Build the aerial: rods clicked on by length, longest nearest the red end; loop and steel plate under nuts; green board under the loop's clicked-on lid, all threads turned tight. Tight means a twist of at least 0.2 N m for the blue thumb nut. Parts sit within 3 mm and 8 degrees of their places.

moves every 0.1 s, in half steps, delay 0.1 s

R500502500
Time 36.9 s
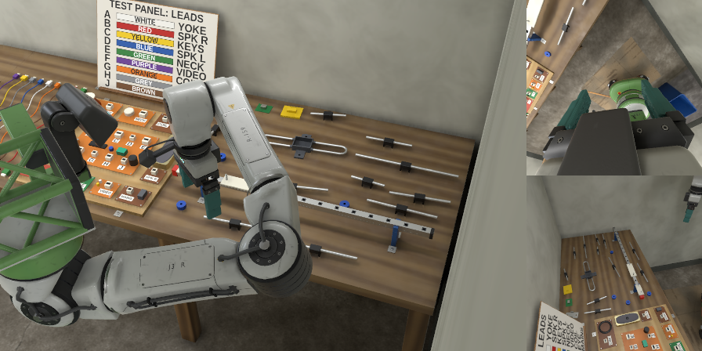C543 R455731481500600500551500414094e491691409

R500496500
R500484500e500480500
R500468500e500462500
R500456500e500450500
R499448498e498446501
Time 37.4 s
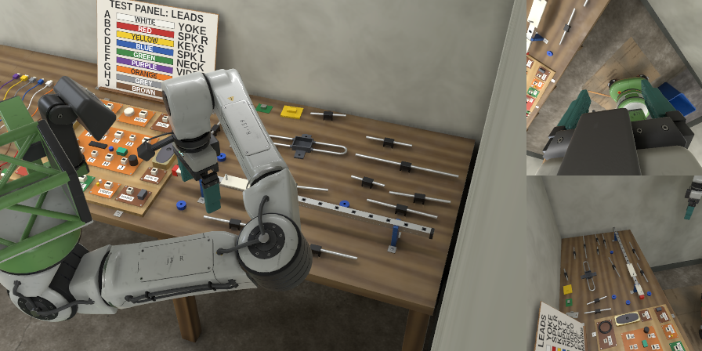C543 R455726481500600500551500414094e491687409

R499448498e498446501
R500450500e498448501
R500456500e498450501
R498462501e500454500
R498476501e500464500
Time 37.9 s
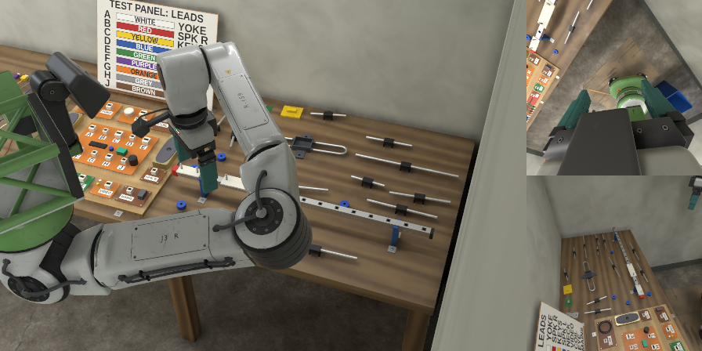C543 R455712481500600500551500414094e491674409

R500492500
hold
hold
hold
hold
hold
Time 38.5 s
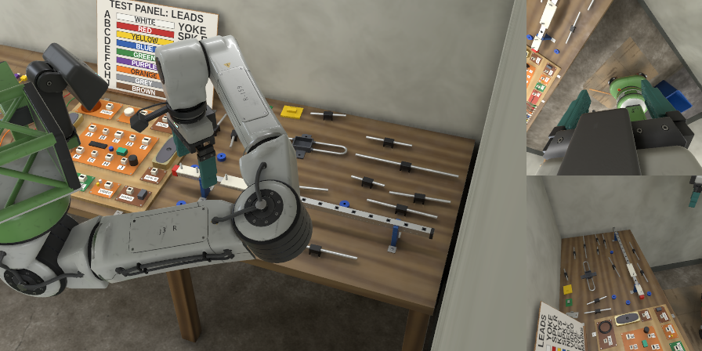C543 R455710481500600500551500414094e491670409

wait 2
R499502498500502500500
R499502498501506502500
R496502498501508502500
R496502498499508503500e503506501
R496502498499510503500
R498504497501512504500e503512498
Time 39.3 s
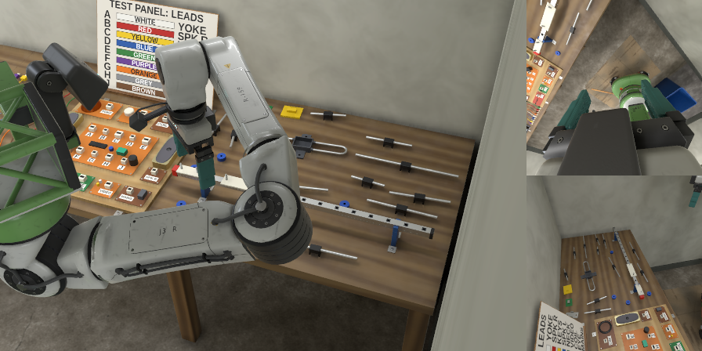C543 R454710480499600500547501412094e491671408

R495504496502514503500
R495504496501516504500e503516498
R495502496501518504500
R495502496502520506500e502516496
R494502495502522506500
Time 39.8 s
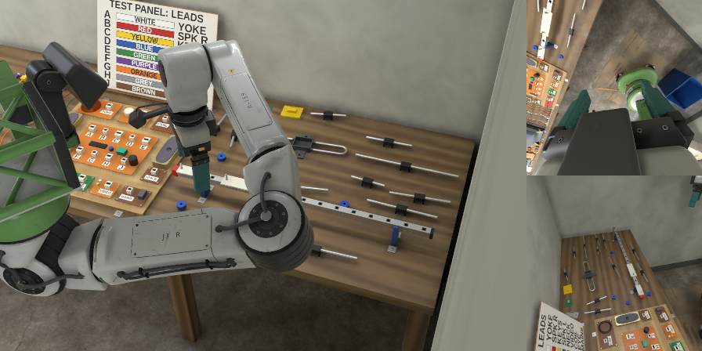C543 R453710480495600501536503407094e492674407

R494504495500524507500e503518493
R494504495500524507500e502520496
R494504495500526507500e504526495
R493502493500528510500e502520492
R493502493500530510500e502522492
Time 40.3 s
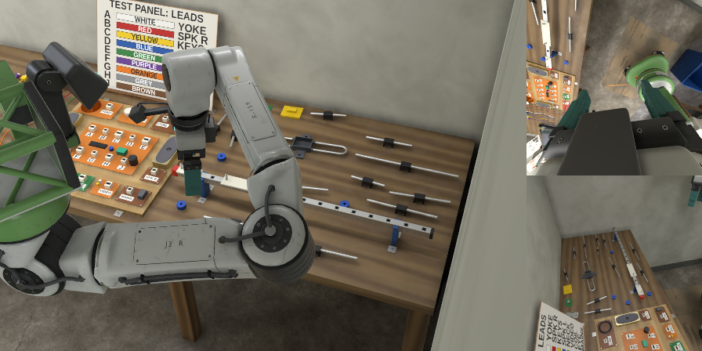C543 R452711478489599504513505401094e492680406

R493502493500532510500e502526492
R493504493498534511500e502528492
R492504491498534511500e499528496
R492502491496536512500e500526493
R490502490496538512500e501530494
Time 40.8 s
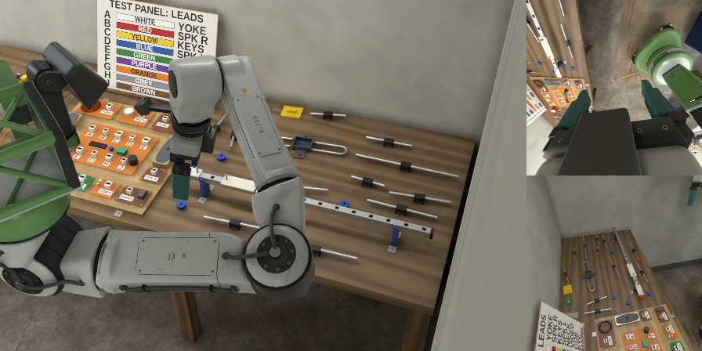C543 R450711476481598507482504402094e493688404

R492502488495538513500e499530491
R493502490496540515500e498536489
R493502490494542516500e497536495
R490502490491542516500e497532492
R489504488491542516500e496534491
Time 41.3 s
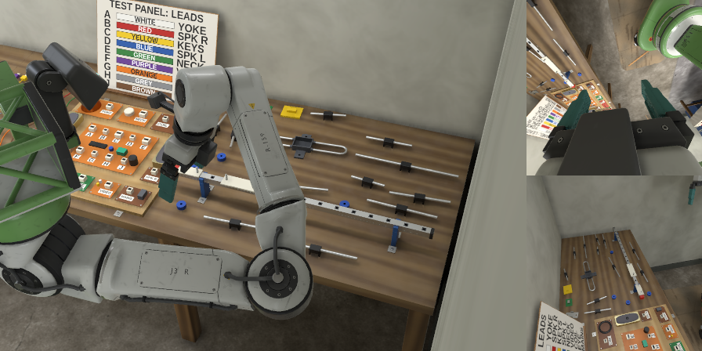C543 R448711474472595512448495415094e492697401

R491502487493544517500e493538490
R491502487491546518500e493542490
R493502486488548521500e492540491
R493502486486548522500e491538497
R493502486486548522500e489540491
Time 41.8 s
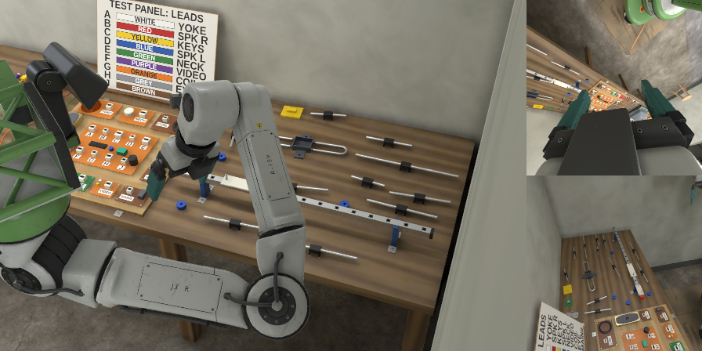C543 R445711470462591517420478444094e490708398

R491502487486548522500e488540494
R491502484484548523500e487540495
R491502484483548524500e487542495
R491502484481550525500e484542494
R493500486480550528500e482544495
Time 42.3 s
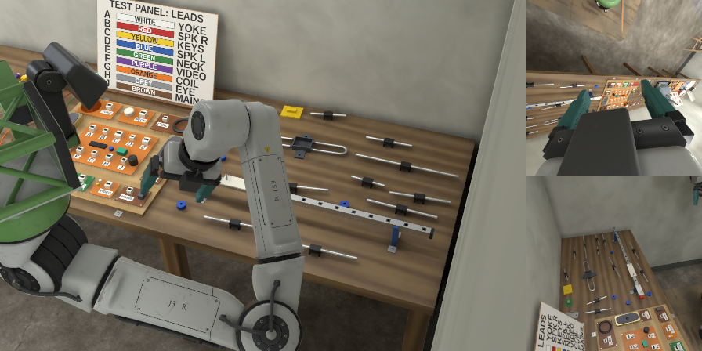C543 R443711467454586523411457482094e486720396

R489498488482550530500e481546501
R486488497488548535500e479552512
R476464519507536539500e478560539
R471434542534516535500e483556570
R469412553556496525500e488544588
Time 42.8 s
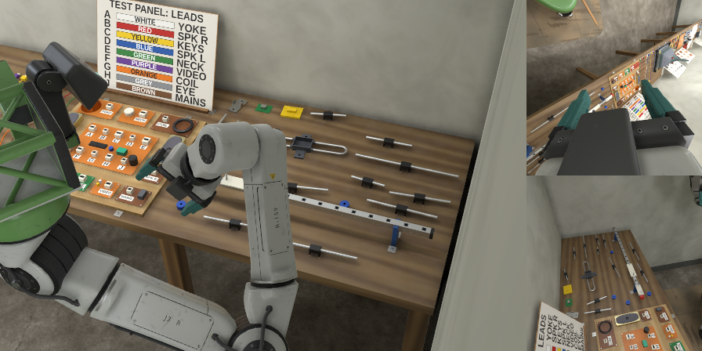C543 R440707466442572538433431526094e481735399

R470400552569486518500e488538591
R475396541576486518500e479536592
R483396529574488519500e472540593
R491398516574490522500e465538587
R502402506571494526500e458538580
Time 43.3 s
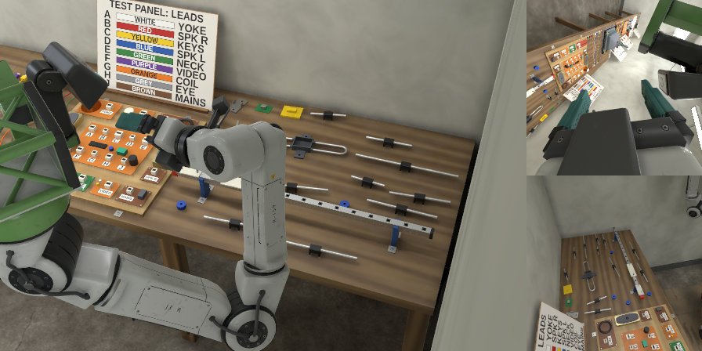C543 R433681477427527563448418476094e475746422

R515408497568500528500e452538575
R528418488566504529500e445538572
R539430483563506532500e441538565
R550442478558510535500e437538556
R562454474554514536500e432536549
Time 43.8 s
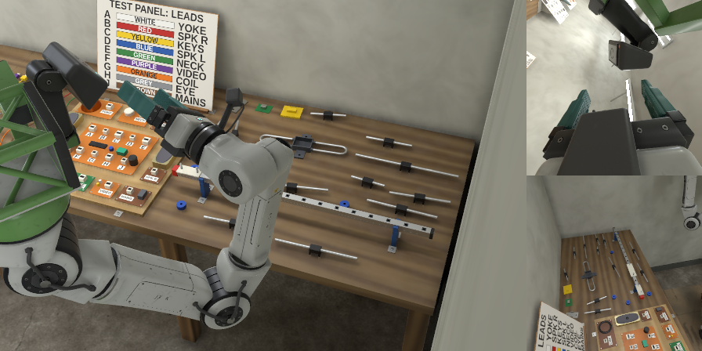C543 R438658475428470562467436431094e462757441

R574470473551520538500e428536540
R579486474544522540500e427536531
R587502474537526540500e428536523
R591514476533528541500e428532516
R588522483526530541500e430530512
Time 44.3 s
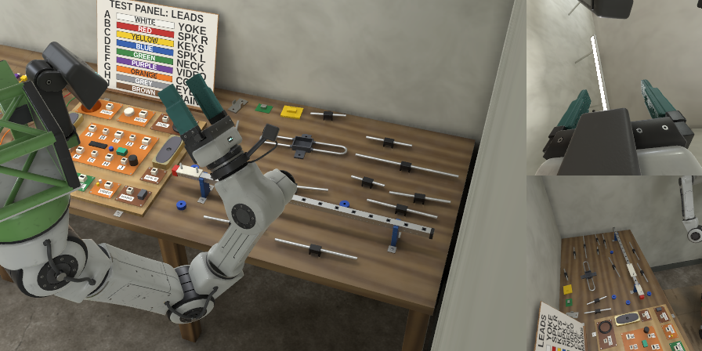C543 R458651468457426551471458414094e443767450

R579522502517526542500e437522512
R563512525509518545500e444514517
R545498547507510549500e448506526
R528486558507504549500e451500534
R517482556510502546500e453496535
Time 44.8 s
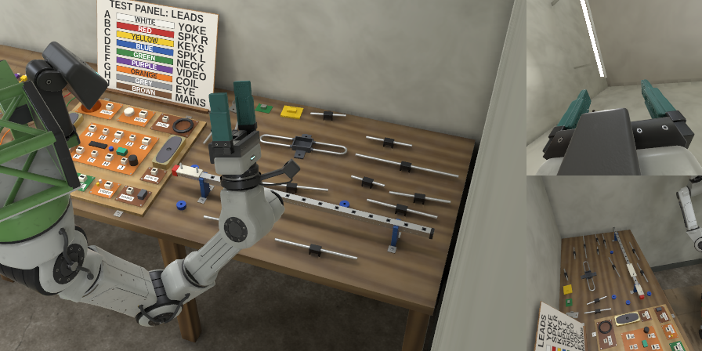C543 R476655471499410544471458414094e426773453

R507484546515502546500e452496533
R498488533518504544500e450496530
R494492519523504540500e449496528
R491496504529502538500e448492526
R493502490537496540500
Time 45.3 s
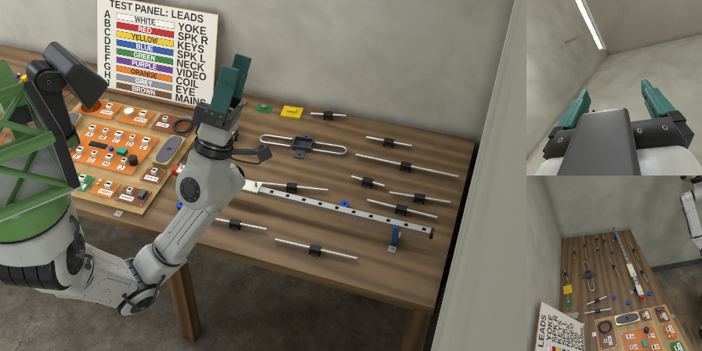C543 R478650482536412532486461409094e413773460

R502510482543490541500
R515524483547484543500
R528540491547480548500e452478536
R535552498545480551500e454474539
R539562497542482554500e455468543
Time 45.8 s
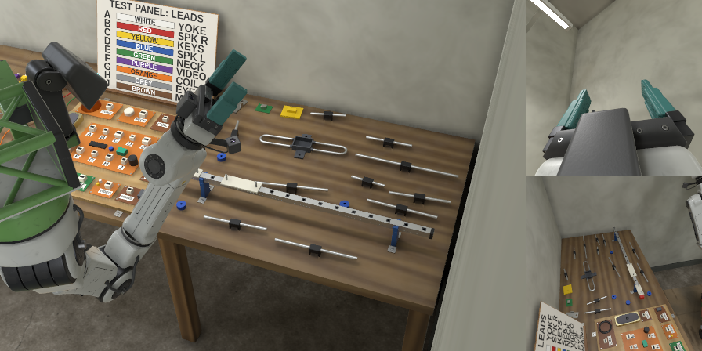C543 R480654478566425505505497400094e399769467

R541568489543490555500e456460550
R540574473543500558500e461450556
R538586457536510560500e464442561
R539602447525520565500
R535622449508524572500
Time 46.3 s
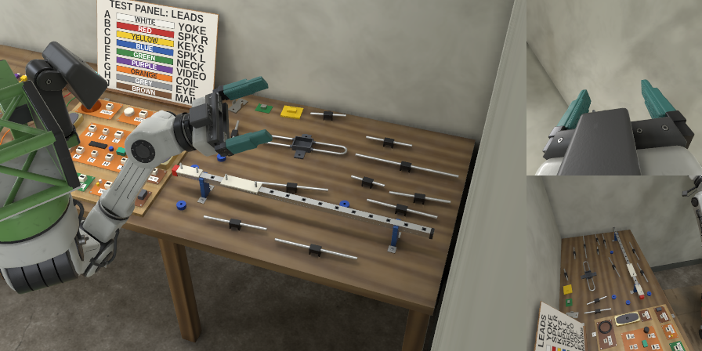C543 R491672472594468488501537407094e389760478

R526640460492518581500e478428559
R515650475482510583500e477428555
R499646491476500582500e481430550
R486638500476492578500e488434542
R472628509481484574500e487436538
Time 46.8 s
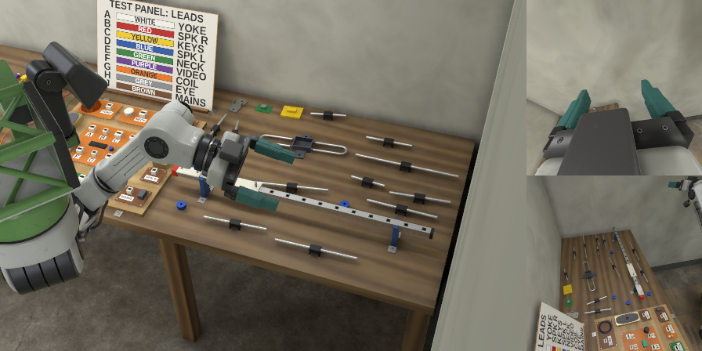C543 R496708464591533474467517407094e383745491

R461618517483478570500e489440534
R450610522486474568500e492442530
R441600526489470566500e493442529
R436588527493468561500e495444525
R435576525497468556500e500450522
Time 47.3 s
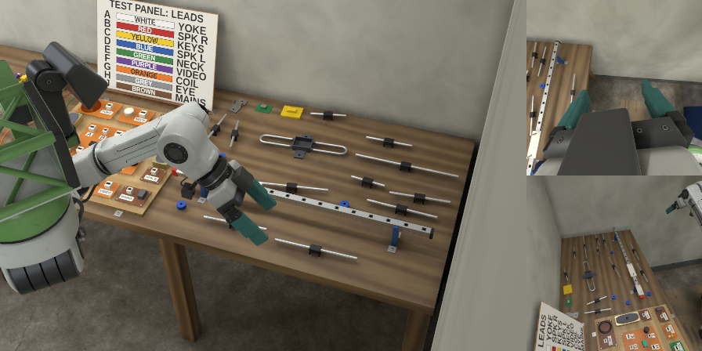C543 R485738468559578480487485402094e379731498

R439566520498468550500e501456519
R445558511501470543500
R451550502502474538500
R458542492503476532500
R465536485504478527500e521480512
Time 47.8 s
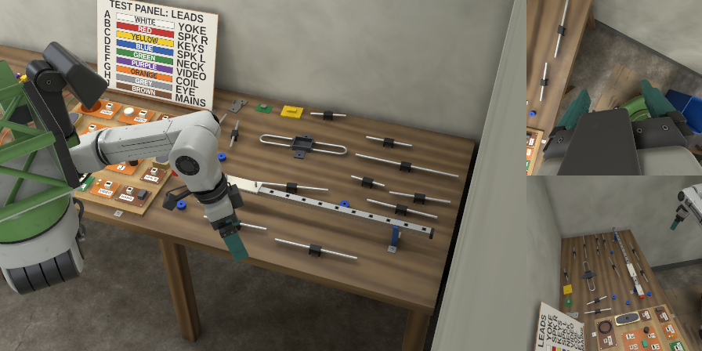C543 R470755472525596491522485404094e380722502

R474532479503482522500e522482511
R480530475504484517500e523492509
R484528470504486512500e523498506
R487524467502490511500e523502506
R488522469501490509500e524500503
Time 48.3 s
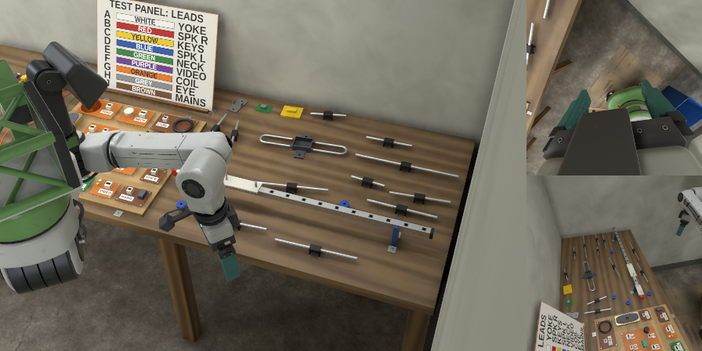C543 R463763467508600497540494409094e385720504

R490520468502492506500e523504501
R492518467501492504500e523504501
R494516470501494504500e524500503
R493514473501494504500
R493512476
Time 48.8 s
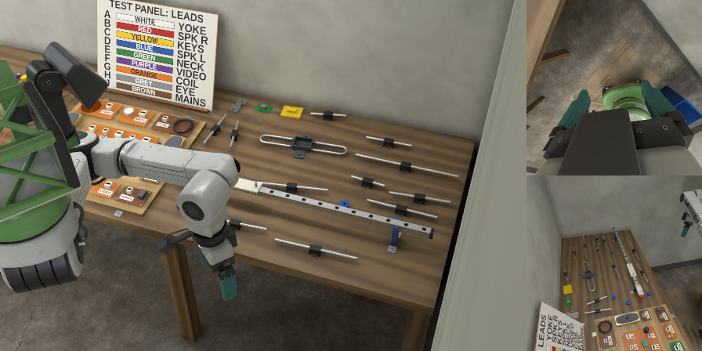C543 R460768459502600499547498412094e391722505

R492512478501496502500
R495510482501496502500
R496508483e513498501
R496508488501498502500e512494504
R496506491
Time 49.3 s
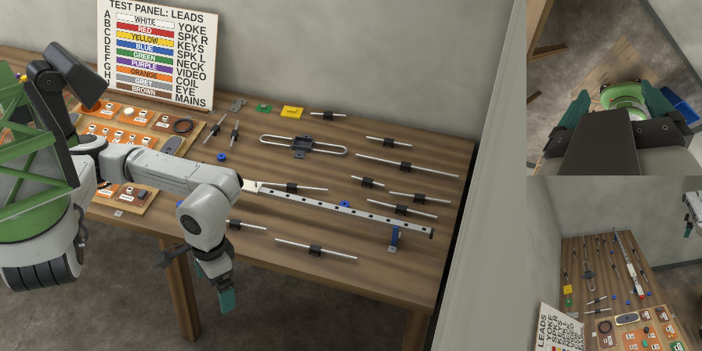C543 R459770453501600500550499414094e394723504

R498504494
R499504496
hold
hold
R500500500500498500500
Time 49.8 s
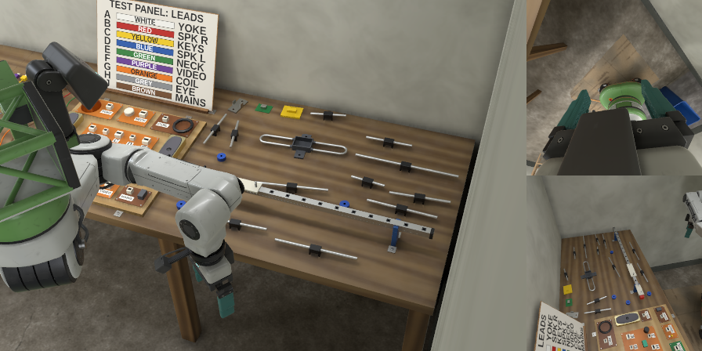C543 R458771452500600500551500414094e396723504

hold
hold
hold
B503499503
B507498506
R500504500 B511497509
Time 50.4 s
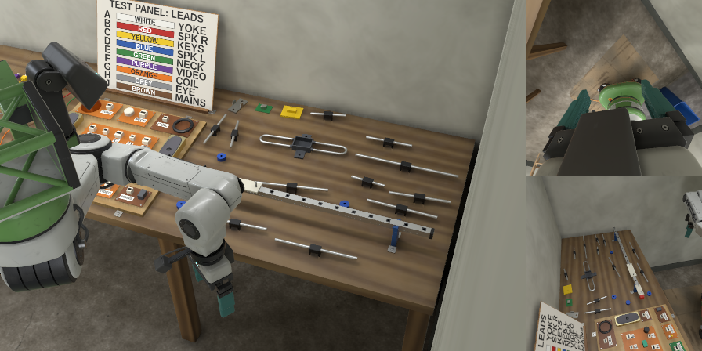C543 R459770452500600500552500415094e396724505

B514496512
B517495514
B521493517
B524492521
B527492523
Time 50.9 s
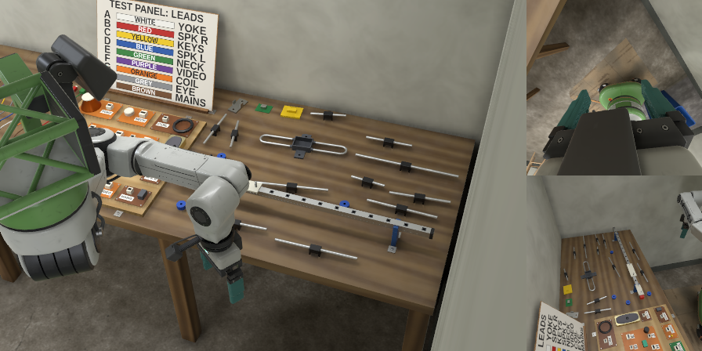C543 R463771461500600500556500417094e398724510

B530492525
B532491527
B535490529
B537489531
B539489532
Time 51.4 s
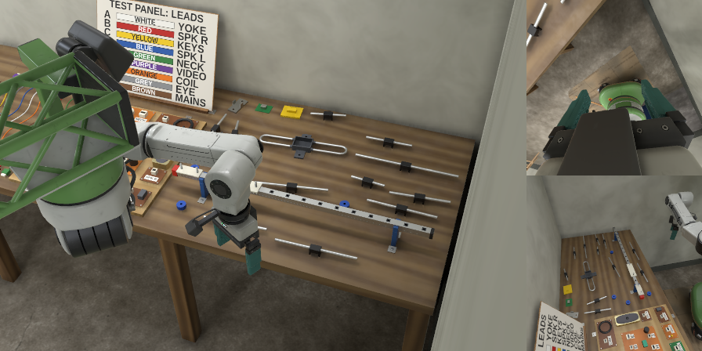C543 R471771479500600500564500423094e401724521

B540489534
B541489535
B542488535
B543488536
B543488537
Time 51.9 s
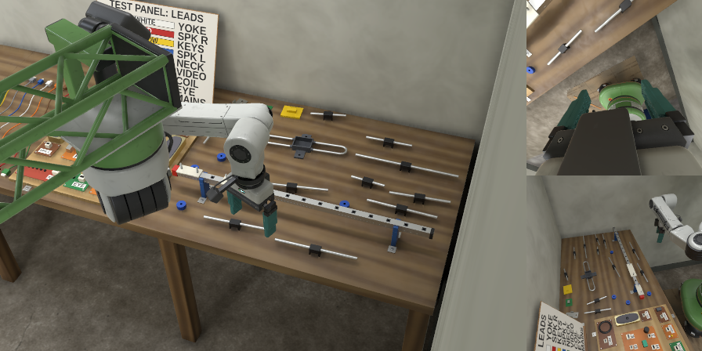C543 R478771503500600500574500432094e403724536

B543488536
B543488535
B542488535
B541488535
B540489534
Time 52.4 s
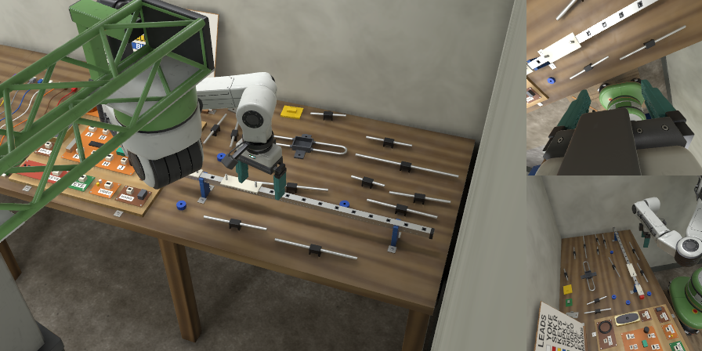C543 R482771528500600500582500442094e404724552

B538489532
B536490530
B534490529
B532491527
B529492524
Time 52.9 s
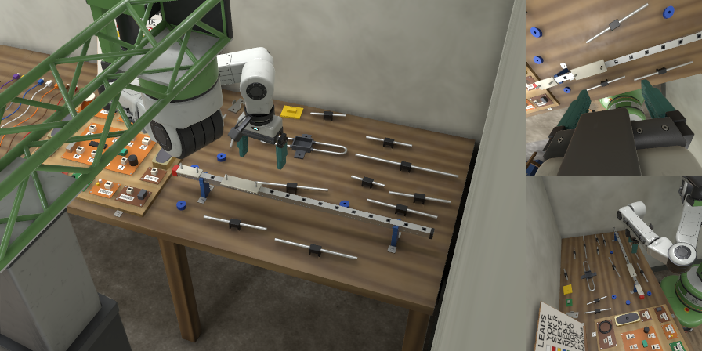C543 R483771554500600500589500454094e402724566

B526492522
B523493520
B520494517
B517495514
B513496511
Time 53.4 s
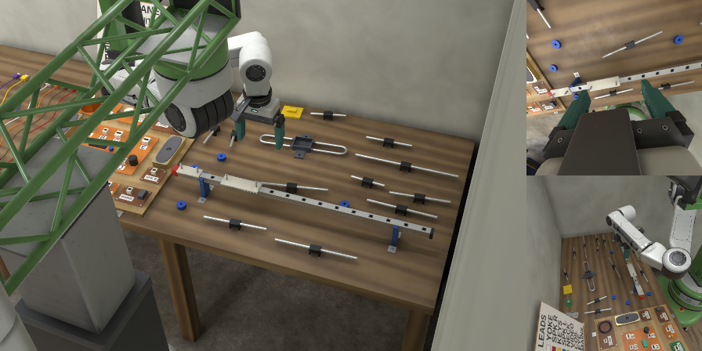C543 R482771570500600500592500461094e400724575

B509497508
B506498505
hold
hold
hold
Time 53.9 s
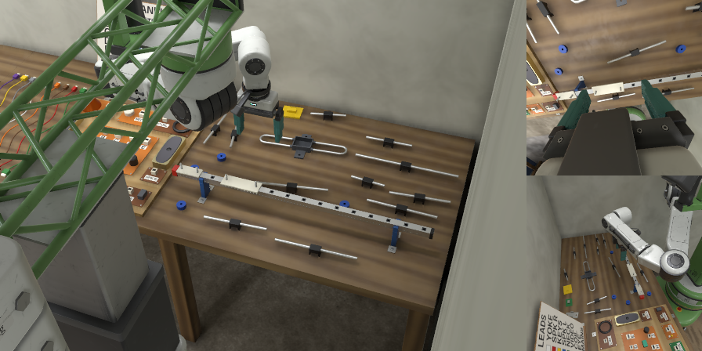C543 R482771575500600500593500464094e400724578

hold
R524510503500512500460e524472532
R553518507500524500460e554464557
R584526513500536500460
R602530514500544500460
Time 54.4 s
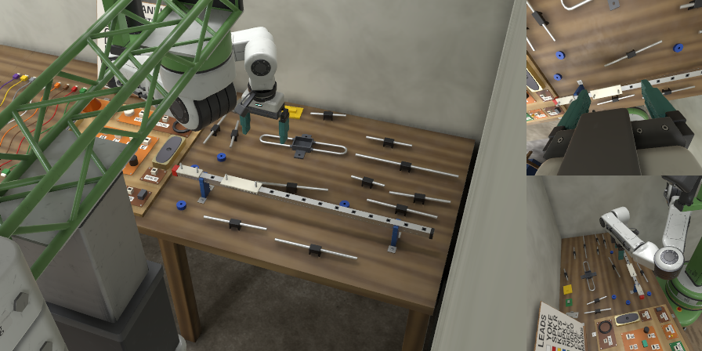C543 R487772576500600500590500456091e405720584

R615534515500550500460
R619536518500552500460
R621538516501552497463e621498538
R619538518501552497500
R619538518502552499500e617512514
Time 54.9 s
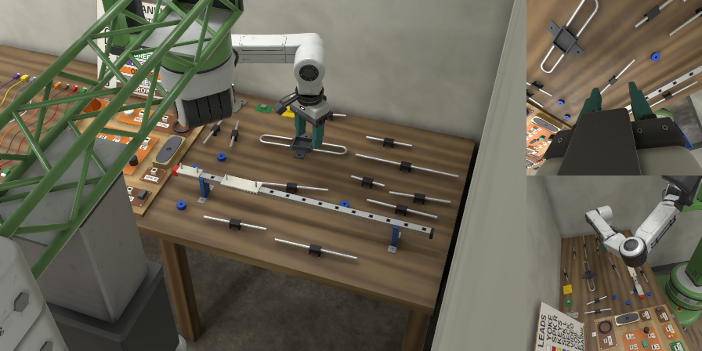C543 R517781580499600500562500422046e436722598

R619538518502552499500
R619538518501552497500
R619538518501552497500
R619540518500554500500
R619540518502554499500e618494477
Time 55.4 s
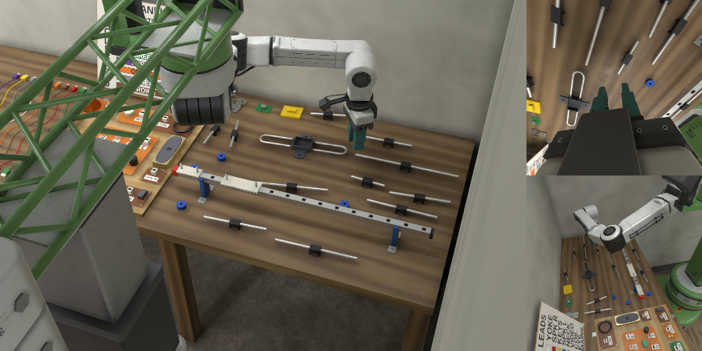C543 R548791584500600500519500402027e467724599

R616542517501552497500e612494469
R609542517501548497500
R588540515501540497500
R561534511502530499500
R532520507502516499500
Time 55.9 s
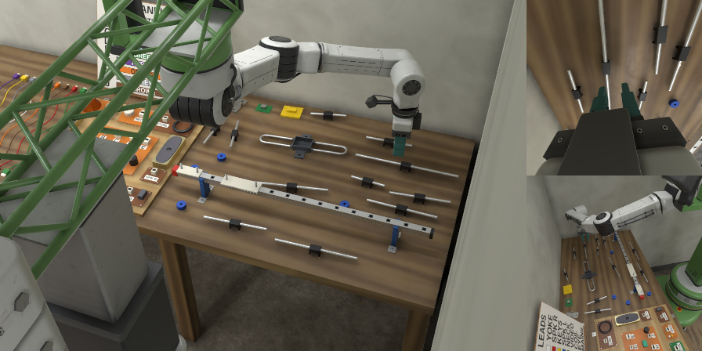C543 R577802588499600499475499403027e497725589

hold
hold
R498502501
hold
hold
hold
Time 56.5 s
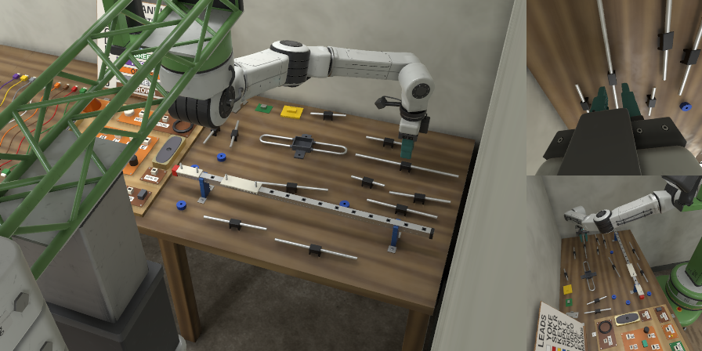C543 R581804589500600500468500405027e501725586

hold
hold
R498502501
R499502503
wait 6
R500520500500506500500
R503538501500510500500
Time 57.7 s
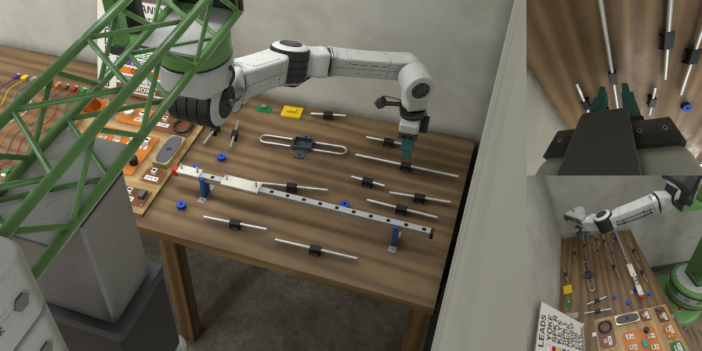C543 R581804589500600500468500405027e501725586

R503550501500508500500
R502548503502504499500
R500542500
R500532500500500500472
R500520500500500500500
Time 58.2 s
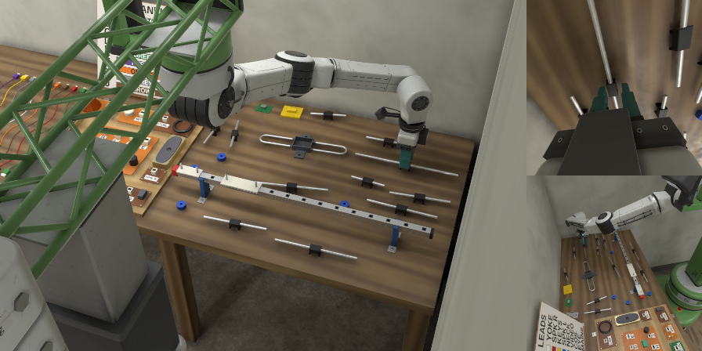C543 R582815590500600500463500407027e504730582

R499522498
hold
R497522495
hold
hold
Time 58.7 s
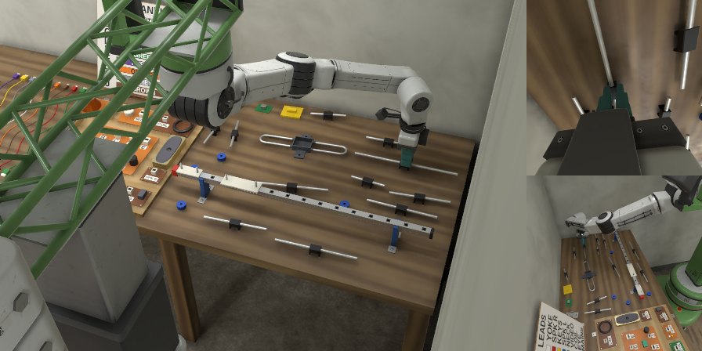C543 R582815590500600501462501407003e504730582

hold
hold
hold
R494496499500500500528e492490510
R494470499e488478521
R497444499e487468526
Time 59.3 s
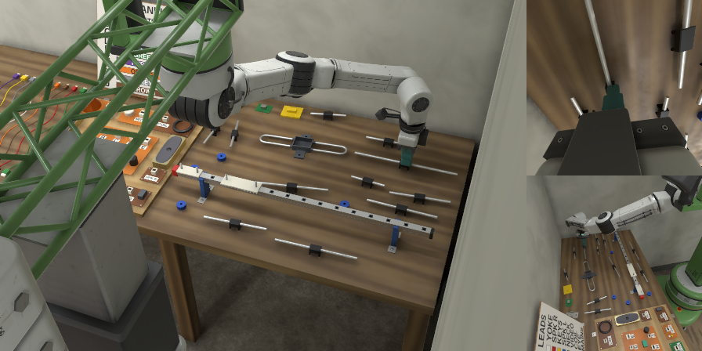C543 R582814590500600501462501407000e504730582

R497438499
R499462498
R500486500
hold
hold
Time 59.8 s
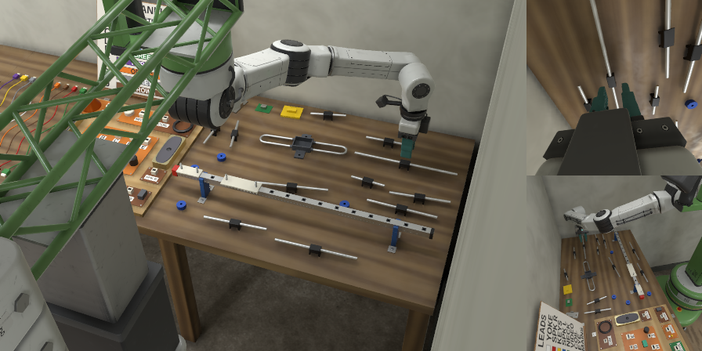C543 R582804590500600501462501407028e501725587

R499502498
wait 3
R497520507
R497540514
R498550511
R501550504
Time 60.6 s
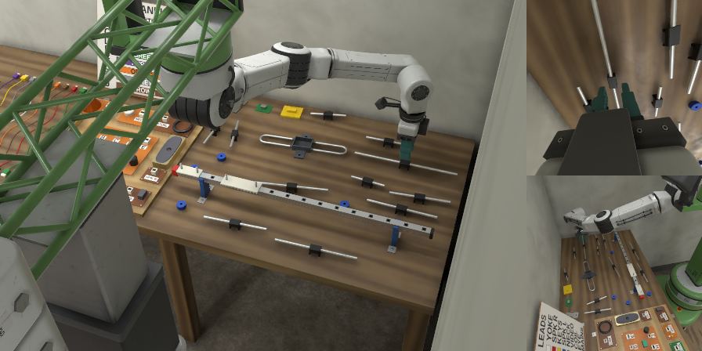C543 R581808591500600500462500407028e502727585

R500542500500500500500
R500532500500500500472
R498520501
R500512500
R500506500
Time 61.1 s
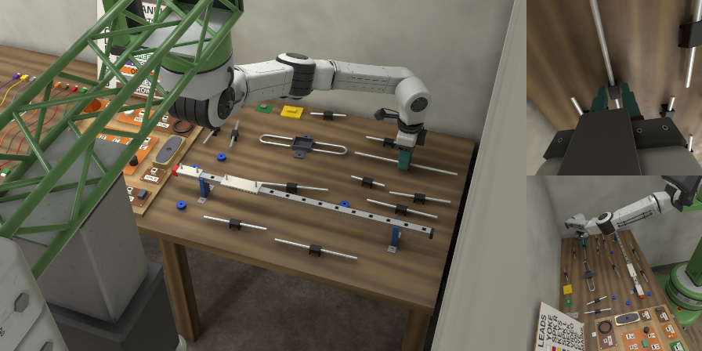C543 R581817592500600500462500407028e504731582

hold
hold
hold
hold
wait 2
R499474498
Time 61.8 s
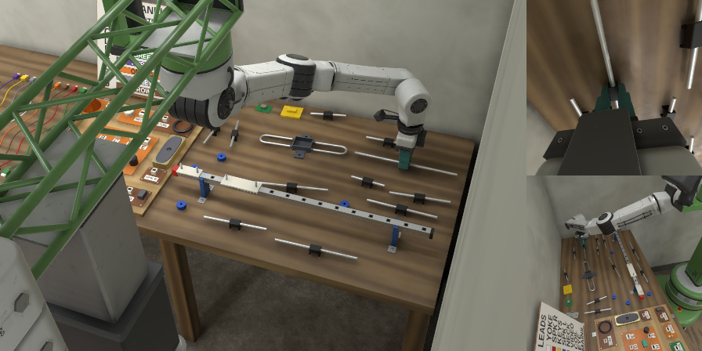C543 R581818592500600500462500407017e504732581

R493446497500496500500e480468528
R462432495500484500500e446464549
R424434489498472501500e412474559
R395444485498462501500e384484558
R383454481498460501500e379490547
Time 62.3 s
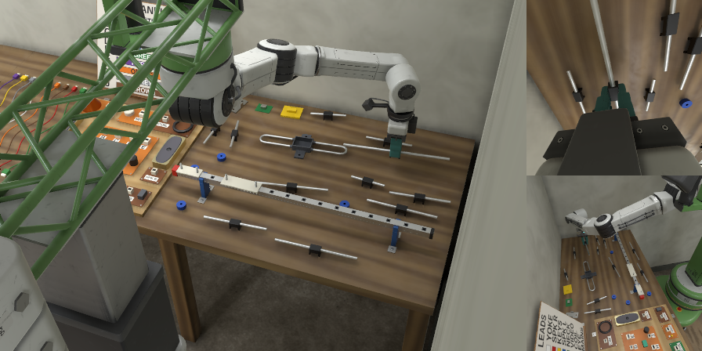C543 R571803590501600501476501403017e493726590

R376464479498460501500e379496535
R375468481498458501500e376496525
R374472480498458501500e377498515
R373474481498458501500e377498505
R373476481498458501500e376498496
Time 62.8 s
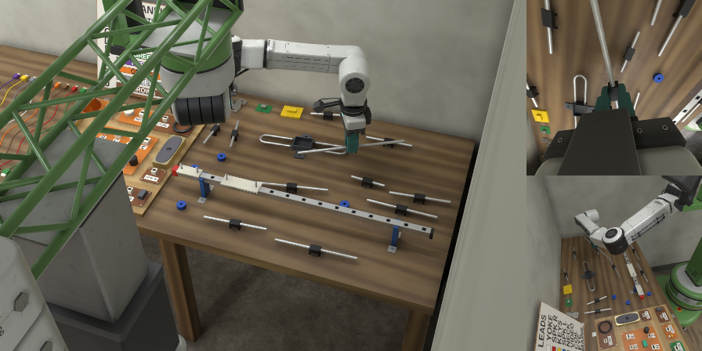C543 R539794585501600501513500401017e461725599

R373478481498460501500
R372482479498460501500
R372482479498458501500
R372486479499458503500e373492454
R373488481498458501500e373484442
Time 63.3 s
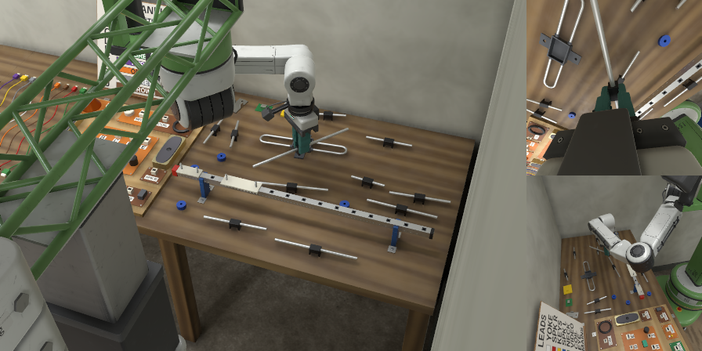C543 R505788580501600500549500413017e426726593

R372492479498458501500
R372494479498460501500
R372498479498460501500
R370504480498458501500
R374514480500458500500
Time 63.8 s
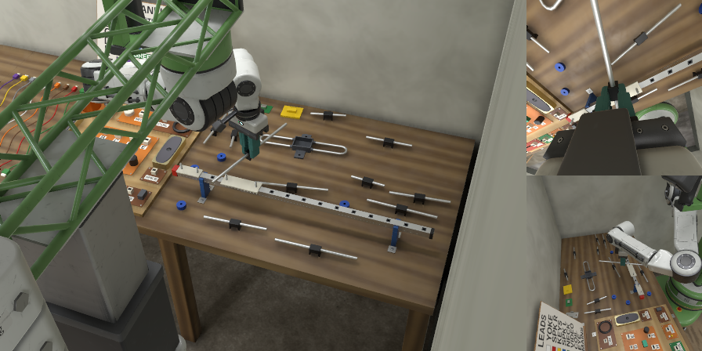C543 R472786574501600500577499436017e392722572

R383526481501462502500e414470372
R412540485500468500500
R443546491498476501500
R473534497498486501500
hold
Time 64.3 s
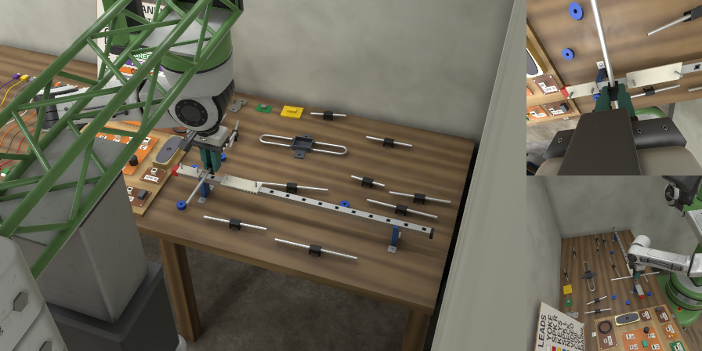C543 R449794571500600500592500461017e373719542

hold
hold
hold
R499514498
R498526497
R498530497
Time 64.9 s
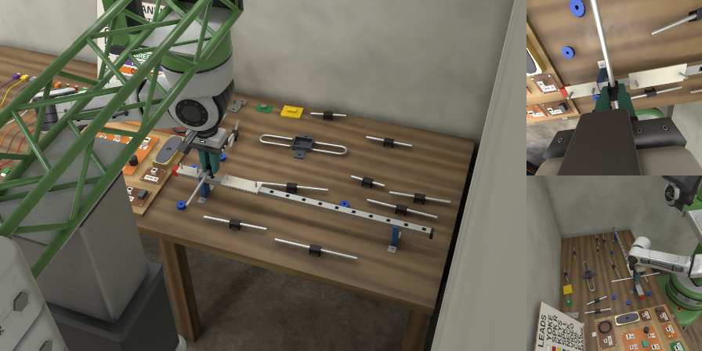C543 R448796571500600500593500462017e373720541

R499526498
R500526500
R499528498
R499520498
hold
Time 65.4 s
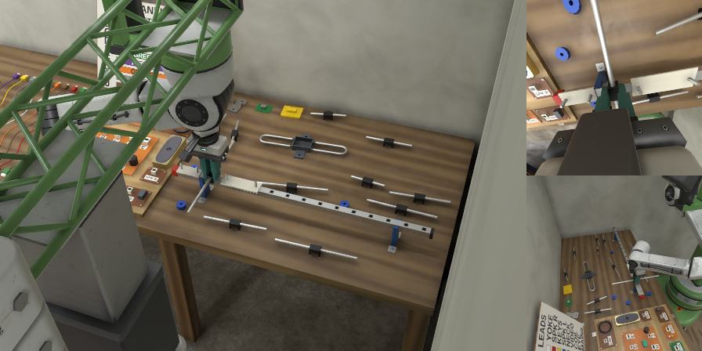C543 R448801570500600500593500462017e374723540

R497510499
R497502499
R496500498
hold
hold
R500502500500500500500
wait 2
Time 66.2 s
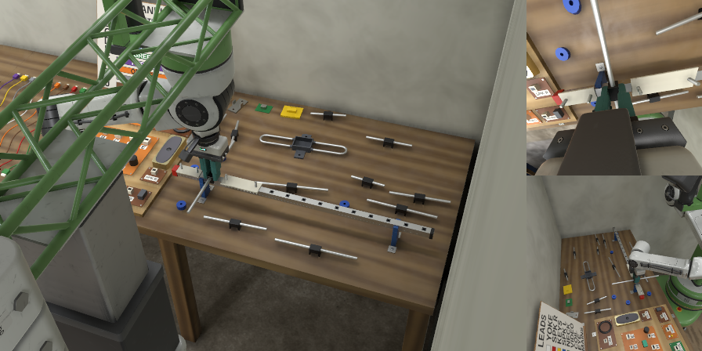C543 R448801570500600500593500462017e374723540

hold
R498502501500500500510
R498500501500500500509
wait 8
R501504497
hold
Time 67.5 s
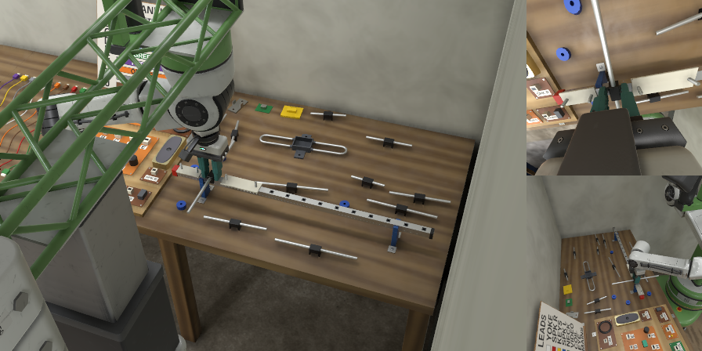C543 R448801571500600500593500462026e374722540

hold
hold
R499476498500508500500
R502454492500522500503
R516456467500556500500
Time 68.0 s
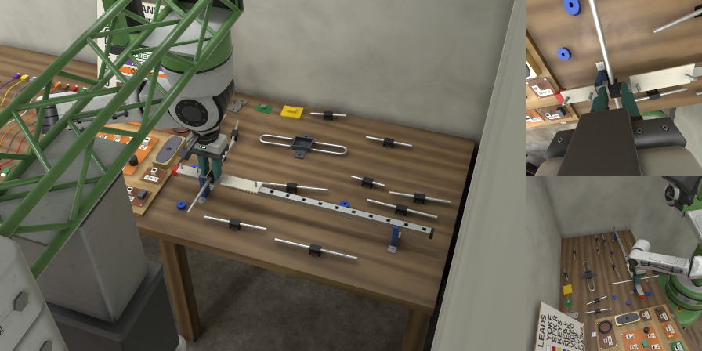C543 R448798570500600500591500458026e373721541

R531474440500588500500
R540498421500606500500
R541520416500612500500
R541536418500610500500
R537544426500604500500
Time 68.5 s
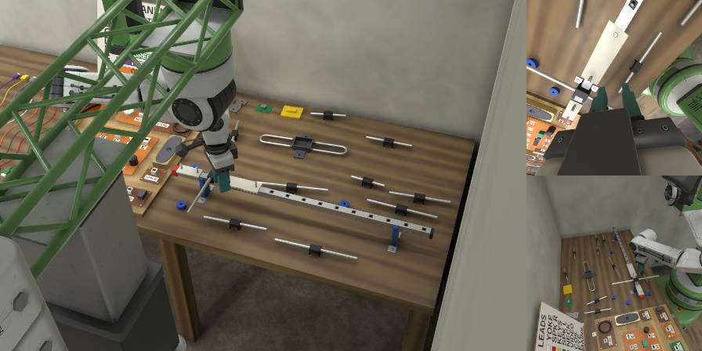C543 R457796553500600500528500404029e377713555

R529544444500586500500
R519538460500564500500
R508524480498536501500
hold
hold
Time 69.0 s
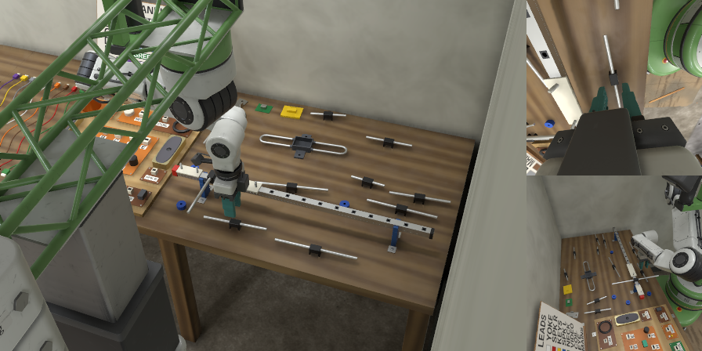C543 R463804542500600500469500405029e391718572

hold
hold
R502520499
R502538499
R502550499
R500550500
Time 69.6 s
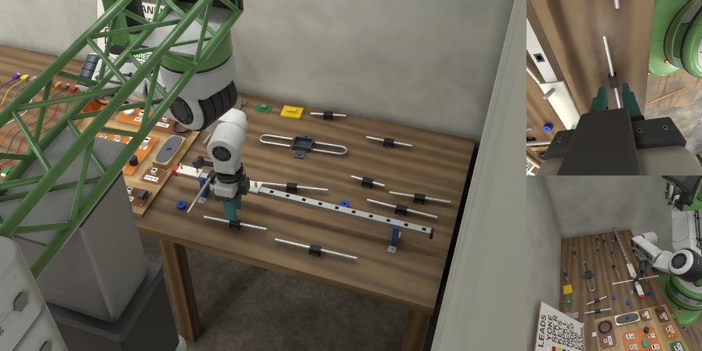C543 R463808542500600500470500405029e392720572

R500542500
R500530500502500499471
R500520500
R500512500
R498506501
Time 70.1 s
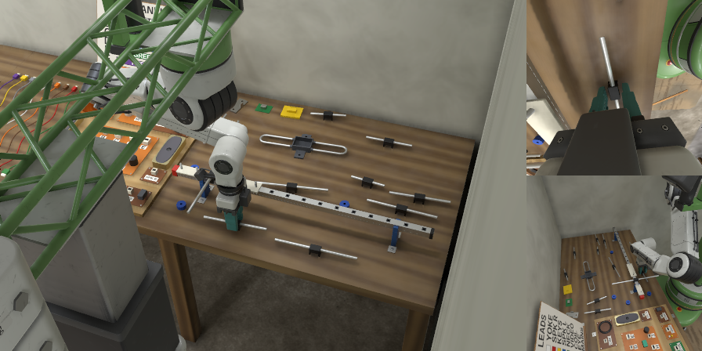C543 R463817542500600501470500405029e393725571

hold
hold
hold
hold
hold
R500480500500506500500
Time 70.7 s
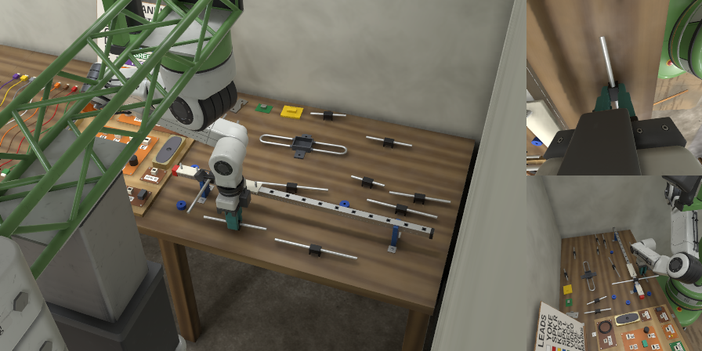C543 R463818542500600501470501405017e393725571

R503454498500516500500
R518428497500540500500
R534414501500562500500e564442582
R562418501498576501500e603452599
R583432501498580501500
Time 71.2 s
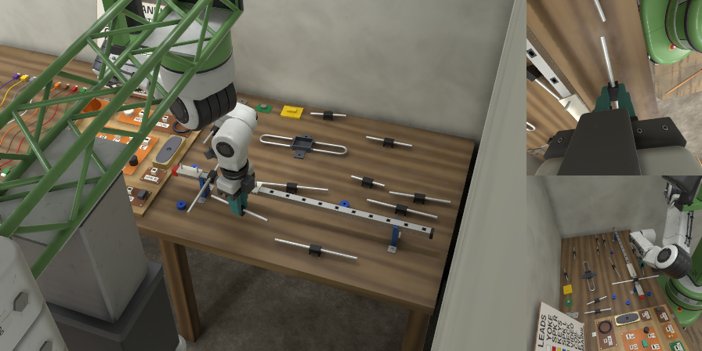C543 R468802542500600501440501420017e400716581

R602452500500582500500
R609468500500582500500
R615482501500582500500
R618492501499580498500
R614502499499578498500
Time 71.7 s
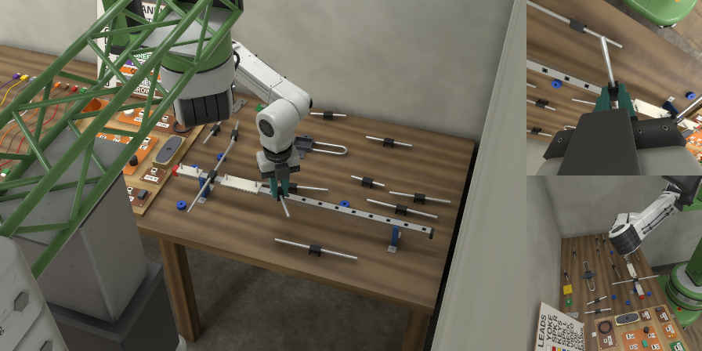C543 R496791542499600500401499483017e441709602

R605510501501572497500
R583518501502560499500
R557522502500544500500
R529516500499524498500
hold
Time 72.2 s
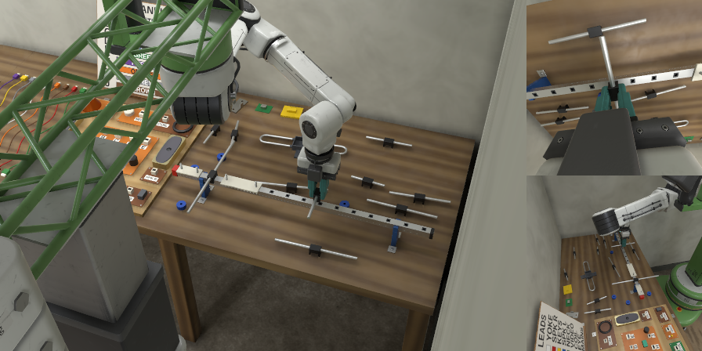C543 R518794542499600500407499536017e471705603

R500502500
hold
hold
R500514500
R500528500
R499532498
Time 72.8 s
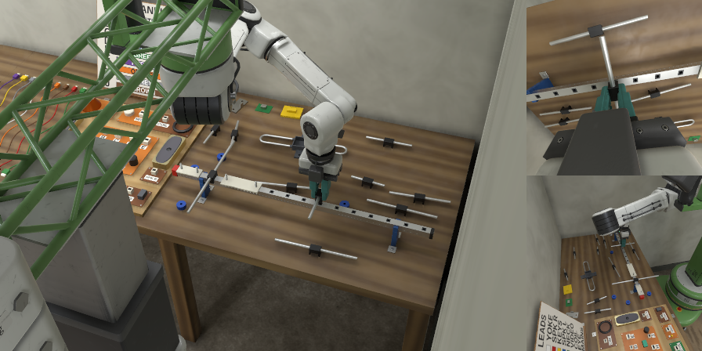C543 R518796542500600500407500537017e471706603

R499528498
R500528500
R500528500
R500520500
hold
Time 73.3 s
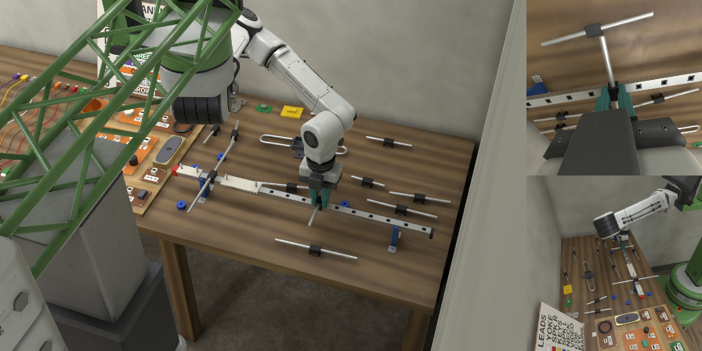C543 R518801542500600500407500537017e472710602

R499510498
R499502498
R499500498
hold
hold
R500500500500500500510
R500500500500500500509
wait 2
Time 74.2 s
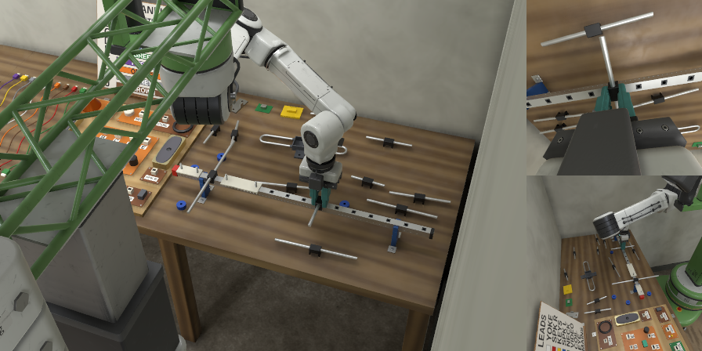C543 R518801542500600500407500537017e472710602

hold
hold
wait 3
R501478502500494500500
R509456503500486500503
R547454511500462500500
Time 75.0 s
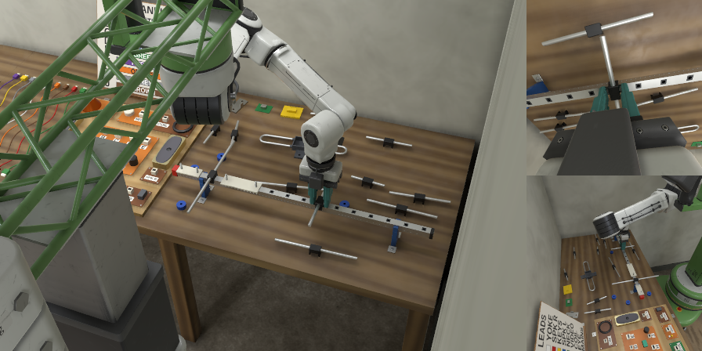C543 R519801542500600500407500537026e471709602

R587470520500436500500e534504493
R609488524500422500500e551518486
R616502527500418500500e558530479
R620512529500416500500e562534474
R620518529500416500500e564534470
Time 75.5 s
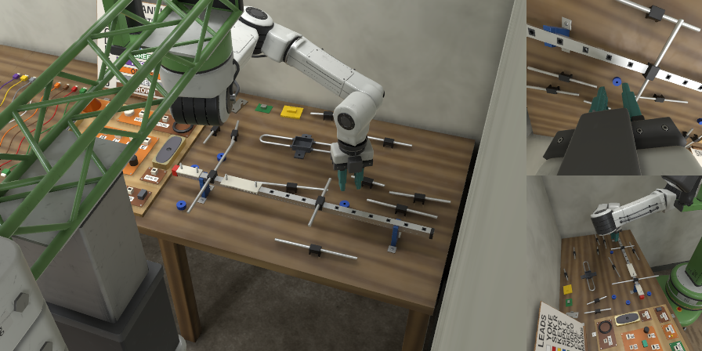C543 R540792548500600500402500481029e480711600

R620524529502418499500e571528466
R619528527502418499500
R616530527501418497500
R607534525501422497500
R585536521502436499500
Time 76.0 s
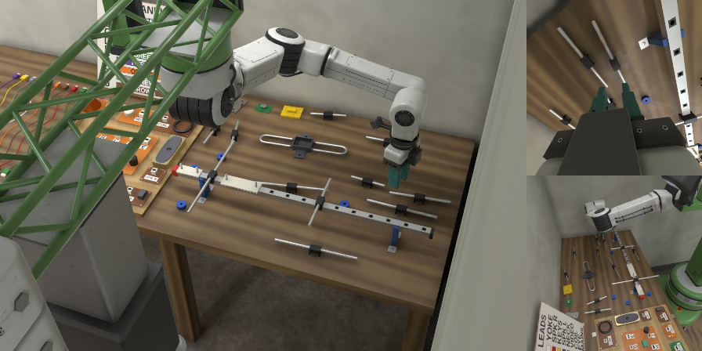C543 R572798555499600499442499418029e499721589

R561532514502454499500e545510464
R533520509503474498500
hold
hold
hold
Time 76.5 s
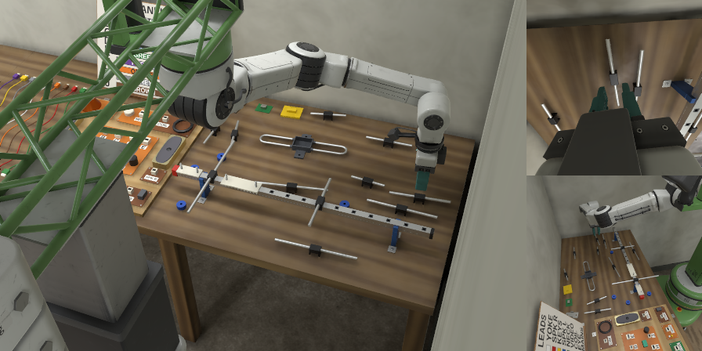C543 R585804558499600500476500403029e509724581

hold
R501520502500504500500
R501540502500508500500
R502552499
R500550500500504500500
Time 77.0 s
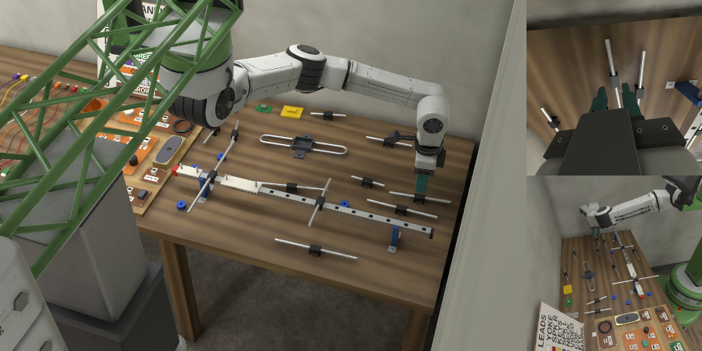C543 R586808559500600500473500404029e510726580

R500542500
R500532500499500498471
R499520498
R500510500
R500504500
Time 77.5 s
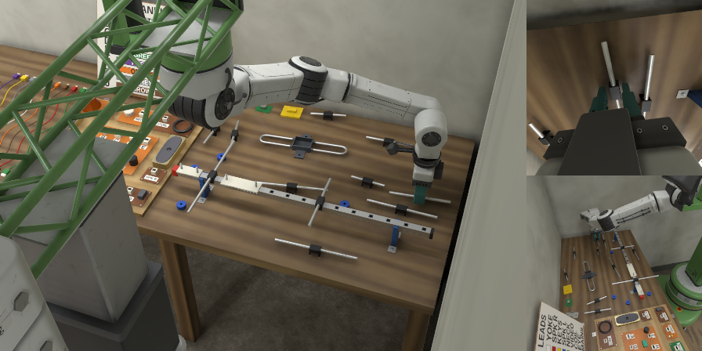C543 R586818559500600500471500404029e510731577

hold
R499502498
hold
hold
hold
hold
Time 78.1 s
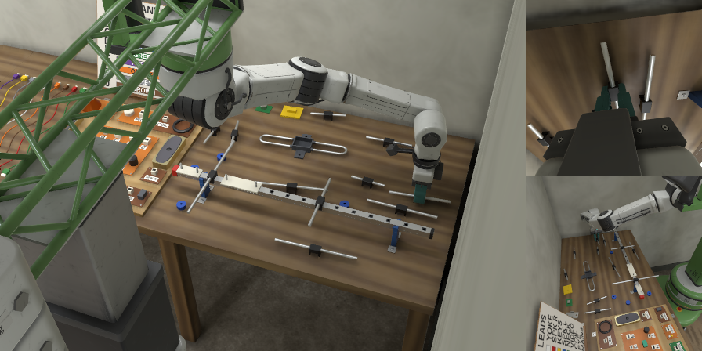C543 R586818559500600500471500404017e510732577

R500478500e501480512
R494452499500506500500
R473432492500530500500
R449430482501556502500
R423438473501574502500e450456554
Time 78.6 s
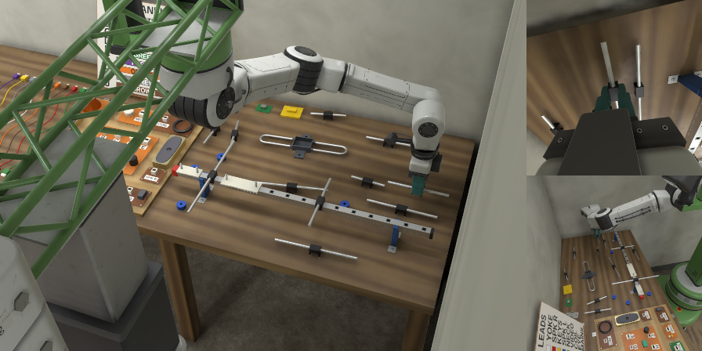C543 R582807557501600500458500409017e508727581

R403452465501582502500e441458553
R391464461498586501500e438462548
R388472461498588501500e441464541
R388478461499588503500e445466536
R388482461499586503500e450466530
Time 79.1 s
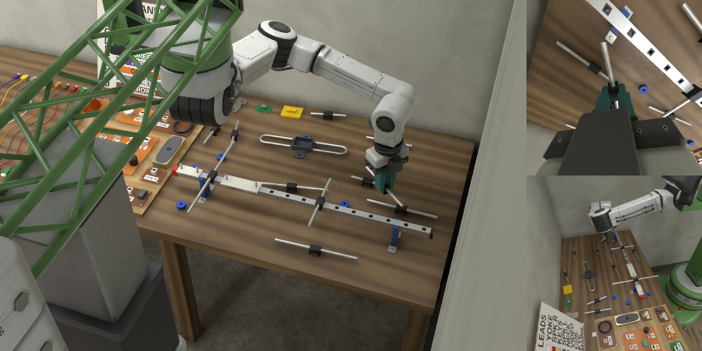C543 R556796548501600500407501463017e493717594

R391488461499584503500e457464525
R396494462498580501500e462468519
R415504469498566501500e473476514
R439510479500548500500
R468510488501526502500
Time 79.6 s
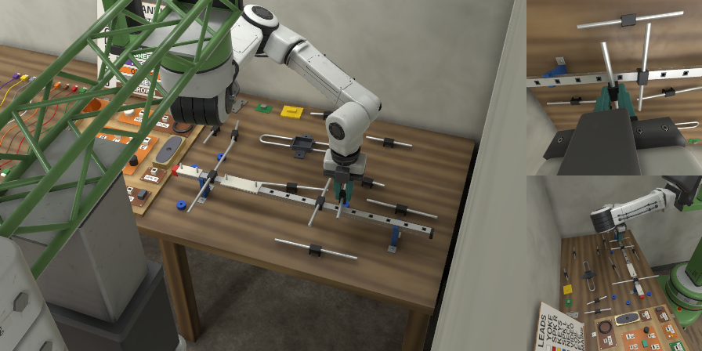C543 R531794539500600500405500530017e482709600

R489504495500510500500
hold
hold
R500502500
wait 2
R500516500
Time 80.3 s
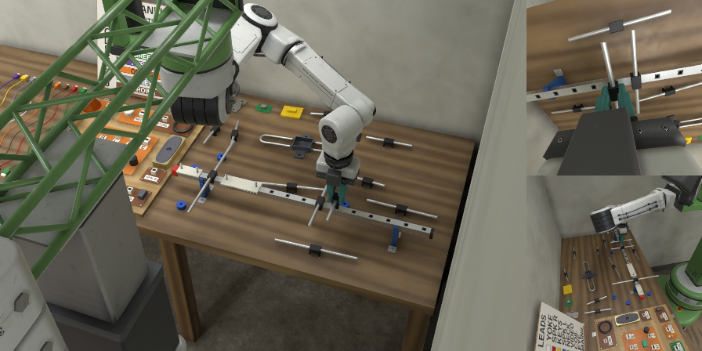C543 R528795538500600500407500537017e481709600

R502528499
R502530499
R500528500
R498528501
R498526501
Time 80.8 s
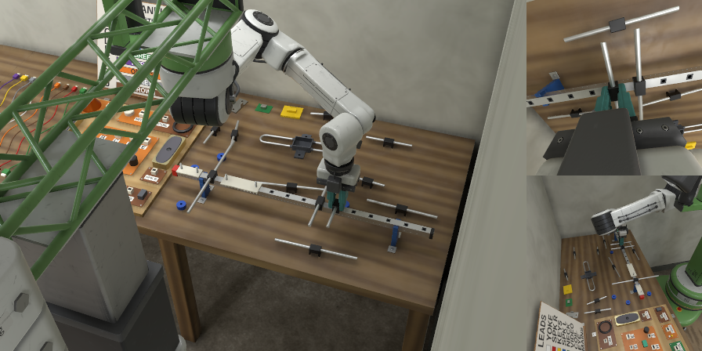C543 R529801538500600500407500537017e481712599

R500522500
R500518500
R500510500
R500502500500500500500
R500500500
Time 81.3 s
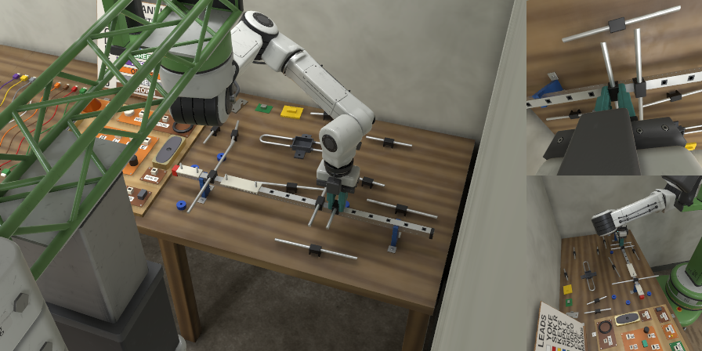C543 R529801538500600500407500537017e481713599

hold
hold
R500500500500500500510
R500502500500500500509
hold
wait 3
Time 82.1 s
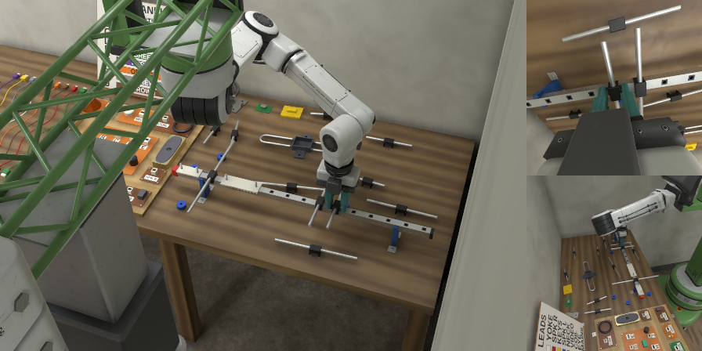C543 R529801538500600500407500537026e481713599

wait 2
R498478501500494500500
R495456506500482500500
R476454529500452500503
R457468554500420500500e407486520
R443490573500402500500e381500514
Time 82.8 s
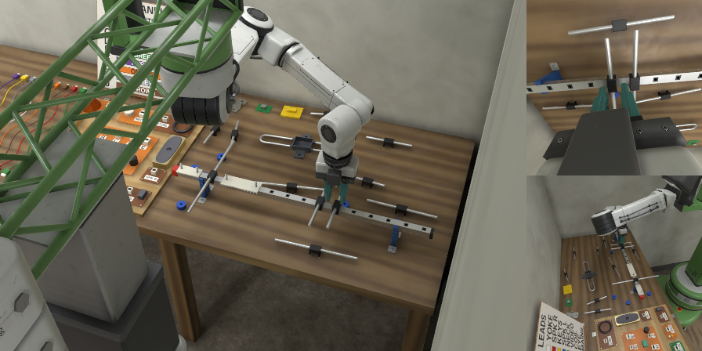C543 R527794541500600500402500521026e476710601

R440508578500396500500e370510505
R438522579500396500500
R438528579501396502500
R440536575501398502500
R446538569500404500500
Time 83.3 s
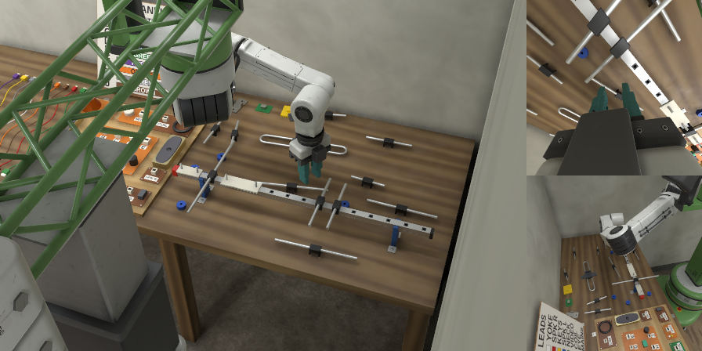C543 R513795559501600500419500442029e443714601

R458538551500420500500
R471534535500440500500e455522477
R486522519501468502500e482510491
Re496502498
R500502500
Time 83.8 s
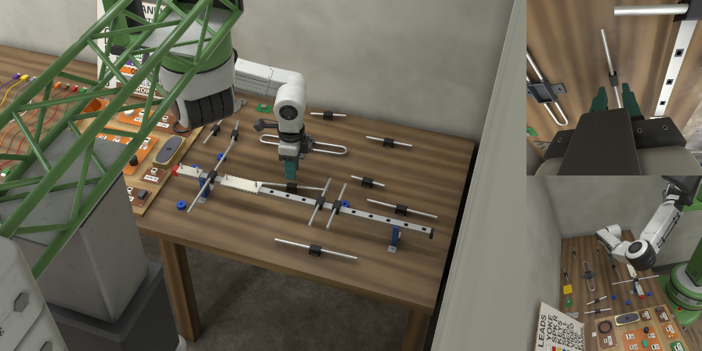C543 R502804573500600500479500402029e425722594

hold
hold
hold
R498520501
R497538499
R497550499
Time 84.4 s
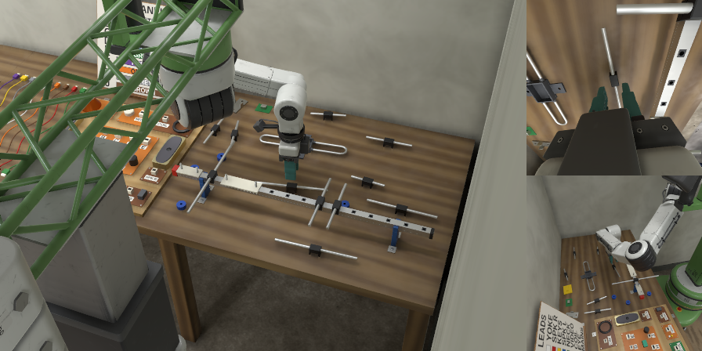C543 R502806573500600500479500402029e425723594

R497550499
R498542501
R499532498502500499471
R500520500
R500512500
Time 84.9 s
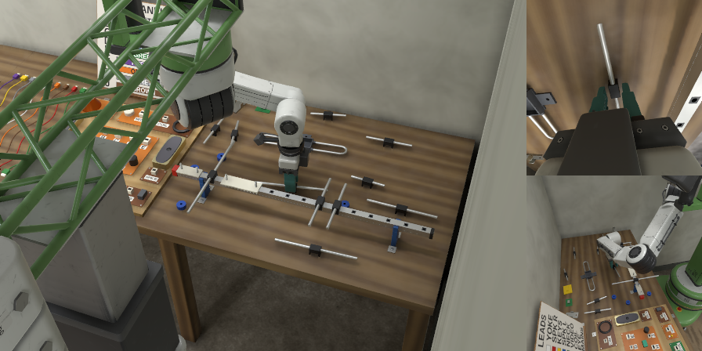C543 R501817573500600500479500402029e426729592

hold
hold
hold
hold
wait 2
R500472500
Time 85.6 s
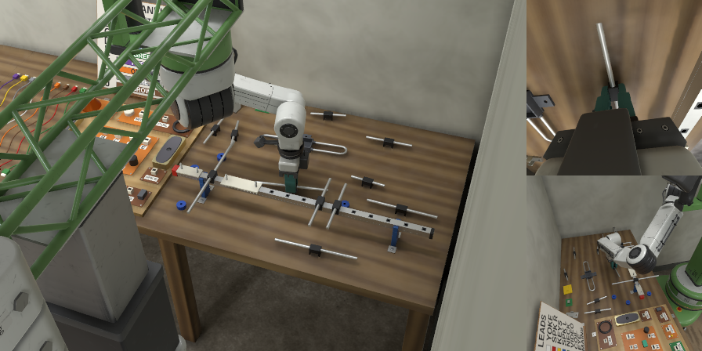C543 R501818573500600501479500402017e426729591

R500438500
R497410499500494500500e488448518
R498402497498482501500e487448516
R496416481498448501500e484480501
R496442462500414500500e481520486
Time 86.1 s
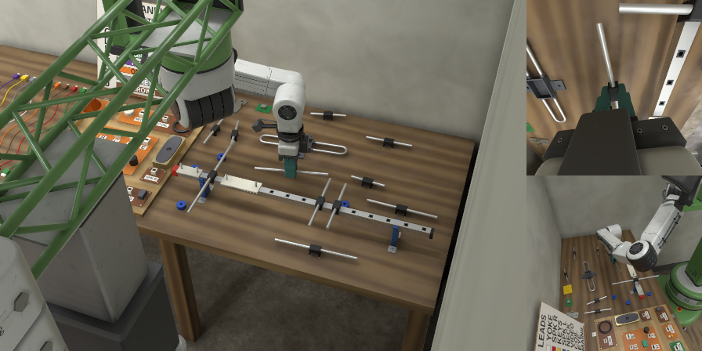C543 R501801573500600500484500401017e424721594

R493470444500396500500e486554473
R492490435500392500500e491574462
R489504432500394500500e495580455
R489512435498402501500
R492514447498418501500
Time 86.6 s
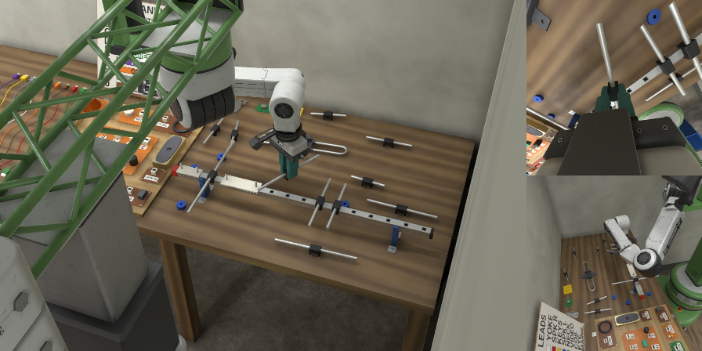C543 R499793559500600500567500425017e421735586

R496512462500440500500e502540472
R497508478500466500500e504512492
hold
hold
hold
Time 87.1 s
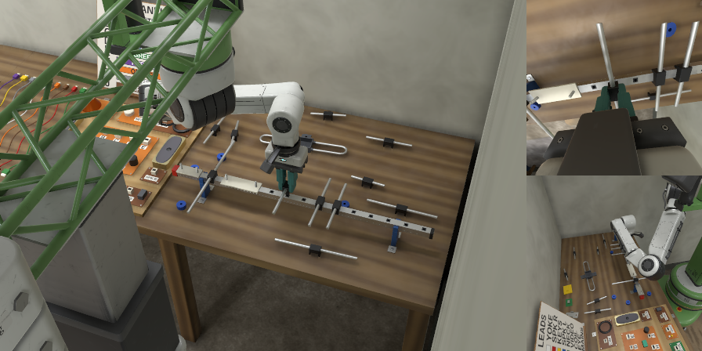C543 R498795550500600500593500463017e420744579

hold
R499514498
R497528499
R497530499
R500528500
R500528500
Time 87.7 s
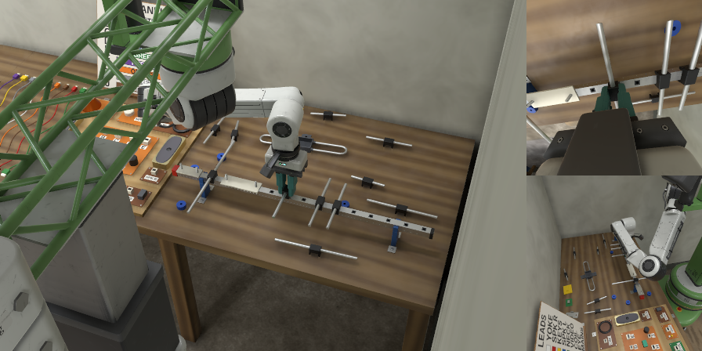C543 R498799550500600500593500463017e420745578

R499528498
R497520499
R499518498
R499510498
R499502498
R499500498
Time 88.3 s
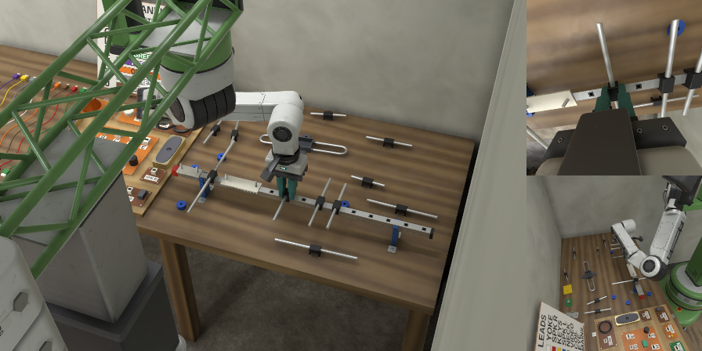C543 R498802551500600500593500463017e419746577

hold
hold
R499500498500500500510
R500500500500500500509
hold
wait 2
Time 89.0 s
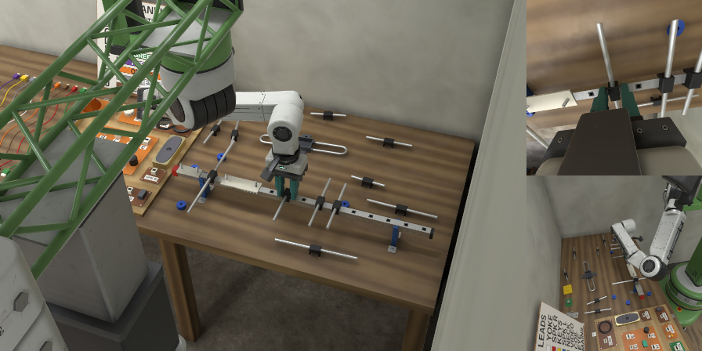C543 R498801550500600500593500463027e419746577

hold
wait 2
R499476498500510500500
R503450491500524500503
R517444464500558500500
R533452436500592500500
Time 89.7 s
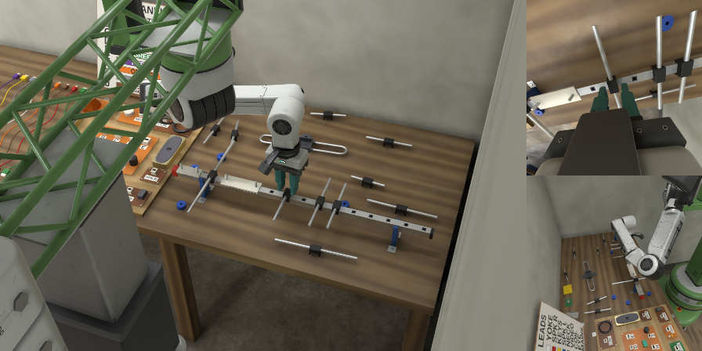C543 R499794549500600500587500451026e421744580

R541470416500610500500e639474560
R546488405500612500500e660482545
R548502404500612500500
R546512408500608500500
R535522427500590500500
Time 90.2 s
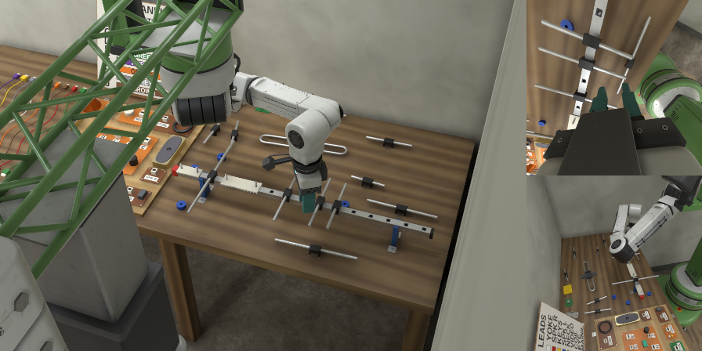C543 R510789526500600500506500400029e456739592

R524526450500566500500
R512518475499536498500
R503508491
hold
hold
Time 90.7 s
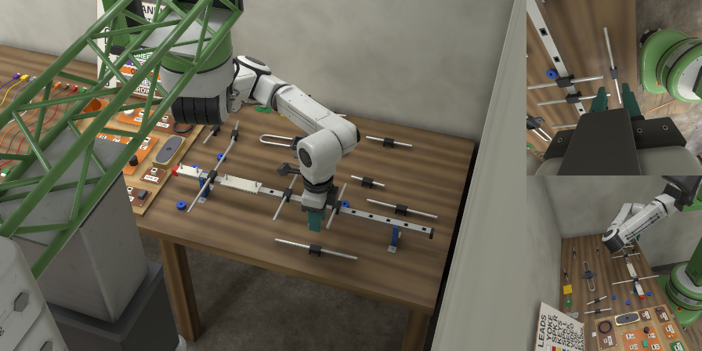C543 R515793517500600500466500406029e476738590

R500502500500500500500
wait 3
R498518501
R498534501
R498548501
R500554500
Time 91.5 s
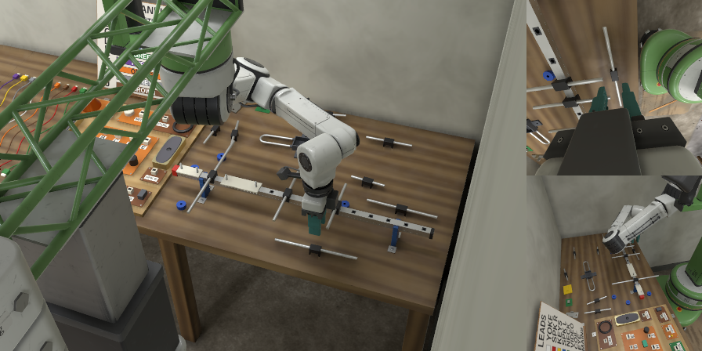C543 R515796517500600500466500406029e475739590

R500556500
R499556498e495510493
R499556498e497510495
R500552500
R498542501
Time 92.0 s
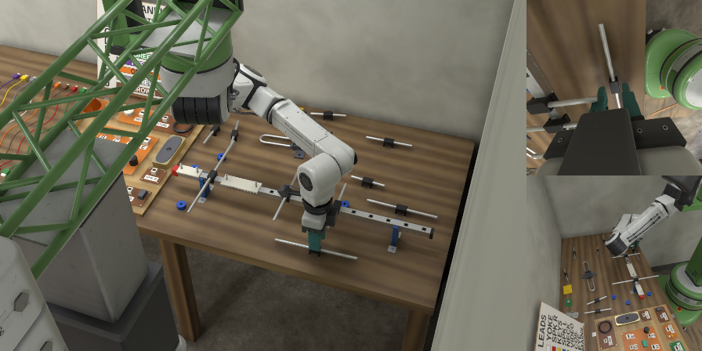C543 R515811517500600500466500406029e473743588

R500530500500500500471
R500520500
R500512500
hold
hold
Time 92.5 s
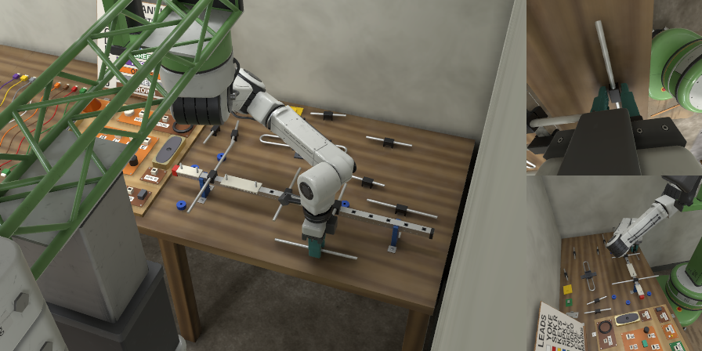C543 R515818517500600500466500406021e472745587

hold
hold
hold
R498478494
R494456485
R487458467
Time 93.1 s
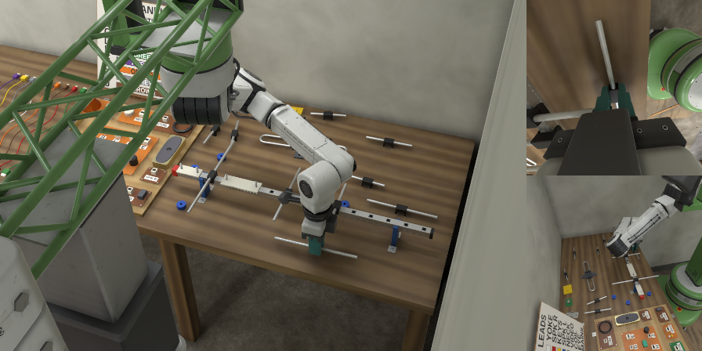C543 R515815516500600500466500406017e472745587

R479468456500498500500
R483452468500488500500
R488430494500472500500
R479424534500448500500e463482521
R465432565500426500500e429458542
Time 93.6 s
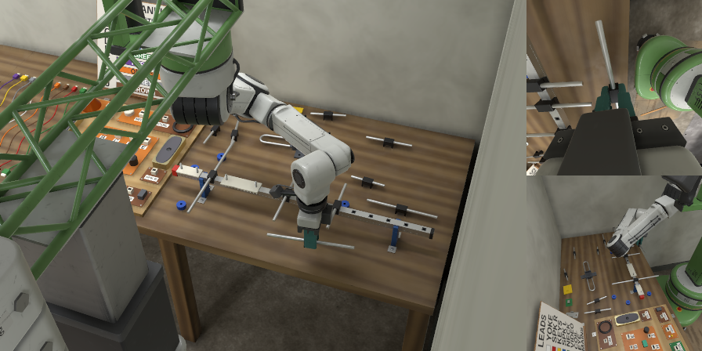C543 R511800511500600500480500402017e474747585

R455450589500414500500e380454541
R449470598500412500500e343464523
R445488604501412502500e329468502
R445500604501412502500e329470482
R448508601500414500500e342472465
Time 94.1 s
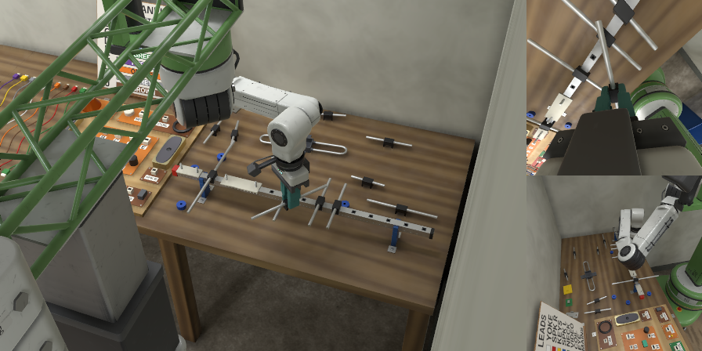C543 R498790535500600500555500416017e441738591

R451516595500420500500
R462522575500436500500
R473524553500452500500
R485516527500474500500
hold
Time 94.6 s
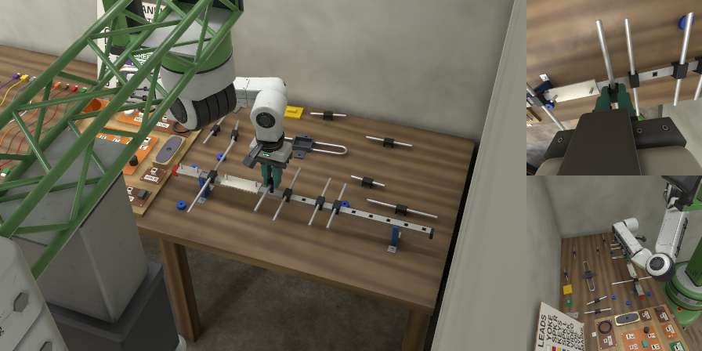C543 R488794555500600500592500461017e410734580

R500502500
hold
hold
R501516497
R501530497
R500532500
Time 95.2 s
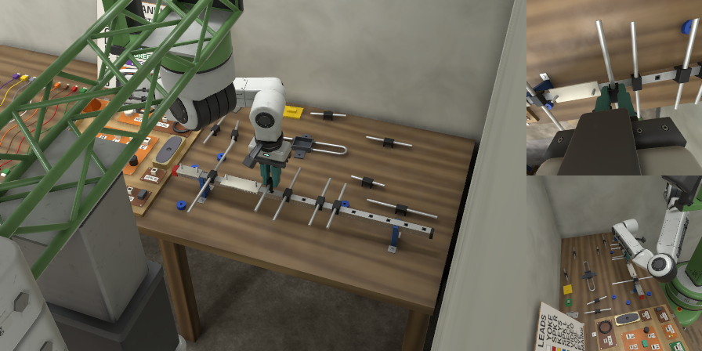C543 R488796555500600500593500462017e408734579

R500528500
R500526500
R497526499
R499522498
R499518498
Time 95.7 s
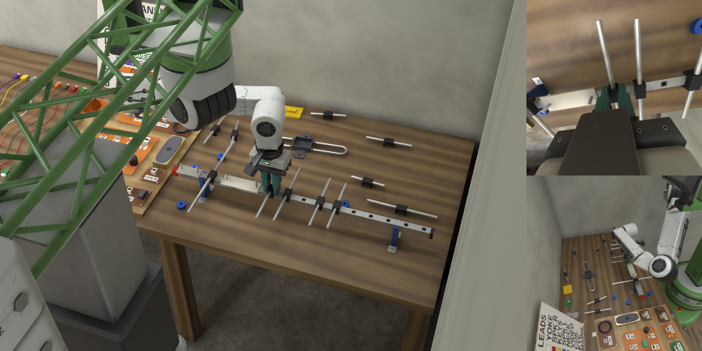C543 R488801556500600500593500462017e408736577

R499510498
R499502498
R499500498
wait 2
R499500498500500500510
R500502500500500500509
hold
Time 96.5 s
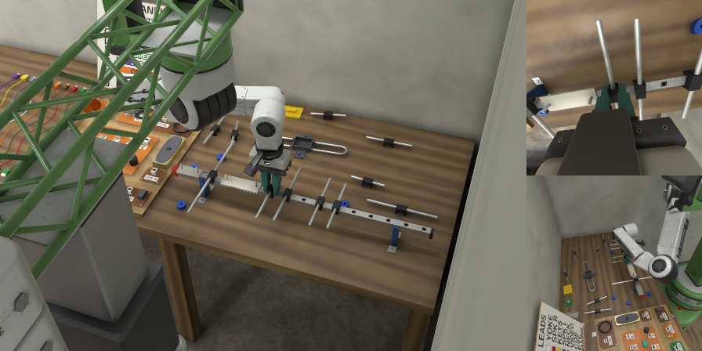C543 R488801556500600500593500462017e408737577

hold
hold
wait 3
R502476499500504500500
R513454498500512500503
R550454495500532500500
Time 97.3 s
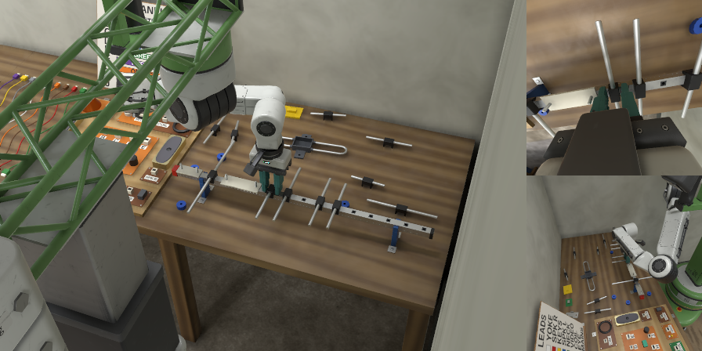C543 R488800556500600500592500461026e408736578

R592470492500550500500e621492570
R617488490500562500500
R624500490500566500500
R624508490500566500500
R624512490502564499500
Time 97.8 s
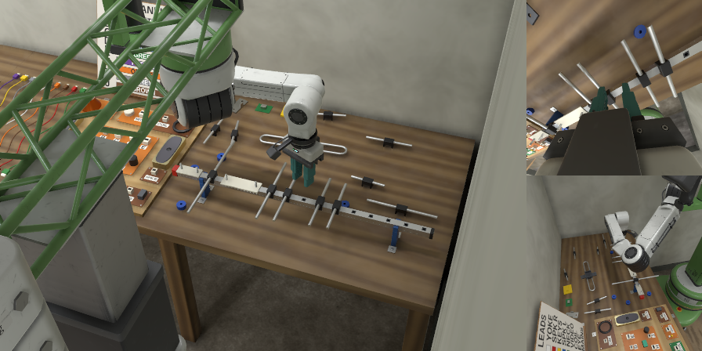C543 R512792554500600500566500425029e438734592

R624518490502564499500e640482513
R627520490499566498500e634476504
R625522491499566498500e626476493
R624524492501566497500
R621528492502564499500
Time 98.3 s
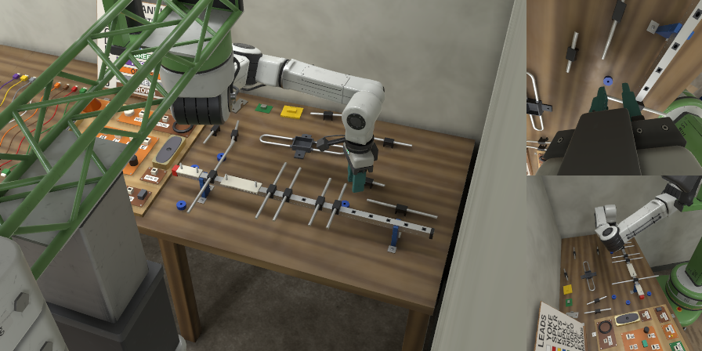C543 R541796551499600499519500402029e475730594

R615530494502562499500
R591532495501550497500
R564530497501538497500
R533520499501520497500
hold
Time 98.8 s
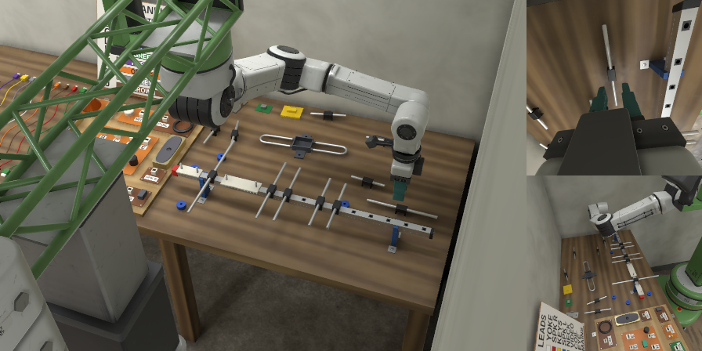C543 R570803549499600500467500406029e499729586

hold
R499502503500500500500
hold
hold
hold
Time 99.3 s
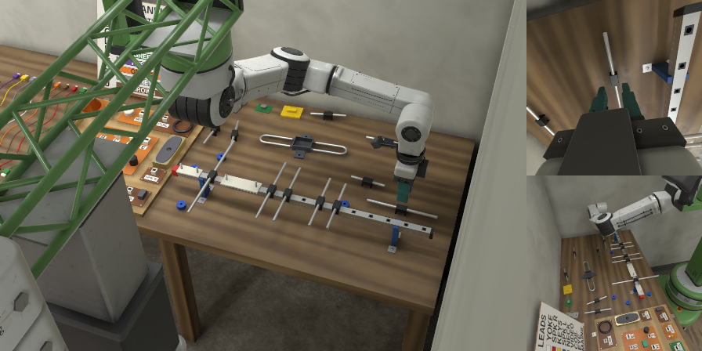C543 R573804549500600500461500408029e500729585

R497520499e500498500
R496538501
R498550501
R498550501
R500542500
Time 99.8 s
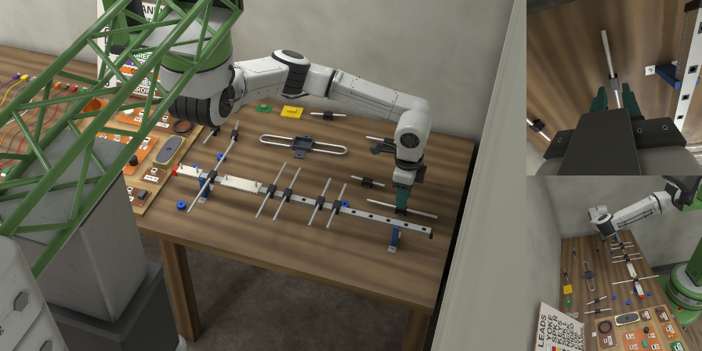C543 R572811549500600500461500408029e500731584

R500532500502500499471
R500520500
R499512498
hold
hold
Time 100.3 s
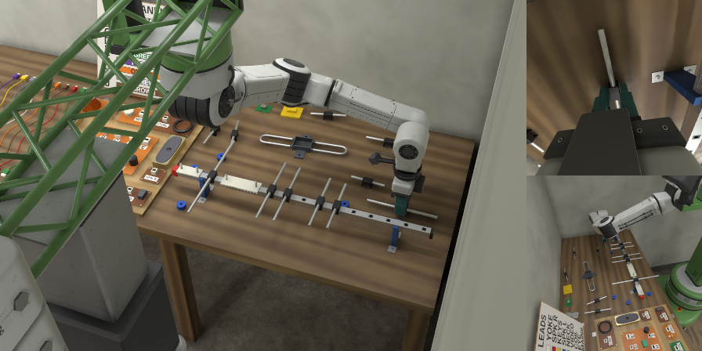C543 R572818549500600501461500408018e500735581

hold
hold
R498476501500508500500
R491448501500518500500
R466426499500538500500e478450542
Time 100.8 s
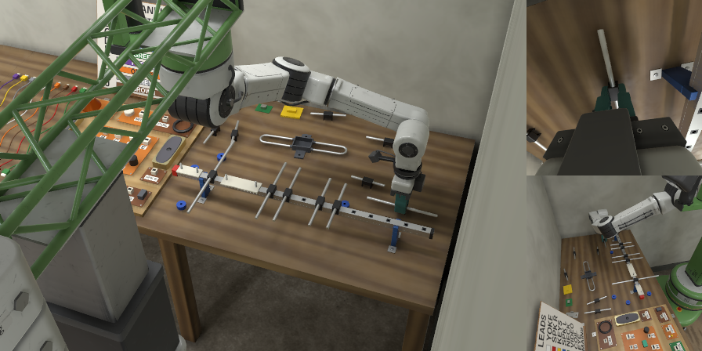C543 R572814549500600501458501409017e500734582

R434422497498558501500e459442553
R408426498498570501500e441442555
R393438496499574503500e429446552
R382452494501576502500e423448546
R378462492499576503500e417450542
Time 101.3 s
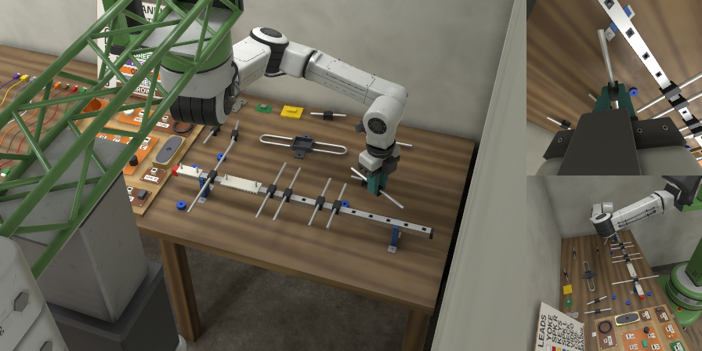C543 R552796548501600500416501446017e488721594

R375472494499576503500e416450536
R373482495499576503500e417446531
R375492494499574503500e421448523
R382504494498570501500e423456515
R409522495500560500500e445470509
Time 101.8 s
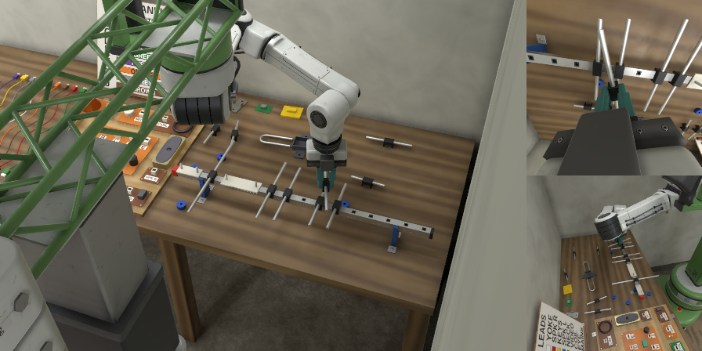C543 R519790547500600500401500511017e466708603

R439532496500544500500
R470524499499524503500
hold
R500502500500502500500
hold
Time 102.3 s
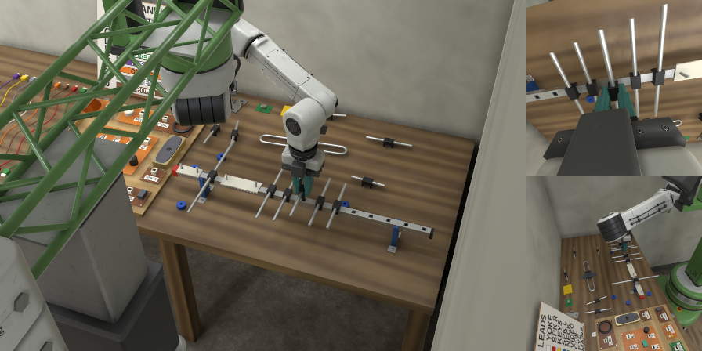C543 R508795547500600500407499537017e458705604

hold
R502516499
R502530499
R502532499
R499528498
R499528498
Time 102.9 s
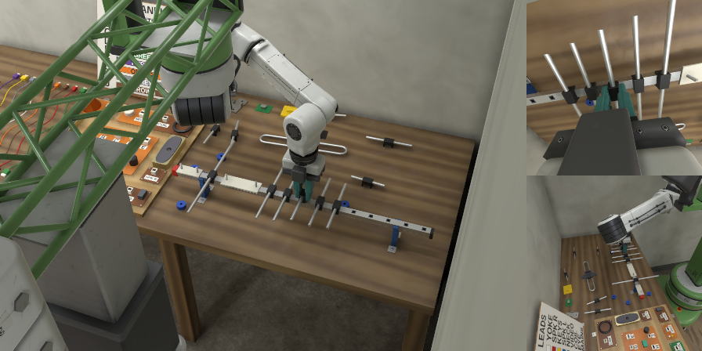C543 R508799546500600500407500538017e459708604

R497526499
R499522498
R499520498
R499510498
R499502498
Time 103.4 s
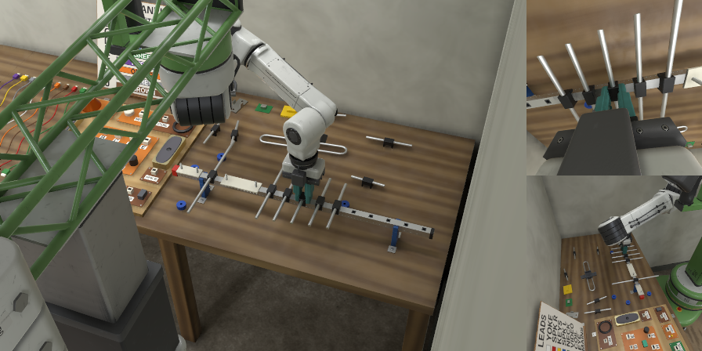C543 R508802547500600501407500538017e459710603

R499500498
hold
hold
R499500498500500500510
R500502500500500500509
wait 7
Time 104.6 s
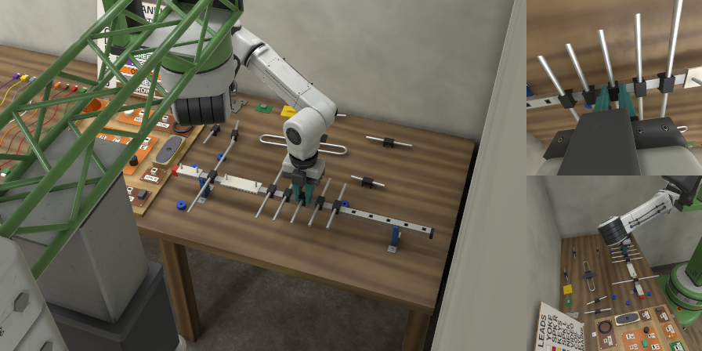C543 R508802547500600501407500538023e459710603

hold
R497476499500494500500
R493450507500482500500
R473444538500452500500
R451454570500424500503
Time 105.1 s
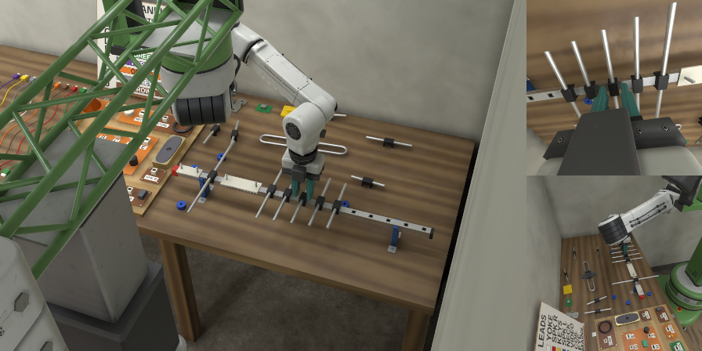C543 R508796547500600501405500532026e457707604

R435470593500410500500
R430486602500406500500
R427500606500404500500e341514442
R427506606500404500500e357524434
R426512604500404500500e388514436
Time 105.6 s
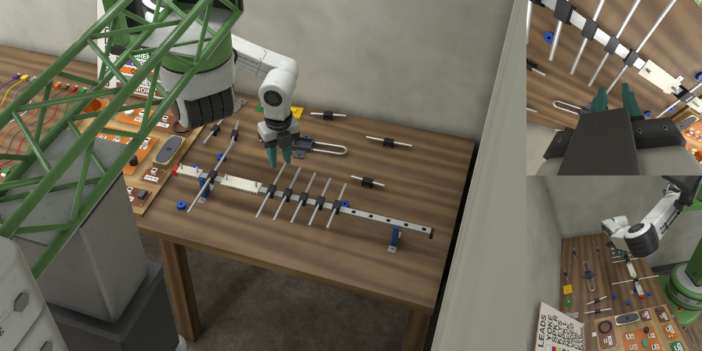C543 R492789571500600500411500455029e419702597

R428514603502404499500
R429518605502404499500
R429520605500404500500
R429522605500404500500
R430524602501404502500e473518472
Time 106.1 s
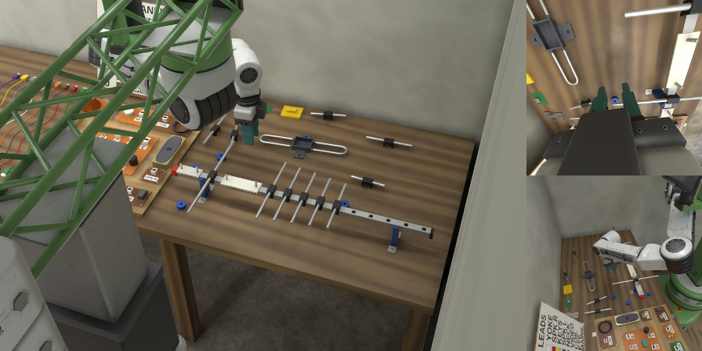C543 R473792599500600500478500402029e397707581

R428526603501406502500e485518481
R431526604502406499500e494522487
R431528601502406499500e503528493
R435532596501410502500e510524500
R447534578501426502500e517522507
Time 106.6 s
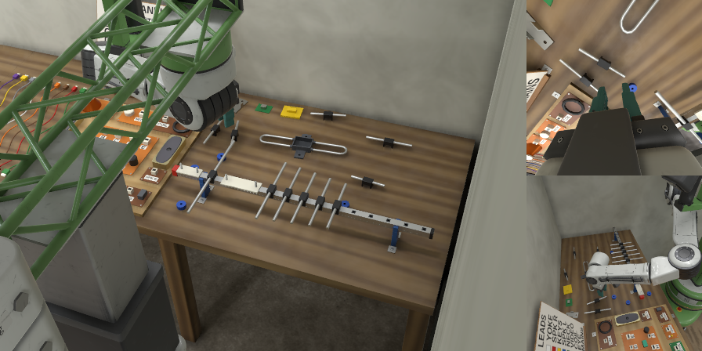C543 R454799626501600500562499421029e393714576

R461528556503444501500e515518507
R480518528503470501500
R495508511
R501502502500500500500
hold
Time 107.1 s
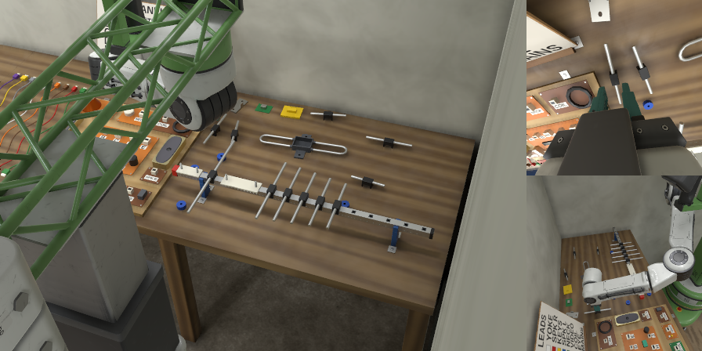C543 R445804638500600500589500454029e396719578

hold
hold
hold
R502520499500496500500
R502540499500492500500
R502552499
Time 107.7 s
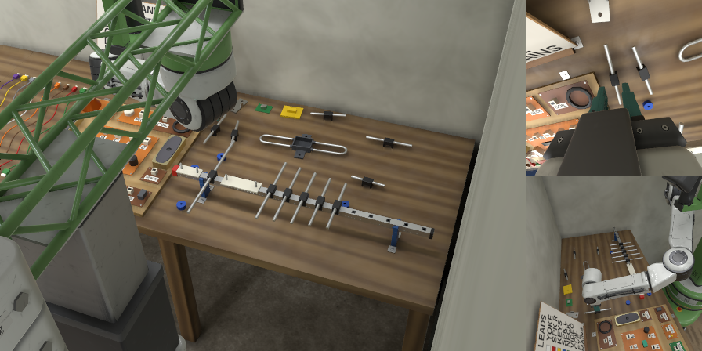C543 R446805638500600500589500455029e397720578

R500550500500496500500
R500542500
R500530500501500502471
R500520500
R500512500502500499500
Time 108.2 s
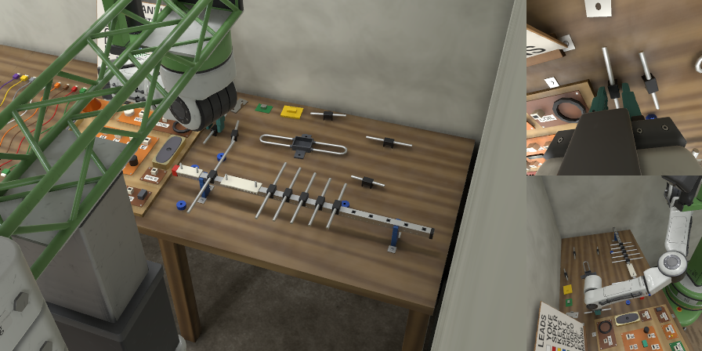C543 R446817638500600500591500458029e401726577

hold
hold
hold
hold
hold
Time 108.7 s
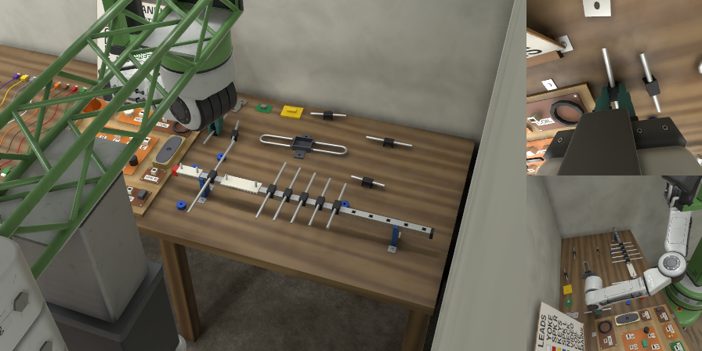C543 R446818638500600500591500458017e401727577

hold
R501474497e491478504
R506446491e481460504
R526426470e473452499
R549422444e474454498
R567430425498498501500e480460499
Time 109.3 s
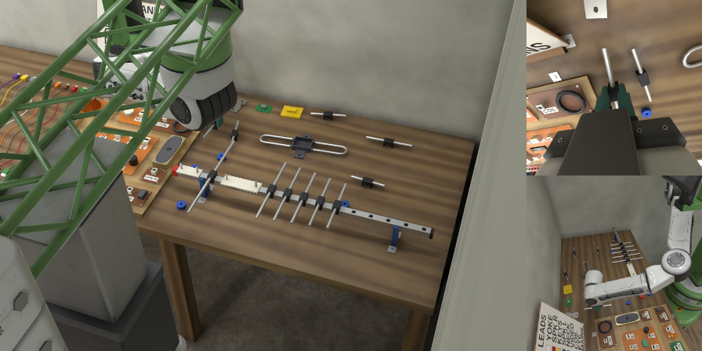C543 R448808636500600501591500458017e397721577

R578446412e492476503
R583460406e504486509
R587466404499498498500e513492515
R587474401e522496521
R587478401
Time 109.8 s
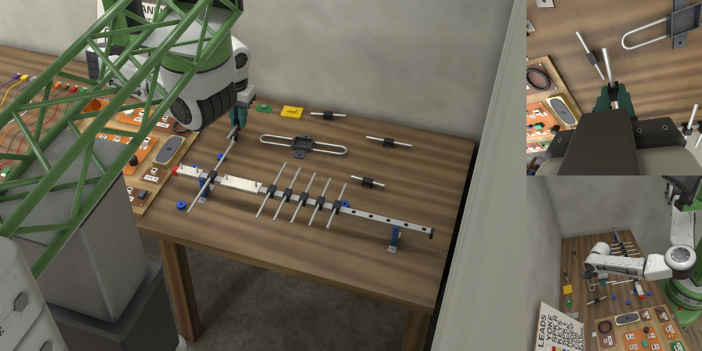C543 R466795616500600501591501459017e396715578

R587482401
R588486403500498500500
R587490401
R587492401e584526541
R587494401e596528541
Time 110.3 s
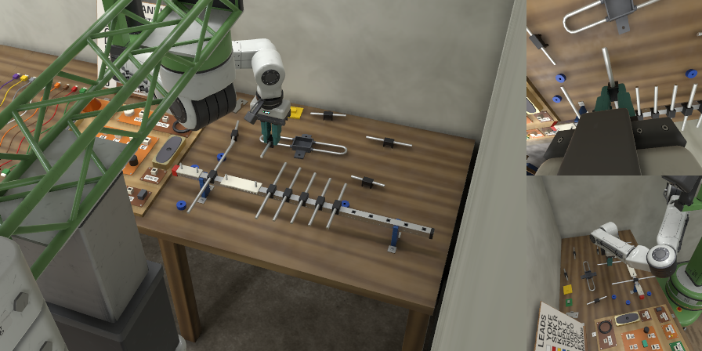C543 R491789587500600501592500460017e409720587

R588496403e610534536
R587500401499498498500e620540526
R587502401
R587504401
R587510401
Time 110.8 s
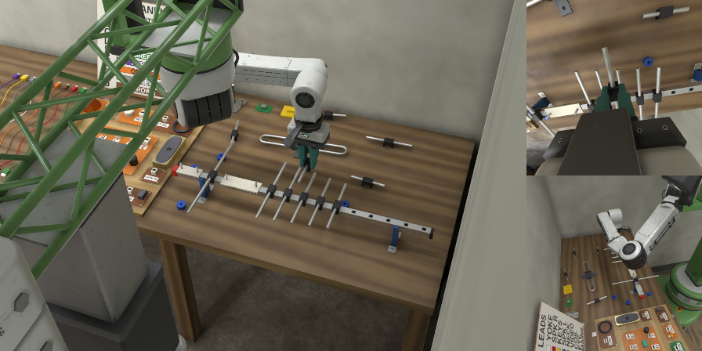C543 R515788561500600501592500461017e439730595

R586516402500498500500e638538482
R580522408e627532473
R564528427e596528470
R545532449e561524472
R523522474e529512485
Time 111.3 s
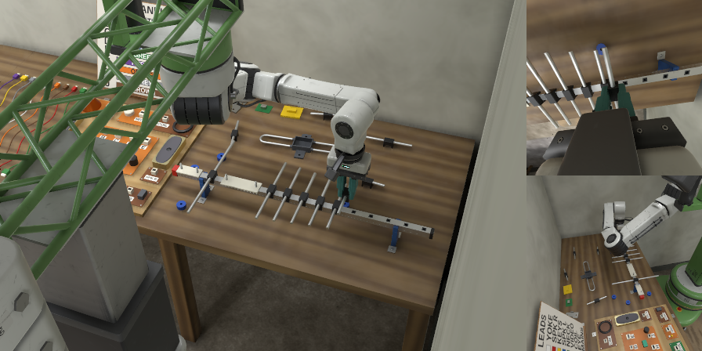C543 R536792537500600501593501462017e472741589

R509510492
hold
R498502501
hold
hold
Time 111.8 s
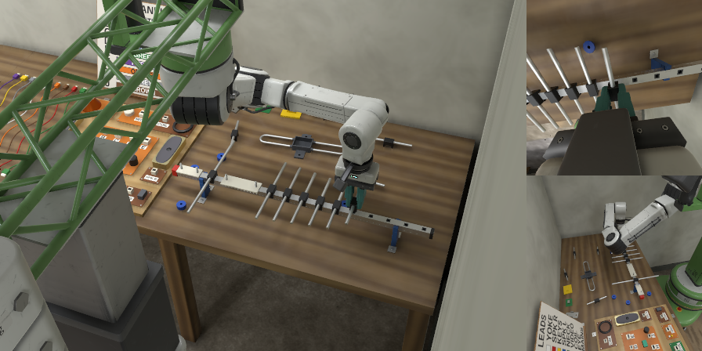C543 R539795534500600501593500462017e476742587

hold
R498514501
R497526502500498500500
R497530502
R498526501
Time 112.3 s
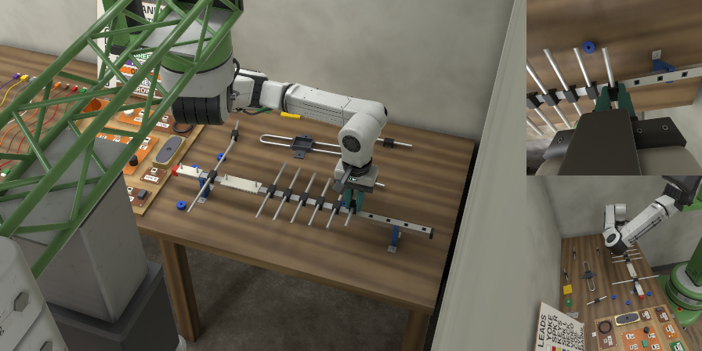C543 R539798534500600500593500463017e475743587

R500526500
R500528500
R498520501
hold
R498510501
R498502501
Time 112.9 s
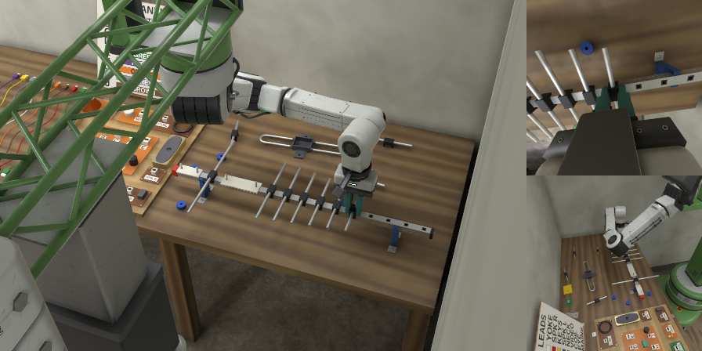C543 R539801534501600500593500463017e474745586

R498500501
hold
hold
R498500501500500500510
R498500501500500500509
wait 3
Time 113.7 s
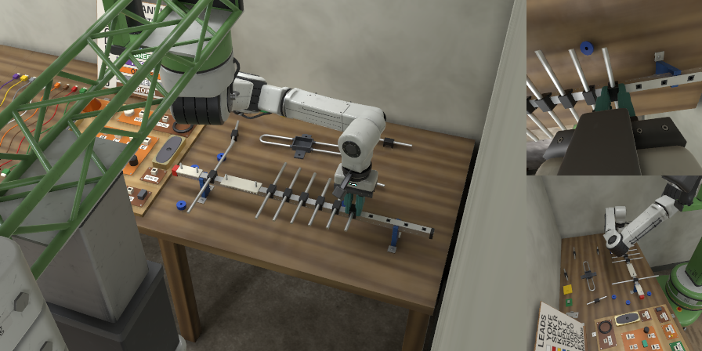C543 R539801534500600500593500463017e474745586

hold
R500502500
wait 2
R502476503500504500500e511480512
R505452514500512500503
R521454551500532500500
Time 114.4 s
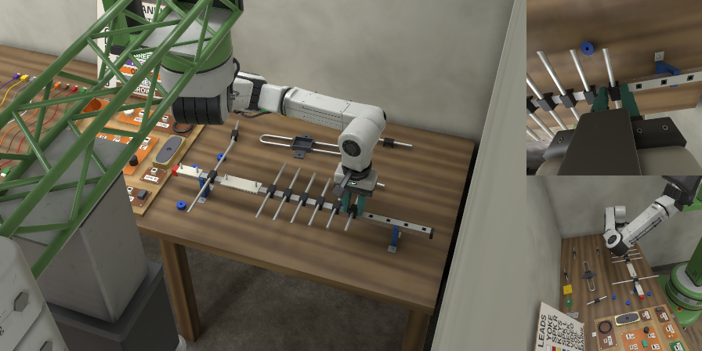C543 R539799535500600500593500462026e474744587

R539470588500550500500
R548486612500560500500
R550500618500562500500e502440530
R551508620500562500500e507446524
R551512620500564500500e513456515
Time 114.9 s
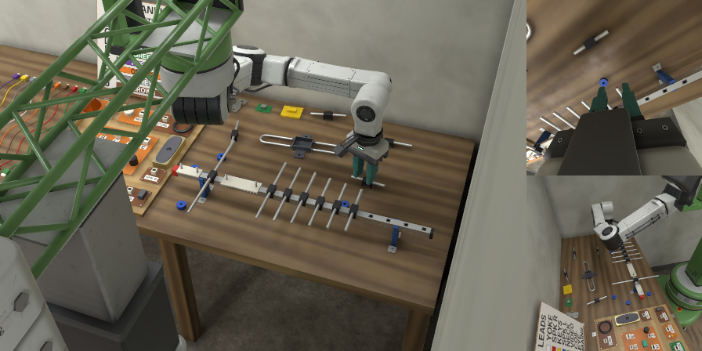C543 R549792557500600500568500427029e475730595

R550516618500564500500e520466508
R550518618502564499500e528474502
R550520618502564499500e538478498
R550524618502564499500
R551528616502564499500
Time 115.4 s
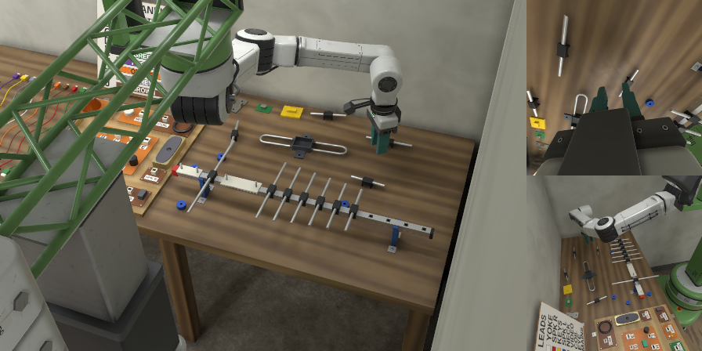C543 R562796589500600500517500401029e482722596

R546530609502560499500
R537532589502550499500
R527530564502538499500
R514520531502522499500
R504510509
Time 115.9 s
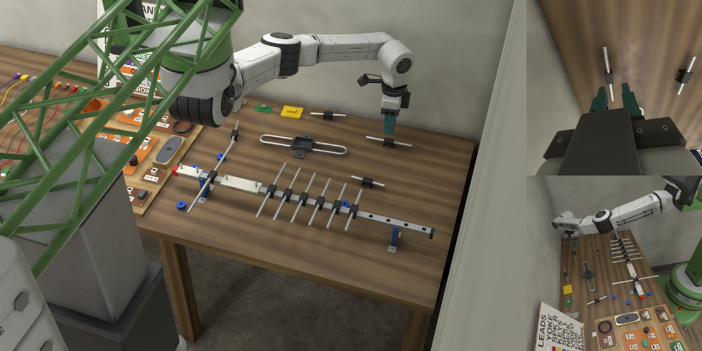C543 R573803614500600499469499405029e498722590

hold
hold
hold
hold
R499522498
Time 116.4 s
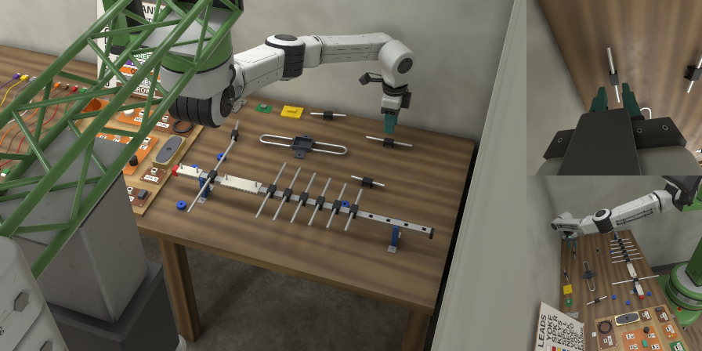C543 R574804616500600500466500406029e499723589

R501542497500502500500
R501552497
R500548500500502500500
R500542500
R500532500500500500471
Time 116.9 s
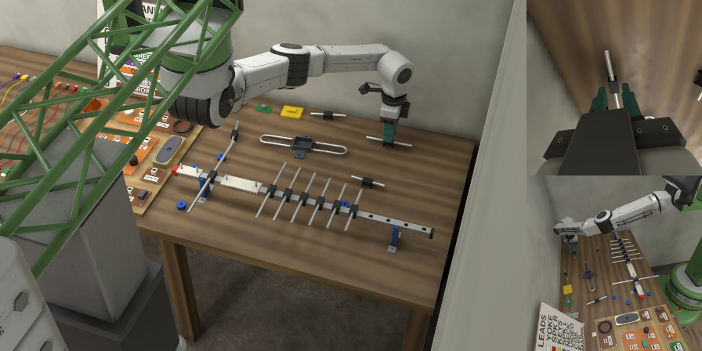C543 R573813615500600500465500406029e502727585

R500520500
R501510502
hold
R500502500
hold
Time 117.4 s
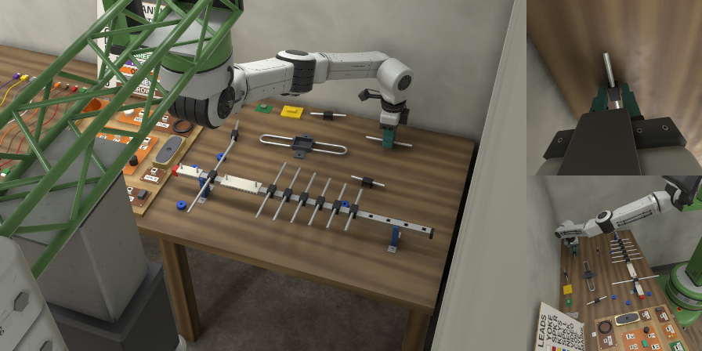C543 R574818616500600500465500406023e504729582

hold
hold
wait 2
R498476494500506500500
R496452483500516500500e463470538
R487444456500530500500
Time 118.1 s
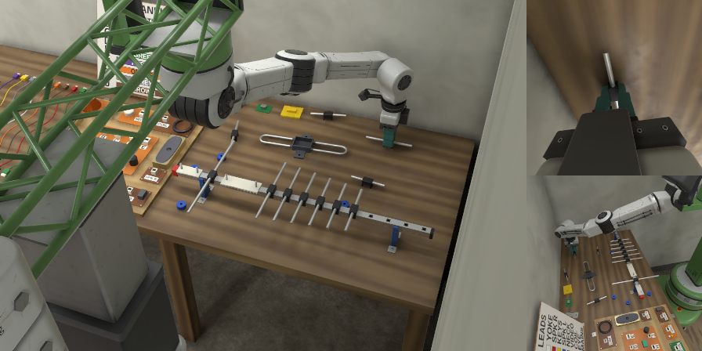C543 R574816615500600500463500407017e503729583

R477452424498544501500
R469458402498554501500
R466462387498560501500e450480530
R464468377498564501500e464478522
R463472372498564501500e477480516
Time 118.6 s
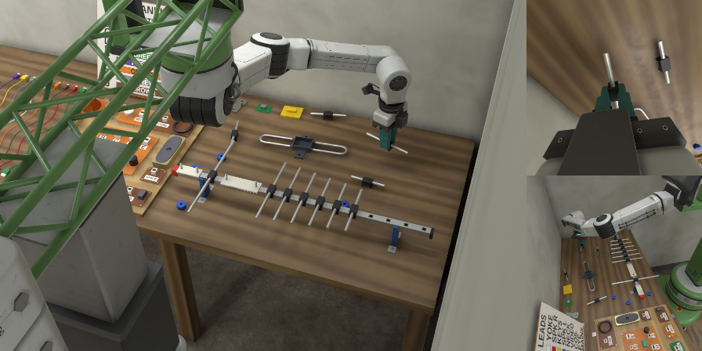C543 R568803595501600500429501429017e488723594

R463474372498566501500e490484510
R463478372498566501500e501486504
R463480372498566501500e514484500
R465484371498566501500
R465488371500564500500
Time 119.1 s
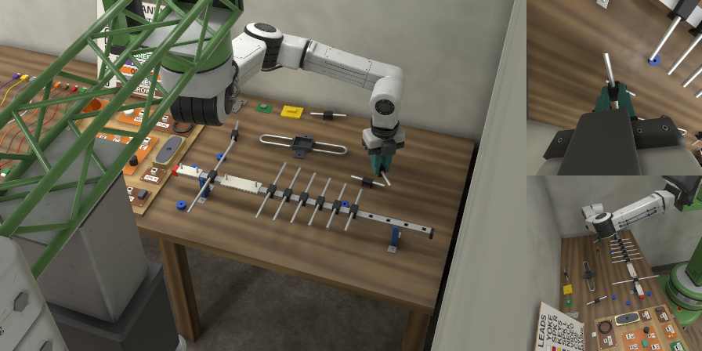C543 R558796562500600500402500481017e485718596

R467490375500564500500
R468496391498556501500e548494481
R475506415498544501500
R484508448500526500500
R494506477500512500500
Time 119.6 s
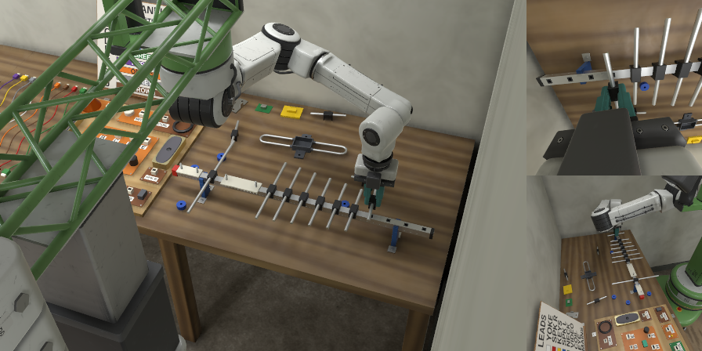C543 R550794533500600500405500533017e496718592

R499502496
hold
hold
R500514500
R500526500
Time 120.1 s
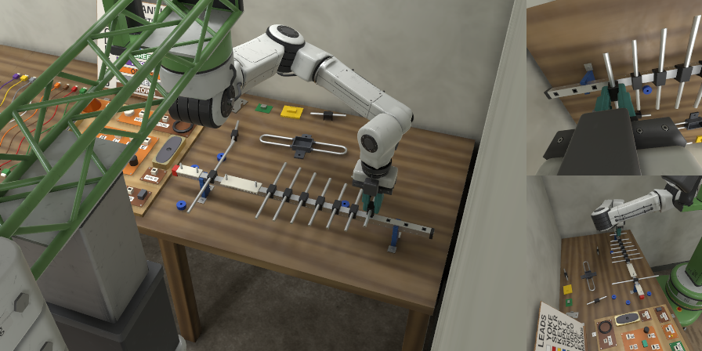C543 R549795530500600500407500538017e497718591

R499530498
R499526498
R500528500
R499528498
R499522498
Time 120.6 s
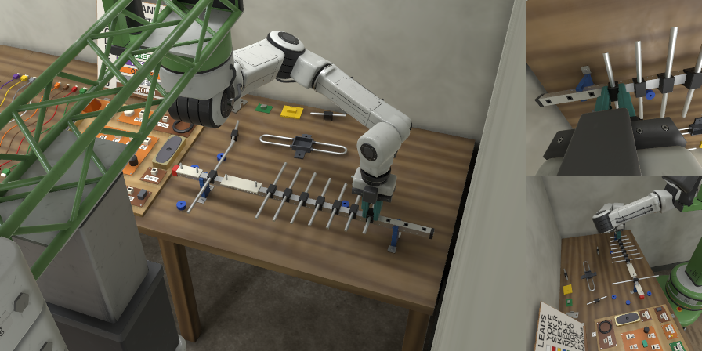C543 R549801530500600500407500537017e497722590

R499518498
R499510498
R499502498
R501500497
hold
hold
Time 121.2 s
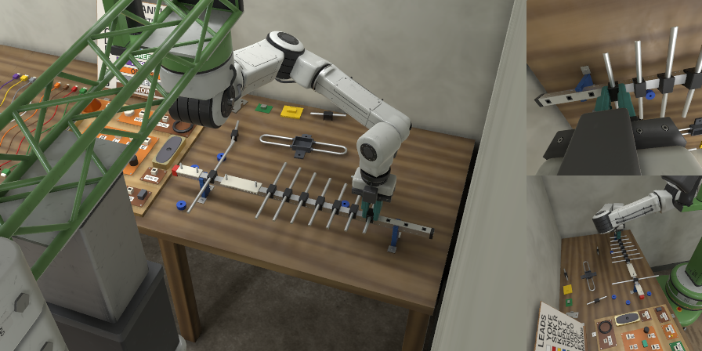C543 R549801530500600500407500537017e497722590

R500502500
hold
hold
hold
R500500500500500500510
R500500500500500500509
hold
hold
hold
R499502498
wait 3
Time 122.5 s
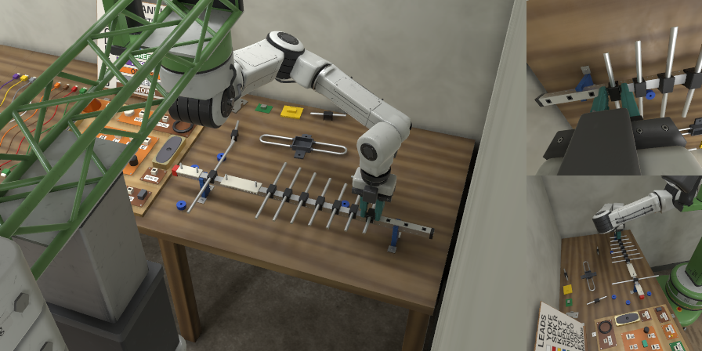C543 R549801530500600500407500537026e497722590

R498476501
R493452507500498500503
R471446535
R446454562500496500500
R428468582500494500500
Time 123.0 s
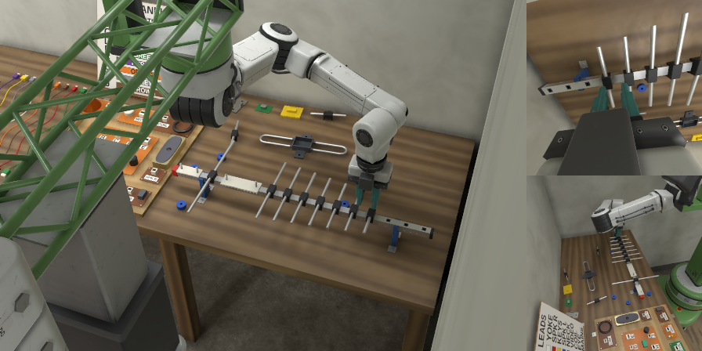C543 R545792535500600500407500536029e493718593

R420484589e381462543
R417496594500496500500e376462532
R417502594500494500500e372464523
R417506591500494500500
R417508591499496503500
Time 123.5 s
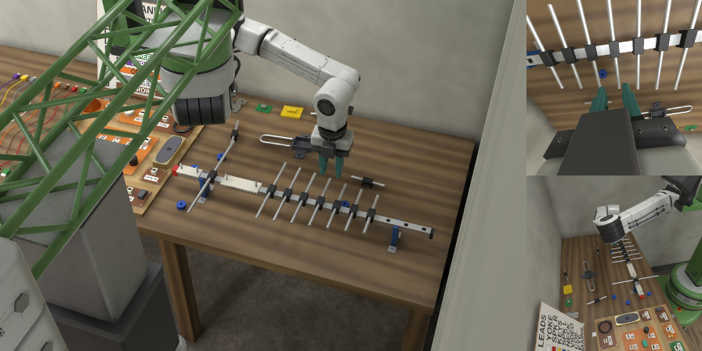C543 R524789559501600500405501532029e462709603

R418510593499496503500
R419512594500494500500
R418514593500494500500e393470479
R417516591500494500500e407472474
R418518593e402502463
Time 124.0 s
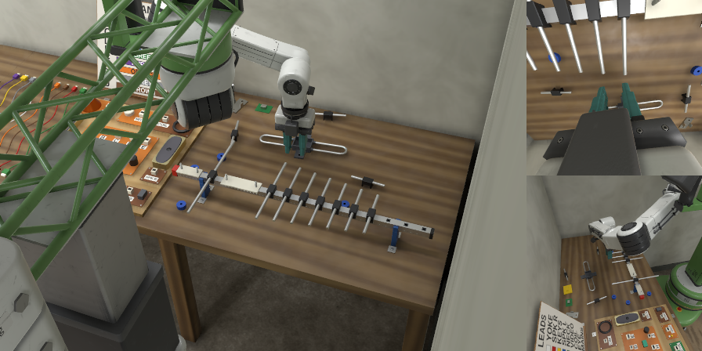C543 R503791583500600500404500527029e431702601

R418518593500496500500e408516459
R418520593500494500500e425508462
R421520593503494501500e433522459
R420522592503494501500e440528459
R419526590500494500500e456518467
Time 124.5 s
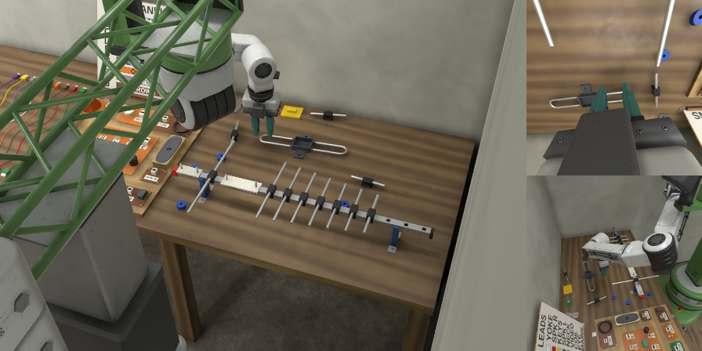C543 R481796608500600500403500523029e409705591

R420526589500496500500e474508479
R425528586500496500500e483510485
R438528569503496501500e492512491
R456526550e497512495
R477516526500498500500e498504497
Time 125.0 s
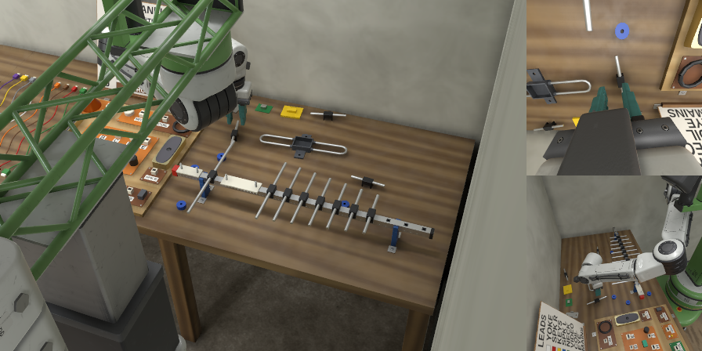C543 R462803629500600500402500519029e402710585

R491506508500498500500
hold
R502502499
hold
hold
R500520500
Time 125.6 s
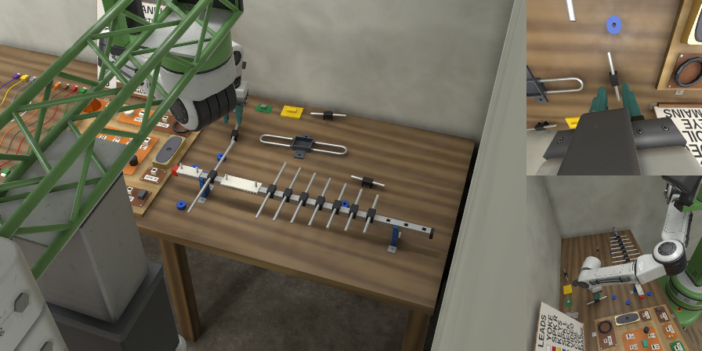C543 R461804631500600500402500518029e402711585

R501540502
R501552502
R500550500
R500542500
R498532501500500500471
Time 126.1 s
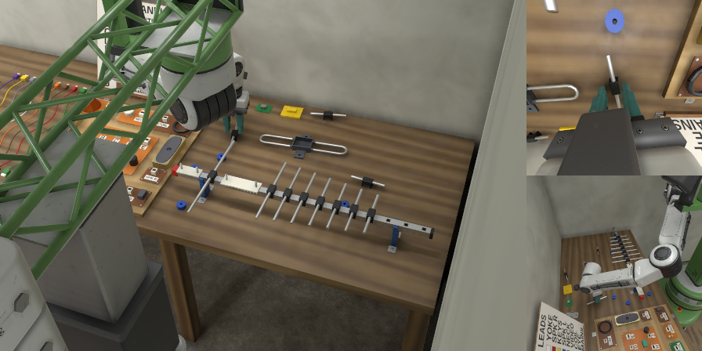C543 R461814631500600500402500518029e404717585

R500520500
R500512500
hold
hold
hold
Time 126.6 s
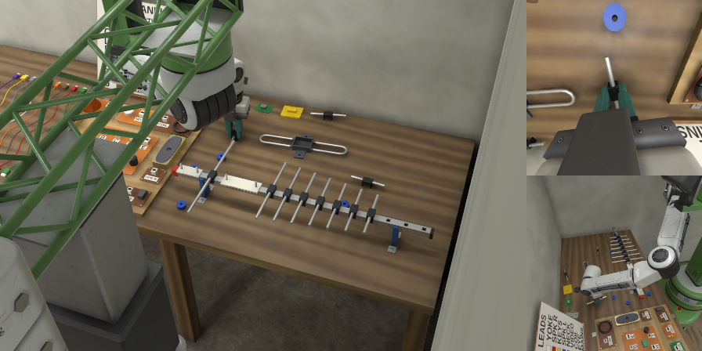C543 R461818632500600500402500518017e406720584

hold
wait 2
R504480492
R515460483e489464505
R538450459500502500500
R561454434500504500500
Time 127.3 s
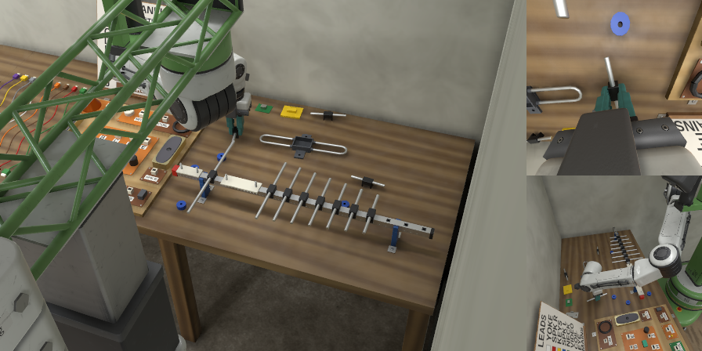C543 R463812629500600500402500518017e405717585

R575456419500504500500
R577458415500504500500
R579460414498504501500e530478526
R581462413497506499500e540480530
R581464413
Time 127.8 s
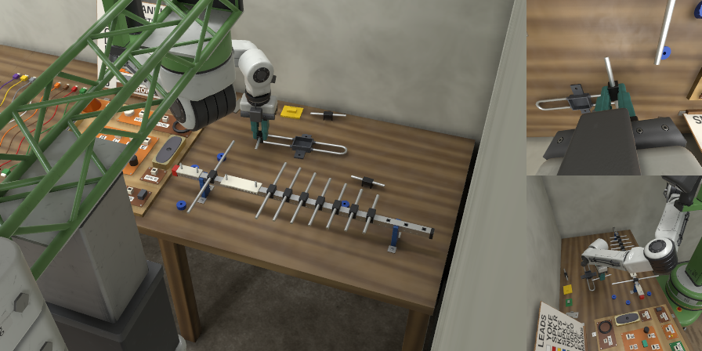C543 R483801607500600500402500522017e408711589

R582466412500504500500
R582468412500506500500
R582470412
R582470412500504500500
R582472412500506500500
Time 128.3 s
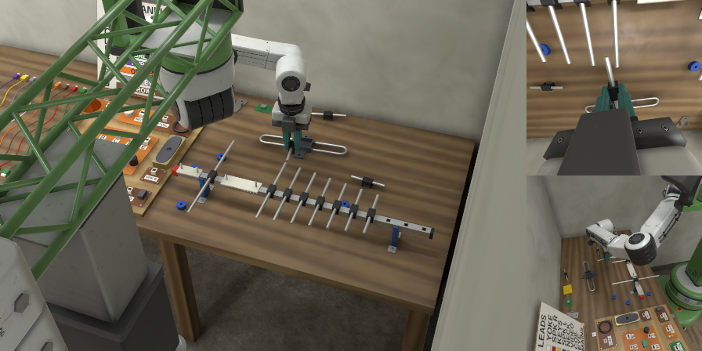C543 R505791584500600500403500526017e424711597

R581474410e611506523
R583476409499504498500e616506517
R584478410499506498500
R584482410500506500500
R583486409500504500500
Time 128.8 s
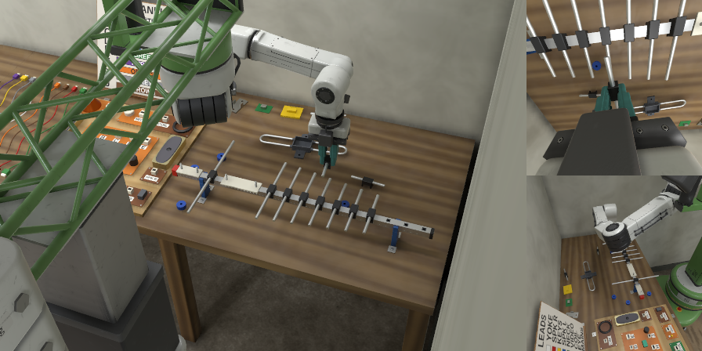C543 R525785563500600500405500530017e453714602

R585490408500504500500
R586496409499506498500e629510469
R586506409e625508460
R581522413499504498500
R574540420500504500500
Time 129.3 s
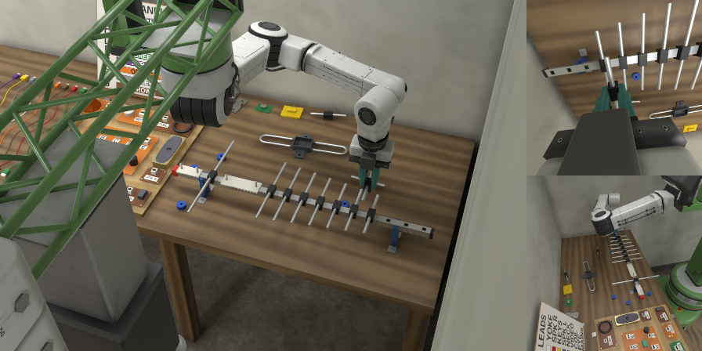C543 R550783536500600500406500535017e488718596

R551556443500504500500
R529560468499504498500
R512540489
R503516498
hold
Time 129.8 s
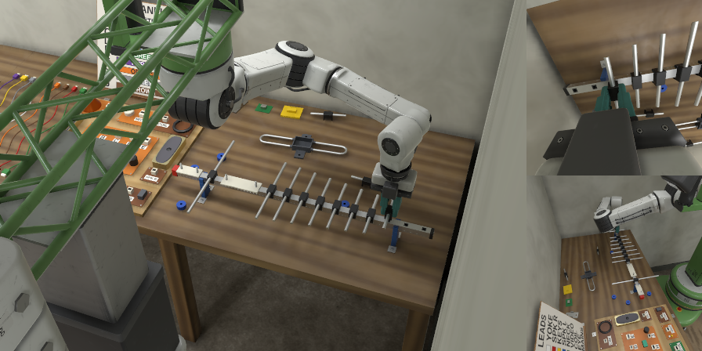C543 R560795526500600499407500537017e503726585

hold
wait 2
R498514501
R497526502
R497530502
R498528501
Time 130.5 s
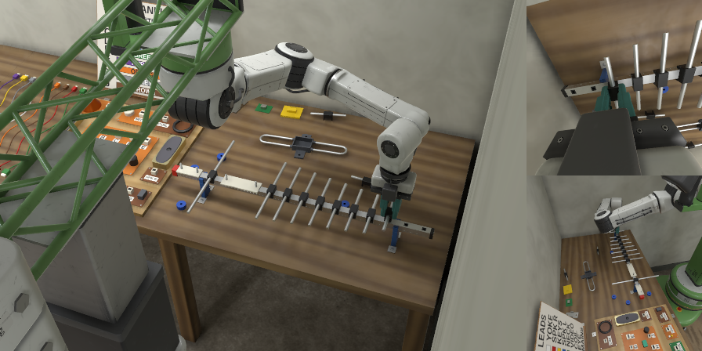C543 R559797526500600499407500537017e502727585

R499528498
R499528498
R500520500
hold
R498510501
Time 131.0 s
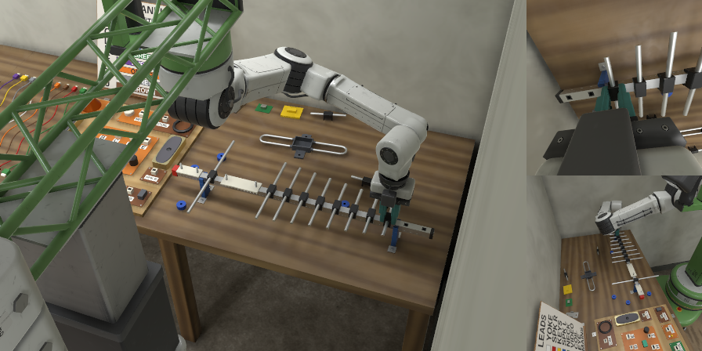C543 R559802526500600499407500537017e502729584

R498502501
R498500501
hold
hold
R500500500500500500510
R500500500500500500509
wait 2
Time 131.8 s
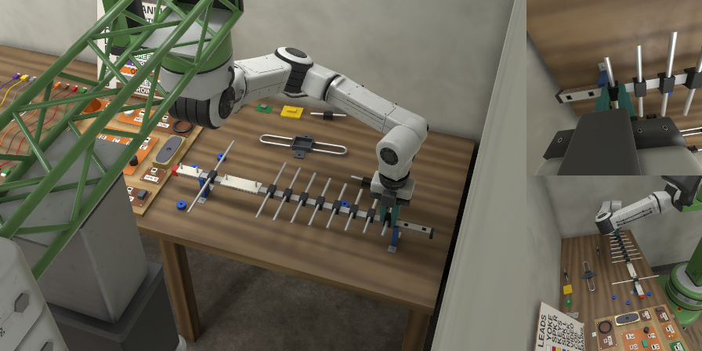C543 R559802526500600500407500537017e502729584

hold
hold
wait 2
R498478504500496500500e503480508
R495456513502492499503
R486454551502476499500
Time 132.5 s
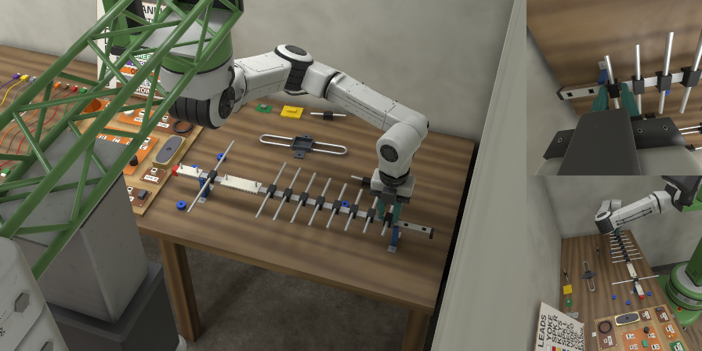C543 R559798527500600500407500536026e502728585

R479470590503460501500
R475484615503452501500
R473494619504450499500
R470502623503450498500e418490532
R470506623503450498500e422488527
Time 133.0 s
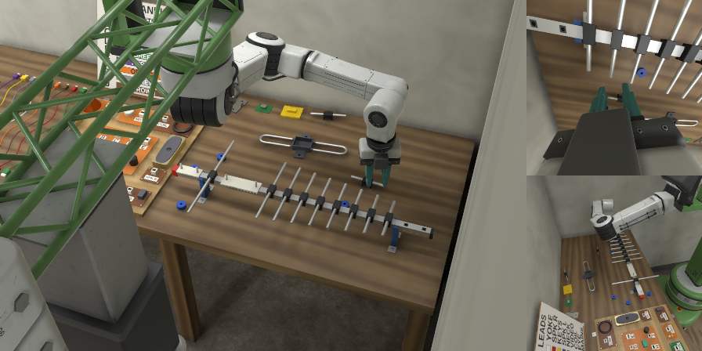C543 R554792549500600502400500503029e486724594

R470508623505450497500
R472508621505450497500
R472510621505450497500
R473512623505450497500
R472512621505450497500e457496505
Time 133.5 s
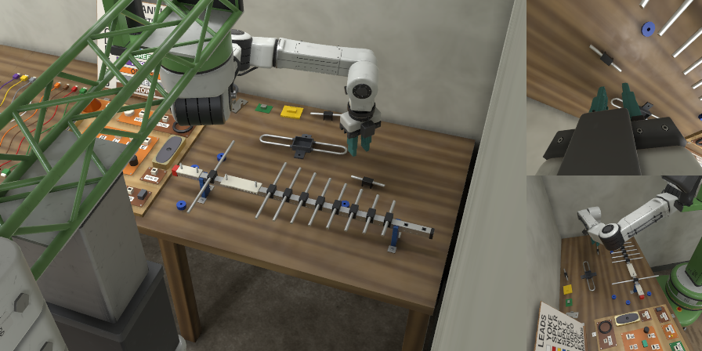C543 R546794585501600506411504454029e467723599

R472514621504450495500e463496503
R474514620504450495500e470500502
R472516621504450495500e478502500
R474518620504450495500e487502499
R472518621504450492500e494504499
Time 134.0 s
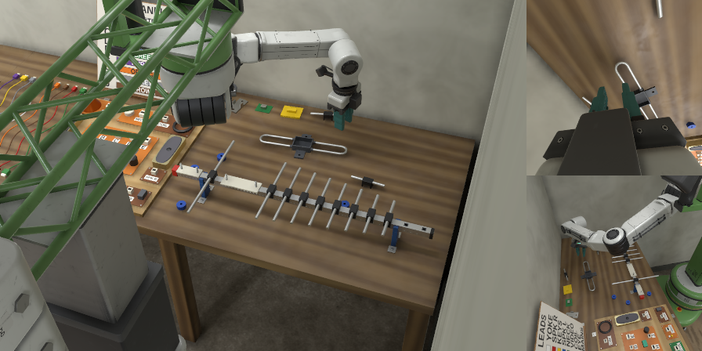C543 R539797617501600510442509419029e458724599

R474522617504450492500e503504498
R475522612504452492500
R480524591504462495500
R485524566502472496500
R494516533503484498500
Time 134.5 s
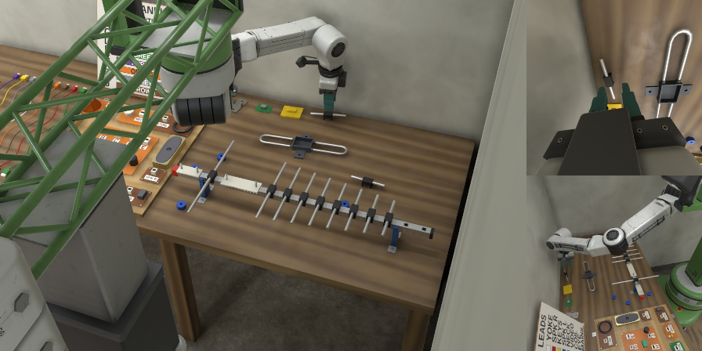C543 R532803645502599513479513403029e460726599

R498506511
hold
hold
hold
hold
R502518503493500500500
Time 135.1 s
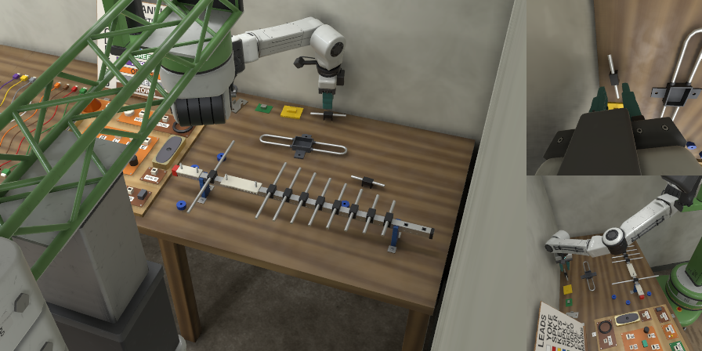C543 R532804648502599514484514402029e462726598

R503538508487502502500
R502550506489502502500
R501550504496500501500
R499542503
R501532502500500500471
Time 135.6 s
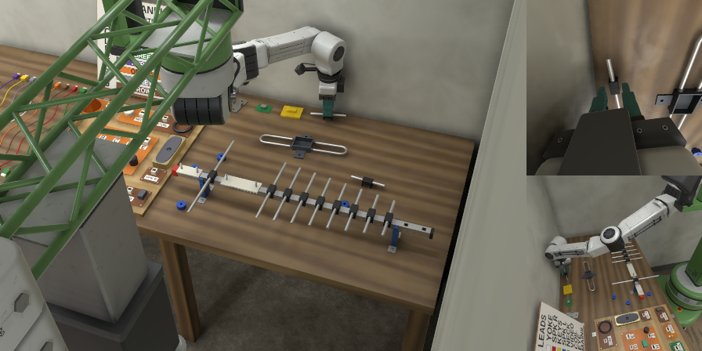C543 R532814650501600507483507402029e470730596

R501520502
R501512502
hold
hold
hold
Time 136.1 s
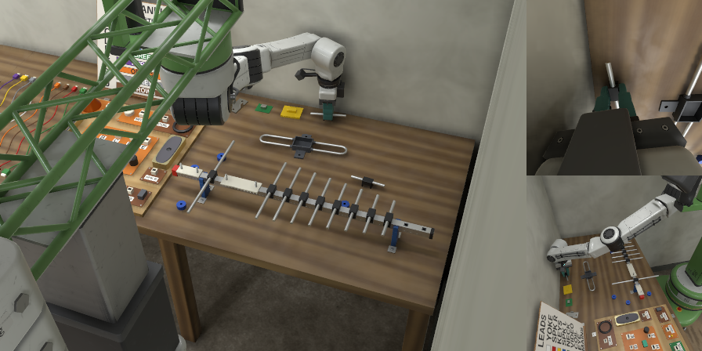C543 R532818650502600507483508402017e472732594

hold
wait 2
R502476492498506501500
R506452477498512501500e465476517
R515442441499526503500e452474519
R525450405498540504500e453482513
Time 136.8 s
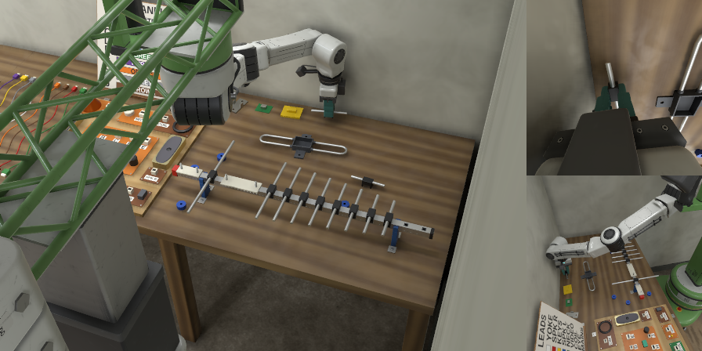C543 R533814648501600507480507402017e469730596

R533456382498548504500e465488509
R534464377496550505500e482490505
R536470373496550505500e495490503
R535472371497550502500e508488504
R537476370497550502500
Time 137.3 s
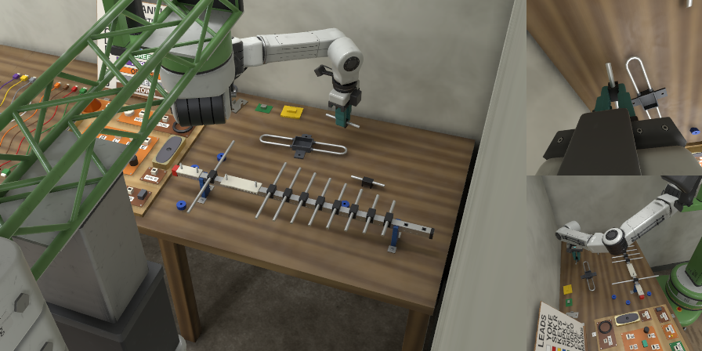C543 R541801619501600506441505419017e462727598

R537478370497550502500
R538480369497550502500
R537480370497550502500
R538482372497550502500e564486495
R536484373498550504500
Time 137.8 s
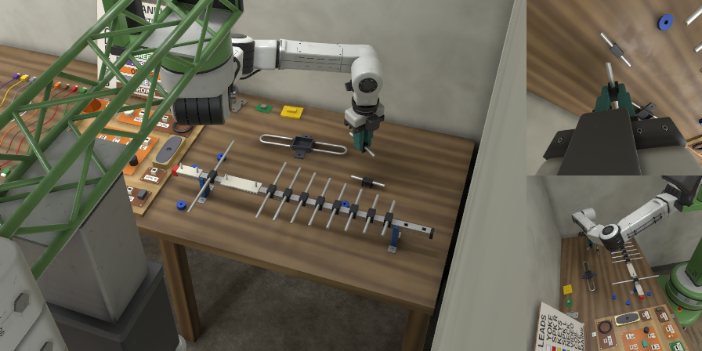C543 R551795585501600503412503453017e470726598

R537486370498550501500
R537488370498550501500
R537490370497548502500
R537494370497548502500e592492464
R536500373497550499500
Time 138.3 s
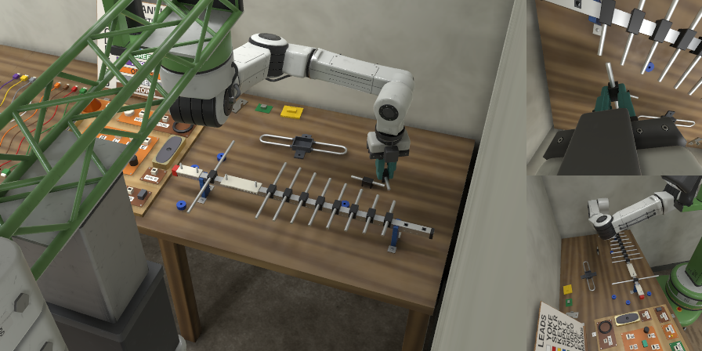C543 R561791551500600502400500497017e491724592

R535506378497548499500
R528518400497540499500
R520526430497530499500
R509520464499516498500
hold
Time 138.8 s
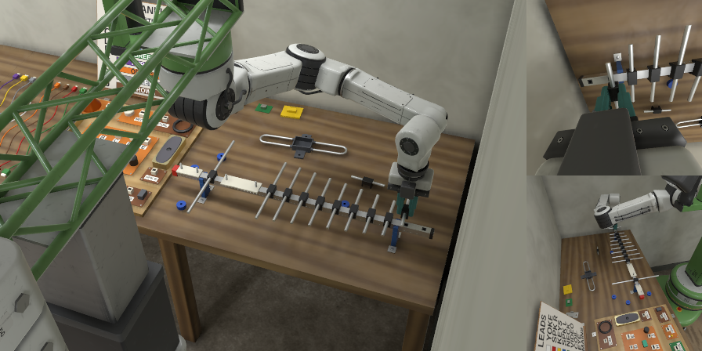C543 R569794523500600500406500535017e510726580

hold
hold
hold
R500514500
R498528501
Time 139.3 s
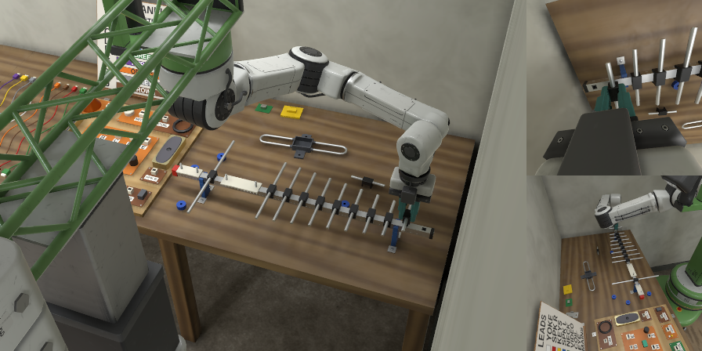C543 R569795522500600500407500537017e511726579

R498532501
R498528501
R500526500
R500526500
R500520500
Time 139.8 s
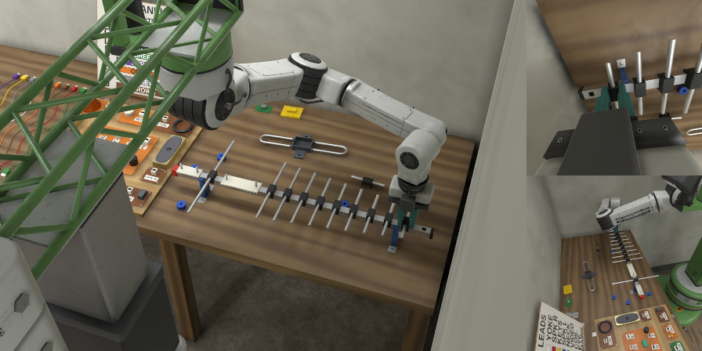C543 R569801522500600500407500537017e510730578

R500518500
R500508500
R500500500e504490502
R500498500
hold
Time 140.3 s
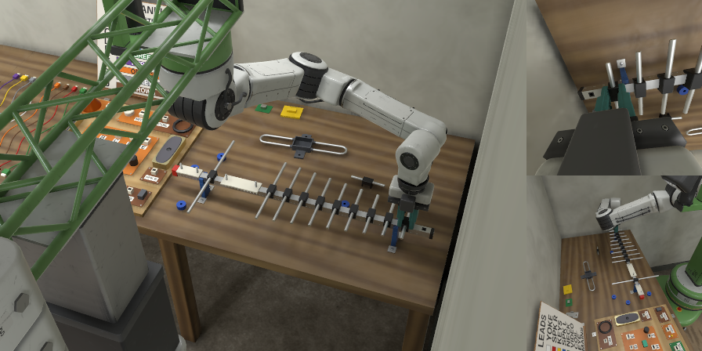C543 R569801522500600500407500537017e510729578

hold
R500500500500500500510
R500500500500500500509
hold
hold
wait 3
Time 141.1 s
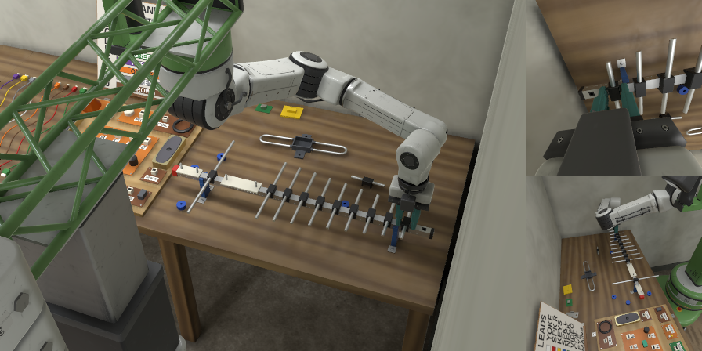C543 R569801522500600500407500537026e510729578

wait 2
R499476503500494500500
R496454512500484500503
R486454546500458500500
R473470584500432500500
R467490610500416500500e419502551
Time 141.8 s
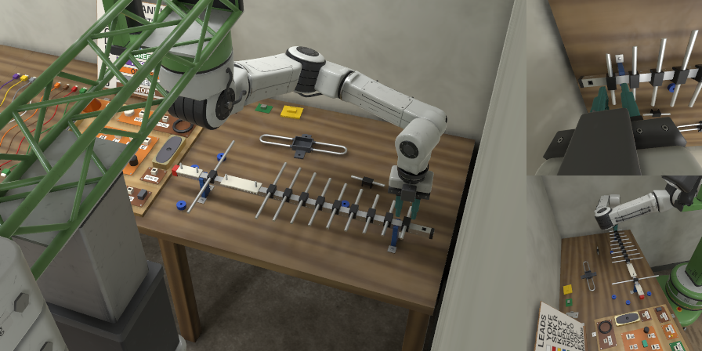C543 R568794526500600500403500523029e508726582

R464510617500414500500e414508545
R463522618500412500500
R464528617500412500500
R466534613501414502500
R469538606501420502500
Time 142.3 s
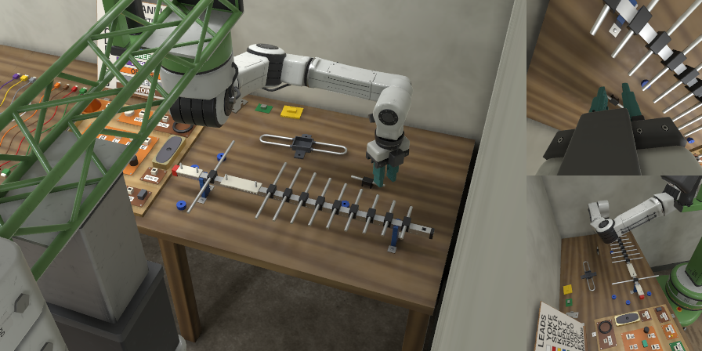C543 R560795553501600500411500454029e484731592

R475538583500434500500e451518502
R482534559500450500500e468512500
R492522530500472500500
hold
hold
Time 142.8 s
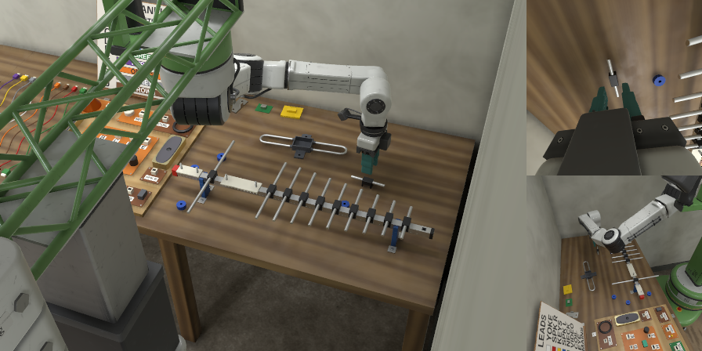C543 R554804576500600499454499411029e473736592

R499502498
hold
hold
hold
R499518498
R499538498502498499500
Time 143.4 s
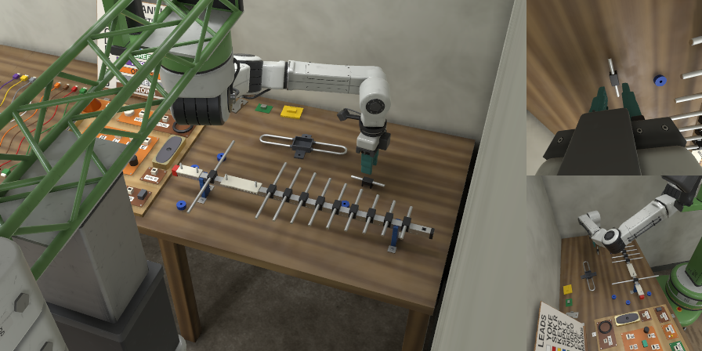C543 R554804576500600500454500411029e473736592

R499550498
R498550501
R498542501
R499532498500500500471
R499520498
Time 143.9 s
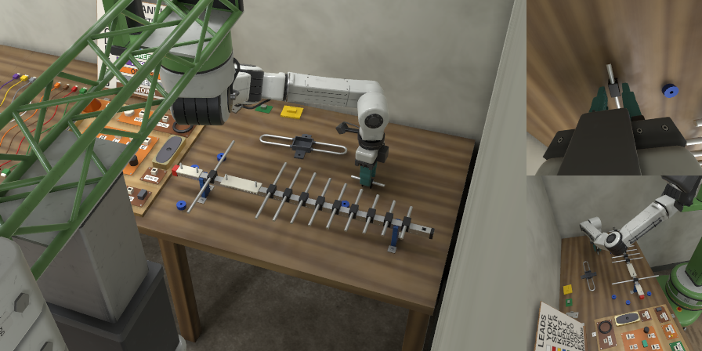C543 R553816576500600500455500411029e473741589

R500512500
hold
hold
hold
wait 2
R502478499500506500500
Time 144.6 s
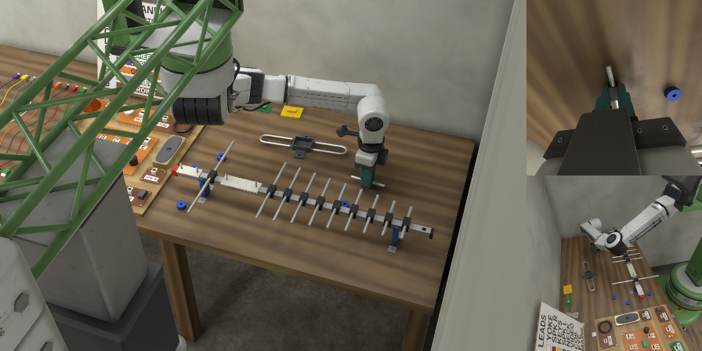C543 R553818575500600500455500411017e473742588

R503450493500516500500e505466521
R513426469500536500500
R525420441500556500500
R537426416500568500500
R542438403499572503500
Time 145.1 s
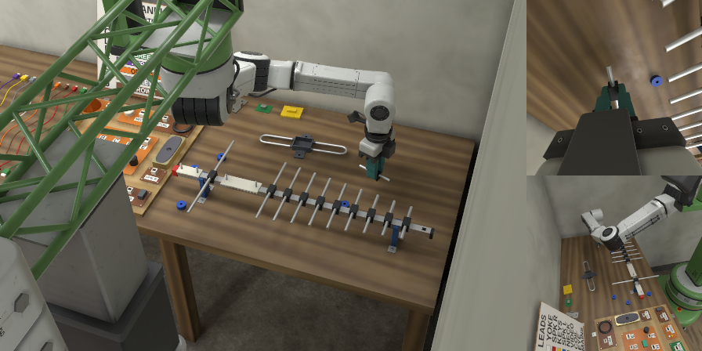C543 R557802567501600500430501429017e477735592

R547452395499572503500
R549462391500572500500e591466476
R549472388499572498500e592468468
R549480388499570498500
R549492388500568500500
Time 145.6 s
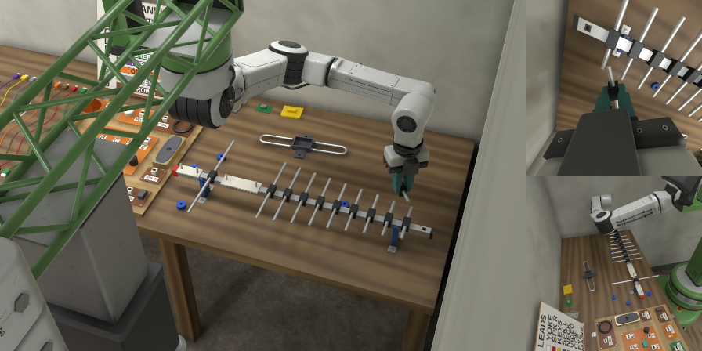C543 R569791542500600500402500481017e500726587

R547502395500566500500
R536520419500556500500
R524532447499542498500
R512526475499522498500
hold
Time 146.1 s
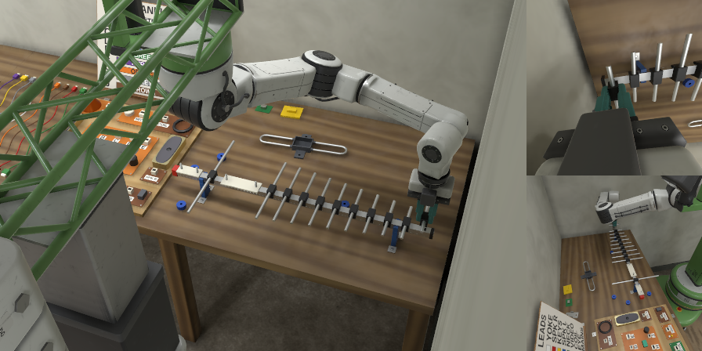C543 R579794518500600500407500537017e518725573

R500502500
hold
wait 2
R498514501
R498528501
R498532501
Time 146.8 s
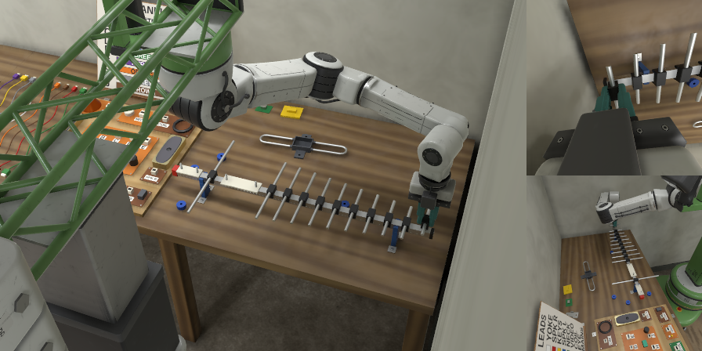C543 R580795517500600500407500537017e519726572

R498526501e499504498
R500526500e501502497
R499528498
R499520498
R499518498
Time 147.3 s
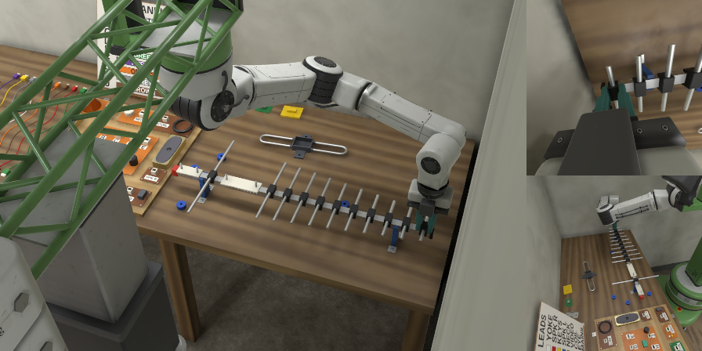C543 R580801518500600500407500537017e518728571

R499510498
R499502498
R499500498
hold
hold
R499500498500500500510
R500500500500500500509
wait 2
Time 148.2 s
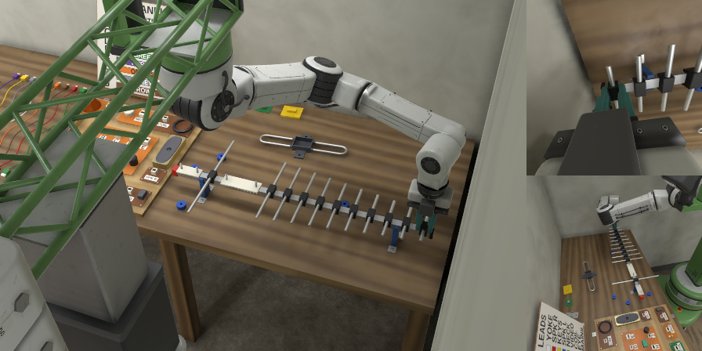C543 R580801518500600500407500537017e518728571

hold
hold
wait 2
R497478502500498500500
R491456511500492500528
R471456542500478500500
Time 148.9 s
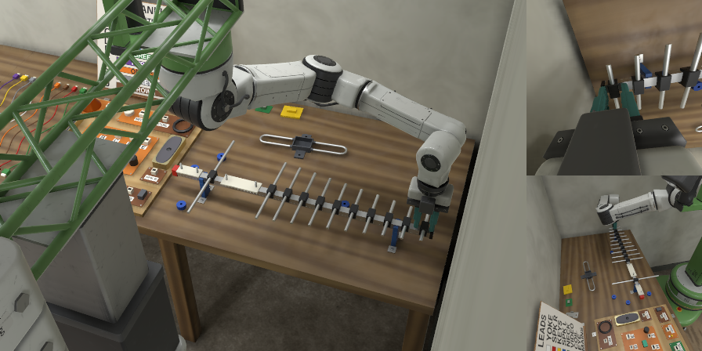C543 R579798518500600500407500536026e518727572

R449470574500464500500e438486562
R435484593500456500500e415492571
R432494598500452500500e405500566
R431502601500452500500e399504558
R430506602501454502500
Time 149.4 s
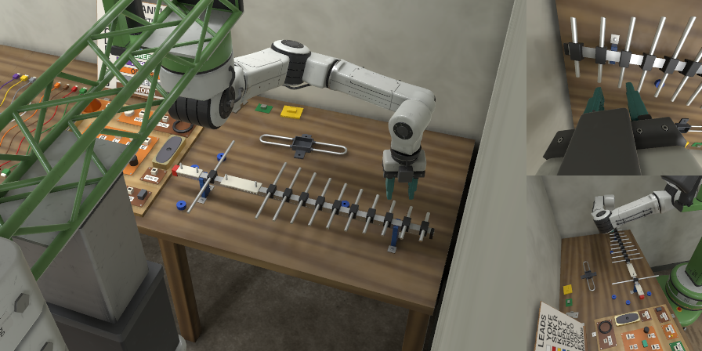C543 R565792539501600500400501501046e501725587

R430508602499454503500
R430510599498452501500
R430512599500452500500
R430514599500454500500e399498519
R431516601501454502500
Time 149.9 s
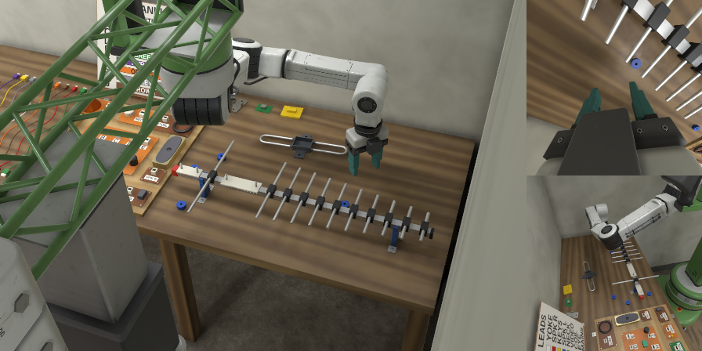C543 R547794566500600500409500459054e472728596

R432516603501454502500
R431516601500454500500
R431516601500452500500
R430518599500452500500e427498492
R432520598500454500500e436496491
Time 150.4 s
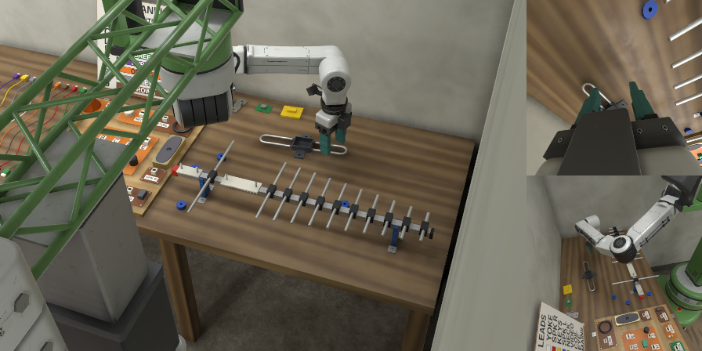C543 R528798593500600499435500424054e448729597

R432522598503454501500
R437524592503456501500
R450526576500464500500
R463524555500474500500
R479516529500486500500
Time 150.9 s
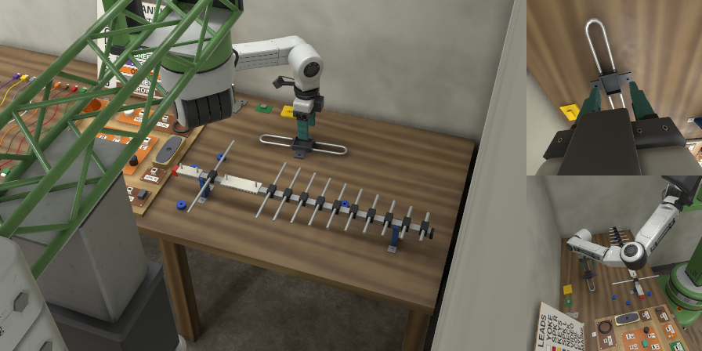C543 R513804616500600499467499406054e435730594

hold
hold
hold
hold
R501520497
R501538497
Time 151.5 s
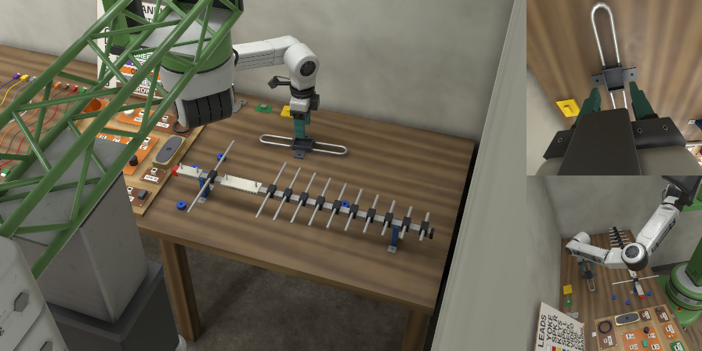C543 R511805619500600500471500404054e434731593

R501550497
R498550501e509514496
R500542500
R500530500
R499520498
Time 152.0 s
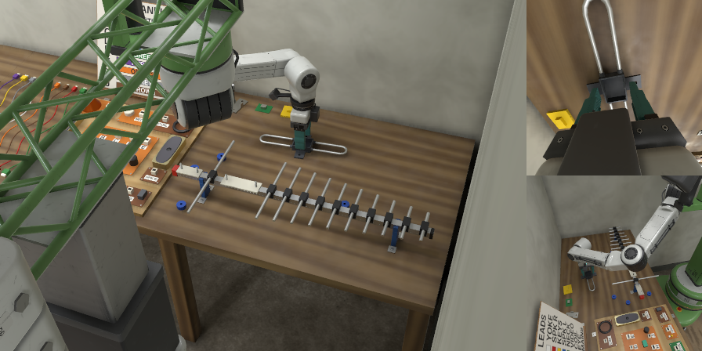C543 R511816618500600500471500404054e436736591

R500512500500500500460
R500506500500500500460
R500504500502500499460
hold
R499502498500500500460
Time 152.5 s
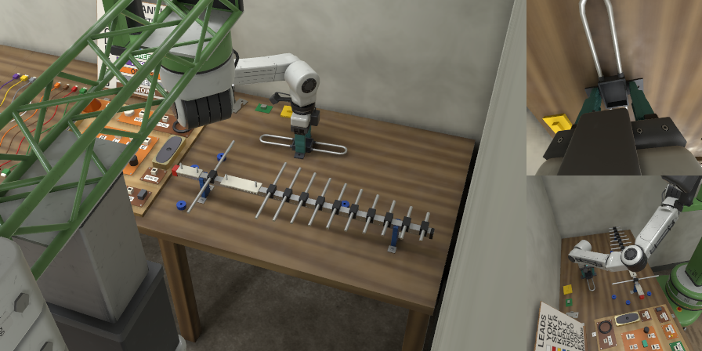C543 R511819618500600500471500404048e437737591

R500500500500500500490
R500500500500500500490
R500500500500500500490
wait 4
R497478499
R496452498500496500500
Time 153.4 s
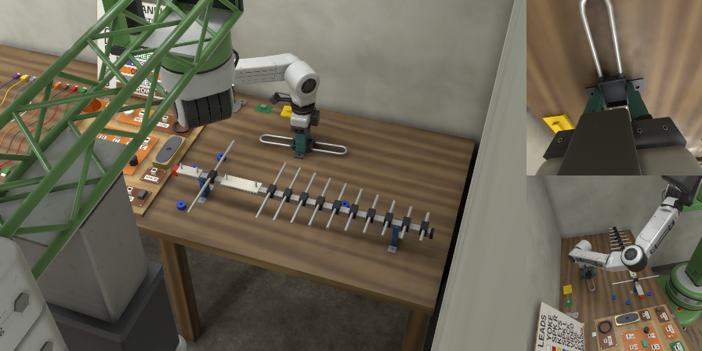C543 R511819618500600500471500404043e437737591

R487426485500478500500
R476416468500458500500e452470501
R457424445500444500500
R442440426498438501500
R433456413498436501500
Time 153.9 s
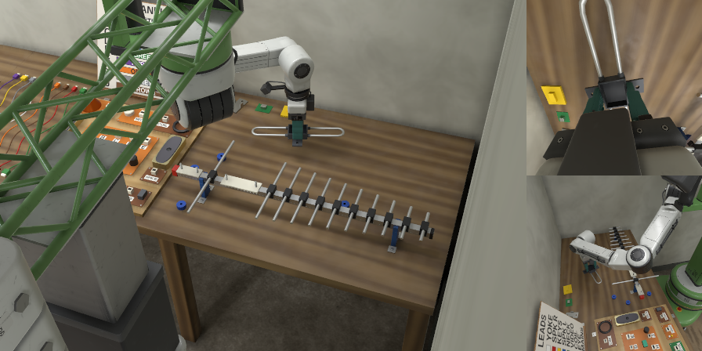C543 R506801612501600501497501400043e426732590

R430464410498436501500
R428472406497434499500e423518441
R428478406497434499500
R427484405498436501500
R427490405498436501500e429512425
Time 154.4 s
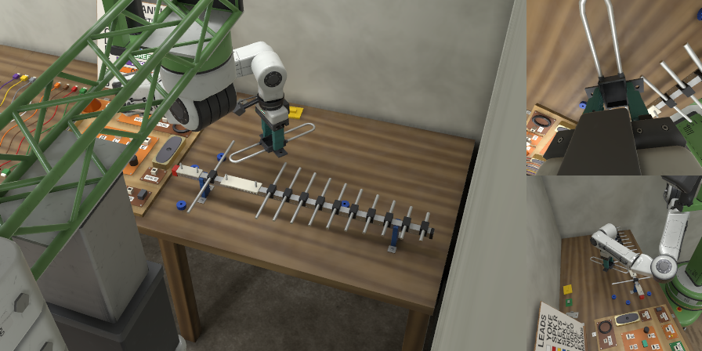C543 R488791589501600501553500415043e406737576

R429494408498436501500e430496430
R431498414498440501500e433498420
R444508429497452499500e448508417
R461514447497464499500e464510430
R480512470498480501500
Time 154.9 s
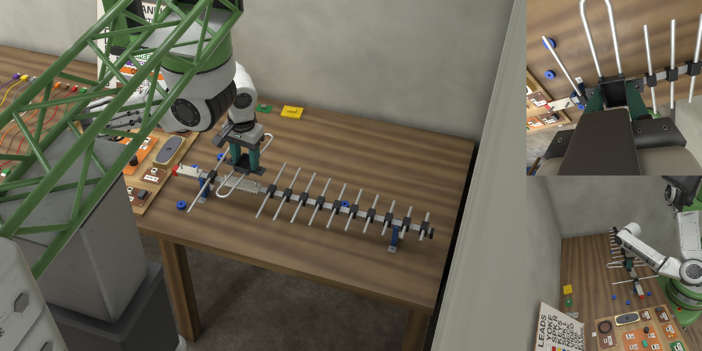C543 R471789566500600501589500454043e389739554

R493506490500492500500
hold
hold
R499500498
hold
hold
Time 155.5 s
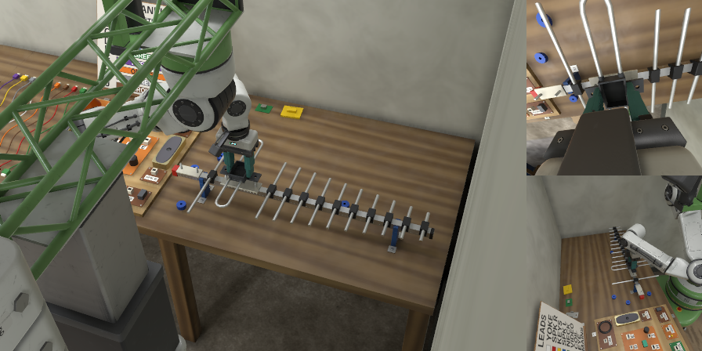C543 R468791563500600501593500463043e386740549

R500502500
hold
R498506501
R498514501
R498518501
R500516500
R500512500
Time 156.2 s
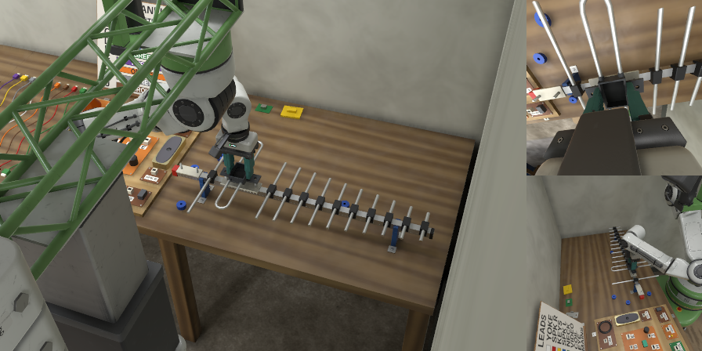C543 R468793563500600500593500463043e386740548

R500512500
R499510498
hold
hold
hold
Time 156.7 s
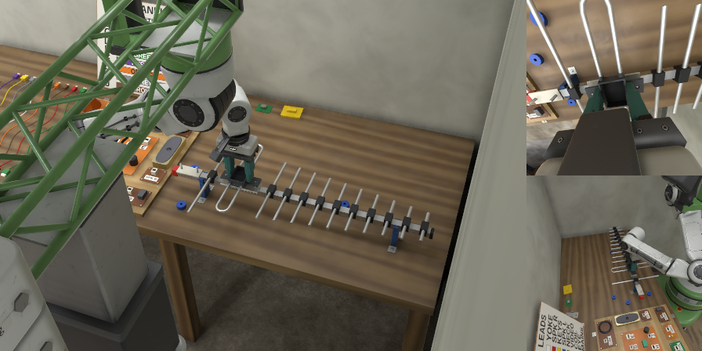C543 R468795563500600501593500463043e386741547

R498512501
R498520501
R500522500
R500516500
R500510500
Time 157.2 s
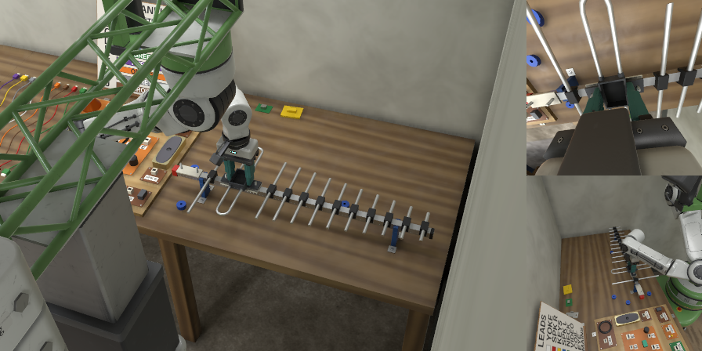C543 R468799563500600501593500463043e386741547

hold
hold
R500504500500500500510
R500502500500500500508
hold
hold
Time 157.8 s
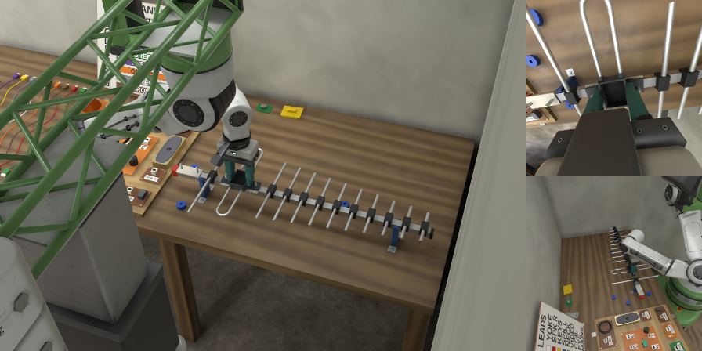C543 R468799563500600500593500463045e386742547

hold
hold
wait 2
R498478501
R500456510500502500491
R497456546502504499500
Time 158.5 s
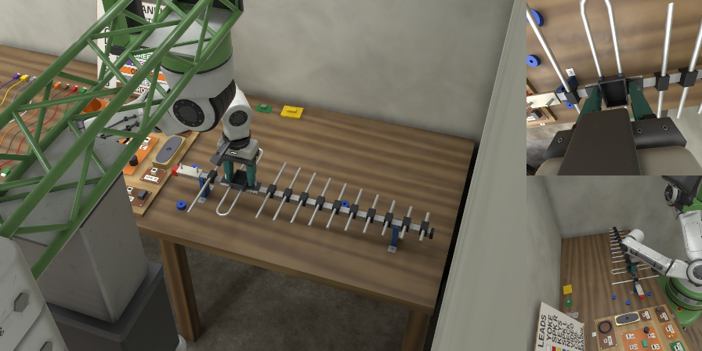C543 R468797563500600500593500463051e386741547

R494470587502506499500
R492486612502506499500
R494500618502506499500
R494508621503506498500
R493512624503506498500
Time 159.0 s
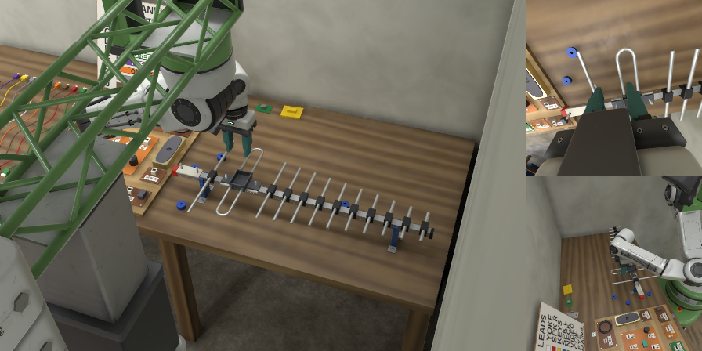C543 R467790585501600501591500458042e388735557

R492514622503508498500
R492516622504508499500
R494518621504506499500e534482552
R494522621504506499500e536482553
R492522622504506499500e542484551
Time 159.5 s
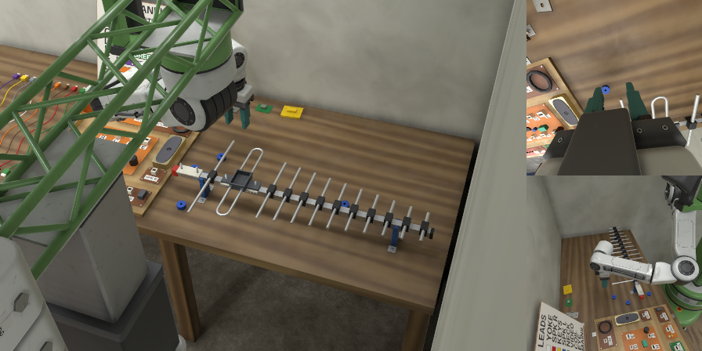C543 R465793617502600503588499453042e395732569

R492522622504508499500e550488551
R491526621504508499500e555488552
R492528619504506499500e564488553
R491528618504506499500e574490554
R493530609504506499500e580490552
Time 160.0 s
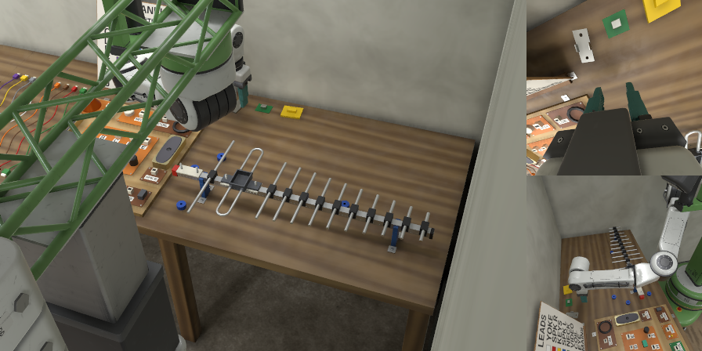C543 R463799649503600504585499447042e410729583

R494532589503506501500
R495530564503504501500
R497520534503502501500
hold
hold
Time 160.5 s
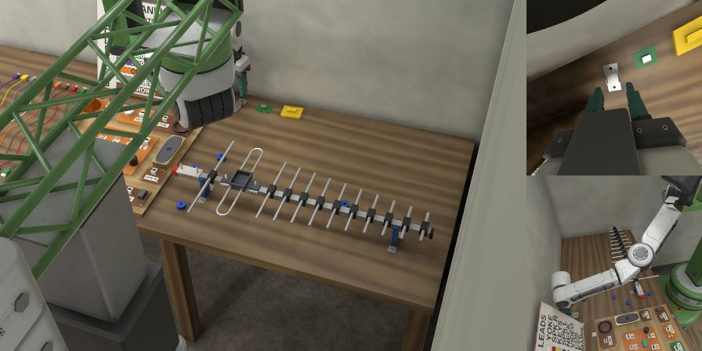C543 R462805669504600505583499444042e428727593

hold
hold
R498522501
R497540502
R498552501
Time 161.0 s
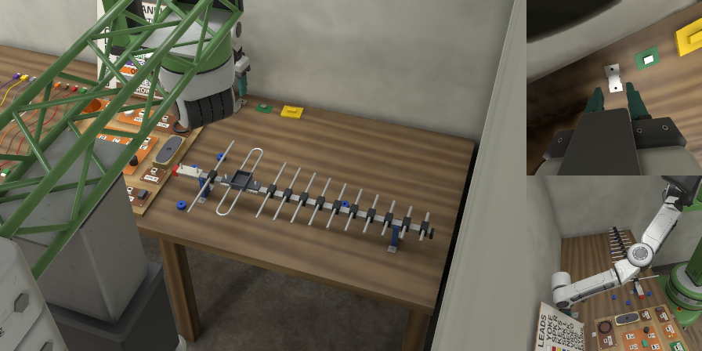C543 R462807670504600506583500444042e428728593

R498550504
R501542502
R499530503
R499520503
R501512502500500500460
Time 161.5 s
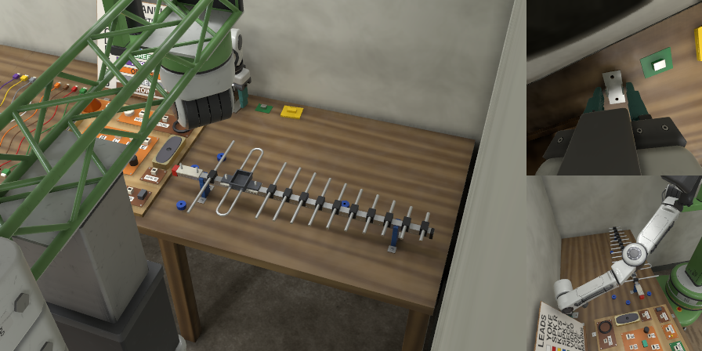C543 R462818670504600505583500444042e435732593

R500506500500500500460
R500502500500500500460
hold
hold
R500502500500500500465
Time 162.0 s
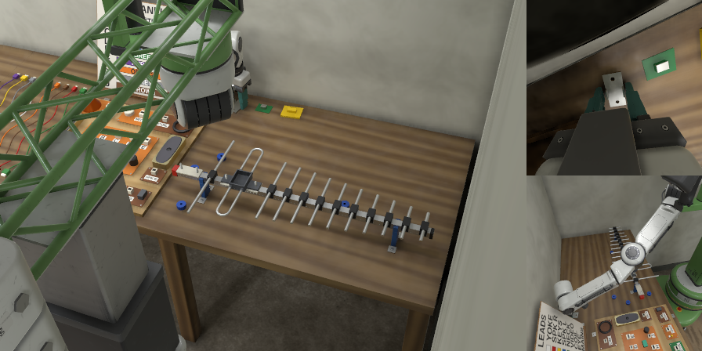C543 R462819670504600505583500444035e437732593

hold
hold
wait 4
R498478494500504500500
R494454485500510500500
R487444460500522500500e411484476
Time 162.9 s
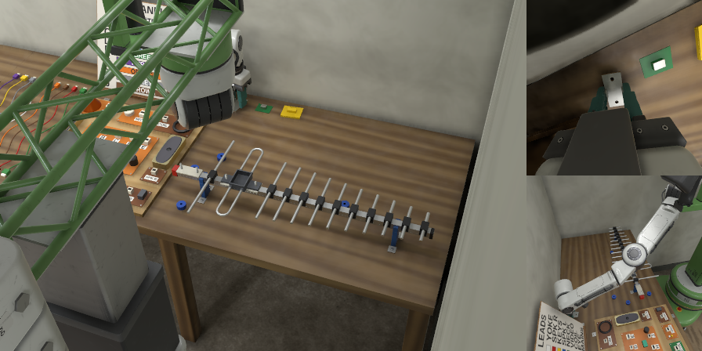C543 R462816670504600506581500442031e435732593

R482452432500532500500e395488463
R478456408498538501500e390492450
R474460392498544501500e393494440
R471464381496548501500e400492433
R471468377496548501500e408490430
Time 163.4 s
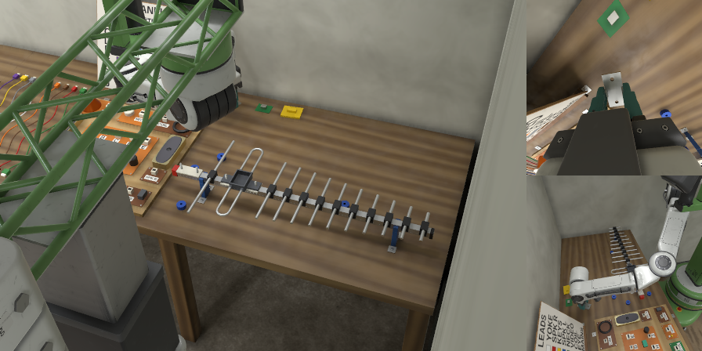C543 R457804648504600505559502419031e409730582

R471470377497548499500e415484430
R471472377497548499500
R471474377497550499500
R470478375498550501500
R470480375497548499500e439472423
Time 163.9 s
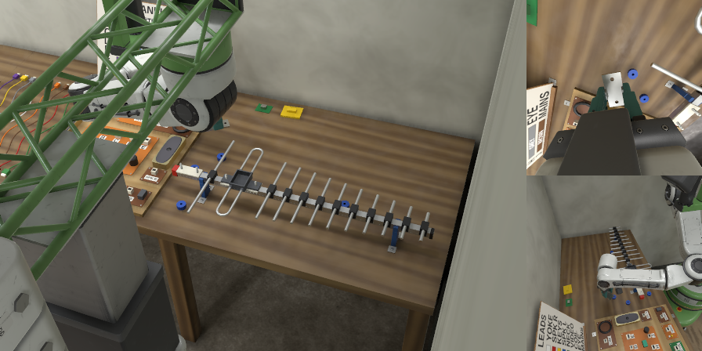C543 R450796619505600502523501403031e387727562

R470482375497548499500e443466420
R471484377497548499500e448464417
R471486377499548498500e453460414
R474494392499542498500
R480502414499534498500
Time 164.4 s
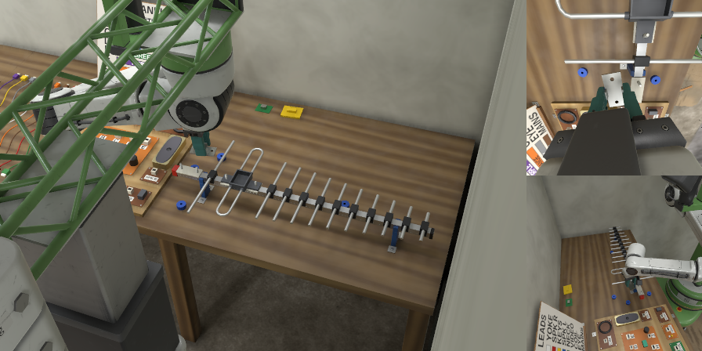C543 R442791584506600499476501403031e372719540

R487506446497524499500
R493504476
hold
R500502500
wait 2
R486502505
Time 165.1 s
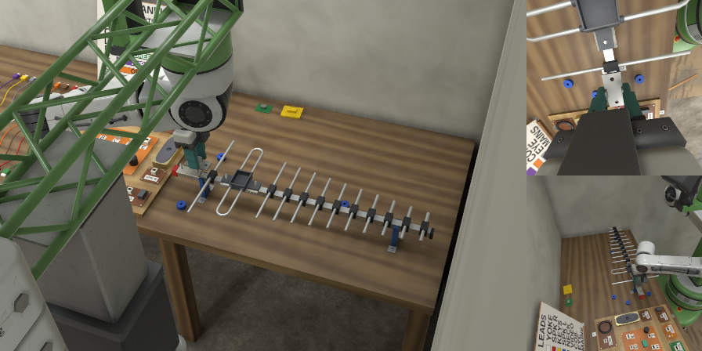C543 R440792574506600497463500407031e369716531

R474504511
R466504514
R467504513
R478506508
R492510503
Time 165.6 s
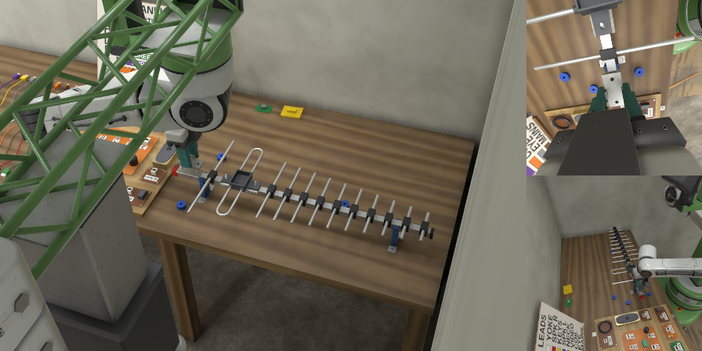C543 R433792577506600497463500407031e368713528

R500512500
R500512500
R499512498
R499512498
hold
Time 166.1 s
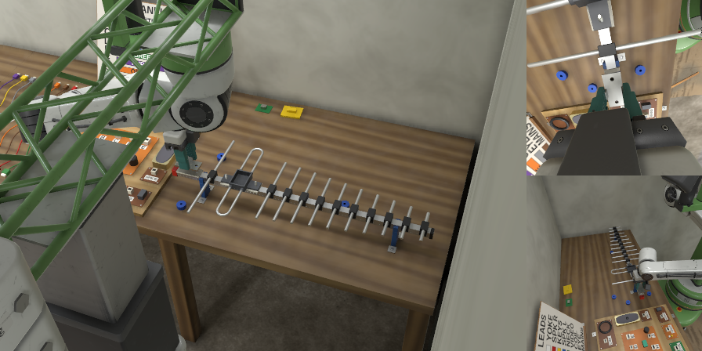C543 R433795577506600497463500407031e368715528

hold
hold
R500512500
R500520500
R500522500
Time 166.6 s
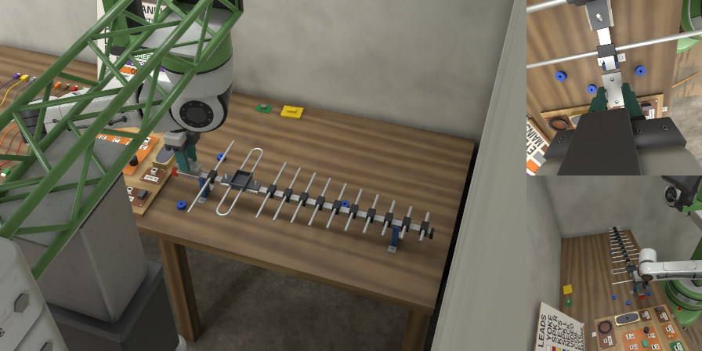C543 R433796577506600497463500407031e368715528

R500518500
hold
hold
R500504500500500500510
R500502500500500500509
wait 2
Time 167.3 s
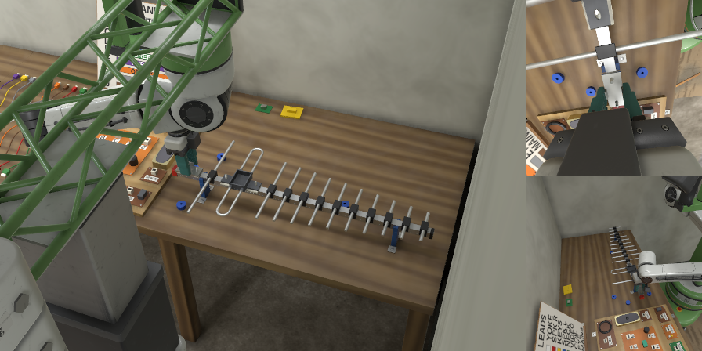C543 R433799577506600497463500407031e368717528

hold
hold
hold
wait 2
R498480501500498500500
R499462506500488500495
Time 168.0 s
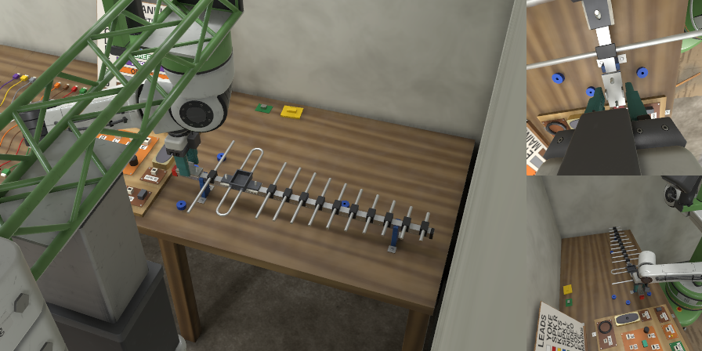C543 R433799577506600497463500407040e368717528

R511460524499460503500
R529470546496430505500
R540482562496412505500
R541490566499404506500
R542496568499402506500
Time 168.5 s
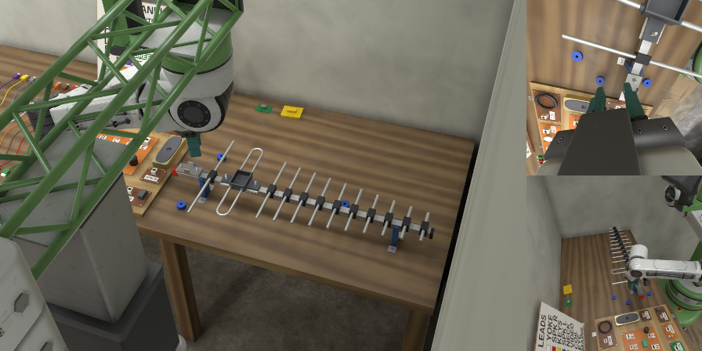C543 R439790587504600498515497401035e371720536

R545498569499402506500
R544504567501404504500
R539508560501410504500
R530514547502428503500
R520518532501448502500e528520527
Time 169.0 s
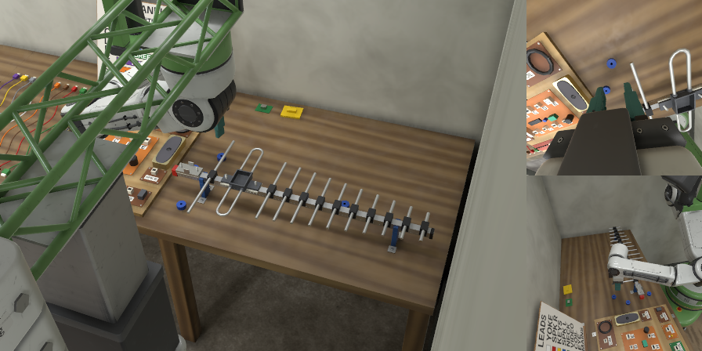C543 R450791604501600499584499446035e383733552

R510514518501470502500
hold
hold
hold
hold
R499518498
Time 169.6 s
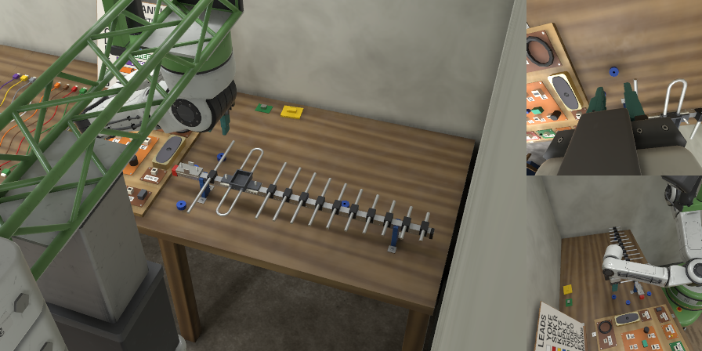C543 R452793608500600500593500463035e388736555

R497534499
R500548500
R500554500
R499558498
R499556498
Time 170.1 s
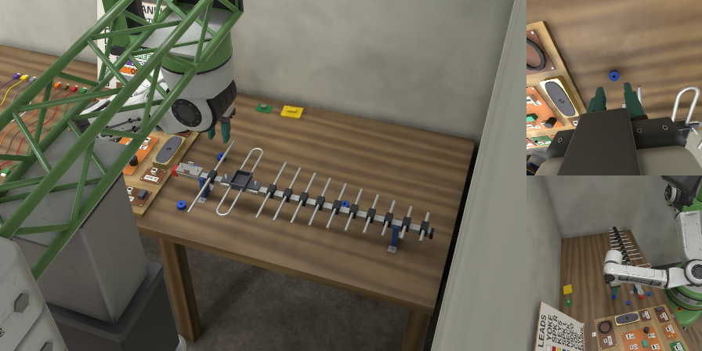C543 R452802608500600500593500463035e389740553

R500554500
R500552500
R500544500
R498532501
R500520500
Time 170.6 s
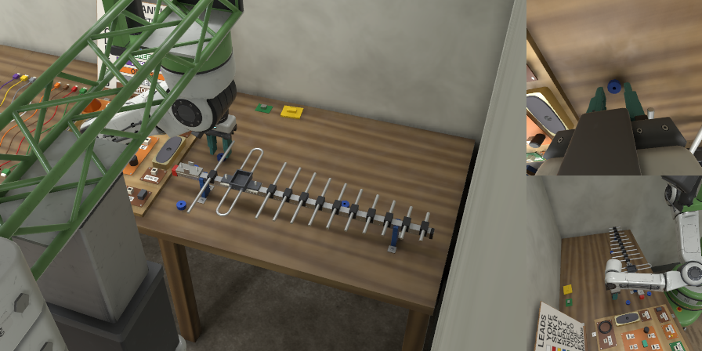C543 R451815607500600500593500463035e392746551

R499510498500500500465
R500506500
hold
R500502500
hold
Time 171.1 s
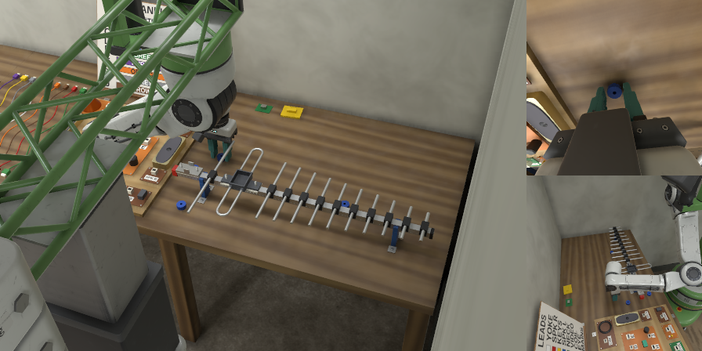C543 R451818608500600500593500463033e393747551

hold
hold
hold
R500470500e487482506
R500436500e481468511
R499406498500494500500e477462513
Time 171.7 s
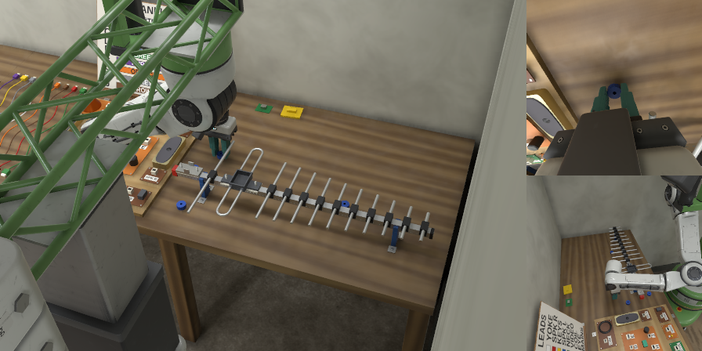C543 R451813608500600500593500463024e392746551

R503392493500480500500e481466511
R518396466499448498500e492490498
R535414435499418498500e507520485
R550444407500402500500e522550472
R555468394498398501500e539570466
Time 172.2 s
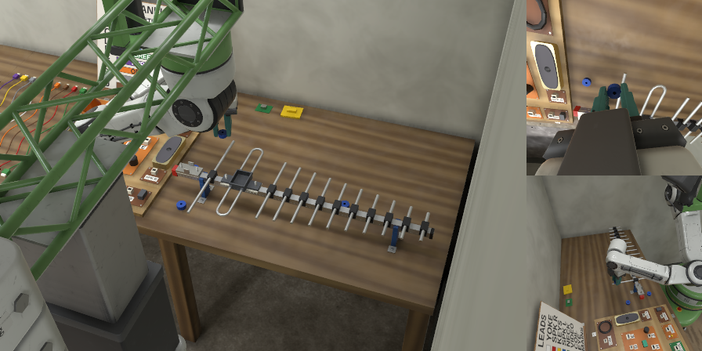C543 R456788598500600501600500505024e389742551

R555486394497404499500e548576460
R553498400499410498500e540556470
R552506403500412500500e525530487
R551512404497414499500e517516500
R546518412497420499500e515510504
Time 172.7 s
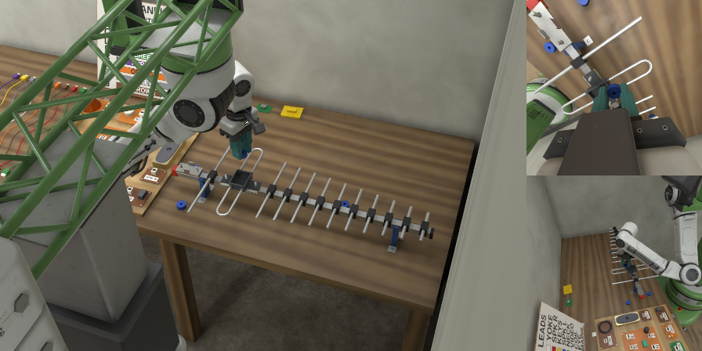C543 R471786572500600501562499578024e398757543

R537524431499432498500e511506505
R526522453499452498500e506502505
R511514478e503502505
R503506493500494500500e501500502
R499502498e501500502
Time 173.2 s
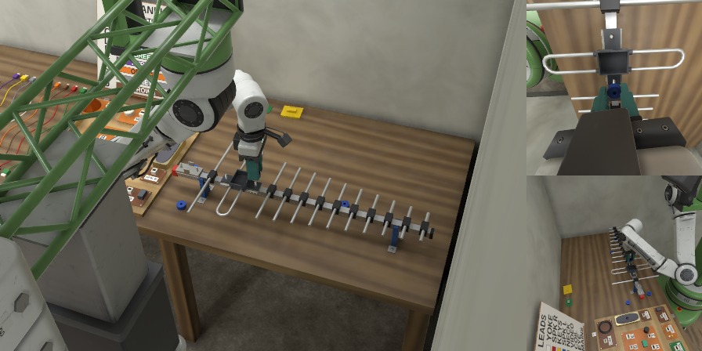C543 R478790559500600500524500597024e400758544

hold
hold
R498504501
R498508501
R497512499e492492506
R497514499e488488508
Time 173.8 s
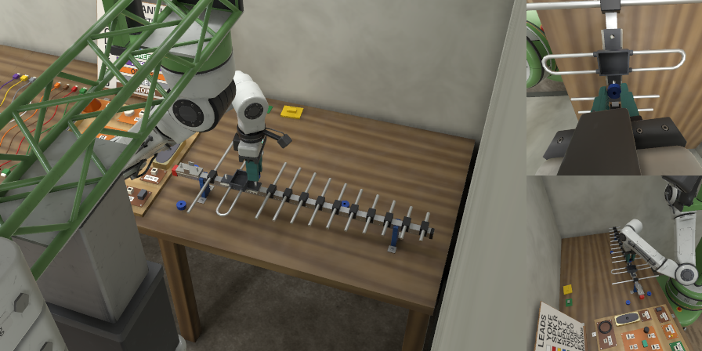C543 R478791559500600500524500597024e400758543

R499514498e491488508
R500514500e491488508
R500514500e492488510
R500514500
R499514498
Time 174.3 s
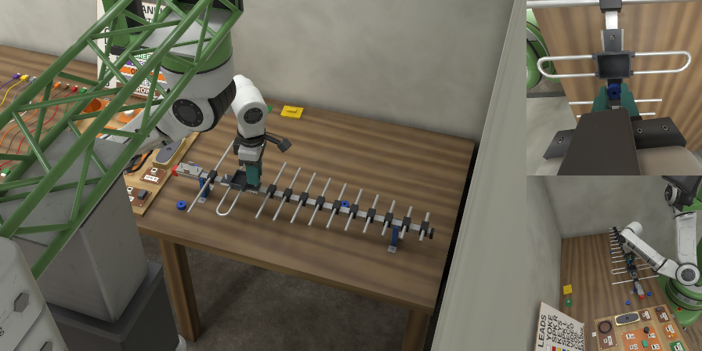C543 R477794559500600500524500597024e397755546

R499512498
R500510500
R500508500
hold
hold
R500502500
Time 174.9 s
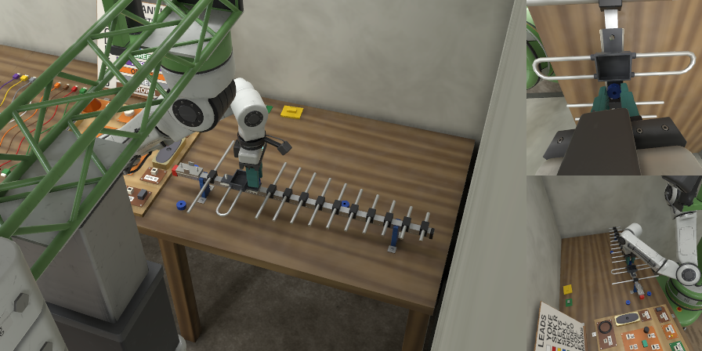C543 R477796559500600500524500597024e397755545

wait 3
R499504498500546500505
R499504498500594500500
R499504498500614500500
R497504499500614500500
R497504499500616500500e500418580
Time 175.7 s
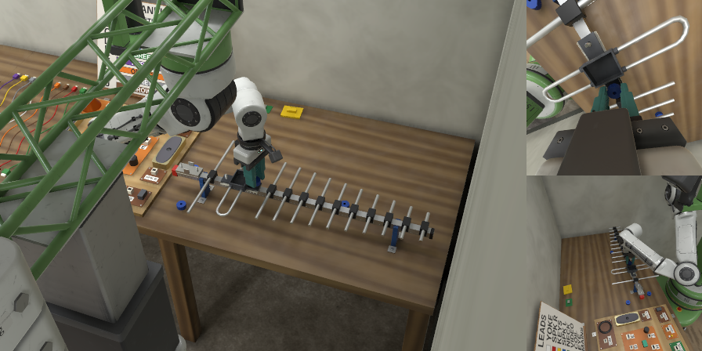C543 R477796559501600500570500572024e394745555

R497504499500616500500
R497504499501616502500
R497502499501616502500
R496502501501616502500e530414572
R496502501499616503500
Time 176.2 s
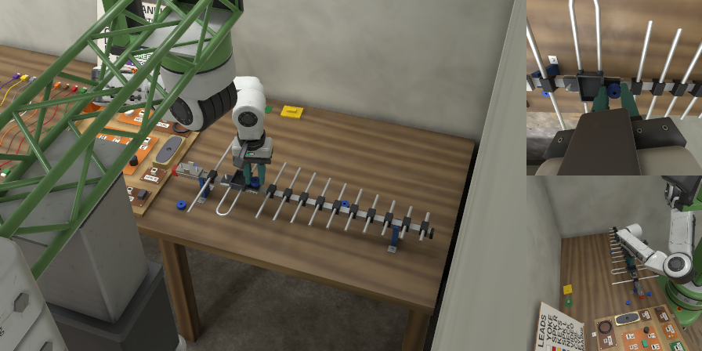C543 R478796559501600500597499475024e396725575

R496502501501616502500
R496502501501614502500
R497502502501614502500e540442540
R497502502501612502500e529464524
R497502502503612501500e512482511
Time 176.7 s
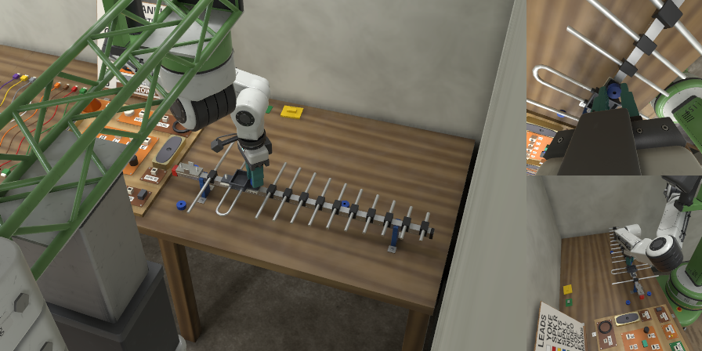C543 R478796559500600499528499404025e407707589

R497502502503610501500e503498501
R499502503501610502500e502496503
R499502503503610501500e506490505
R498502501502612499500e500494500
R498502501502610499500e495500496
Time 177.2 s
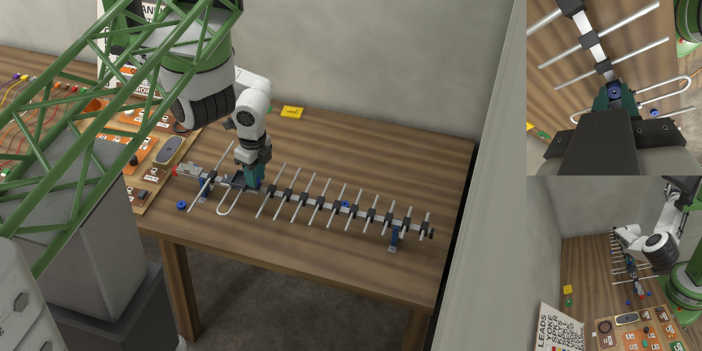C543 R478796559500600500434500425025e409705591

R498502501502610499500e498498497
R500502500500610500500e501494502
R500500500500610500500e496500498
R500500500502610499500e496498498
R500500500502610499500e501492502
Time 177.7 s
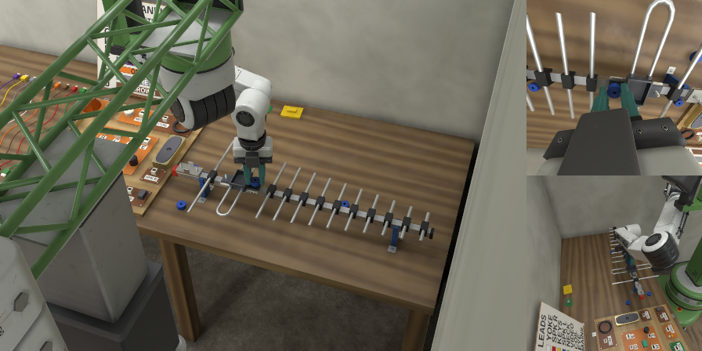C543 R478796559500600500401500516024e408705591

R499500498500610500500e499498498
R499500498500610500510e497496499
R499500498500608500507e500496500
R499500498500596500500e500494500
R499500498500558500500
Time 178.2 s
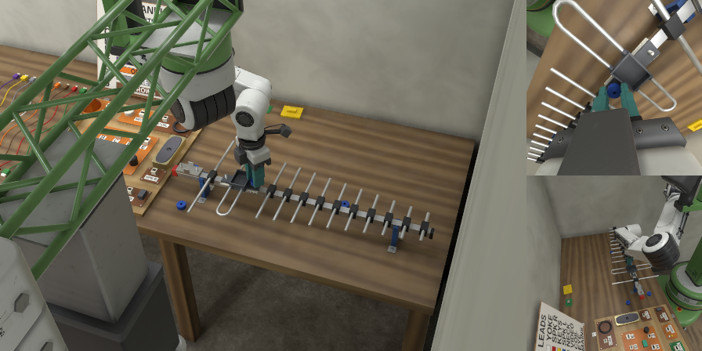C543 R478796559500600500460500591025e408705591

R499500498500506500500e491504494
R498502501500448500500e469536473
R498502501500404500500
R500502500500386500500
R500502500500384500500e462576441
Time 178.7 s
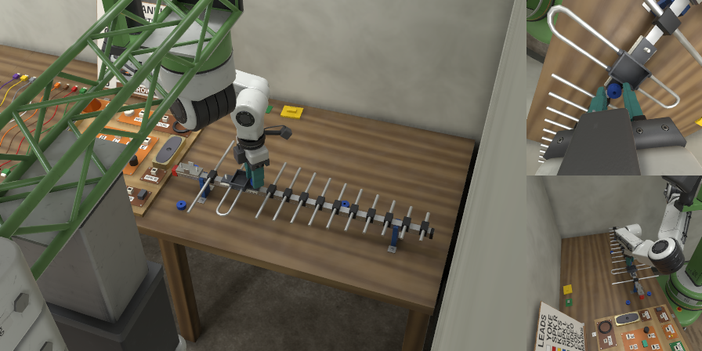C543 R477796559500600500450500586032e403712586

R500502500500386500500
R500502500500386500500
R500502500501388502500
R498502501501388502500
R500502500500388500500
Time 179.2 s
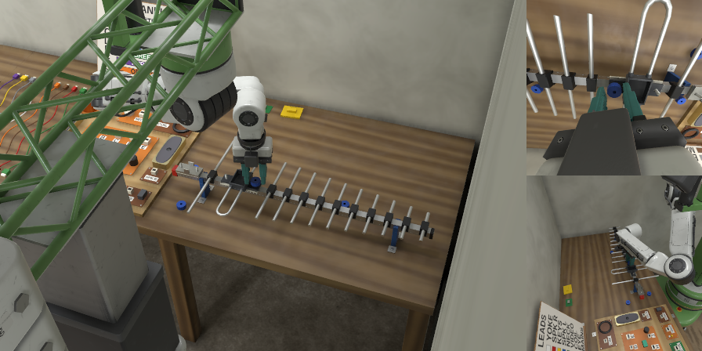C543 R477796559500600500400500499032e395731570

R499502498500386500500
R499502498500386500500
R500500500500386500500e514574422
R500502500500386500500
R500502500501386502500
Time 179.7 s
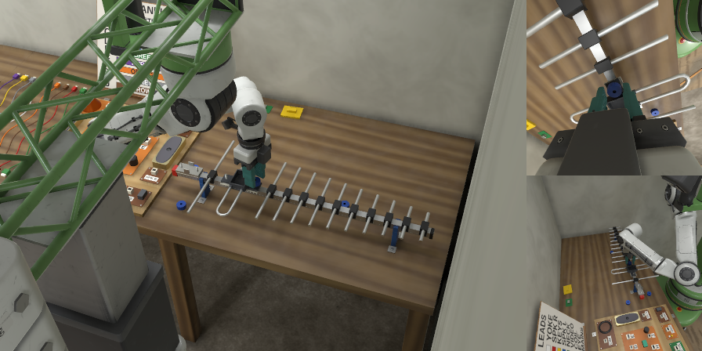C543 R477795559501600500450500413032e395750551

R498502501501388502500e519536460
R500502500500390500500e508512487
R499502498500390500500e501500502
R499502498500390500500e501500504
R499502498500390500500e500498507
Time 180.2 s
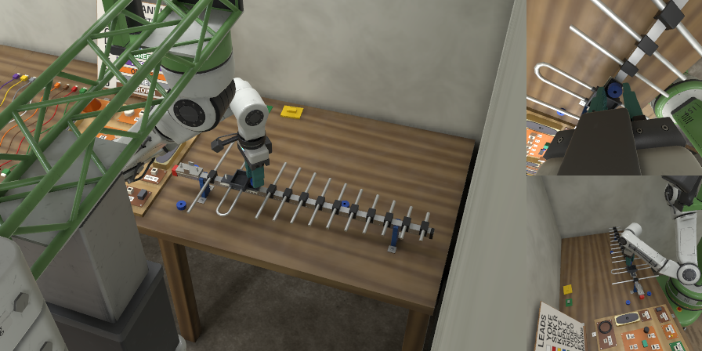C543 R477796559500600500549500413032e399758541

R500502500500390500500e502502499
R500502500499390498500e504504495
R500502500499390498500e502502499
R498502501500390500500e501500504
R497502499500390500500e501498504
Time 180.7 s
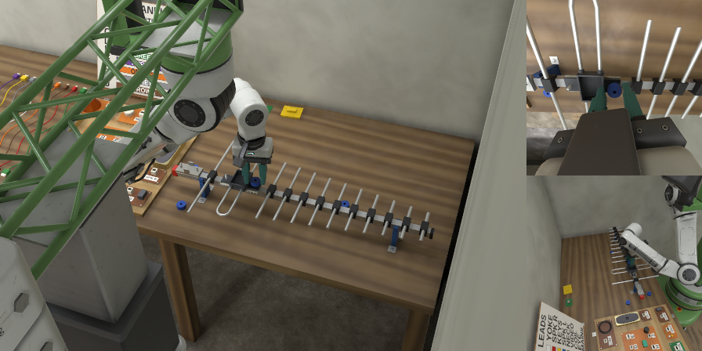C543 R477796559500600500600500494032e399759540

R499502498500390500500e499498503
R500502500500390500500e501498504
R500502500500390500489e505504497
R500502500500390500500e512520479
R500502500500410500500
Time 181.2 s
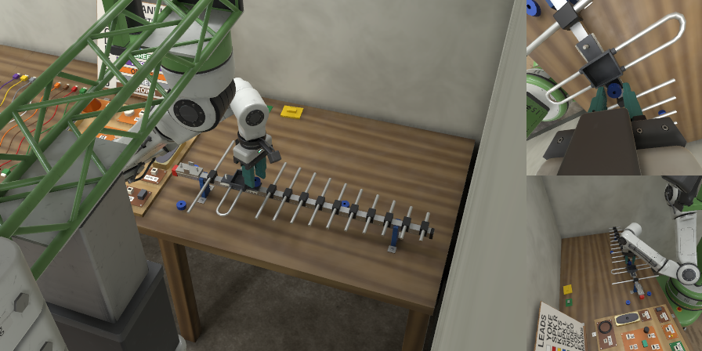C543 R477796559500600500558500581032e399759541

R500502500500452500500
hold
hold
hold
R500502500502502499496
hold
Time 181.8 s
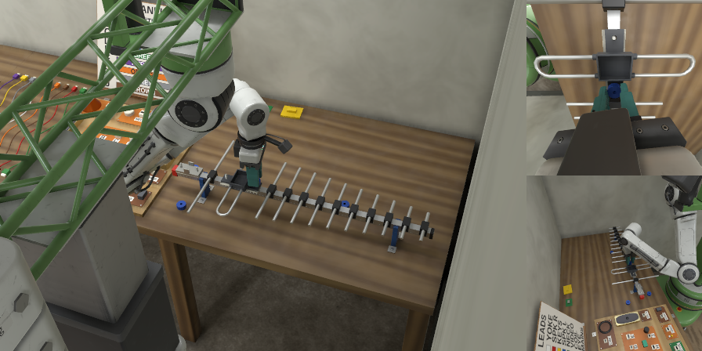C543 R477796559499600500520500598023e402763535

hold
R500502500500550500500
R500502500500598500500
R500502500500620500500
R500502500500622500500
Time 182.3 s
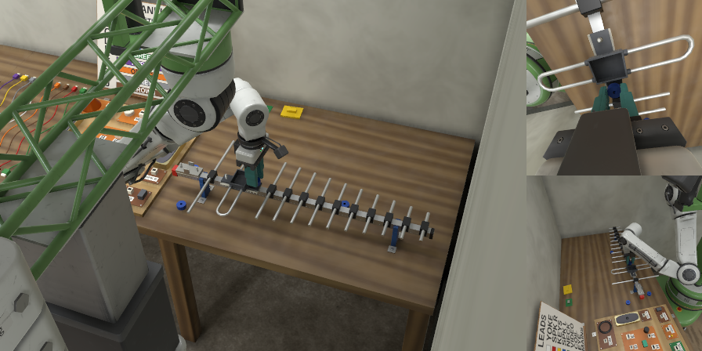C543 R477796559500600500553500585023e398757542

R499502498500622500500
R497502499500622500500
R497502499500622500500e503410588
R497502499499622503500
R497500499501622502500
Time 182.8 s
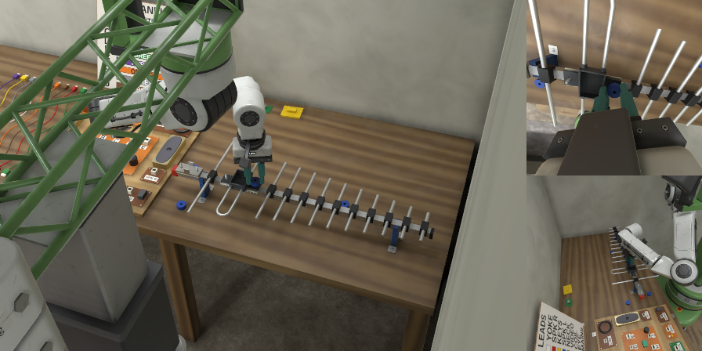C543 R478796559501600500599499490023e394736564

R497500499501620502500
R497500499501620502500
R497500499501622502500
R497500499501622502500
R497500499501620502500
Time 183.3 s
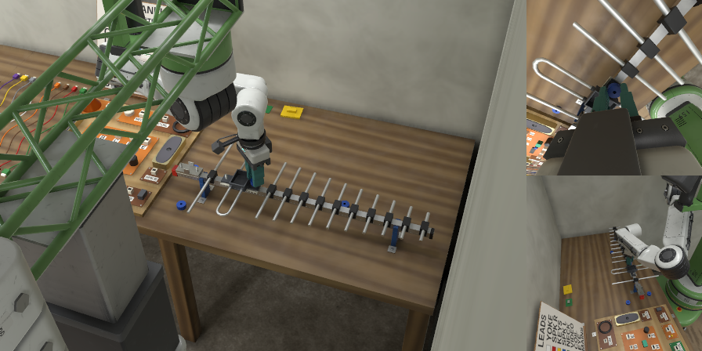C543 R478796559501600500535500406023e401715583

R497500499501616502500e531448534
R496500501501614502500e511478512
R496500501500612500500e503490501
R496500501500610500500e502492499
R496500501501610502500e496500498
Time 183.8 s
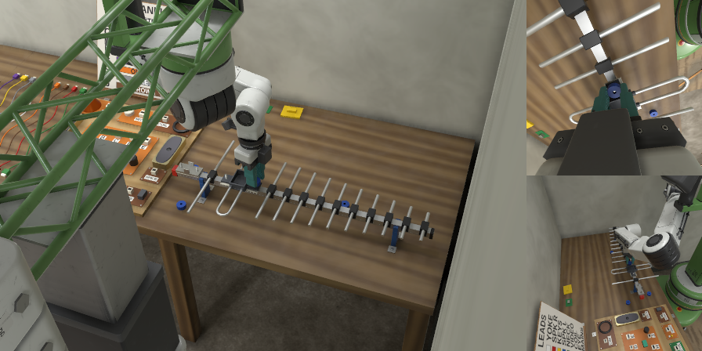C543 R478796559500600500435500424023e408705590

R498500501503610501500e497500499
R498500501502610499500e496496498
R498500501500610500500e495500496
R498500501500610500500e497494499
R498500501500610500500e496498498
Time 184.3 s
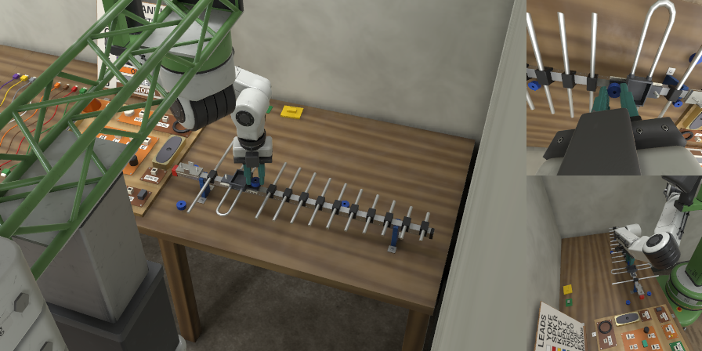C543 R478796559500600500401500514023e408705590

R498500501502612499500e499496498
R498500501502612499500e497494499
R498500501500610500510e499490503
R498500501500610500509e500494500
R498500501502610499500e499496498
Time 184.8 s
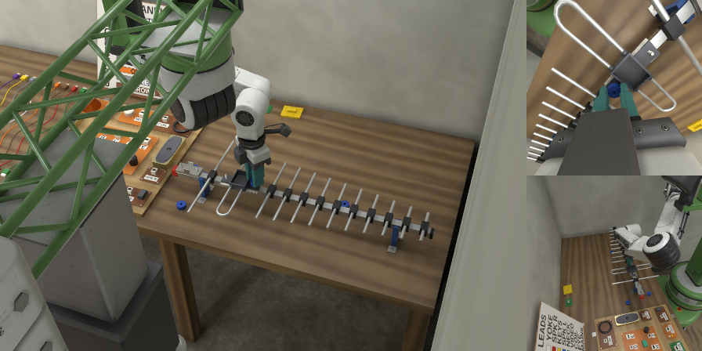C543 R477796559500600500459500591023e408705590

R498500501502582499500e494502495
R499500498500540500500
R499502498500480500500e481522484
R500502500500422500500
R500502500500388500500e454574447
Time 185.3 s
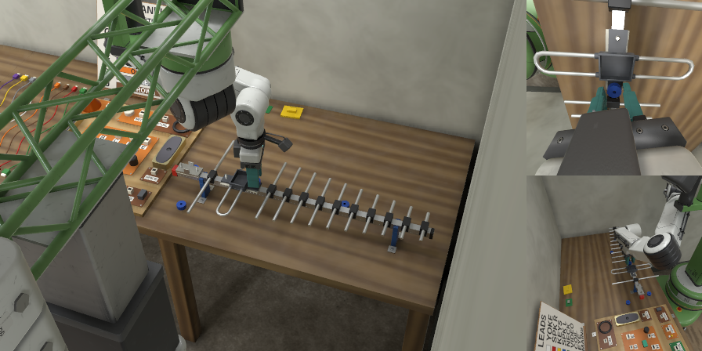C543 R477795559500600500509500600032e406707589

R500502500500380500500
R499504498500378500500e465582435
R499504498500378500500
R500502500501378502500e480584429
R500502500501380502500
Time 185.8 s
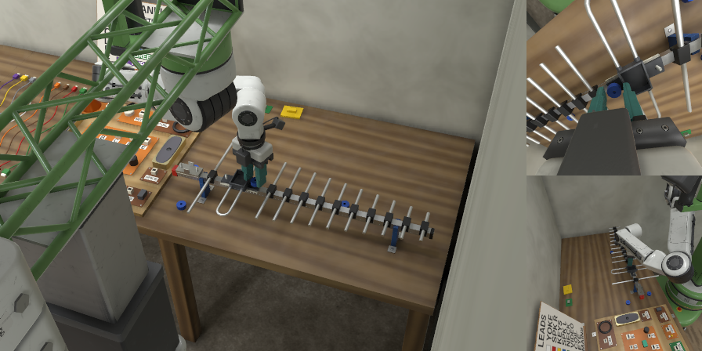C543 R477796559501600500417501555032e396727573

R500502500500380500500e495580423
R500502500500378500500
R500502500500378500500e512580419
R500504500501378502500
R499502498501380502500e530574416
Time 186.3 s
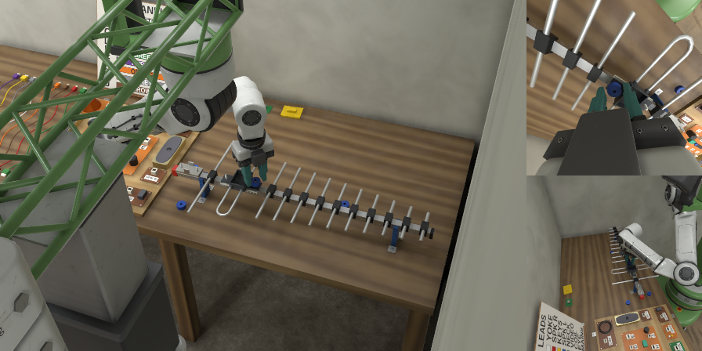C543 R477796559501600500414500450032e395749552

R499502498500380500500
R500502500500378500500
R500502500500378500500e535544449
R500502500500380500500e520522479
R498502501500380500500e506504498
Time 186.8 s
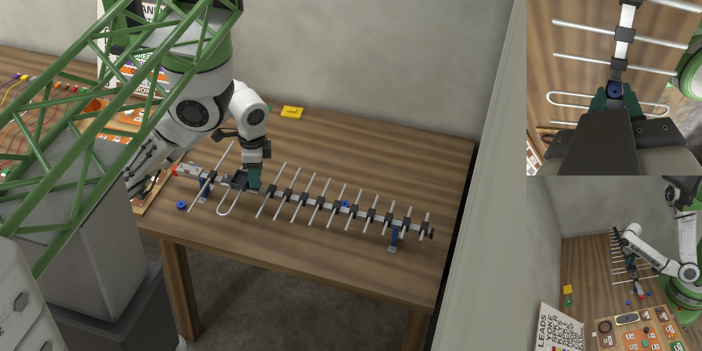C543 R477796559501600500507500400032e403765532

R500502500498378501500e502500503
R499502498498378501500e502500503
R499502498500378500500e502500503
R499502498500378500500e499500503
R500502500500378500500e501500502
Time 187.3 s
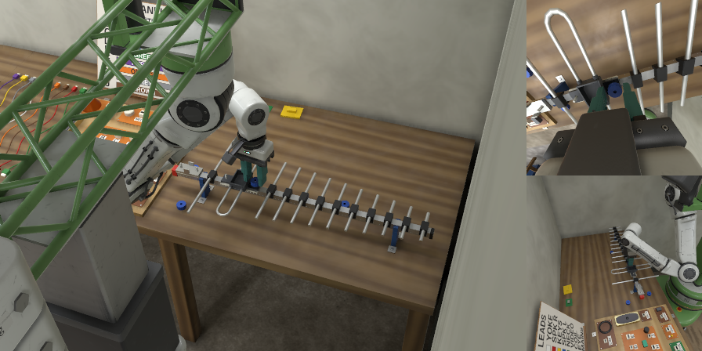C543 R477796559500600500593500462032e404766531

R500502500500378500500e501500502
R500502500500378500500e501500502
R499502498500380500488e501502502
R500502500500378500500e501502502
R500502500500378500500e502502503
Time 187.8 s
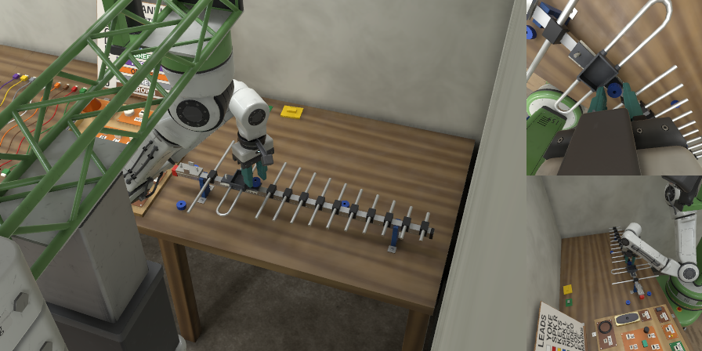C543 R477796559500600500575500566032e404765531

R500502500500410500500e498500501
R500502500502458499500
R500502500502488499500
hold
R500502500500500500495
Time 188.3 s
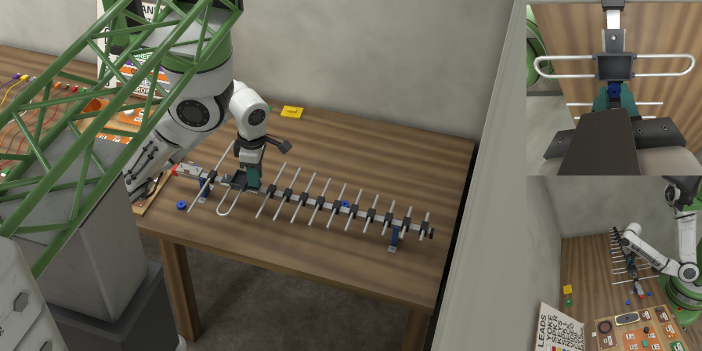C543 R477796559500600500521500598024e404766531

hold
hold
R500502500500550500500
R500504500500600500500
R498504501500622500500
R498502501500622500500
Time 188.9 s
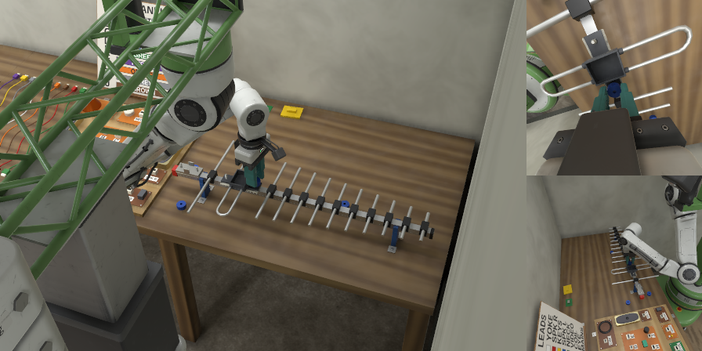C543 R477796559500600500562500579024e400761538

R498502501500622500500
R499502498500622500500
R499502498500622500500
R497502499500622500500
R497502499500620500500
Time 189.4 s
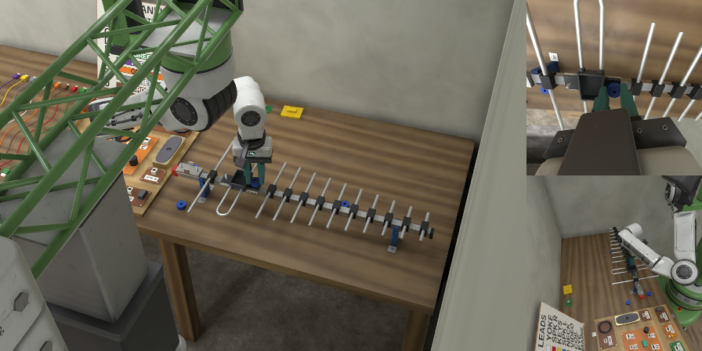C543 R478796559501600500598499479023e394741560

R497502499501620502500
R497502499501622502500
R497502499501622502500e533410577
R497502499501622502500
R497502499501620502500
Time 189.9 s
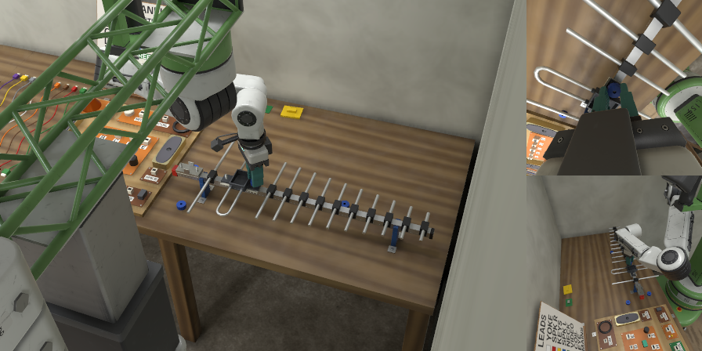C543 R478796559501600500525500403023e399719580

R497502499501616502500
R496502501501614502500e533448533
R496502501501612502500e510482510
R496500501500610500500e502494499
R497500502500610500500e495498496
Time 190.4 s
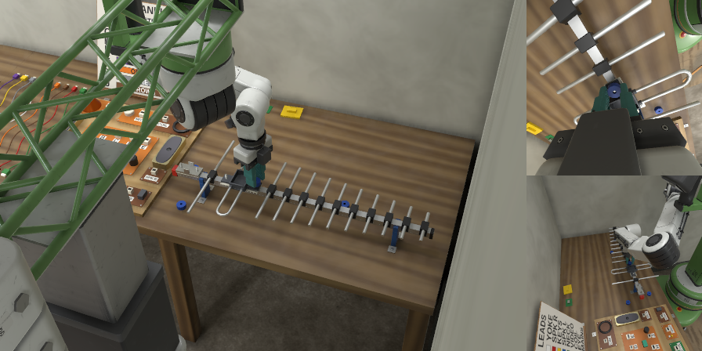C543 R478796559500600500428500431023e408705590

R498500501503610501500e493502497
R498500501503610501500e497500499
R498500501500610500500e496498498
R498500501500610500500e497494499
R498500501502610499500e496496498
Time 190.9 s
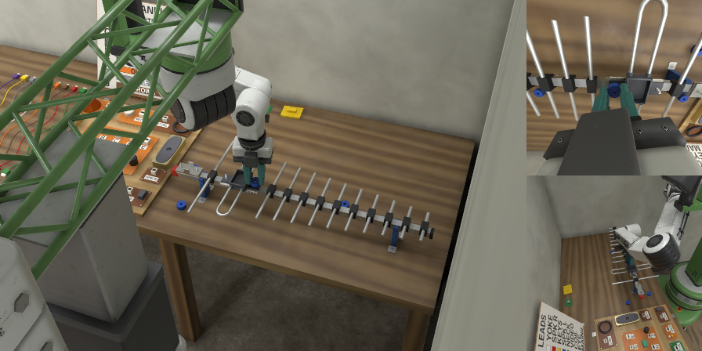C543 R478796559500600499403500524023e408706590

R498500501502612499500e501490502
R498500501500610500500e501492502
R498500501500610500510e499496498
R498500501500610500509e496498498
R498500501500610500500e498492501
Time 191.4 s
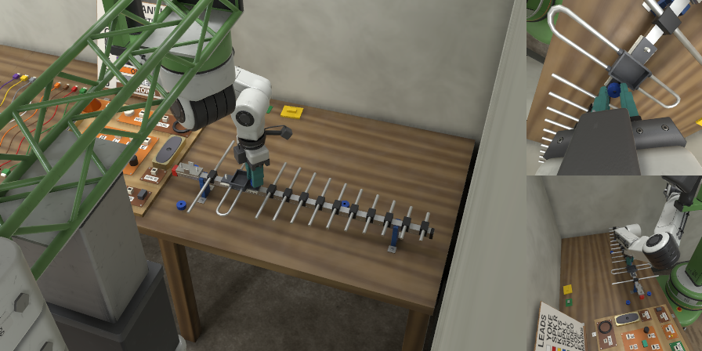C543 R477796559500600500469500595023e408705590

R498500501500584500500e496498498
R499502498500540500500
R499502498500482500500e494506495
R499502498500430500500
R500504500500398500500
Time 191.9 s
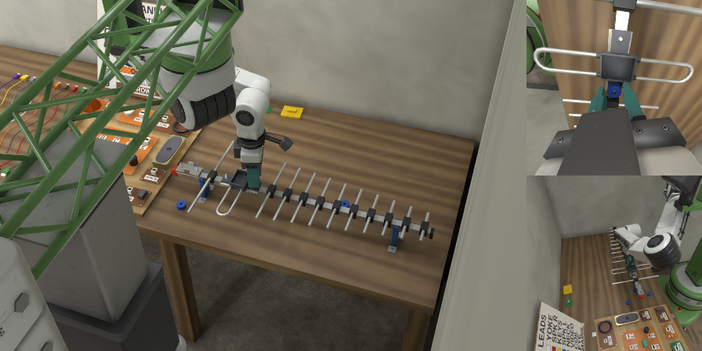C543 R477796559500600500502500600032e407706590

R500502500500386500500e455572446
R500502500502382499500
R500502500502380499500e465578435
R500502500500380500500
R499502498500380500500e483580429
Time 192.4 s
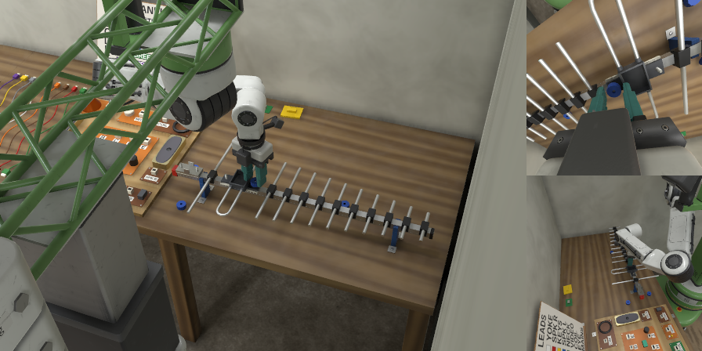C543 R477796559501600500414501551032e397724576

R499502498501380502500
R500504500501380502500e498584423
R500504500500380500500
R500502500500380500500e512578419
R500502500500382500500
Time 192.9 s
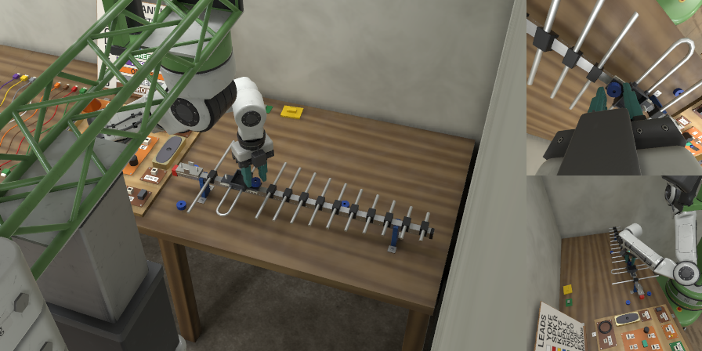C543 R477796559500600500416500446032e394745556

R500502500500382500500e531574418
R499502498501380502500
R500502500500380500500
R500502500500380500500e532540448
R500502500498380501500e519518478
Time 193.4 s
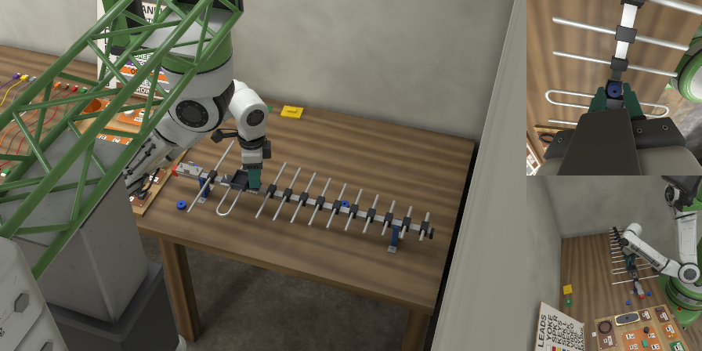C543 R477796559501600500509500400032e402763534

R500502500498382501500e506504498
R499504498500382500500e502502503
R499504498500380500500e499502503
R500502500500380500500e502500503
R500500500500380500500e502500503
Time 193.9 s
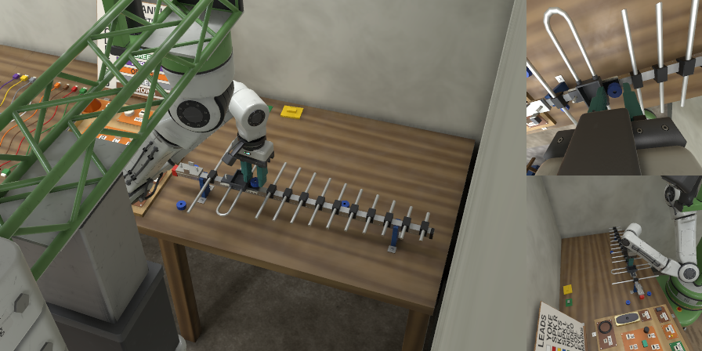C543 R477796559500600500593500463032e404766531

R499502498500380500500e501500502
R499502498500380500488e501500502
R500502500500380500500e501500502
R500502500500402500500e501500502
R498502501500446500500
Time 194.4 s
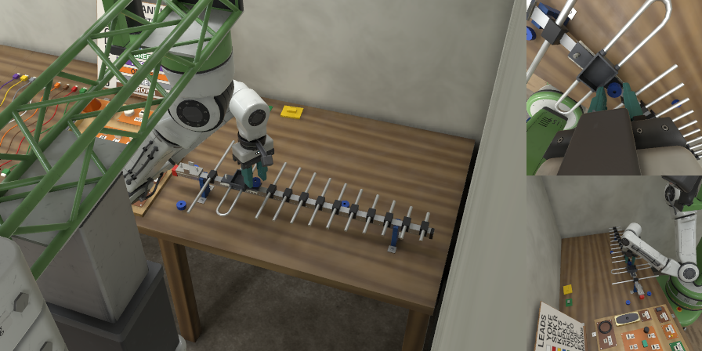C543 R477796559500600500577500564032e404766531

hold
hold
R500502500
hold
R500502500500500500495
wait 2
R500502500500550500500
R500502500500598500500
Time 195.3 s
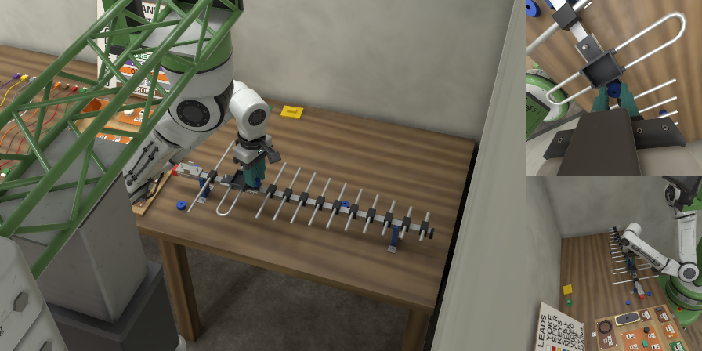C543 R477796559500600500569500572024e404766531

R499502498500618500500
R499502498500620500500
R499502498500620500500
R499502498500620500500
R497502499500620500500
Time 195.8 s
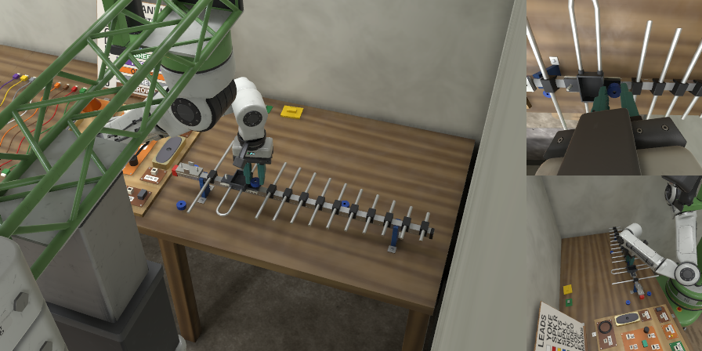C543 R478796559500600500596500474024e395749551

R497502499498620501500
R497502499499620503500
R497502499501620502500
R497502499501620502500
R496502501501620502500
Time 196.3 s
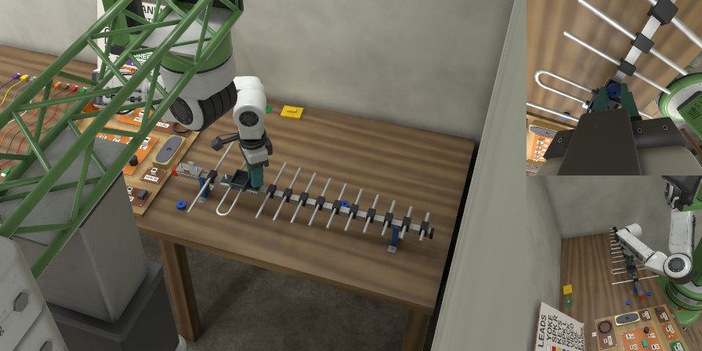C543 R478796559501600500520499402024e396728572

R496502501501620502500
R496502501500620500500
R496502501501616502500
R496502501503612501500e535444537
R497500502503610501500e511478512
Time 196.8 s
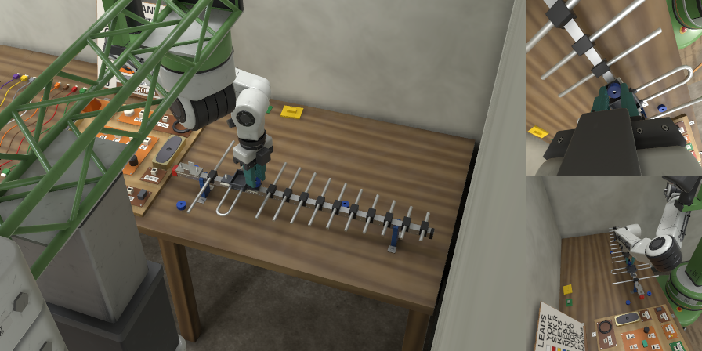C543 R478796559500600500423500436024e406708589

R497500502500610500500e501490502
R497500502500610500500e495498496
R497500502503608501500e502490503
R497500502503608501500e501494502
R497500502502610499500e493502493
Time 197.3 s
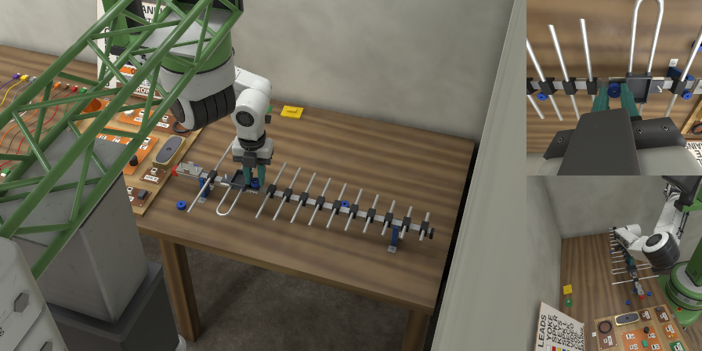C543 R478796559500600500404500529024e408705591

R498500501500610500500e496498498
R498500501500610500500e497494499
R498500501500608500510e500494500
R498500501502608499508e500494500
R498500501502606499500e499496498
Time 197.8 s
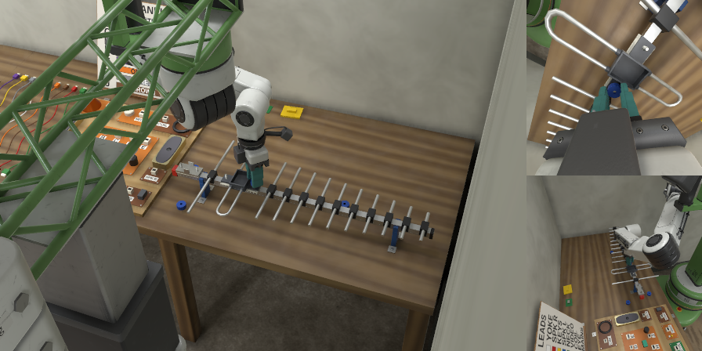C543 R477796559500600500473500596024e408705590

R498500501500574500500e496496498
hold
R499502498500472500500e491506494
R496502498500422500500
R496502498500394500500
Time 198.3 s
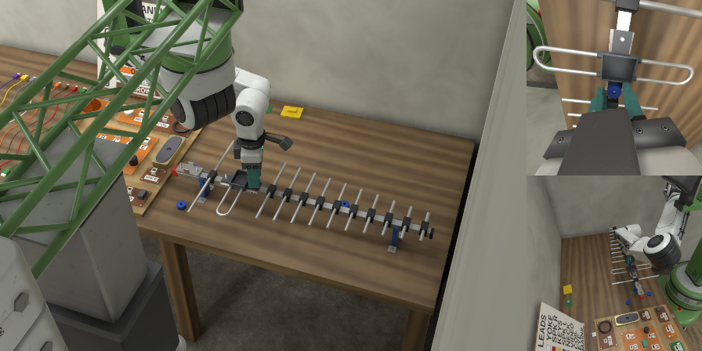C543 R477796559500600500499500600032e407706590

R497502495500384500500e452576441
R498502494500380500500
R500502493500378500500e467584431
R503502493501380502500
R504502492501380502500e489590428
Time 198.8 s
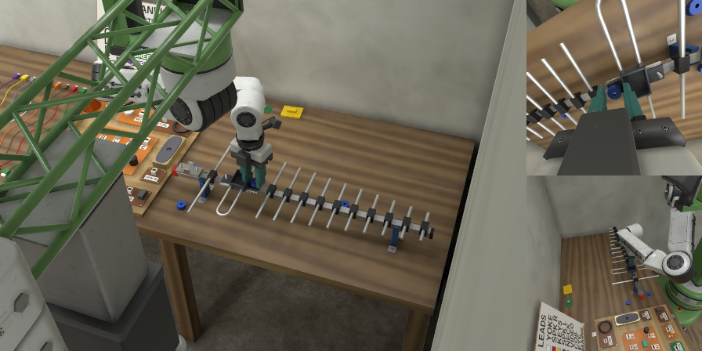C543 R477796558500600499411501546032e396725575

R507502495501380502500e495590426
R506502498500380500500e505586423
R507502503500380500500
R508502504500380500500e523582421
R506502505501380502500e532580420
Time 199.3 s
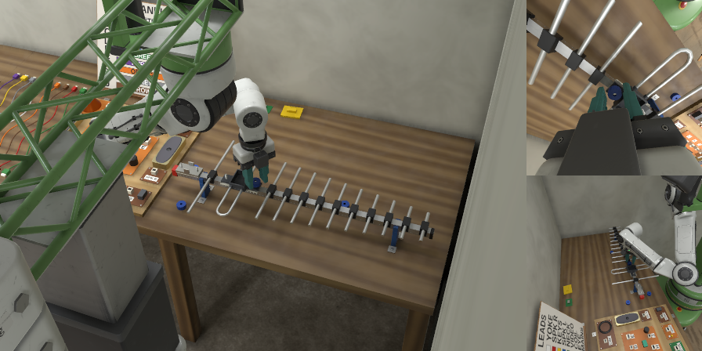C543 R478796557500600499419500442032e395747555

R505502507501380502500e538574421
R503502508501382502500e531550447
R500502507500384500500e519524478
R499506506500410500500e502502503
R499510503500454500500e495490513
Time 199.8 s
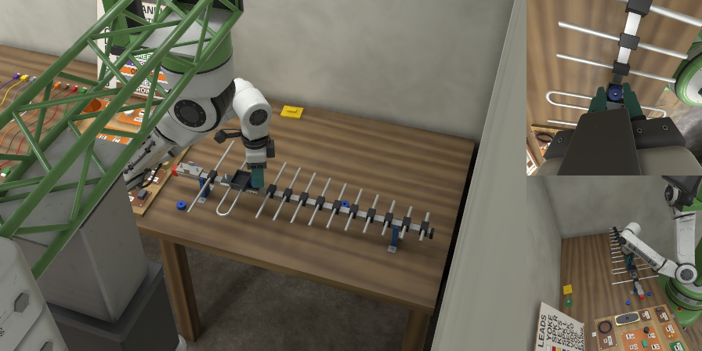C543 R479796559500600500512500401032e403763538

R500510500500488500481e491484518
Re492484520
R500504500500502500500
hold
hold
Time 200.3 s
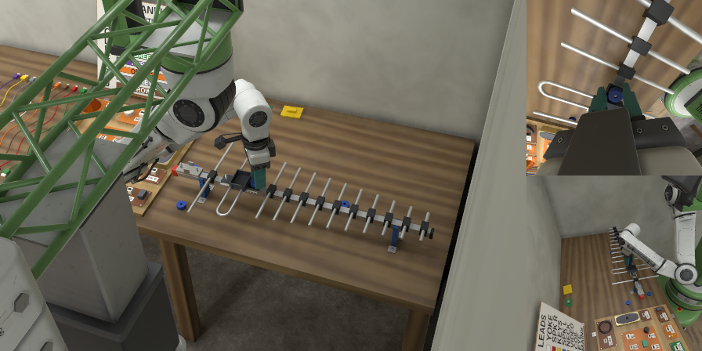C543 R479797559500600500522500403026e401760542

hold
hold
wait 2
R498502497500546500500
R498502494500590500500
R497502492500610500500
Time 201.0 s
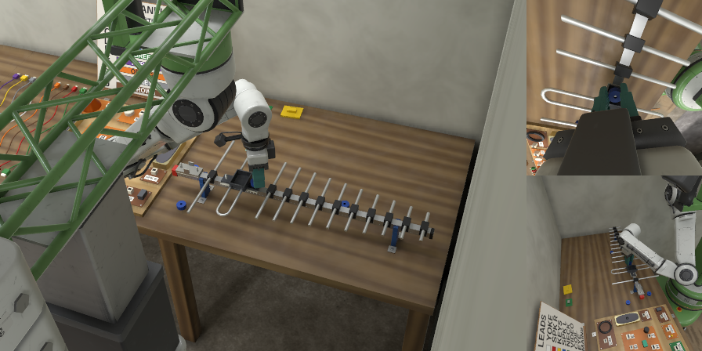C543 R480797559500600500501500400023e400758544

R495502493501612502500e485428581
R493502493501612502500e491428574
R494502495500604500510e496428568
R495502496500568500509e500450546
hold
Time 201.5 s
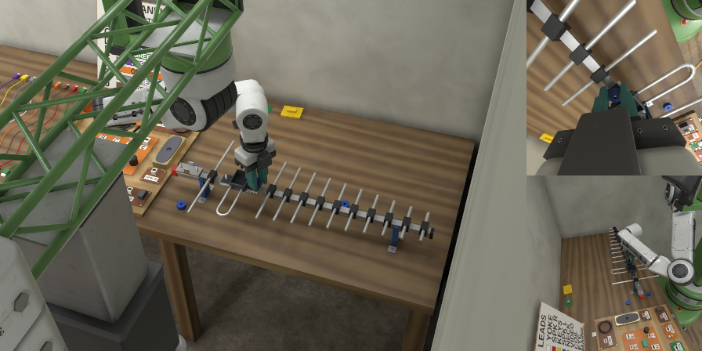C543 R479797557500600499419500441023e396739564

R497502499501506502500
R498502501501496502500
R501502502500456500500
R505502504502414499500
R503502505502392499500e503550452
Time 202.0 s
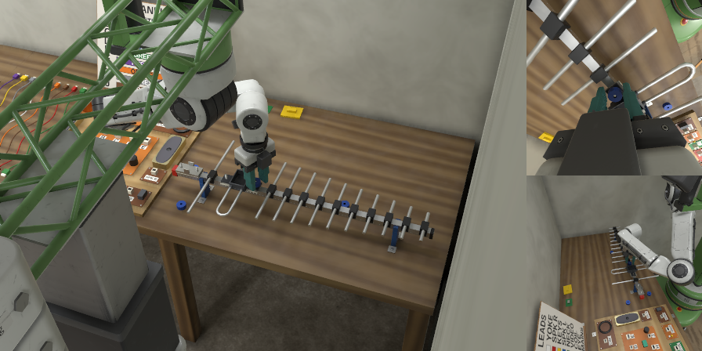C543 R479797557500600500424500436032e396739564

R503502508500388500500e505526479
R500502507500388500500e503506498
R500502507500396500482e503496508
R501502504500434500500e501494509
hold
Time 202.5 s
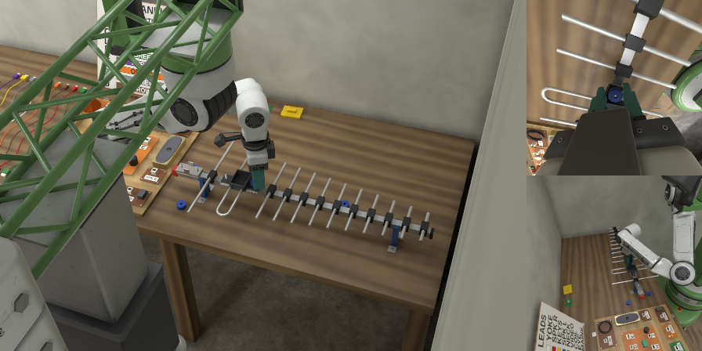C543 R479797559500600500518500402032e396746558

R499502498500496500500
hold
hold
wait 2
R498502497500546500500
R498502494500590500500
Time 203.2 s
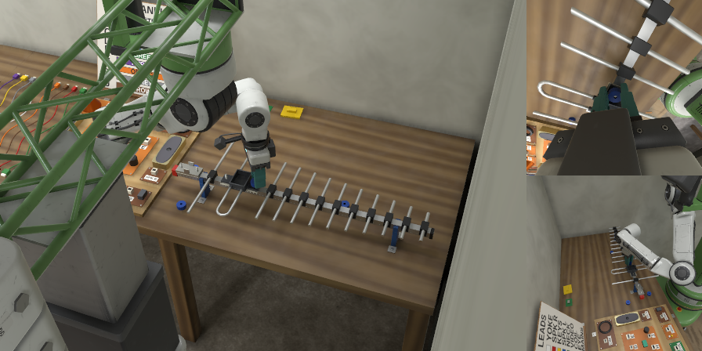C543 R480797559500600500523500403024e397745558

R497502492501610502500
R495502493501612502500
R493502493500612500500e518422565
R493502493500606500510e520428557
R495502496501568502508
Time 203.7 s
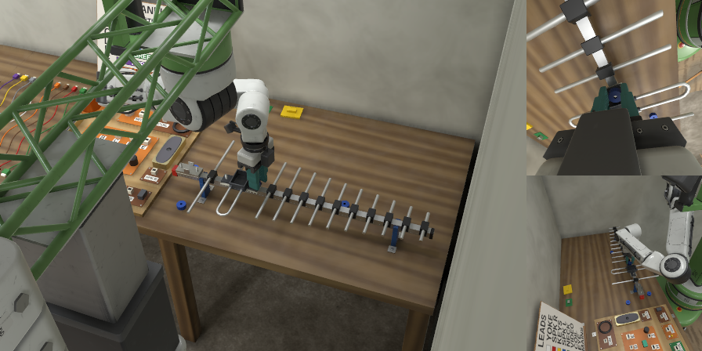C543 R479797557500600500437500423024e399727575

R496502498501528502500
hold
R500502500500496500500
R502502503500456500500
R503500505500414500500
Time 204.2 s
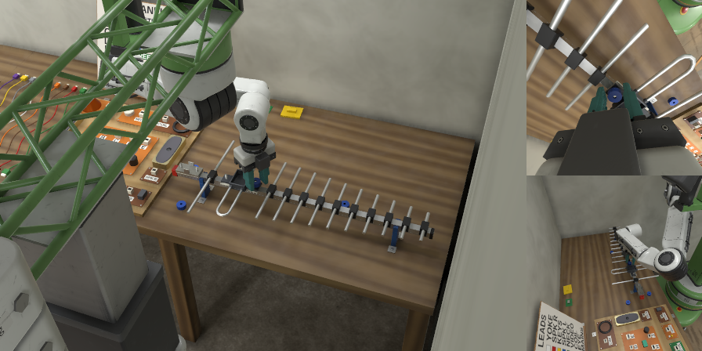C543 R478797557500600500416500445032e401722580

R503500505500392500500
R505502507502388499500e484578431
R503504508502388499500e490578426
R500502507500396500481e497568432
R498502504500434500500
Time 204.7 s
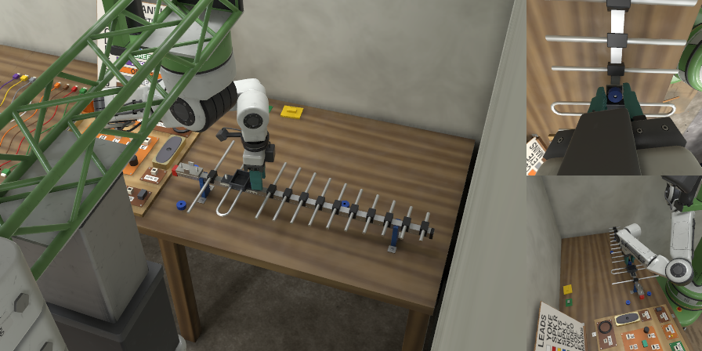C543 R480797559501600500493500400032e396740564

hold
R500502500
hold
R500502500500500500500
hold
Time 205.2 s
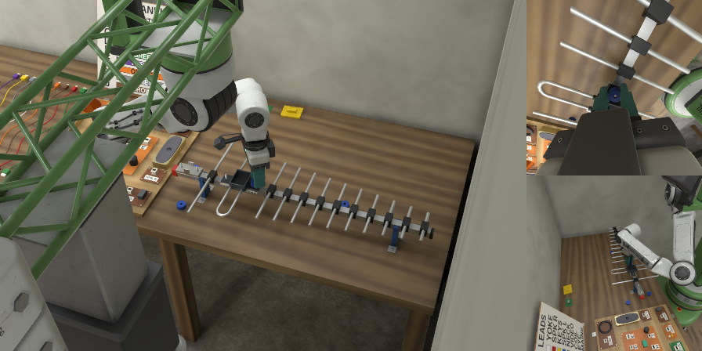C543 R479797559500600500522500403023e396745558

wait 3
R501502497500546500500
R501502494500590500500
R497502492500610500500
R498502501500482500500
hold
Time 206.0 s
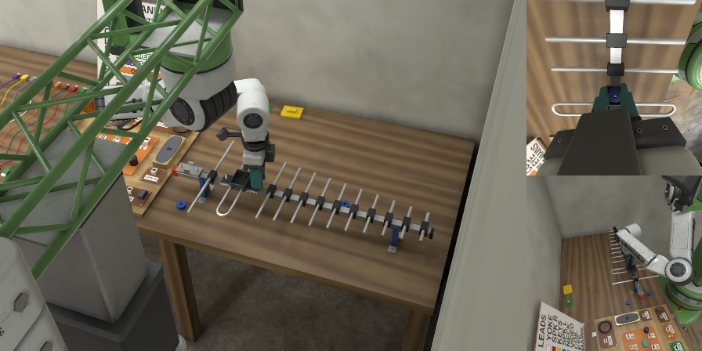C543 R479797558501600500472500404023e397735569

hold
R500502500
hold
R500502500500502500500
R499502498500520500500
R499502496500538500500e502478520
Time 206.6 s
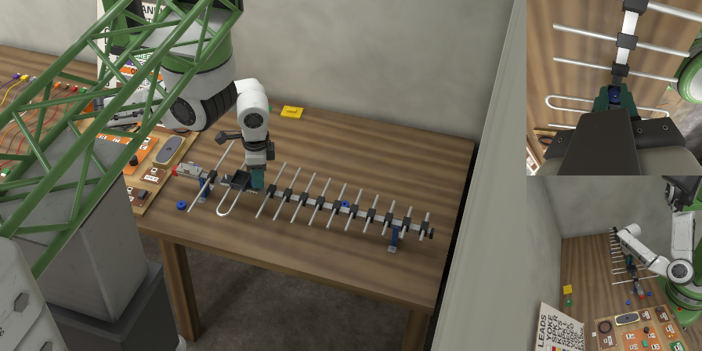C543 R479797559500600500499500400023e396740564

R499502496500548500500
R499502496500548500500
R499502498500532500500
R499502498
hold
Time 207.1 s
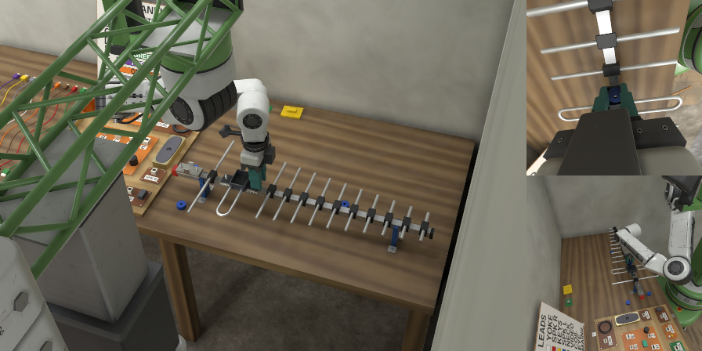C543 R479797558500600500466500406023e397734570

hold
R500502500500502500510
R500502500500500500500
hold
hold
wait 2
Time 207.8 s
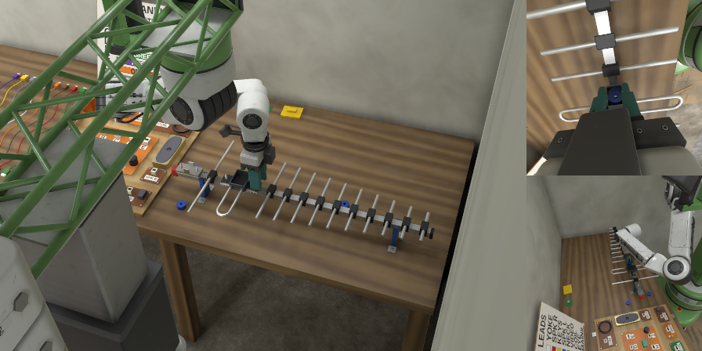C543 R479797558500600500465500406032e397733570

hold
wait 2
R495478503500486500500
R485458510500468500503
R460458530500440500500
R436472552500412500500
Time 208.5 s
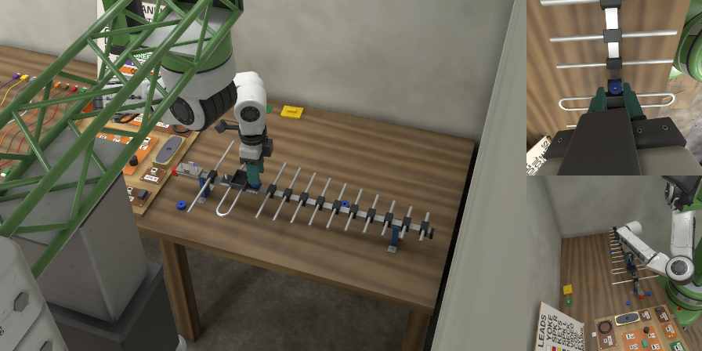C543 R477791560500600500480500402033e396733569

R421486565500394500500
R416500568500390500500e448516397
R414512569500390500500
R414518569500390500500
R414524569501390502500
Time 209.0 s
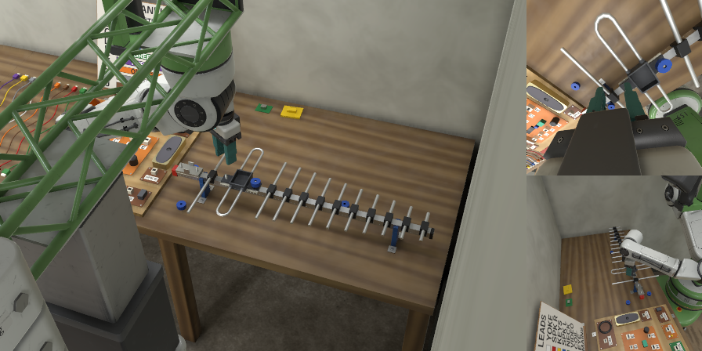C543 R456790577501600500570499428036e381735544

R415530566499390503500
R419538563500392500500
R426546558501396502500
R447550544501414502500
R468548527501434502500
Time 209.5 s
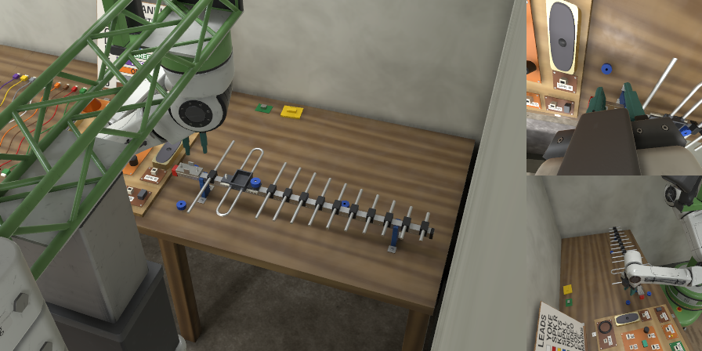C543 R435799593500600499598500518036e383746529

R485532513501464502500
hold
hold
hold
R500502500502500499500
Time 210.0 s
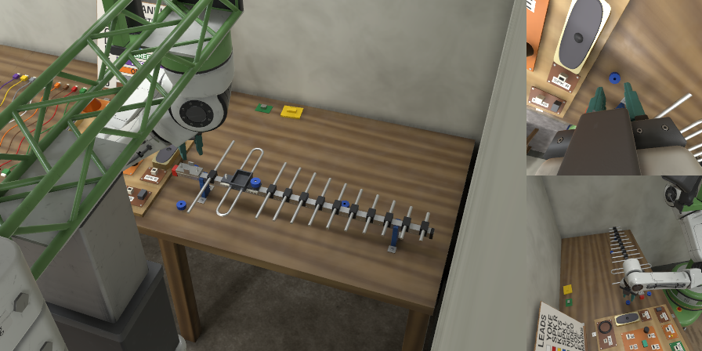C543 R432804596500600500592500540036e387751527

hold
R500502500500500500500
hold
hold
R500520500
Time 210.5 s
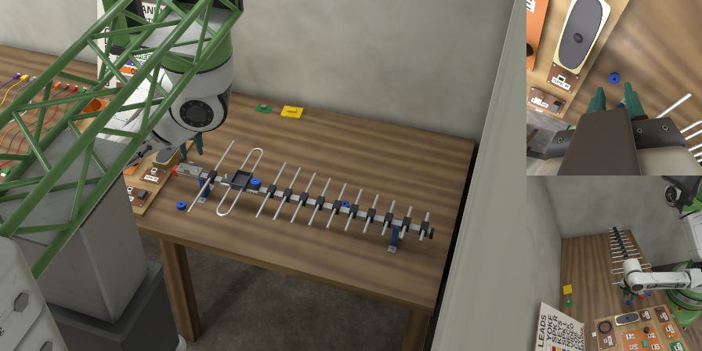C543 R432804596500600500592500540036e387751527

R500538500
R502548499
R500550500
R500542500
R500532500
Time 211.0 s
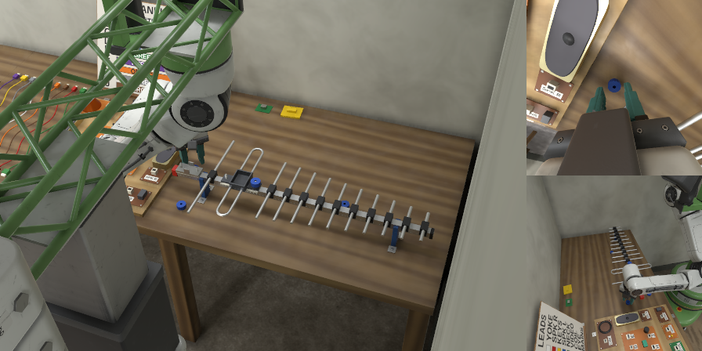C543 R433813596500600500592500540036e389754525

R500520500
R500512500500502500464
R500506500
R499504498500500500500
R499502498
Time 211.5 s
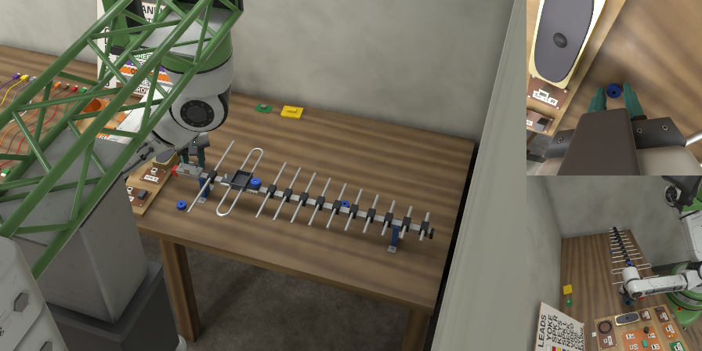C543 R433818596500600500592500539029e390755525

hold
hold
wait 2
R500478500
R502452499500496500500e486482507
R507428493500472500500e491490504
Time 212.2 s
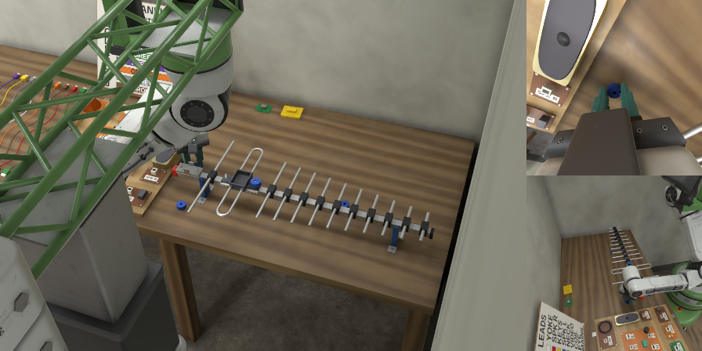C543 R433814596500600500592500540024e390755525

R515416483500446500500e492492503
R532418461500428500500e498500497
R546428444500418500500e516520489
R560444432499414498500e525528487
R564458427499416498500e511512498
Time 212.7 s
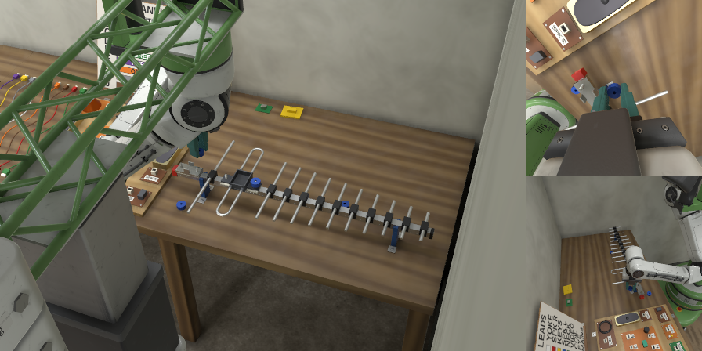C543 R441794587500600501556499583024e390755524

R566472423497418499500e496494508
R566484423497420499500e493488517
R555498435500432500500e493488517
R540510453500448500500e493490515
R522512472499468498500e495494511
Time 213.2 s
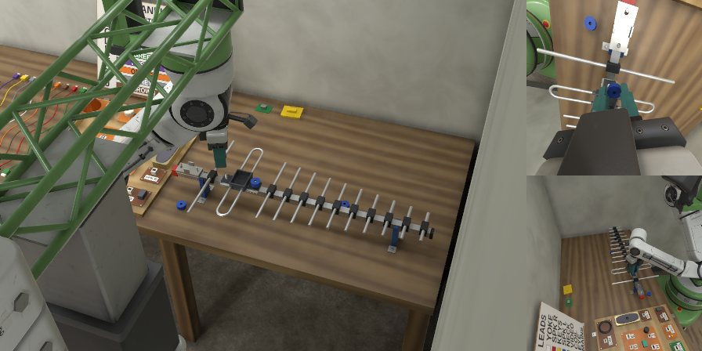C543 R456788569499600501492499600024e390755525

Re498498504
hold
R500502500
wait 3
R500506500
R500510500
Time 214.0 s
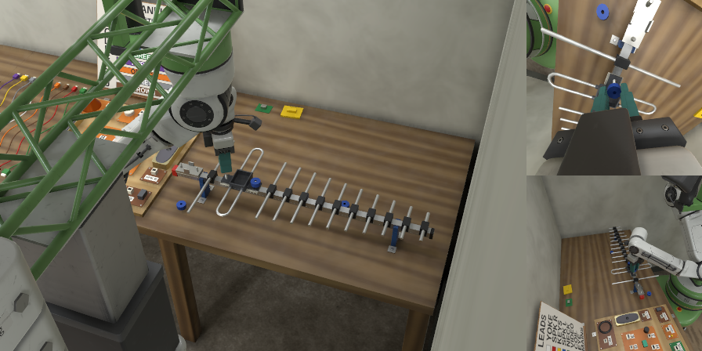C543 R458790567500600500482500598024e389754526

R501514497
R501514497
R499514498
R498514501
R500514500
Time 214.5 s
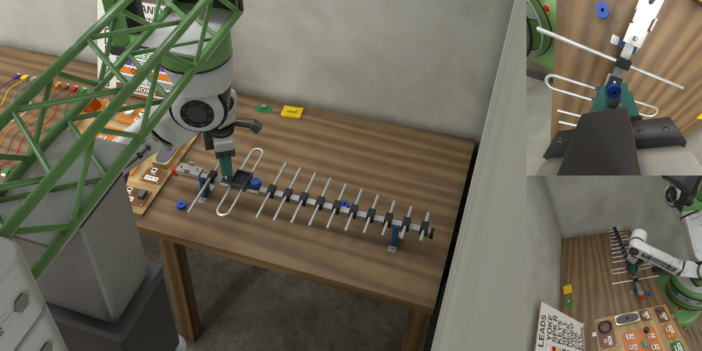C543 R458792566500600500482500598024e389754525

R500512500
R500502500
hold
hold
hold
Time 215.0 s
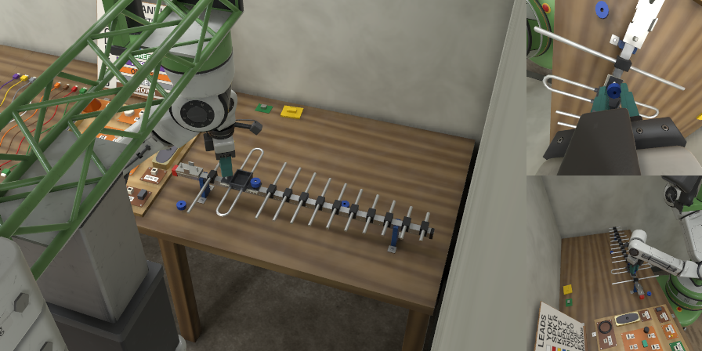C543 R458793567500600500482500598024e389755524

hold
hold
hold
R500506500
R500508500
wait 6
R501506497
R499506498
hold
R497508499
R496508501
R497506502
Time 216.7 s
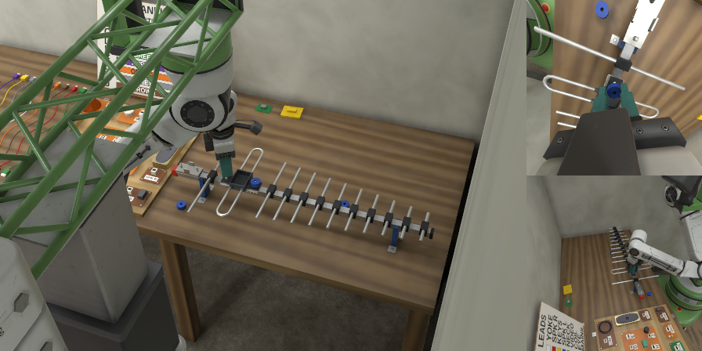C543 R458793566500600500482500598024e389755524

R498508504
hold
R500504500
hold
R500504500
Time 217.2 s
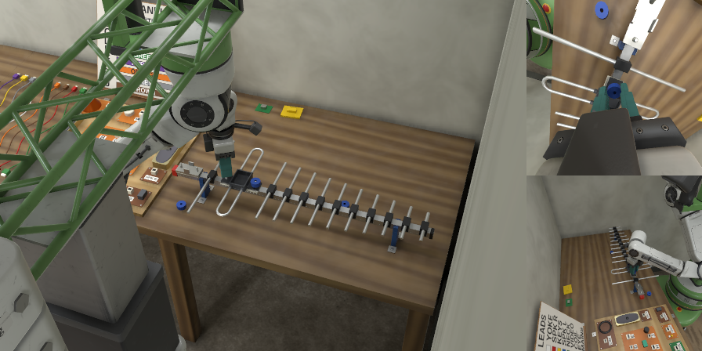C543 R458794567500600500482500598024e389755524

R499508498
R499508498
R500508500498500501500
R500508500
R500508500
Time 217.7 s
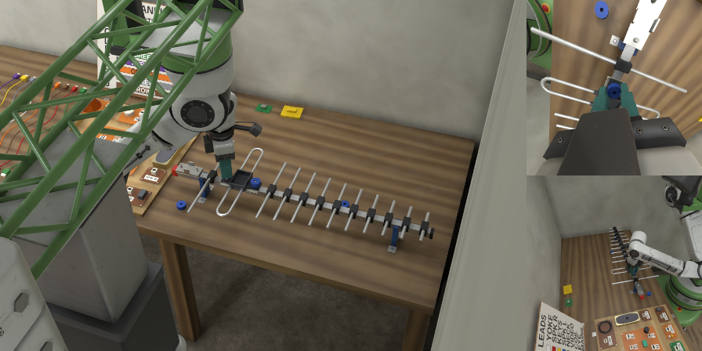C543 R458795567500600499482500598024e389755524

R500508500
R500508500
R500510500
hold
R500512500
R500510500
R500508500498500501500
hold
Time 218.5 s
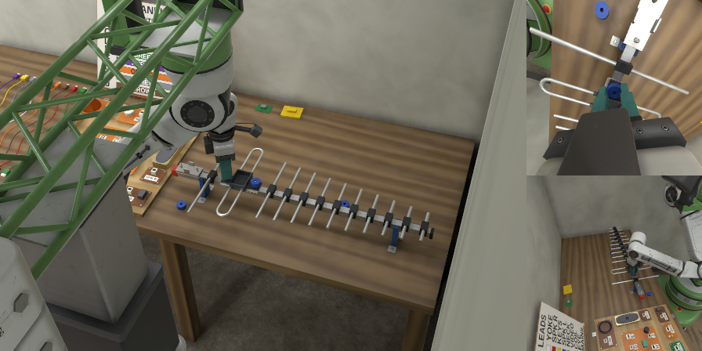C543 R458796567499600499482501598024e389755524

R499508498
R500502500
hold
hold
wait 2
R500502500500550500505
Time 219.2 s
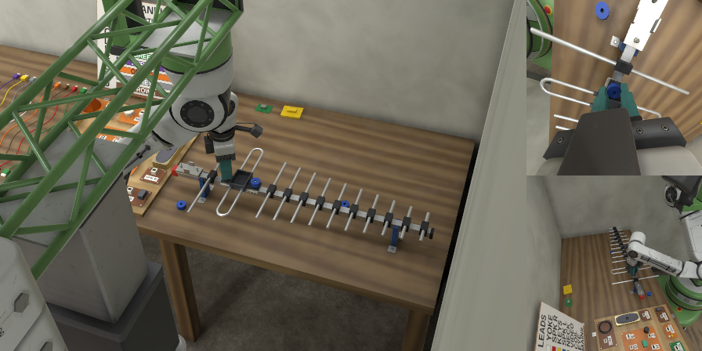C543 R458796567499600499482501598024e390755524

R500502500500598500500
R500502500500620500500
R499502498500622500500
R499502498500622500500e470414572
R499502498500620500500
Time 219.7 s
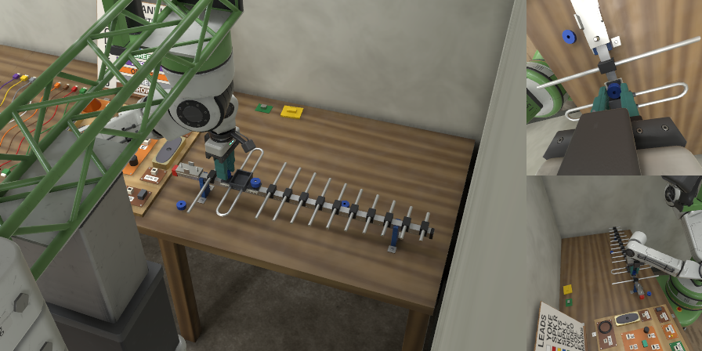C543 R458796567498600500558501582024e382741537

R499502498501620502500
R499502498501622502500
R499502498498622501500e501410572
R499502498498620501500
R499502498501614502500
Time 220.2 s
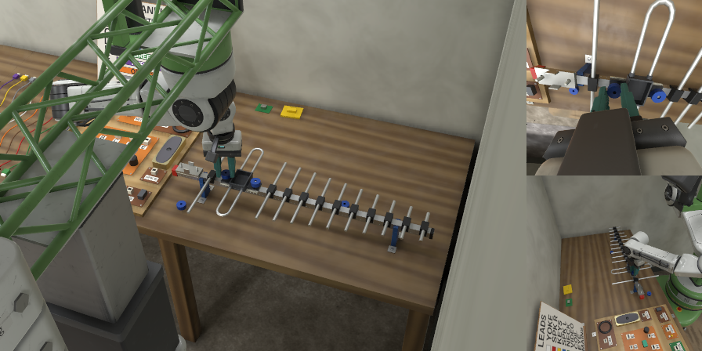C543 R458796567500600502599501485024e378719554

R499502498501610502500e510448539
R499502498501606502500e504474517
R499502498501606502500e496494498
R499500498500606500500e496504488
R499500498500606500500e495496493
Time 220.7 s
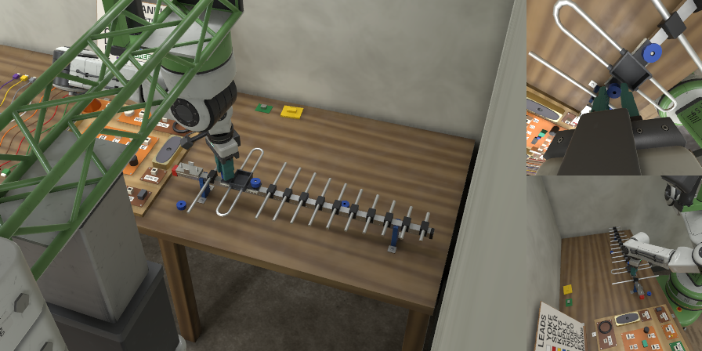C543 R458796567501600502540502408024e380707563

R499500498501604502500e498498497
R499500498501604502500e500496500
R499500498500606500500e499496498
R499500498500606500500e498498497
R499500498500606500500e499502496
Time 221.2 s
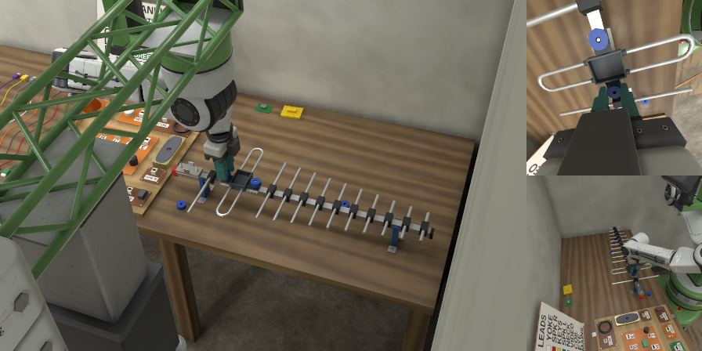C543 R458796567502600501447502415024e380707562

R499500498500606500500e501496502
R499500498500608500500e500500500
R499500498500610500500e504500502
R499500498500610500500e505494507
R499500498500610500500e505494507
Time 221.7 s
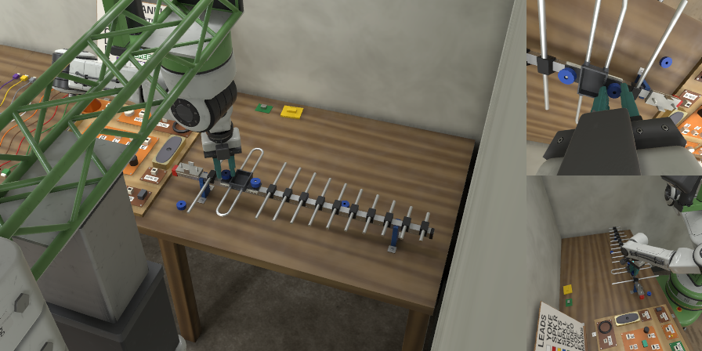C543 R458796567502600499400502497024e380708562

R499500498500610500500e505500504
R499500498501612502510e504494509
R499500498500612500507e505490511
R499500498500606500500e504490509
R499500498500572500500e505492507
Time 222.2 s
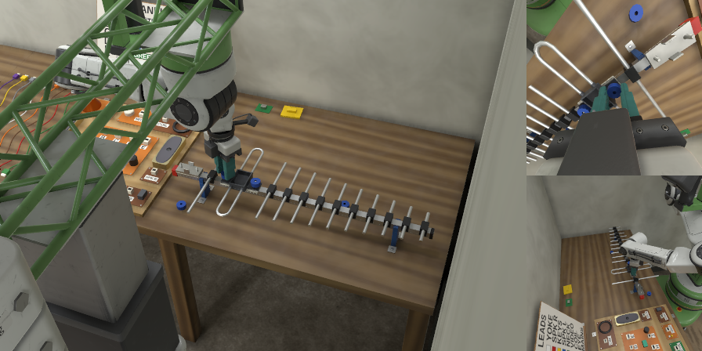C543 R458796567500600498445501583025e381707565

R498502501
R498502501500470500500
R500502500500416500500e481548455
R500502500500386500500
R500502500502378499500e484572431
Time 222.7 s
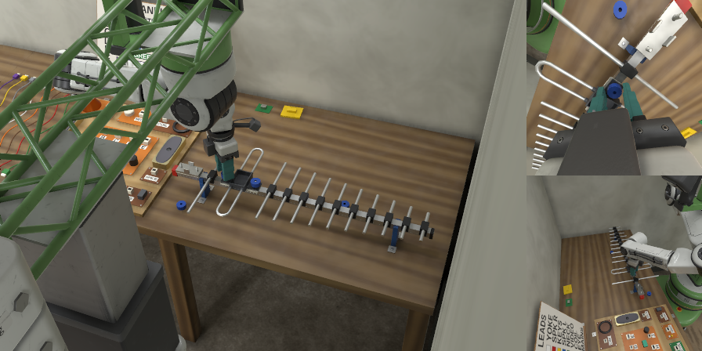C543 R458796566500600498448501586031e380711561

R498502501503378501500e490576429
R500502500501378502500
R500502500500380500500e508578431
R500502500500380500500
R500502500501378502500e524580432
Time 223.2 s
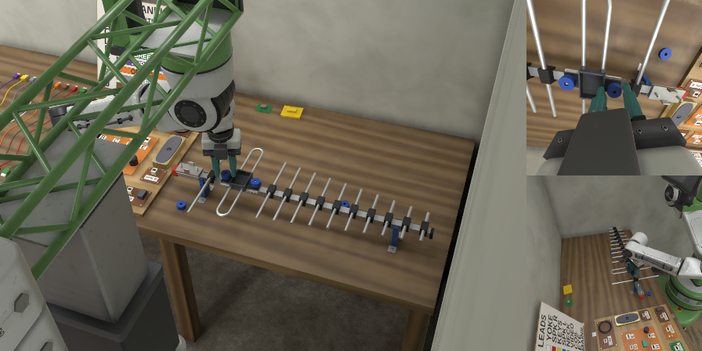C543 R458796567501600499400501491031e378731543

R500502500501378502500
R500502500501378502500e541580436
R499502498498380501500
R499502498498380501500e557576439
R500502500498378501500
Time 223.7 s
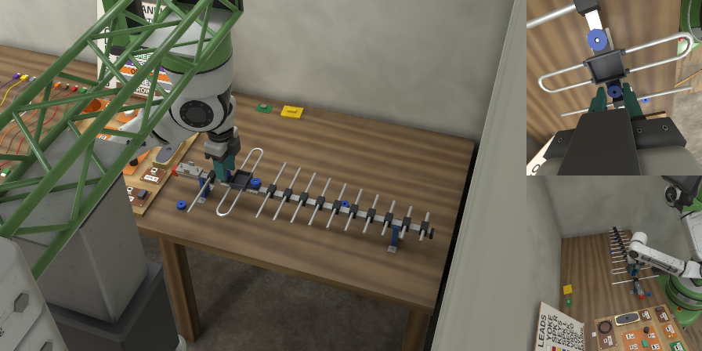C543 R458796567501600500464500407031e387752525

R500502500500378500500e572566446
R500502500501380502500e553546464
R500502500500380500500e525520487
R500502500500378500500e507504503
R499502498498378501500e501500504
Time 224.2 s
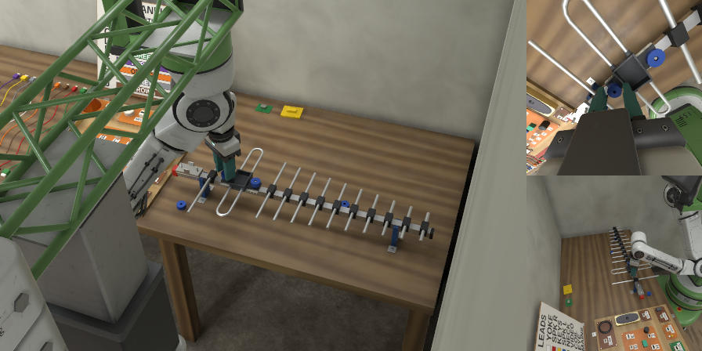C543 R458796567501600501567500426031e400766513

R500502500500378500500e501500504
R500502500500378500500e499500503
R499502498499378498500e499500503
R499502498499380498500e499500503
R498502501500378500500e499500503
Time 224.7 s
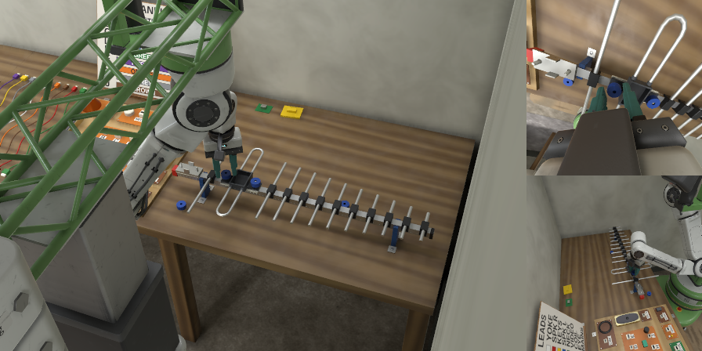C543 R458795567500600500596500528031e401766513

R500502500500378500500e501500502
R500502500500378500489e502502503
R500502500500378500500e499502503
R500502500502380499500e498500501
R499502498502414499500e497500499
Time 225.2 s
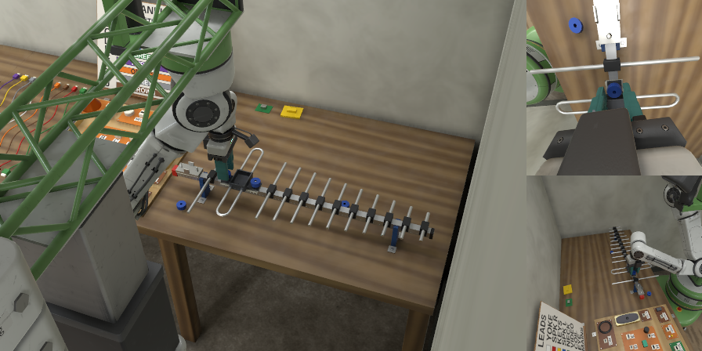C543 R458795567500600500517500599031e401766513

R499502498500462500500
hold
hold
R500502500500500500496
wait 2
R500502500500550500500
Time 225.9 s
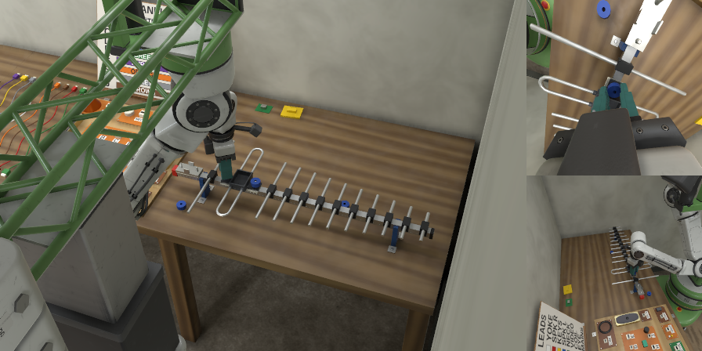C543 R458795567500600500479500598023e401766513

R500502500500598500500
R500502500500620500500
R499502498500622500500
R499502498500622500500
R499502498500622500500
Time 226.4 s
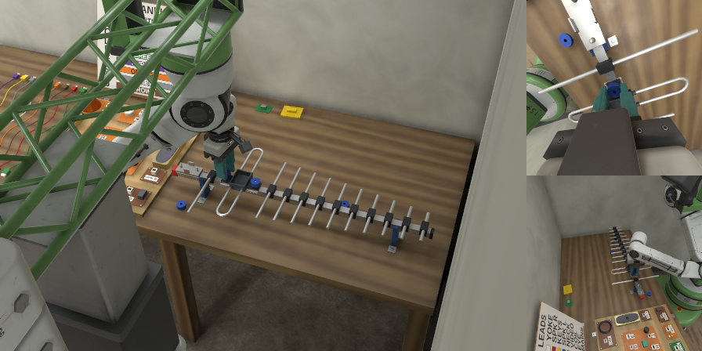C543 R458796567500600500563499577023e388753524

R499502498501622502500
R499502498501620502500
R499502498499620503500
R499502498498622501500
R499502498498622501500
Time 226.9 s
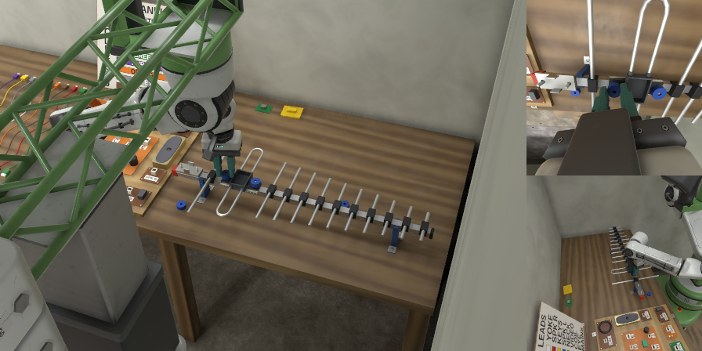C543 R458796567500600500597500478023e379732542

R499502498501622502500
R499502498501622502500
R499502498500620500500
R499502498500616500500e517438549
R499502498501612502500e508474522
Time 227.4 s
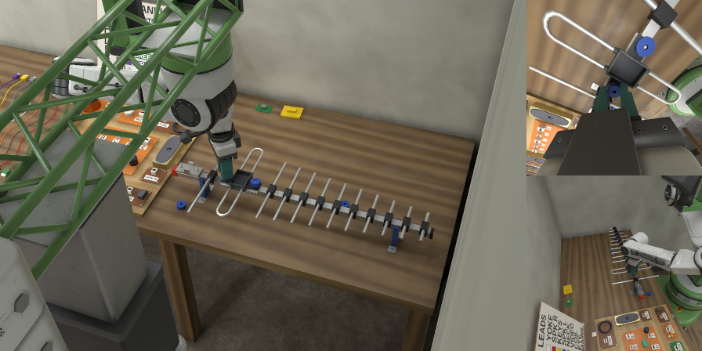C543 R458796567501600500524500403023e379711560

R499502498501612502500e502492506
R499502498500610500500e502492503
R499502498500610500500e499496498
R499500498500610500500e498498497
R499500498500610500500e501500497
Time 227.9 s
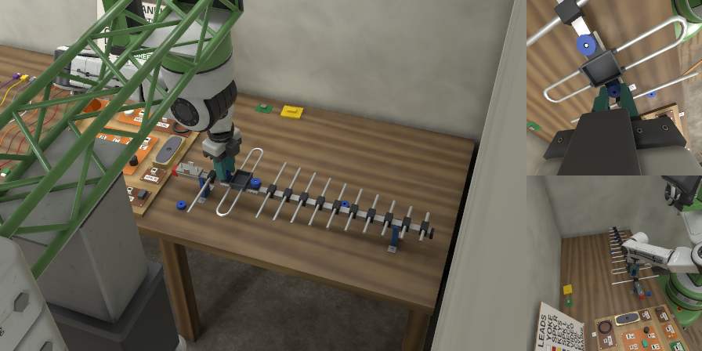C543 R458796567500600500437501422023e381707564

R499500498500610500500e502498499
R499500498500612500500e497500495
R499500498500612500500e497500495
R499500498500610500500e501494502
R499500498500610500500e500496500
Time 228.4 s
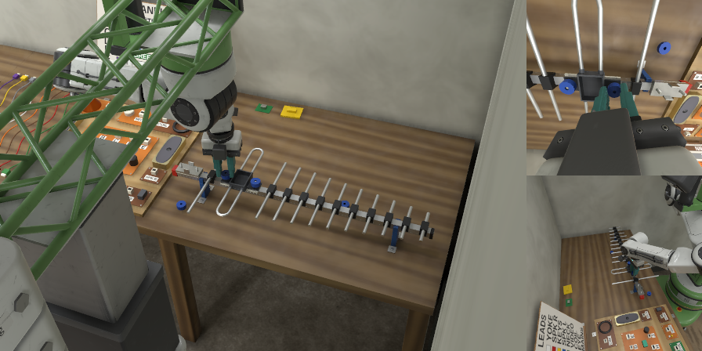C543 R458796567500600500402500522023e381708563

R499500498501610502510e498496501
R499500498501610502509e498492504
R499500498500610500500e498492501
R498500501500584500500e500494500
R498502501500540500500
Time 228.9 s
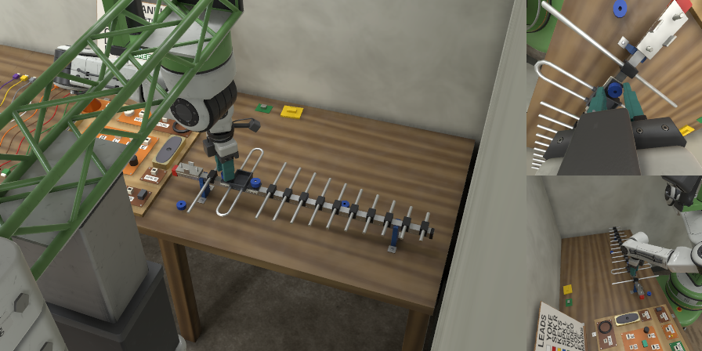C543 R458795566500600500465500594033e381707564

R500502500500482500500e499500498
R500502500500430500500
R500502500500396500500
R500504500500382500500
R500504500500380500500e488576433
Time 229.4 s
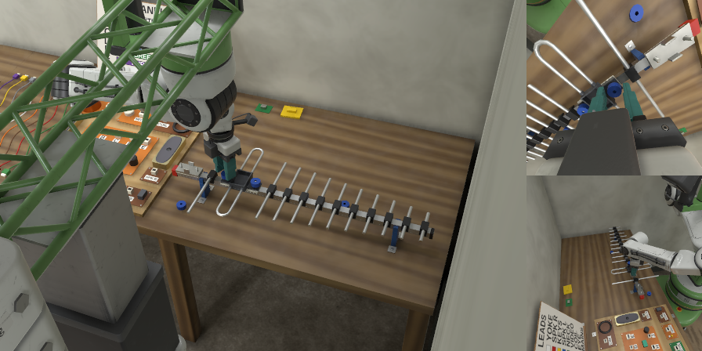C543 R458796567500600500427500569032e379713559

R500502500500380500500
R500502500500378500500e503580430
R499502498500378500500
R500502500501378502500e518582431
R500502500501380502500
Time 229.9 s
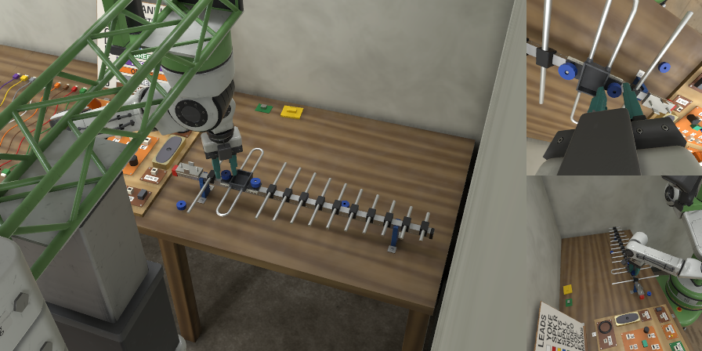C543 R458796567501600500403501476032e379733541

R500504500500380500500e537582433
R498502501500378500500
R500502500500378500500e552578435
R500502500500378500500
R500502500500380500500e568570441
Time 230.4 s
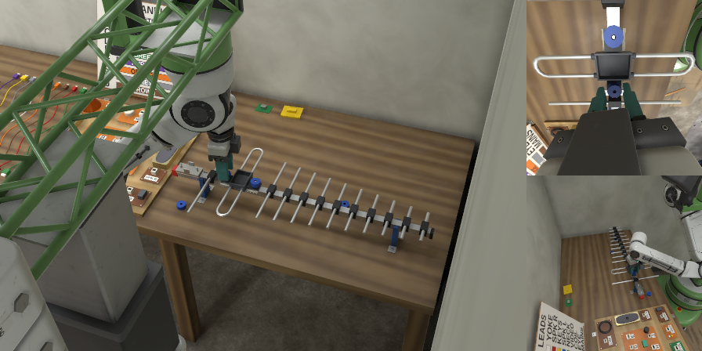C543 R458796567501600500490500401032e389754523

R499502498498380501500e565558453
R499502498498378501500e539532476
R500504500500378500500e514510495
R500504500500380500500e502502503
R500502500500380500500e501500504
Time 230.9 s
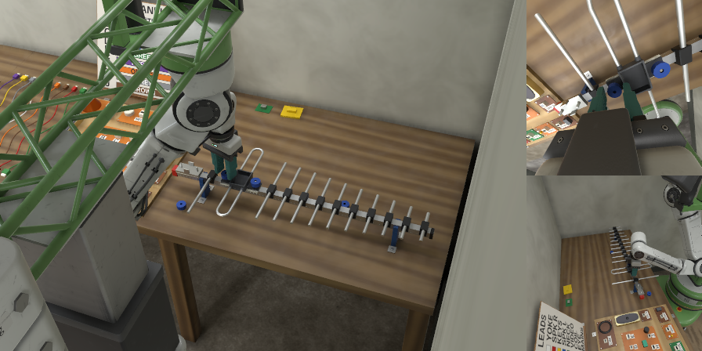C543 R458796567500600500585500447032e401766512

R499502498500378500500e501500504
R499502498500378500500e499500503
R500502500499378498500e499500503
R500502500499378498500e499500503
R500502500500378500500e501500502
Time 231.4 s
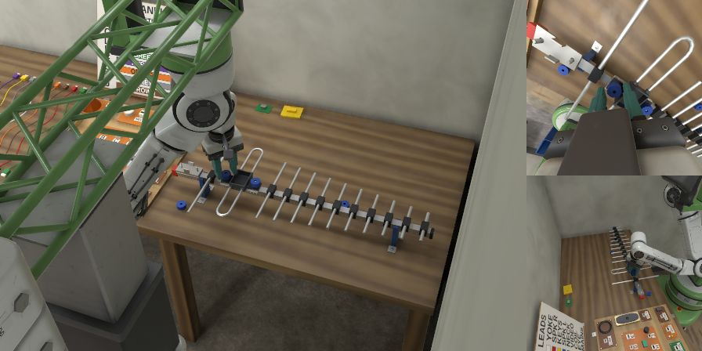C543 R458796567500600500591500542032e401766513

R497502499500378500500e501500502
R500502500500378500488e499500503
R500502500500378500500e499500503
R500502500500400500500e501500502
R499502498500448500500
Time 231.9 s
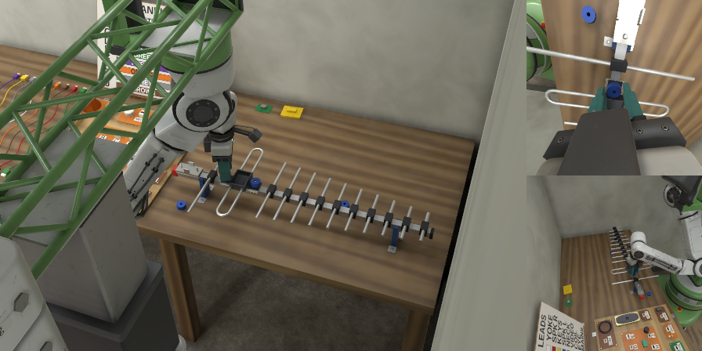C543 R458796567500600500492500600031e401766513

R499502498500484500500
hold
hold
R500502500500502500495
hold
hold
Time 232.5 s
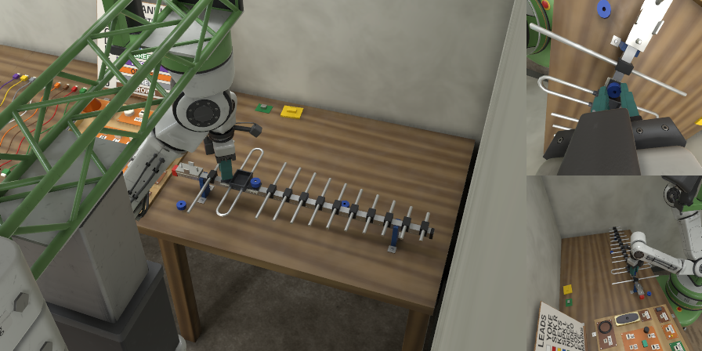C543 R458796567500600500478500598024e401766513

R500502500502548499500
R499502498500598500500
R499502498500620500500
R499502498500622500500
R499502498500624500500
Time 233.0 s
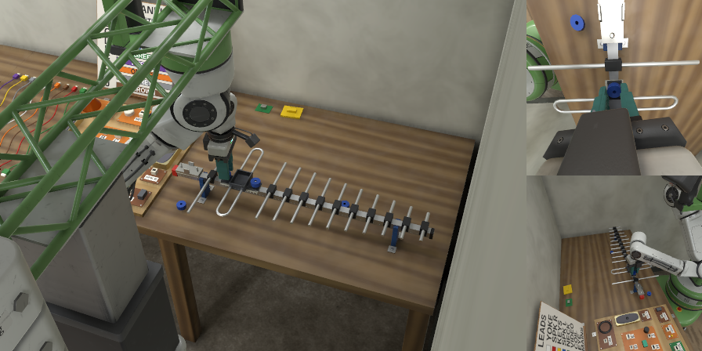C543 R458796567500600500534500594024e391757520

R497502499501624502500
R497502499501622502500
R500502500498622501500
R500502500498622501500
R499502498500622500500
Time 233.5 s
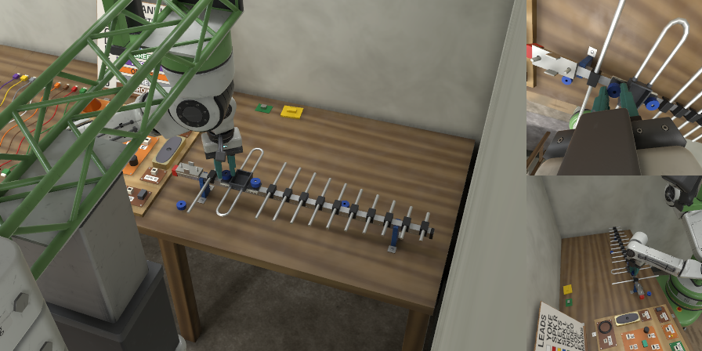C543 R458796567500600500599500511023e380737538

R499502498500622500500
R499500498501622502500
R499500498501622502500
R499500498501622502500
R499500498500618500500e517440549
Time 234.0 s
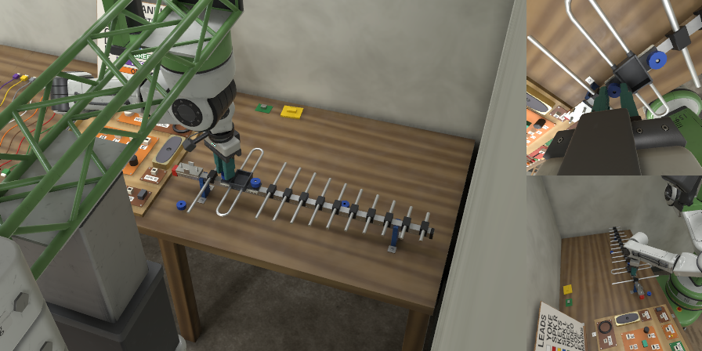C543 R458796567500600500554500416023e379716557

R499500498500612500500e508464526
R499500498500610500500e502488506
R499500498501610502500e499494503
R499500498501610502500e499494503
R499500498500610500500e502498499
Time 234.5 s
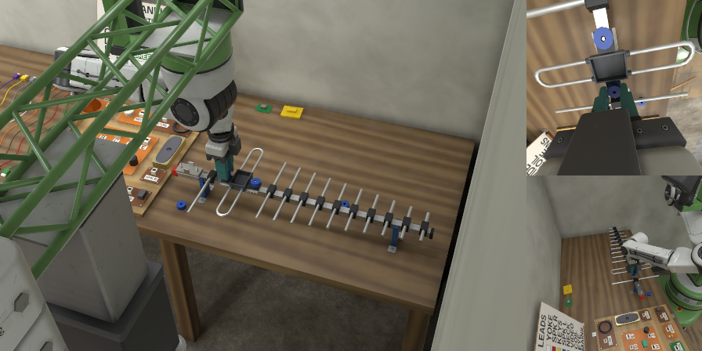C543 R458796567500600500454500411023e381708564

R499500498500612500500e498498497
R499500498500612500500e498498497
R499500498500610500500e498502494
R499500498500610500500e498498497
R499500498500610500500e502492503
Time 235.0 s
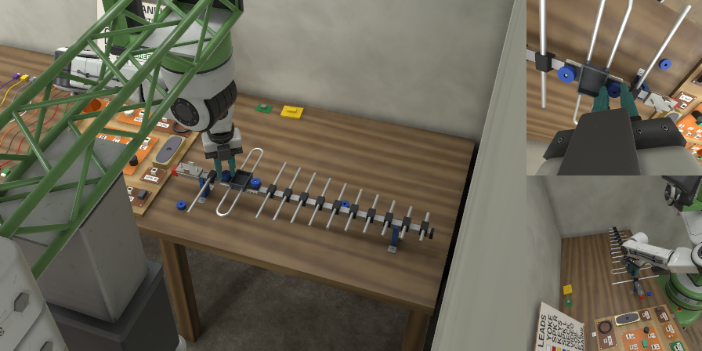C543 R458796567500600500400500492023e381708563

R499500498500610500500e498492501
R499500498500610500510e503496501
R499500498501612502509e503494505
R499500498500612500500e501494502
R499500498500584500500e499490503
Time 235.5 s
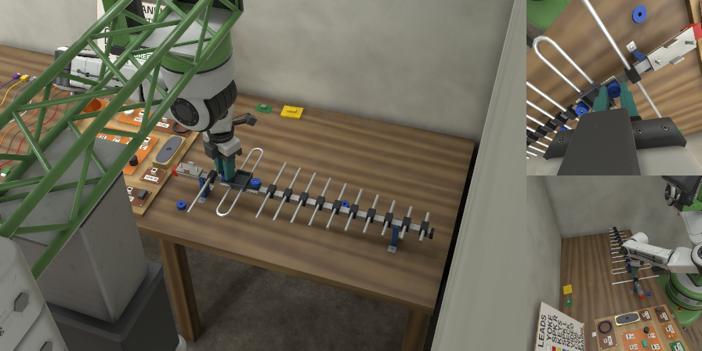C543 R458796567500600501440500580023e381708564

R498500501500538500500
R498502501500482500500e499502496
R498502501500428500500
R500502500500396500500
R502502499500388500500
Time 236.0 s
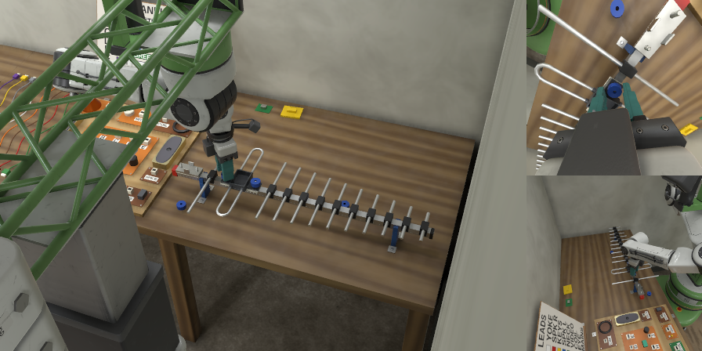C543 R458796567500600500452500588032e380709562

R500502500500388500500e491570441
R500502500500388500500
R500502500500388500500e503574437
R500502500500388500500
R500502500500386500500e516576435
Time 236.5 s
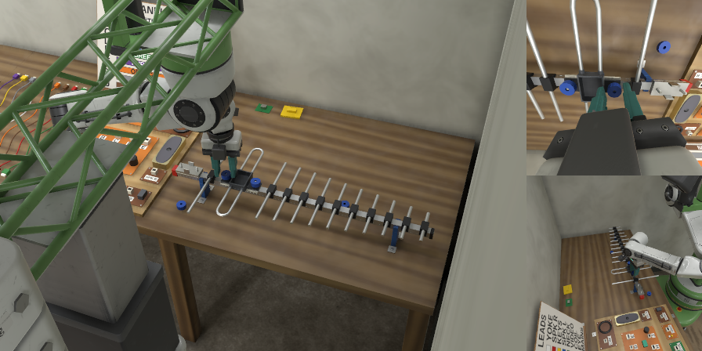C543 R458796567501600500400501504032e378728546

R500504500500388500500
R500504500501388502500
R498502501498388501500e521542466
R500502500500388500500e507510493
R499502498500388500500e497494507
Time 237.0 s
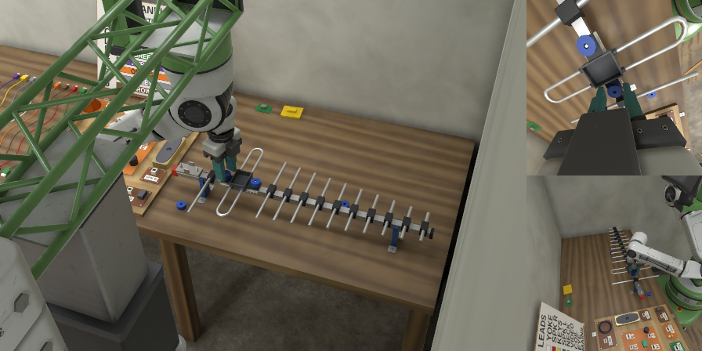C543 R458796567501600500446500416032e383745531

R499502498500388500500e497496507
R500502500500386500500e501498504
R500502500500386500500e501498504
R500502500500388500500e499498503
R499502498499388498500e499498503
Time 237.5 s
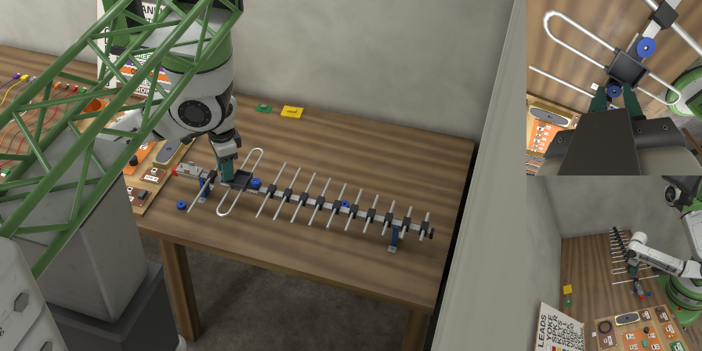C543 R458796567500600501544500410032e383745531

R500502500499388498500e498498501
R498502501500388500500e499500503
R500502500500386500500e501498502
R499502498500386500500e501498502
R499502498500388500488e498498501
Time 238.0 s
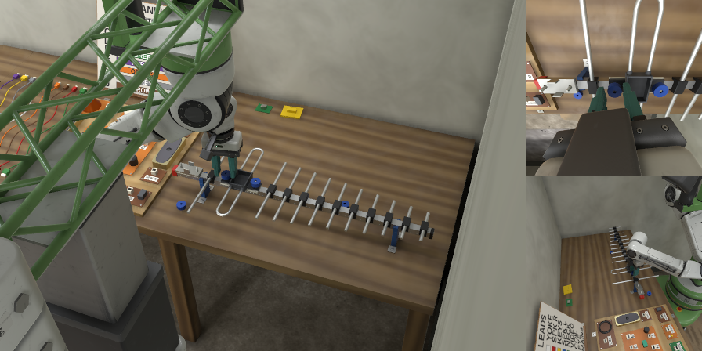C543 R458796567500600500600500491032e383745532

R500502500499388498500e499500503
R500502500499388498500e498498501
R500502500500416500500e501502497
R499502498500460500500
hold
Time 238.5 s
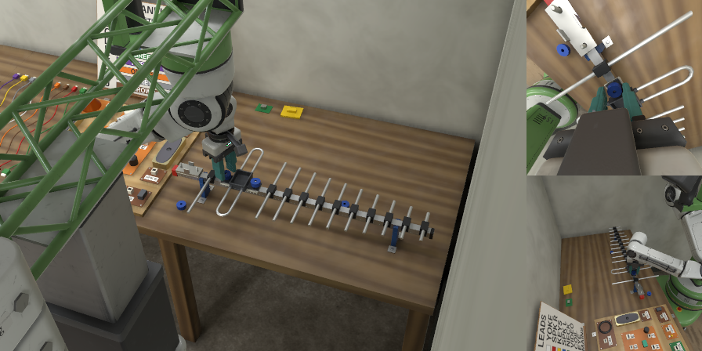C543 R458796567500600500565500576026e383745531

hold
R500502500500500500500
R500502500500500500495
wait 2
R499502498500550500500
R499502498500600500500
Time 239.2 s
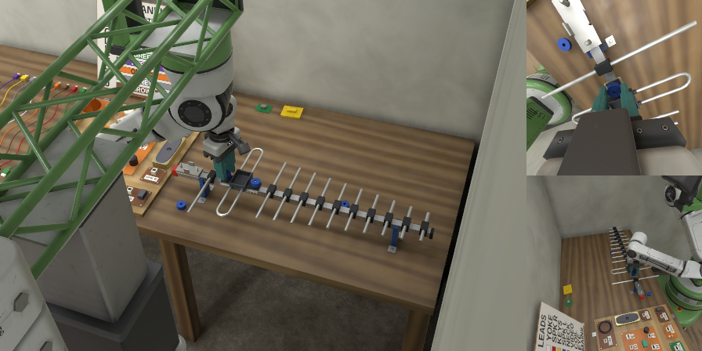C543 R458796567500600500564500577024e383746531

R499502498500620500500
R499502498500622500500
R499502498501622502500
R499502498501622502500
R499502498501622502500e505412577
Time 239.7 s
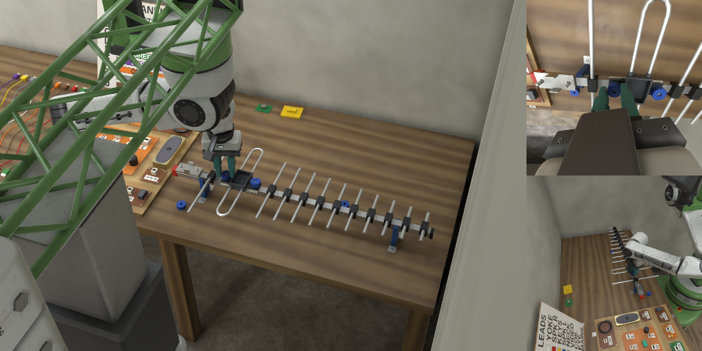C543 R458796567500600501598500479024e378727547

R499502498498622501500
R499500498499618503500
R499500498501614502500e514454539
R500500500500612500500e501480512
R500500500500610500500e499498498
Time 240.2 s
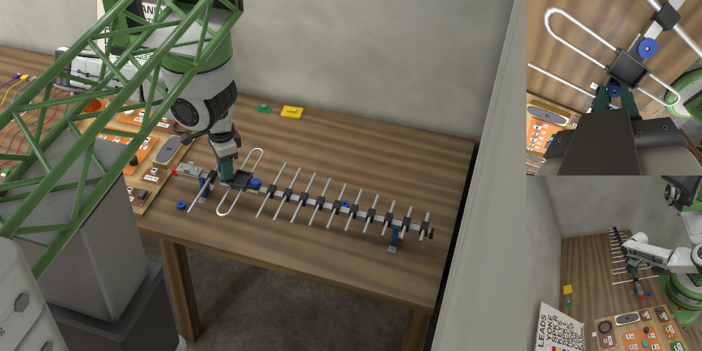C543 R458796567500600500528500404024e381708564

R499500498500610500500e498498497
R499500498500610500500e497500495
R499500498500612500500e499496498
R499500498500612500500e501490504
R499500498500610500500e501494502
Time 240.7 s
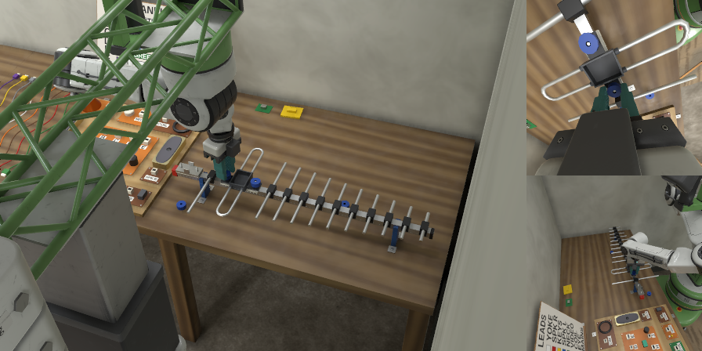C543 R458796567500600500433500426024e381708563

R499500498500610500500e499498498
R499500498500612500500e498498497
R499500498500612500500e497500495
R499500498500610500500e498498497
R499500498500610500500e497490502
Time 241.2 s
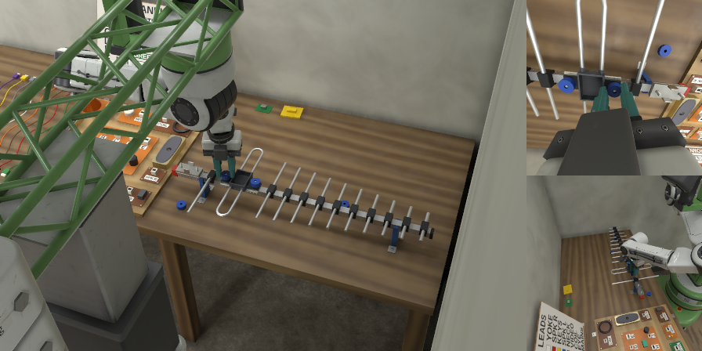C543 R458796567500600500402500517024e381708563

R499500498500612500510e499492503
R499500498500612500507e498492501
R499500498500610500500e499490503
R499500498500590500500e499490503
R499500498500550500500
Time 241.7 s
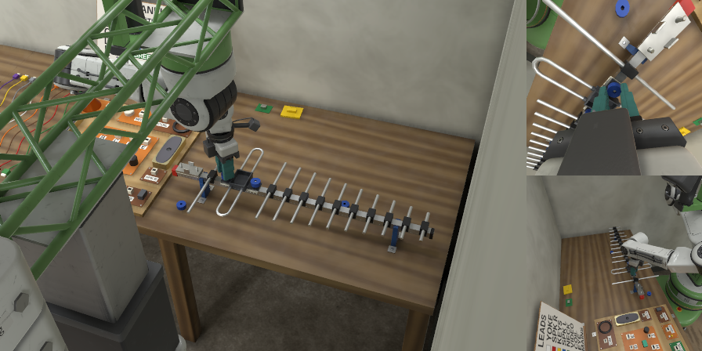C543 R458796567501600500461500592027e381707564

R498500501500496500500
R501502502500442500500e496522483
R502502503500406500500
R503502505500394500500e489562452
R502502506500392500500
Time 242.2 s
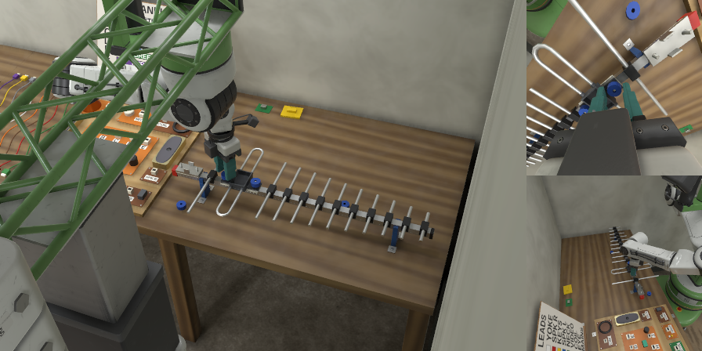C543 R458796567500600500440500580031e380712560

R499502506500392500500e493566444
R495502506500392500500
R493502505500394500500e502566440
R492502503500394500500e507566437
R493502500500392500500e513566438
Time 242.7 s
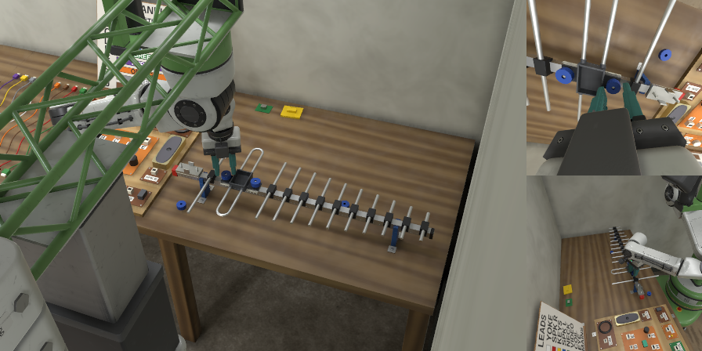C543 R458796568501600500401501484031e378729545

R493502497500392500500
R494502495500394500500
R495502493498394501500e513532466
R495502493498394501500e504508488
R497502492501394502500e497496499
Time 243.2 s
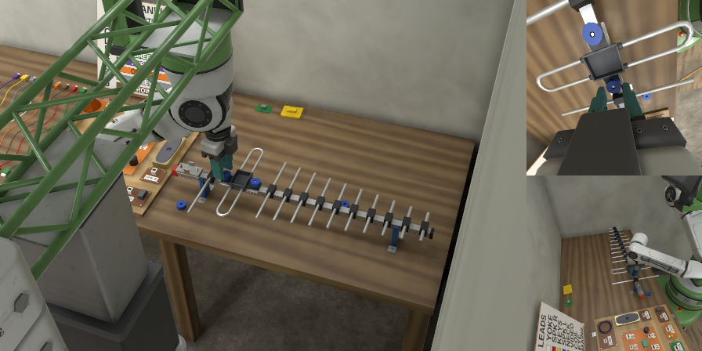C543 R456795568501600500458500409031e382744530

R499502491500392500500e500504493
R500504493500412500500e499502496
R499510496500454500500
R499512498500486500482
hold
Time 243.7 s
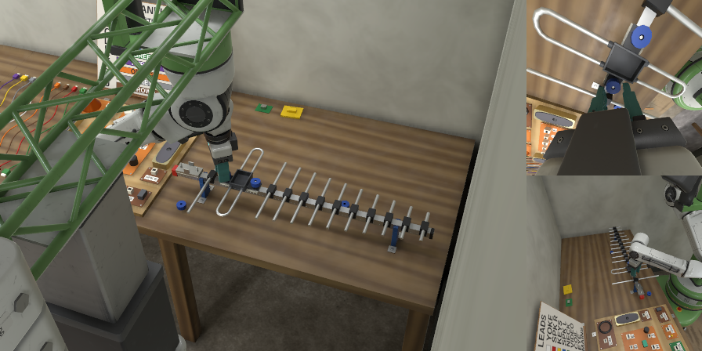C543 R456797566500600501526500404031e382745528

R500504500500502500500
hold
hold
hold
hold
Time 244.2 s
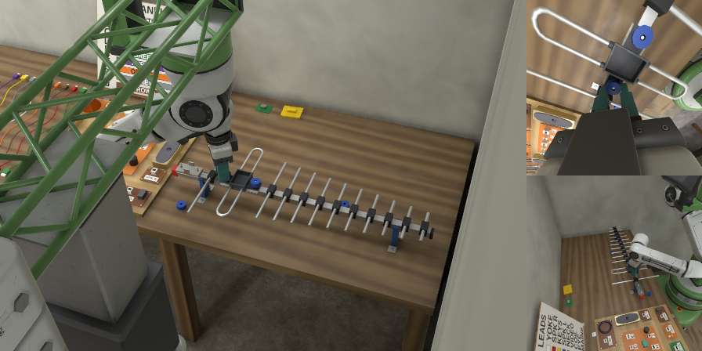C543 R456797566500600501526501403023e382745528

hold
R499502503500546500500
R499502506500590500500
R500502507500610500500
R502502506500610500500e487426572
R503502505501610502500
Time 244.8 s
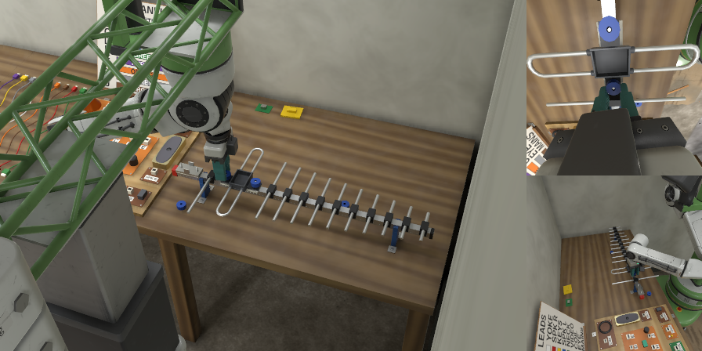C543 R456797567501600500465500406023e378734538

R503502505500604500510
R502502503500568500509e505458543
hold
R499502498500504500500
R499502498500494500500
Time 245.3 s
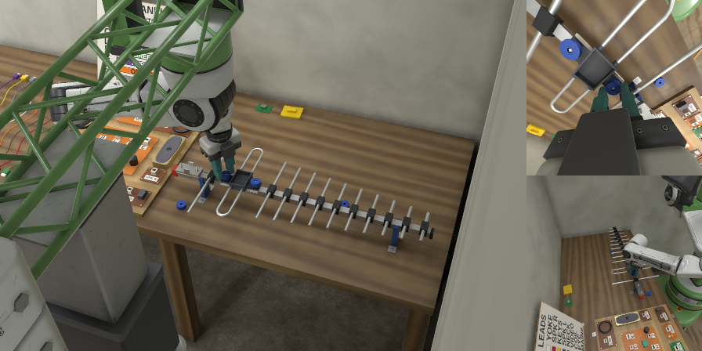C543 R457797568500600500418500443030e377722551

R498500497500456500500
R495500496500414500500
R495502493500392500500e504570432
R495504493500388500500e512576426
R499502491500388500500e520574430
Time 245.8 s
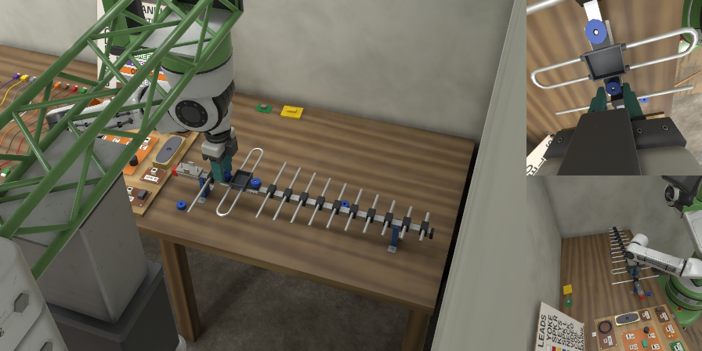C543 R456797567501600500466500406032e377731541

R500502493501394502481e526568439
R499502496501434502500
R499502498498476501500
hold
hold
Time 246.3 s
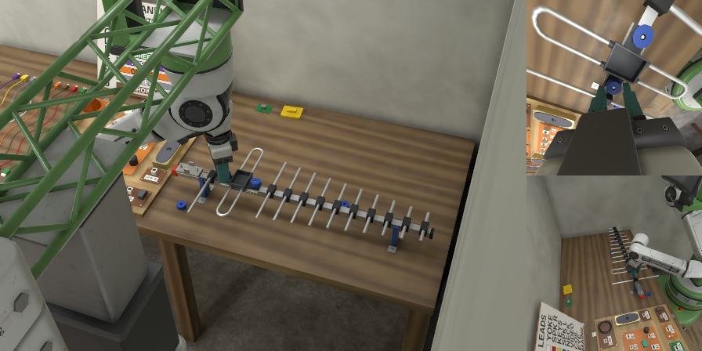C543 R456797566500600500526500404028e382744528

hold
hold
hold
R499502503502546499500
R499502506502590499500
R500502507500610500500e477426569
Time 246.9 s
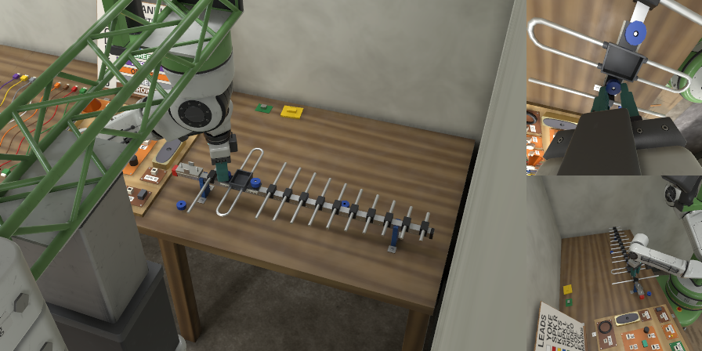C543 R456797567500600500505500400024e381742531

R502502506501610502500
R505502507501610502500
R503502505500604500510e498432567
R504502502500568500508
R500502500500526500500
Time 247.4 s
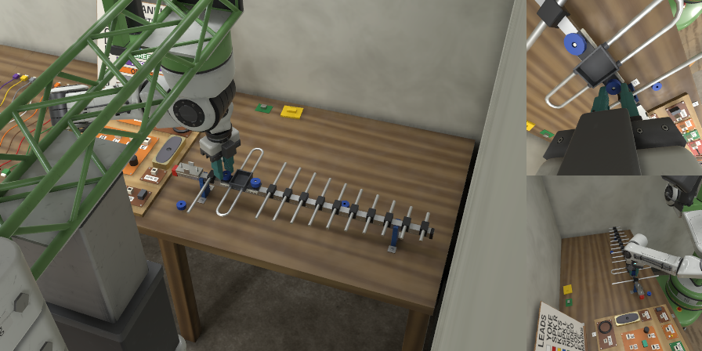C543 R457797568500600500421500439024e377723549

hold
R499502498500494500500
R498502497500454500500
R497502495500412500500
R495502493500392500500e503570430
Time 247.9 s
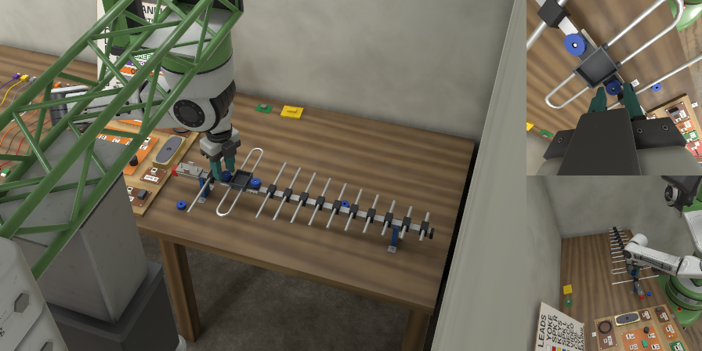C543 R456797568500600500432500426032e377723549

R495502493500388500500e511574424
R497502492500388500500e519574429
R499502491500396500481e525568437
R499502496500434500500e518542463
hold
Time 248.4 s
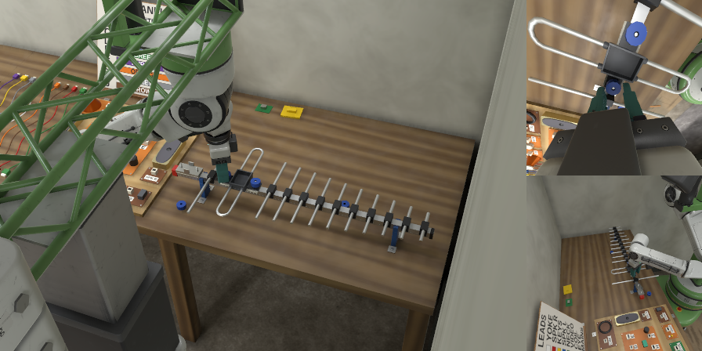C543 R456797566501600500522500402032e381742530

hold
hold
R500502500
hold
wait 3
R499502503500544500500
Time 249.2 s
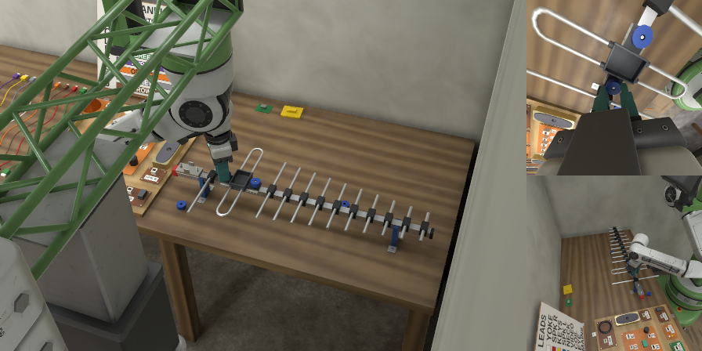C543 R456797566500600500526500403023e381744529

R499502506501590502500
R500502507501610502500e478426571
R502502506500610500500
R505502507500610500500
R503502505500604500510e499432566
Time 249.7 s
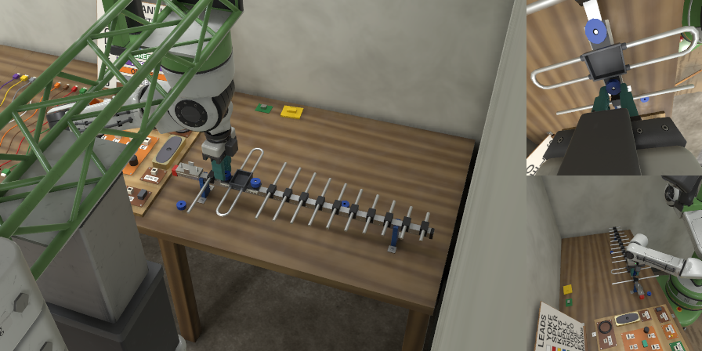C543 R456797568500600500448500415023e377730542

R498502497500460500509
hold
hold
hold
hold
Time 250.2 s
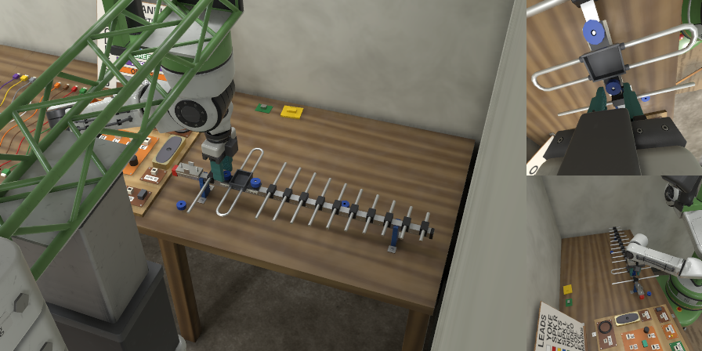C543 R456797568500600500454500411032e377729543

hold
R500502500500492500500
R499502498500460500500
R498502494500424500500e509550450
R499502491500406500500
R500502493500410500482
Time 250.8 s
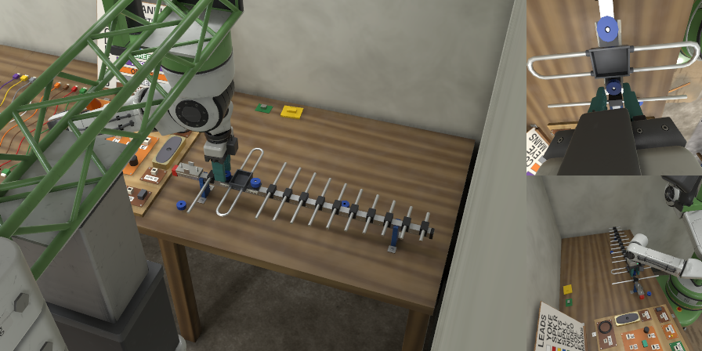C543 R456797567500600500481500402032e378735538

R499502496500444500500
R499502498
R500502500500498500500
hold
hold
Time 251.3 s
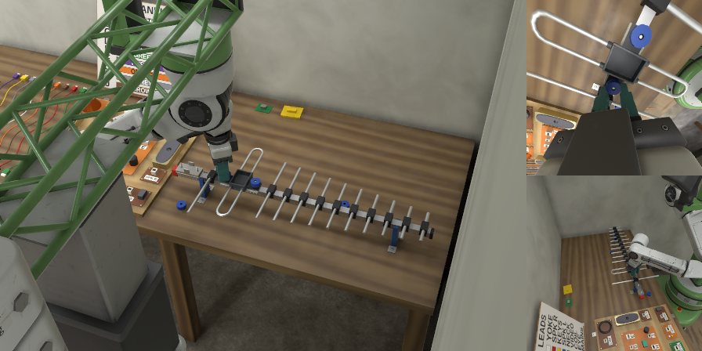C543 R456797566500600500523500403023e381742530

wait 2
R498502501500518500500
R499502503500534500500e492482520
R499502503500542500500
R499502503500542500500
R499502503500528500500
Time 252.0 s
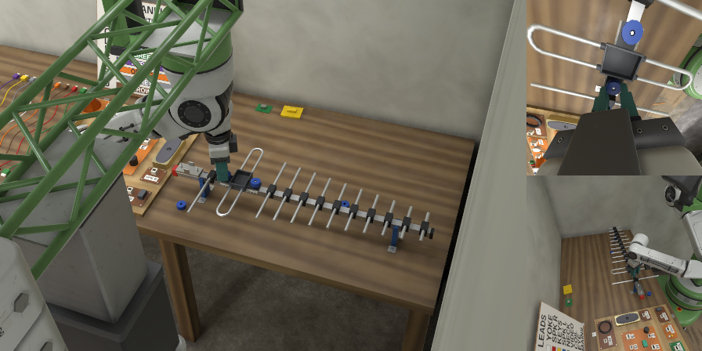C543 R456797567500600500505500400023e380740533

hold
hold
R500502500500502500510
R500502500500498500500
hold
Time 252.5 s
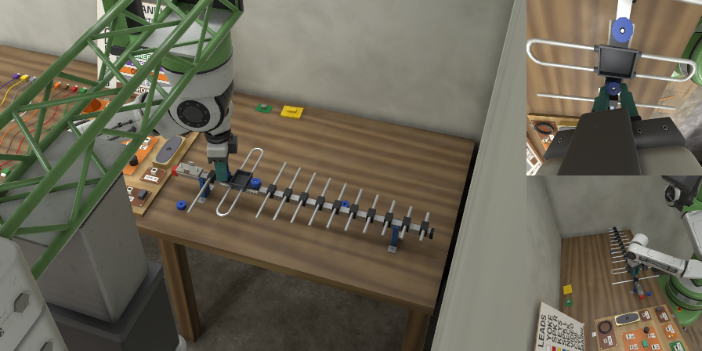C543 R456797567500600500494500400023e379737535

hold
hold
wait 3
R497480499500492500500
R489462498500478500503
R461460493500452500500
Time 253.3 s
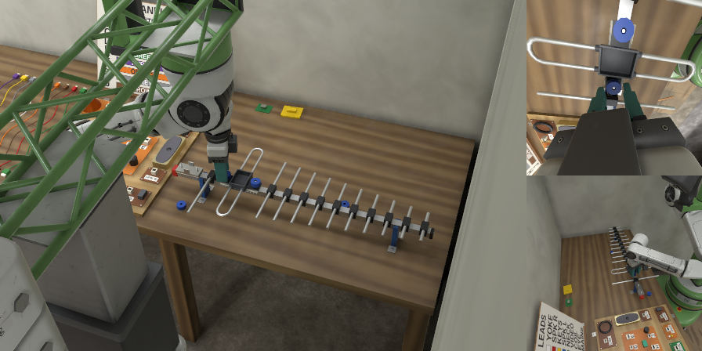C543 R456795567500600500497500400033e379737535

R431472484500428500500e480498400
R411498481500412500500e483502363
R405524478500406500500e498506353
R409546480498408501500e516514365
R423558483498412501500
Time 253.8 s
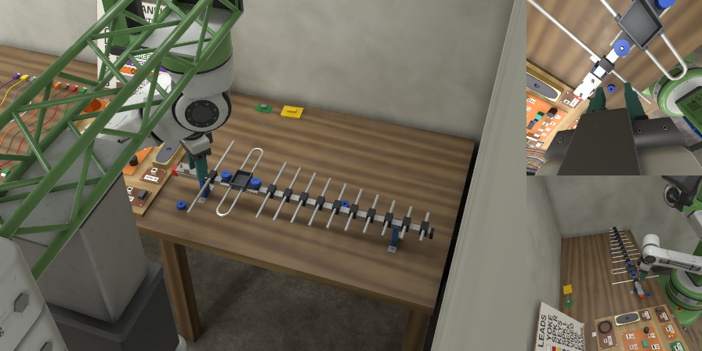C543 R438791563501600500558500418036e376737508

R449560489500428500500
R472552495501446502500
R489532498501472502500
R497512499500490500500
hold
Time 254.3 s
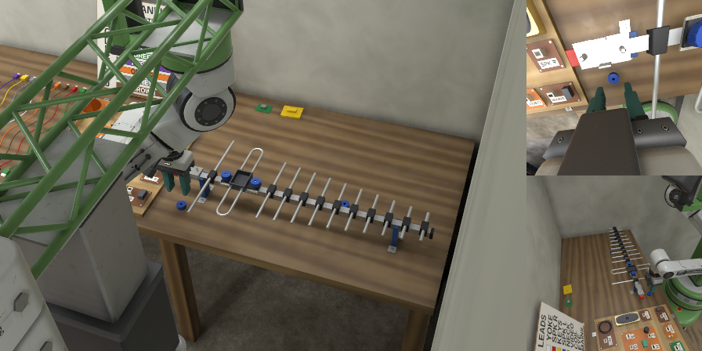C543 R426804561500600500593500463036e383744489

hold
hold
R497520499500502500500
R497540499
R498550501501502502500
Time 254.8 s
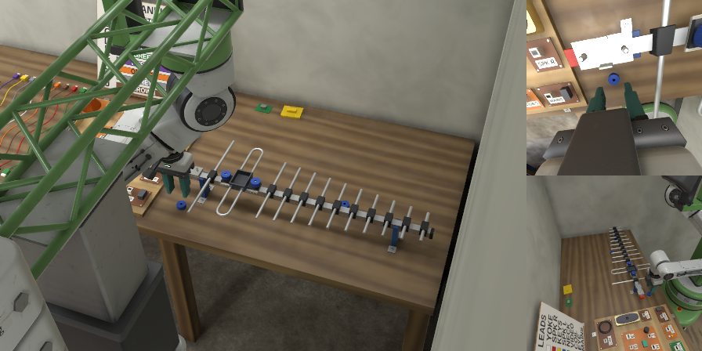C543 R426807561500600500593500464036e383744489

R500550500
R500542500e511514498
R497532499
R500520500
R500512500500500500464
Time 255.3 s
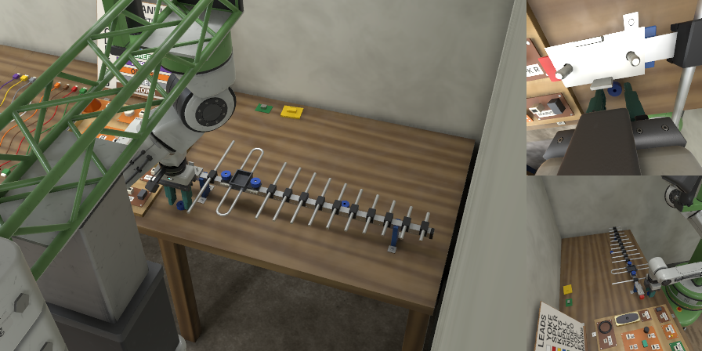C543 R426817561500600500593500463036e386747489

hold
hold
hold
hold
hold
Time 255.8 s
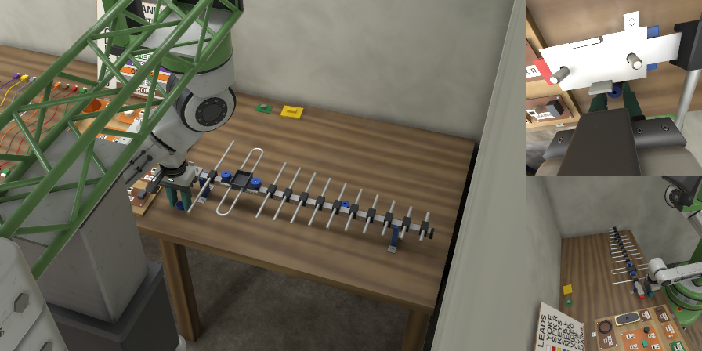C543 R426818561500600500593500463031e386747489

hold
hold
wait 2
R500472500
R500442500500496500500
R500428500500472500500
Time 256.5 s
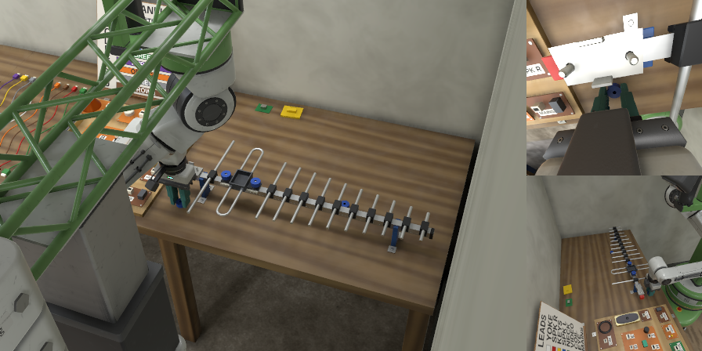C543 R426814561500600501593501463024e385747489

R500432500499442498500e508506497
R502444503499416498500e517520500
R505456507500400500500
R510462510500394500500
R512464514500392500500e529538524
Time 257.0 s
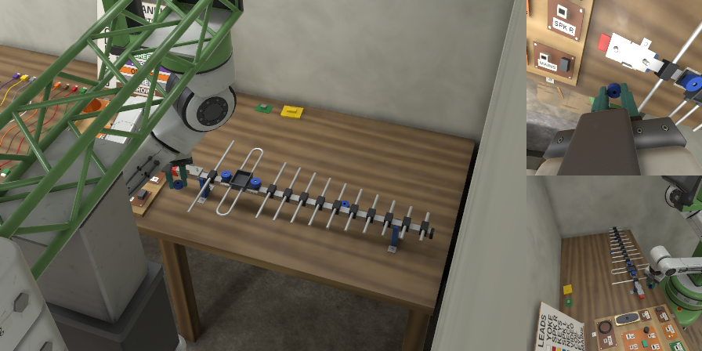C543 R427798562500600501596500528024e389751488

R514470517498394501500e510522539
R519476521498396501500e500516549
R524482525500398500500e500514549
R524488527502398499500e492504552
R524494527502398499500e484492555
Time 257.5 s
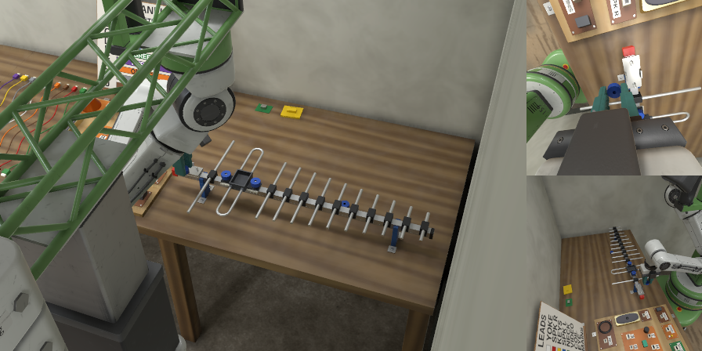C543 R432790567500600500533500594024e393758497

R525498529500398500500e479486558
R524500527500404500500e477480558
R520504522500420500500e475476549
R516504516502442499500e478478535
R507504507502470499500e488486518
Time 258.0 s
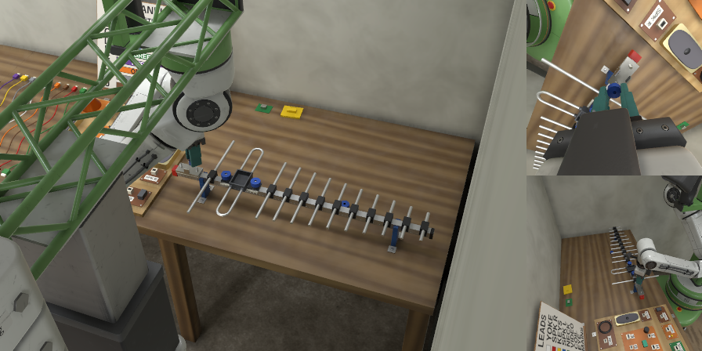C543 R438790574499600499453500588024e388754511

hold
hold
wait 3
R498508501
R498512501
R500514500
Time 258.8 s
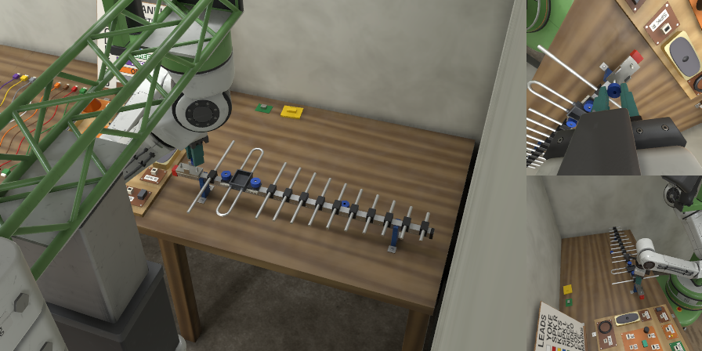C543 R438790575500600500446500584024e387753513

R500514500
R499514498
R499514498
R500514500
R500514500
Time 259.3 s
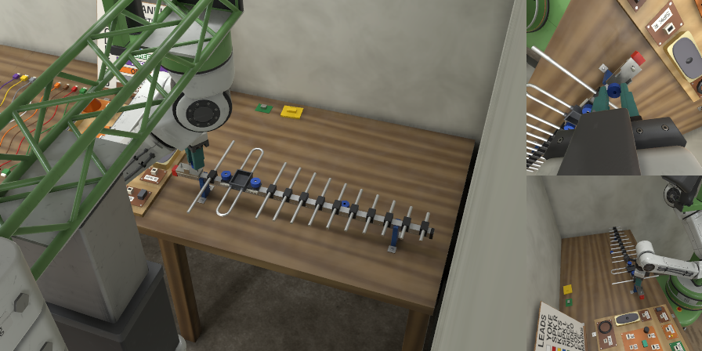C543 R438794575500600500446500584024e387754511

R500512500
R500510500
R500508500
hold
hold
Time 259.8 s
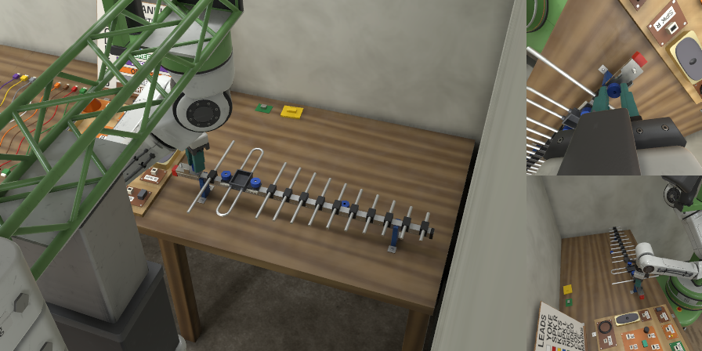C543 R438796575500600500446500584024e388754511

R500502500
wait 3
R500504500500548500505
R500504500500598500500
R499504498501620502500
R499504498501622502500e447418544
R499504498500622500500
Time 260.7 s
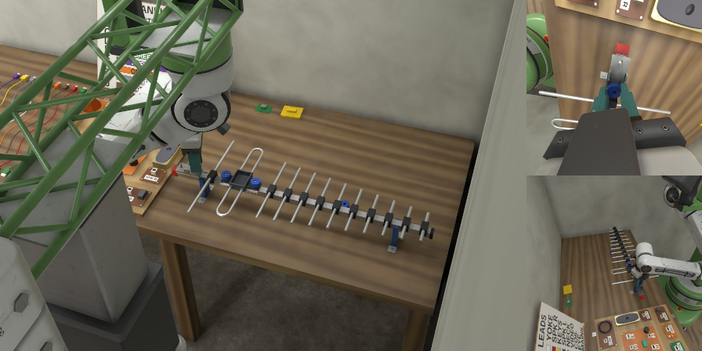C543 R438796575500600500510500599024e380745516

R499504498498622501500
R497504499498622501500
R497504499498622501500
R497502499500622500500e480420552
R497502499501622502500
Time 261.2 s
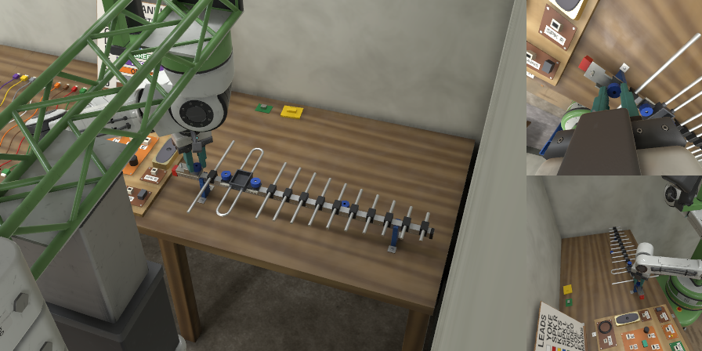C543 R438796575500600500594500534024e371725527

R497502499501622502500
R497502499499622503500
R497502499499622503500
R497502499498620501500
R496502501500616500500
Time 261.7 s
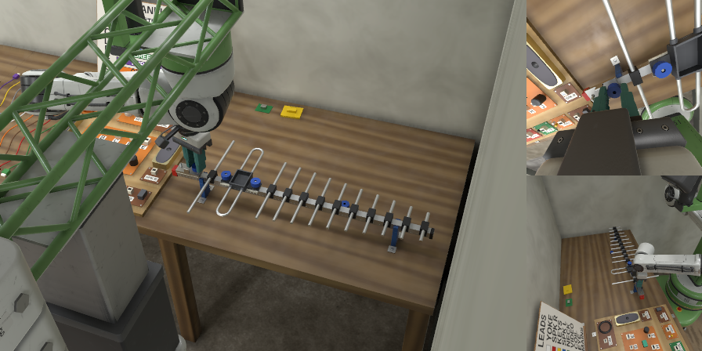C543 R438796575500600500572500431024e369706541

R496502501501612502500e507460527
R497502499501612502500e503488508
R498502501501612502500e501492504
R498500501500610500500e499490503
R498500501500610500500e499502496
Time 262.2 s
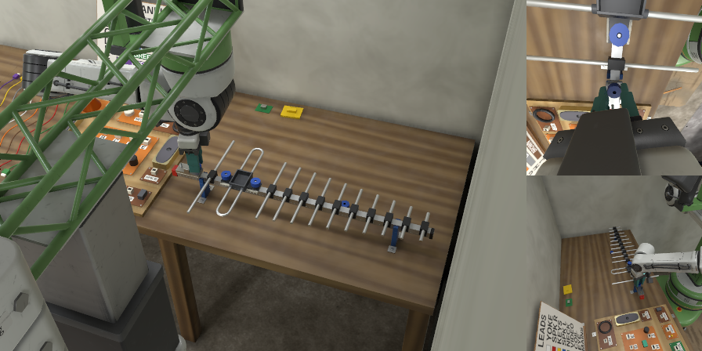C543 R438796575500600500478500403024e371698547

R498500501501610502500e500498500
R498500501501610502500e498494501
R498500501500610500500e499496498
R498500501500610500500e499496498
R498500501500612500500e501494502
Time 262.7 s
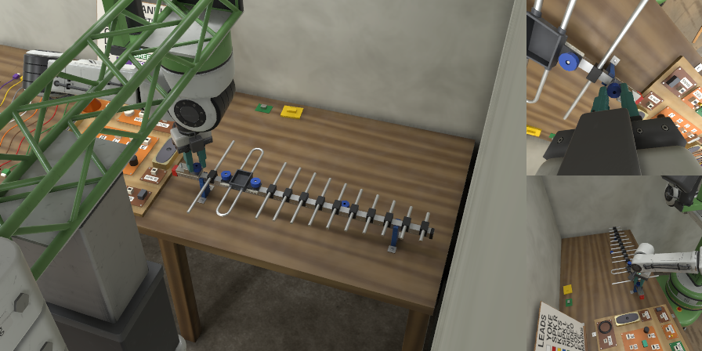C543 R438796575500600499406500466024e371699547

R498500501500612500500e499496498
R500500500500610500510e499492503
R500500500500610500507e499492503
R499500498500610500500e497490499
R499500498500584500500e501492502
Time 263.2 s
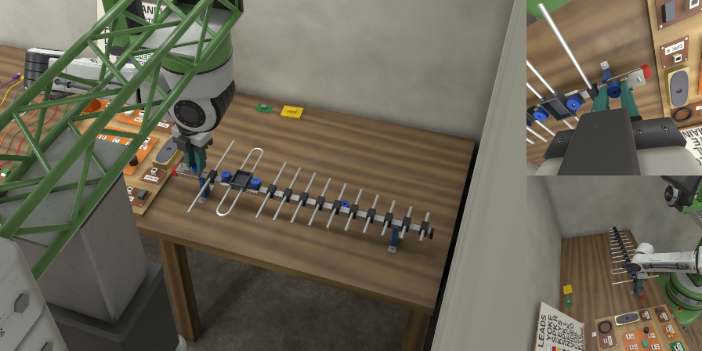C543 R438796575499600500422500562024e371698548

R497500499500540500500
R497500499500480500500
R498500501500422500500
R498500501500388500500
R500502500500378500500e491562448
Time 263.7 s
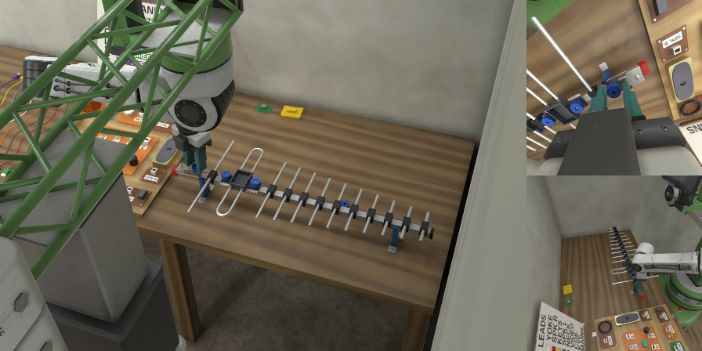C543 R438796575500600500417500556031e370701546

R499502498500378500500
R499502498501378502500
R500504500501378502500e505568451
R500504500501378502500
R499502498500378500500
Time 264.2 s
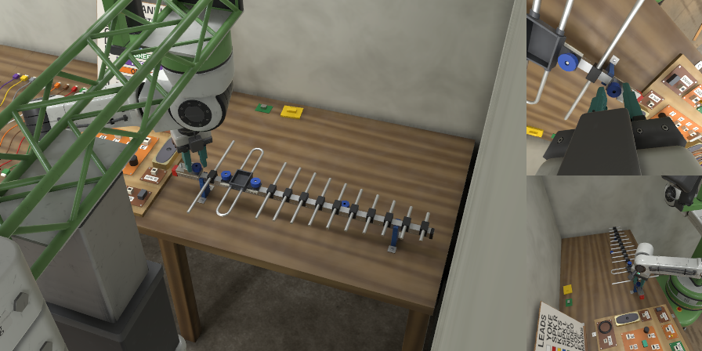C543 R438796575500600500414500449031e370718532

R500502500500380500500e520570452
R500502500501380502500
R500502500501378502500
R500502500500378500500e538574457
R500504500500378500500
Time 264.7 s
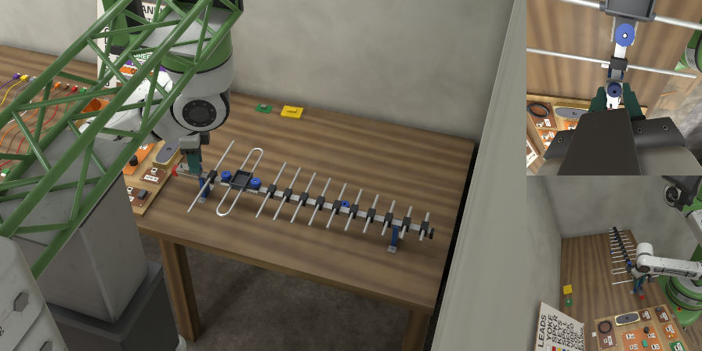C543 R438796575500600500507500400031e376737520

R500504500500378500500
R500502500501380502500e558574465
R500502500501380502500
R500502500500378500500
R500502500500378500500
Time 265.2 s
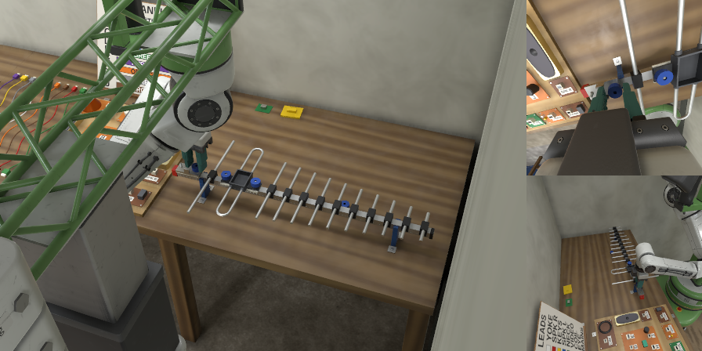C543 R438796575500600501593500462031e390757509

R499502498500380500500e554544487
R499502498500380500500e522518497
R499502498500378500500e502502503
R500502500500378500500e499498506
R500502500500378500500e501498504
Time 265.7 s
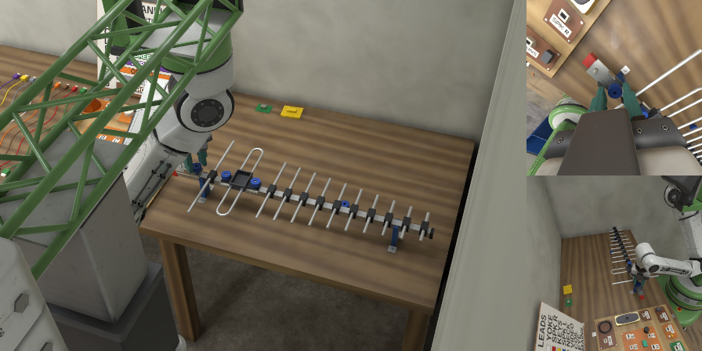C543 R438796575500600500575500567031e401766505

R500502500500378500500e499498503
R500502500500378500489e499500503
R500502500502378499500e498500501
R500502500502380499500e498500501
R499502498500410500500e498500501
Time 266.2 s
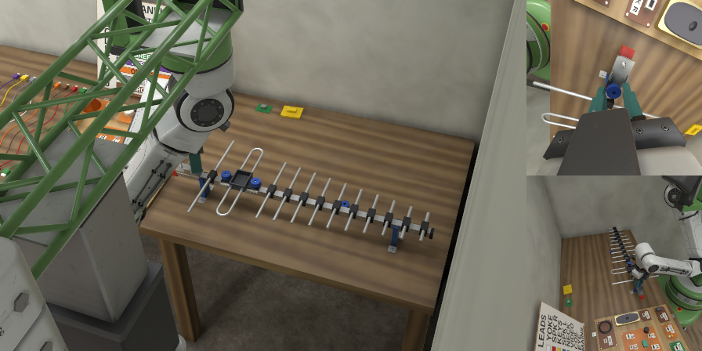C543 R438796575500600500473500596031e401766505

R500502500500456500500
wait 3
R499502503502502499495
hold
hold
R499502503500550500500
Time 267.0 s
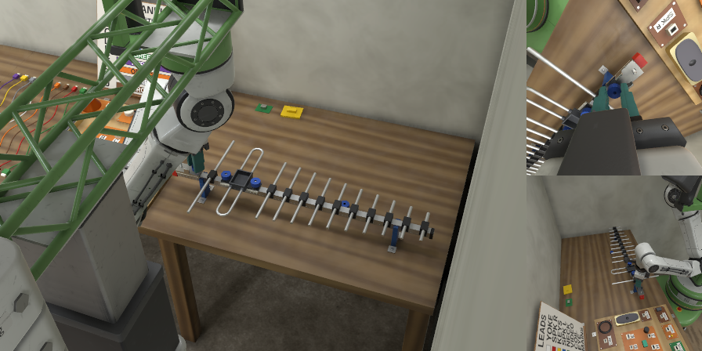C543 R438796574500600500446500584024e402766505

R499502503500600500500
R499502503500622500500e418428532
R498502501502624499500
R500502500500624500500
R500502500500624500500
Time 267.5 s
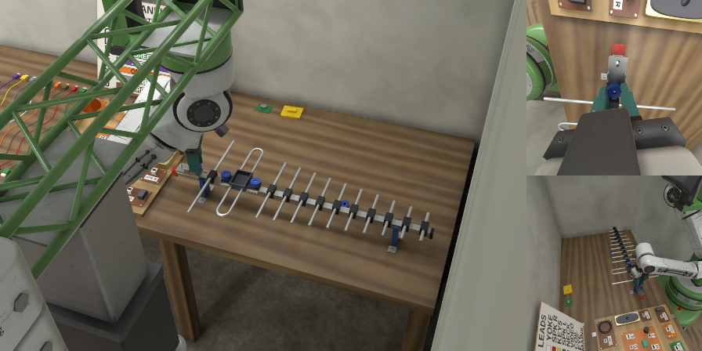C543 R438796575500600500521500598024e387753511

R500502500500626500500
R500502500500624500500
R499502498500622500500
R499502498500622500500
R499502498499622503500e470418555
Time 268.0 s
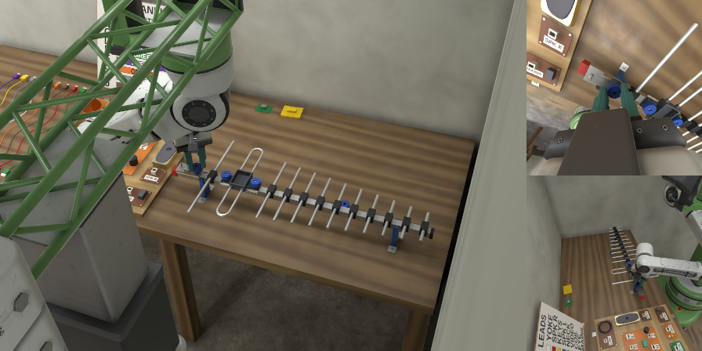C543 R438796575500600500594500534024e374734522

R497502499499622503500
R497502499498622501500
R497502499500620500500
R497502499501620502500
R497502499501622502500
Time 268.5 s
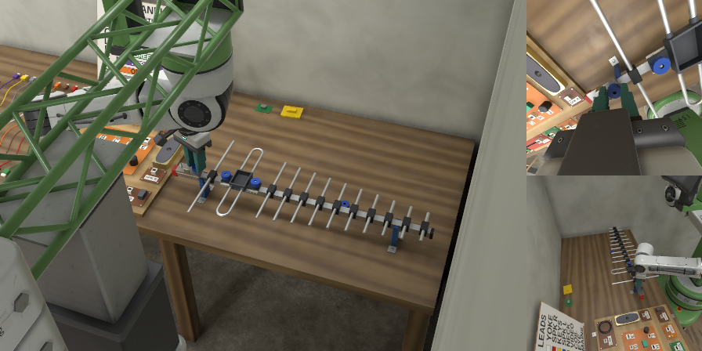C543 R438796575501600500564500423025e369714535

R497502499499622503500
R496502501501622502500
R496502501501618502500e508454533
R496502501501612502500e504480512
R496500501501610502500e501486504
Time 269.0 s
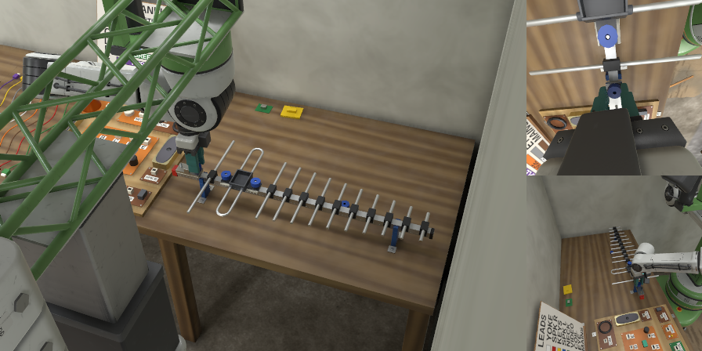C543 R438796575500600500461500408025e371699547

R496500501500610500500e503494501
R496500501500612500500e498498494
R497500502501612502500e495500493
R497500502501610502500e500496500
R497500502500610500500e498496497
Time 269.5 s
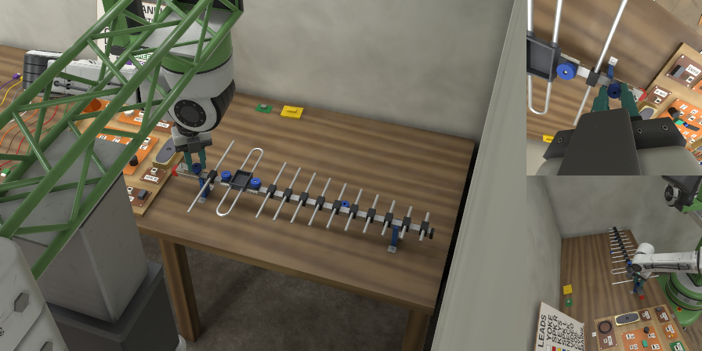C543 R438796574500600500401500485025e371699547

R497500502500610500510e499494498
R498500501500610500507e502488506
R498500501502604499500e502488503
R498500501502566499500
R498500501500518500500
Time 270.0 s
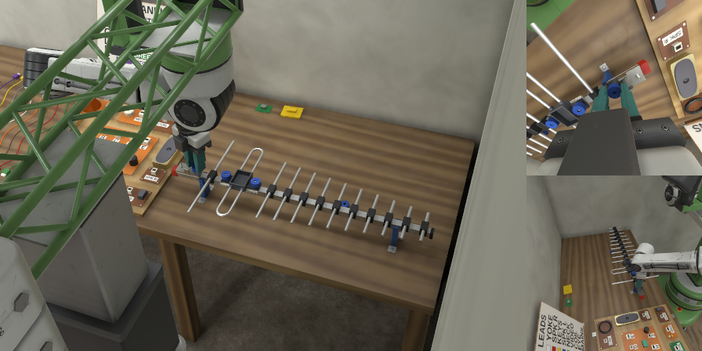C543 R438796575500600499433500574025e371698548

R500502500500456500500e496524481
R500504500500406500500
R499502498500382500500
R500502500501378502500e492566447
R500502500501378502500
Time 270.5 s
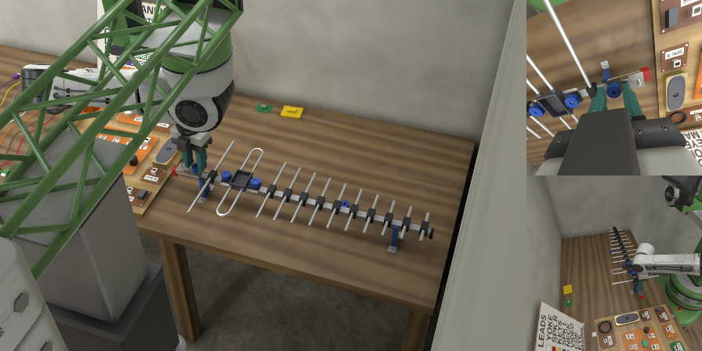C543 R438796575500600500407500538032e369705542

R500502500500378500500
R500504500500378500500
R500504500501378502500e513570452
R500502500501380502500
R499502498500380500500
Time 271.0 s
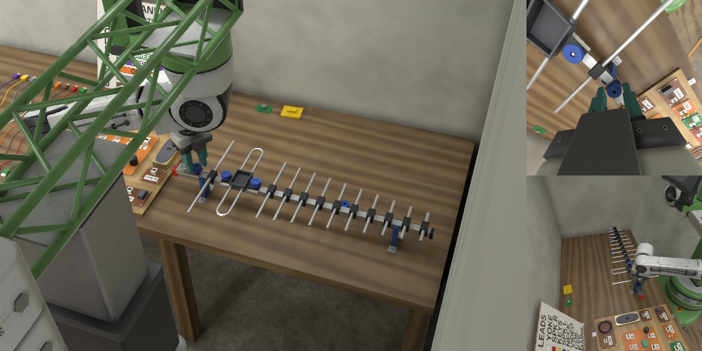C543 R438796575500600500426500433032e371724528

R499504498500378500500e530572455
R500502500500378500500
R500502500500378500500e545576459
R498502501501378502500
R500502500501378502500
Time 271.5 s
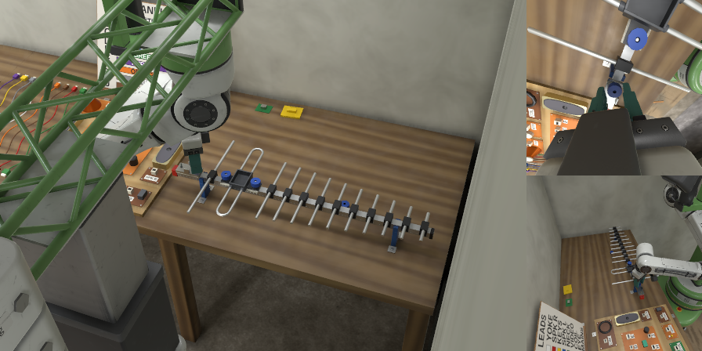C543 R438796575500600500527500404032e379743516

R500502500500380500500e565574467
R500504500500380500500
R500504500500378500500
R500502500500378500500e566554483
R499502498500380500500e537528494
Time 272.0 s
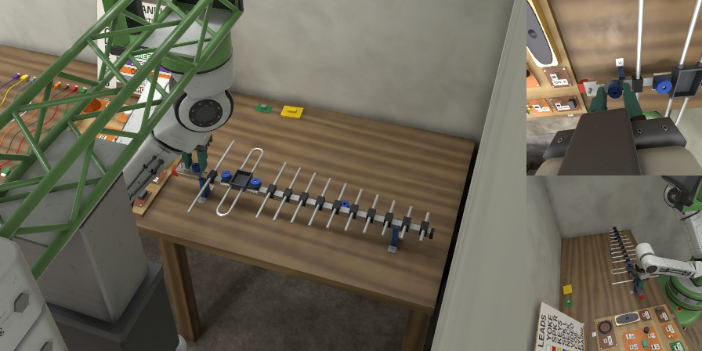C543 R438796575500600501598500482032e397762506

R499502498500380500500e510506500
R500502500500378500500e499500506
R500502500500378500500e499500506
R500502500500378500500e499500503
R500502500500378500500e499498503
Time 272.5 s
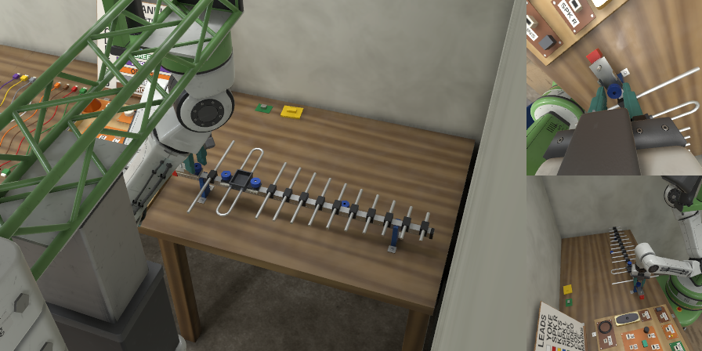C543 R438796575499600500560500580032e401766505

R500502500502378499489e498498501
R500502500502378499500e498500501
R499502498500388500500e498500501
R499502498500428500500e499500503
R500502500500472500500
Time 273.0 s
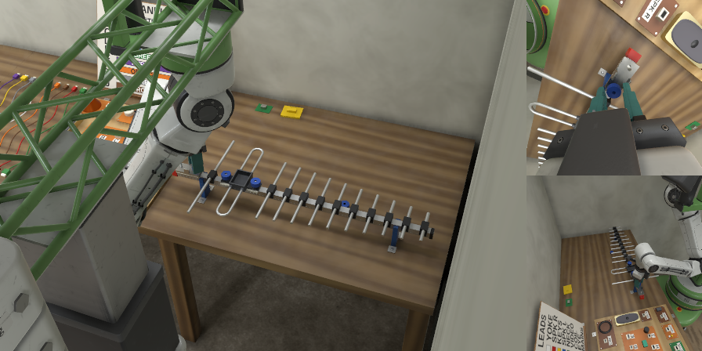C543 R438796575500600500457500590032e401766505

hold
hold
hold
R498502501502500499495
hold
hold
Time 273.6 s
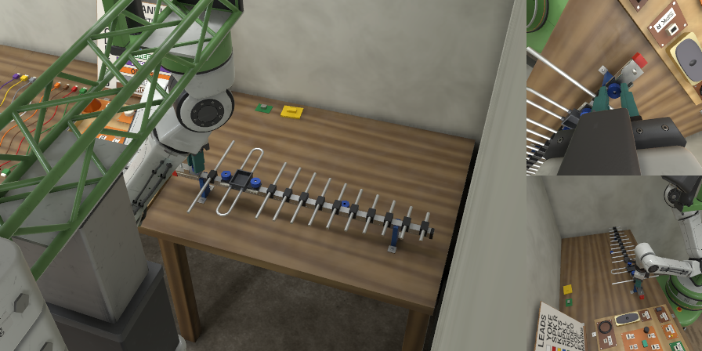C543 R438796574500600500446500584024e402766505

R498502501500552500500
R498502501500600500500
R498502501500622500500
R498502501501624502500
R498502501501624502500
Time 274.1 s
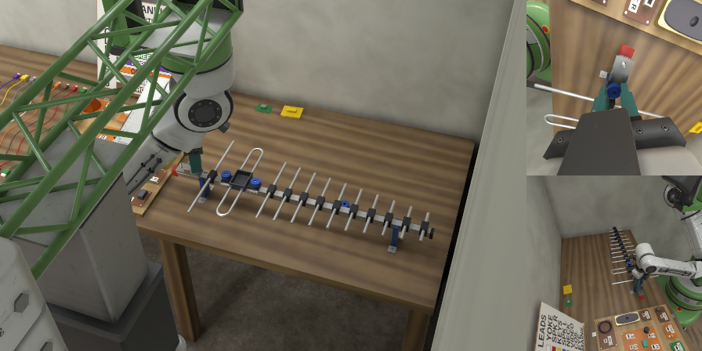C543 R438796575500600500499500600024e391758509

R498502501500624500500
R498502501500624500500e444416546
R497502499500624500500
R497502499500622500500
R497500499499622503500
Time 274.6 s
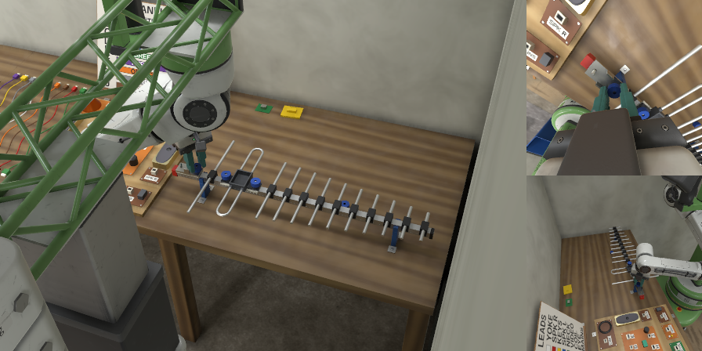C543 R438796575500600500589500545023e376737519

R497500499499624503500
R497500499500624500500
R497500499500624500500
R497500499501624502500
R497500499501624502500
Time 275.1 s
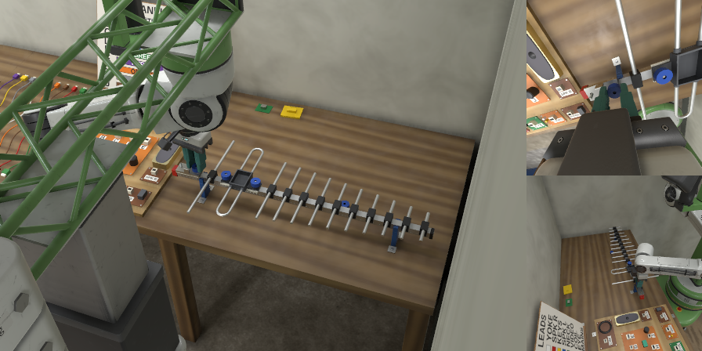C543 R438796575501600500580500440023e370719532

R497500499499624503500
R497500499499622503500
R497500499501622502500
R497500499500620500500e509452535
R497500499500616500500e506476515
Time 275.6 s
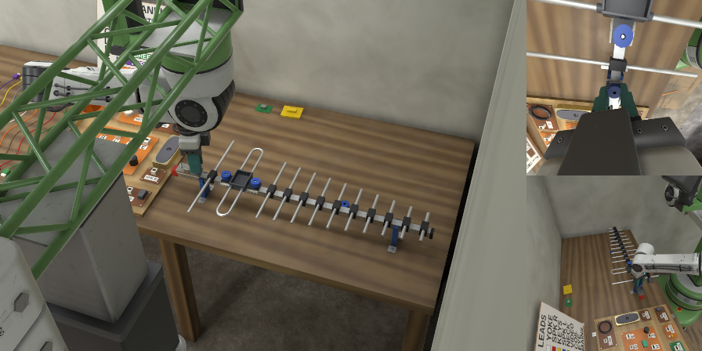C543 R438796575500600500482500402023e370701545

R497500499501612502500e503486508
R497500499501612502500e502492503
R497500499500612500500e499498496
R497500499500612500500e497500492
R497500499500612500500e498494497
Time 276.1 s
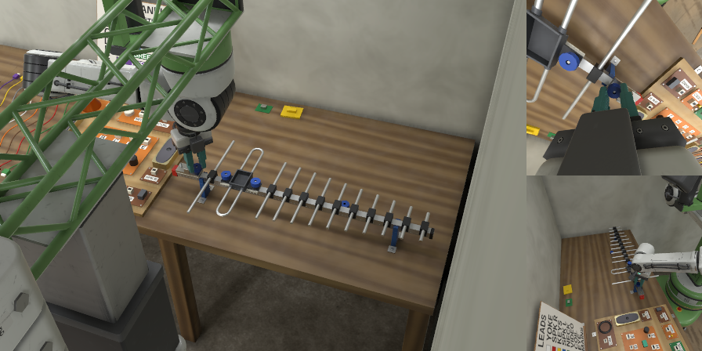C543 R438796575500600500406500465023e371699547

R497500499500612500500e500492500
R498500501500612500510e498490501
R498500501500612500509e503486508
R498500501500604500500e501488504
R497500499501566502500
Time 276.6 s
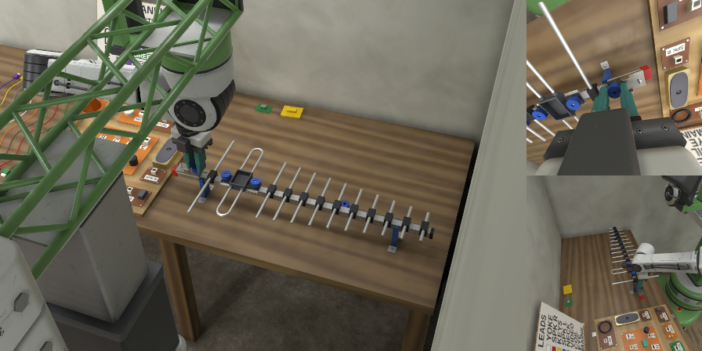C543 R438796575500600500421500561023e371698548

R497500499500518500500
R500502500500456500500e492522478
R500502500500406500500
R502502499500382500500
R500502500500378500500e494564449
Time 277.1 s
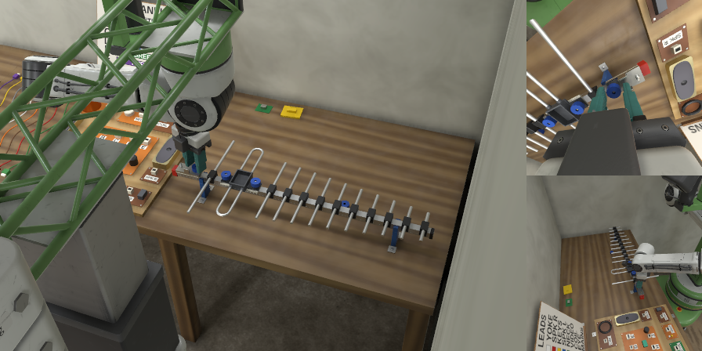C543 R438796575500600500418500557032e370702544

R500502500500378500500
R499502498501378502500
R500502500501380502500e508568451
R500502500500380500500
R500502500500378500500
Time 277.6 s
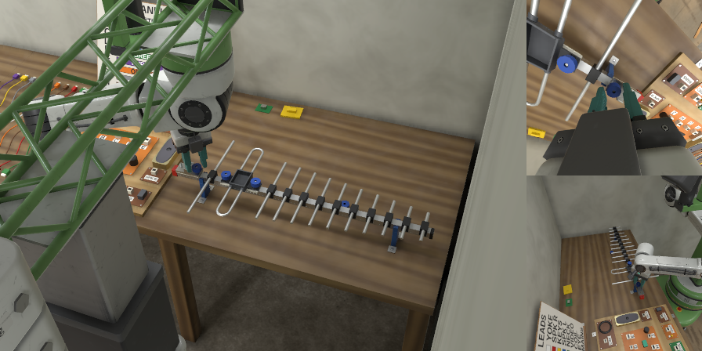C543 R438796575500600500412500452032e370720531

R500504500500378500500e524572454
R500504500501378502500
R500502500501378502500
R500502500500378500500e544574458
R500502500500380500500
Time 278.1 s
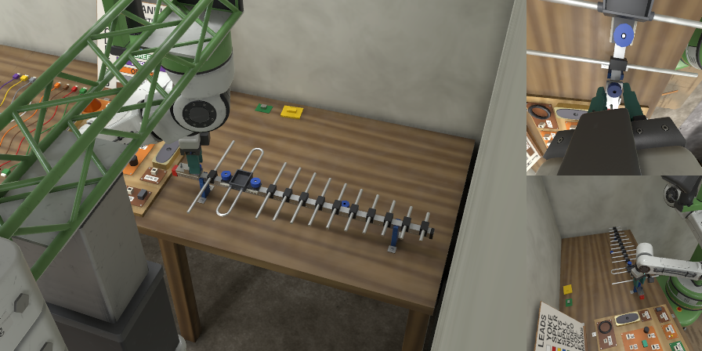C543 R438796575500600500505500400032e377739518

R497502499500380500500
R497502499500378500500e564574466
R500502500500378500500
R500502500500378500500
R500502500498380501500e566554483
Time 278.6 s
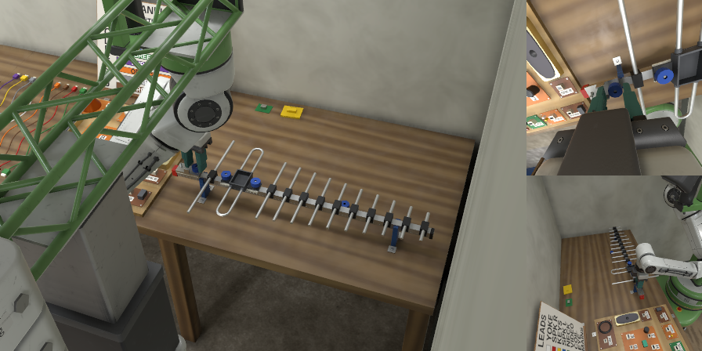C543 R438796575500600500592500460032e393759508

R500502500498380501500e540530494
R500502500500378500500e512508499
R499502498501378502500e498500501
R502502499500378500500e498500504
R502502499500380500500e498500504
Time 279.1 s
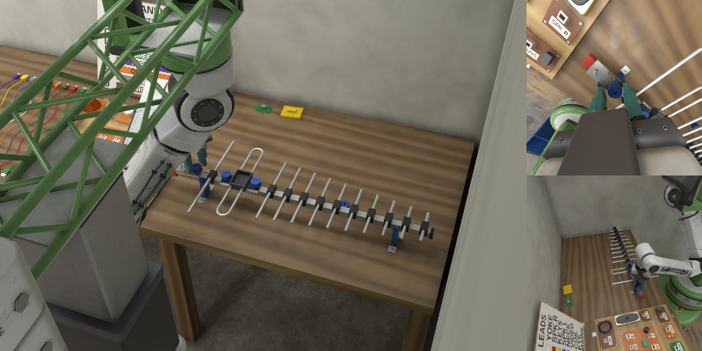C543 R438796575500600500576500565032e402766505

R500502500500378500500e498500501
R500502500500378500488e498498501
R500504500502378499500e498498501
R500502500502386499500e498500501
R497502499500428500500
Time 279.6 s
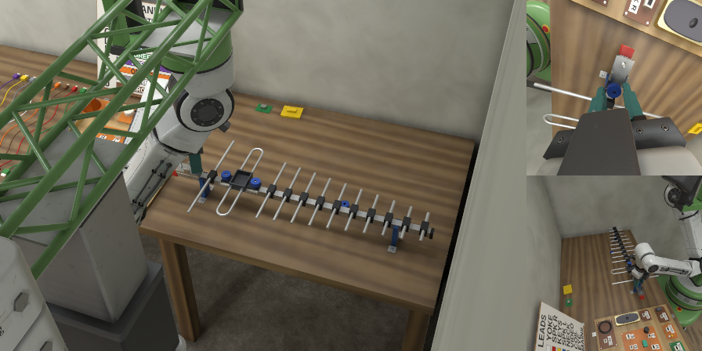C543 R438796575500600500487500599032e401766505

R499502498500472500500e499500503
R498502501
hold
R498502501500502500495
hold
hold
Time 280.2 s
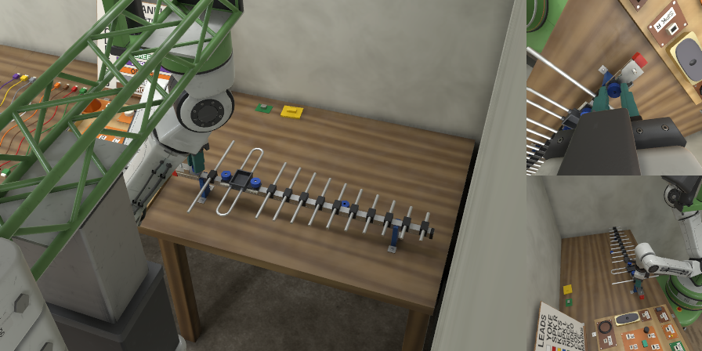C543 R438796574500600500446500584024e401766505

R498502501500550500500
R498502501500600500500
R498502501500622500500
R498502501500622500500
R498502501501624502500
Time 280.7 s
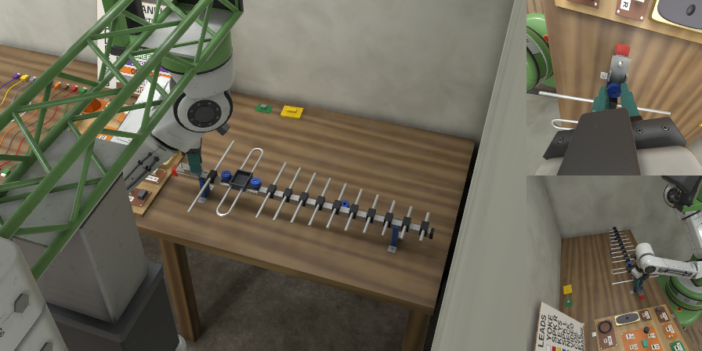C543 R438796575500600500510500599024e391757509

R498502501501624502500
R498502501500624500500
R497502499500624500500
R497502499500624500500e459416550
R497502499501624502500
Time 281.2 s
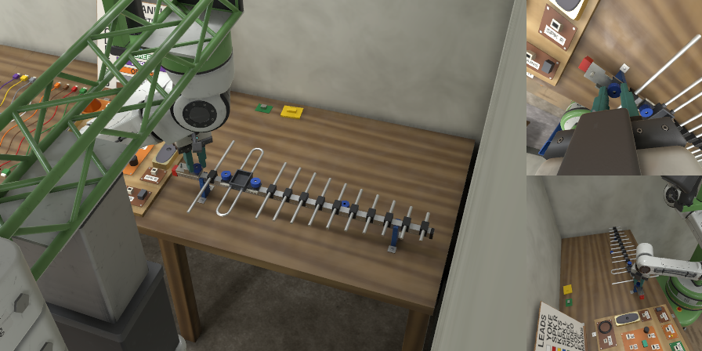C543 R438796575500600500594499535024e376738519

R497502499499624503500
R497502499499624503500
R497502499499624503500
R497502499500622500500
R497502499500622500500
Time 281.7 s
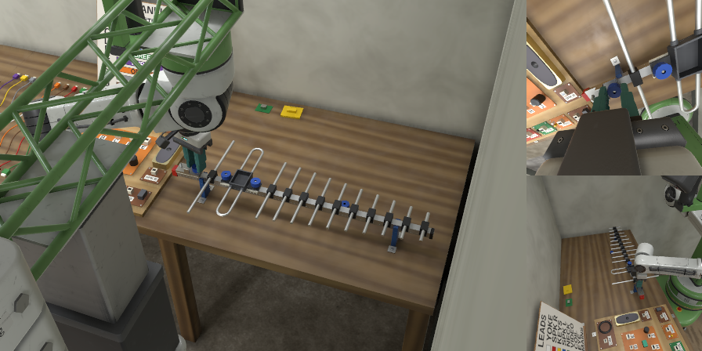C543 R438796575500600500573500431024e370718532

R497502499501624502500
R497502499501624502500
R497502499499624503500
R497500499499620503500e508448540
R496500501500616500500e506474515
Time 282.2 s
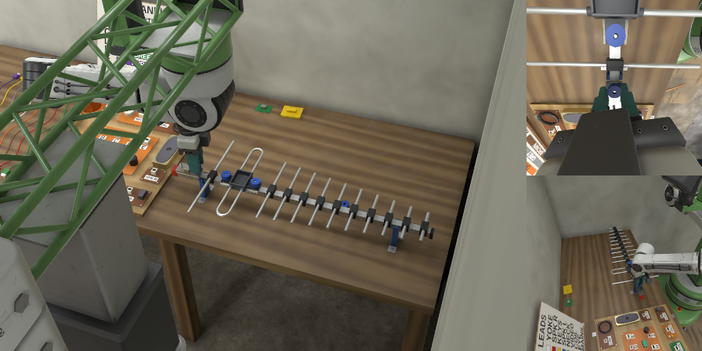C543 R438796575500600500471500404024e370701545

R496500501500612500500e501484504
R496500501501612502500e501492502
R497500499501612502500e501500497
R498500501500612500500e498502494
R498500501500612500500e498496497
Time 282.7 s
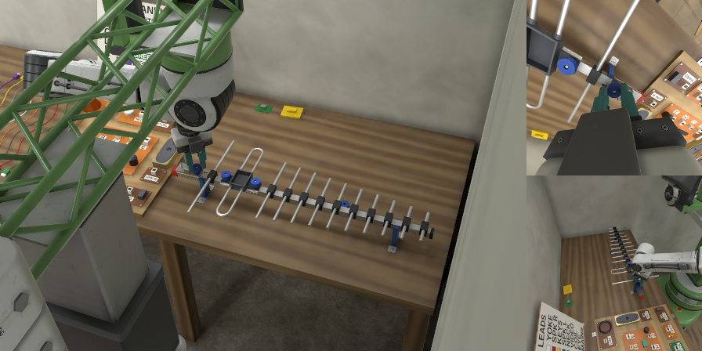C543 R438796575500600500403500474024e371699547

R498500501500612500500e499496498
R498500501500612500510e497492499
R498500501500612500507e503486508
R498500501500604500500e503486508
R498500501500566500500
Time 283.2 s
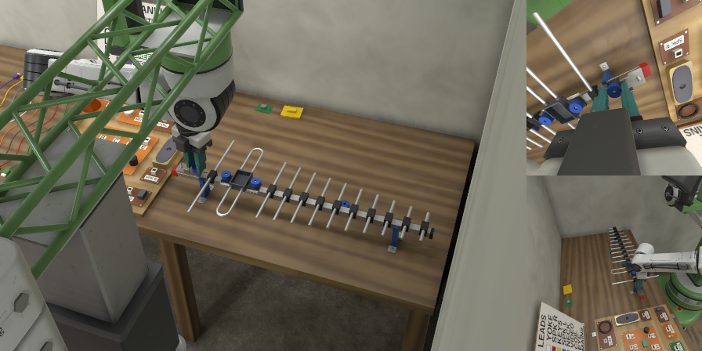C543 R438796575500600500427500568030e371698548

R499502498500518500500
R499502498500458500500
R500502500502410499500e489548456
R500502500502388499500
R500504500500384500500
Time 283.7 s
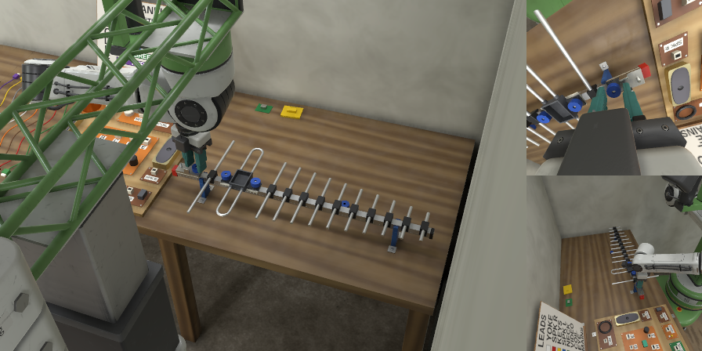C543 R438796575500600500413500549031e370702544

R500504500500384500500
R499502498500384500500e503564452
R499502498501386502500
R500504500501386502500
R500502500500384500500e517568454
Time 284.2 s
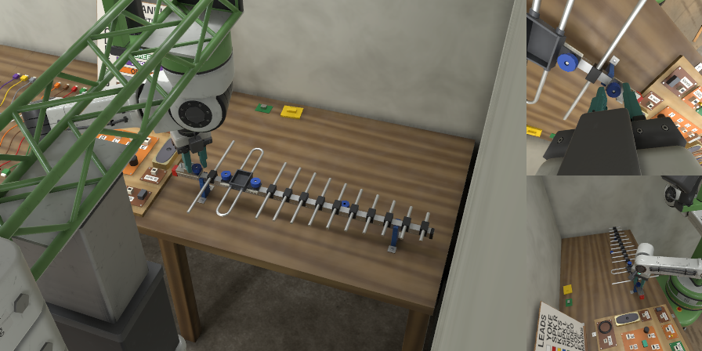C543 R438796575500600500414500449031e370719531

R500502500500384500500
R500502500500384500500
R500504500500386500500e532570458
R500502500500386500500
R500502500501384502500
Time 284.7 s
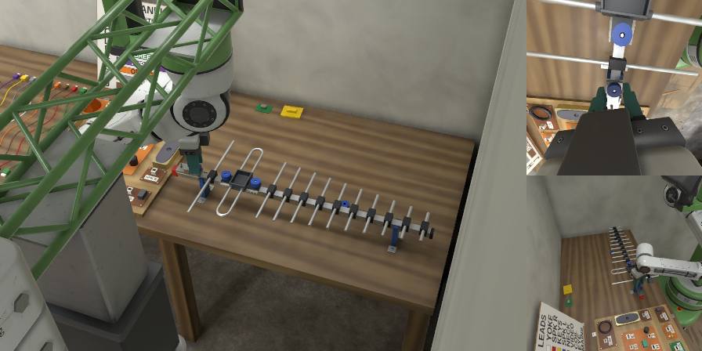C543 R438796575500600500502500400031e376737519

R500502500499384503500e549570466
R500502500500384500500
R500502500500384500500
R499502498500394500482e562564474
R500502500500434500500e537536487
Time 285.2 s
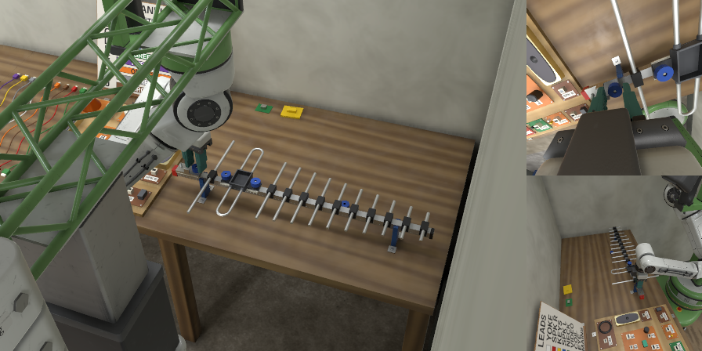C543 R438796575500600500583500445031e389756509

R500502500500476500500e504504502
hold
hold
hold
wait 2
R497504499500546500500
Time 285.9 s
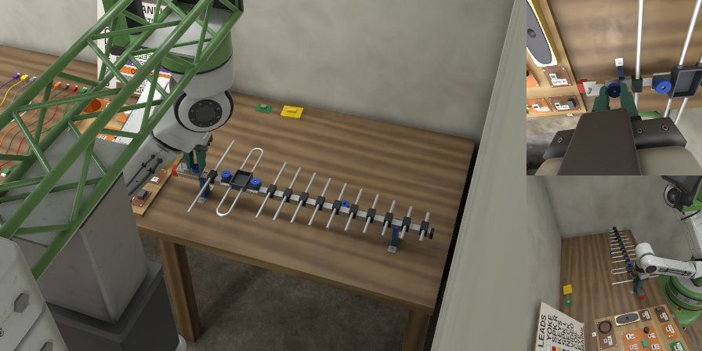C543 R438796575500600500596500471023e393760508

R497504499500594500500
R497504499501614502500
R497504499499616503500e442428540
R497504499499618503500
R497504499499618503500
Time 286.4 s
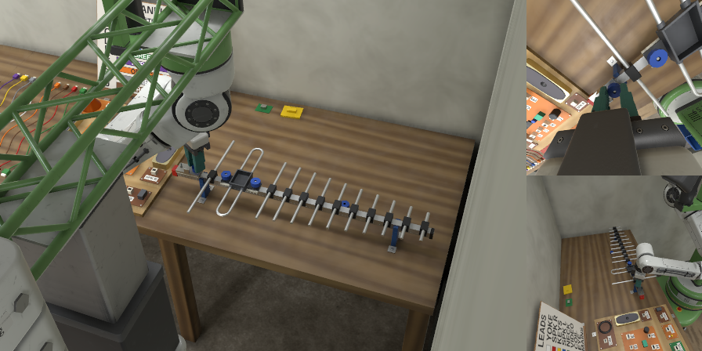C543 R438796575500600500551500414023e382746514

R497504499501616502500e460426544
R497504499500618500500
R497504499500618500500
R500502500500470500500e508516490
hold
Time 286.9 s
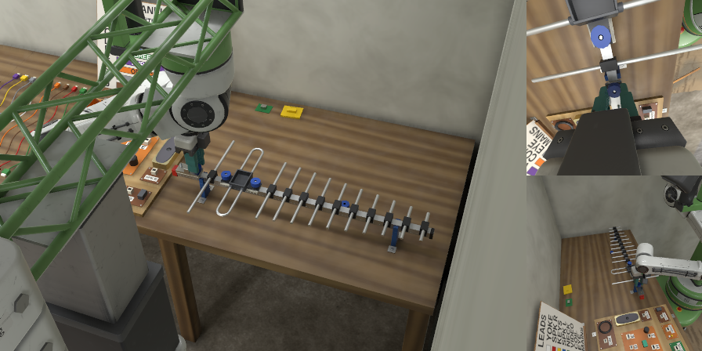C543 R438796575501600500452500413023e372727525

hold
hold
hold
R500502500500520500500
R500502500500542500500
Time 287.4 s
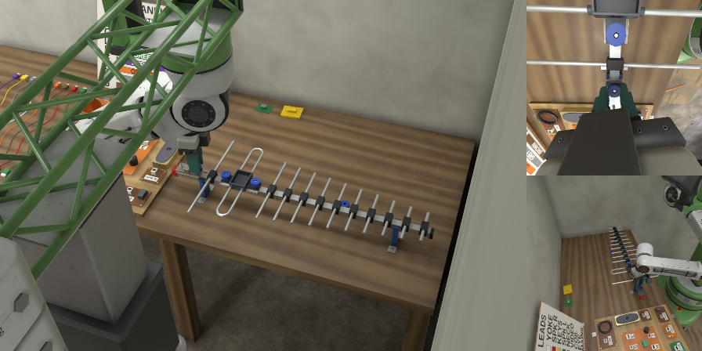C543 R438796575500600500483500401023e374733522

R500502500500554500500
R500502500500550500500
R500502500500532500500
hold
R500502500502506499500
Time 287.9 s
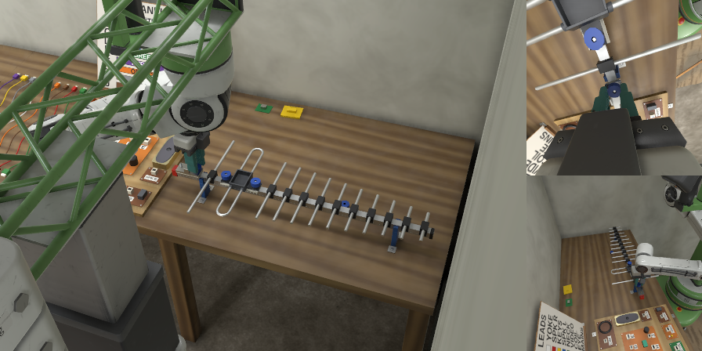C543 R438796575500600500450500414023e372727526

hold
hold
R500502500500502500510
R500502500500500500500
hold
hold
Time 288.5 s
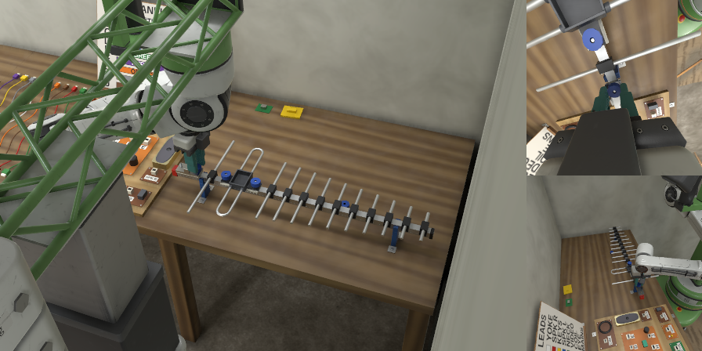C543 R438796575500600500449500414023e372727526

hold
hold
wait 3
R508480497500492500500
R521458495500484500503
R555456489500468500500e519530535
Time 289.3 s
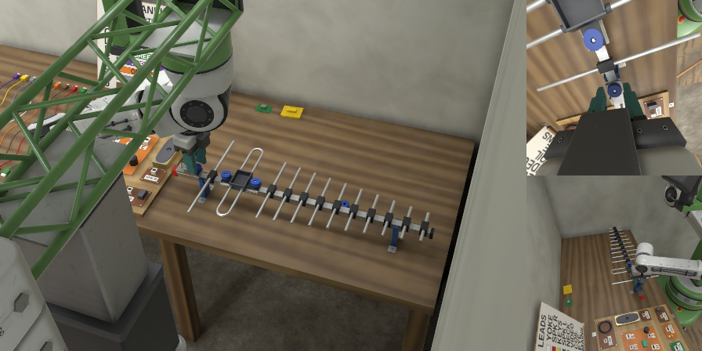C543 R439795575500600500450500413033e372726527

R591468481500452500500e546566560
R615482477500442500500e565576587
R621490475500438500500e572546618
R622496476498438501500e579518642
R622500476498438501500e595504648
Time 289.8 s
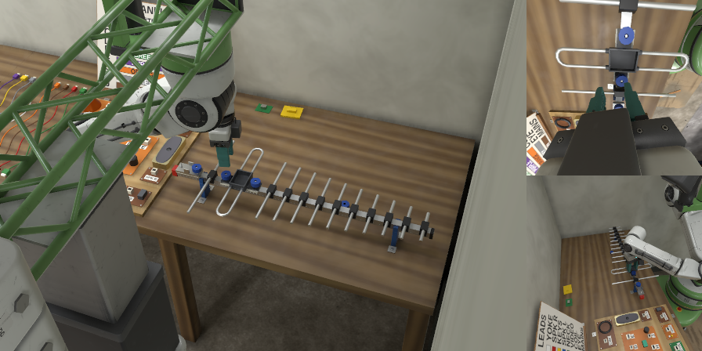C543 R462786570500600501491501400036e383739545

R624504475500438500500e613498643
R623504474501438497500e623490629
R621506475501438497500e637484614
R622508476499438498500e646482599
R624510475499438498500e650488576
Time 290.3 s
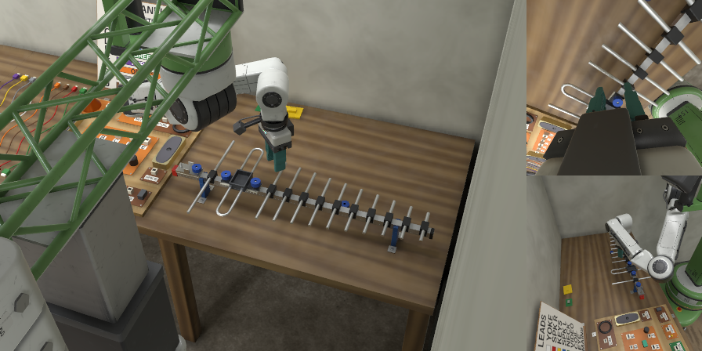C543 R491787564500600500540500408036e414738580

R624512475499438498500e646510543
R619516476500440500500e638510524
R613518478502442499500e625512509
R592520482501452497500e596518495
R567522488501464497500e563524486
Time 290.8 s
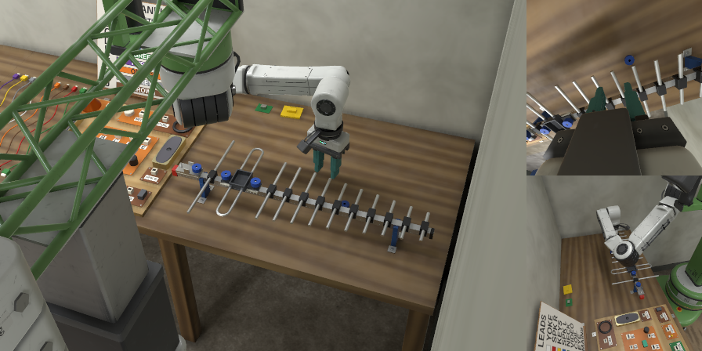C543 R526790557499600500585501447036e452739592

R535514495501480497500e530514491
hold
R501502502
hold
R498502501500500500500
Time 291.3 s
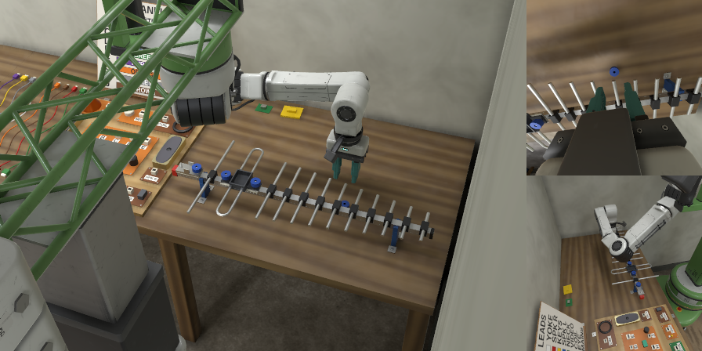C543 R536792555500600500593500462036e461743590

hold
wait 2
R499518498
R499536498
R499548498
R499554498
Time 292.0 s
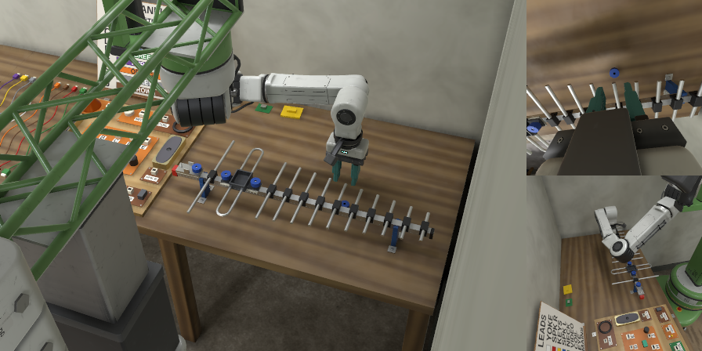C543 R535796555500600500593500462036e460744589

R500558500
R498558501e495514489
R499556498e496512491
R500552500e496512491
R499542498
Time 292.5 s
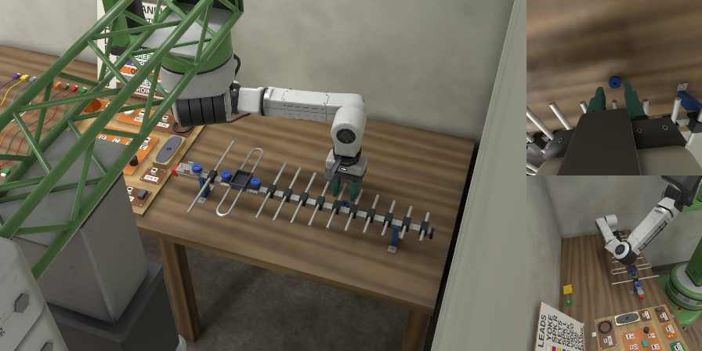C543 R535809555500600500593500462036e458749585

R500530500
R500520500
R500512500500500500464
hold
hold
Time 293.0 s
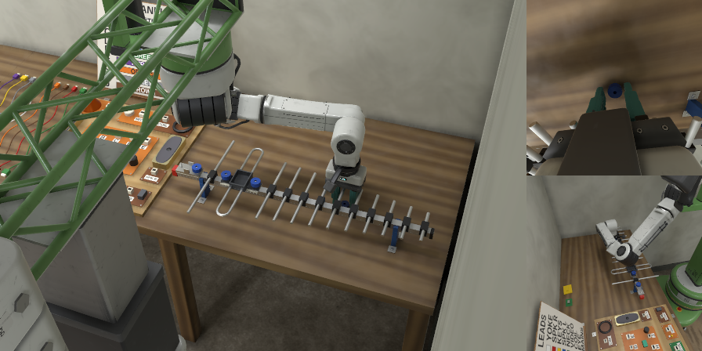C543 R535818555500600500593500462036e458751583

hold
hold
hold
hold
hold
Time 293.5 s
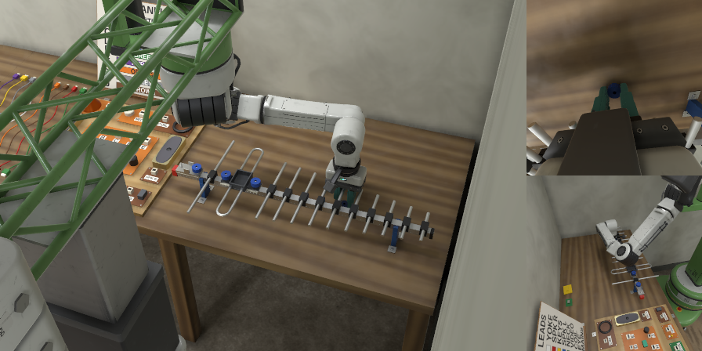C543 R535818555500600500593500462023e458752583

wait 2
R501476509
R506452520
R516458540
R522476553e512472521
R517456542e511466524
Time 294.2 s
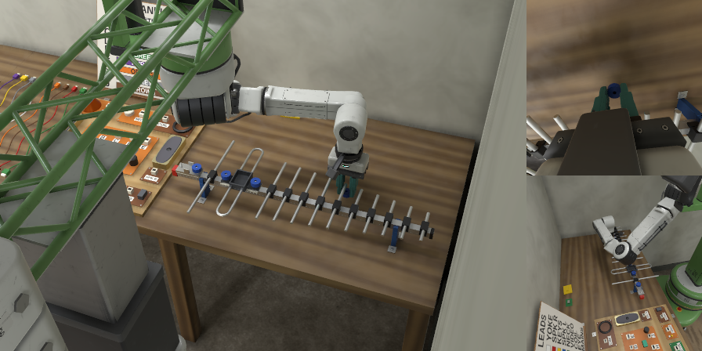C543 R538810561500600500593500462023e458749586

R500426522500494500500e501466523
R461418510500466500500e463482513
R419430512500436500500e422494503
R390448513500418500500e389484501
R377464515500412500500e376464503
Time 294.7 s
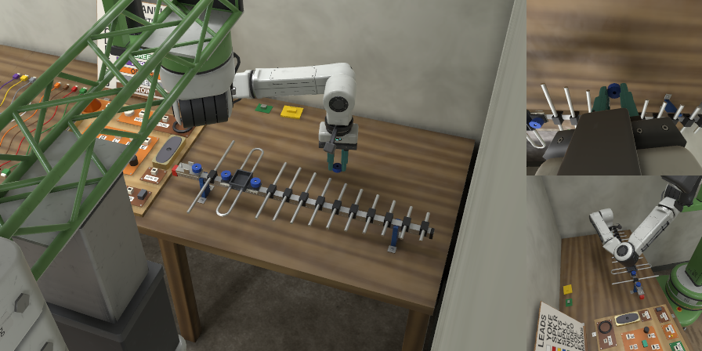C543 R528792567501600500600499492023e451743589

R369476515498412501500e365470484
R367482514498412501500e360466470
R367484514498412501500e358472450
R367488514498412501500e360486424
R367490514498412501500e365498399
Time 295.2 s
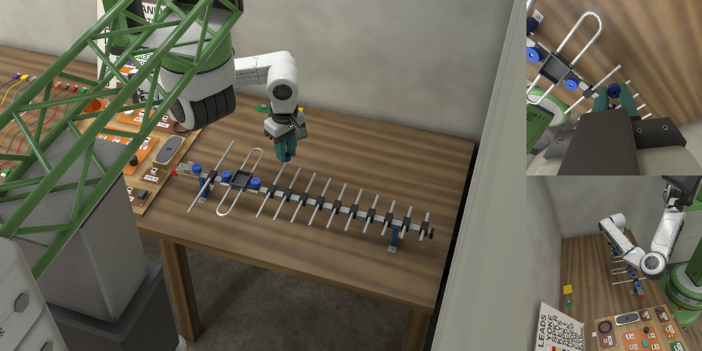C543 R494786571501600500575499566023e416735583

R367492514498412501500e373496383
R367496514498412501500e386492370
R368498513501412502500e403490363
R369500515501412502500e422490359
R369504515498414501500e441492361
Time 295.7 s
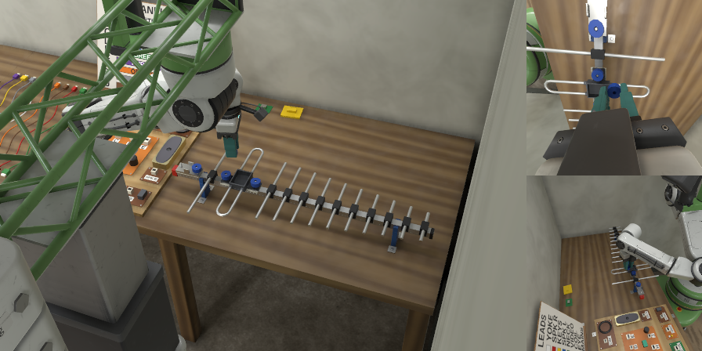C543 R460784575500600500504500600023e384734551

R370510517498416501500e455494368
R377516515501418502500e482512379
R403526511501432502500e500526405
R432534508500448500500e508524438
R465526505500472500500
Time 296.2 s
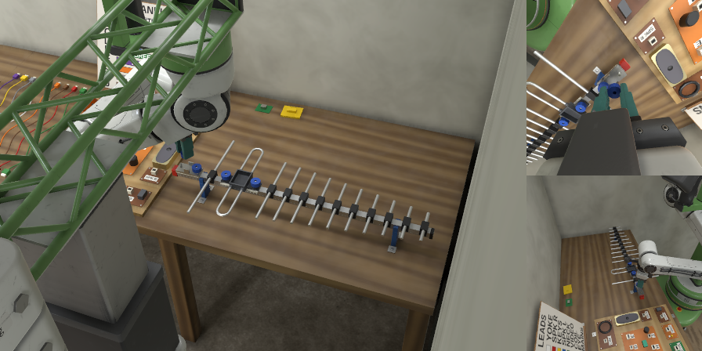C543 R430788578500600500438500579023e375736518

hold
hold
hold
hold
R500504500
R500508500
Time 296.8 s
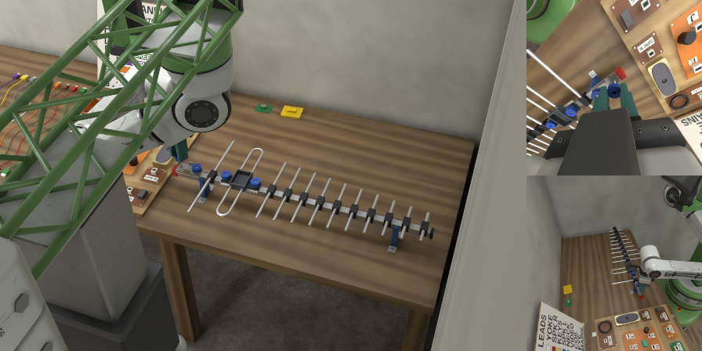C543 R427790579500600500432500574023e376738514

R500512500
R500514500
R500514500
R500514500
R500514500
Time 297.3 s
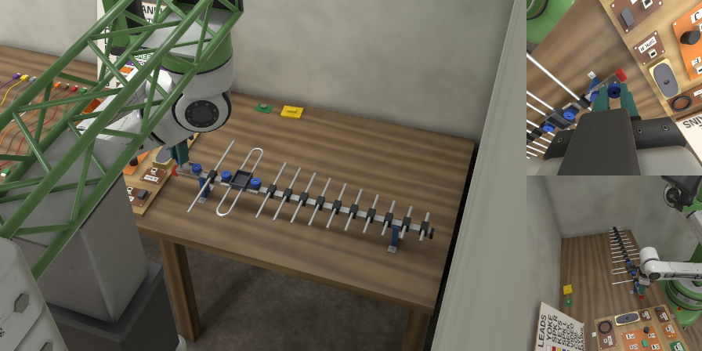C543 R427793579500600500432500574023e377739513

R498514501
R500514500
R500512500
R500510500
hold
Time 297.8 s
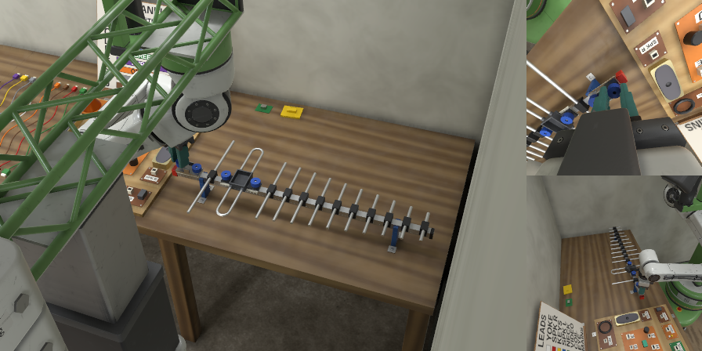C543 R427796579500600500432500574023e377740513

hold
R502504499500548500507
R502504499500598500500e467438530
R502504499500620500500
R500504500500622500500
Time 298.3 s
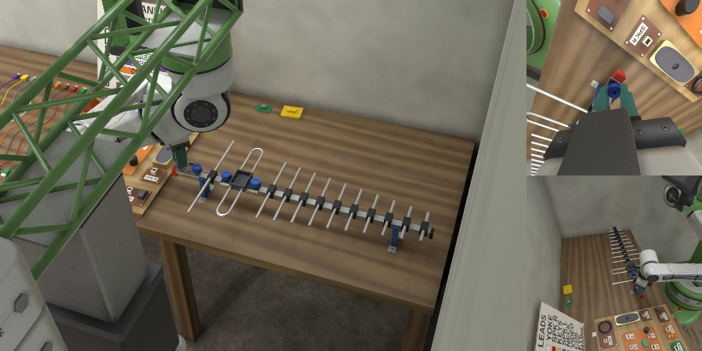C543 R427796579500600500471500596023e374735515

R500504500500622500500e475430537
R500502500500622500500
R500502500501622502500
R500502500501622502500
R500502500500622500500e490432541
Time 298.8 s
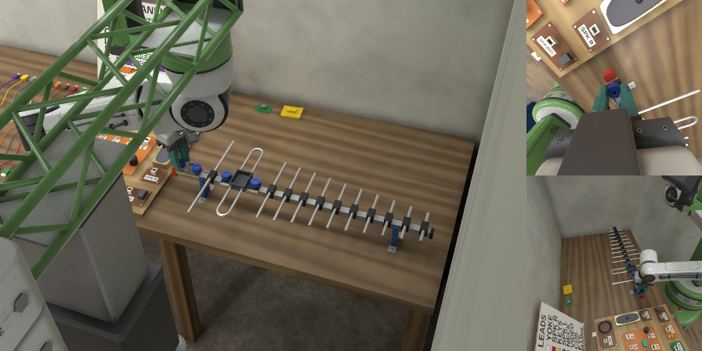C543 R427796579500600500573500568023e368717525

R500502500500622500500
R500502500500622500500
R500502500500622500500
R500502500500620500500e504440541
R500502500500620500500
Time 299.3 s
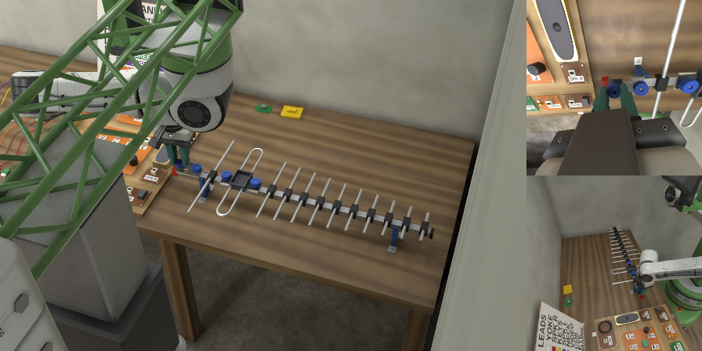C543 R427796579500600500593500464023e367702535

R500500500500618500500
R500500500500614500500e507462527
R500500500500610500500e504480512
R500500500500610500500e499492503
R500500500500610500500e499494503
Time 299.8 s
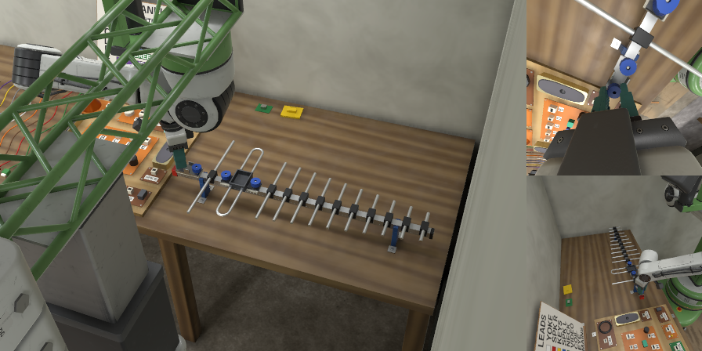C543 R427796579500600500516500401023e369692543

R500500500500612500500e499494503
R500500500502612499500e500490500
R500500500502610499500e497496495
R500500500500610500500e500494500
R500500500500610500500e498498497
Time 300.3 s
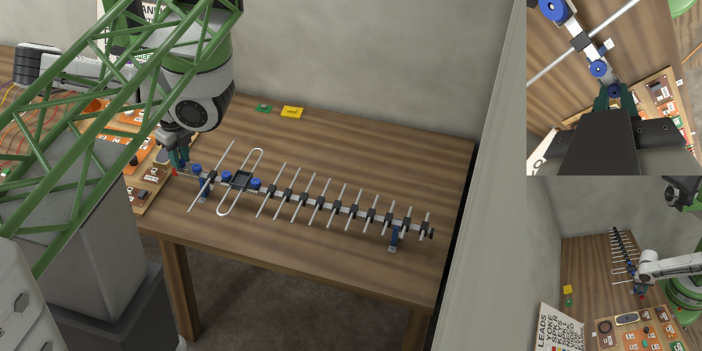C543 R427796579500600500425500434023e369692543

R500500500500610500500e497500495
R500500500500612500500e500494500
R502500499500612500510e498498497
R502500499500610500509e499494503
R502498499500610500500e499492503
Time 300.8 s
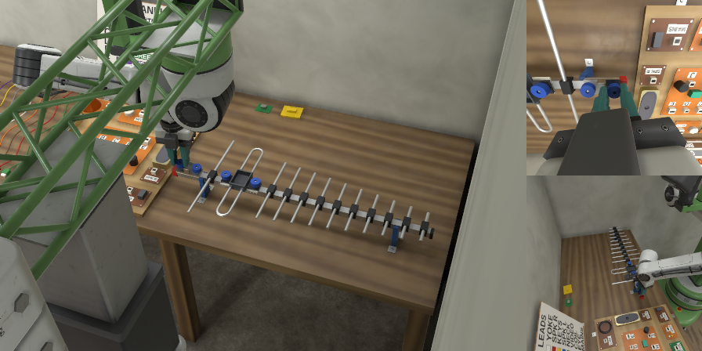C543 R427796579500600500404500529023e369692543

R500500500500584500500e497494499
R497502499500540500500
R497502499500480500500
R499502498500422500500
R500502500500390500500
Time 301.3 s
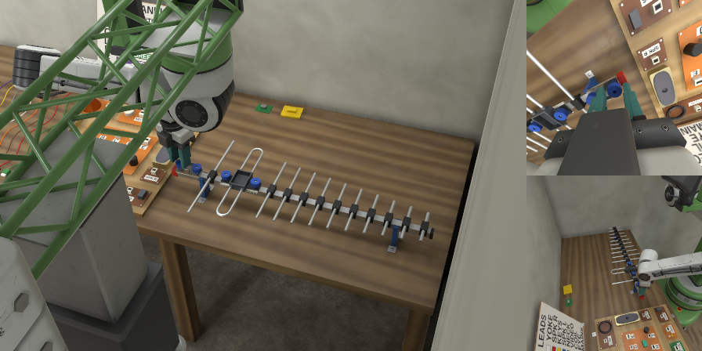C543 R427796579500600500419500558032e369692542

R500502500500380500500
R498502501500378500500
R499502498500378500500
R500504500500380500500e498554458
R500502500501380502500
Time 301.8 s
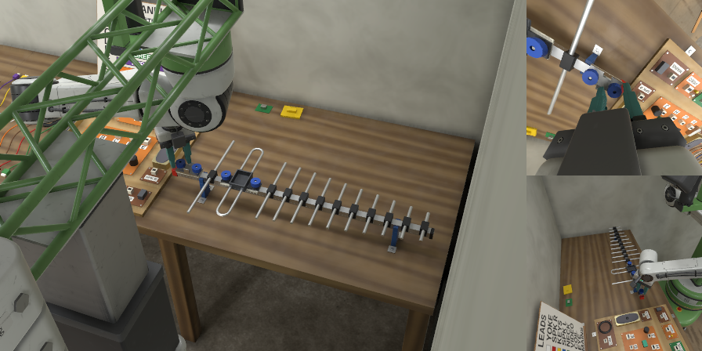C543 R427796579500600500411500454032e367705533

R500502500501380502500
R500502500500380500500
R500504500500380500500
R500502500500378500500e517566461
R499502498500382500500
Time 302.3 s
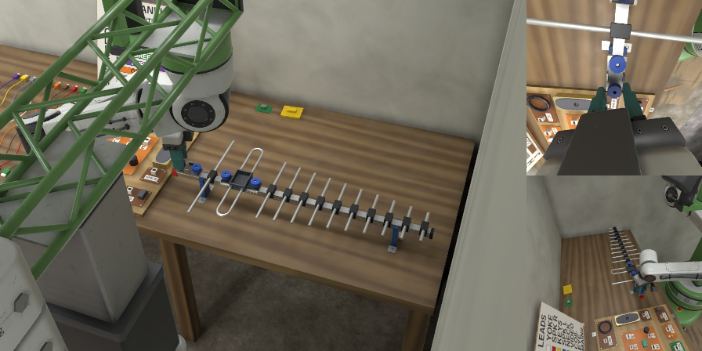C543 R427796579500600500500500400032e369721523

R499502498500386500500e517544476
R500502500500388500500
R500502500500384500500
R500502500500380500500
R500502500498380501500
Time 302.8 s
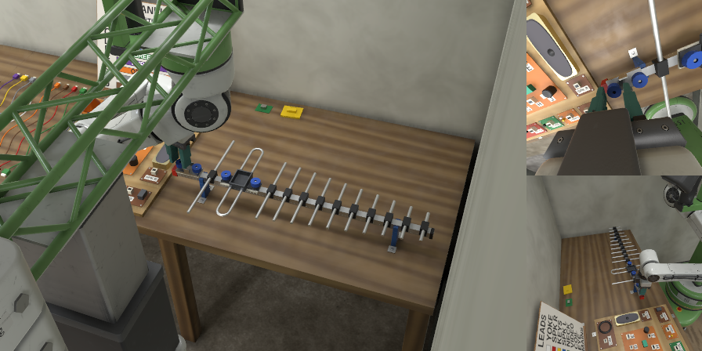C543 R427796579501600500588500452032e375736514

R500502500498380501500
R500504500500380500500
R500502500501380502500
R500502500500380500500
R500502500500380500500
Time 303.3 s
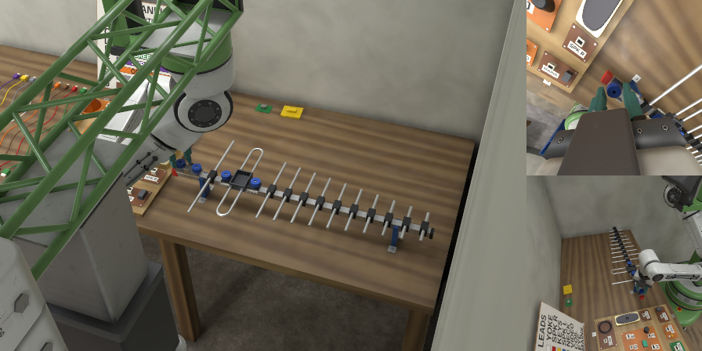C543 R427796579500600500583500556032e388754508

R499502498500380500500
R500502500500380500500e547536497
R500502500500380500500e514510503
R497502499498380501488e498498504
R500502500500378500500e498500504
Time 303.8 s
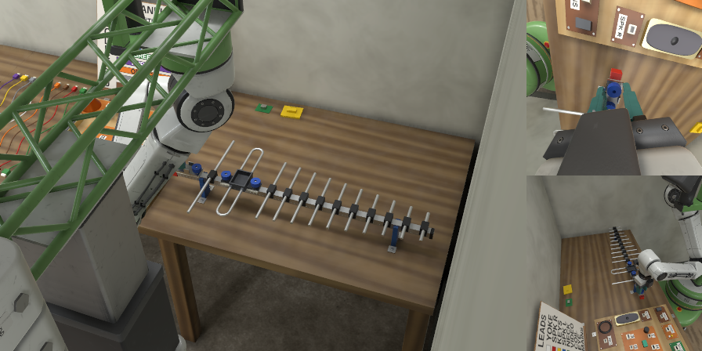C543 R427796579500600500487500599032e401766505

R500504500500400500500e498500501
R500504500500448500500
hold
hold
hold
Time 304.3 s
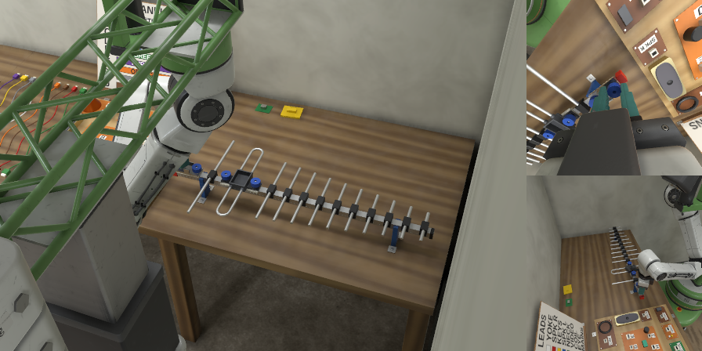C543 R427796579500600500436500577024e401766505

R500502500500500500495
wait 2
R500502500500548500500
R500502500500598500500e431444509
R499502498500620500500
R499502498500622500500
R499502498500622500500
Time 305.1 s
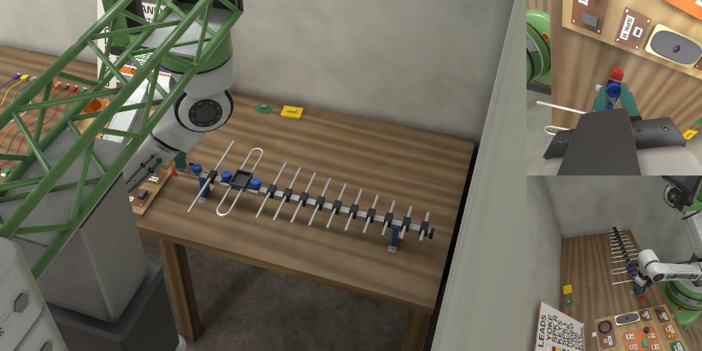C543 R427796579500600500497500600024e391757507

R498502501500622500500
R498502501500620500500e444422531
R498502501500620500500
R498502501500622500500
R500500500500622500500
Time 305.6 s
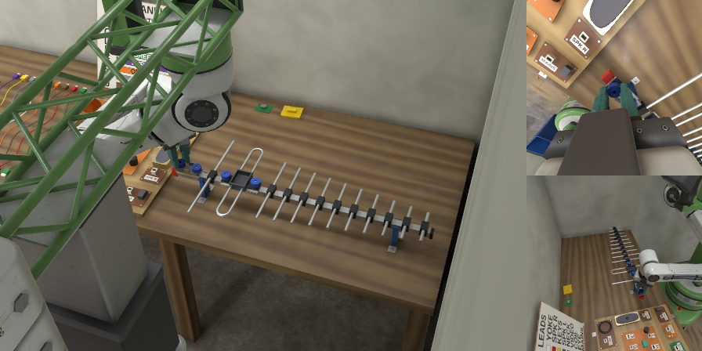C543 R427796579500600500588500548023e376738513

R500500500500622500500
R500500500500620500500
R500500500500620500500
R500500500500620500500
R500500500500622500500
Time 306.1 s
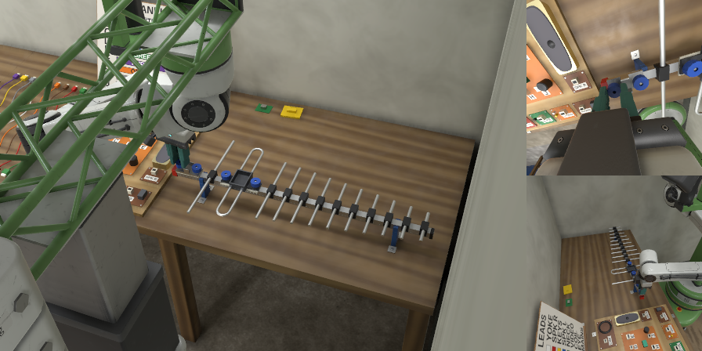C543 R427796579500600500582500443023e369721522

R500500500500622500500
R500500500500620500500
R502500499500620500500e497436541
R502500499500620500500
R502500499500622500500
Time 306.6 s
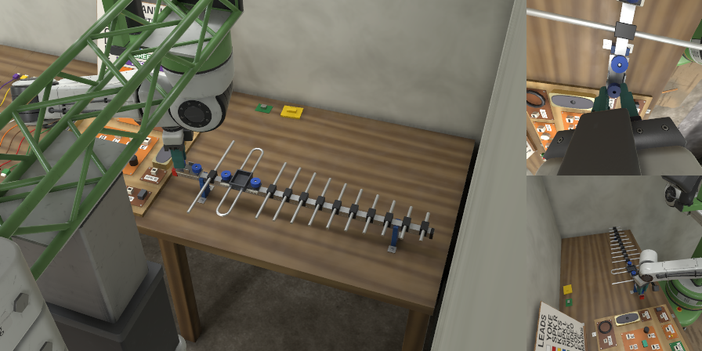C543 R427796579500600500486500401023e367706533

R502500499500622500500
R502500499500620500500
R502500499499616498500
R501500497499612498500e502474513
R501500497500610500500e499494498
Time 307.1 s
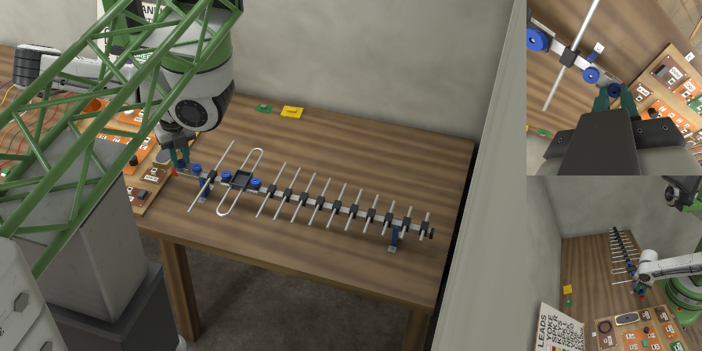C543 R427796579500600500406500467023e369692543

R501500497500610500510e498498494
R501500497500610500509e498496497
R501500497498610501500e499494503
R499500498498590501500
R499500498499548498500
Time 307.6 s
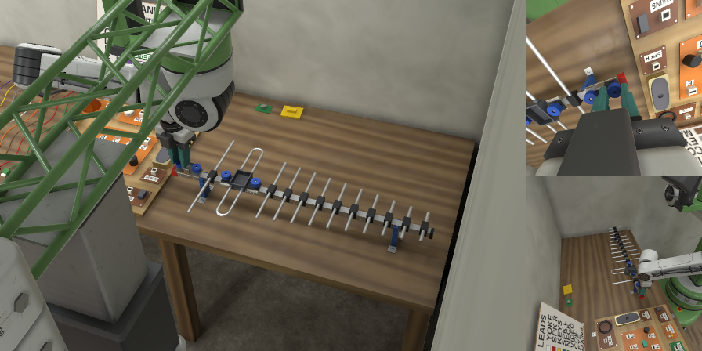C543 R427796579500600500420500560029e369692543

R498502501499492498500
R500502500500432500500
R500502500500394500500
R499502498500382500500
R498502501500380500500
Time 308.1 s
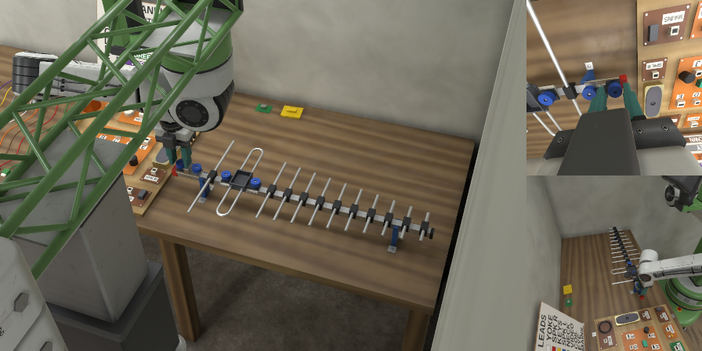C543 R427796579500600500403500523032e368695540

R500502500500378500500
R499502498500378500500
R499502498501380502500e502558460
R500502500501380502500
R500504500500380500500
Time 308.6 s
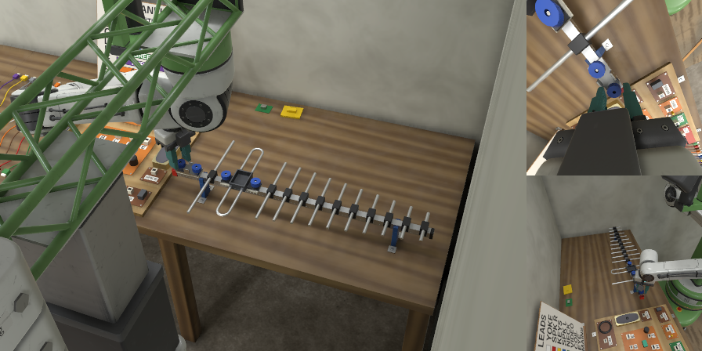C543 R427796579500600500435500424032e367709530

R500504500500380500500
R500504500500378500500
R500502500500380500500
R500502500500386500500
R500502500500388500500e517544479
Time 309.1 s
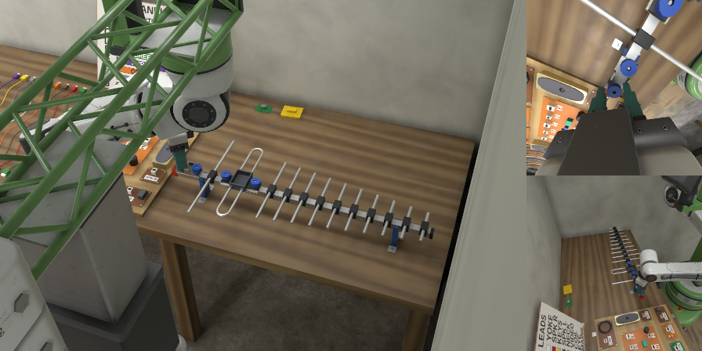C543 R427796579500600500539500408032e370725520

R500502500500386500500
R500502500500382500500
R500502500500380500500
R500502500500380500500
R500502500500380500500
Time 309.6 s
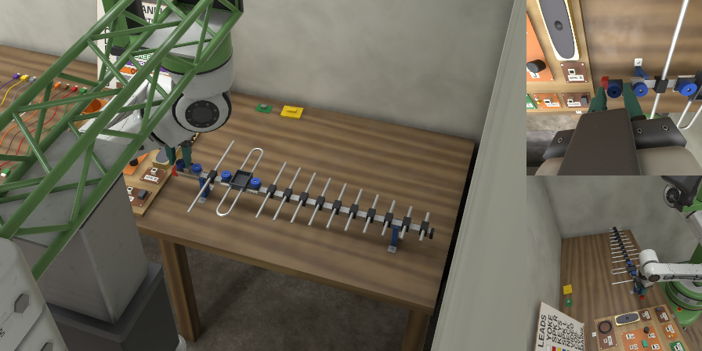C543 R427796579500600500599500489032e377741512

R500502500500378500500
R499502498500378500500
R500502500500380500500
R500502500500380500500
R500504500500380500500e563552493
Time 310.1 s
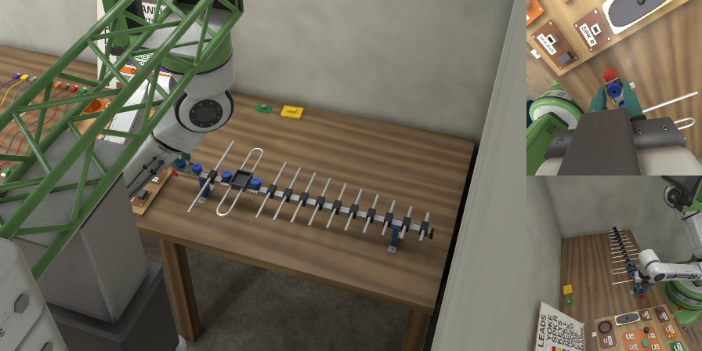C543 R427796579500600500554500584032e392759506

R499502498500380500500e538528498
R500502500500380500488e511508502
R500502500500380500500e499500503
R498502501500394500500e498498504
R497502499500438500500
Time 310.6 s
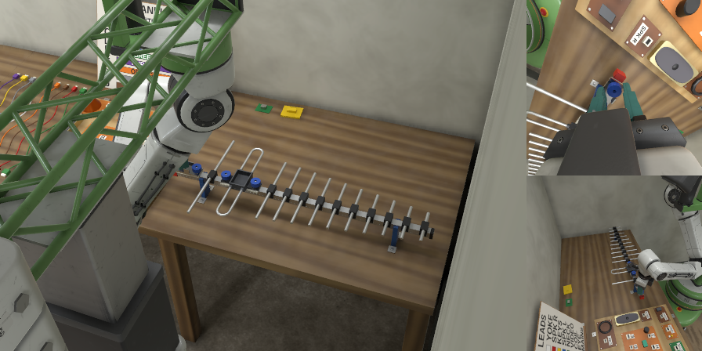C543 R427796579500600500450500587032e401766505

hold
hold
R500502500500500500500
hold
R500502500500500500495
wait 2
R500502500500550500500e460468506
R500502500500598500500
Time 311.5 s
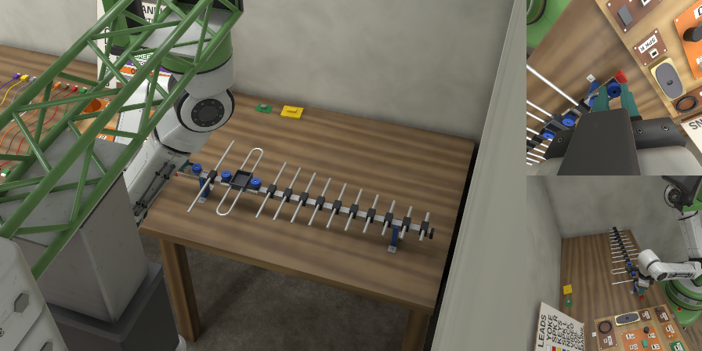C543 R427796579500600500436500577024e402767505

R500502500500618500500
R500502500500620500500
R500502500500622500500e432426525
R500502500500622500500
R500502500500620500500
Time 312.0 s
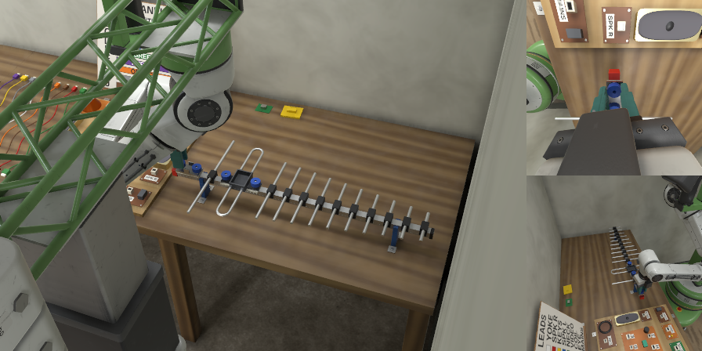C543 R427796579500600500530500595024e384750509

R500502500500620500500
R500502500500620500500
R500502500501620502500
R500502500501620502500
R500502500500622500500
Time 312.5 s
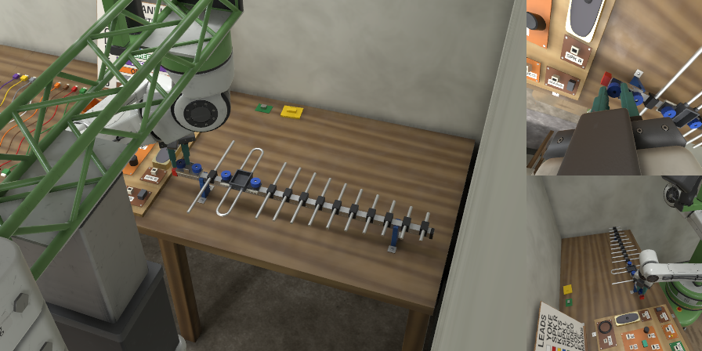C543 R427796579500600500599500516024e373732516

R500502500500622500500e476424543
R500502500500620500500
R500502500500620500500
R500502500500620500500
R500502500500620500500
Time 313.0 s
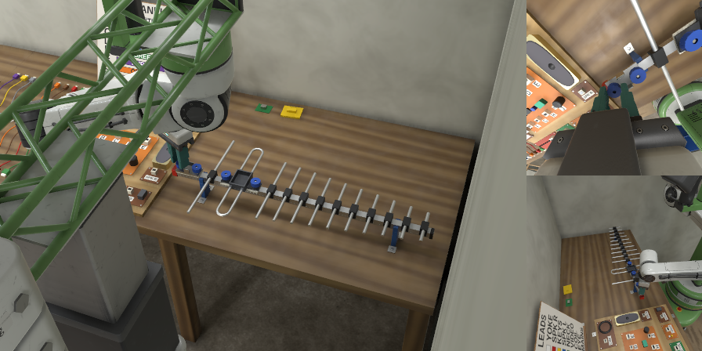C543 R427796579500600500559500419024e367714527

R500502500500622500500
R502502499500622500500
R502502499500620500500
R502500499500620500500
R502500499500620500500
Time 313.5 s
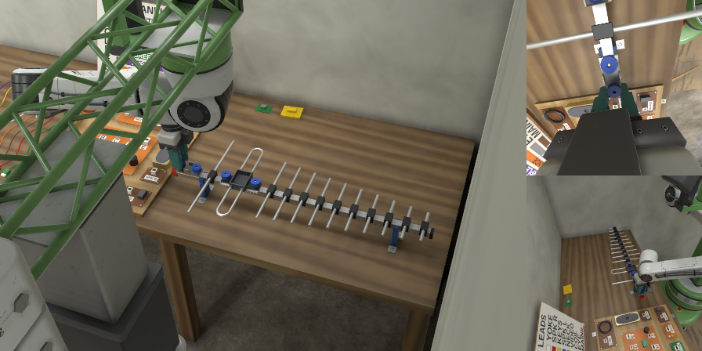C543 R427796579500600500454500411024e367700537

R502500499500616500500
R502500499500612500500e504474517
R502500499500610500500e497494499
R499500498500610500510e497498495
R499500498500610500507e498494497
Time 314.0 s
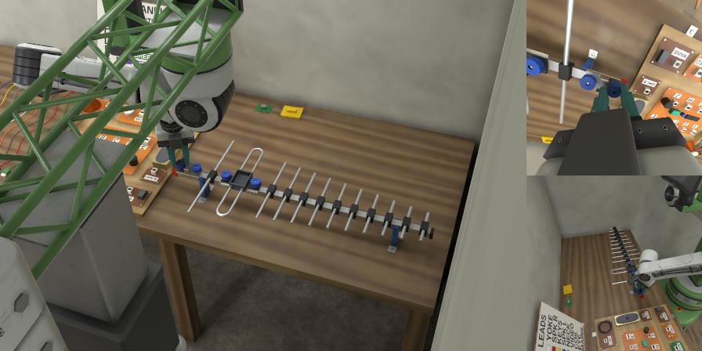C543 R427796579500600501400500496024e369692543

R499500498498610501500e501492502
R501500497498590501500
R500500500500548500500
R498502501500494500500
R498502501500434500500
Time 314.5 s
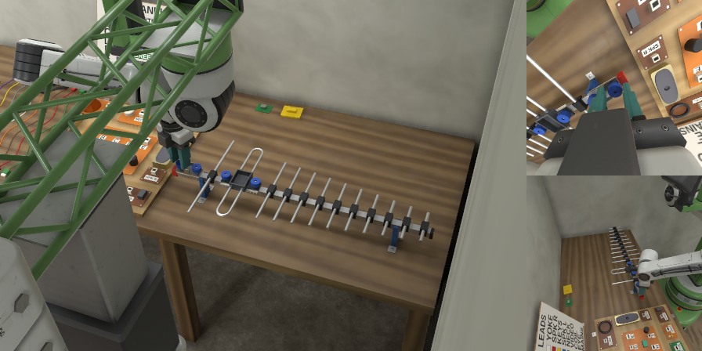C543 R427796579500600500428500570031e369690544

R500502500500394500500
R499504498500380500500
R500504500500378500500
R500502500500378500500
R500502500500380500500
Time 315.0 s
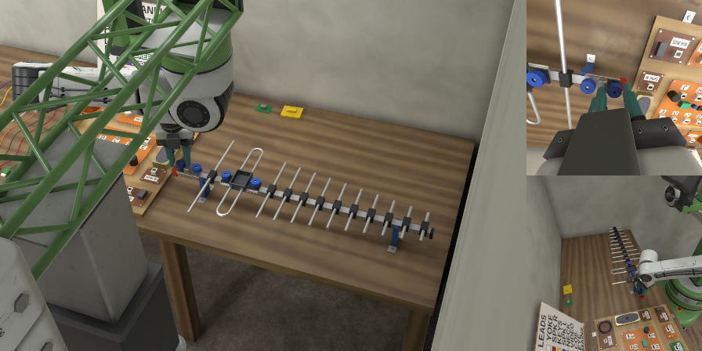C543 R427796579500600500400500490031e367700537

R500502500501380502500e500558458
R500502500501380502500
R500504500500380500500
R500504500500380500500
R499504498500378500500
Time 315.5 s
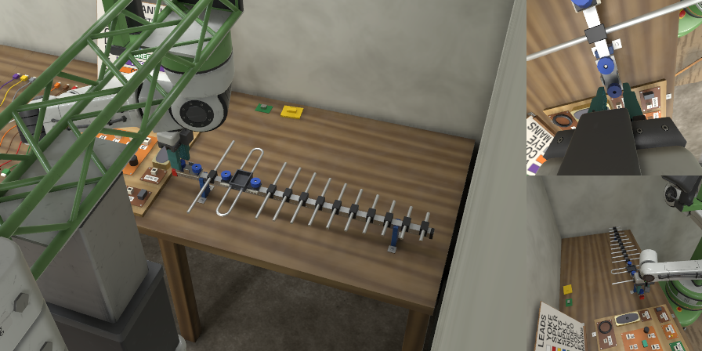C543 R427796579500600500454500411031e368716526

R499502498500380500500
R500502500500386500500
R500502500500388500500e519546478
R500502500500386500500
R500502500500382500500
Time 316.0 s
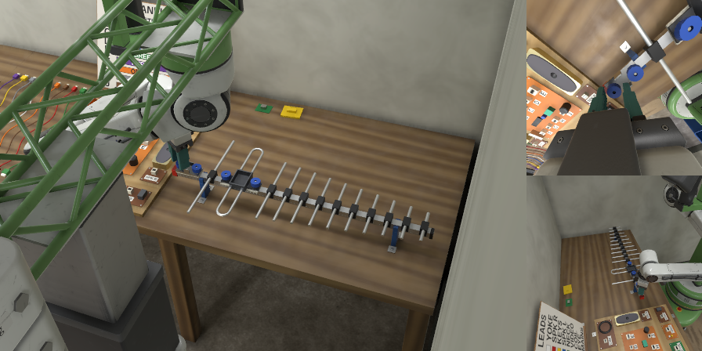C543 R427796579501600500556500417031e372731517

R500504500498380501500
R500502500498380501500
R500502500500380500500
R500502500500378500500
R500502500500378500500
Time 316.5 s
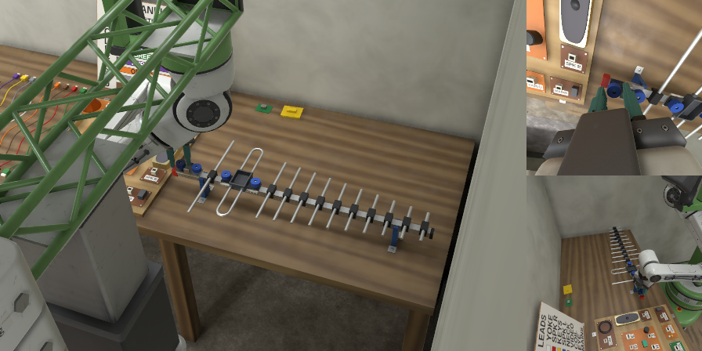C543 R427796579500600500598500522031e383748509

R500502500501380502500
R499502498500380500500
R500502500500380500500e564554495
R500502500500380500500e537530501
R500502500498380501489e511508502
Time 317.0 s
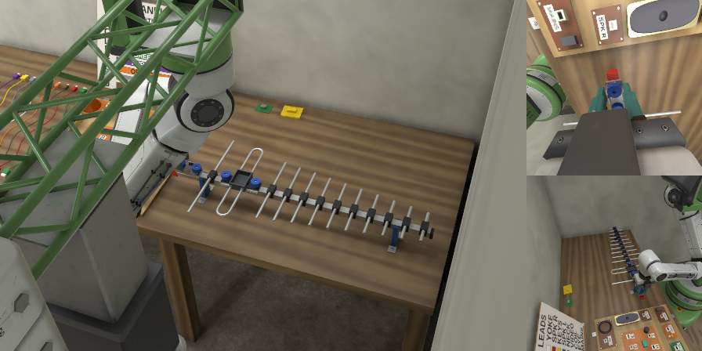C543 R427796579500600500524500597031e400765505

R497502499500380500500e499498503
R500504500500394500500e497498502
R500502500500438500500
hold
hold
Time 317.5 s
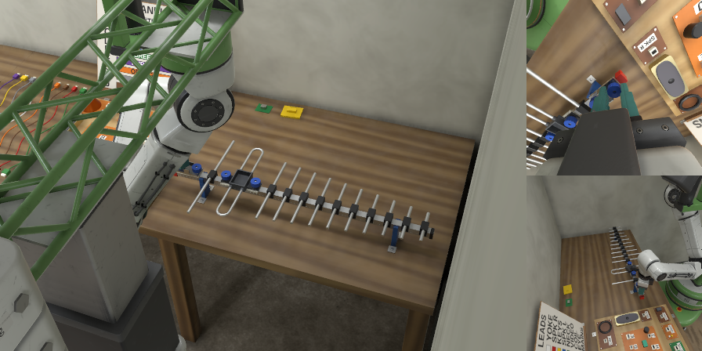C543 R427796579500600500437500577024e402767505

R500502500500500500500
R500502500500500500496
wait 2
R500502500500550500500e462470504
R499502498500598500500
R499502498500618500500
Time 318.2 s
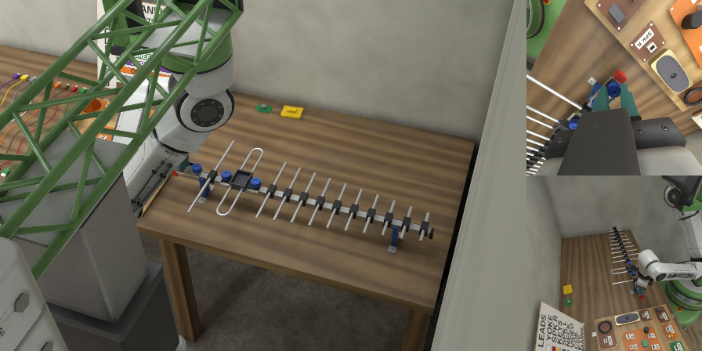C543 R427796579500600500456500590023e400765505

R497502499500620500500
R497502499500622500500e429424524
R497502499501622502500
R498502501501622502500
R498502501501622502500
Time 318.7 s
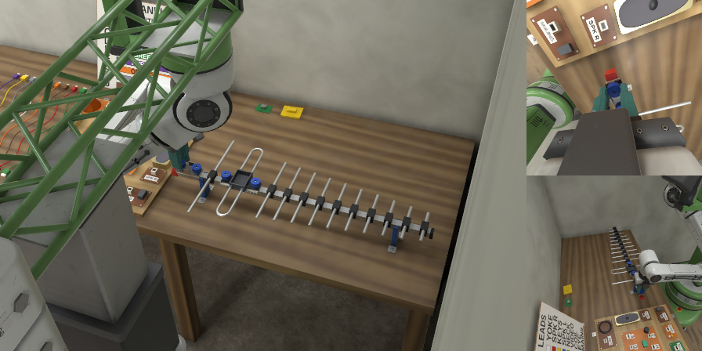C543 R427796579500600500559500580023e382747510

R498502501500622500500
R498500501500622500500
R499500503501620502500
R499500503501620502500
R501500502501622502500
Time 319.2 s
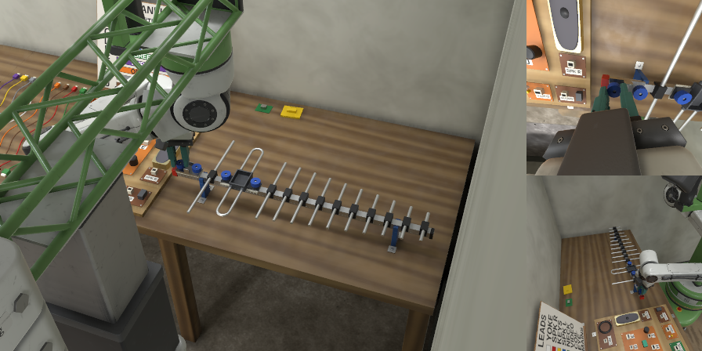C543 R427796579500600500599500484023e371729518

R501500502500622500500
R501500502500622500500
R501500502502622499500
R503500501502622499500
R503500501500622500500
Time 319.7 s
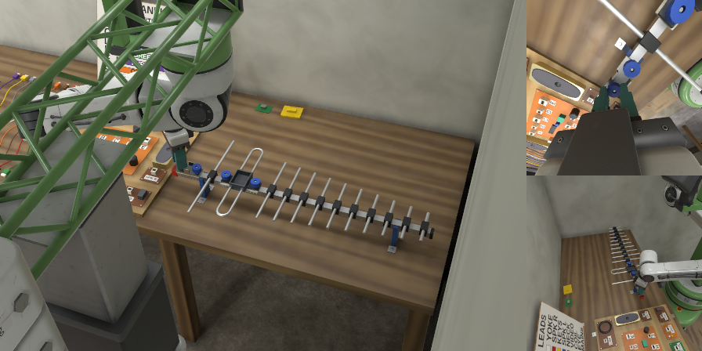C543 R427796579500600500529500404023e367712528

R503500501500620500500
R502500499499620498500
R502500499499622498500e507440541
R503500498500620500500
R503500498500616500500
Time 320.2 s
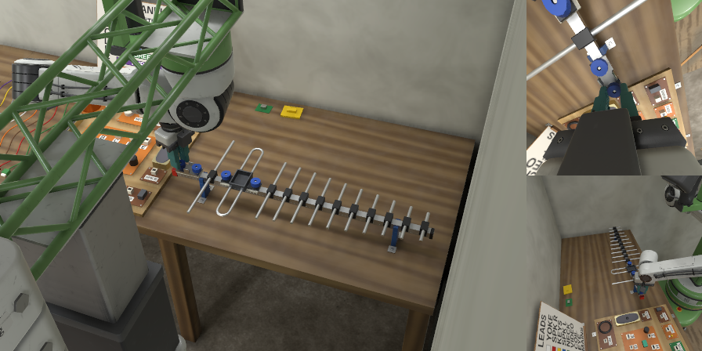C543 R427796579500600500436500423023e368698539

R502500496500612500500e504472517
R501500497497610499500e498492501
R501500497497610499510e496498498
R501500497500610500509e499494498
R501500497500610500500e498492501
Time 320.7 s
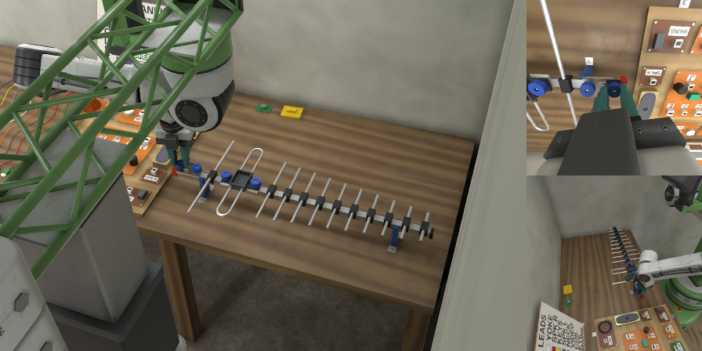C543 R427797579500600500403500526023e369692543

R499500498500590500500e497496495
R497502499500548500500
R499502498500494500500
R500502500500434500500
R500502500500394500500e489560452
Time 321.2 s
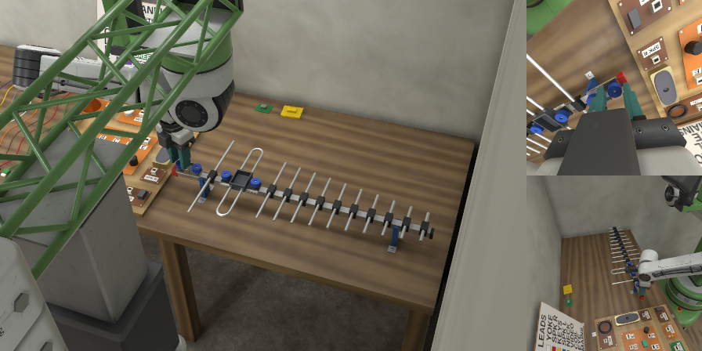C543 R427796579500600500421500561032e369692542

R500502500500380500500
R499502498500380500500
R498502501500380500500
R500502500500380500500
R500502500500380500500
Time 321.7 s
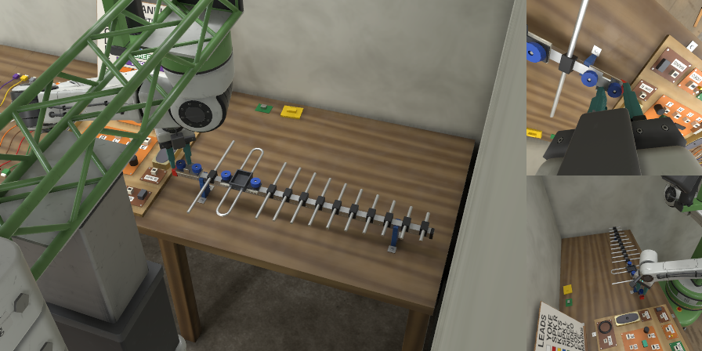C543 R427796579500600500409500459032e367708531

R500502500500380500500
R500502500500380500500e513562462
R500504500500380500500
R500504500500380500500
R499502498498382501500
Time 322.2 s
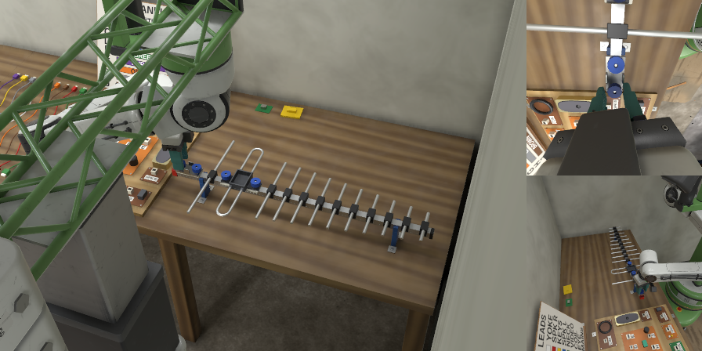C543 R427796579501600500495500400032e370724521

R500502500498386501500e520546479
R500502500500388500500
R500502500501386502500
R500502500500382500500
R500502500500380500500
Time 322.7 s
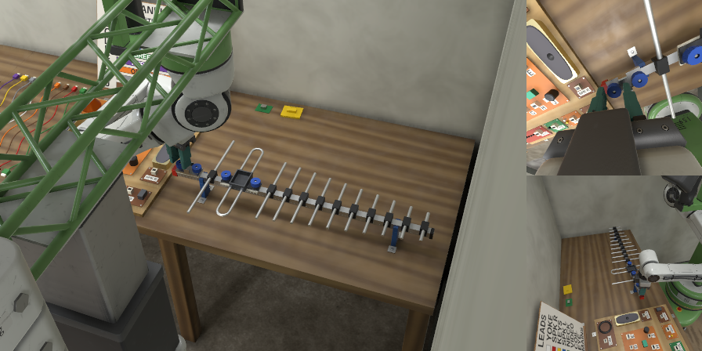C543 R427796579500600500585500447032e376739513

R500502500500394500481
R500502500500440500500e518526495
hold
Re492488506
R500502500500500500500
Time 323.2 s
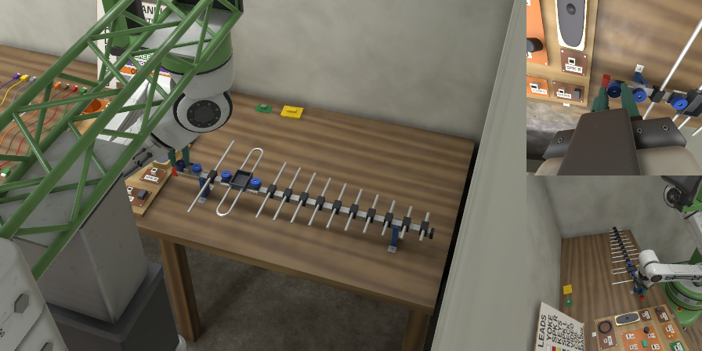C543 R427796579500600500600500504025e383749509

hold
hold
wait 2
R500502500500550500500
R500502500500598500500
R500502500500618500500
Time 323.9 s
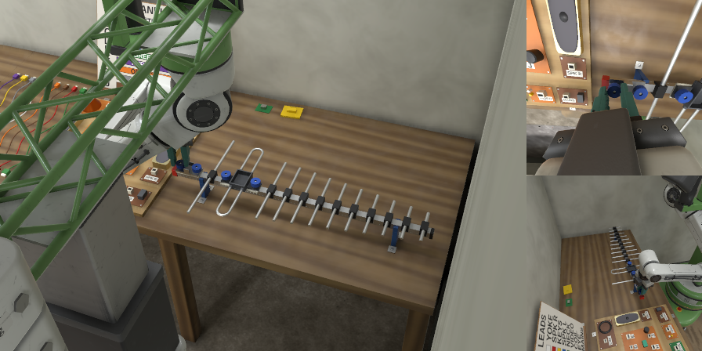C543 R427796579500600500598500480024e381746510

R500502500500620500500
R499502498500620500500
R499502498500620500500
R500502500501620502500
R500502500501620502500
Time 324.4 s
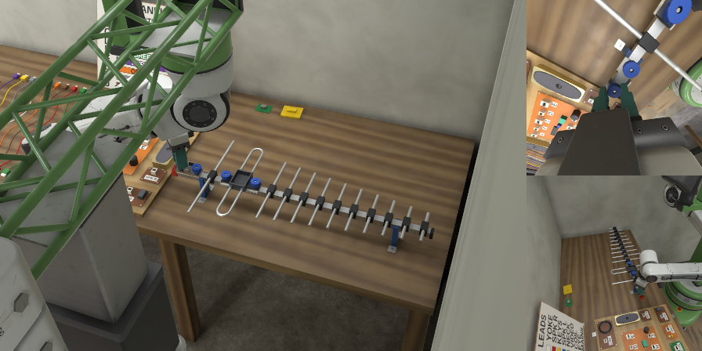C543 R427796579500600500527500404024e371728519

R500502500500620500500
R500502500500620500500
R500502500500620500500
R500502500500620500500
R500502500500620500500e498446536
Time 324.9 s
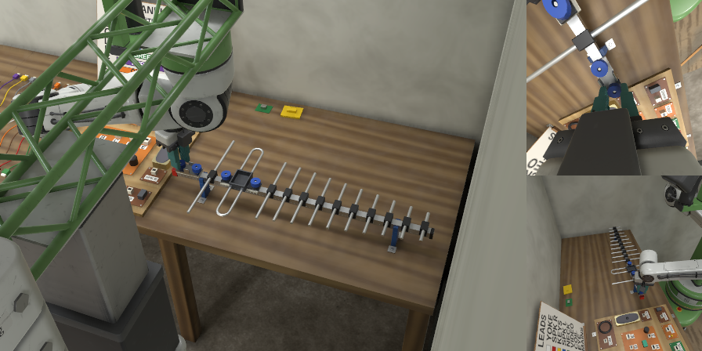C543 R427796579500600500427500431024e367711529

R500502500500456500500
hold
hold
hold
hold
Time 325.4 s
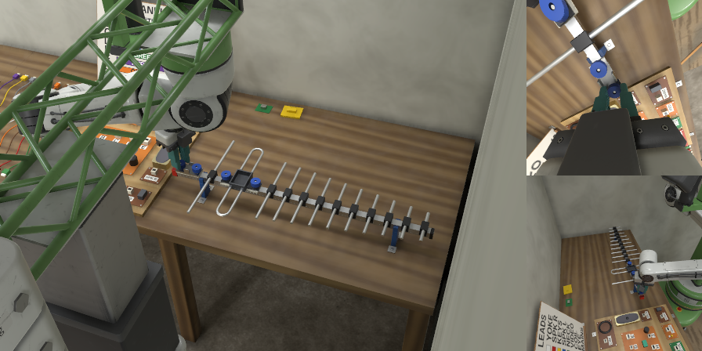C543 R427796579500600499433500426023e367711529

R498502501502518499500
R498502501502536499500
R498502501500544500500
R500502500500542500500
R500502500500528500500
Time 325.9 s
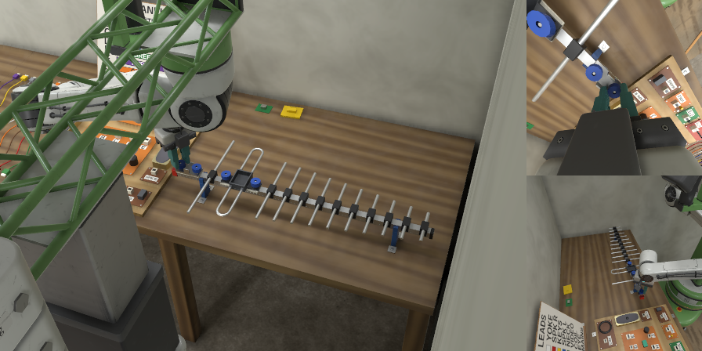C543 R427796579500600500417500444023e367708531

hold
hold
R498502501500516500500
R498502501500532500500
R498502501502540499500
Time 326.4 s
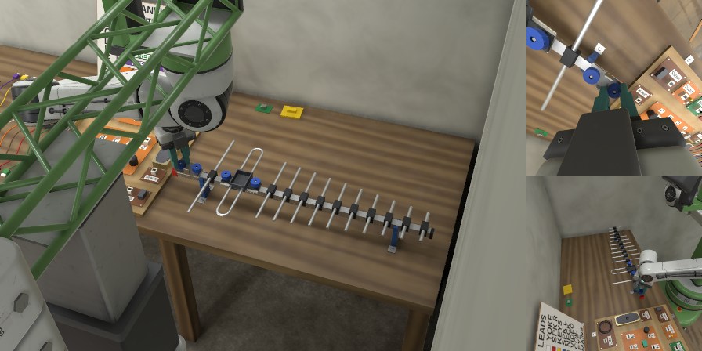C543 R427796579500600499411500455023e367706533

R498502501503538501500
R500502500501524502500
hold
R500502500500504500500
hold
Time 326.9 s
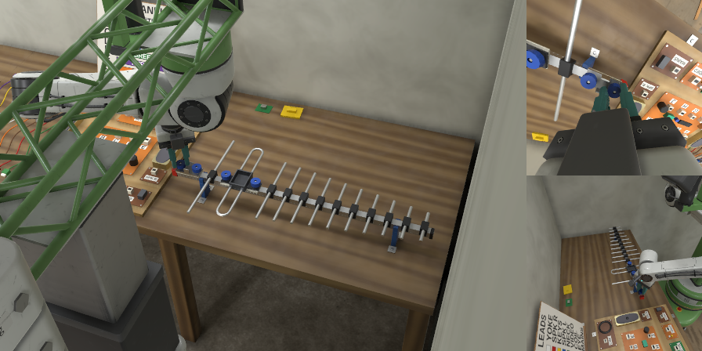C543 R427796579500600500403500477023e367703535

hold
R498502501500500500510
R498500501502498499500
hold
hold
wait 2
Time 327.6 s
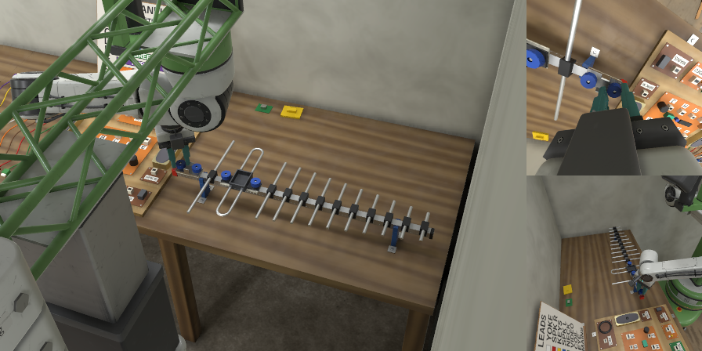C543 R427796579500600501403500476030e367703534

hold
hold
hold
R505482507500490500500
R515462521500476500495
R533464555500450500500
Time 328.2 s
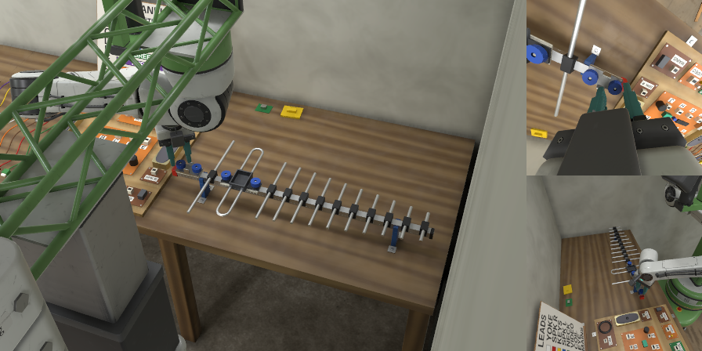C543 R428793580500600501404500471033e367702534

R555482586499428498500
R567498604499416498500
R568506609500412500500e557546604
R568512609501410502500e566540603
R569514610501412502500e570538595
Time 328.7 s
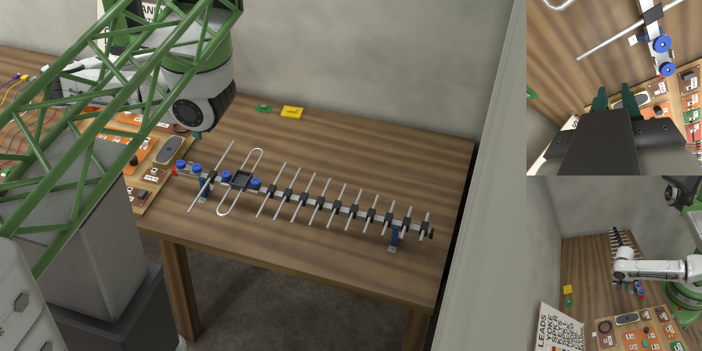C543 R442790604500600500444500417028e376711554

R569518610502412499500e576540586
R568520609502410499500e582536580
R568522609502410499500e589532577
R566524610503412501500e593524572
R566528610503412501500e601520569
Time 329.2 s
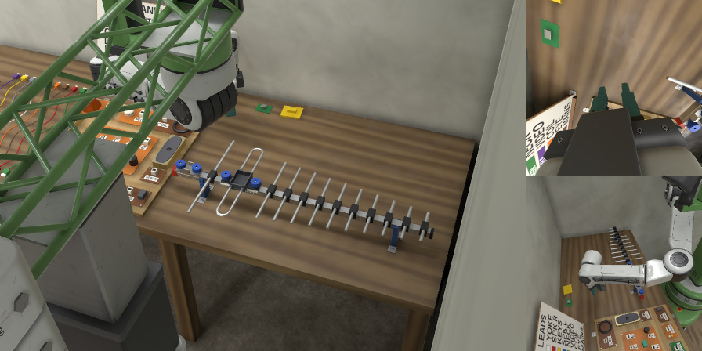C543 R461795633501600499523499403028e397721577

R566528610503410501500e610514565
R565530608502412499500e619510559
R562532603503416501500e626504552
R551532584503430501500e612500539
R536530563503448501500
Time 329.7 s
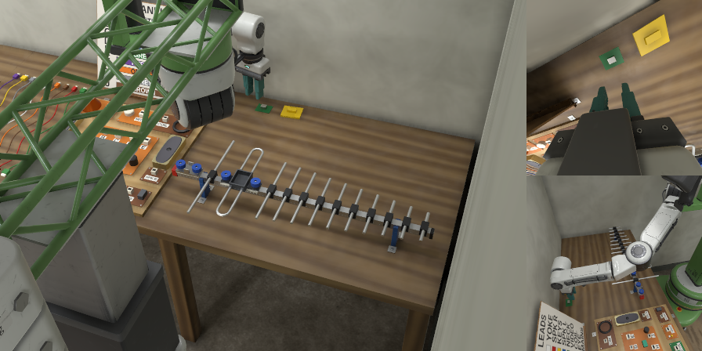C543 R478802660500600499585499447028e428725594

R517518535503470501500
hold
R496500505
hold
hold
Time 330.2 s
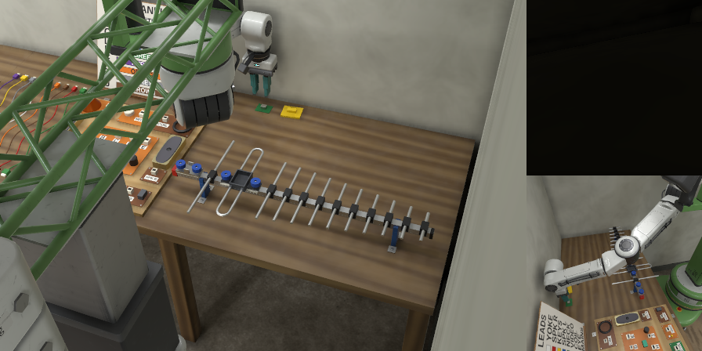C543 R482805666500600500593500464028e441725597

hold
hold
hold
hold
R498500501
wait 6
R504524495
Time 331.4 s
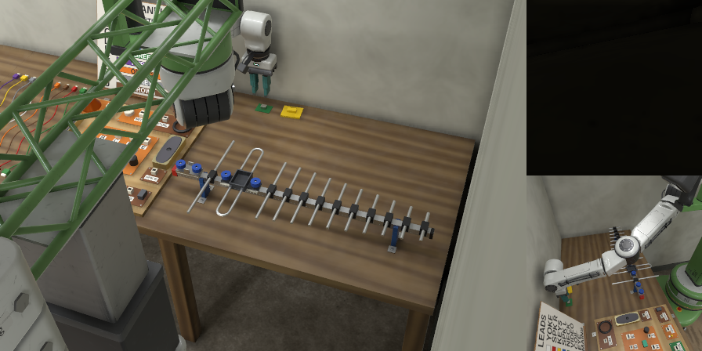C543 R481805667500600500593500463028e441725597

R507546493500502500500
R508556494
R503552498
R500542500
R499532498
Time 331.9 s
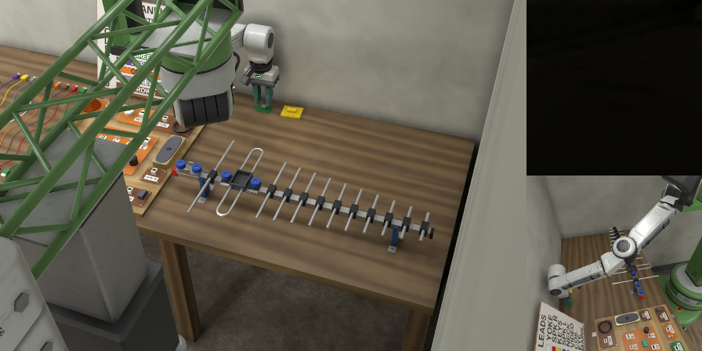C543 R483816665500600500593500463028e446730596

R500520500
R498512501500500500472
hold
hold
hold
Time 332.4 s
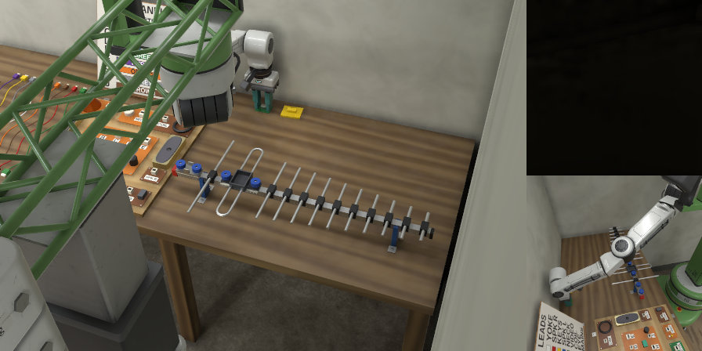C543 R482820665500600500593500463028e450732596

hold
hold
hold
hold
R502478499500504500500
R500454493500510500500
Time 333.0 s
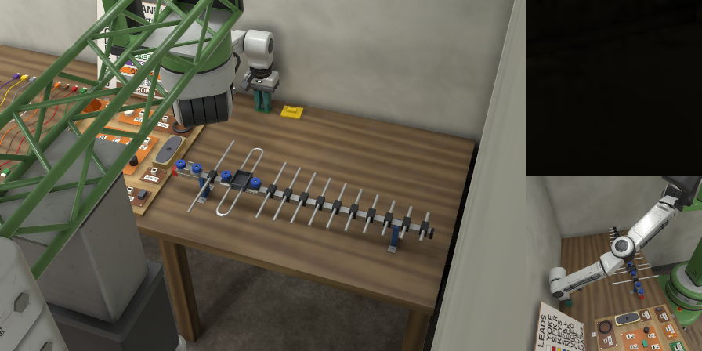C543 R483819665500600500593500462017e450732596

R494440470500522500500
R491444445500532500500e404484488
R487448421498538501500e399482480
R485454404497542499500e400486472
R484460392497546499500e405492464
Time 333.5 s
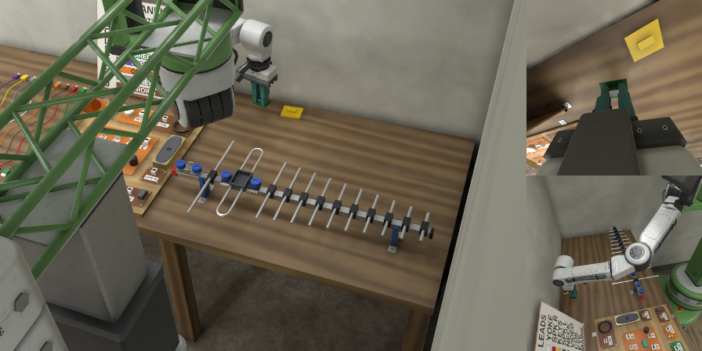C543 R481804653500600501580501440017e430728593

R482466386497550499500e412492461
R481470382497550499500e419488461
R480474380497550499500e428484462
R482478379498550501500
R482480379498550501500
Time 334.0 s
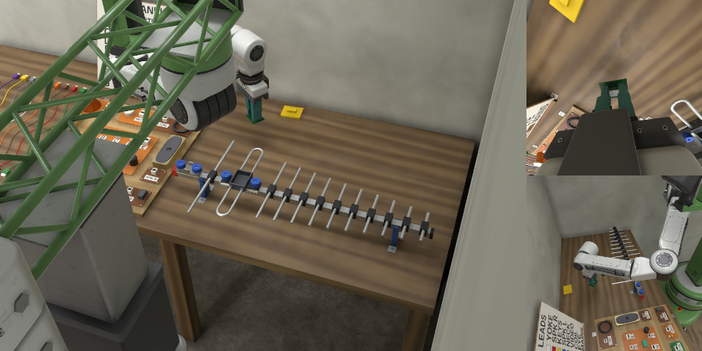C543 R476796623501600501547501412017e406726583

R482484379498550501500
R482486379497552499500e452478465
R482488379497552499500e457474469
R481488377498550501500
R482492379498550501500
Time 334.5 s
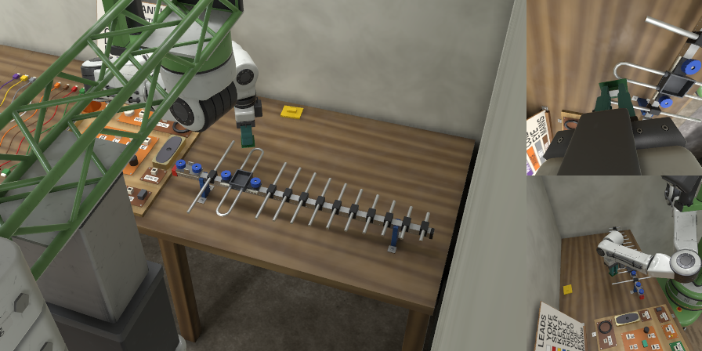C543 R472791591501600501502501400017e393721573

R483496380498548501500
R485500394498544501500
R486506417498536501500
R491510445497524499500
R496508473
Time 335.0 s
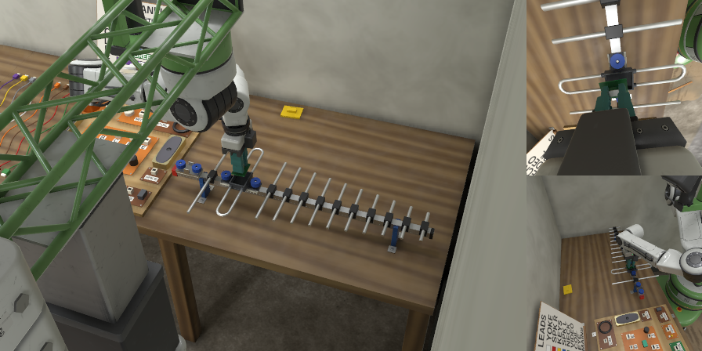C543 R468790564500600500465500406017e386718567

R500504493500502500500
R500502500
hold
hold
R501510502491500494500
R503518501482500488500
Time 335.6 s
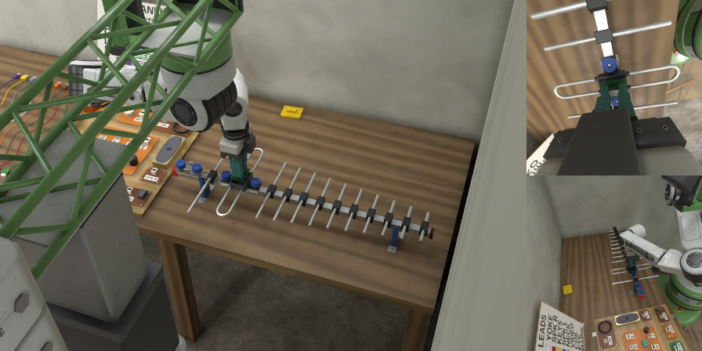C543 R468791563500600500463500407017e386718567

R500518500482500488500
R500514500487500492500
R500510500
R500508500
R498506504
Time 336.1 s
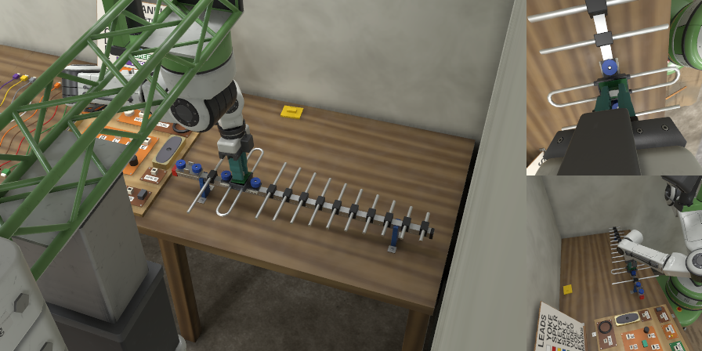C543 R468794563508599488462492408017e383719562

R497504507
R496504505504500502500
R498506504509500506500
R500508500513500508500
R500506500516500509500
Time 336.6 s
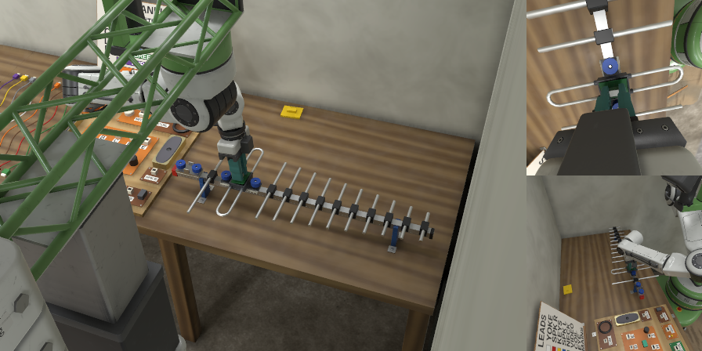C543 R467795563506599490463493408017e384719563

R502512499515500507500
R502514499509500506500
R502514499
R500514500
hold
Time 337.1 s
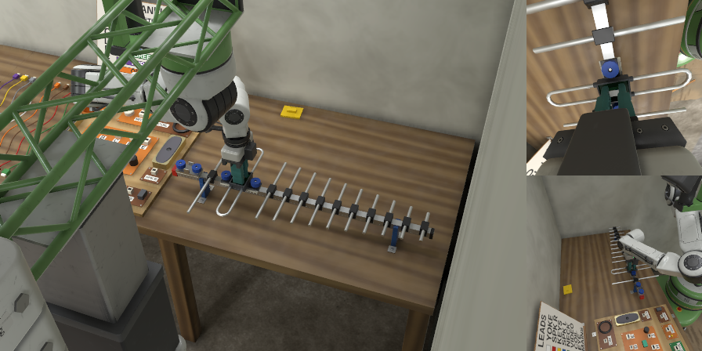C543 R468798563500600500463500407017e387722566

hold
hold
R500502500500500500510
R500502500500500500506
hold
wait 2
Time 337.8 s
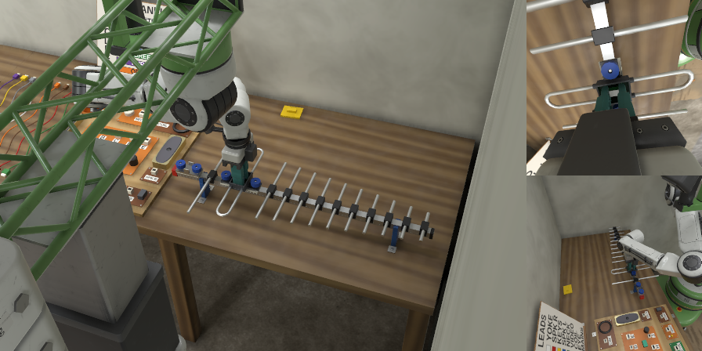C543 R468799563500600500463499407019e387722566

hold
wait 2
R498474501
R502446511
R517442546500498500500
R533456587
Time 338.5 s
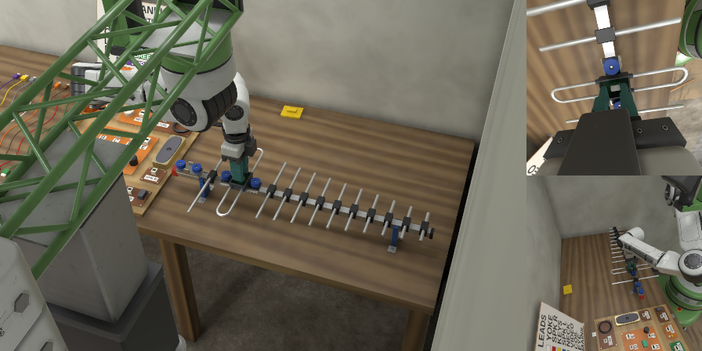C543 R468795564500600500463500407023e387719567

R544476613500498500500
R547494621500496500500
R549508624
R549516624502496499500
R548520625e563502546
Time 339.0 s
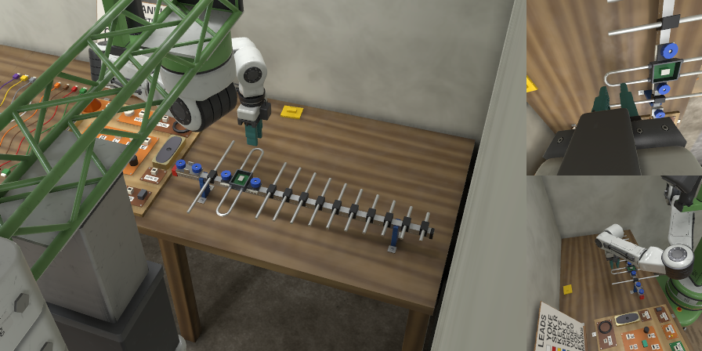C543 R479787592499600499465499406023e398715581

R546524624502498499500e568502546
R546528624502498499500e574506544
R548532622502496499500e579508540
R548532622
R547536621503496501500
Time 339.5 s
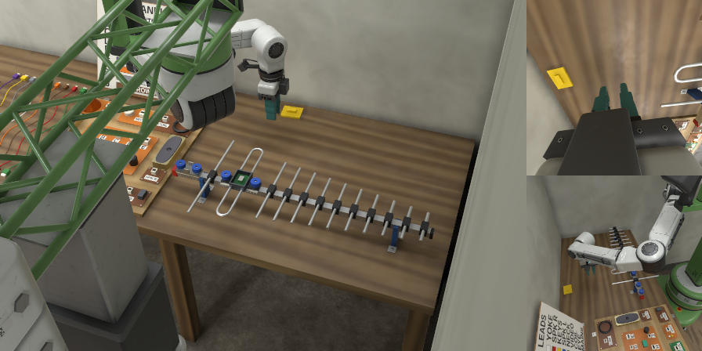C543 R492793624500600499468499405023e418717593

R543538619
R540540611503498501500
R534540591504498499500
R525538568
R513524540503498501500
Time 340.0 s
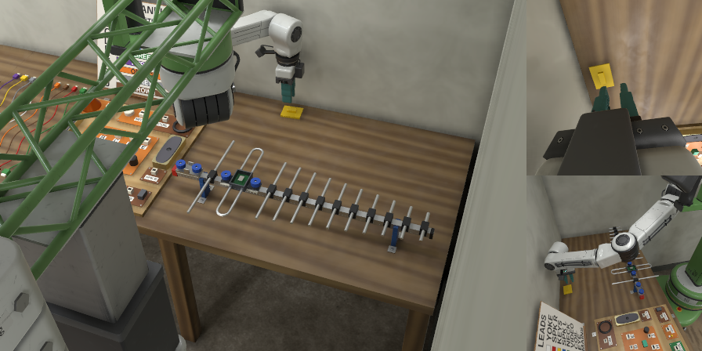C543 R503802653500600499470499405023e445722599

hold
hold
R498504501
R498504501
hold
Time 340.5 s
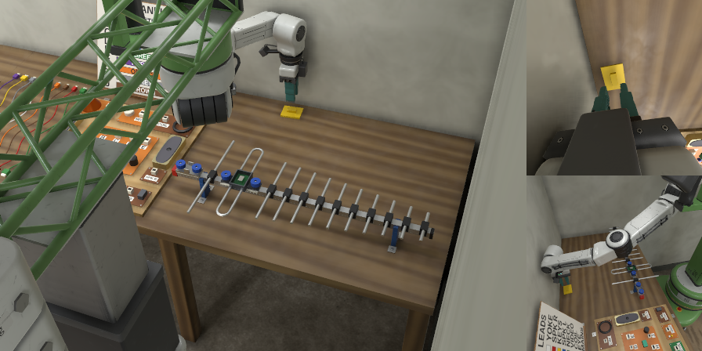C543 R505805658500600500471500404023e452723599

hold
R497520499
R497538499
R498550501
R498550501
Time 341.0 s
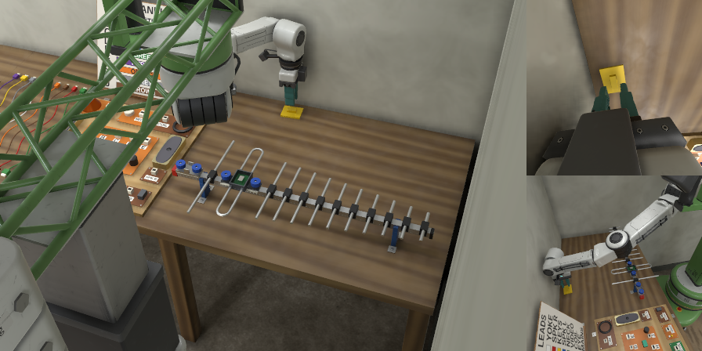C543 R504810658500600500471500404023e454725599

R500544500
R500530500
R500520500
R498512501502502499477
hold
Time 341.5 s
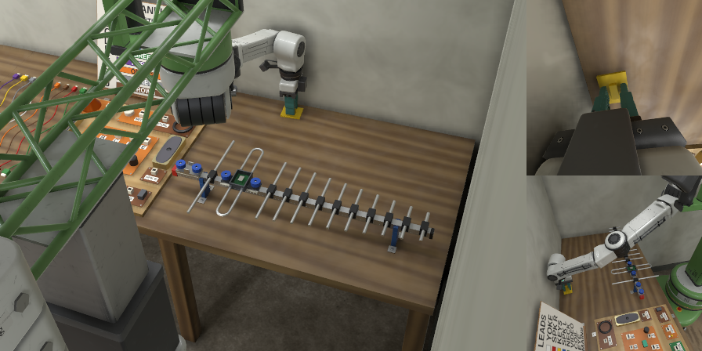C543 R504819659500600500471500404023e459730597

R500502500500500500500
hold
hold
hold
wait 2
R498474497500494500500e475478510
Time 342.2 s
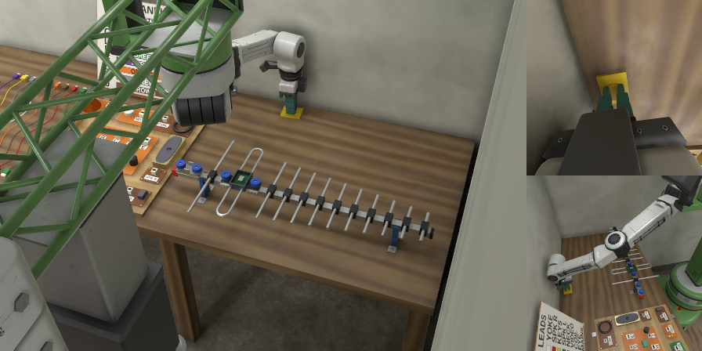C543 R504819659500600500470500404013e459730597

R495446489500488500500e450464515
R483436465500476500500
R477442438499466498500
R468446418497460499500
R461450398497454499500e390480481
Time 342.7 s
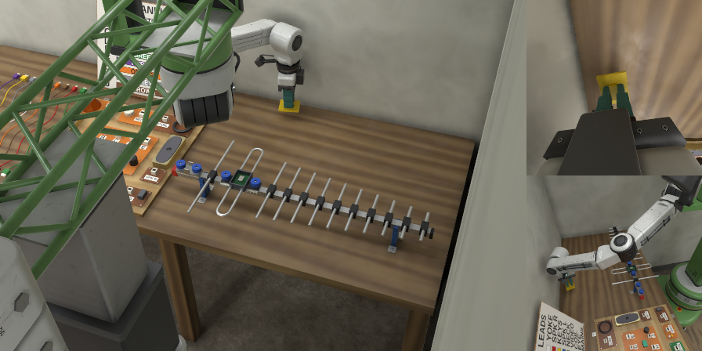C543 R502807652500600501486501401013e443724598

R454458384498450501500e390484471
R451464376498448501500e397490464
R452470375497446499500e408498459
R452474375497446499500e415502454
R451476373497446499500e420508448
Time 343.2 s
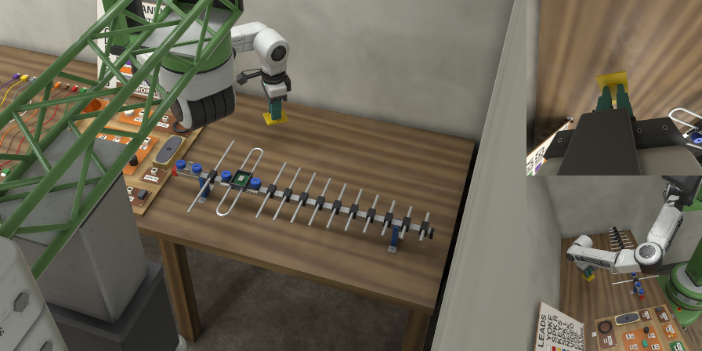C543 R490796622500600501531501405013e416721590

R451480373497448499500e427512443
R451484373497448499500e434516439
R451486373498446501500e438520436
R451490373498446501500e441524429
R452494375498448501500
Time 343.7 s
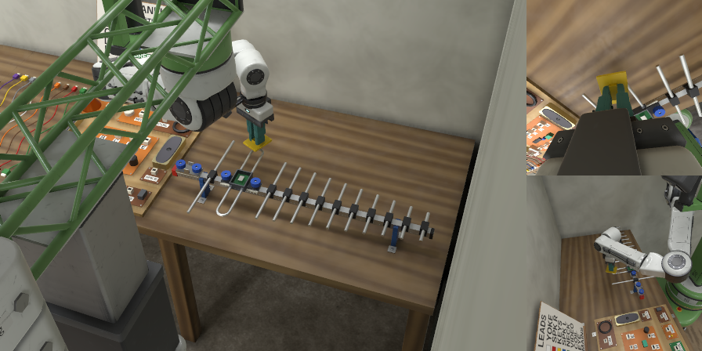C543 R479790593501600501568500427013e396725574

R458498386497454499500
R466506409497462499500
R478510440498474501500
R490508471498488501500
R496504491500496500500
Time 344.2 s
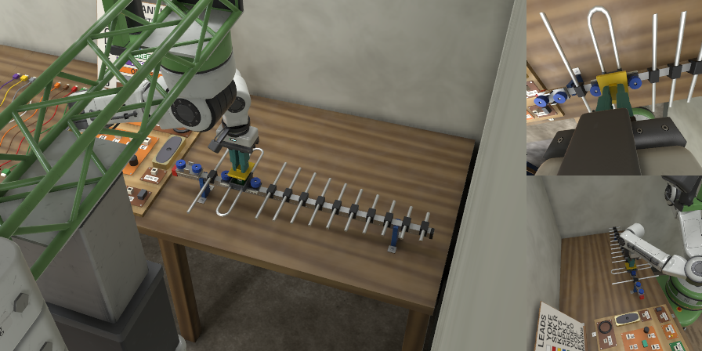C543 R468790564500600500592500461013e385732556

hold
hold
hold
R498510504492500496500
R497518507487500492500
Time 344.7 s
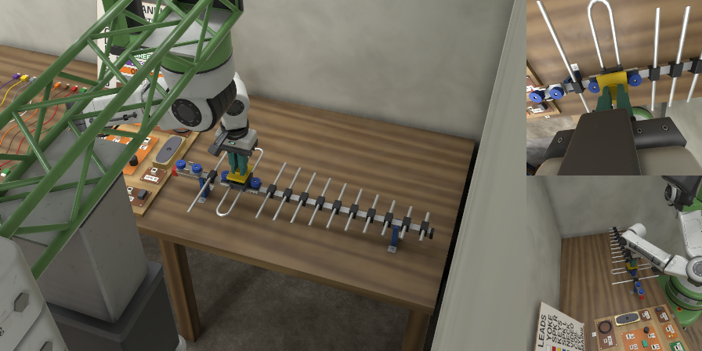C543 R468790562500600500593500463013e385732555

R497520507487500492500
R499516503491500494500
R500510500
R501508497
R501506494
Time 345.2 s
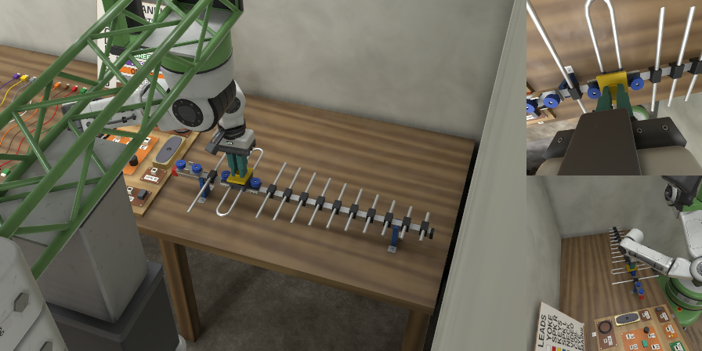C543 R467793564506599491593492463013e383733551

R503504493
R501502494504500502500
R501504497508500504500
R501506497509500506500
R499508498510500508500
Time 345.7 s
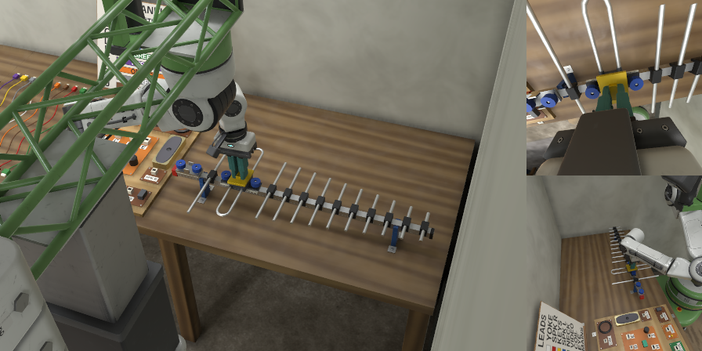C543 R468794563504600495593494463013e384733552

R500514500
R498518501504500502500
hold
hold
R500508500
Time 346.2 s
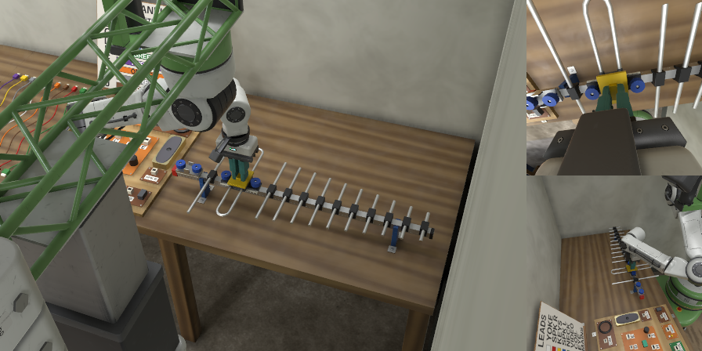C543 R468795563500600500593500463013e385734553

R499500498
R499498498
hold
hold
R500500500500500500510
R500500500500500500509
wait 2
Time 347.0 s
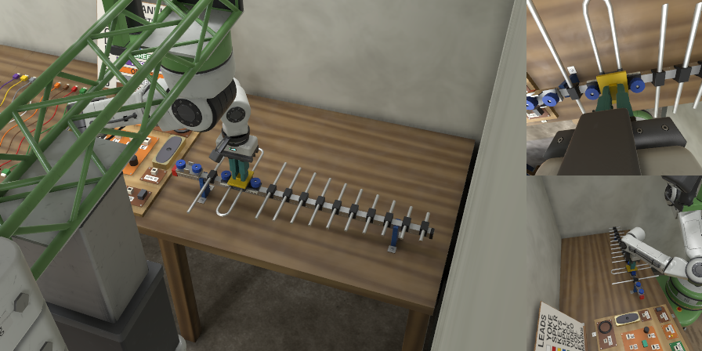C543 R468795563500600500593500463014e385734553

hold
hold
hold
R500478500500500500540
R499450503500500500540
R500428517500500500540
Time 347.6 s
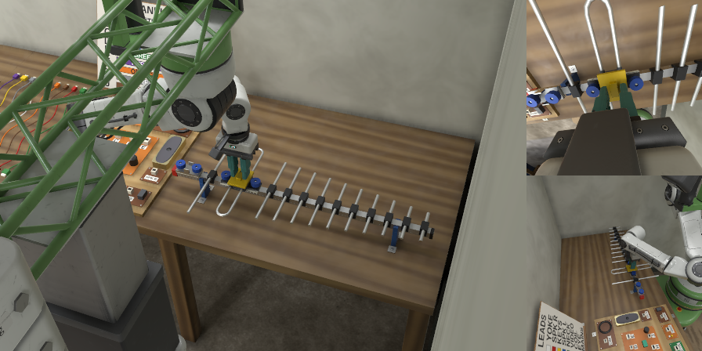C543 R468792563500600500593500463022e385734554

R498418533500500500540
R498414543500500500540e500430553
R499418547500500500540e499408559
R500434542500500500540e502428542
R500452532500500500540e501456523
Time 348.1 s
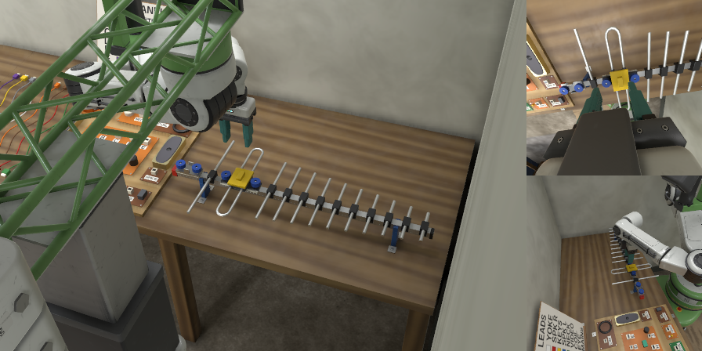C543 R468770572500600500593500463054e385720565

R500474517500500500535
hold
hold
hold
hold
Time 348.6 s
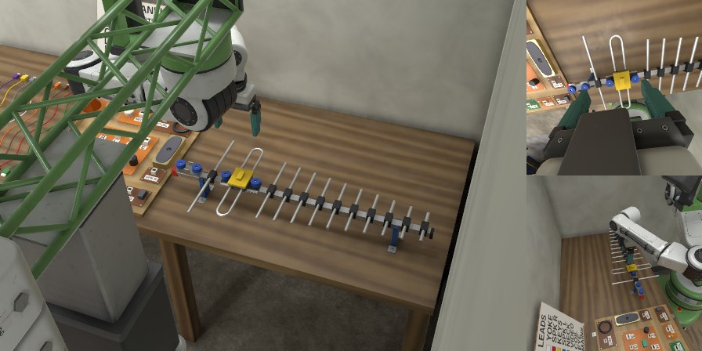C543 R468765575500600500593500463093e386714568

hold
hold
hold
hold
hold
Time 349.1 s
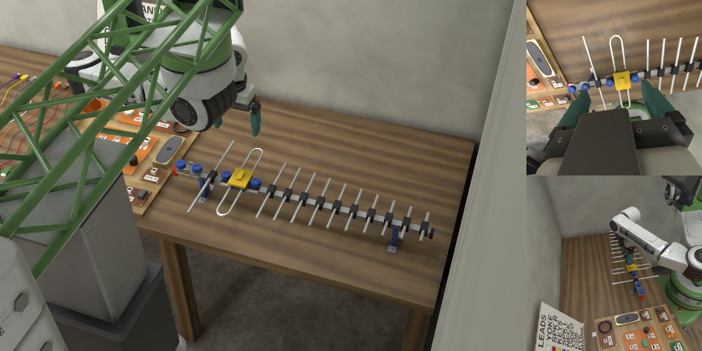C543 R468765575500600500593500463093e386714568

hold
hold
hold
hold
hold
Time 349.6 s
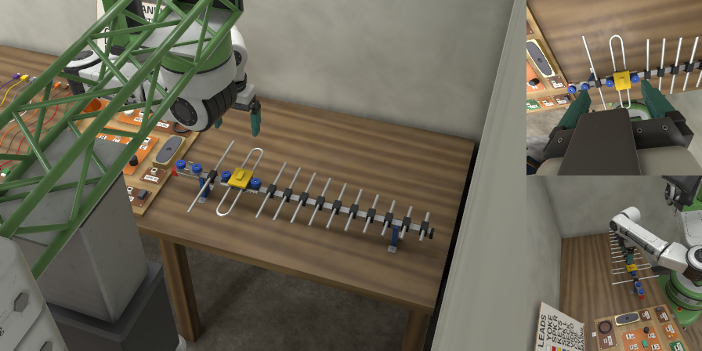C543 R468765575500600500593500463093e386714568

done
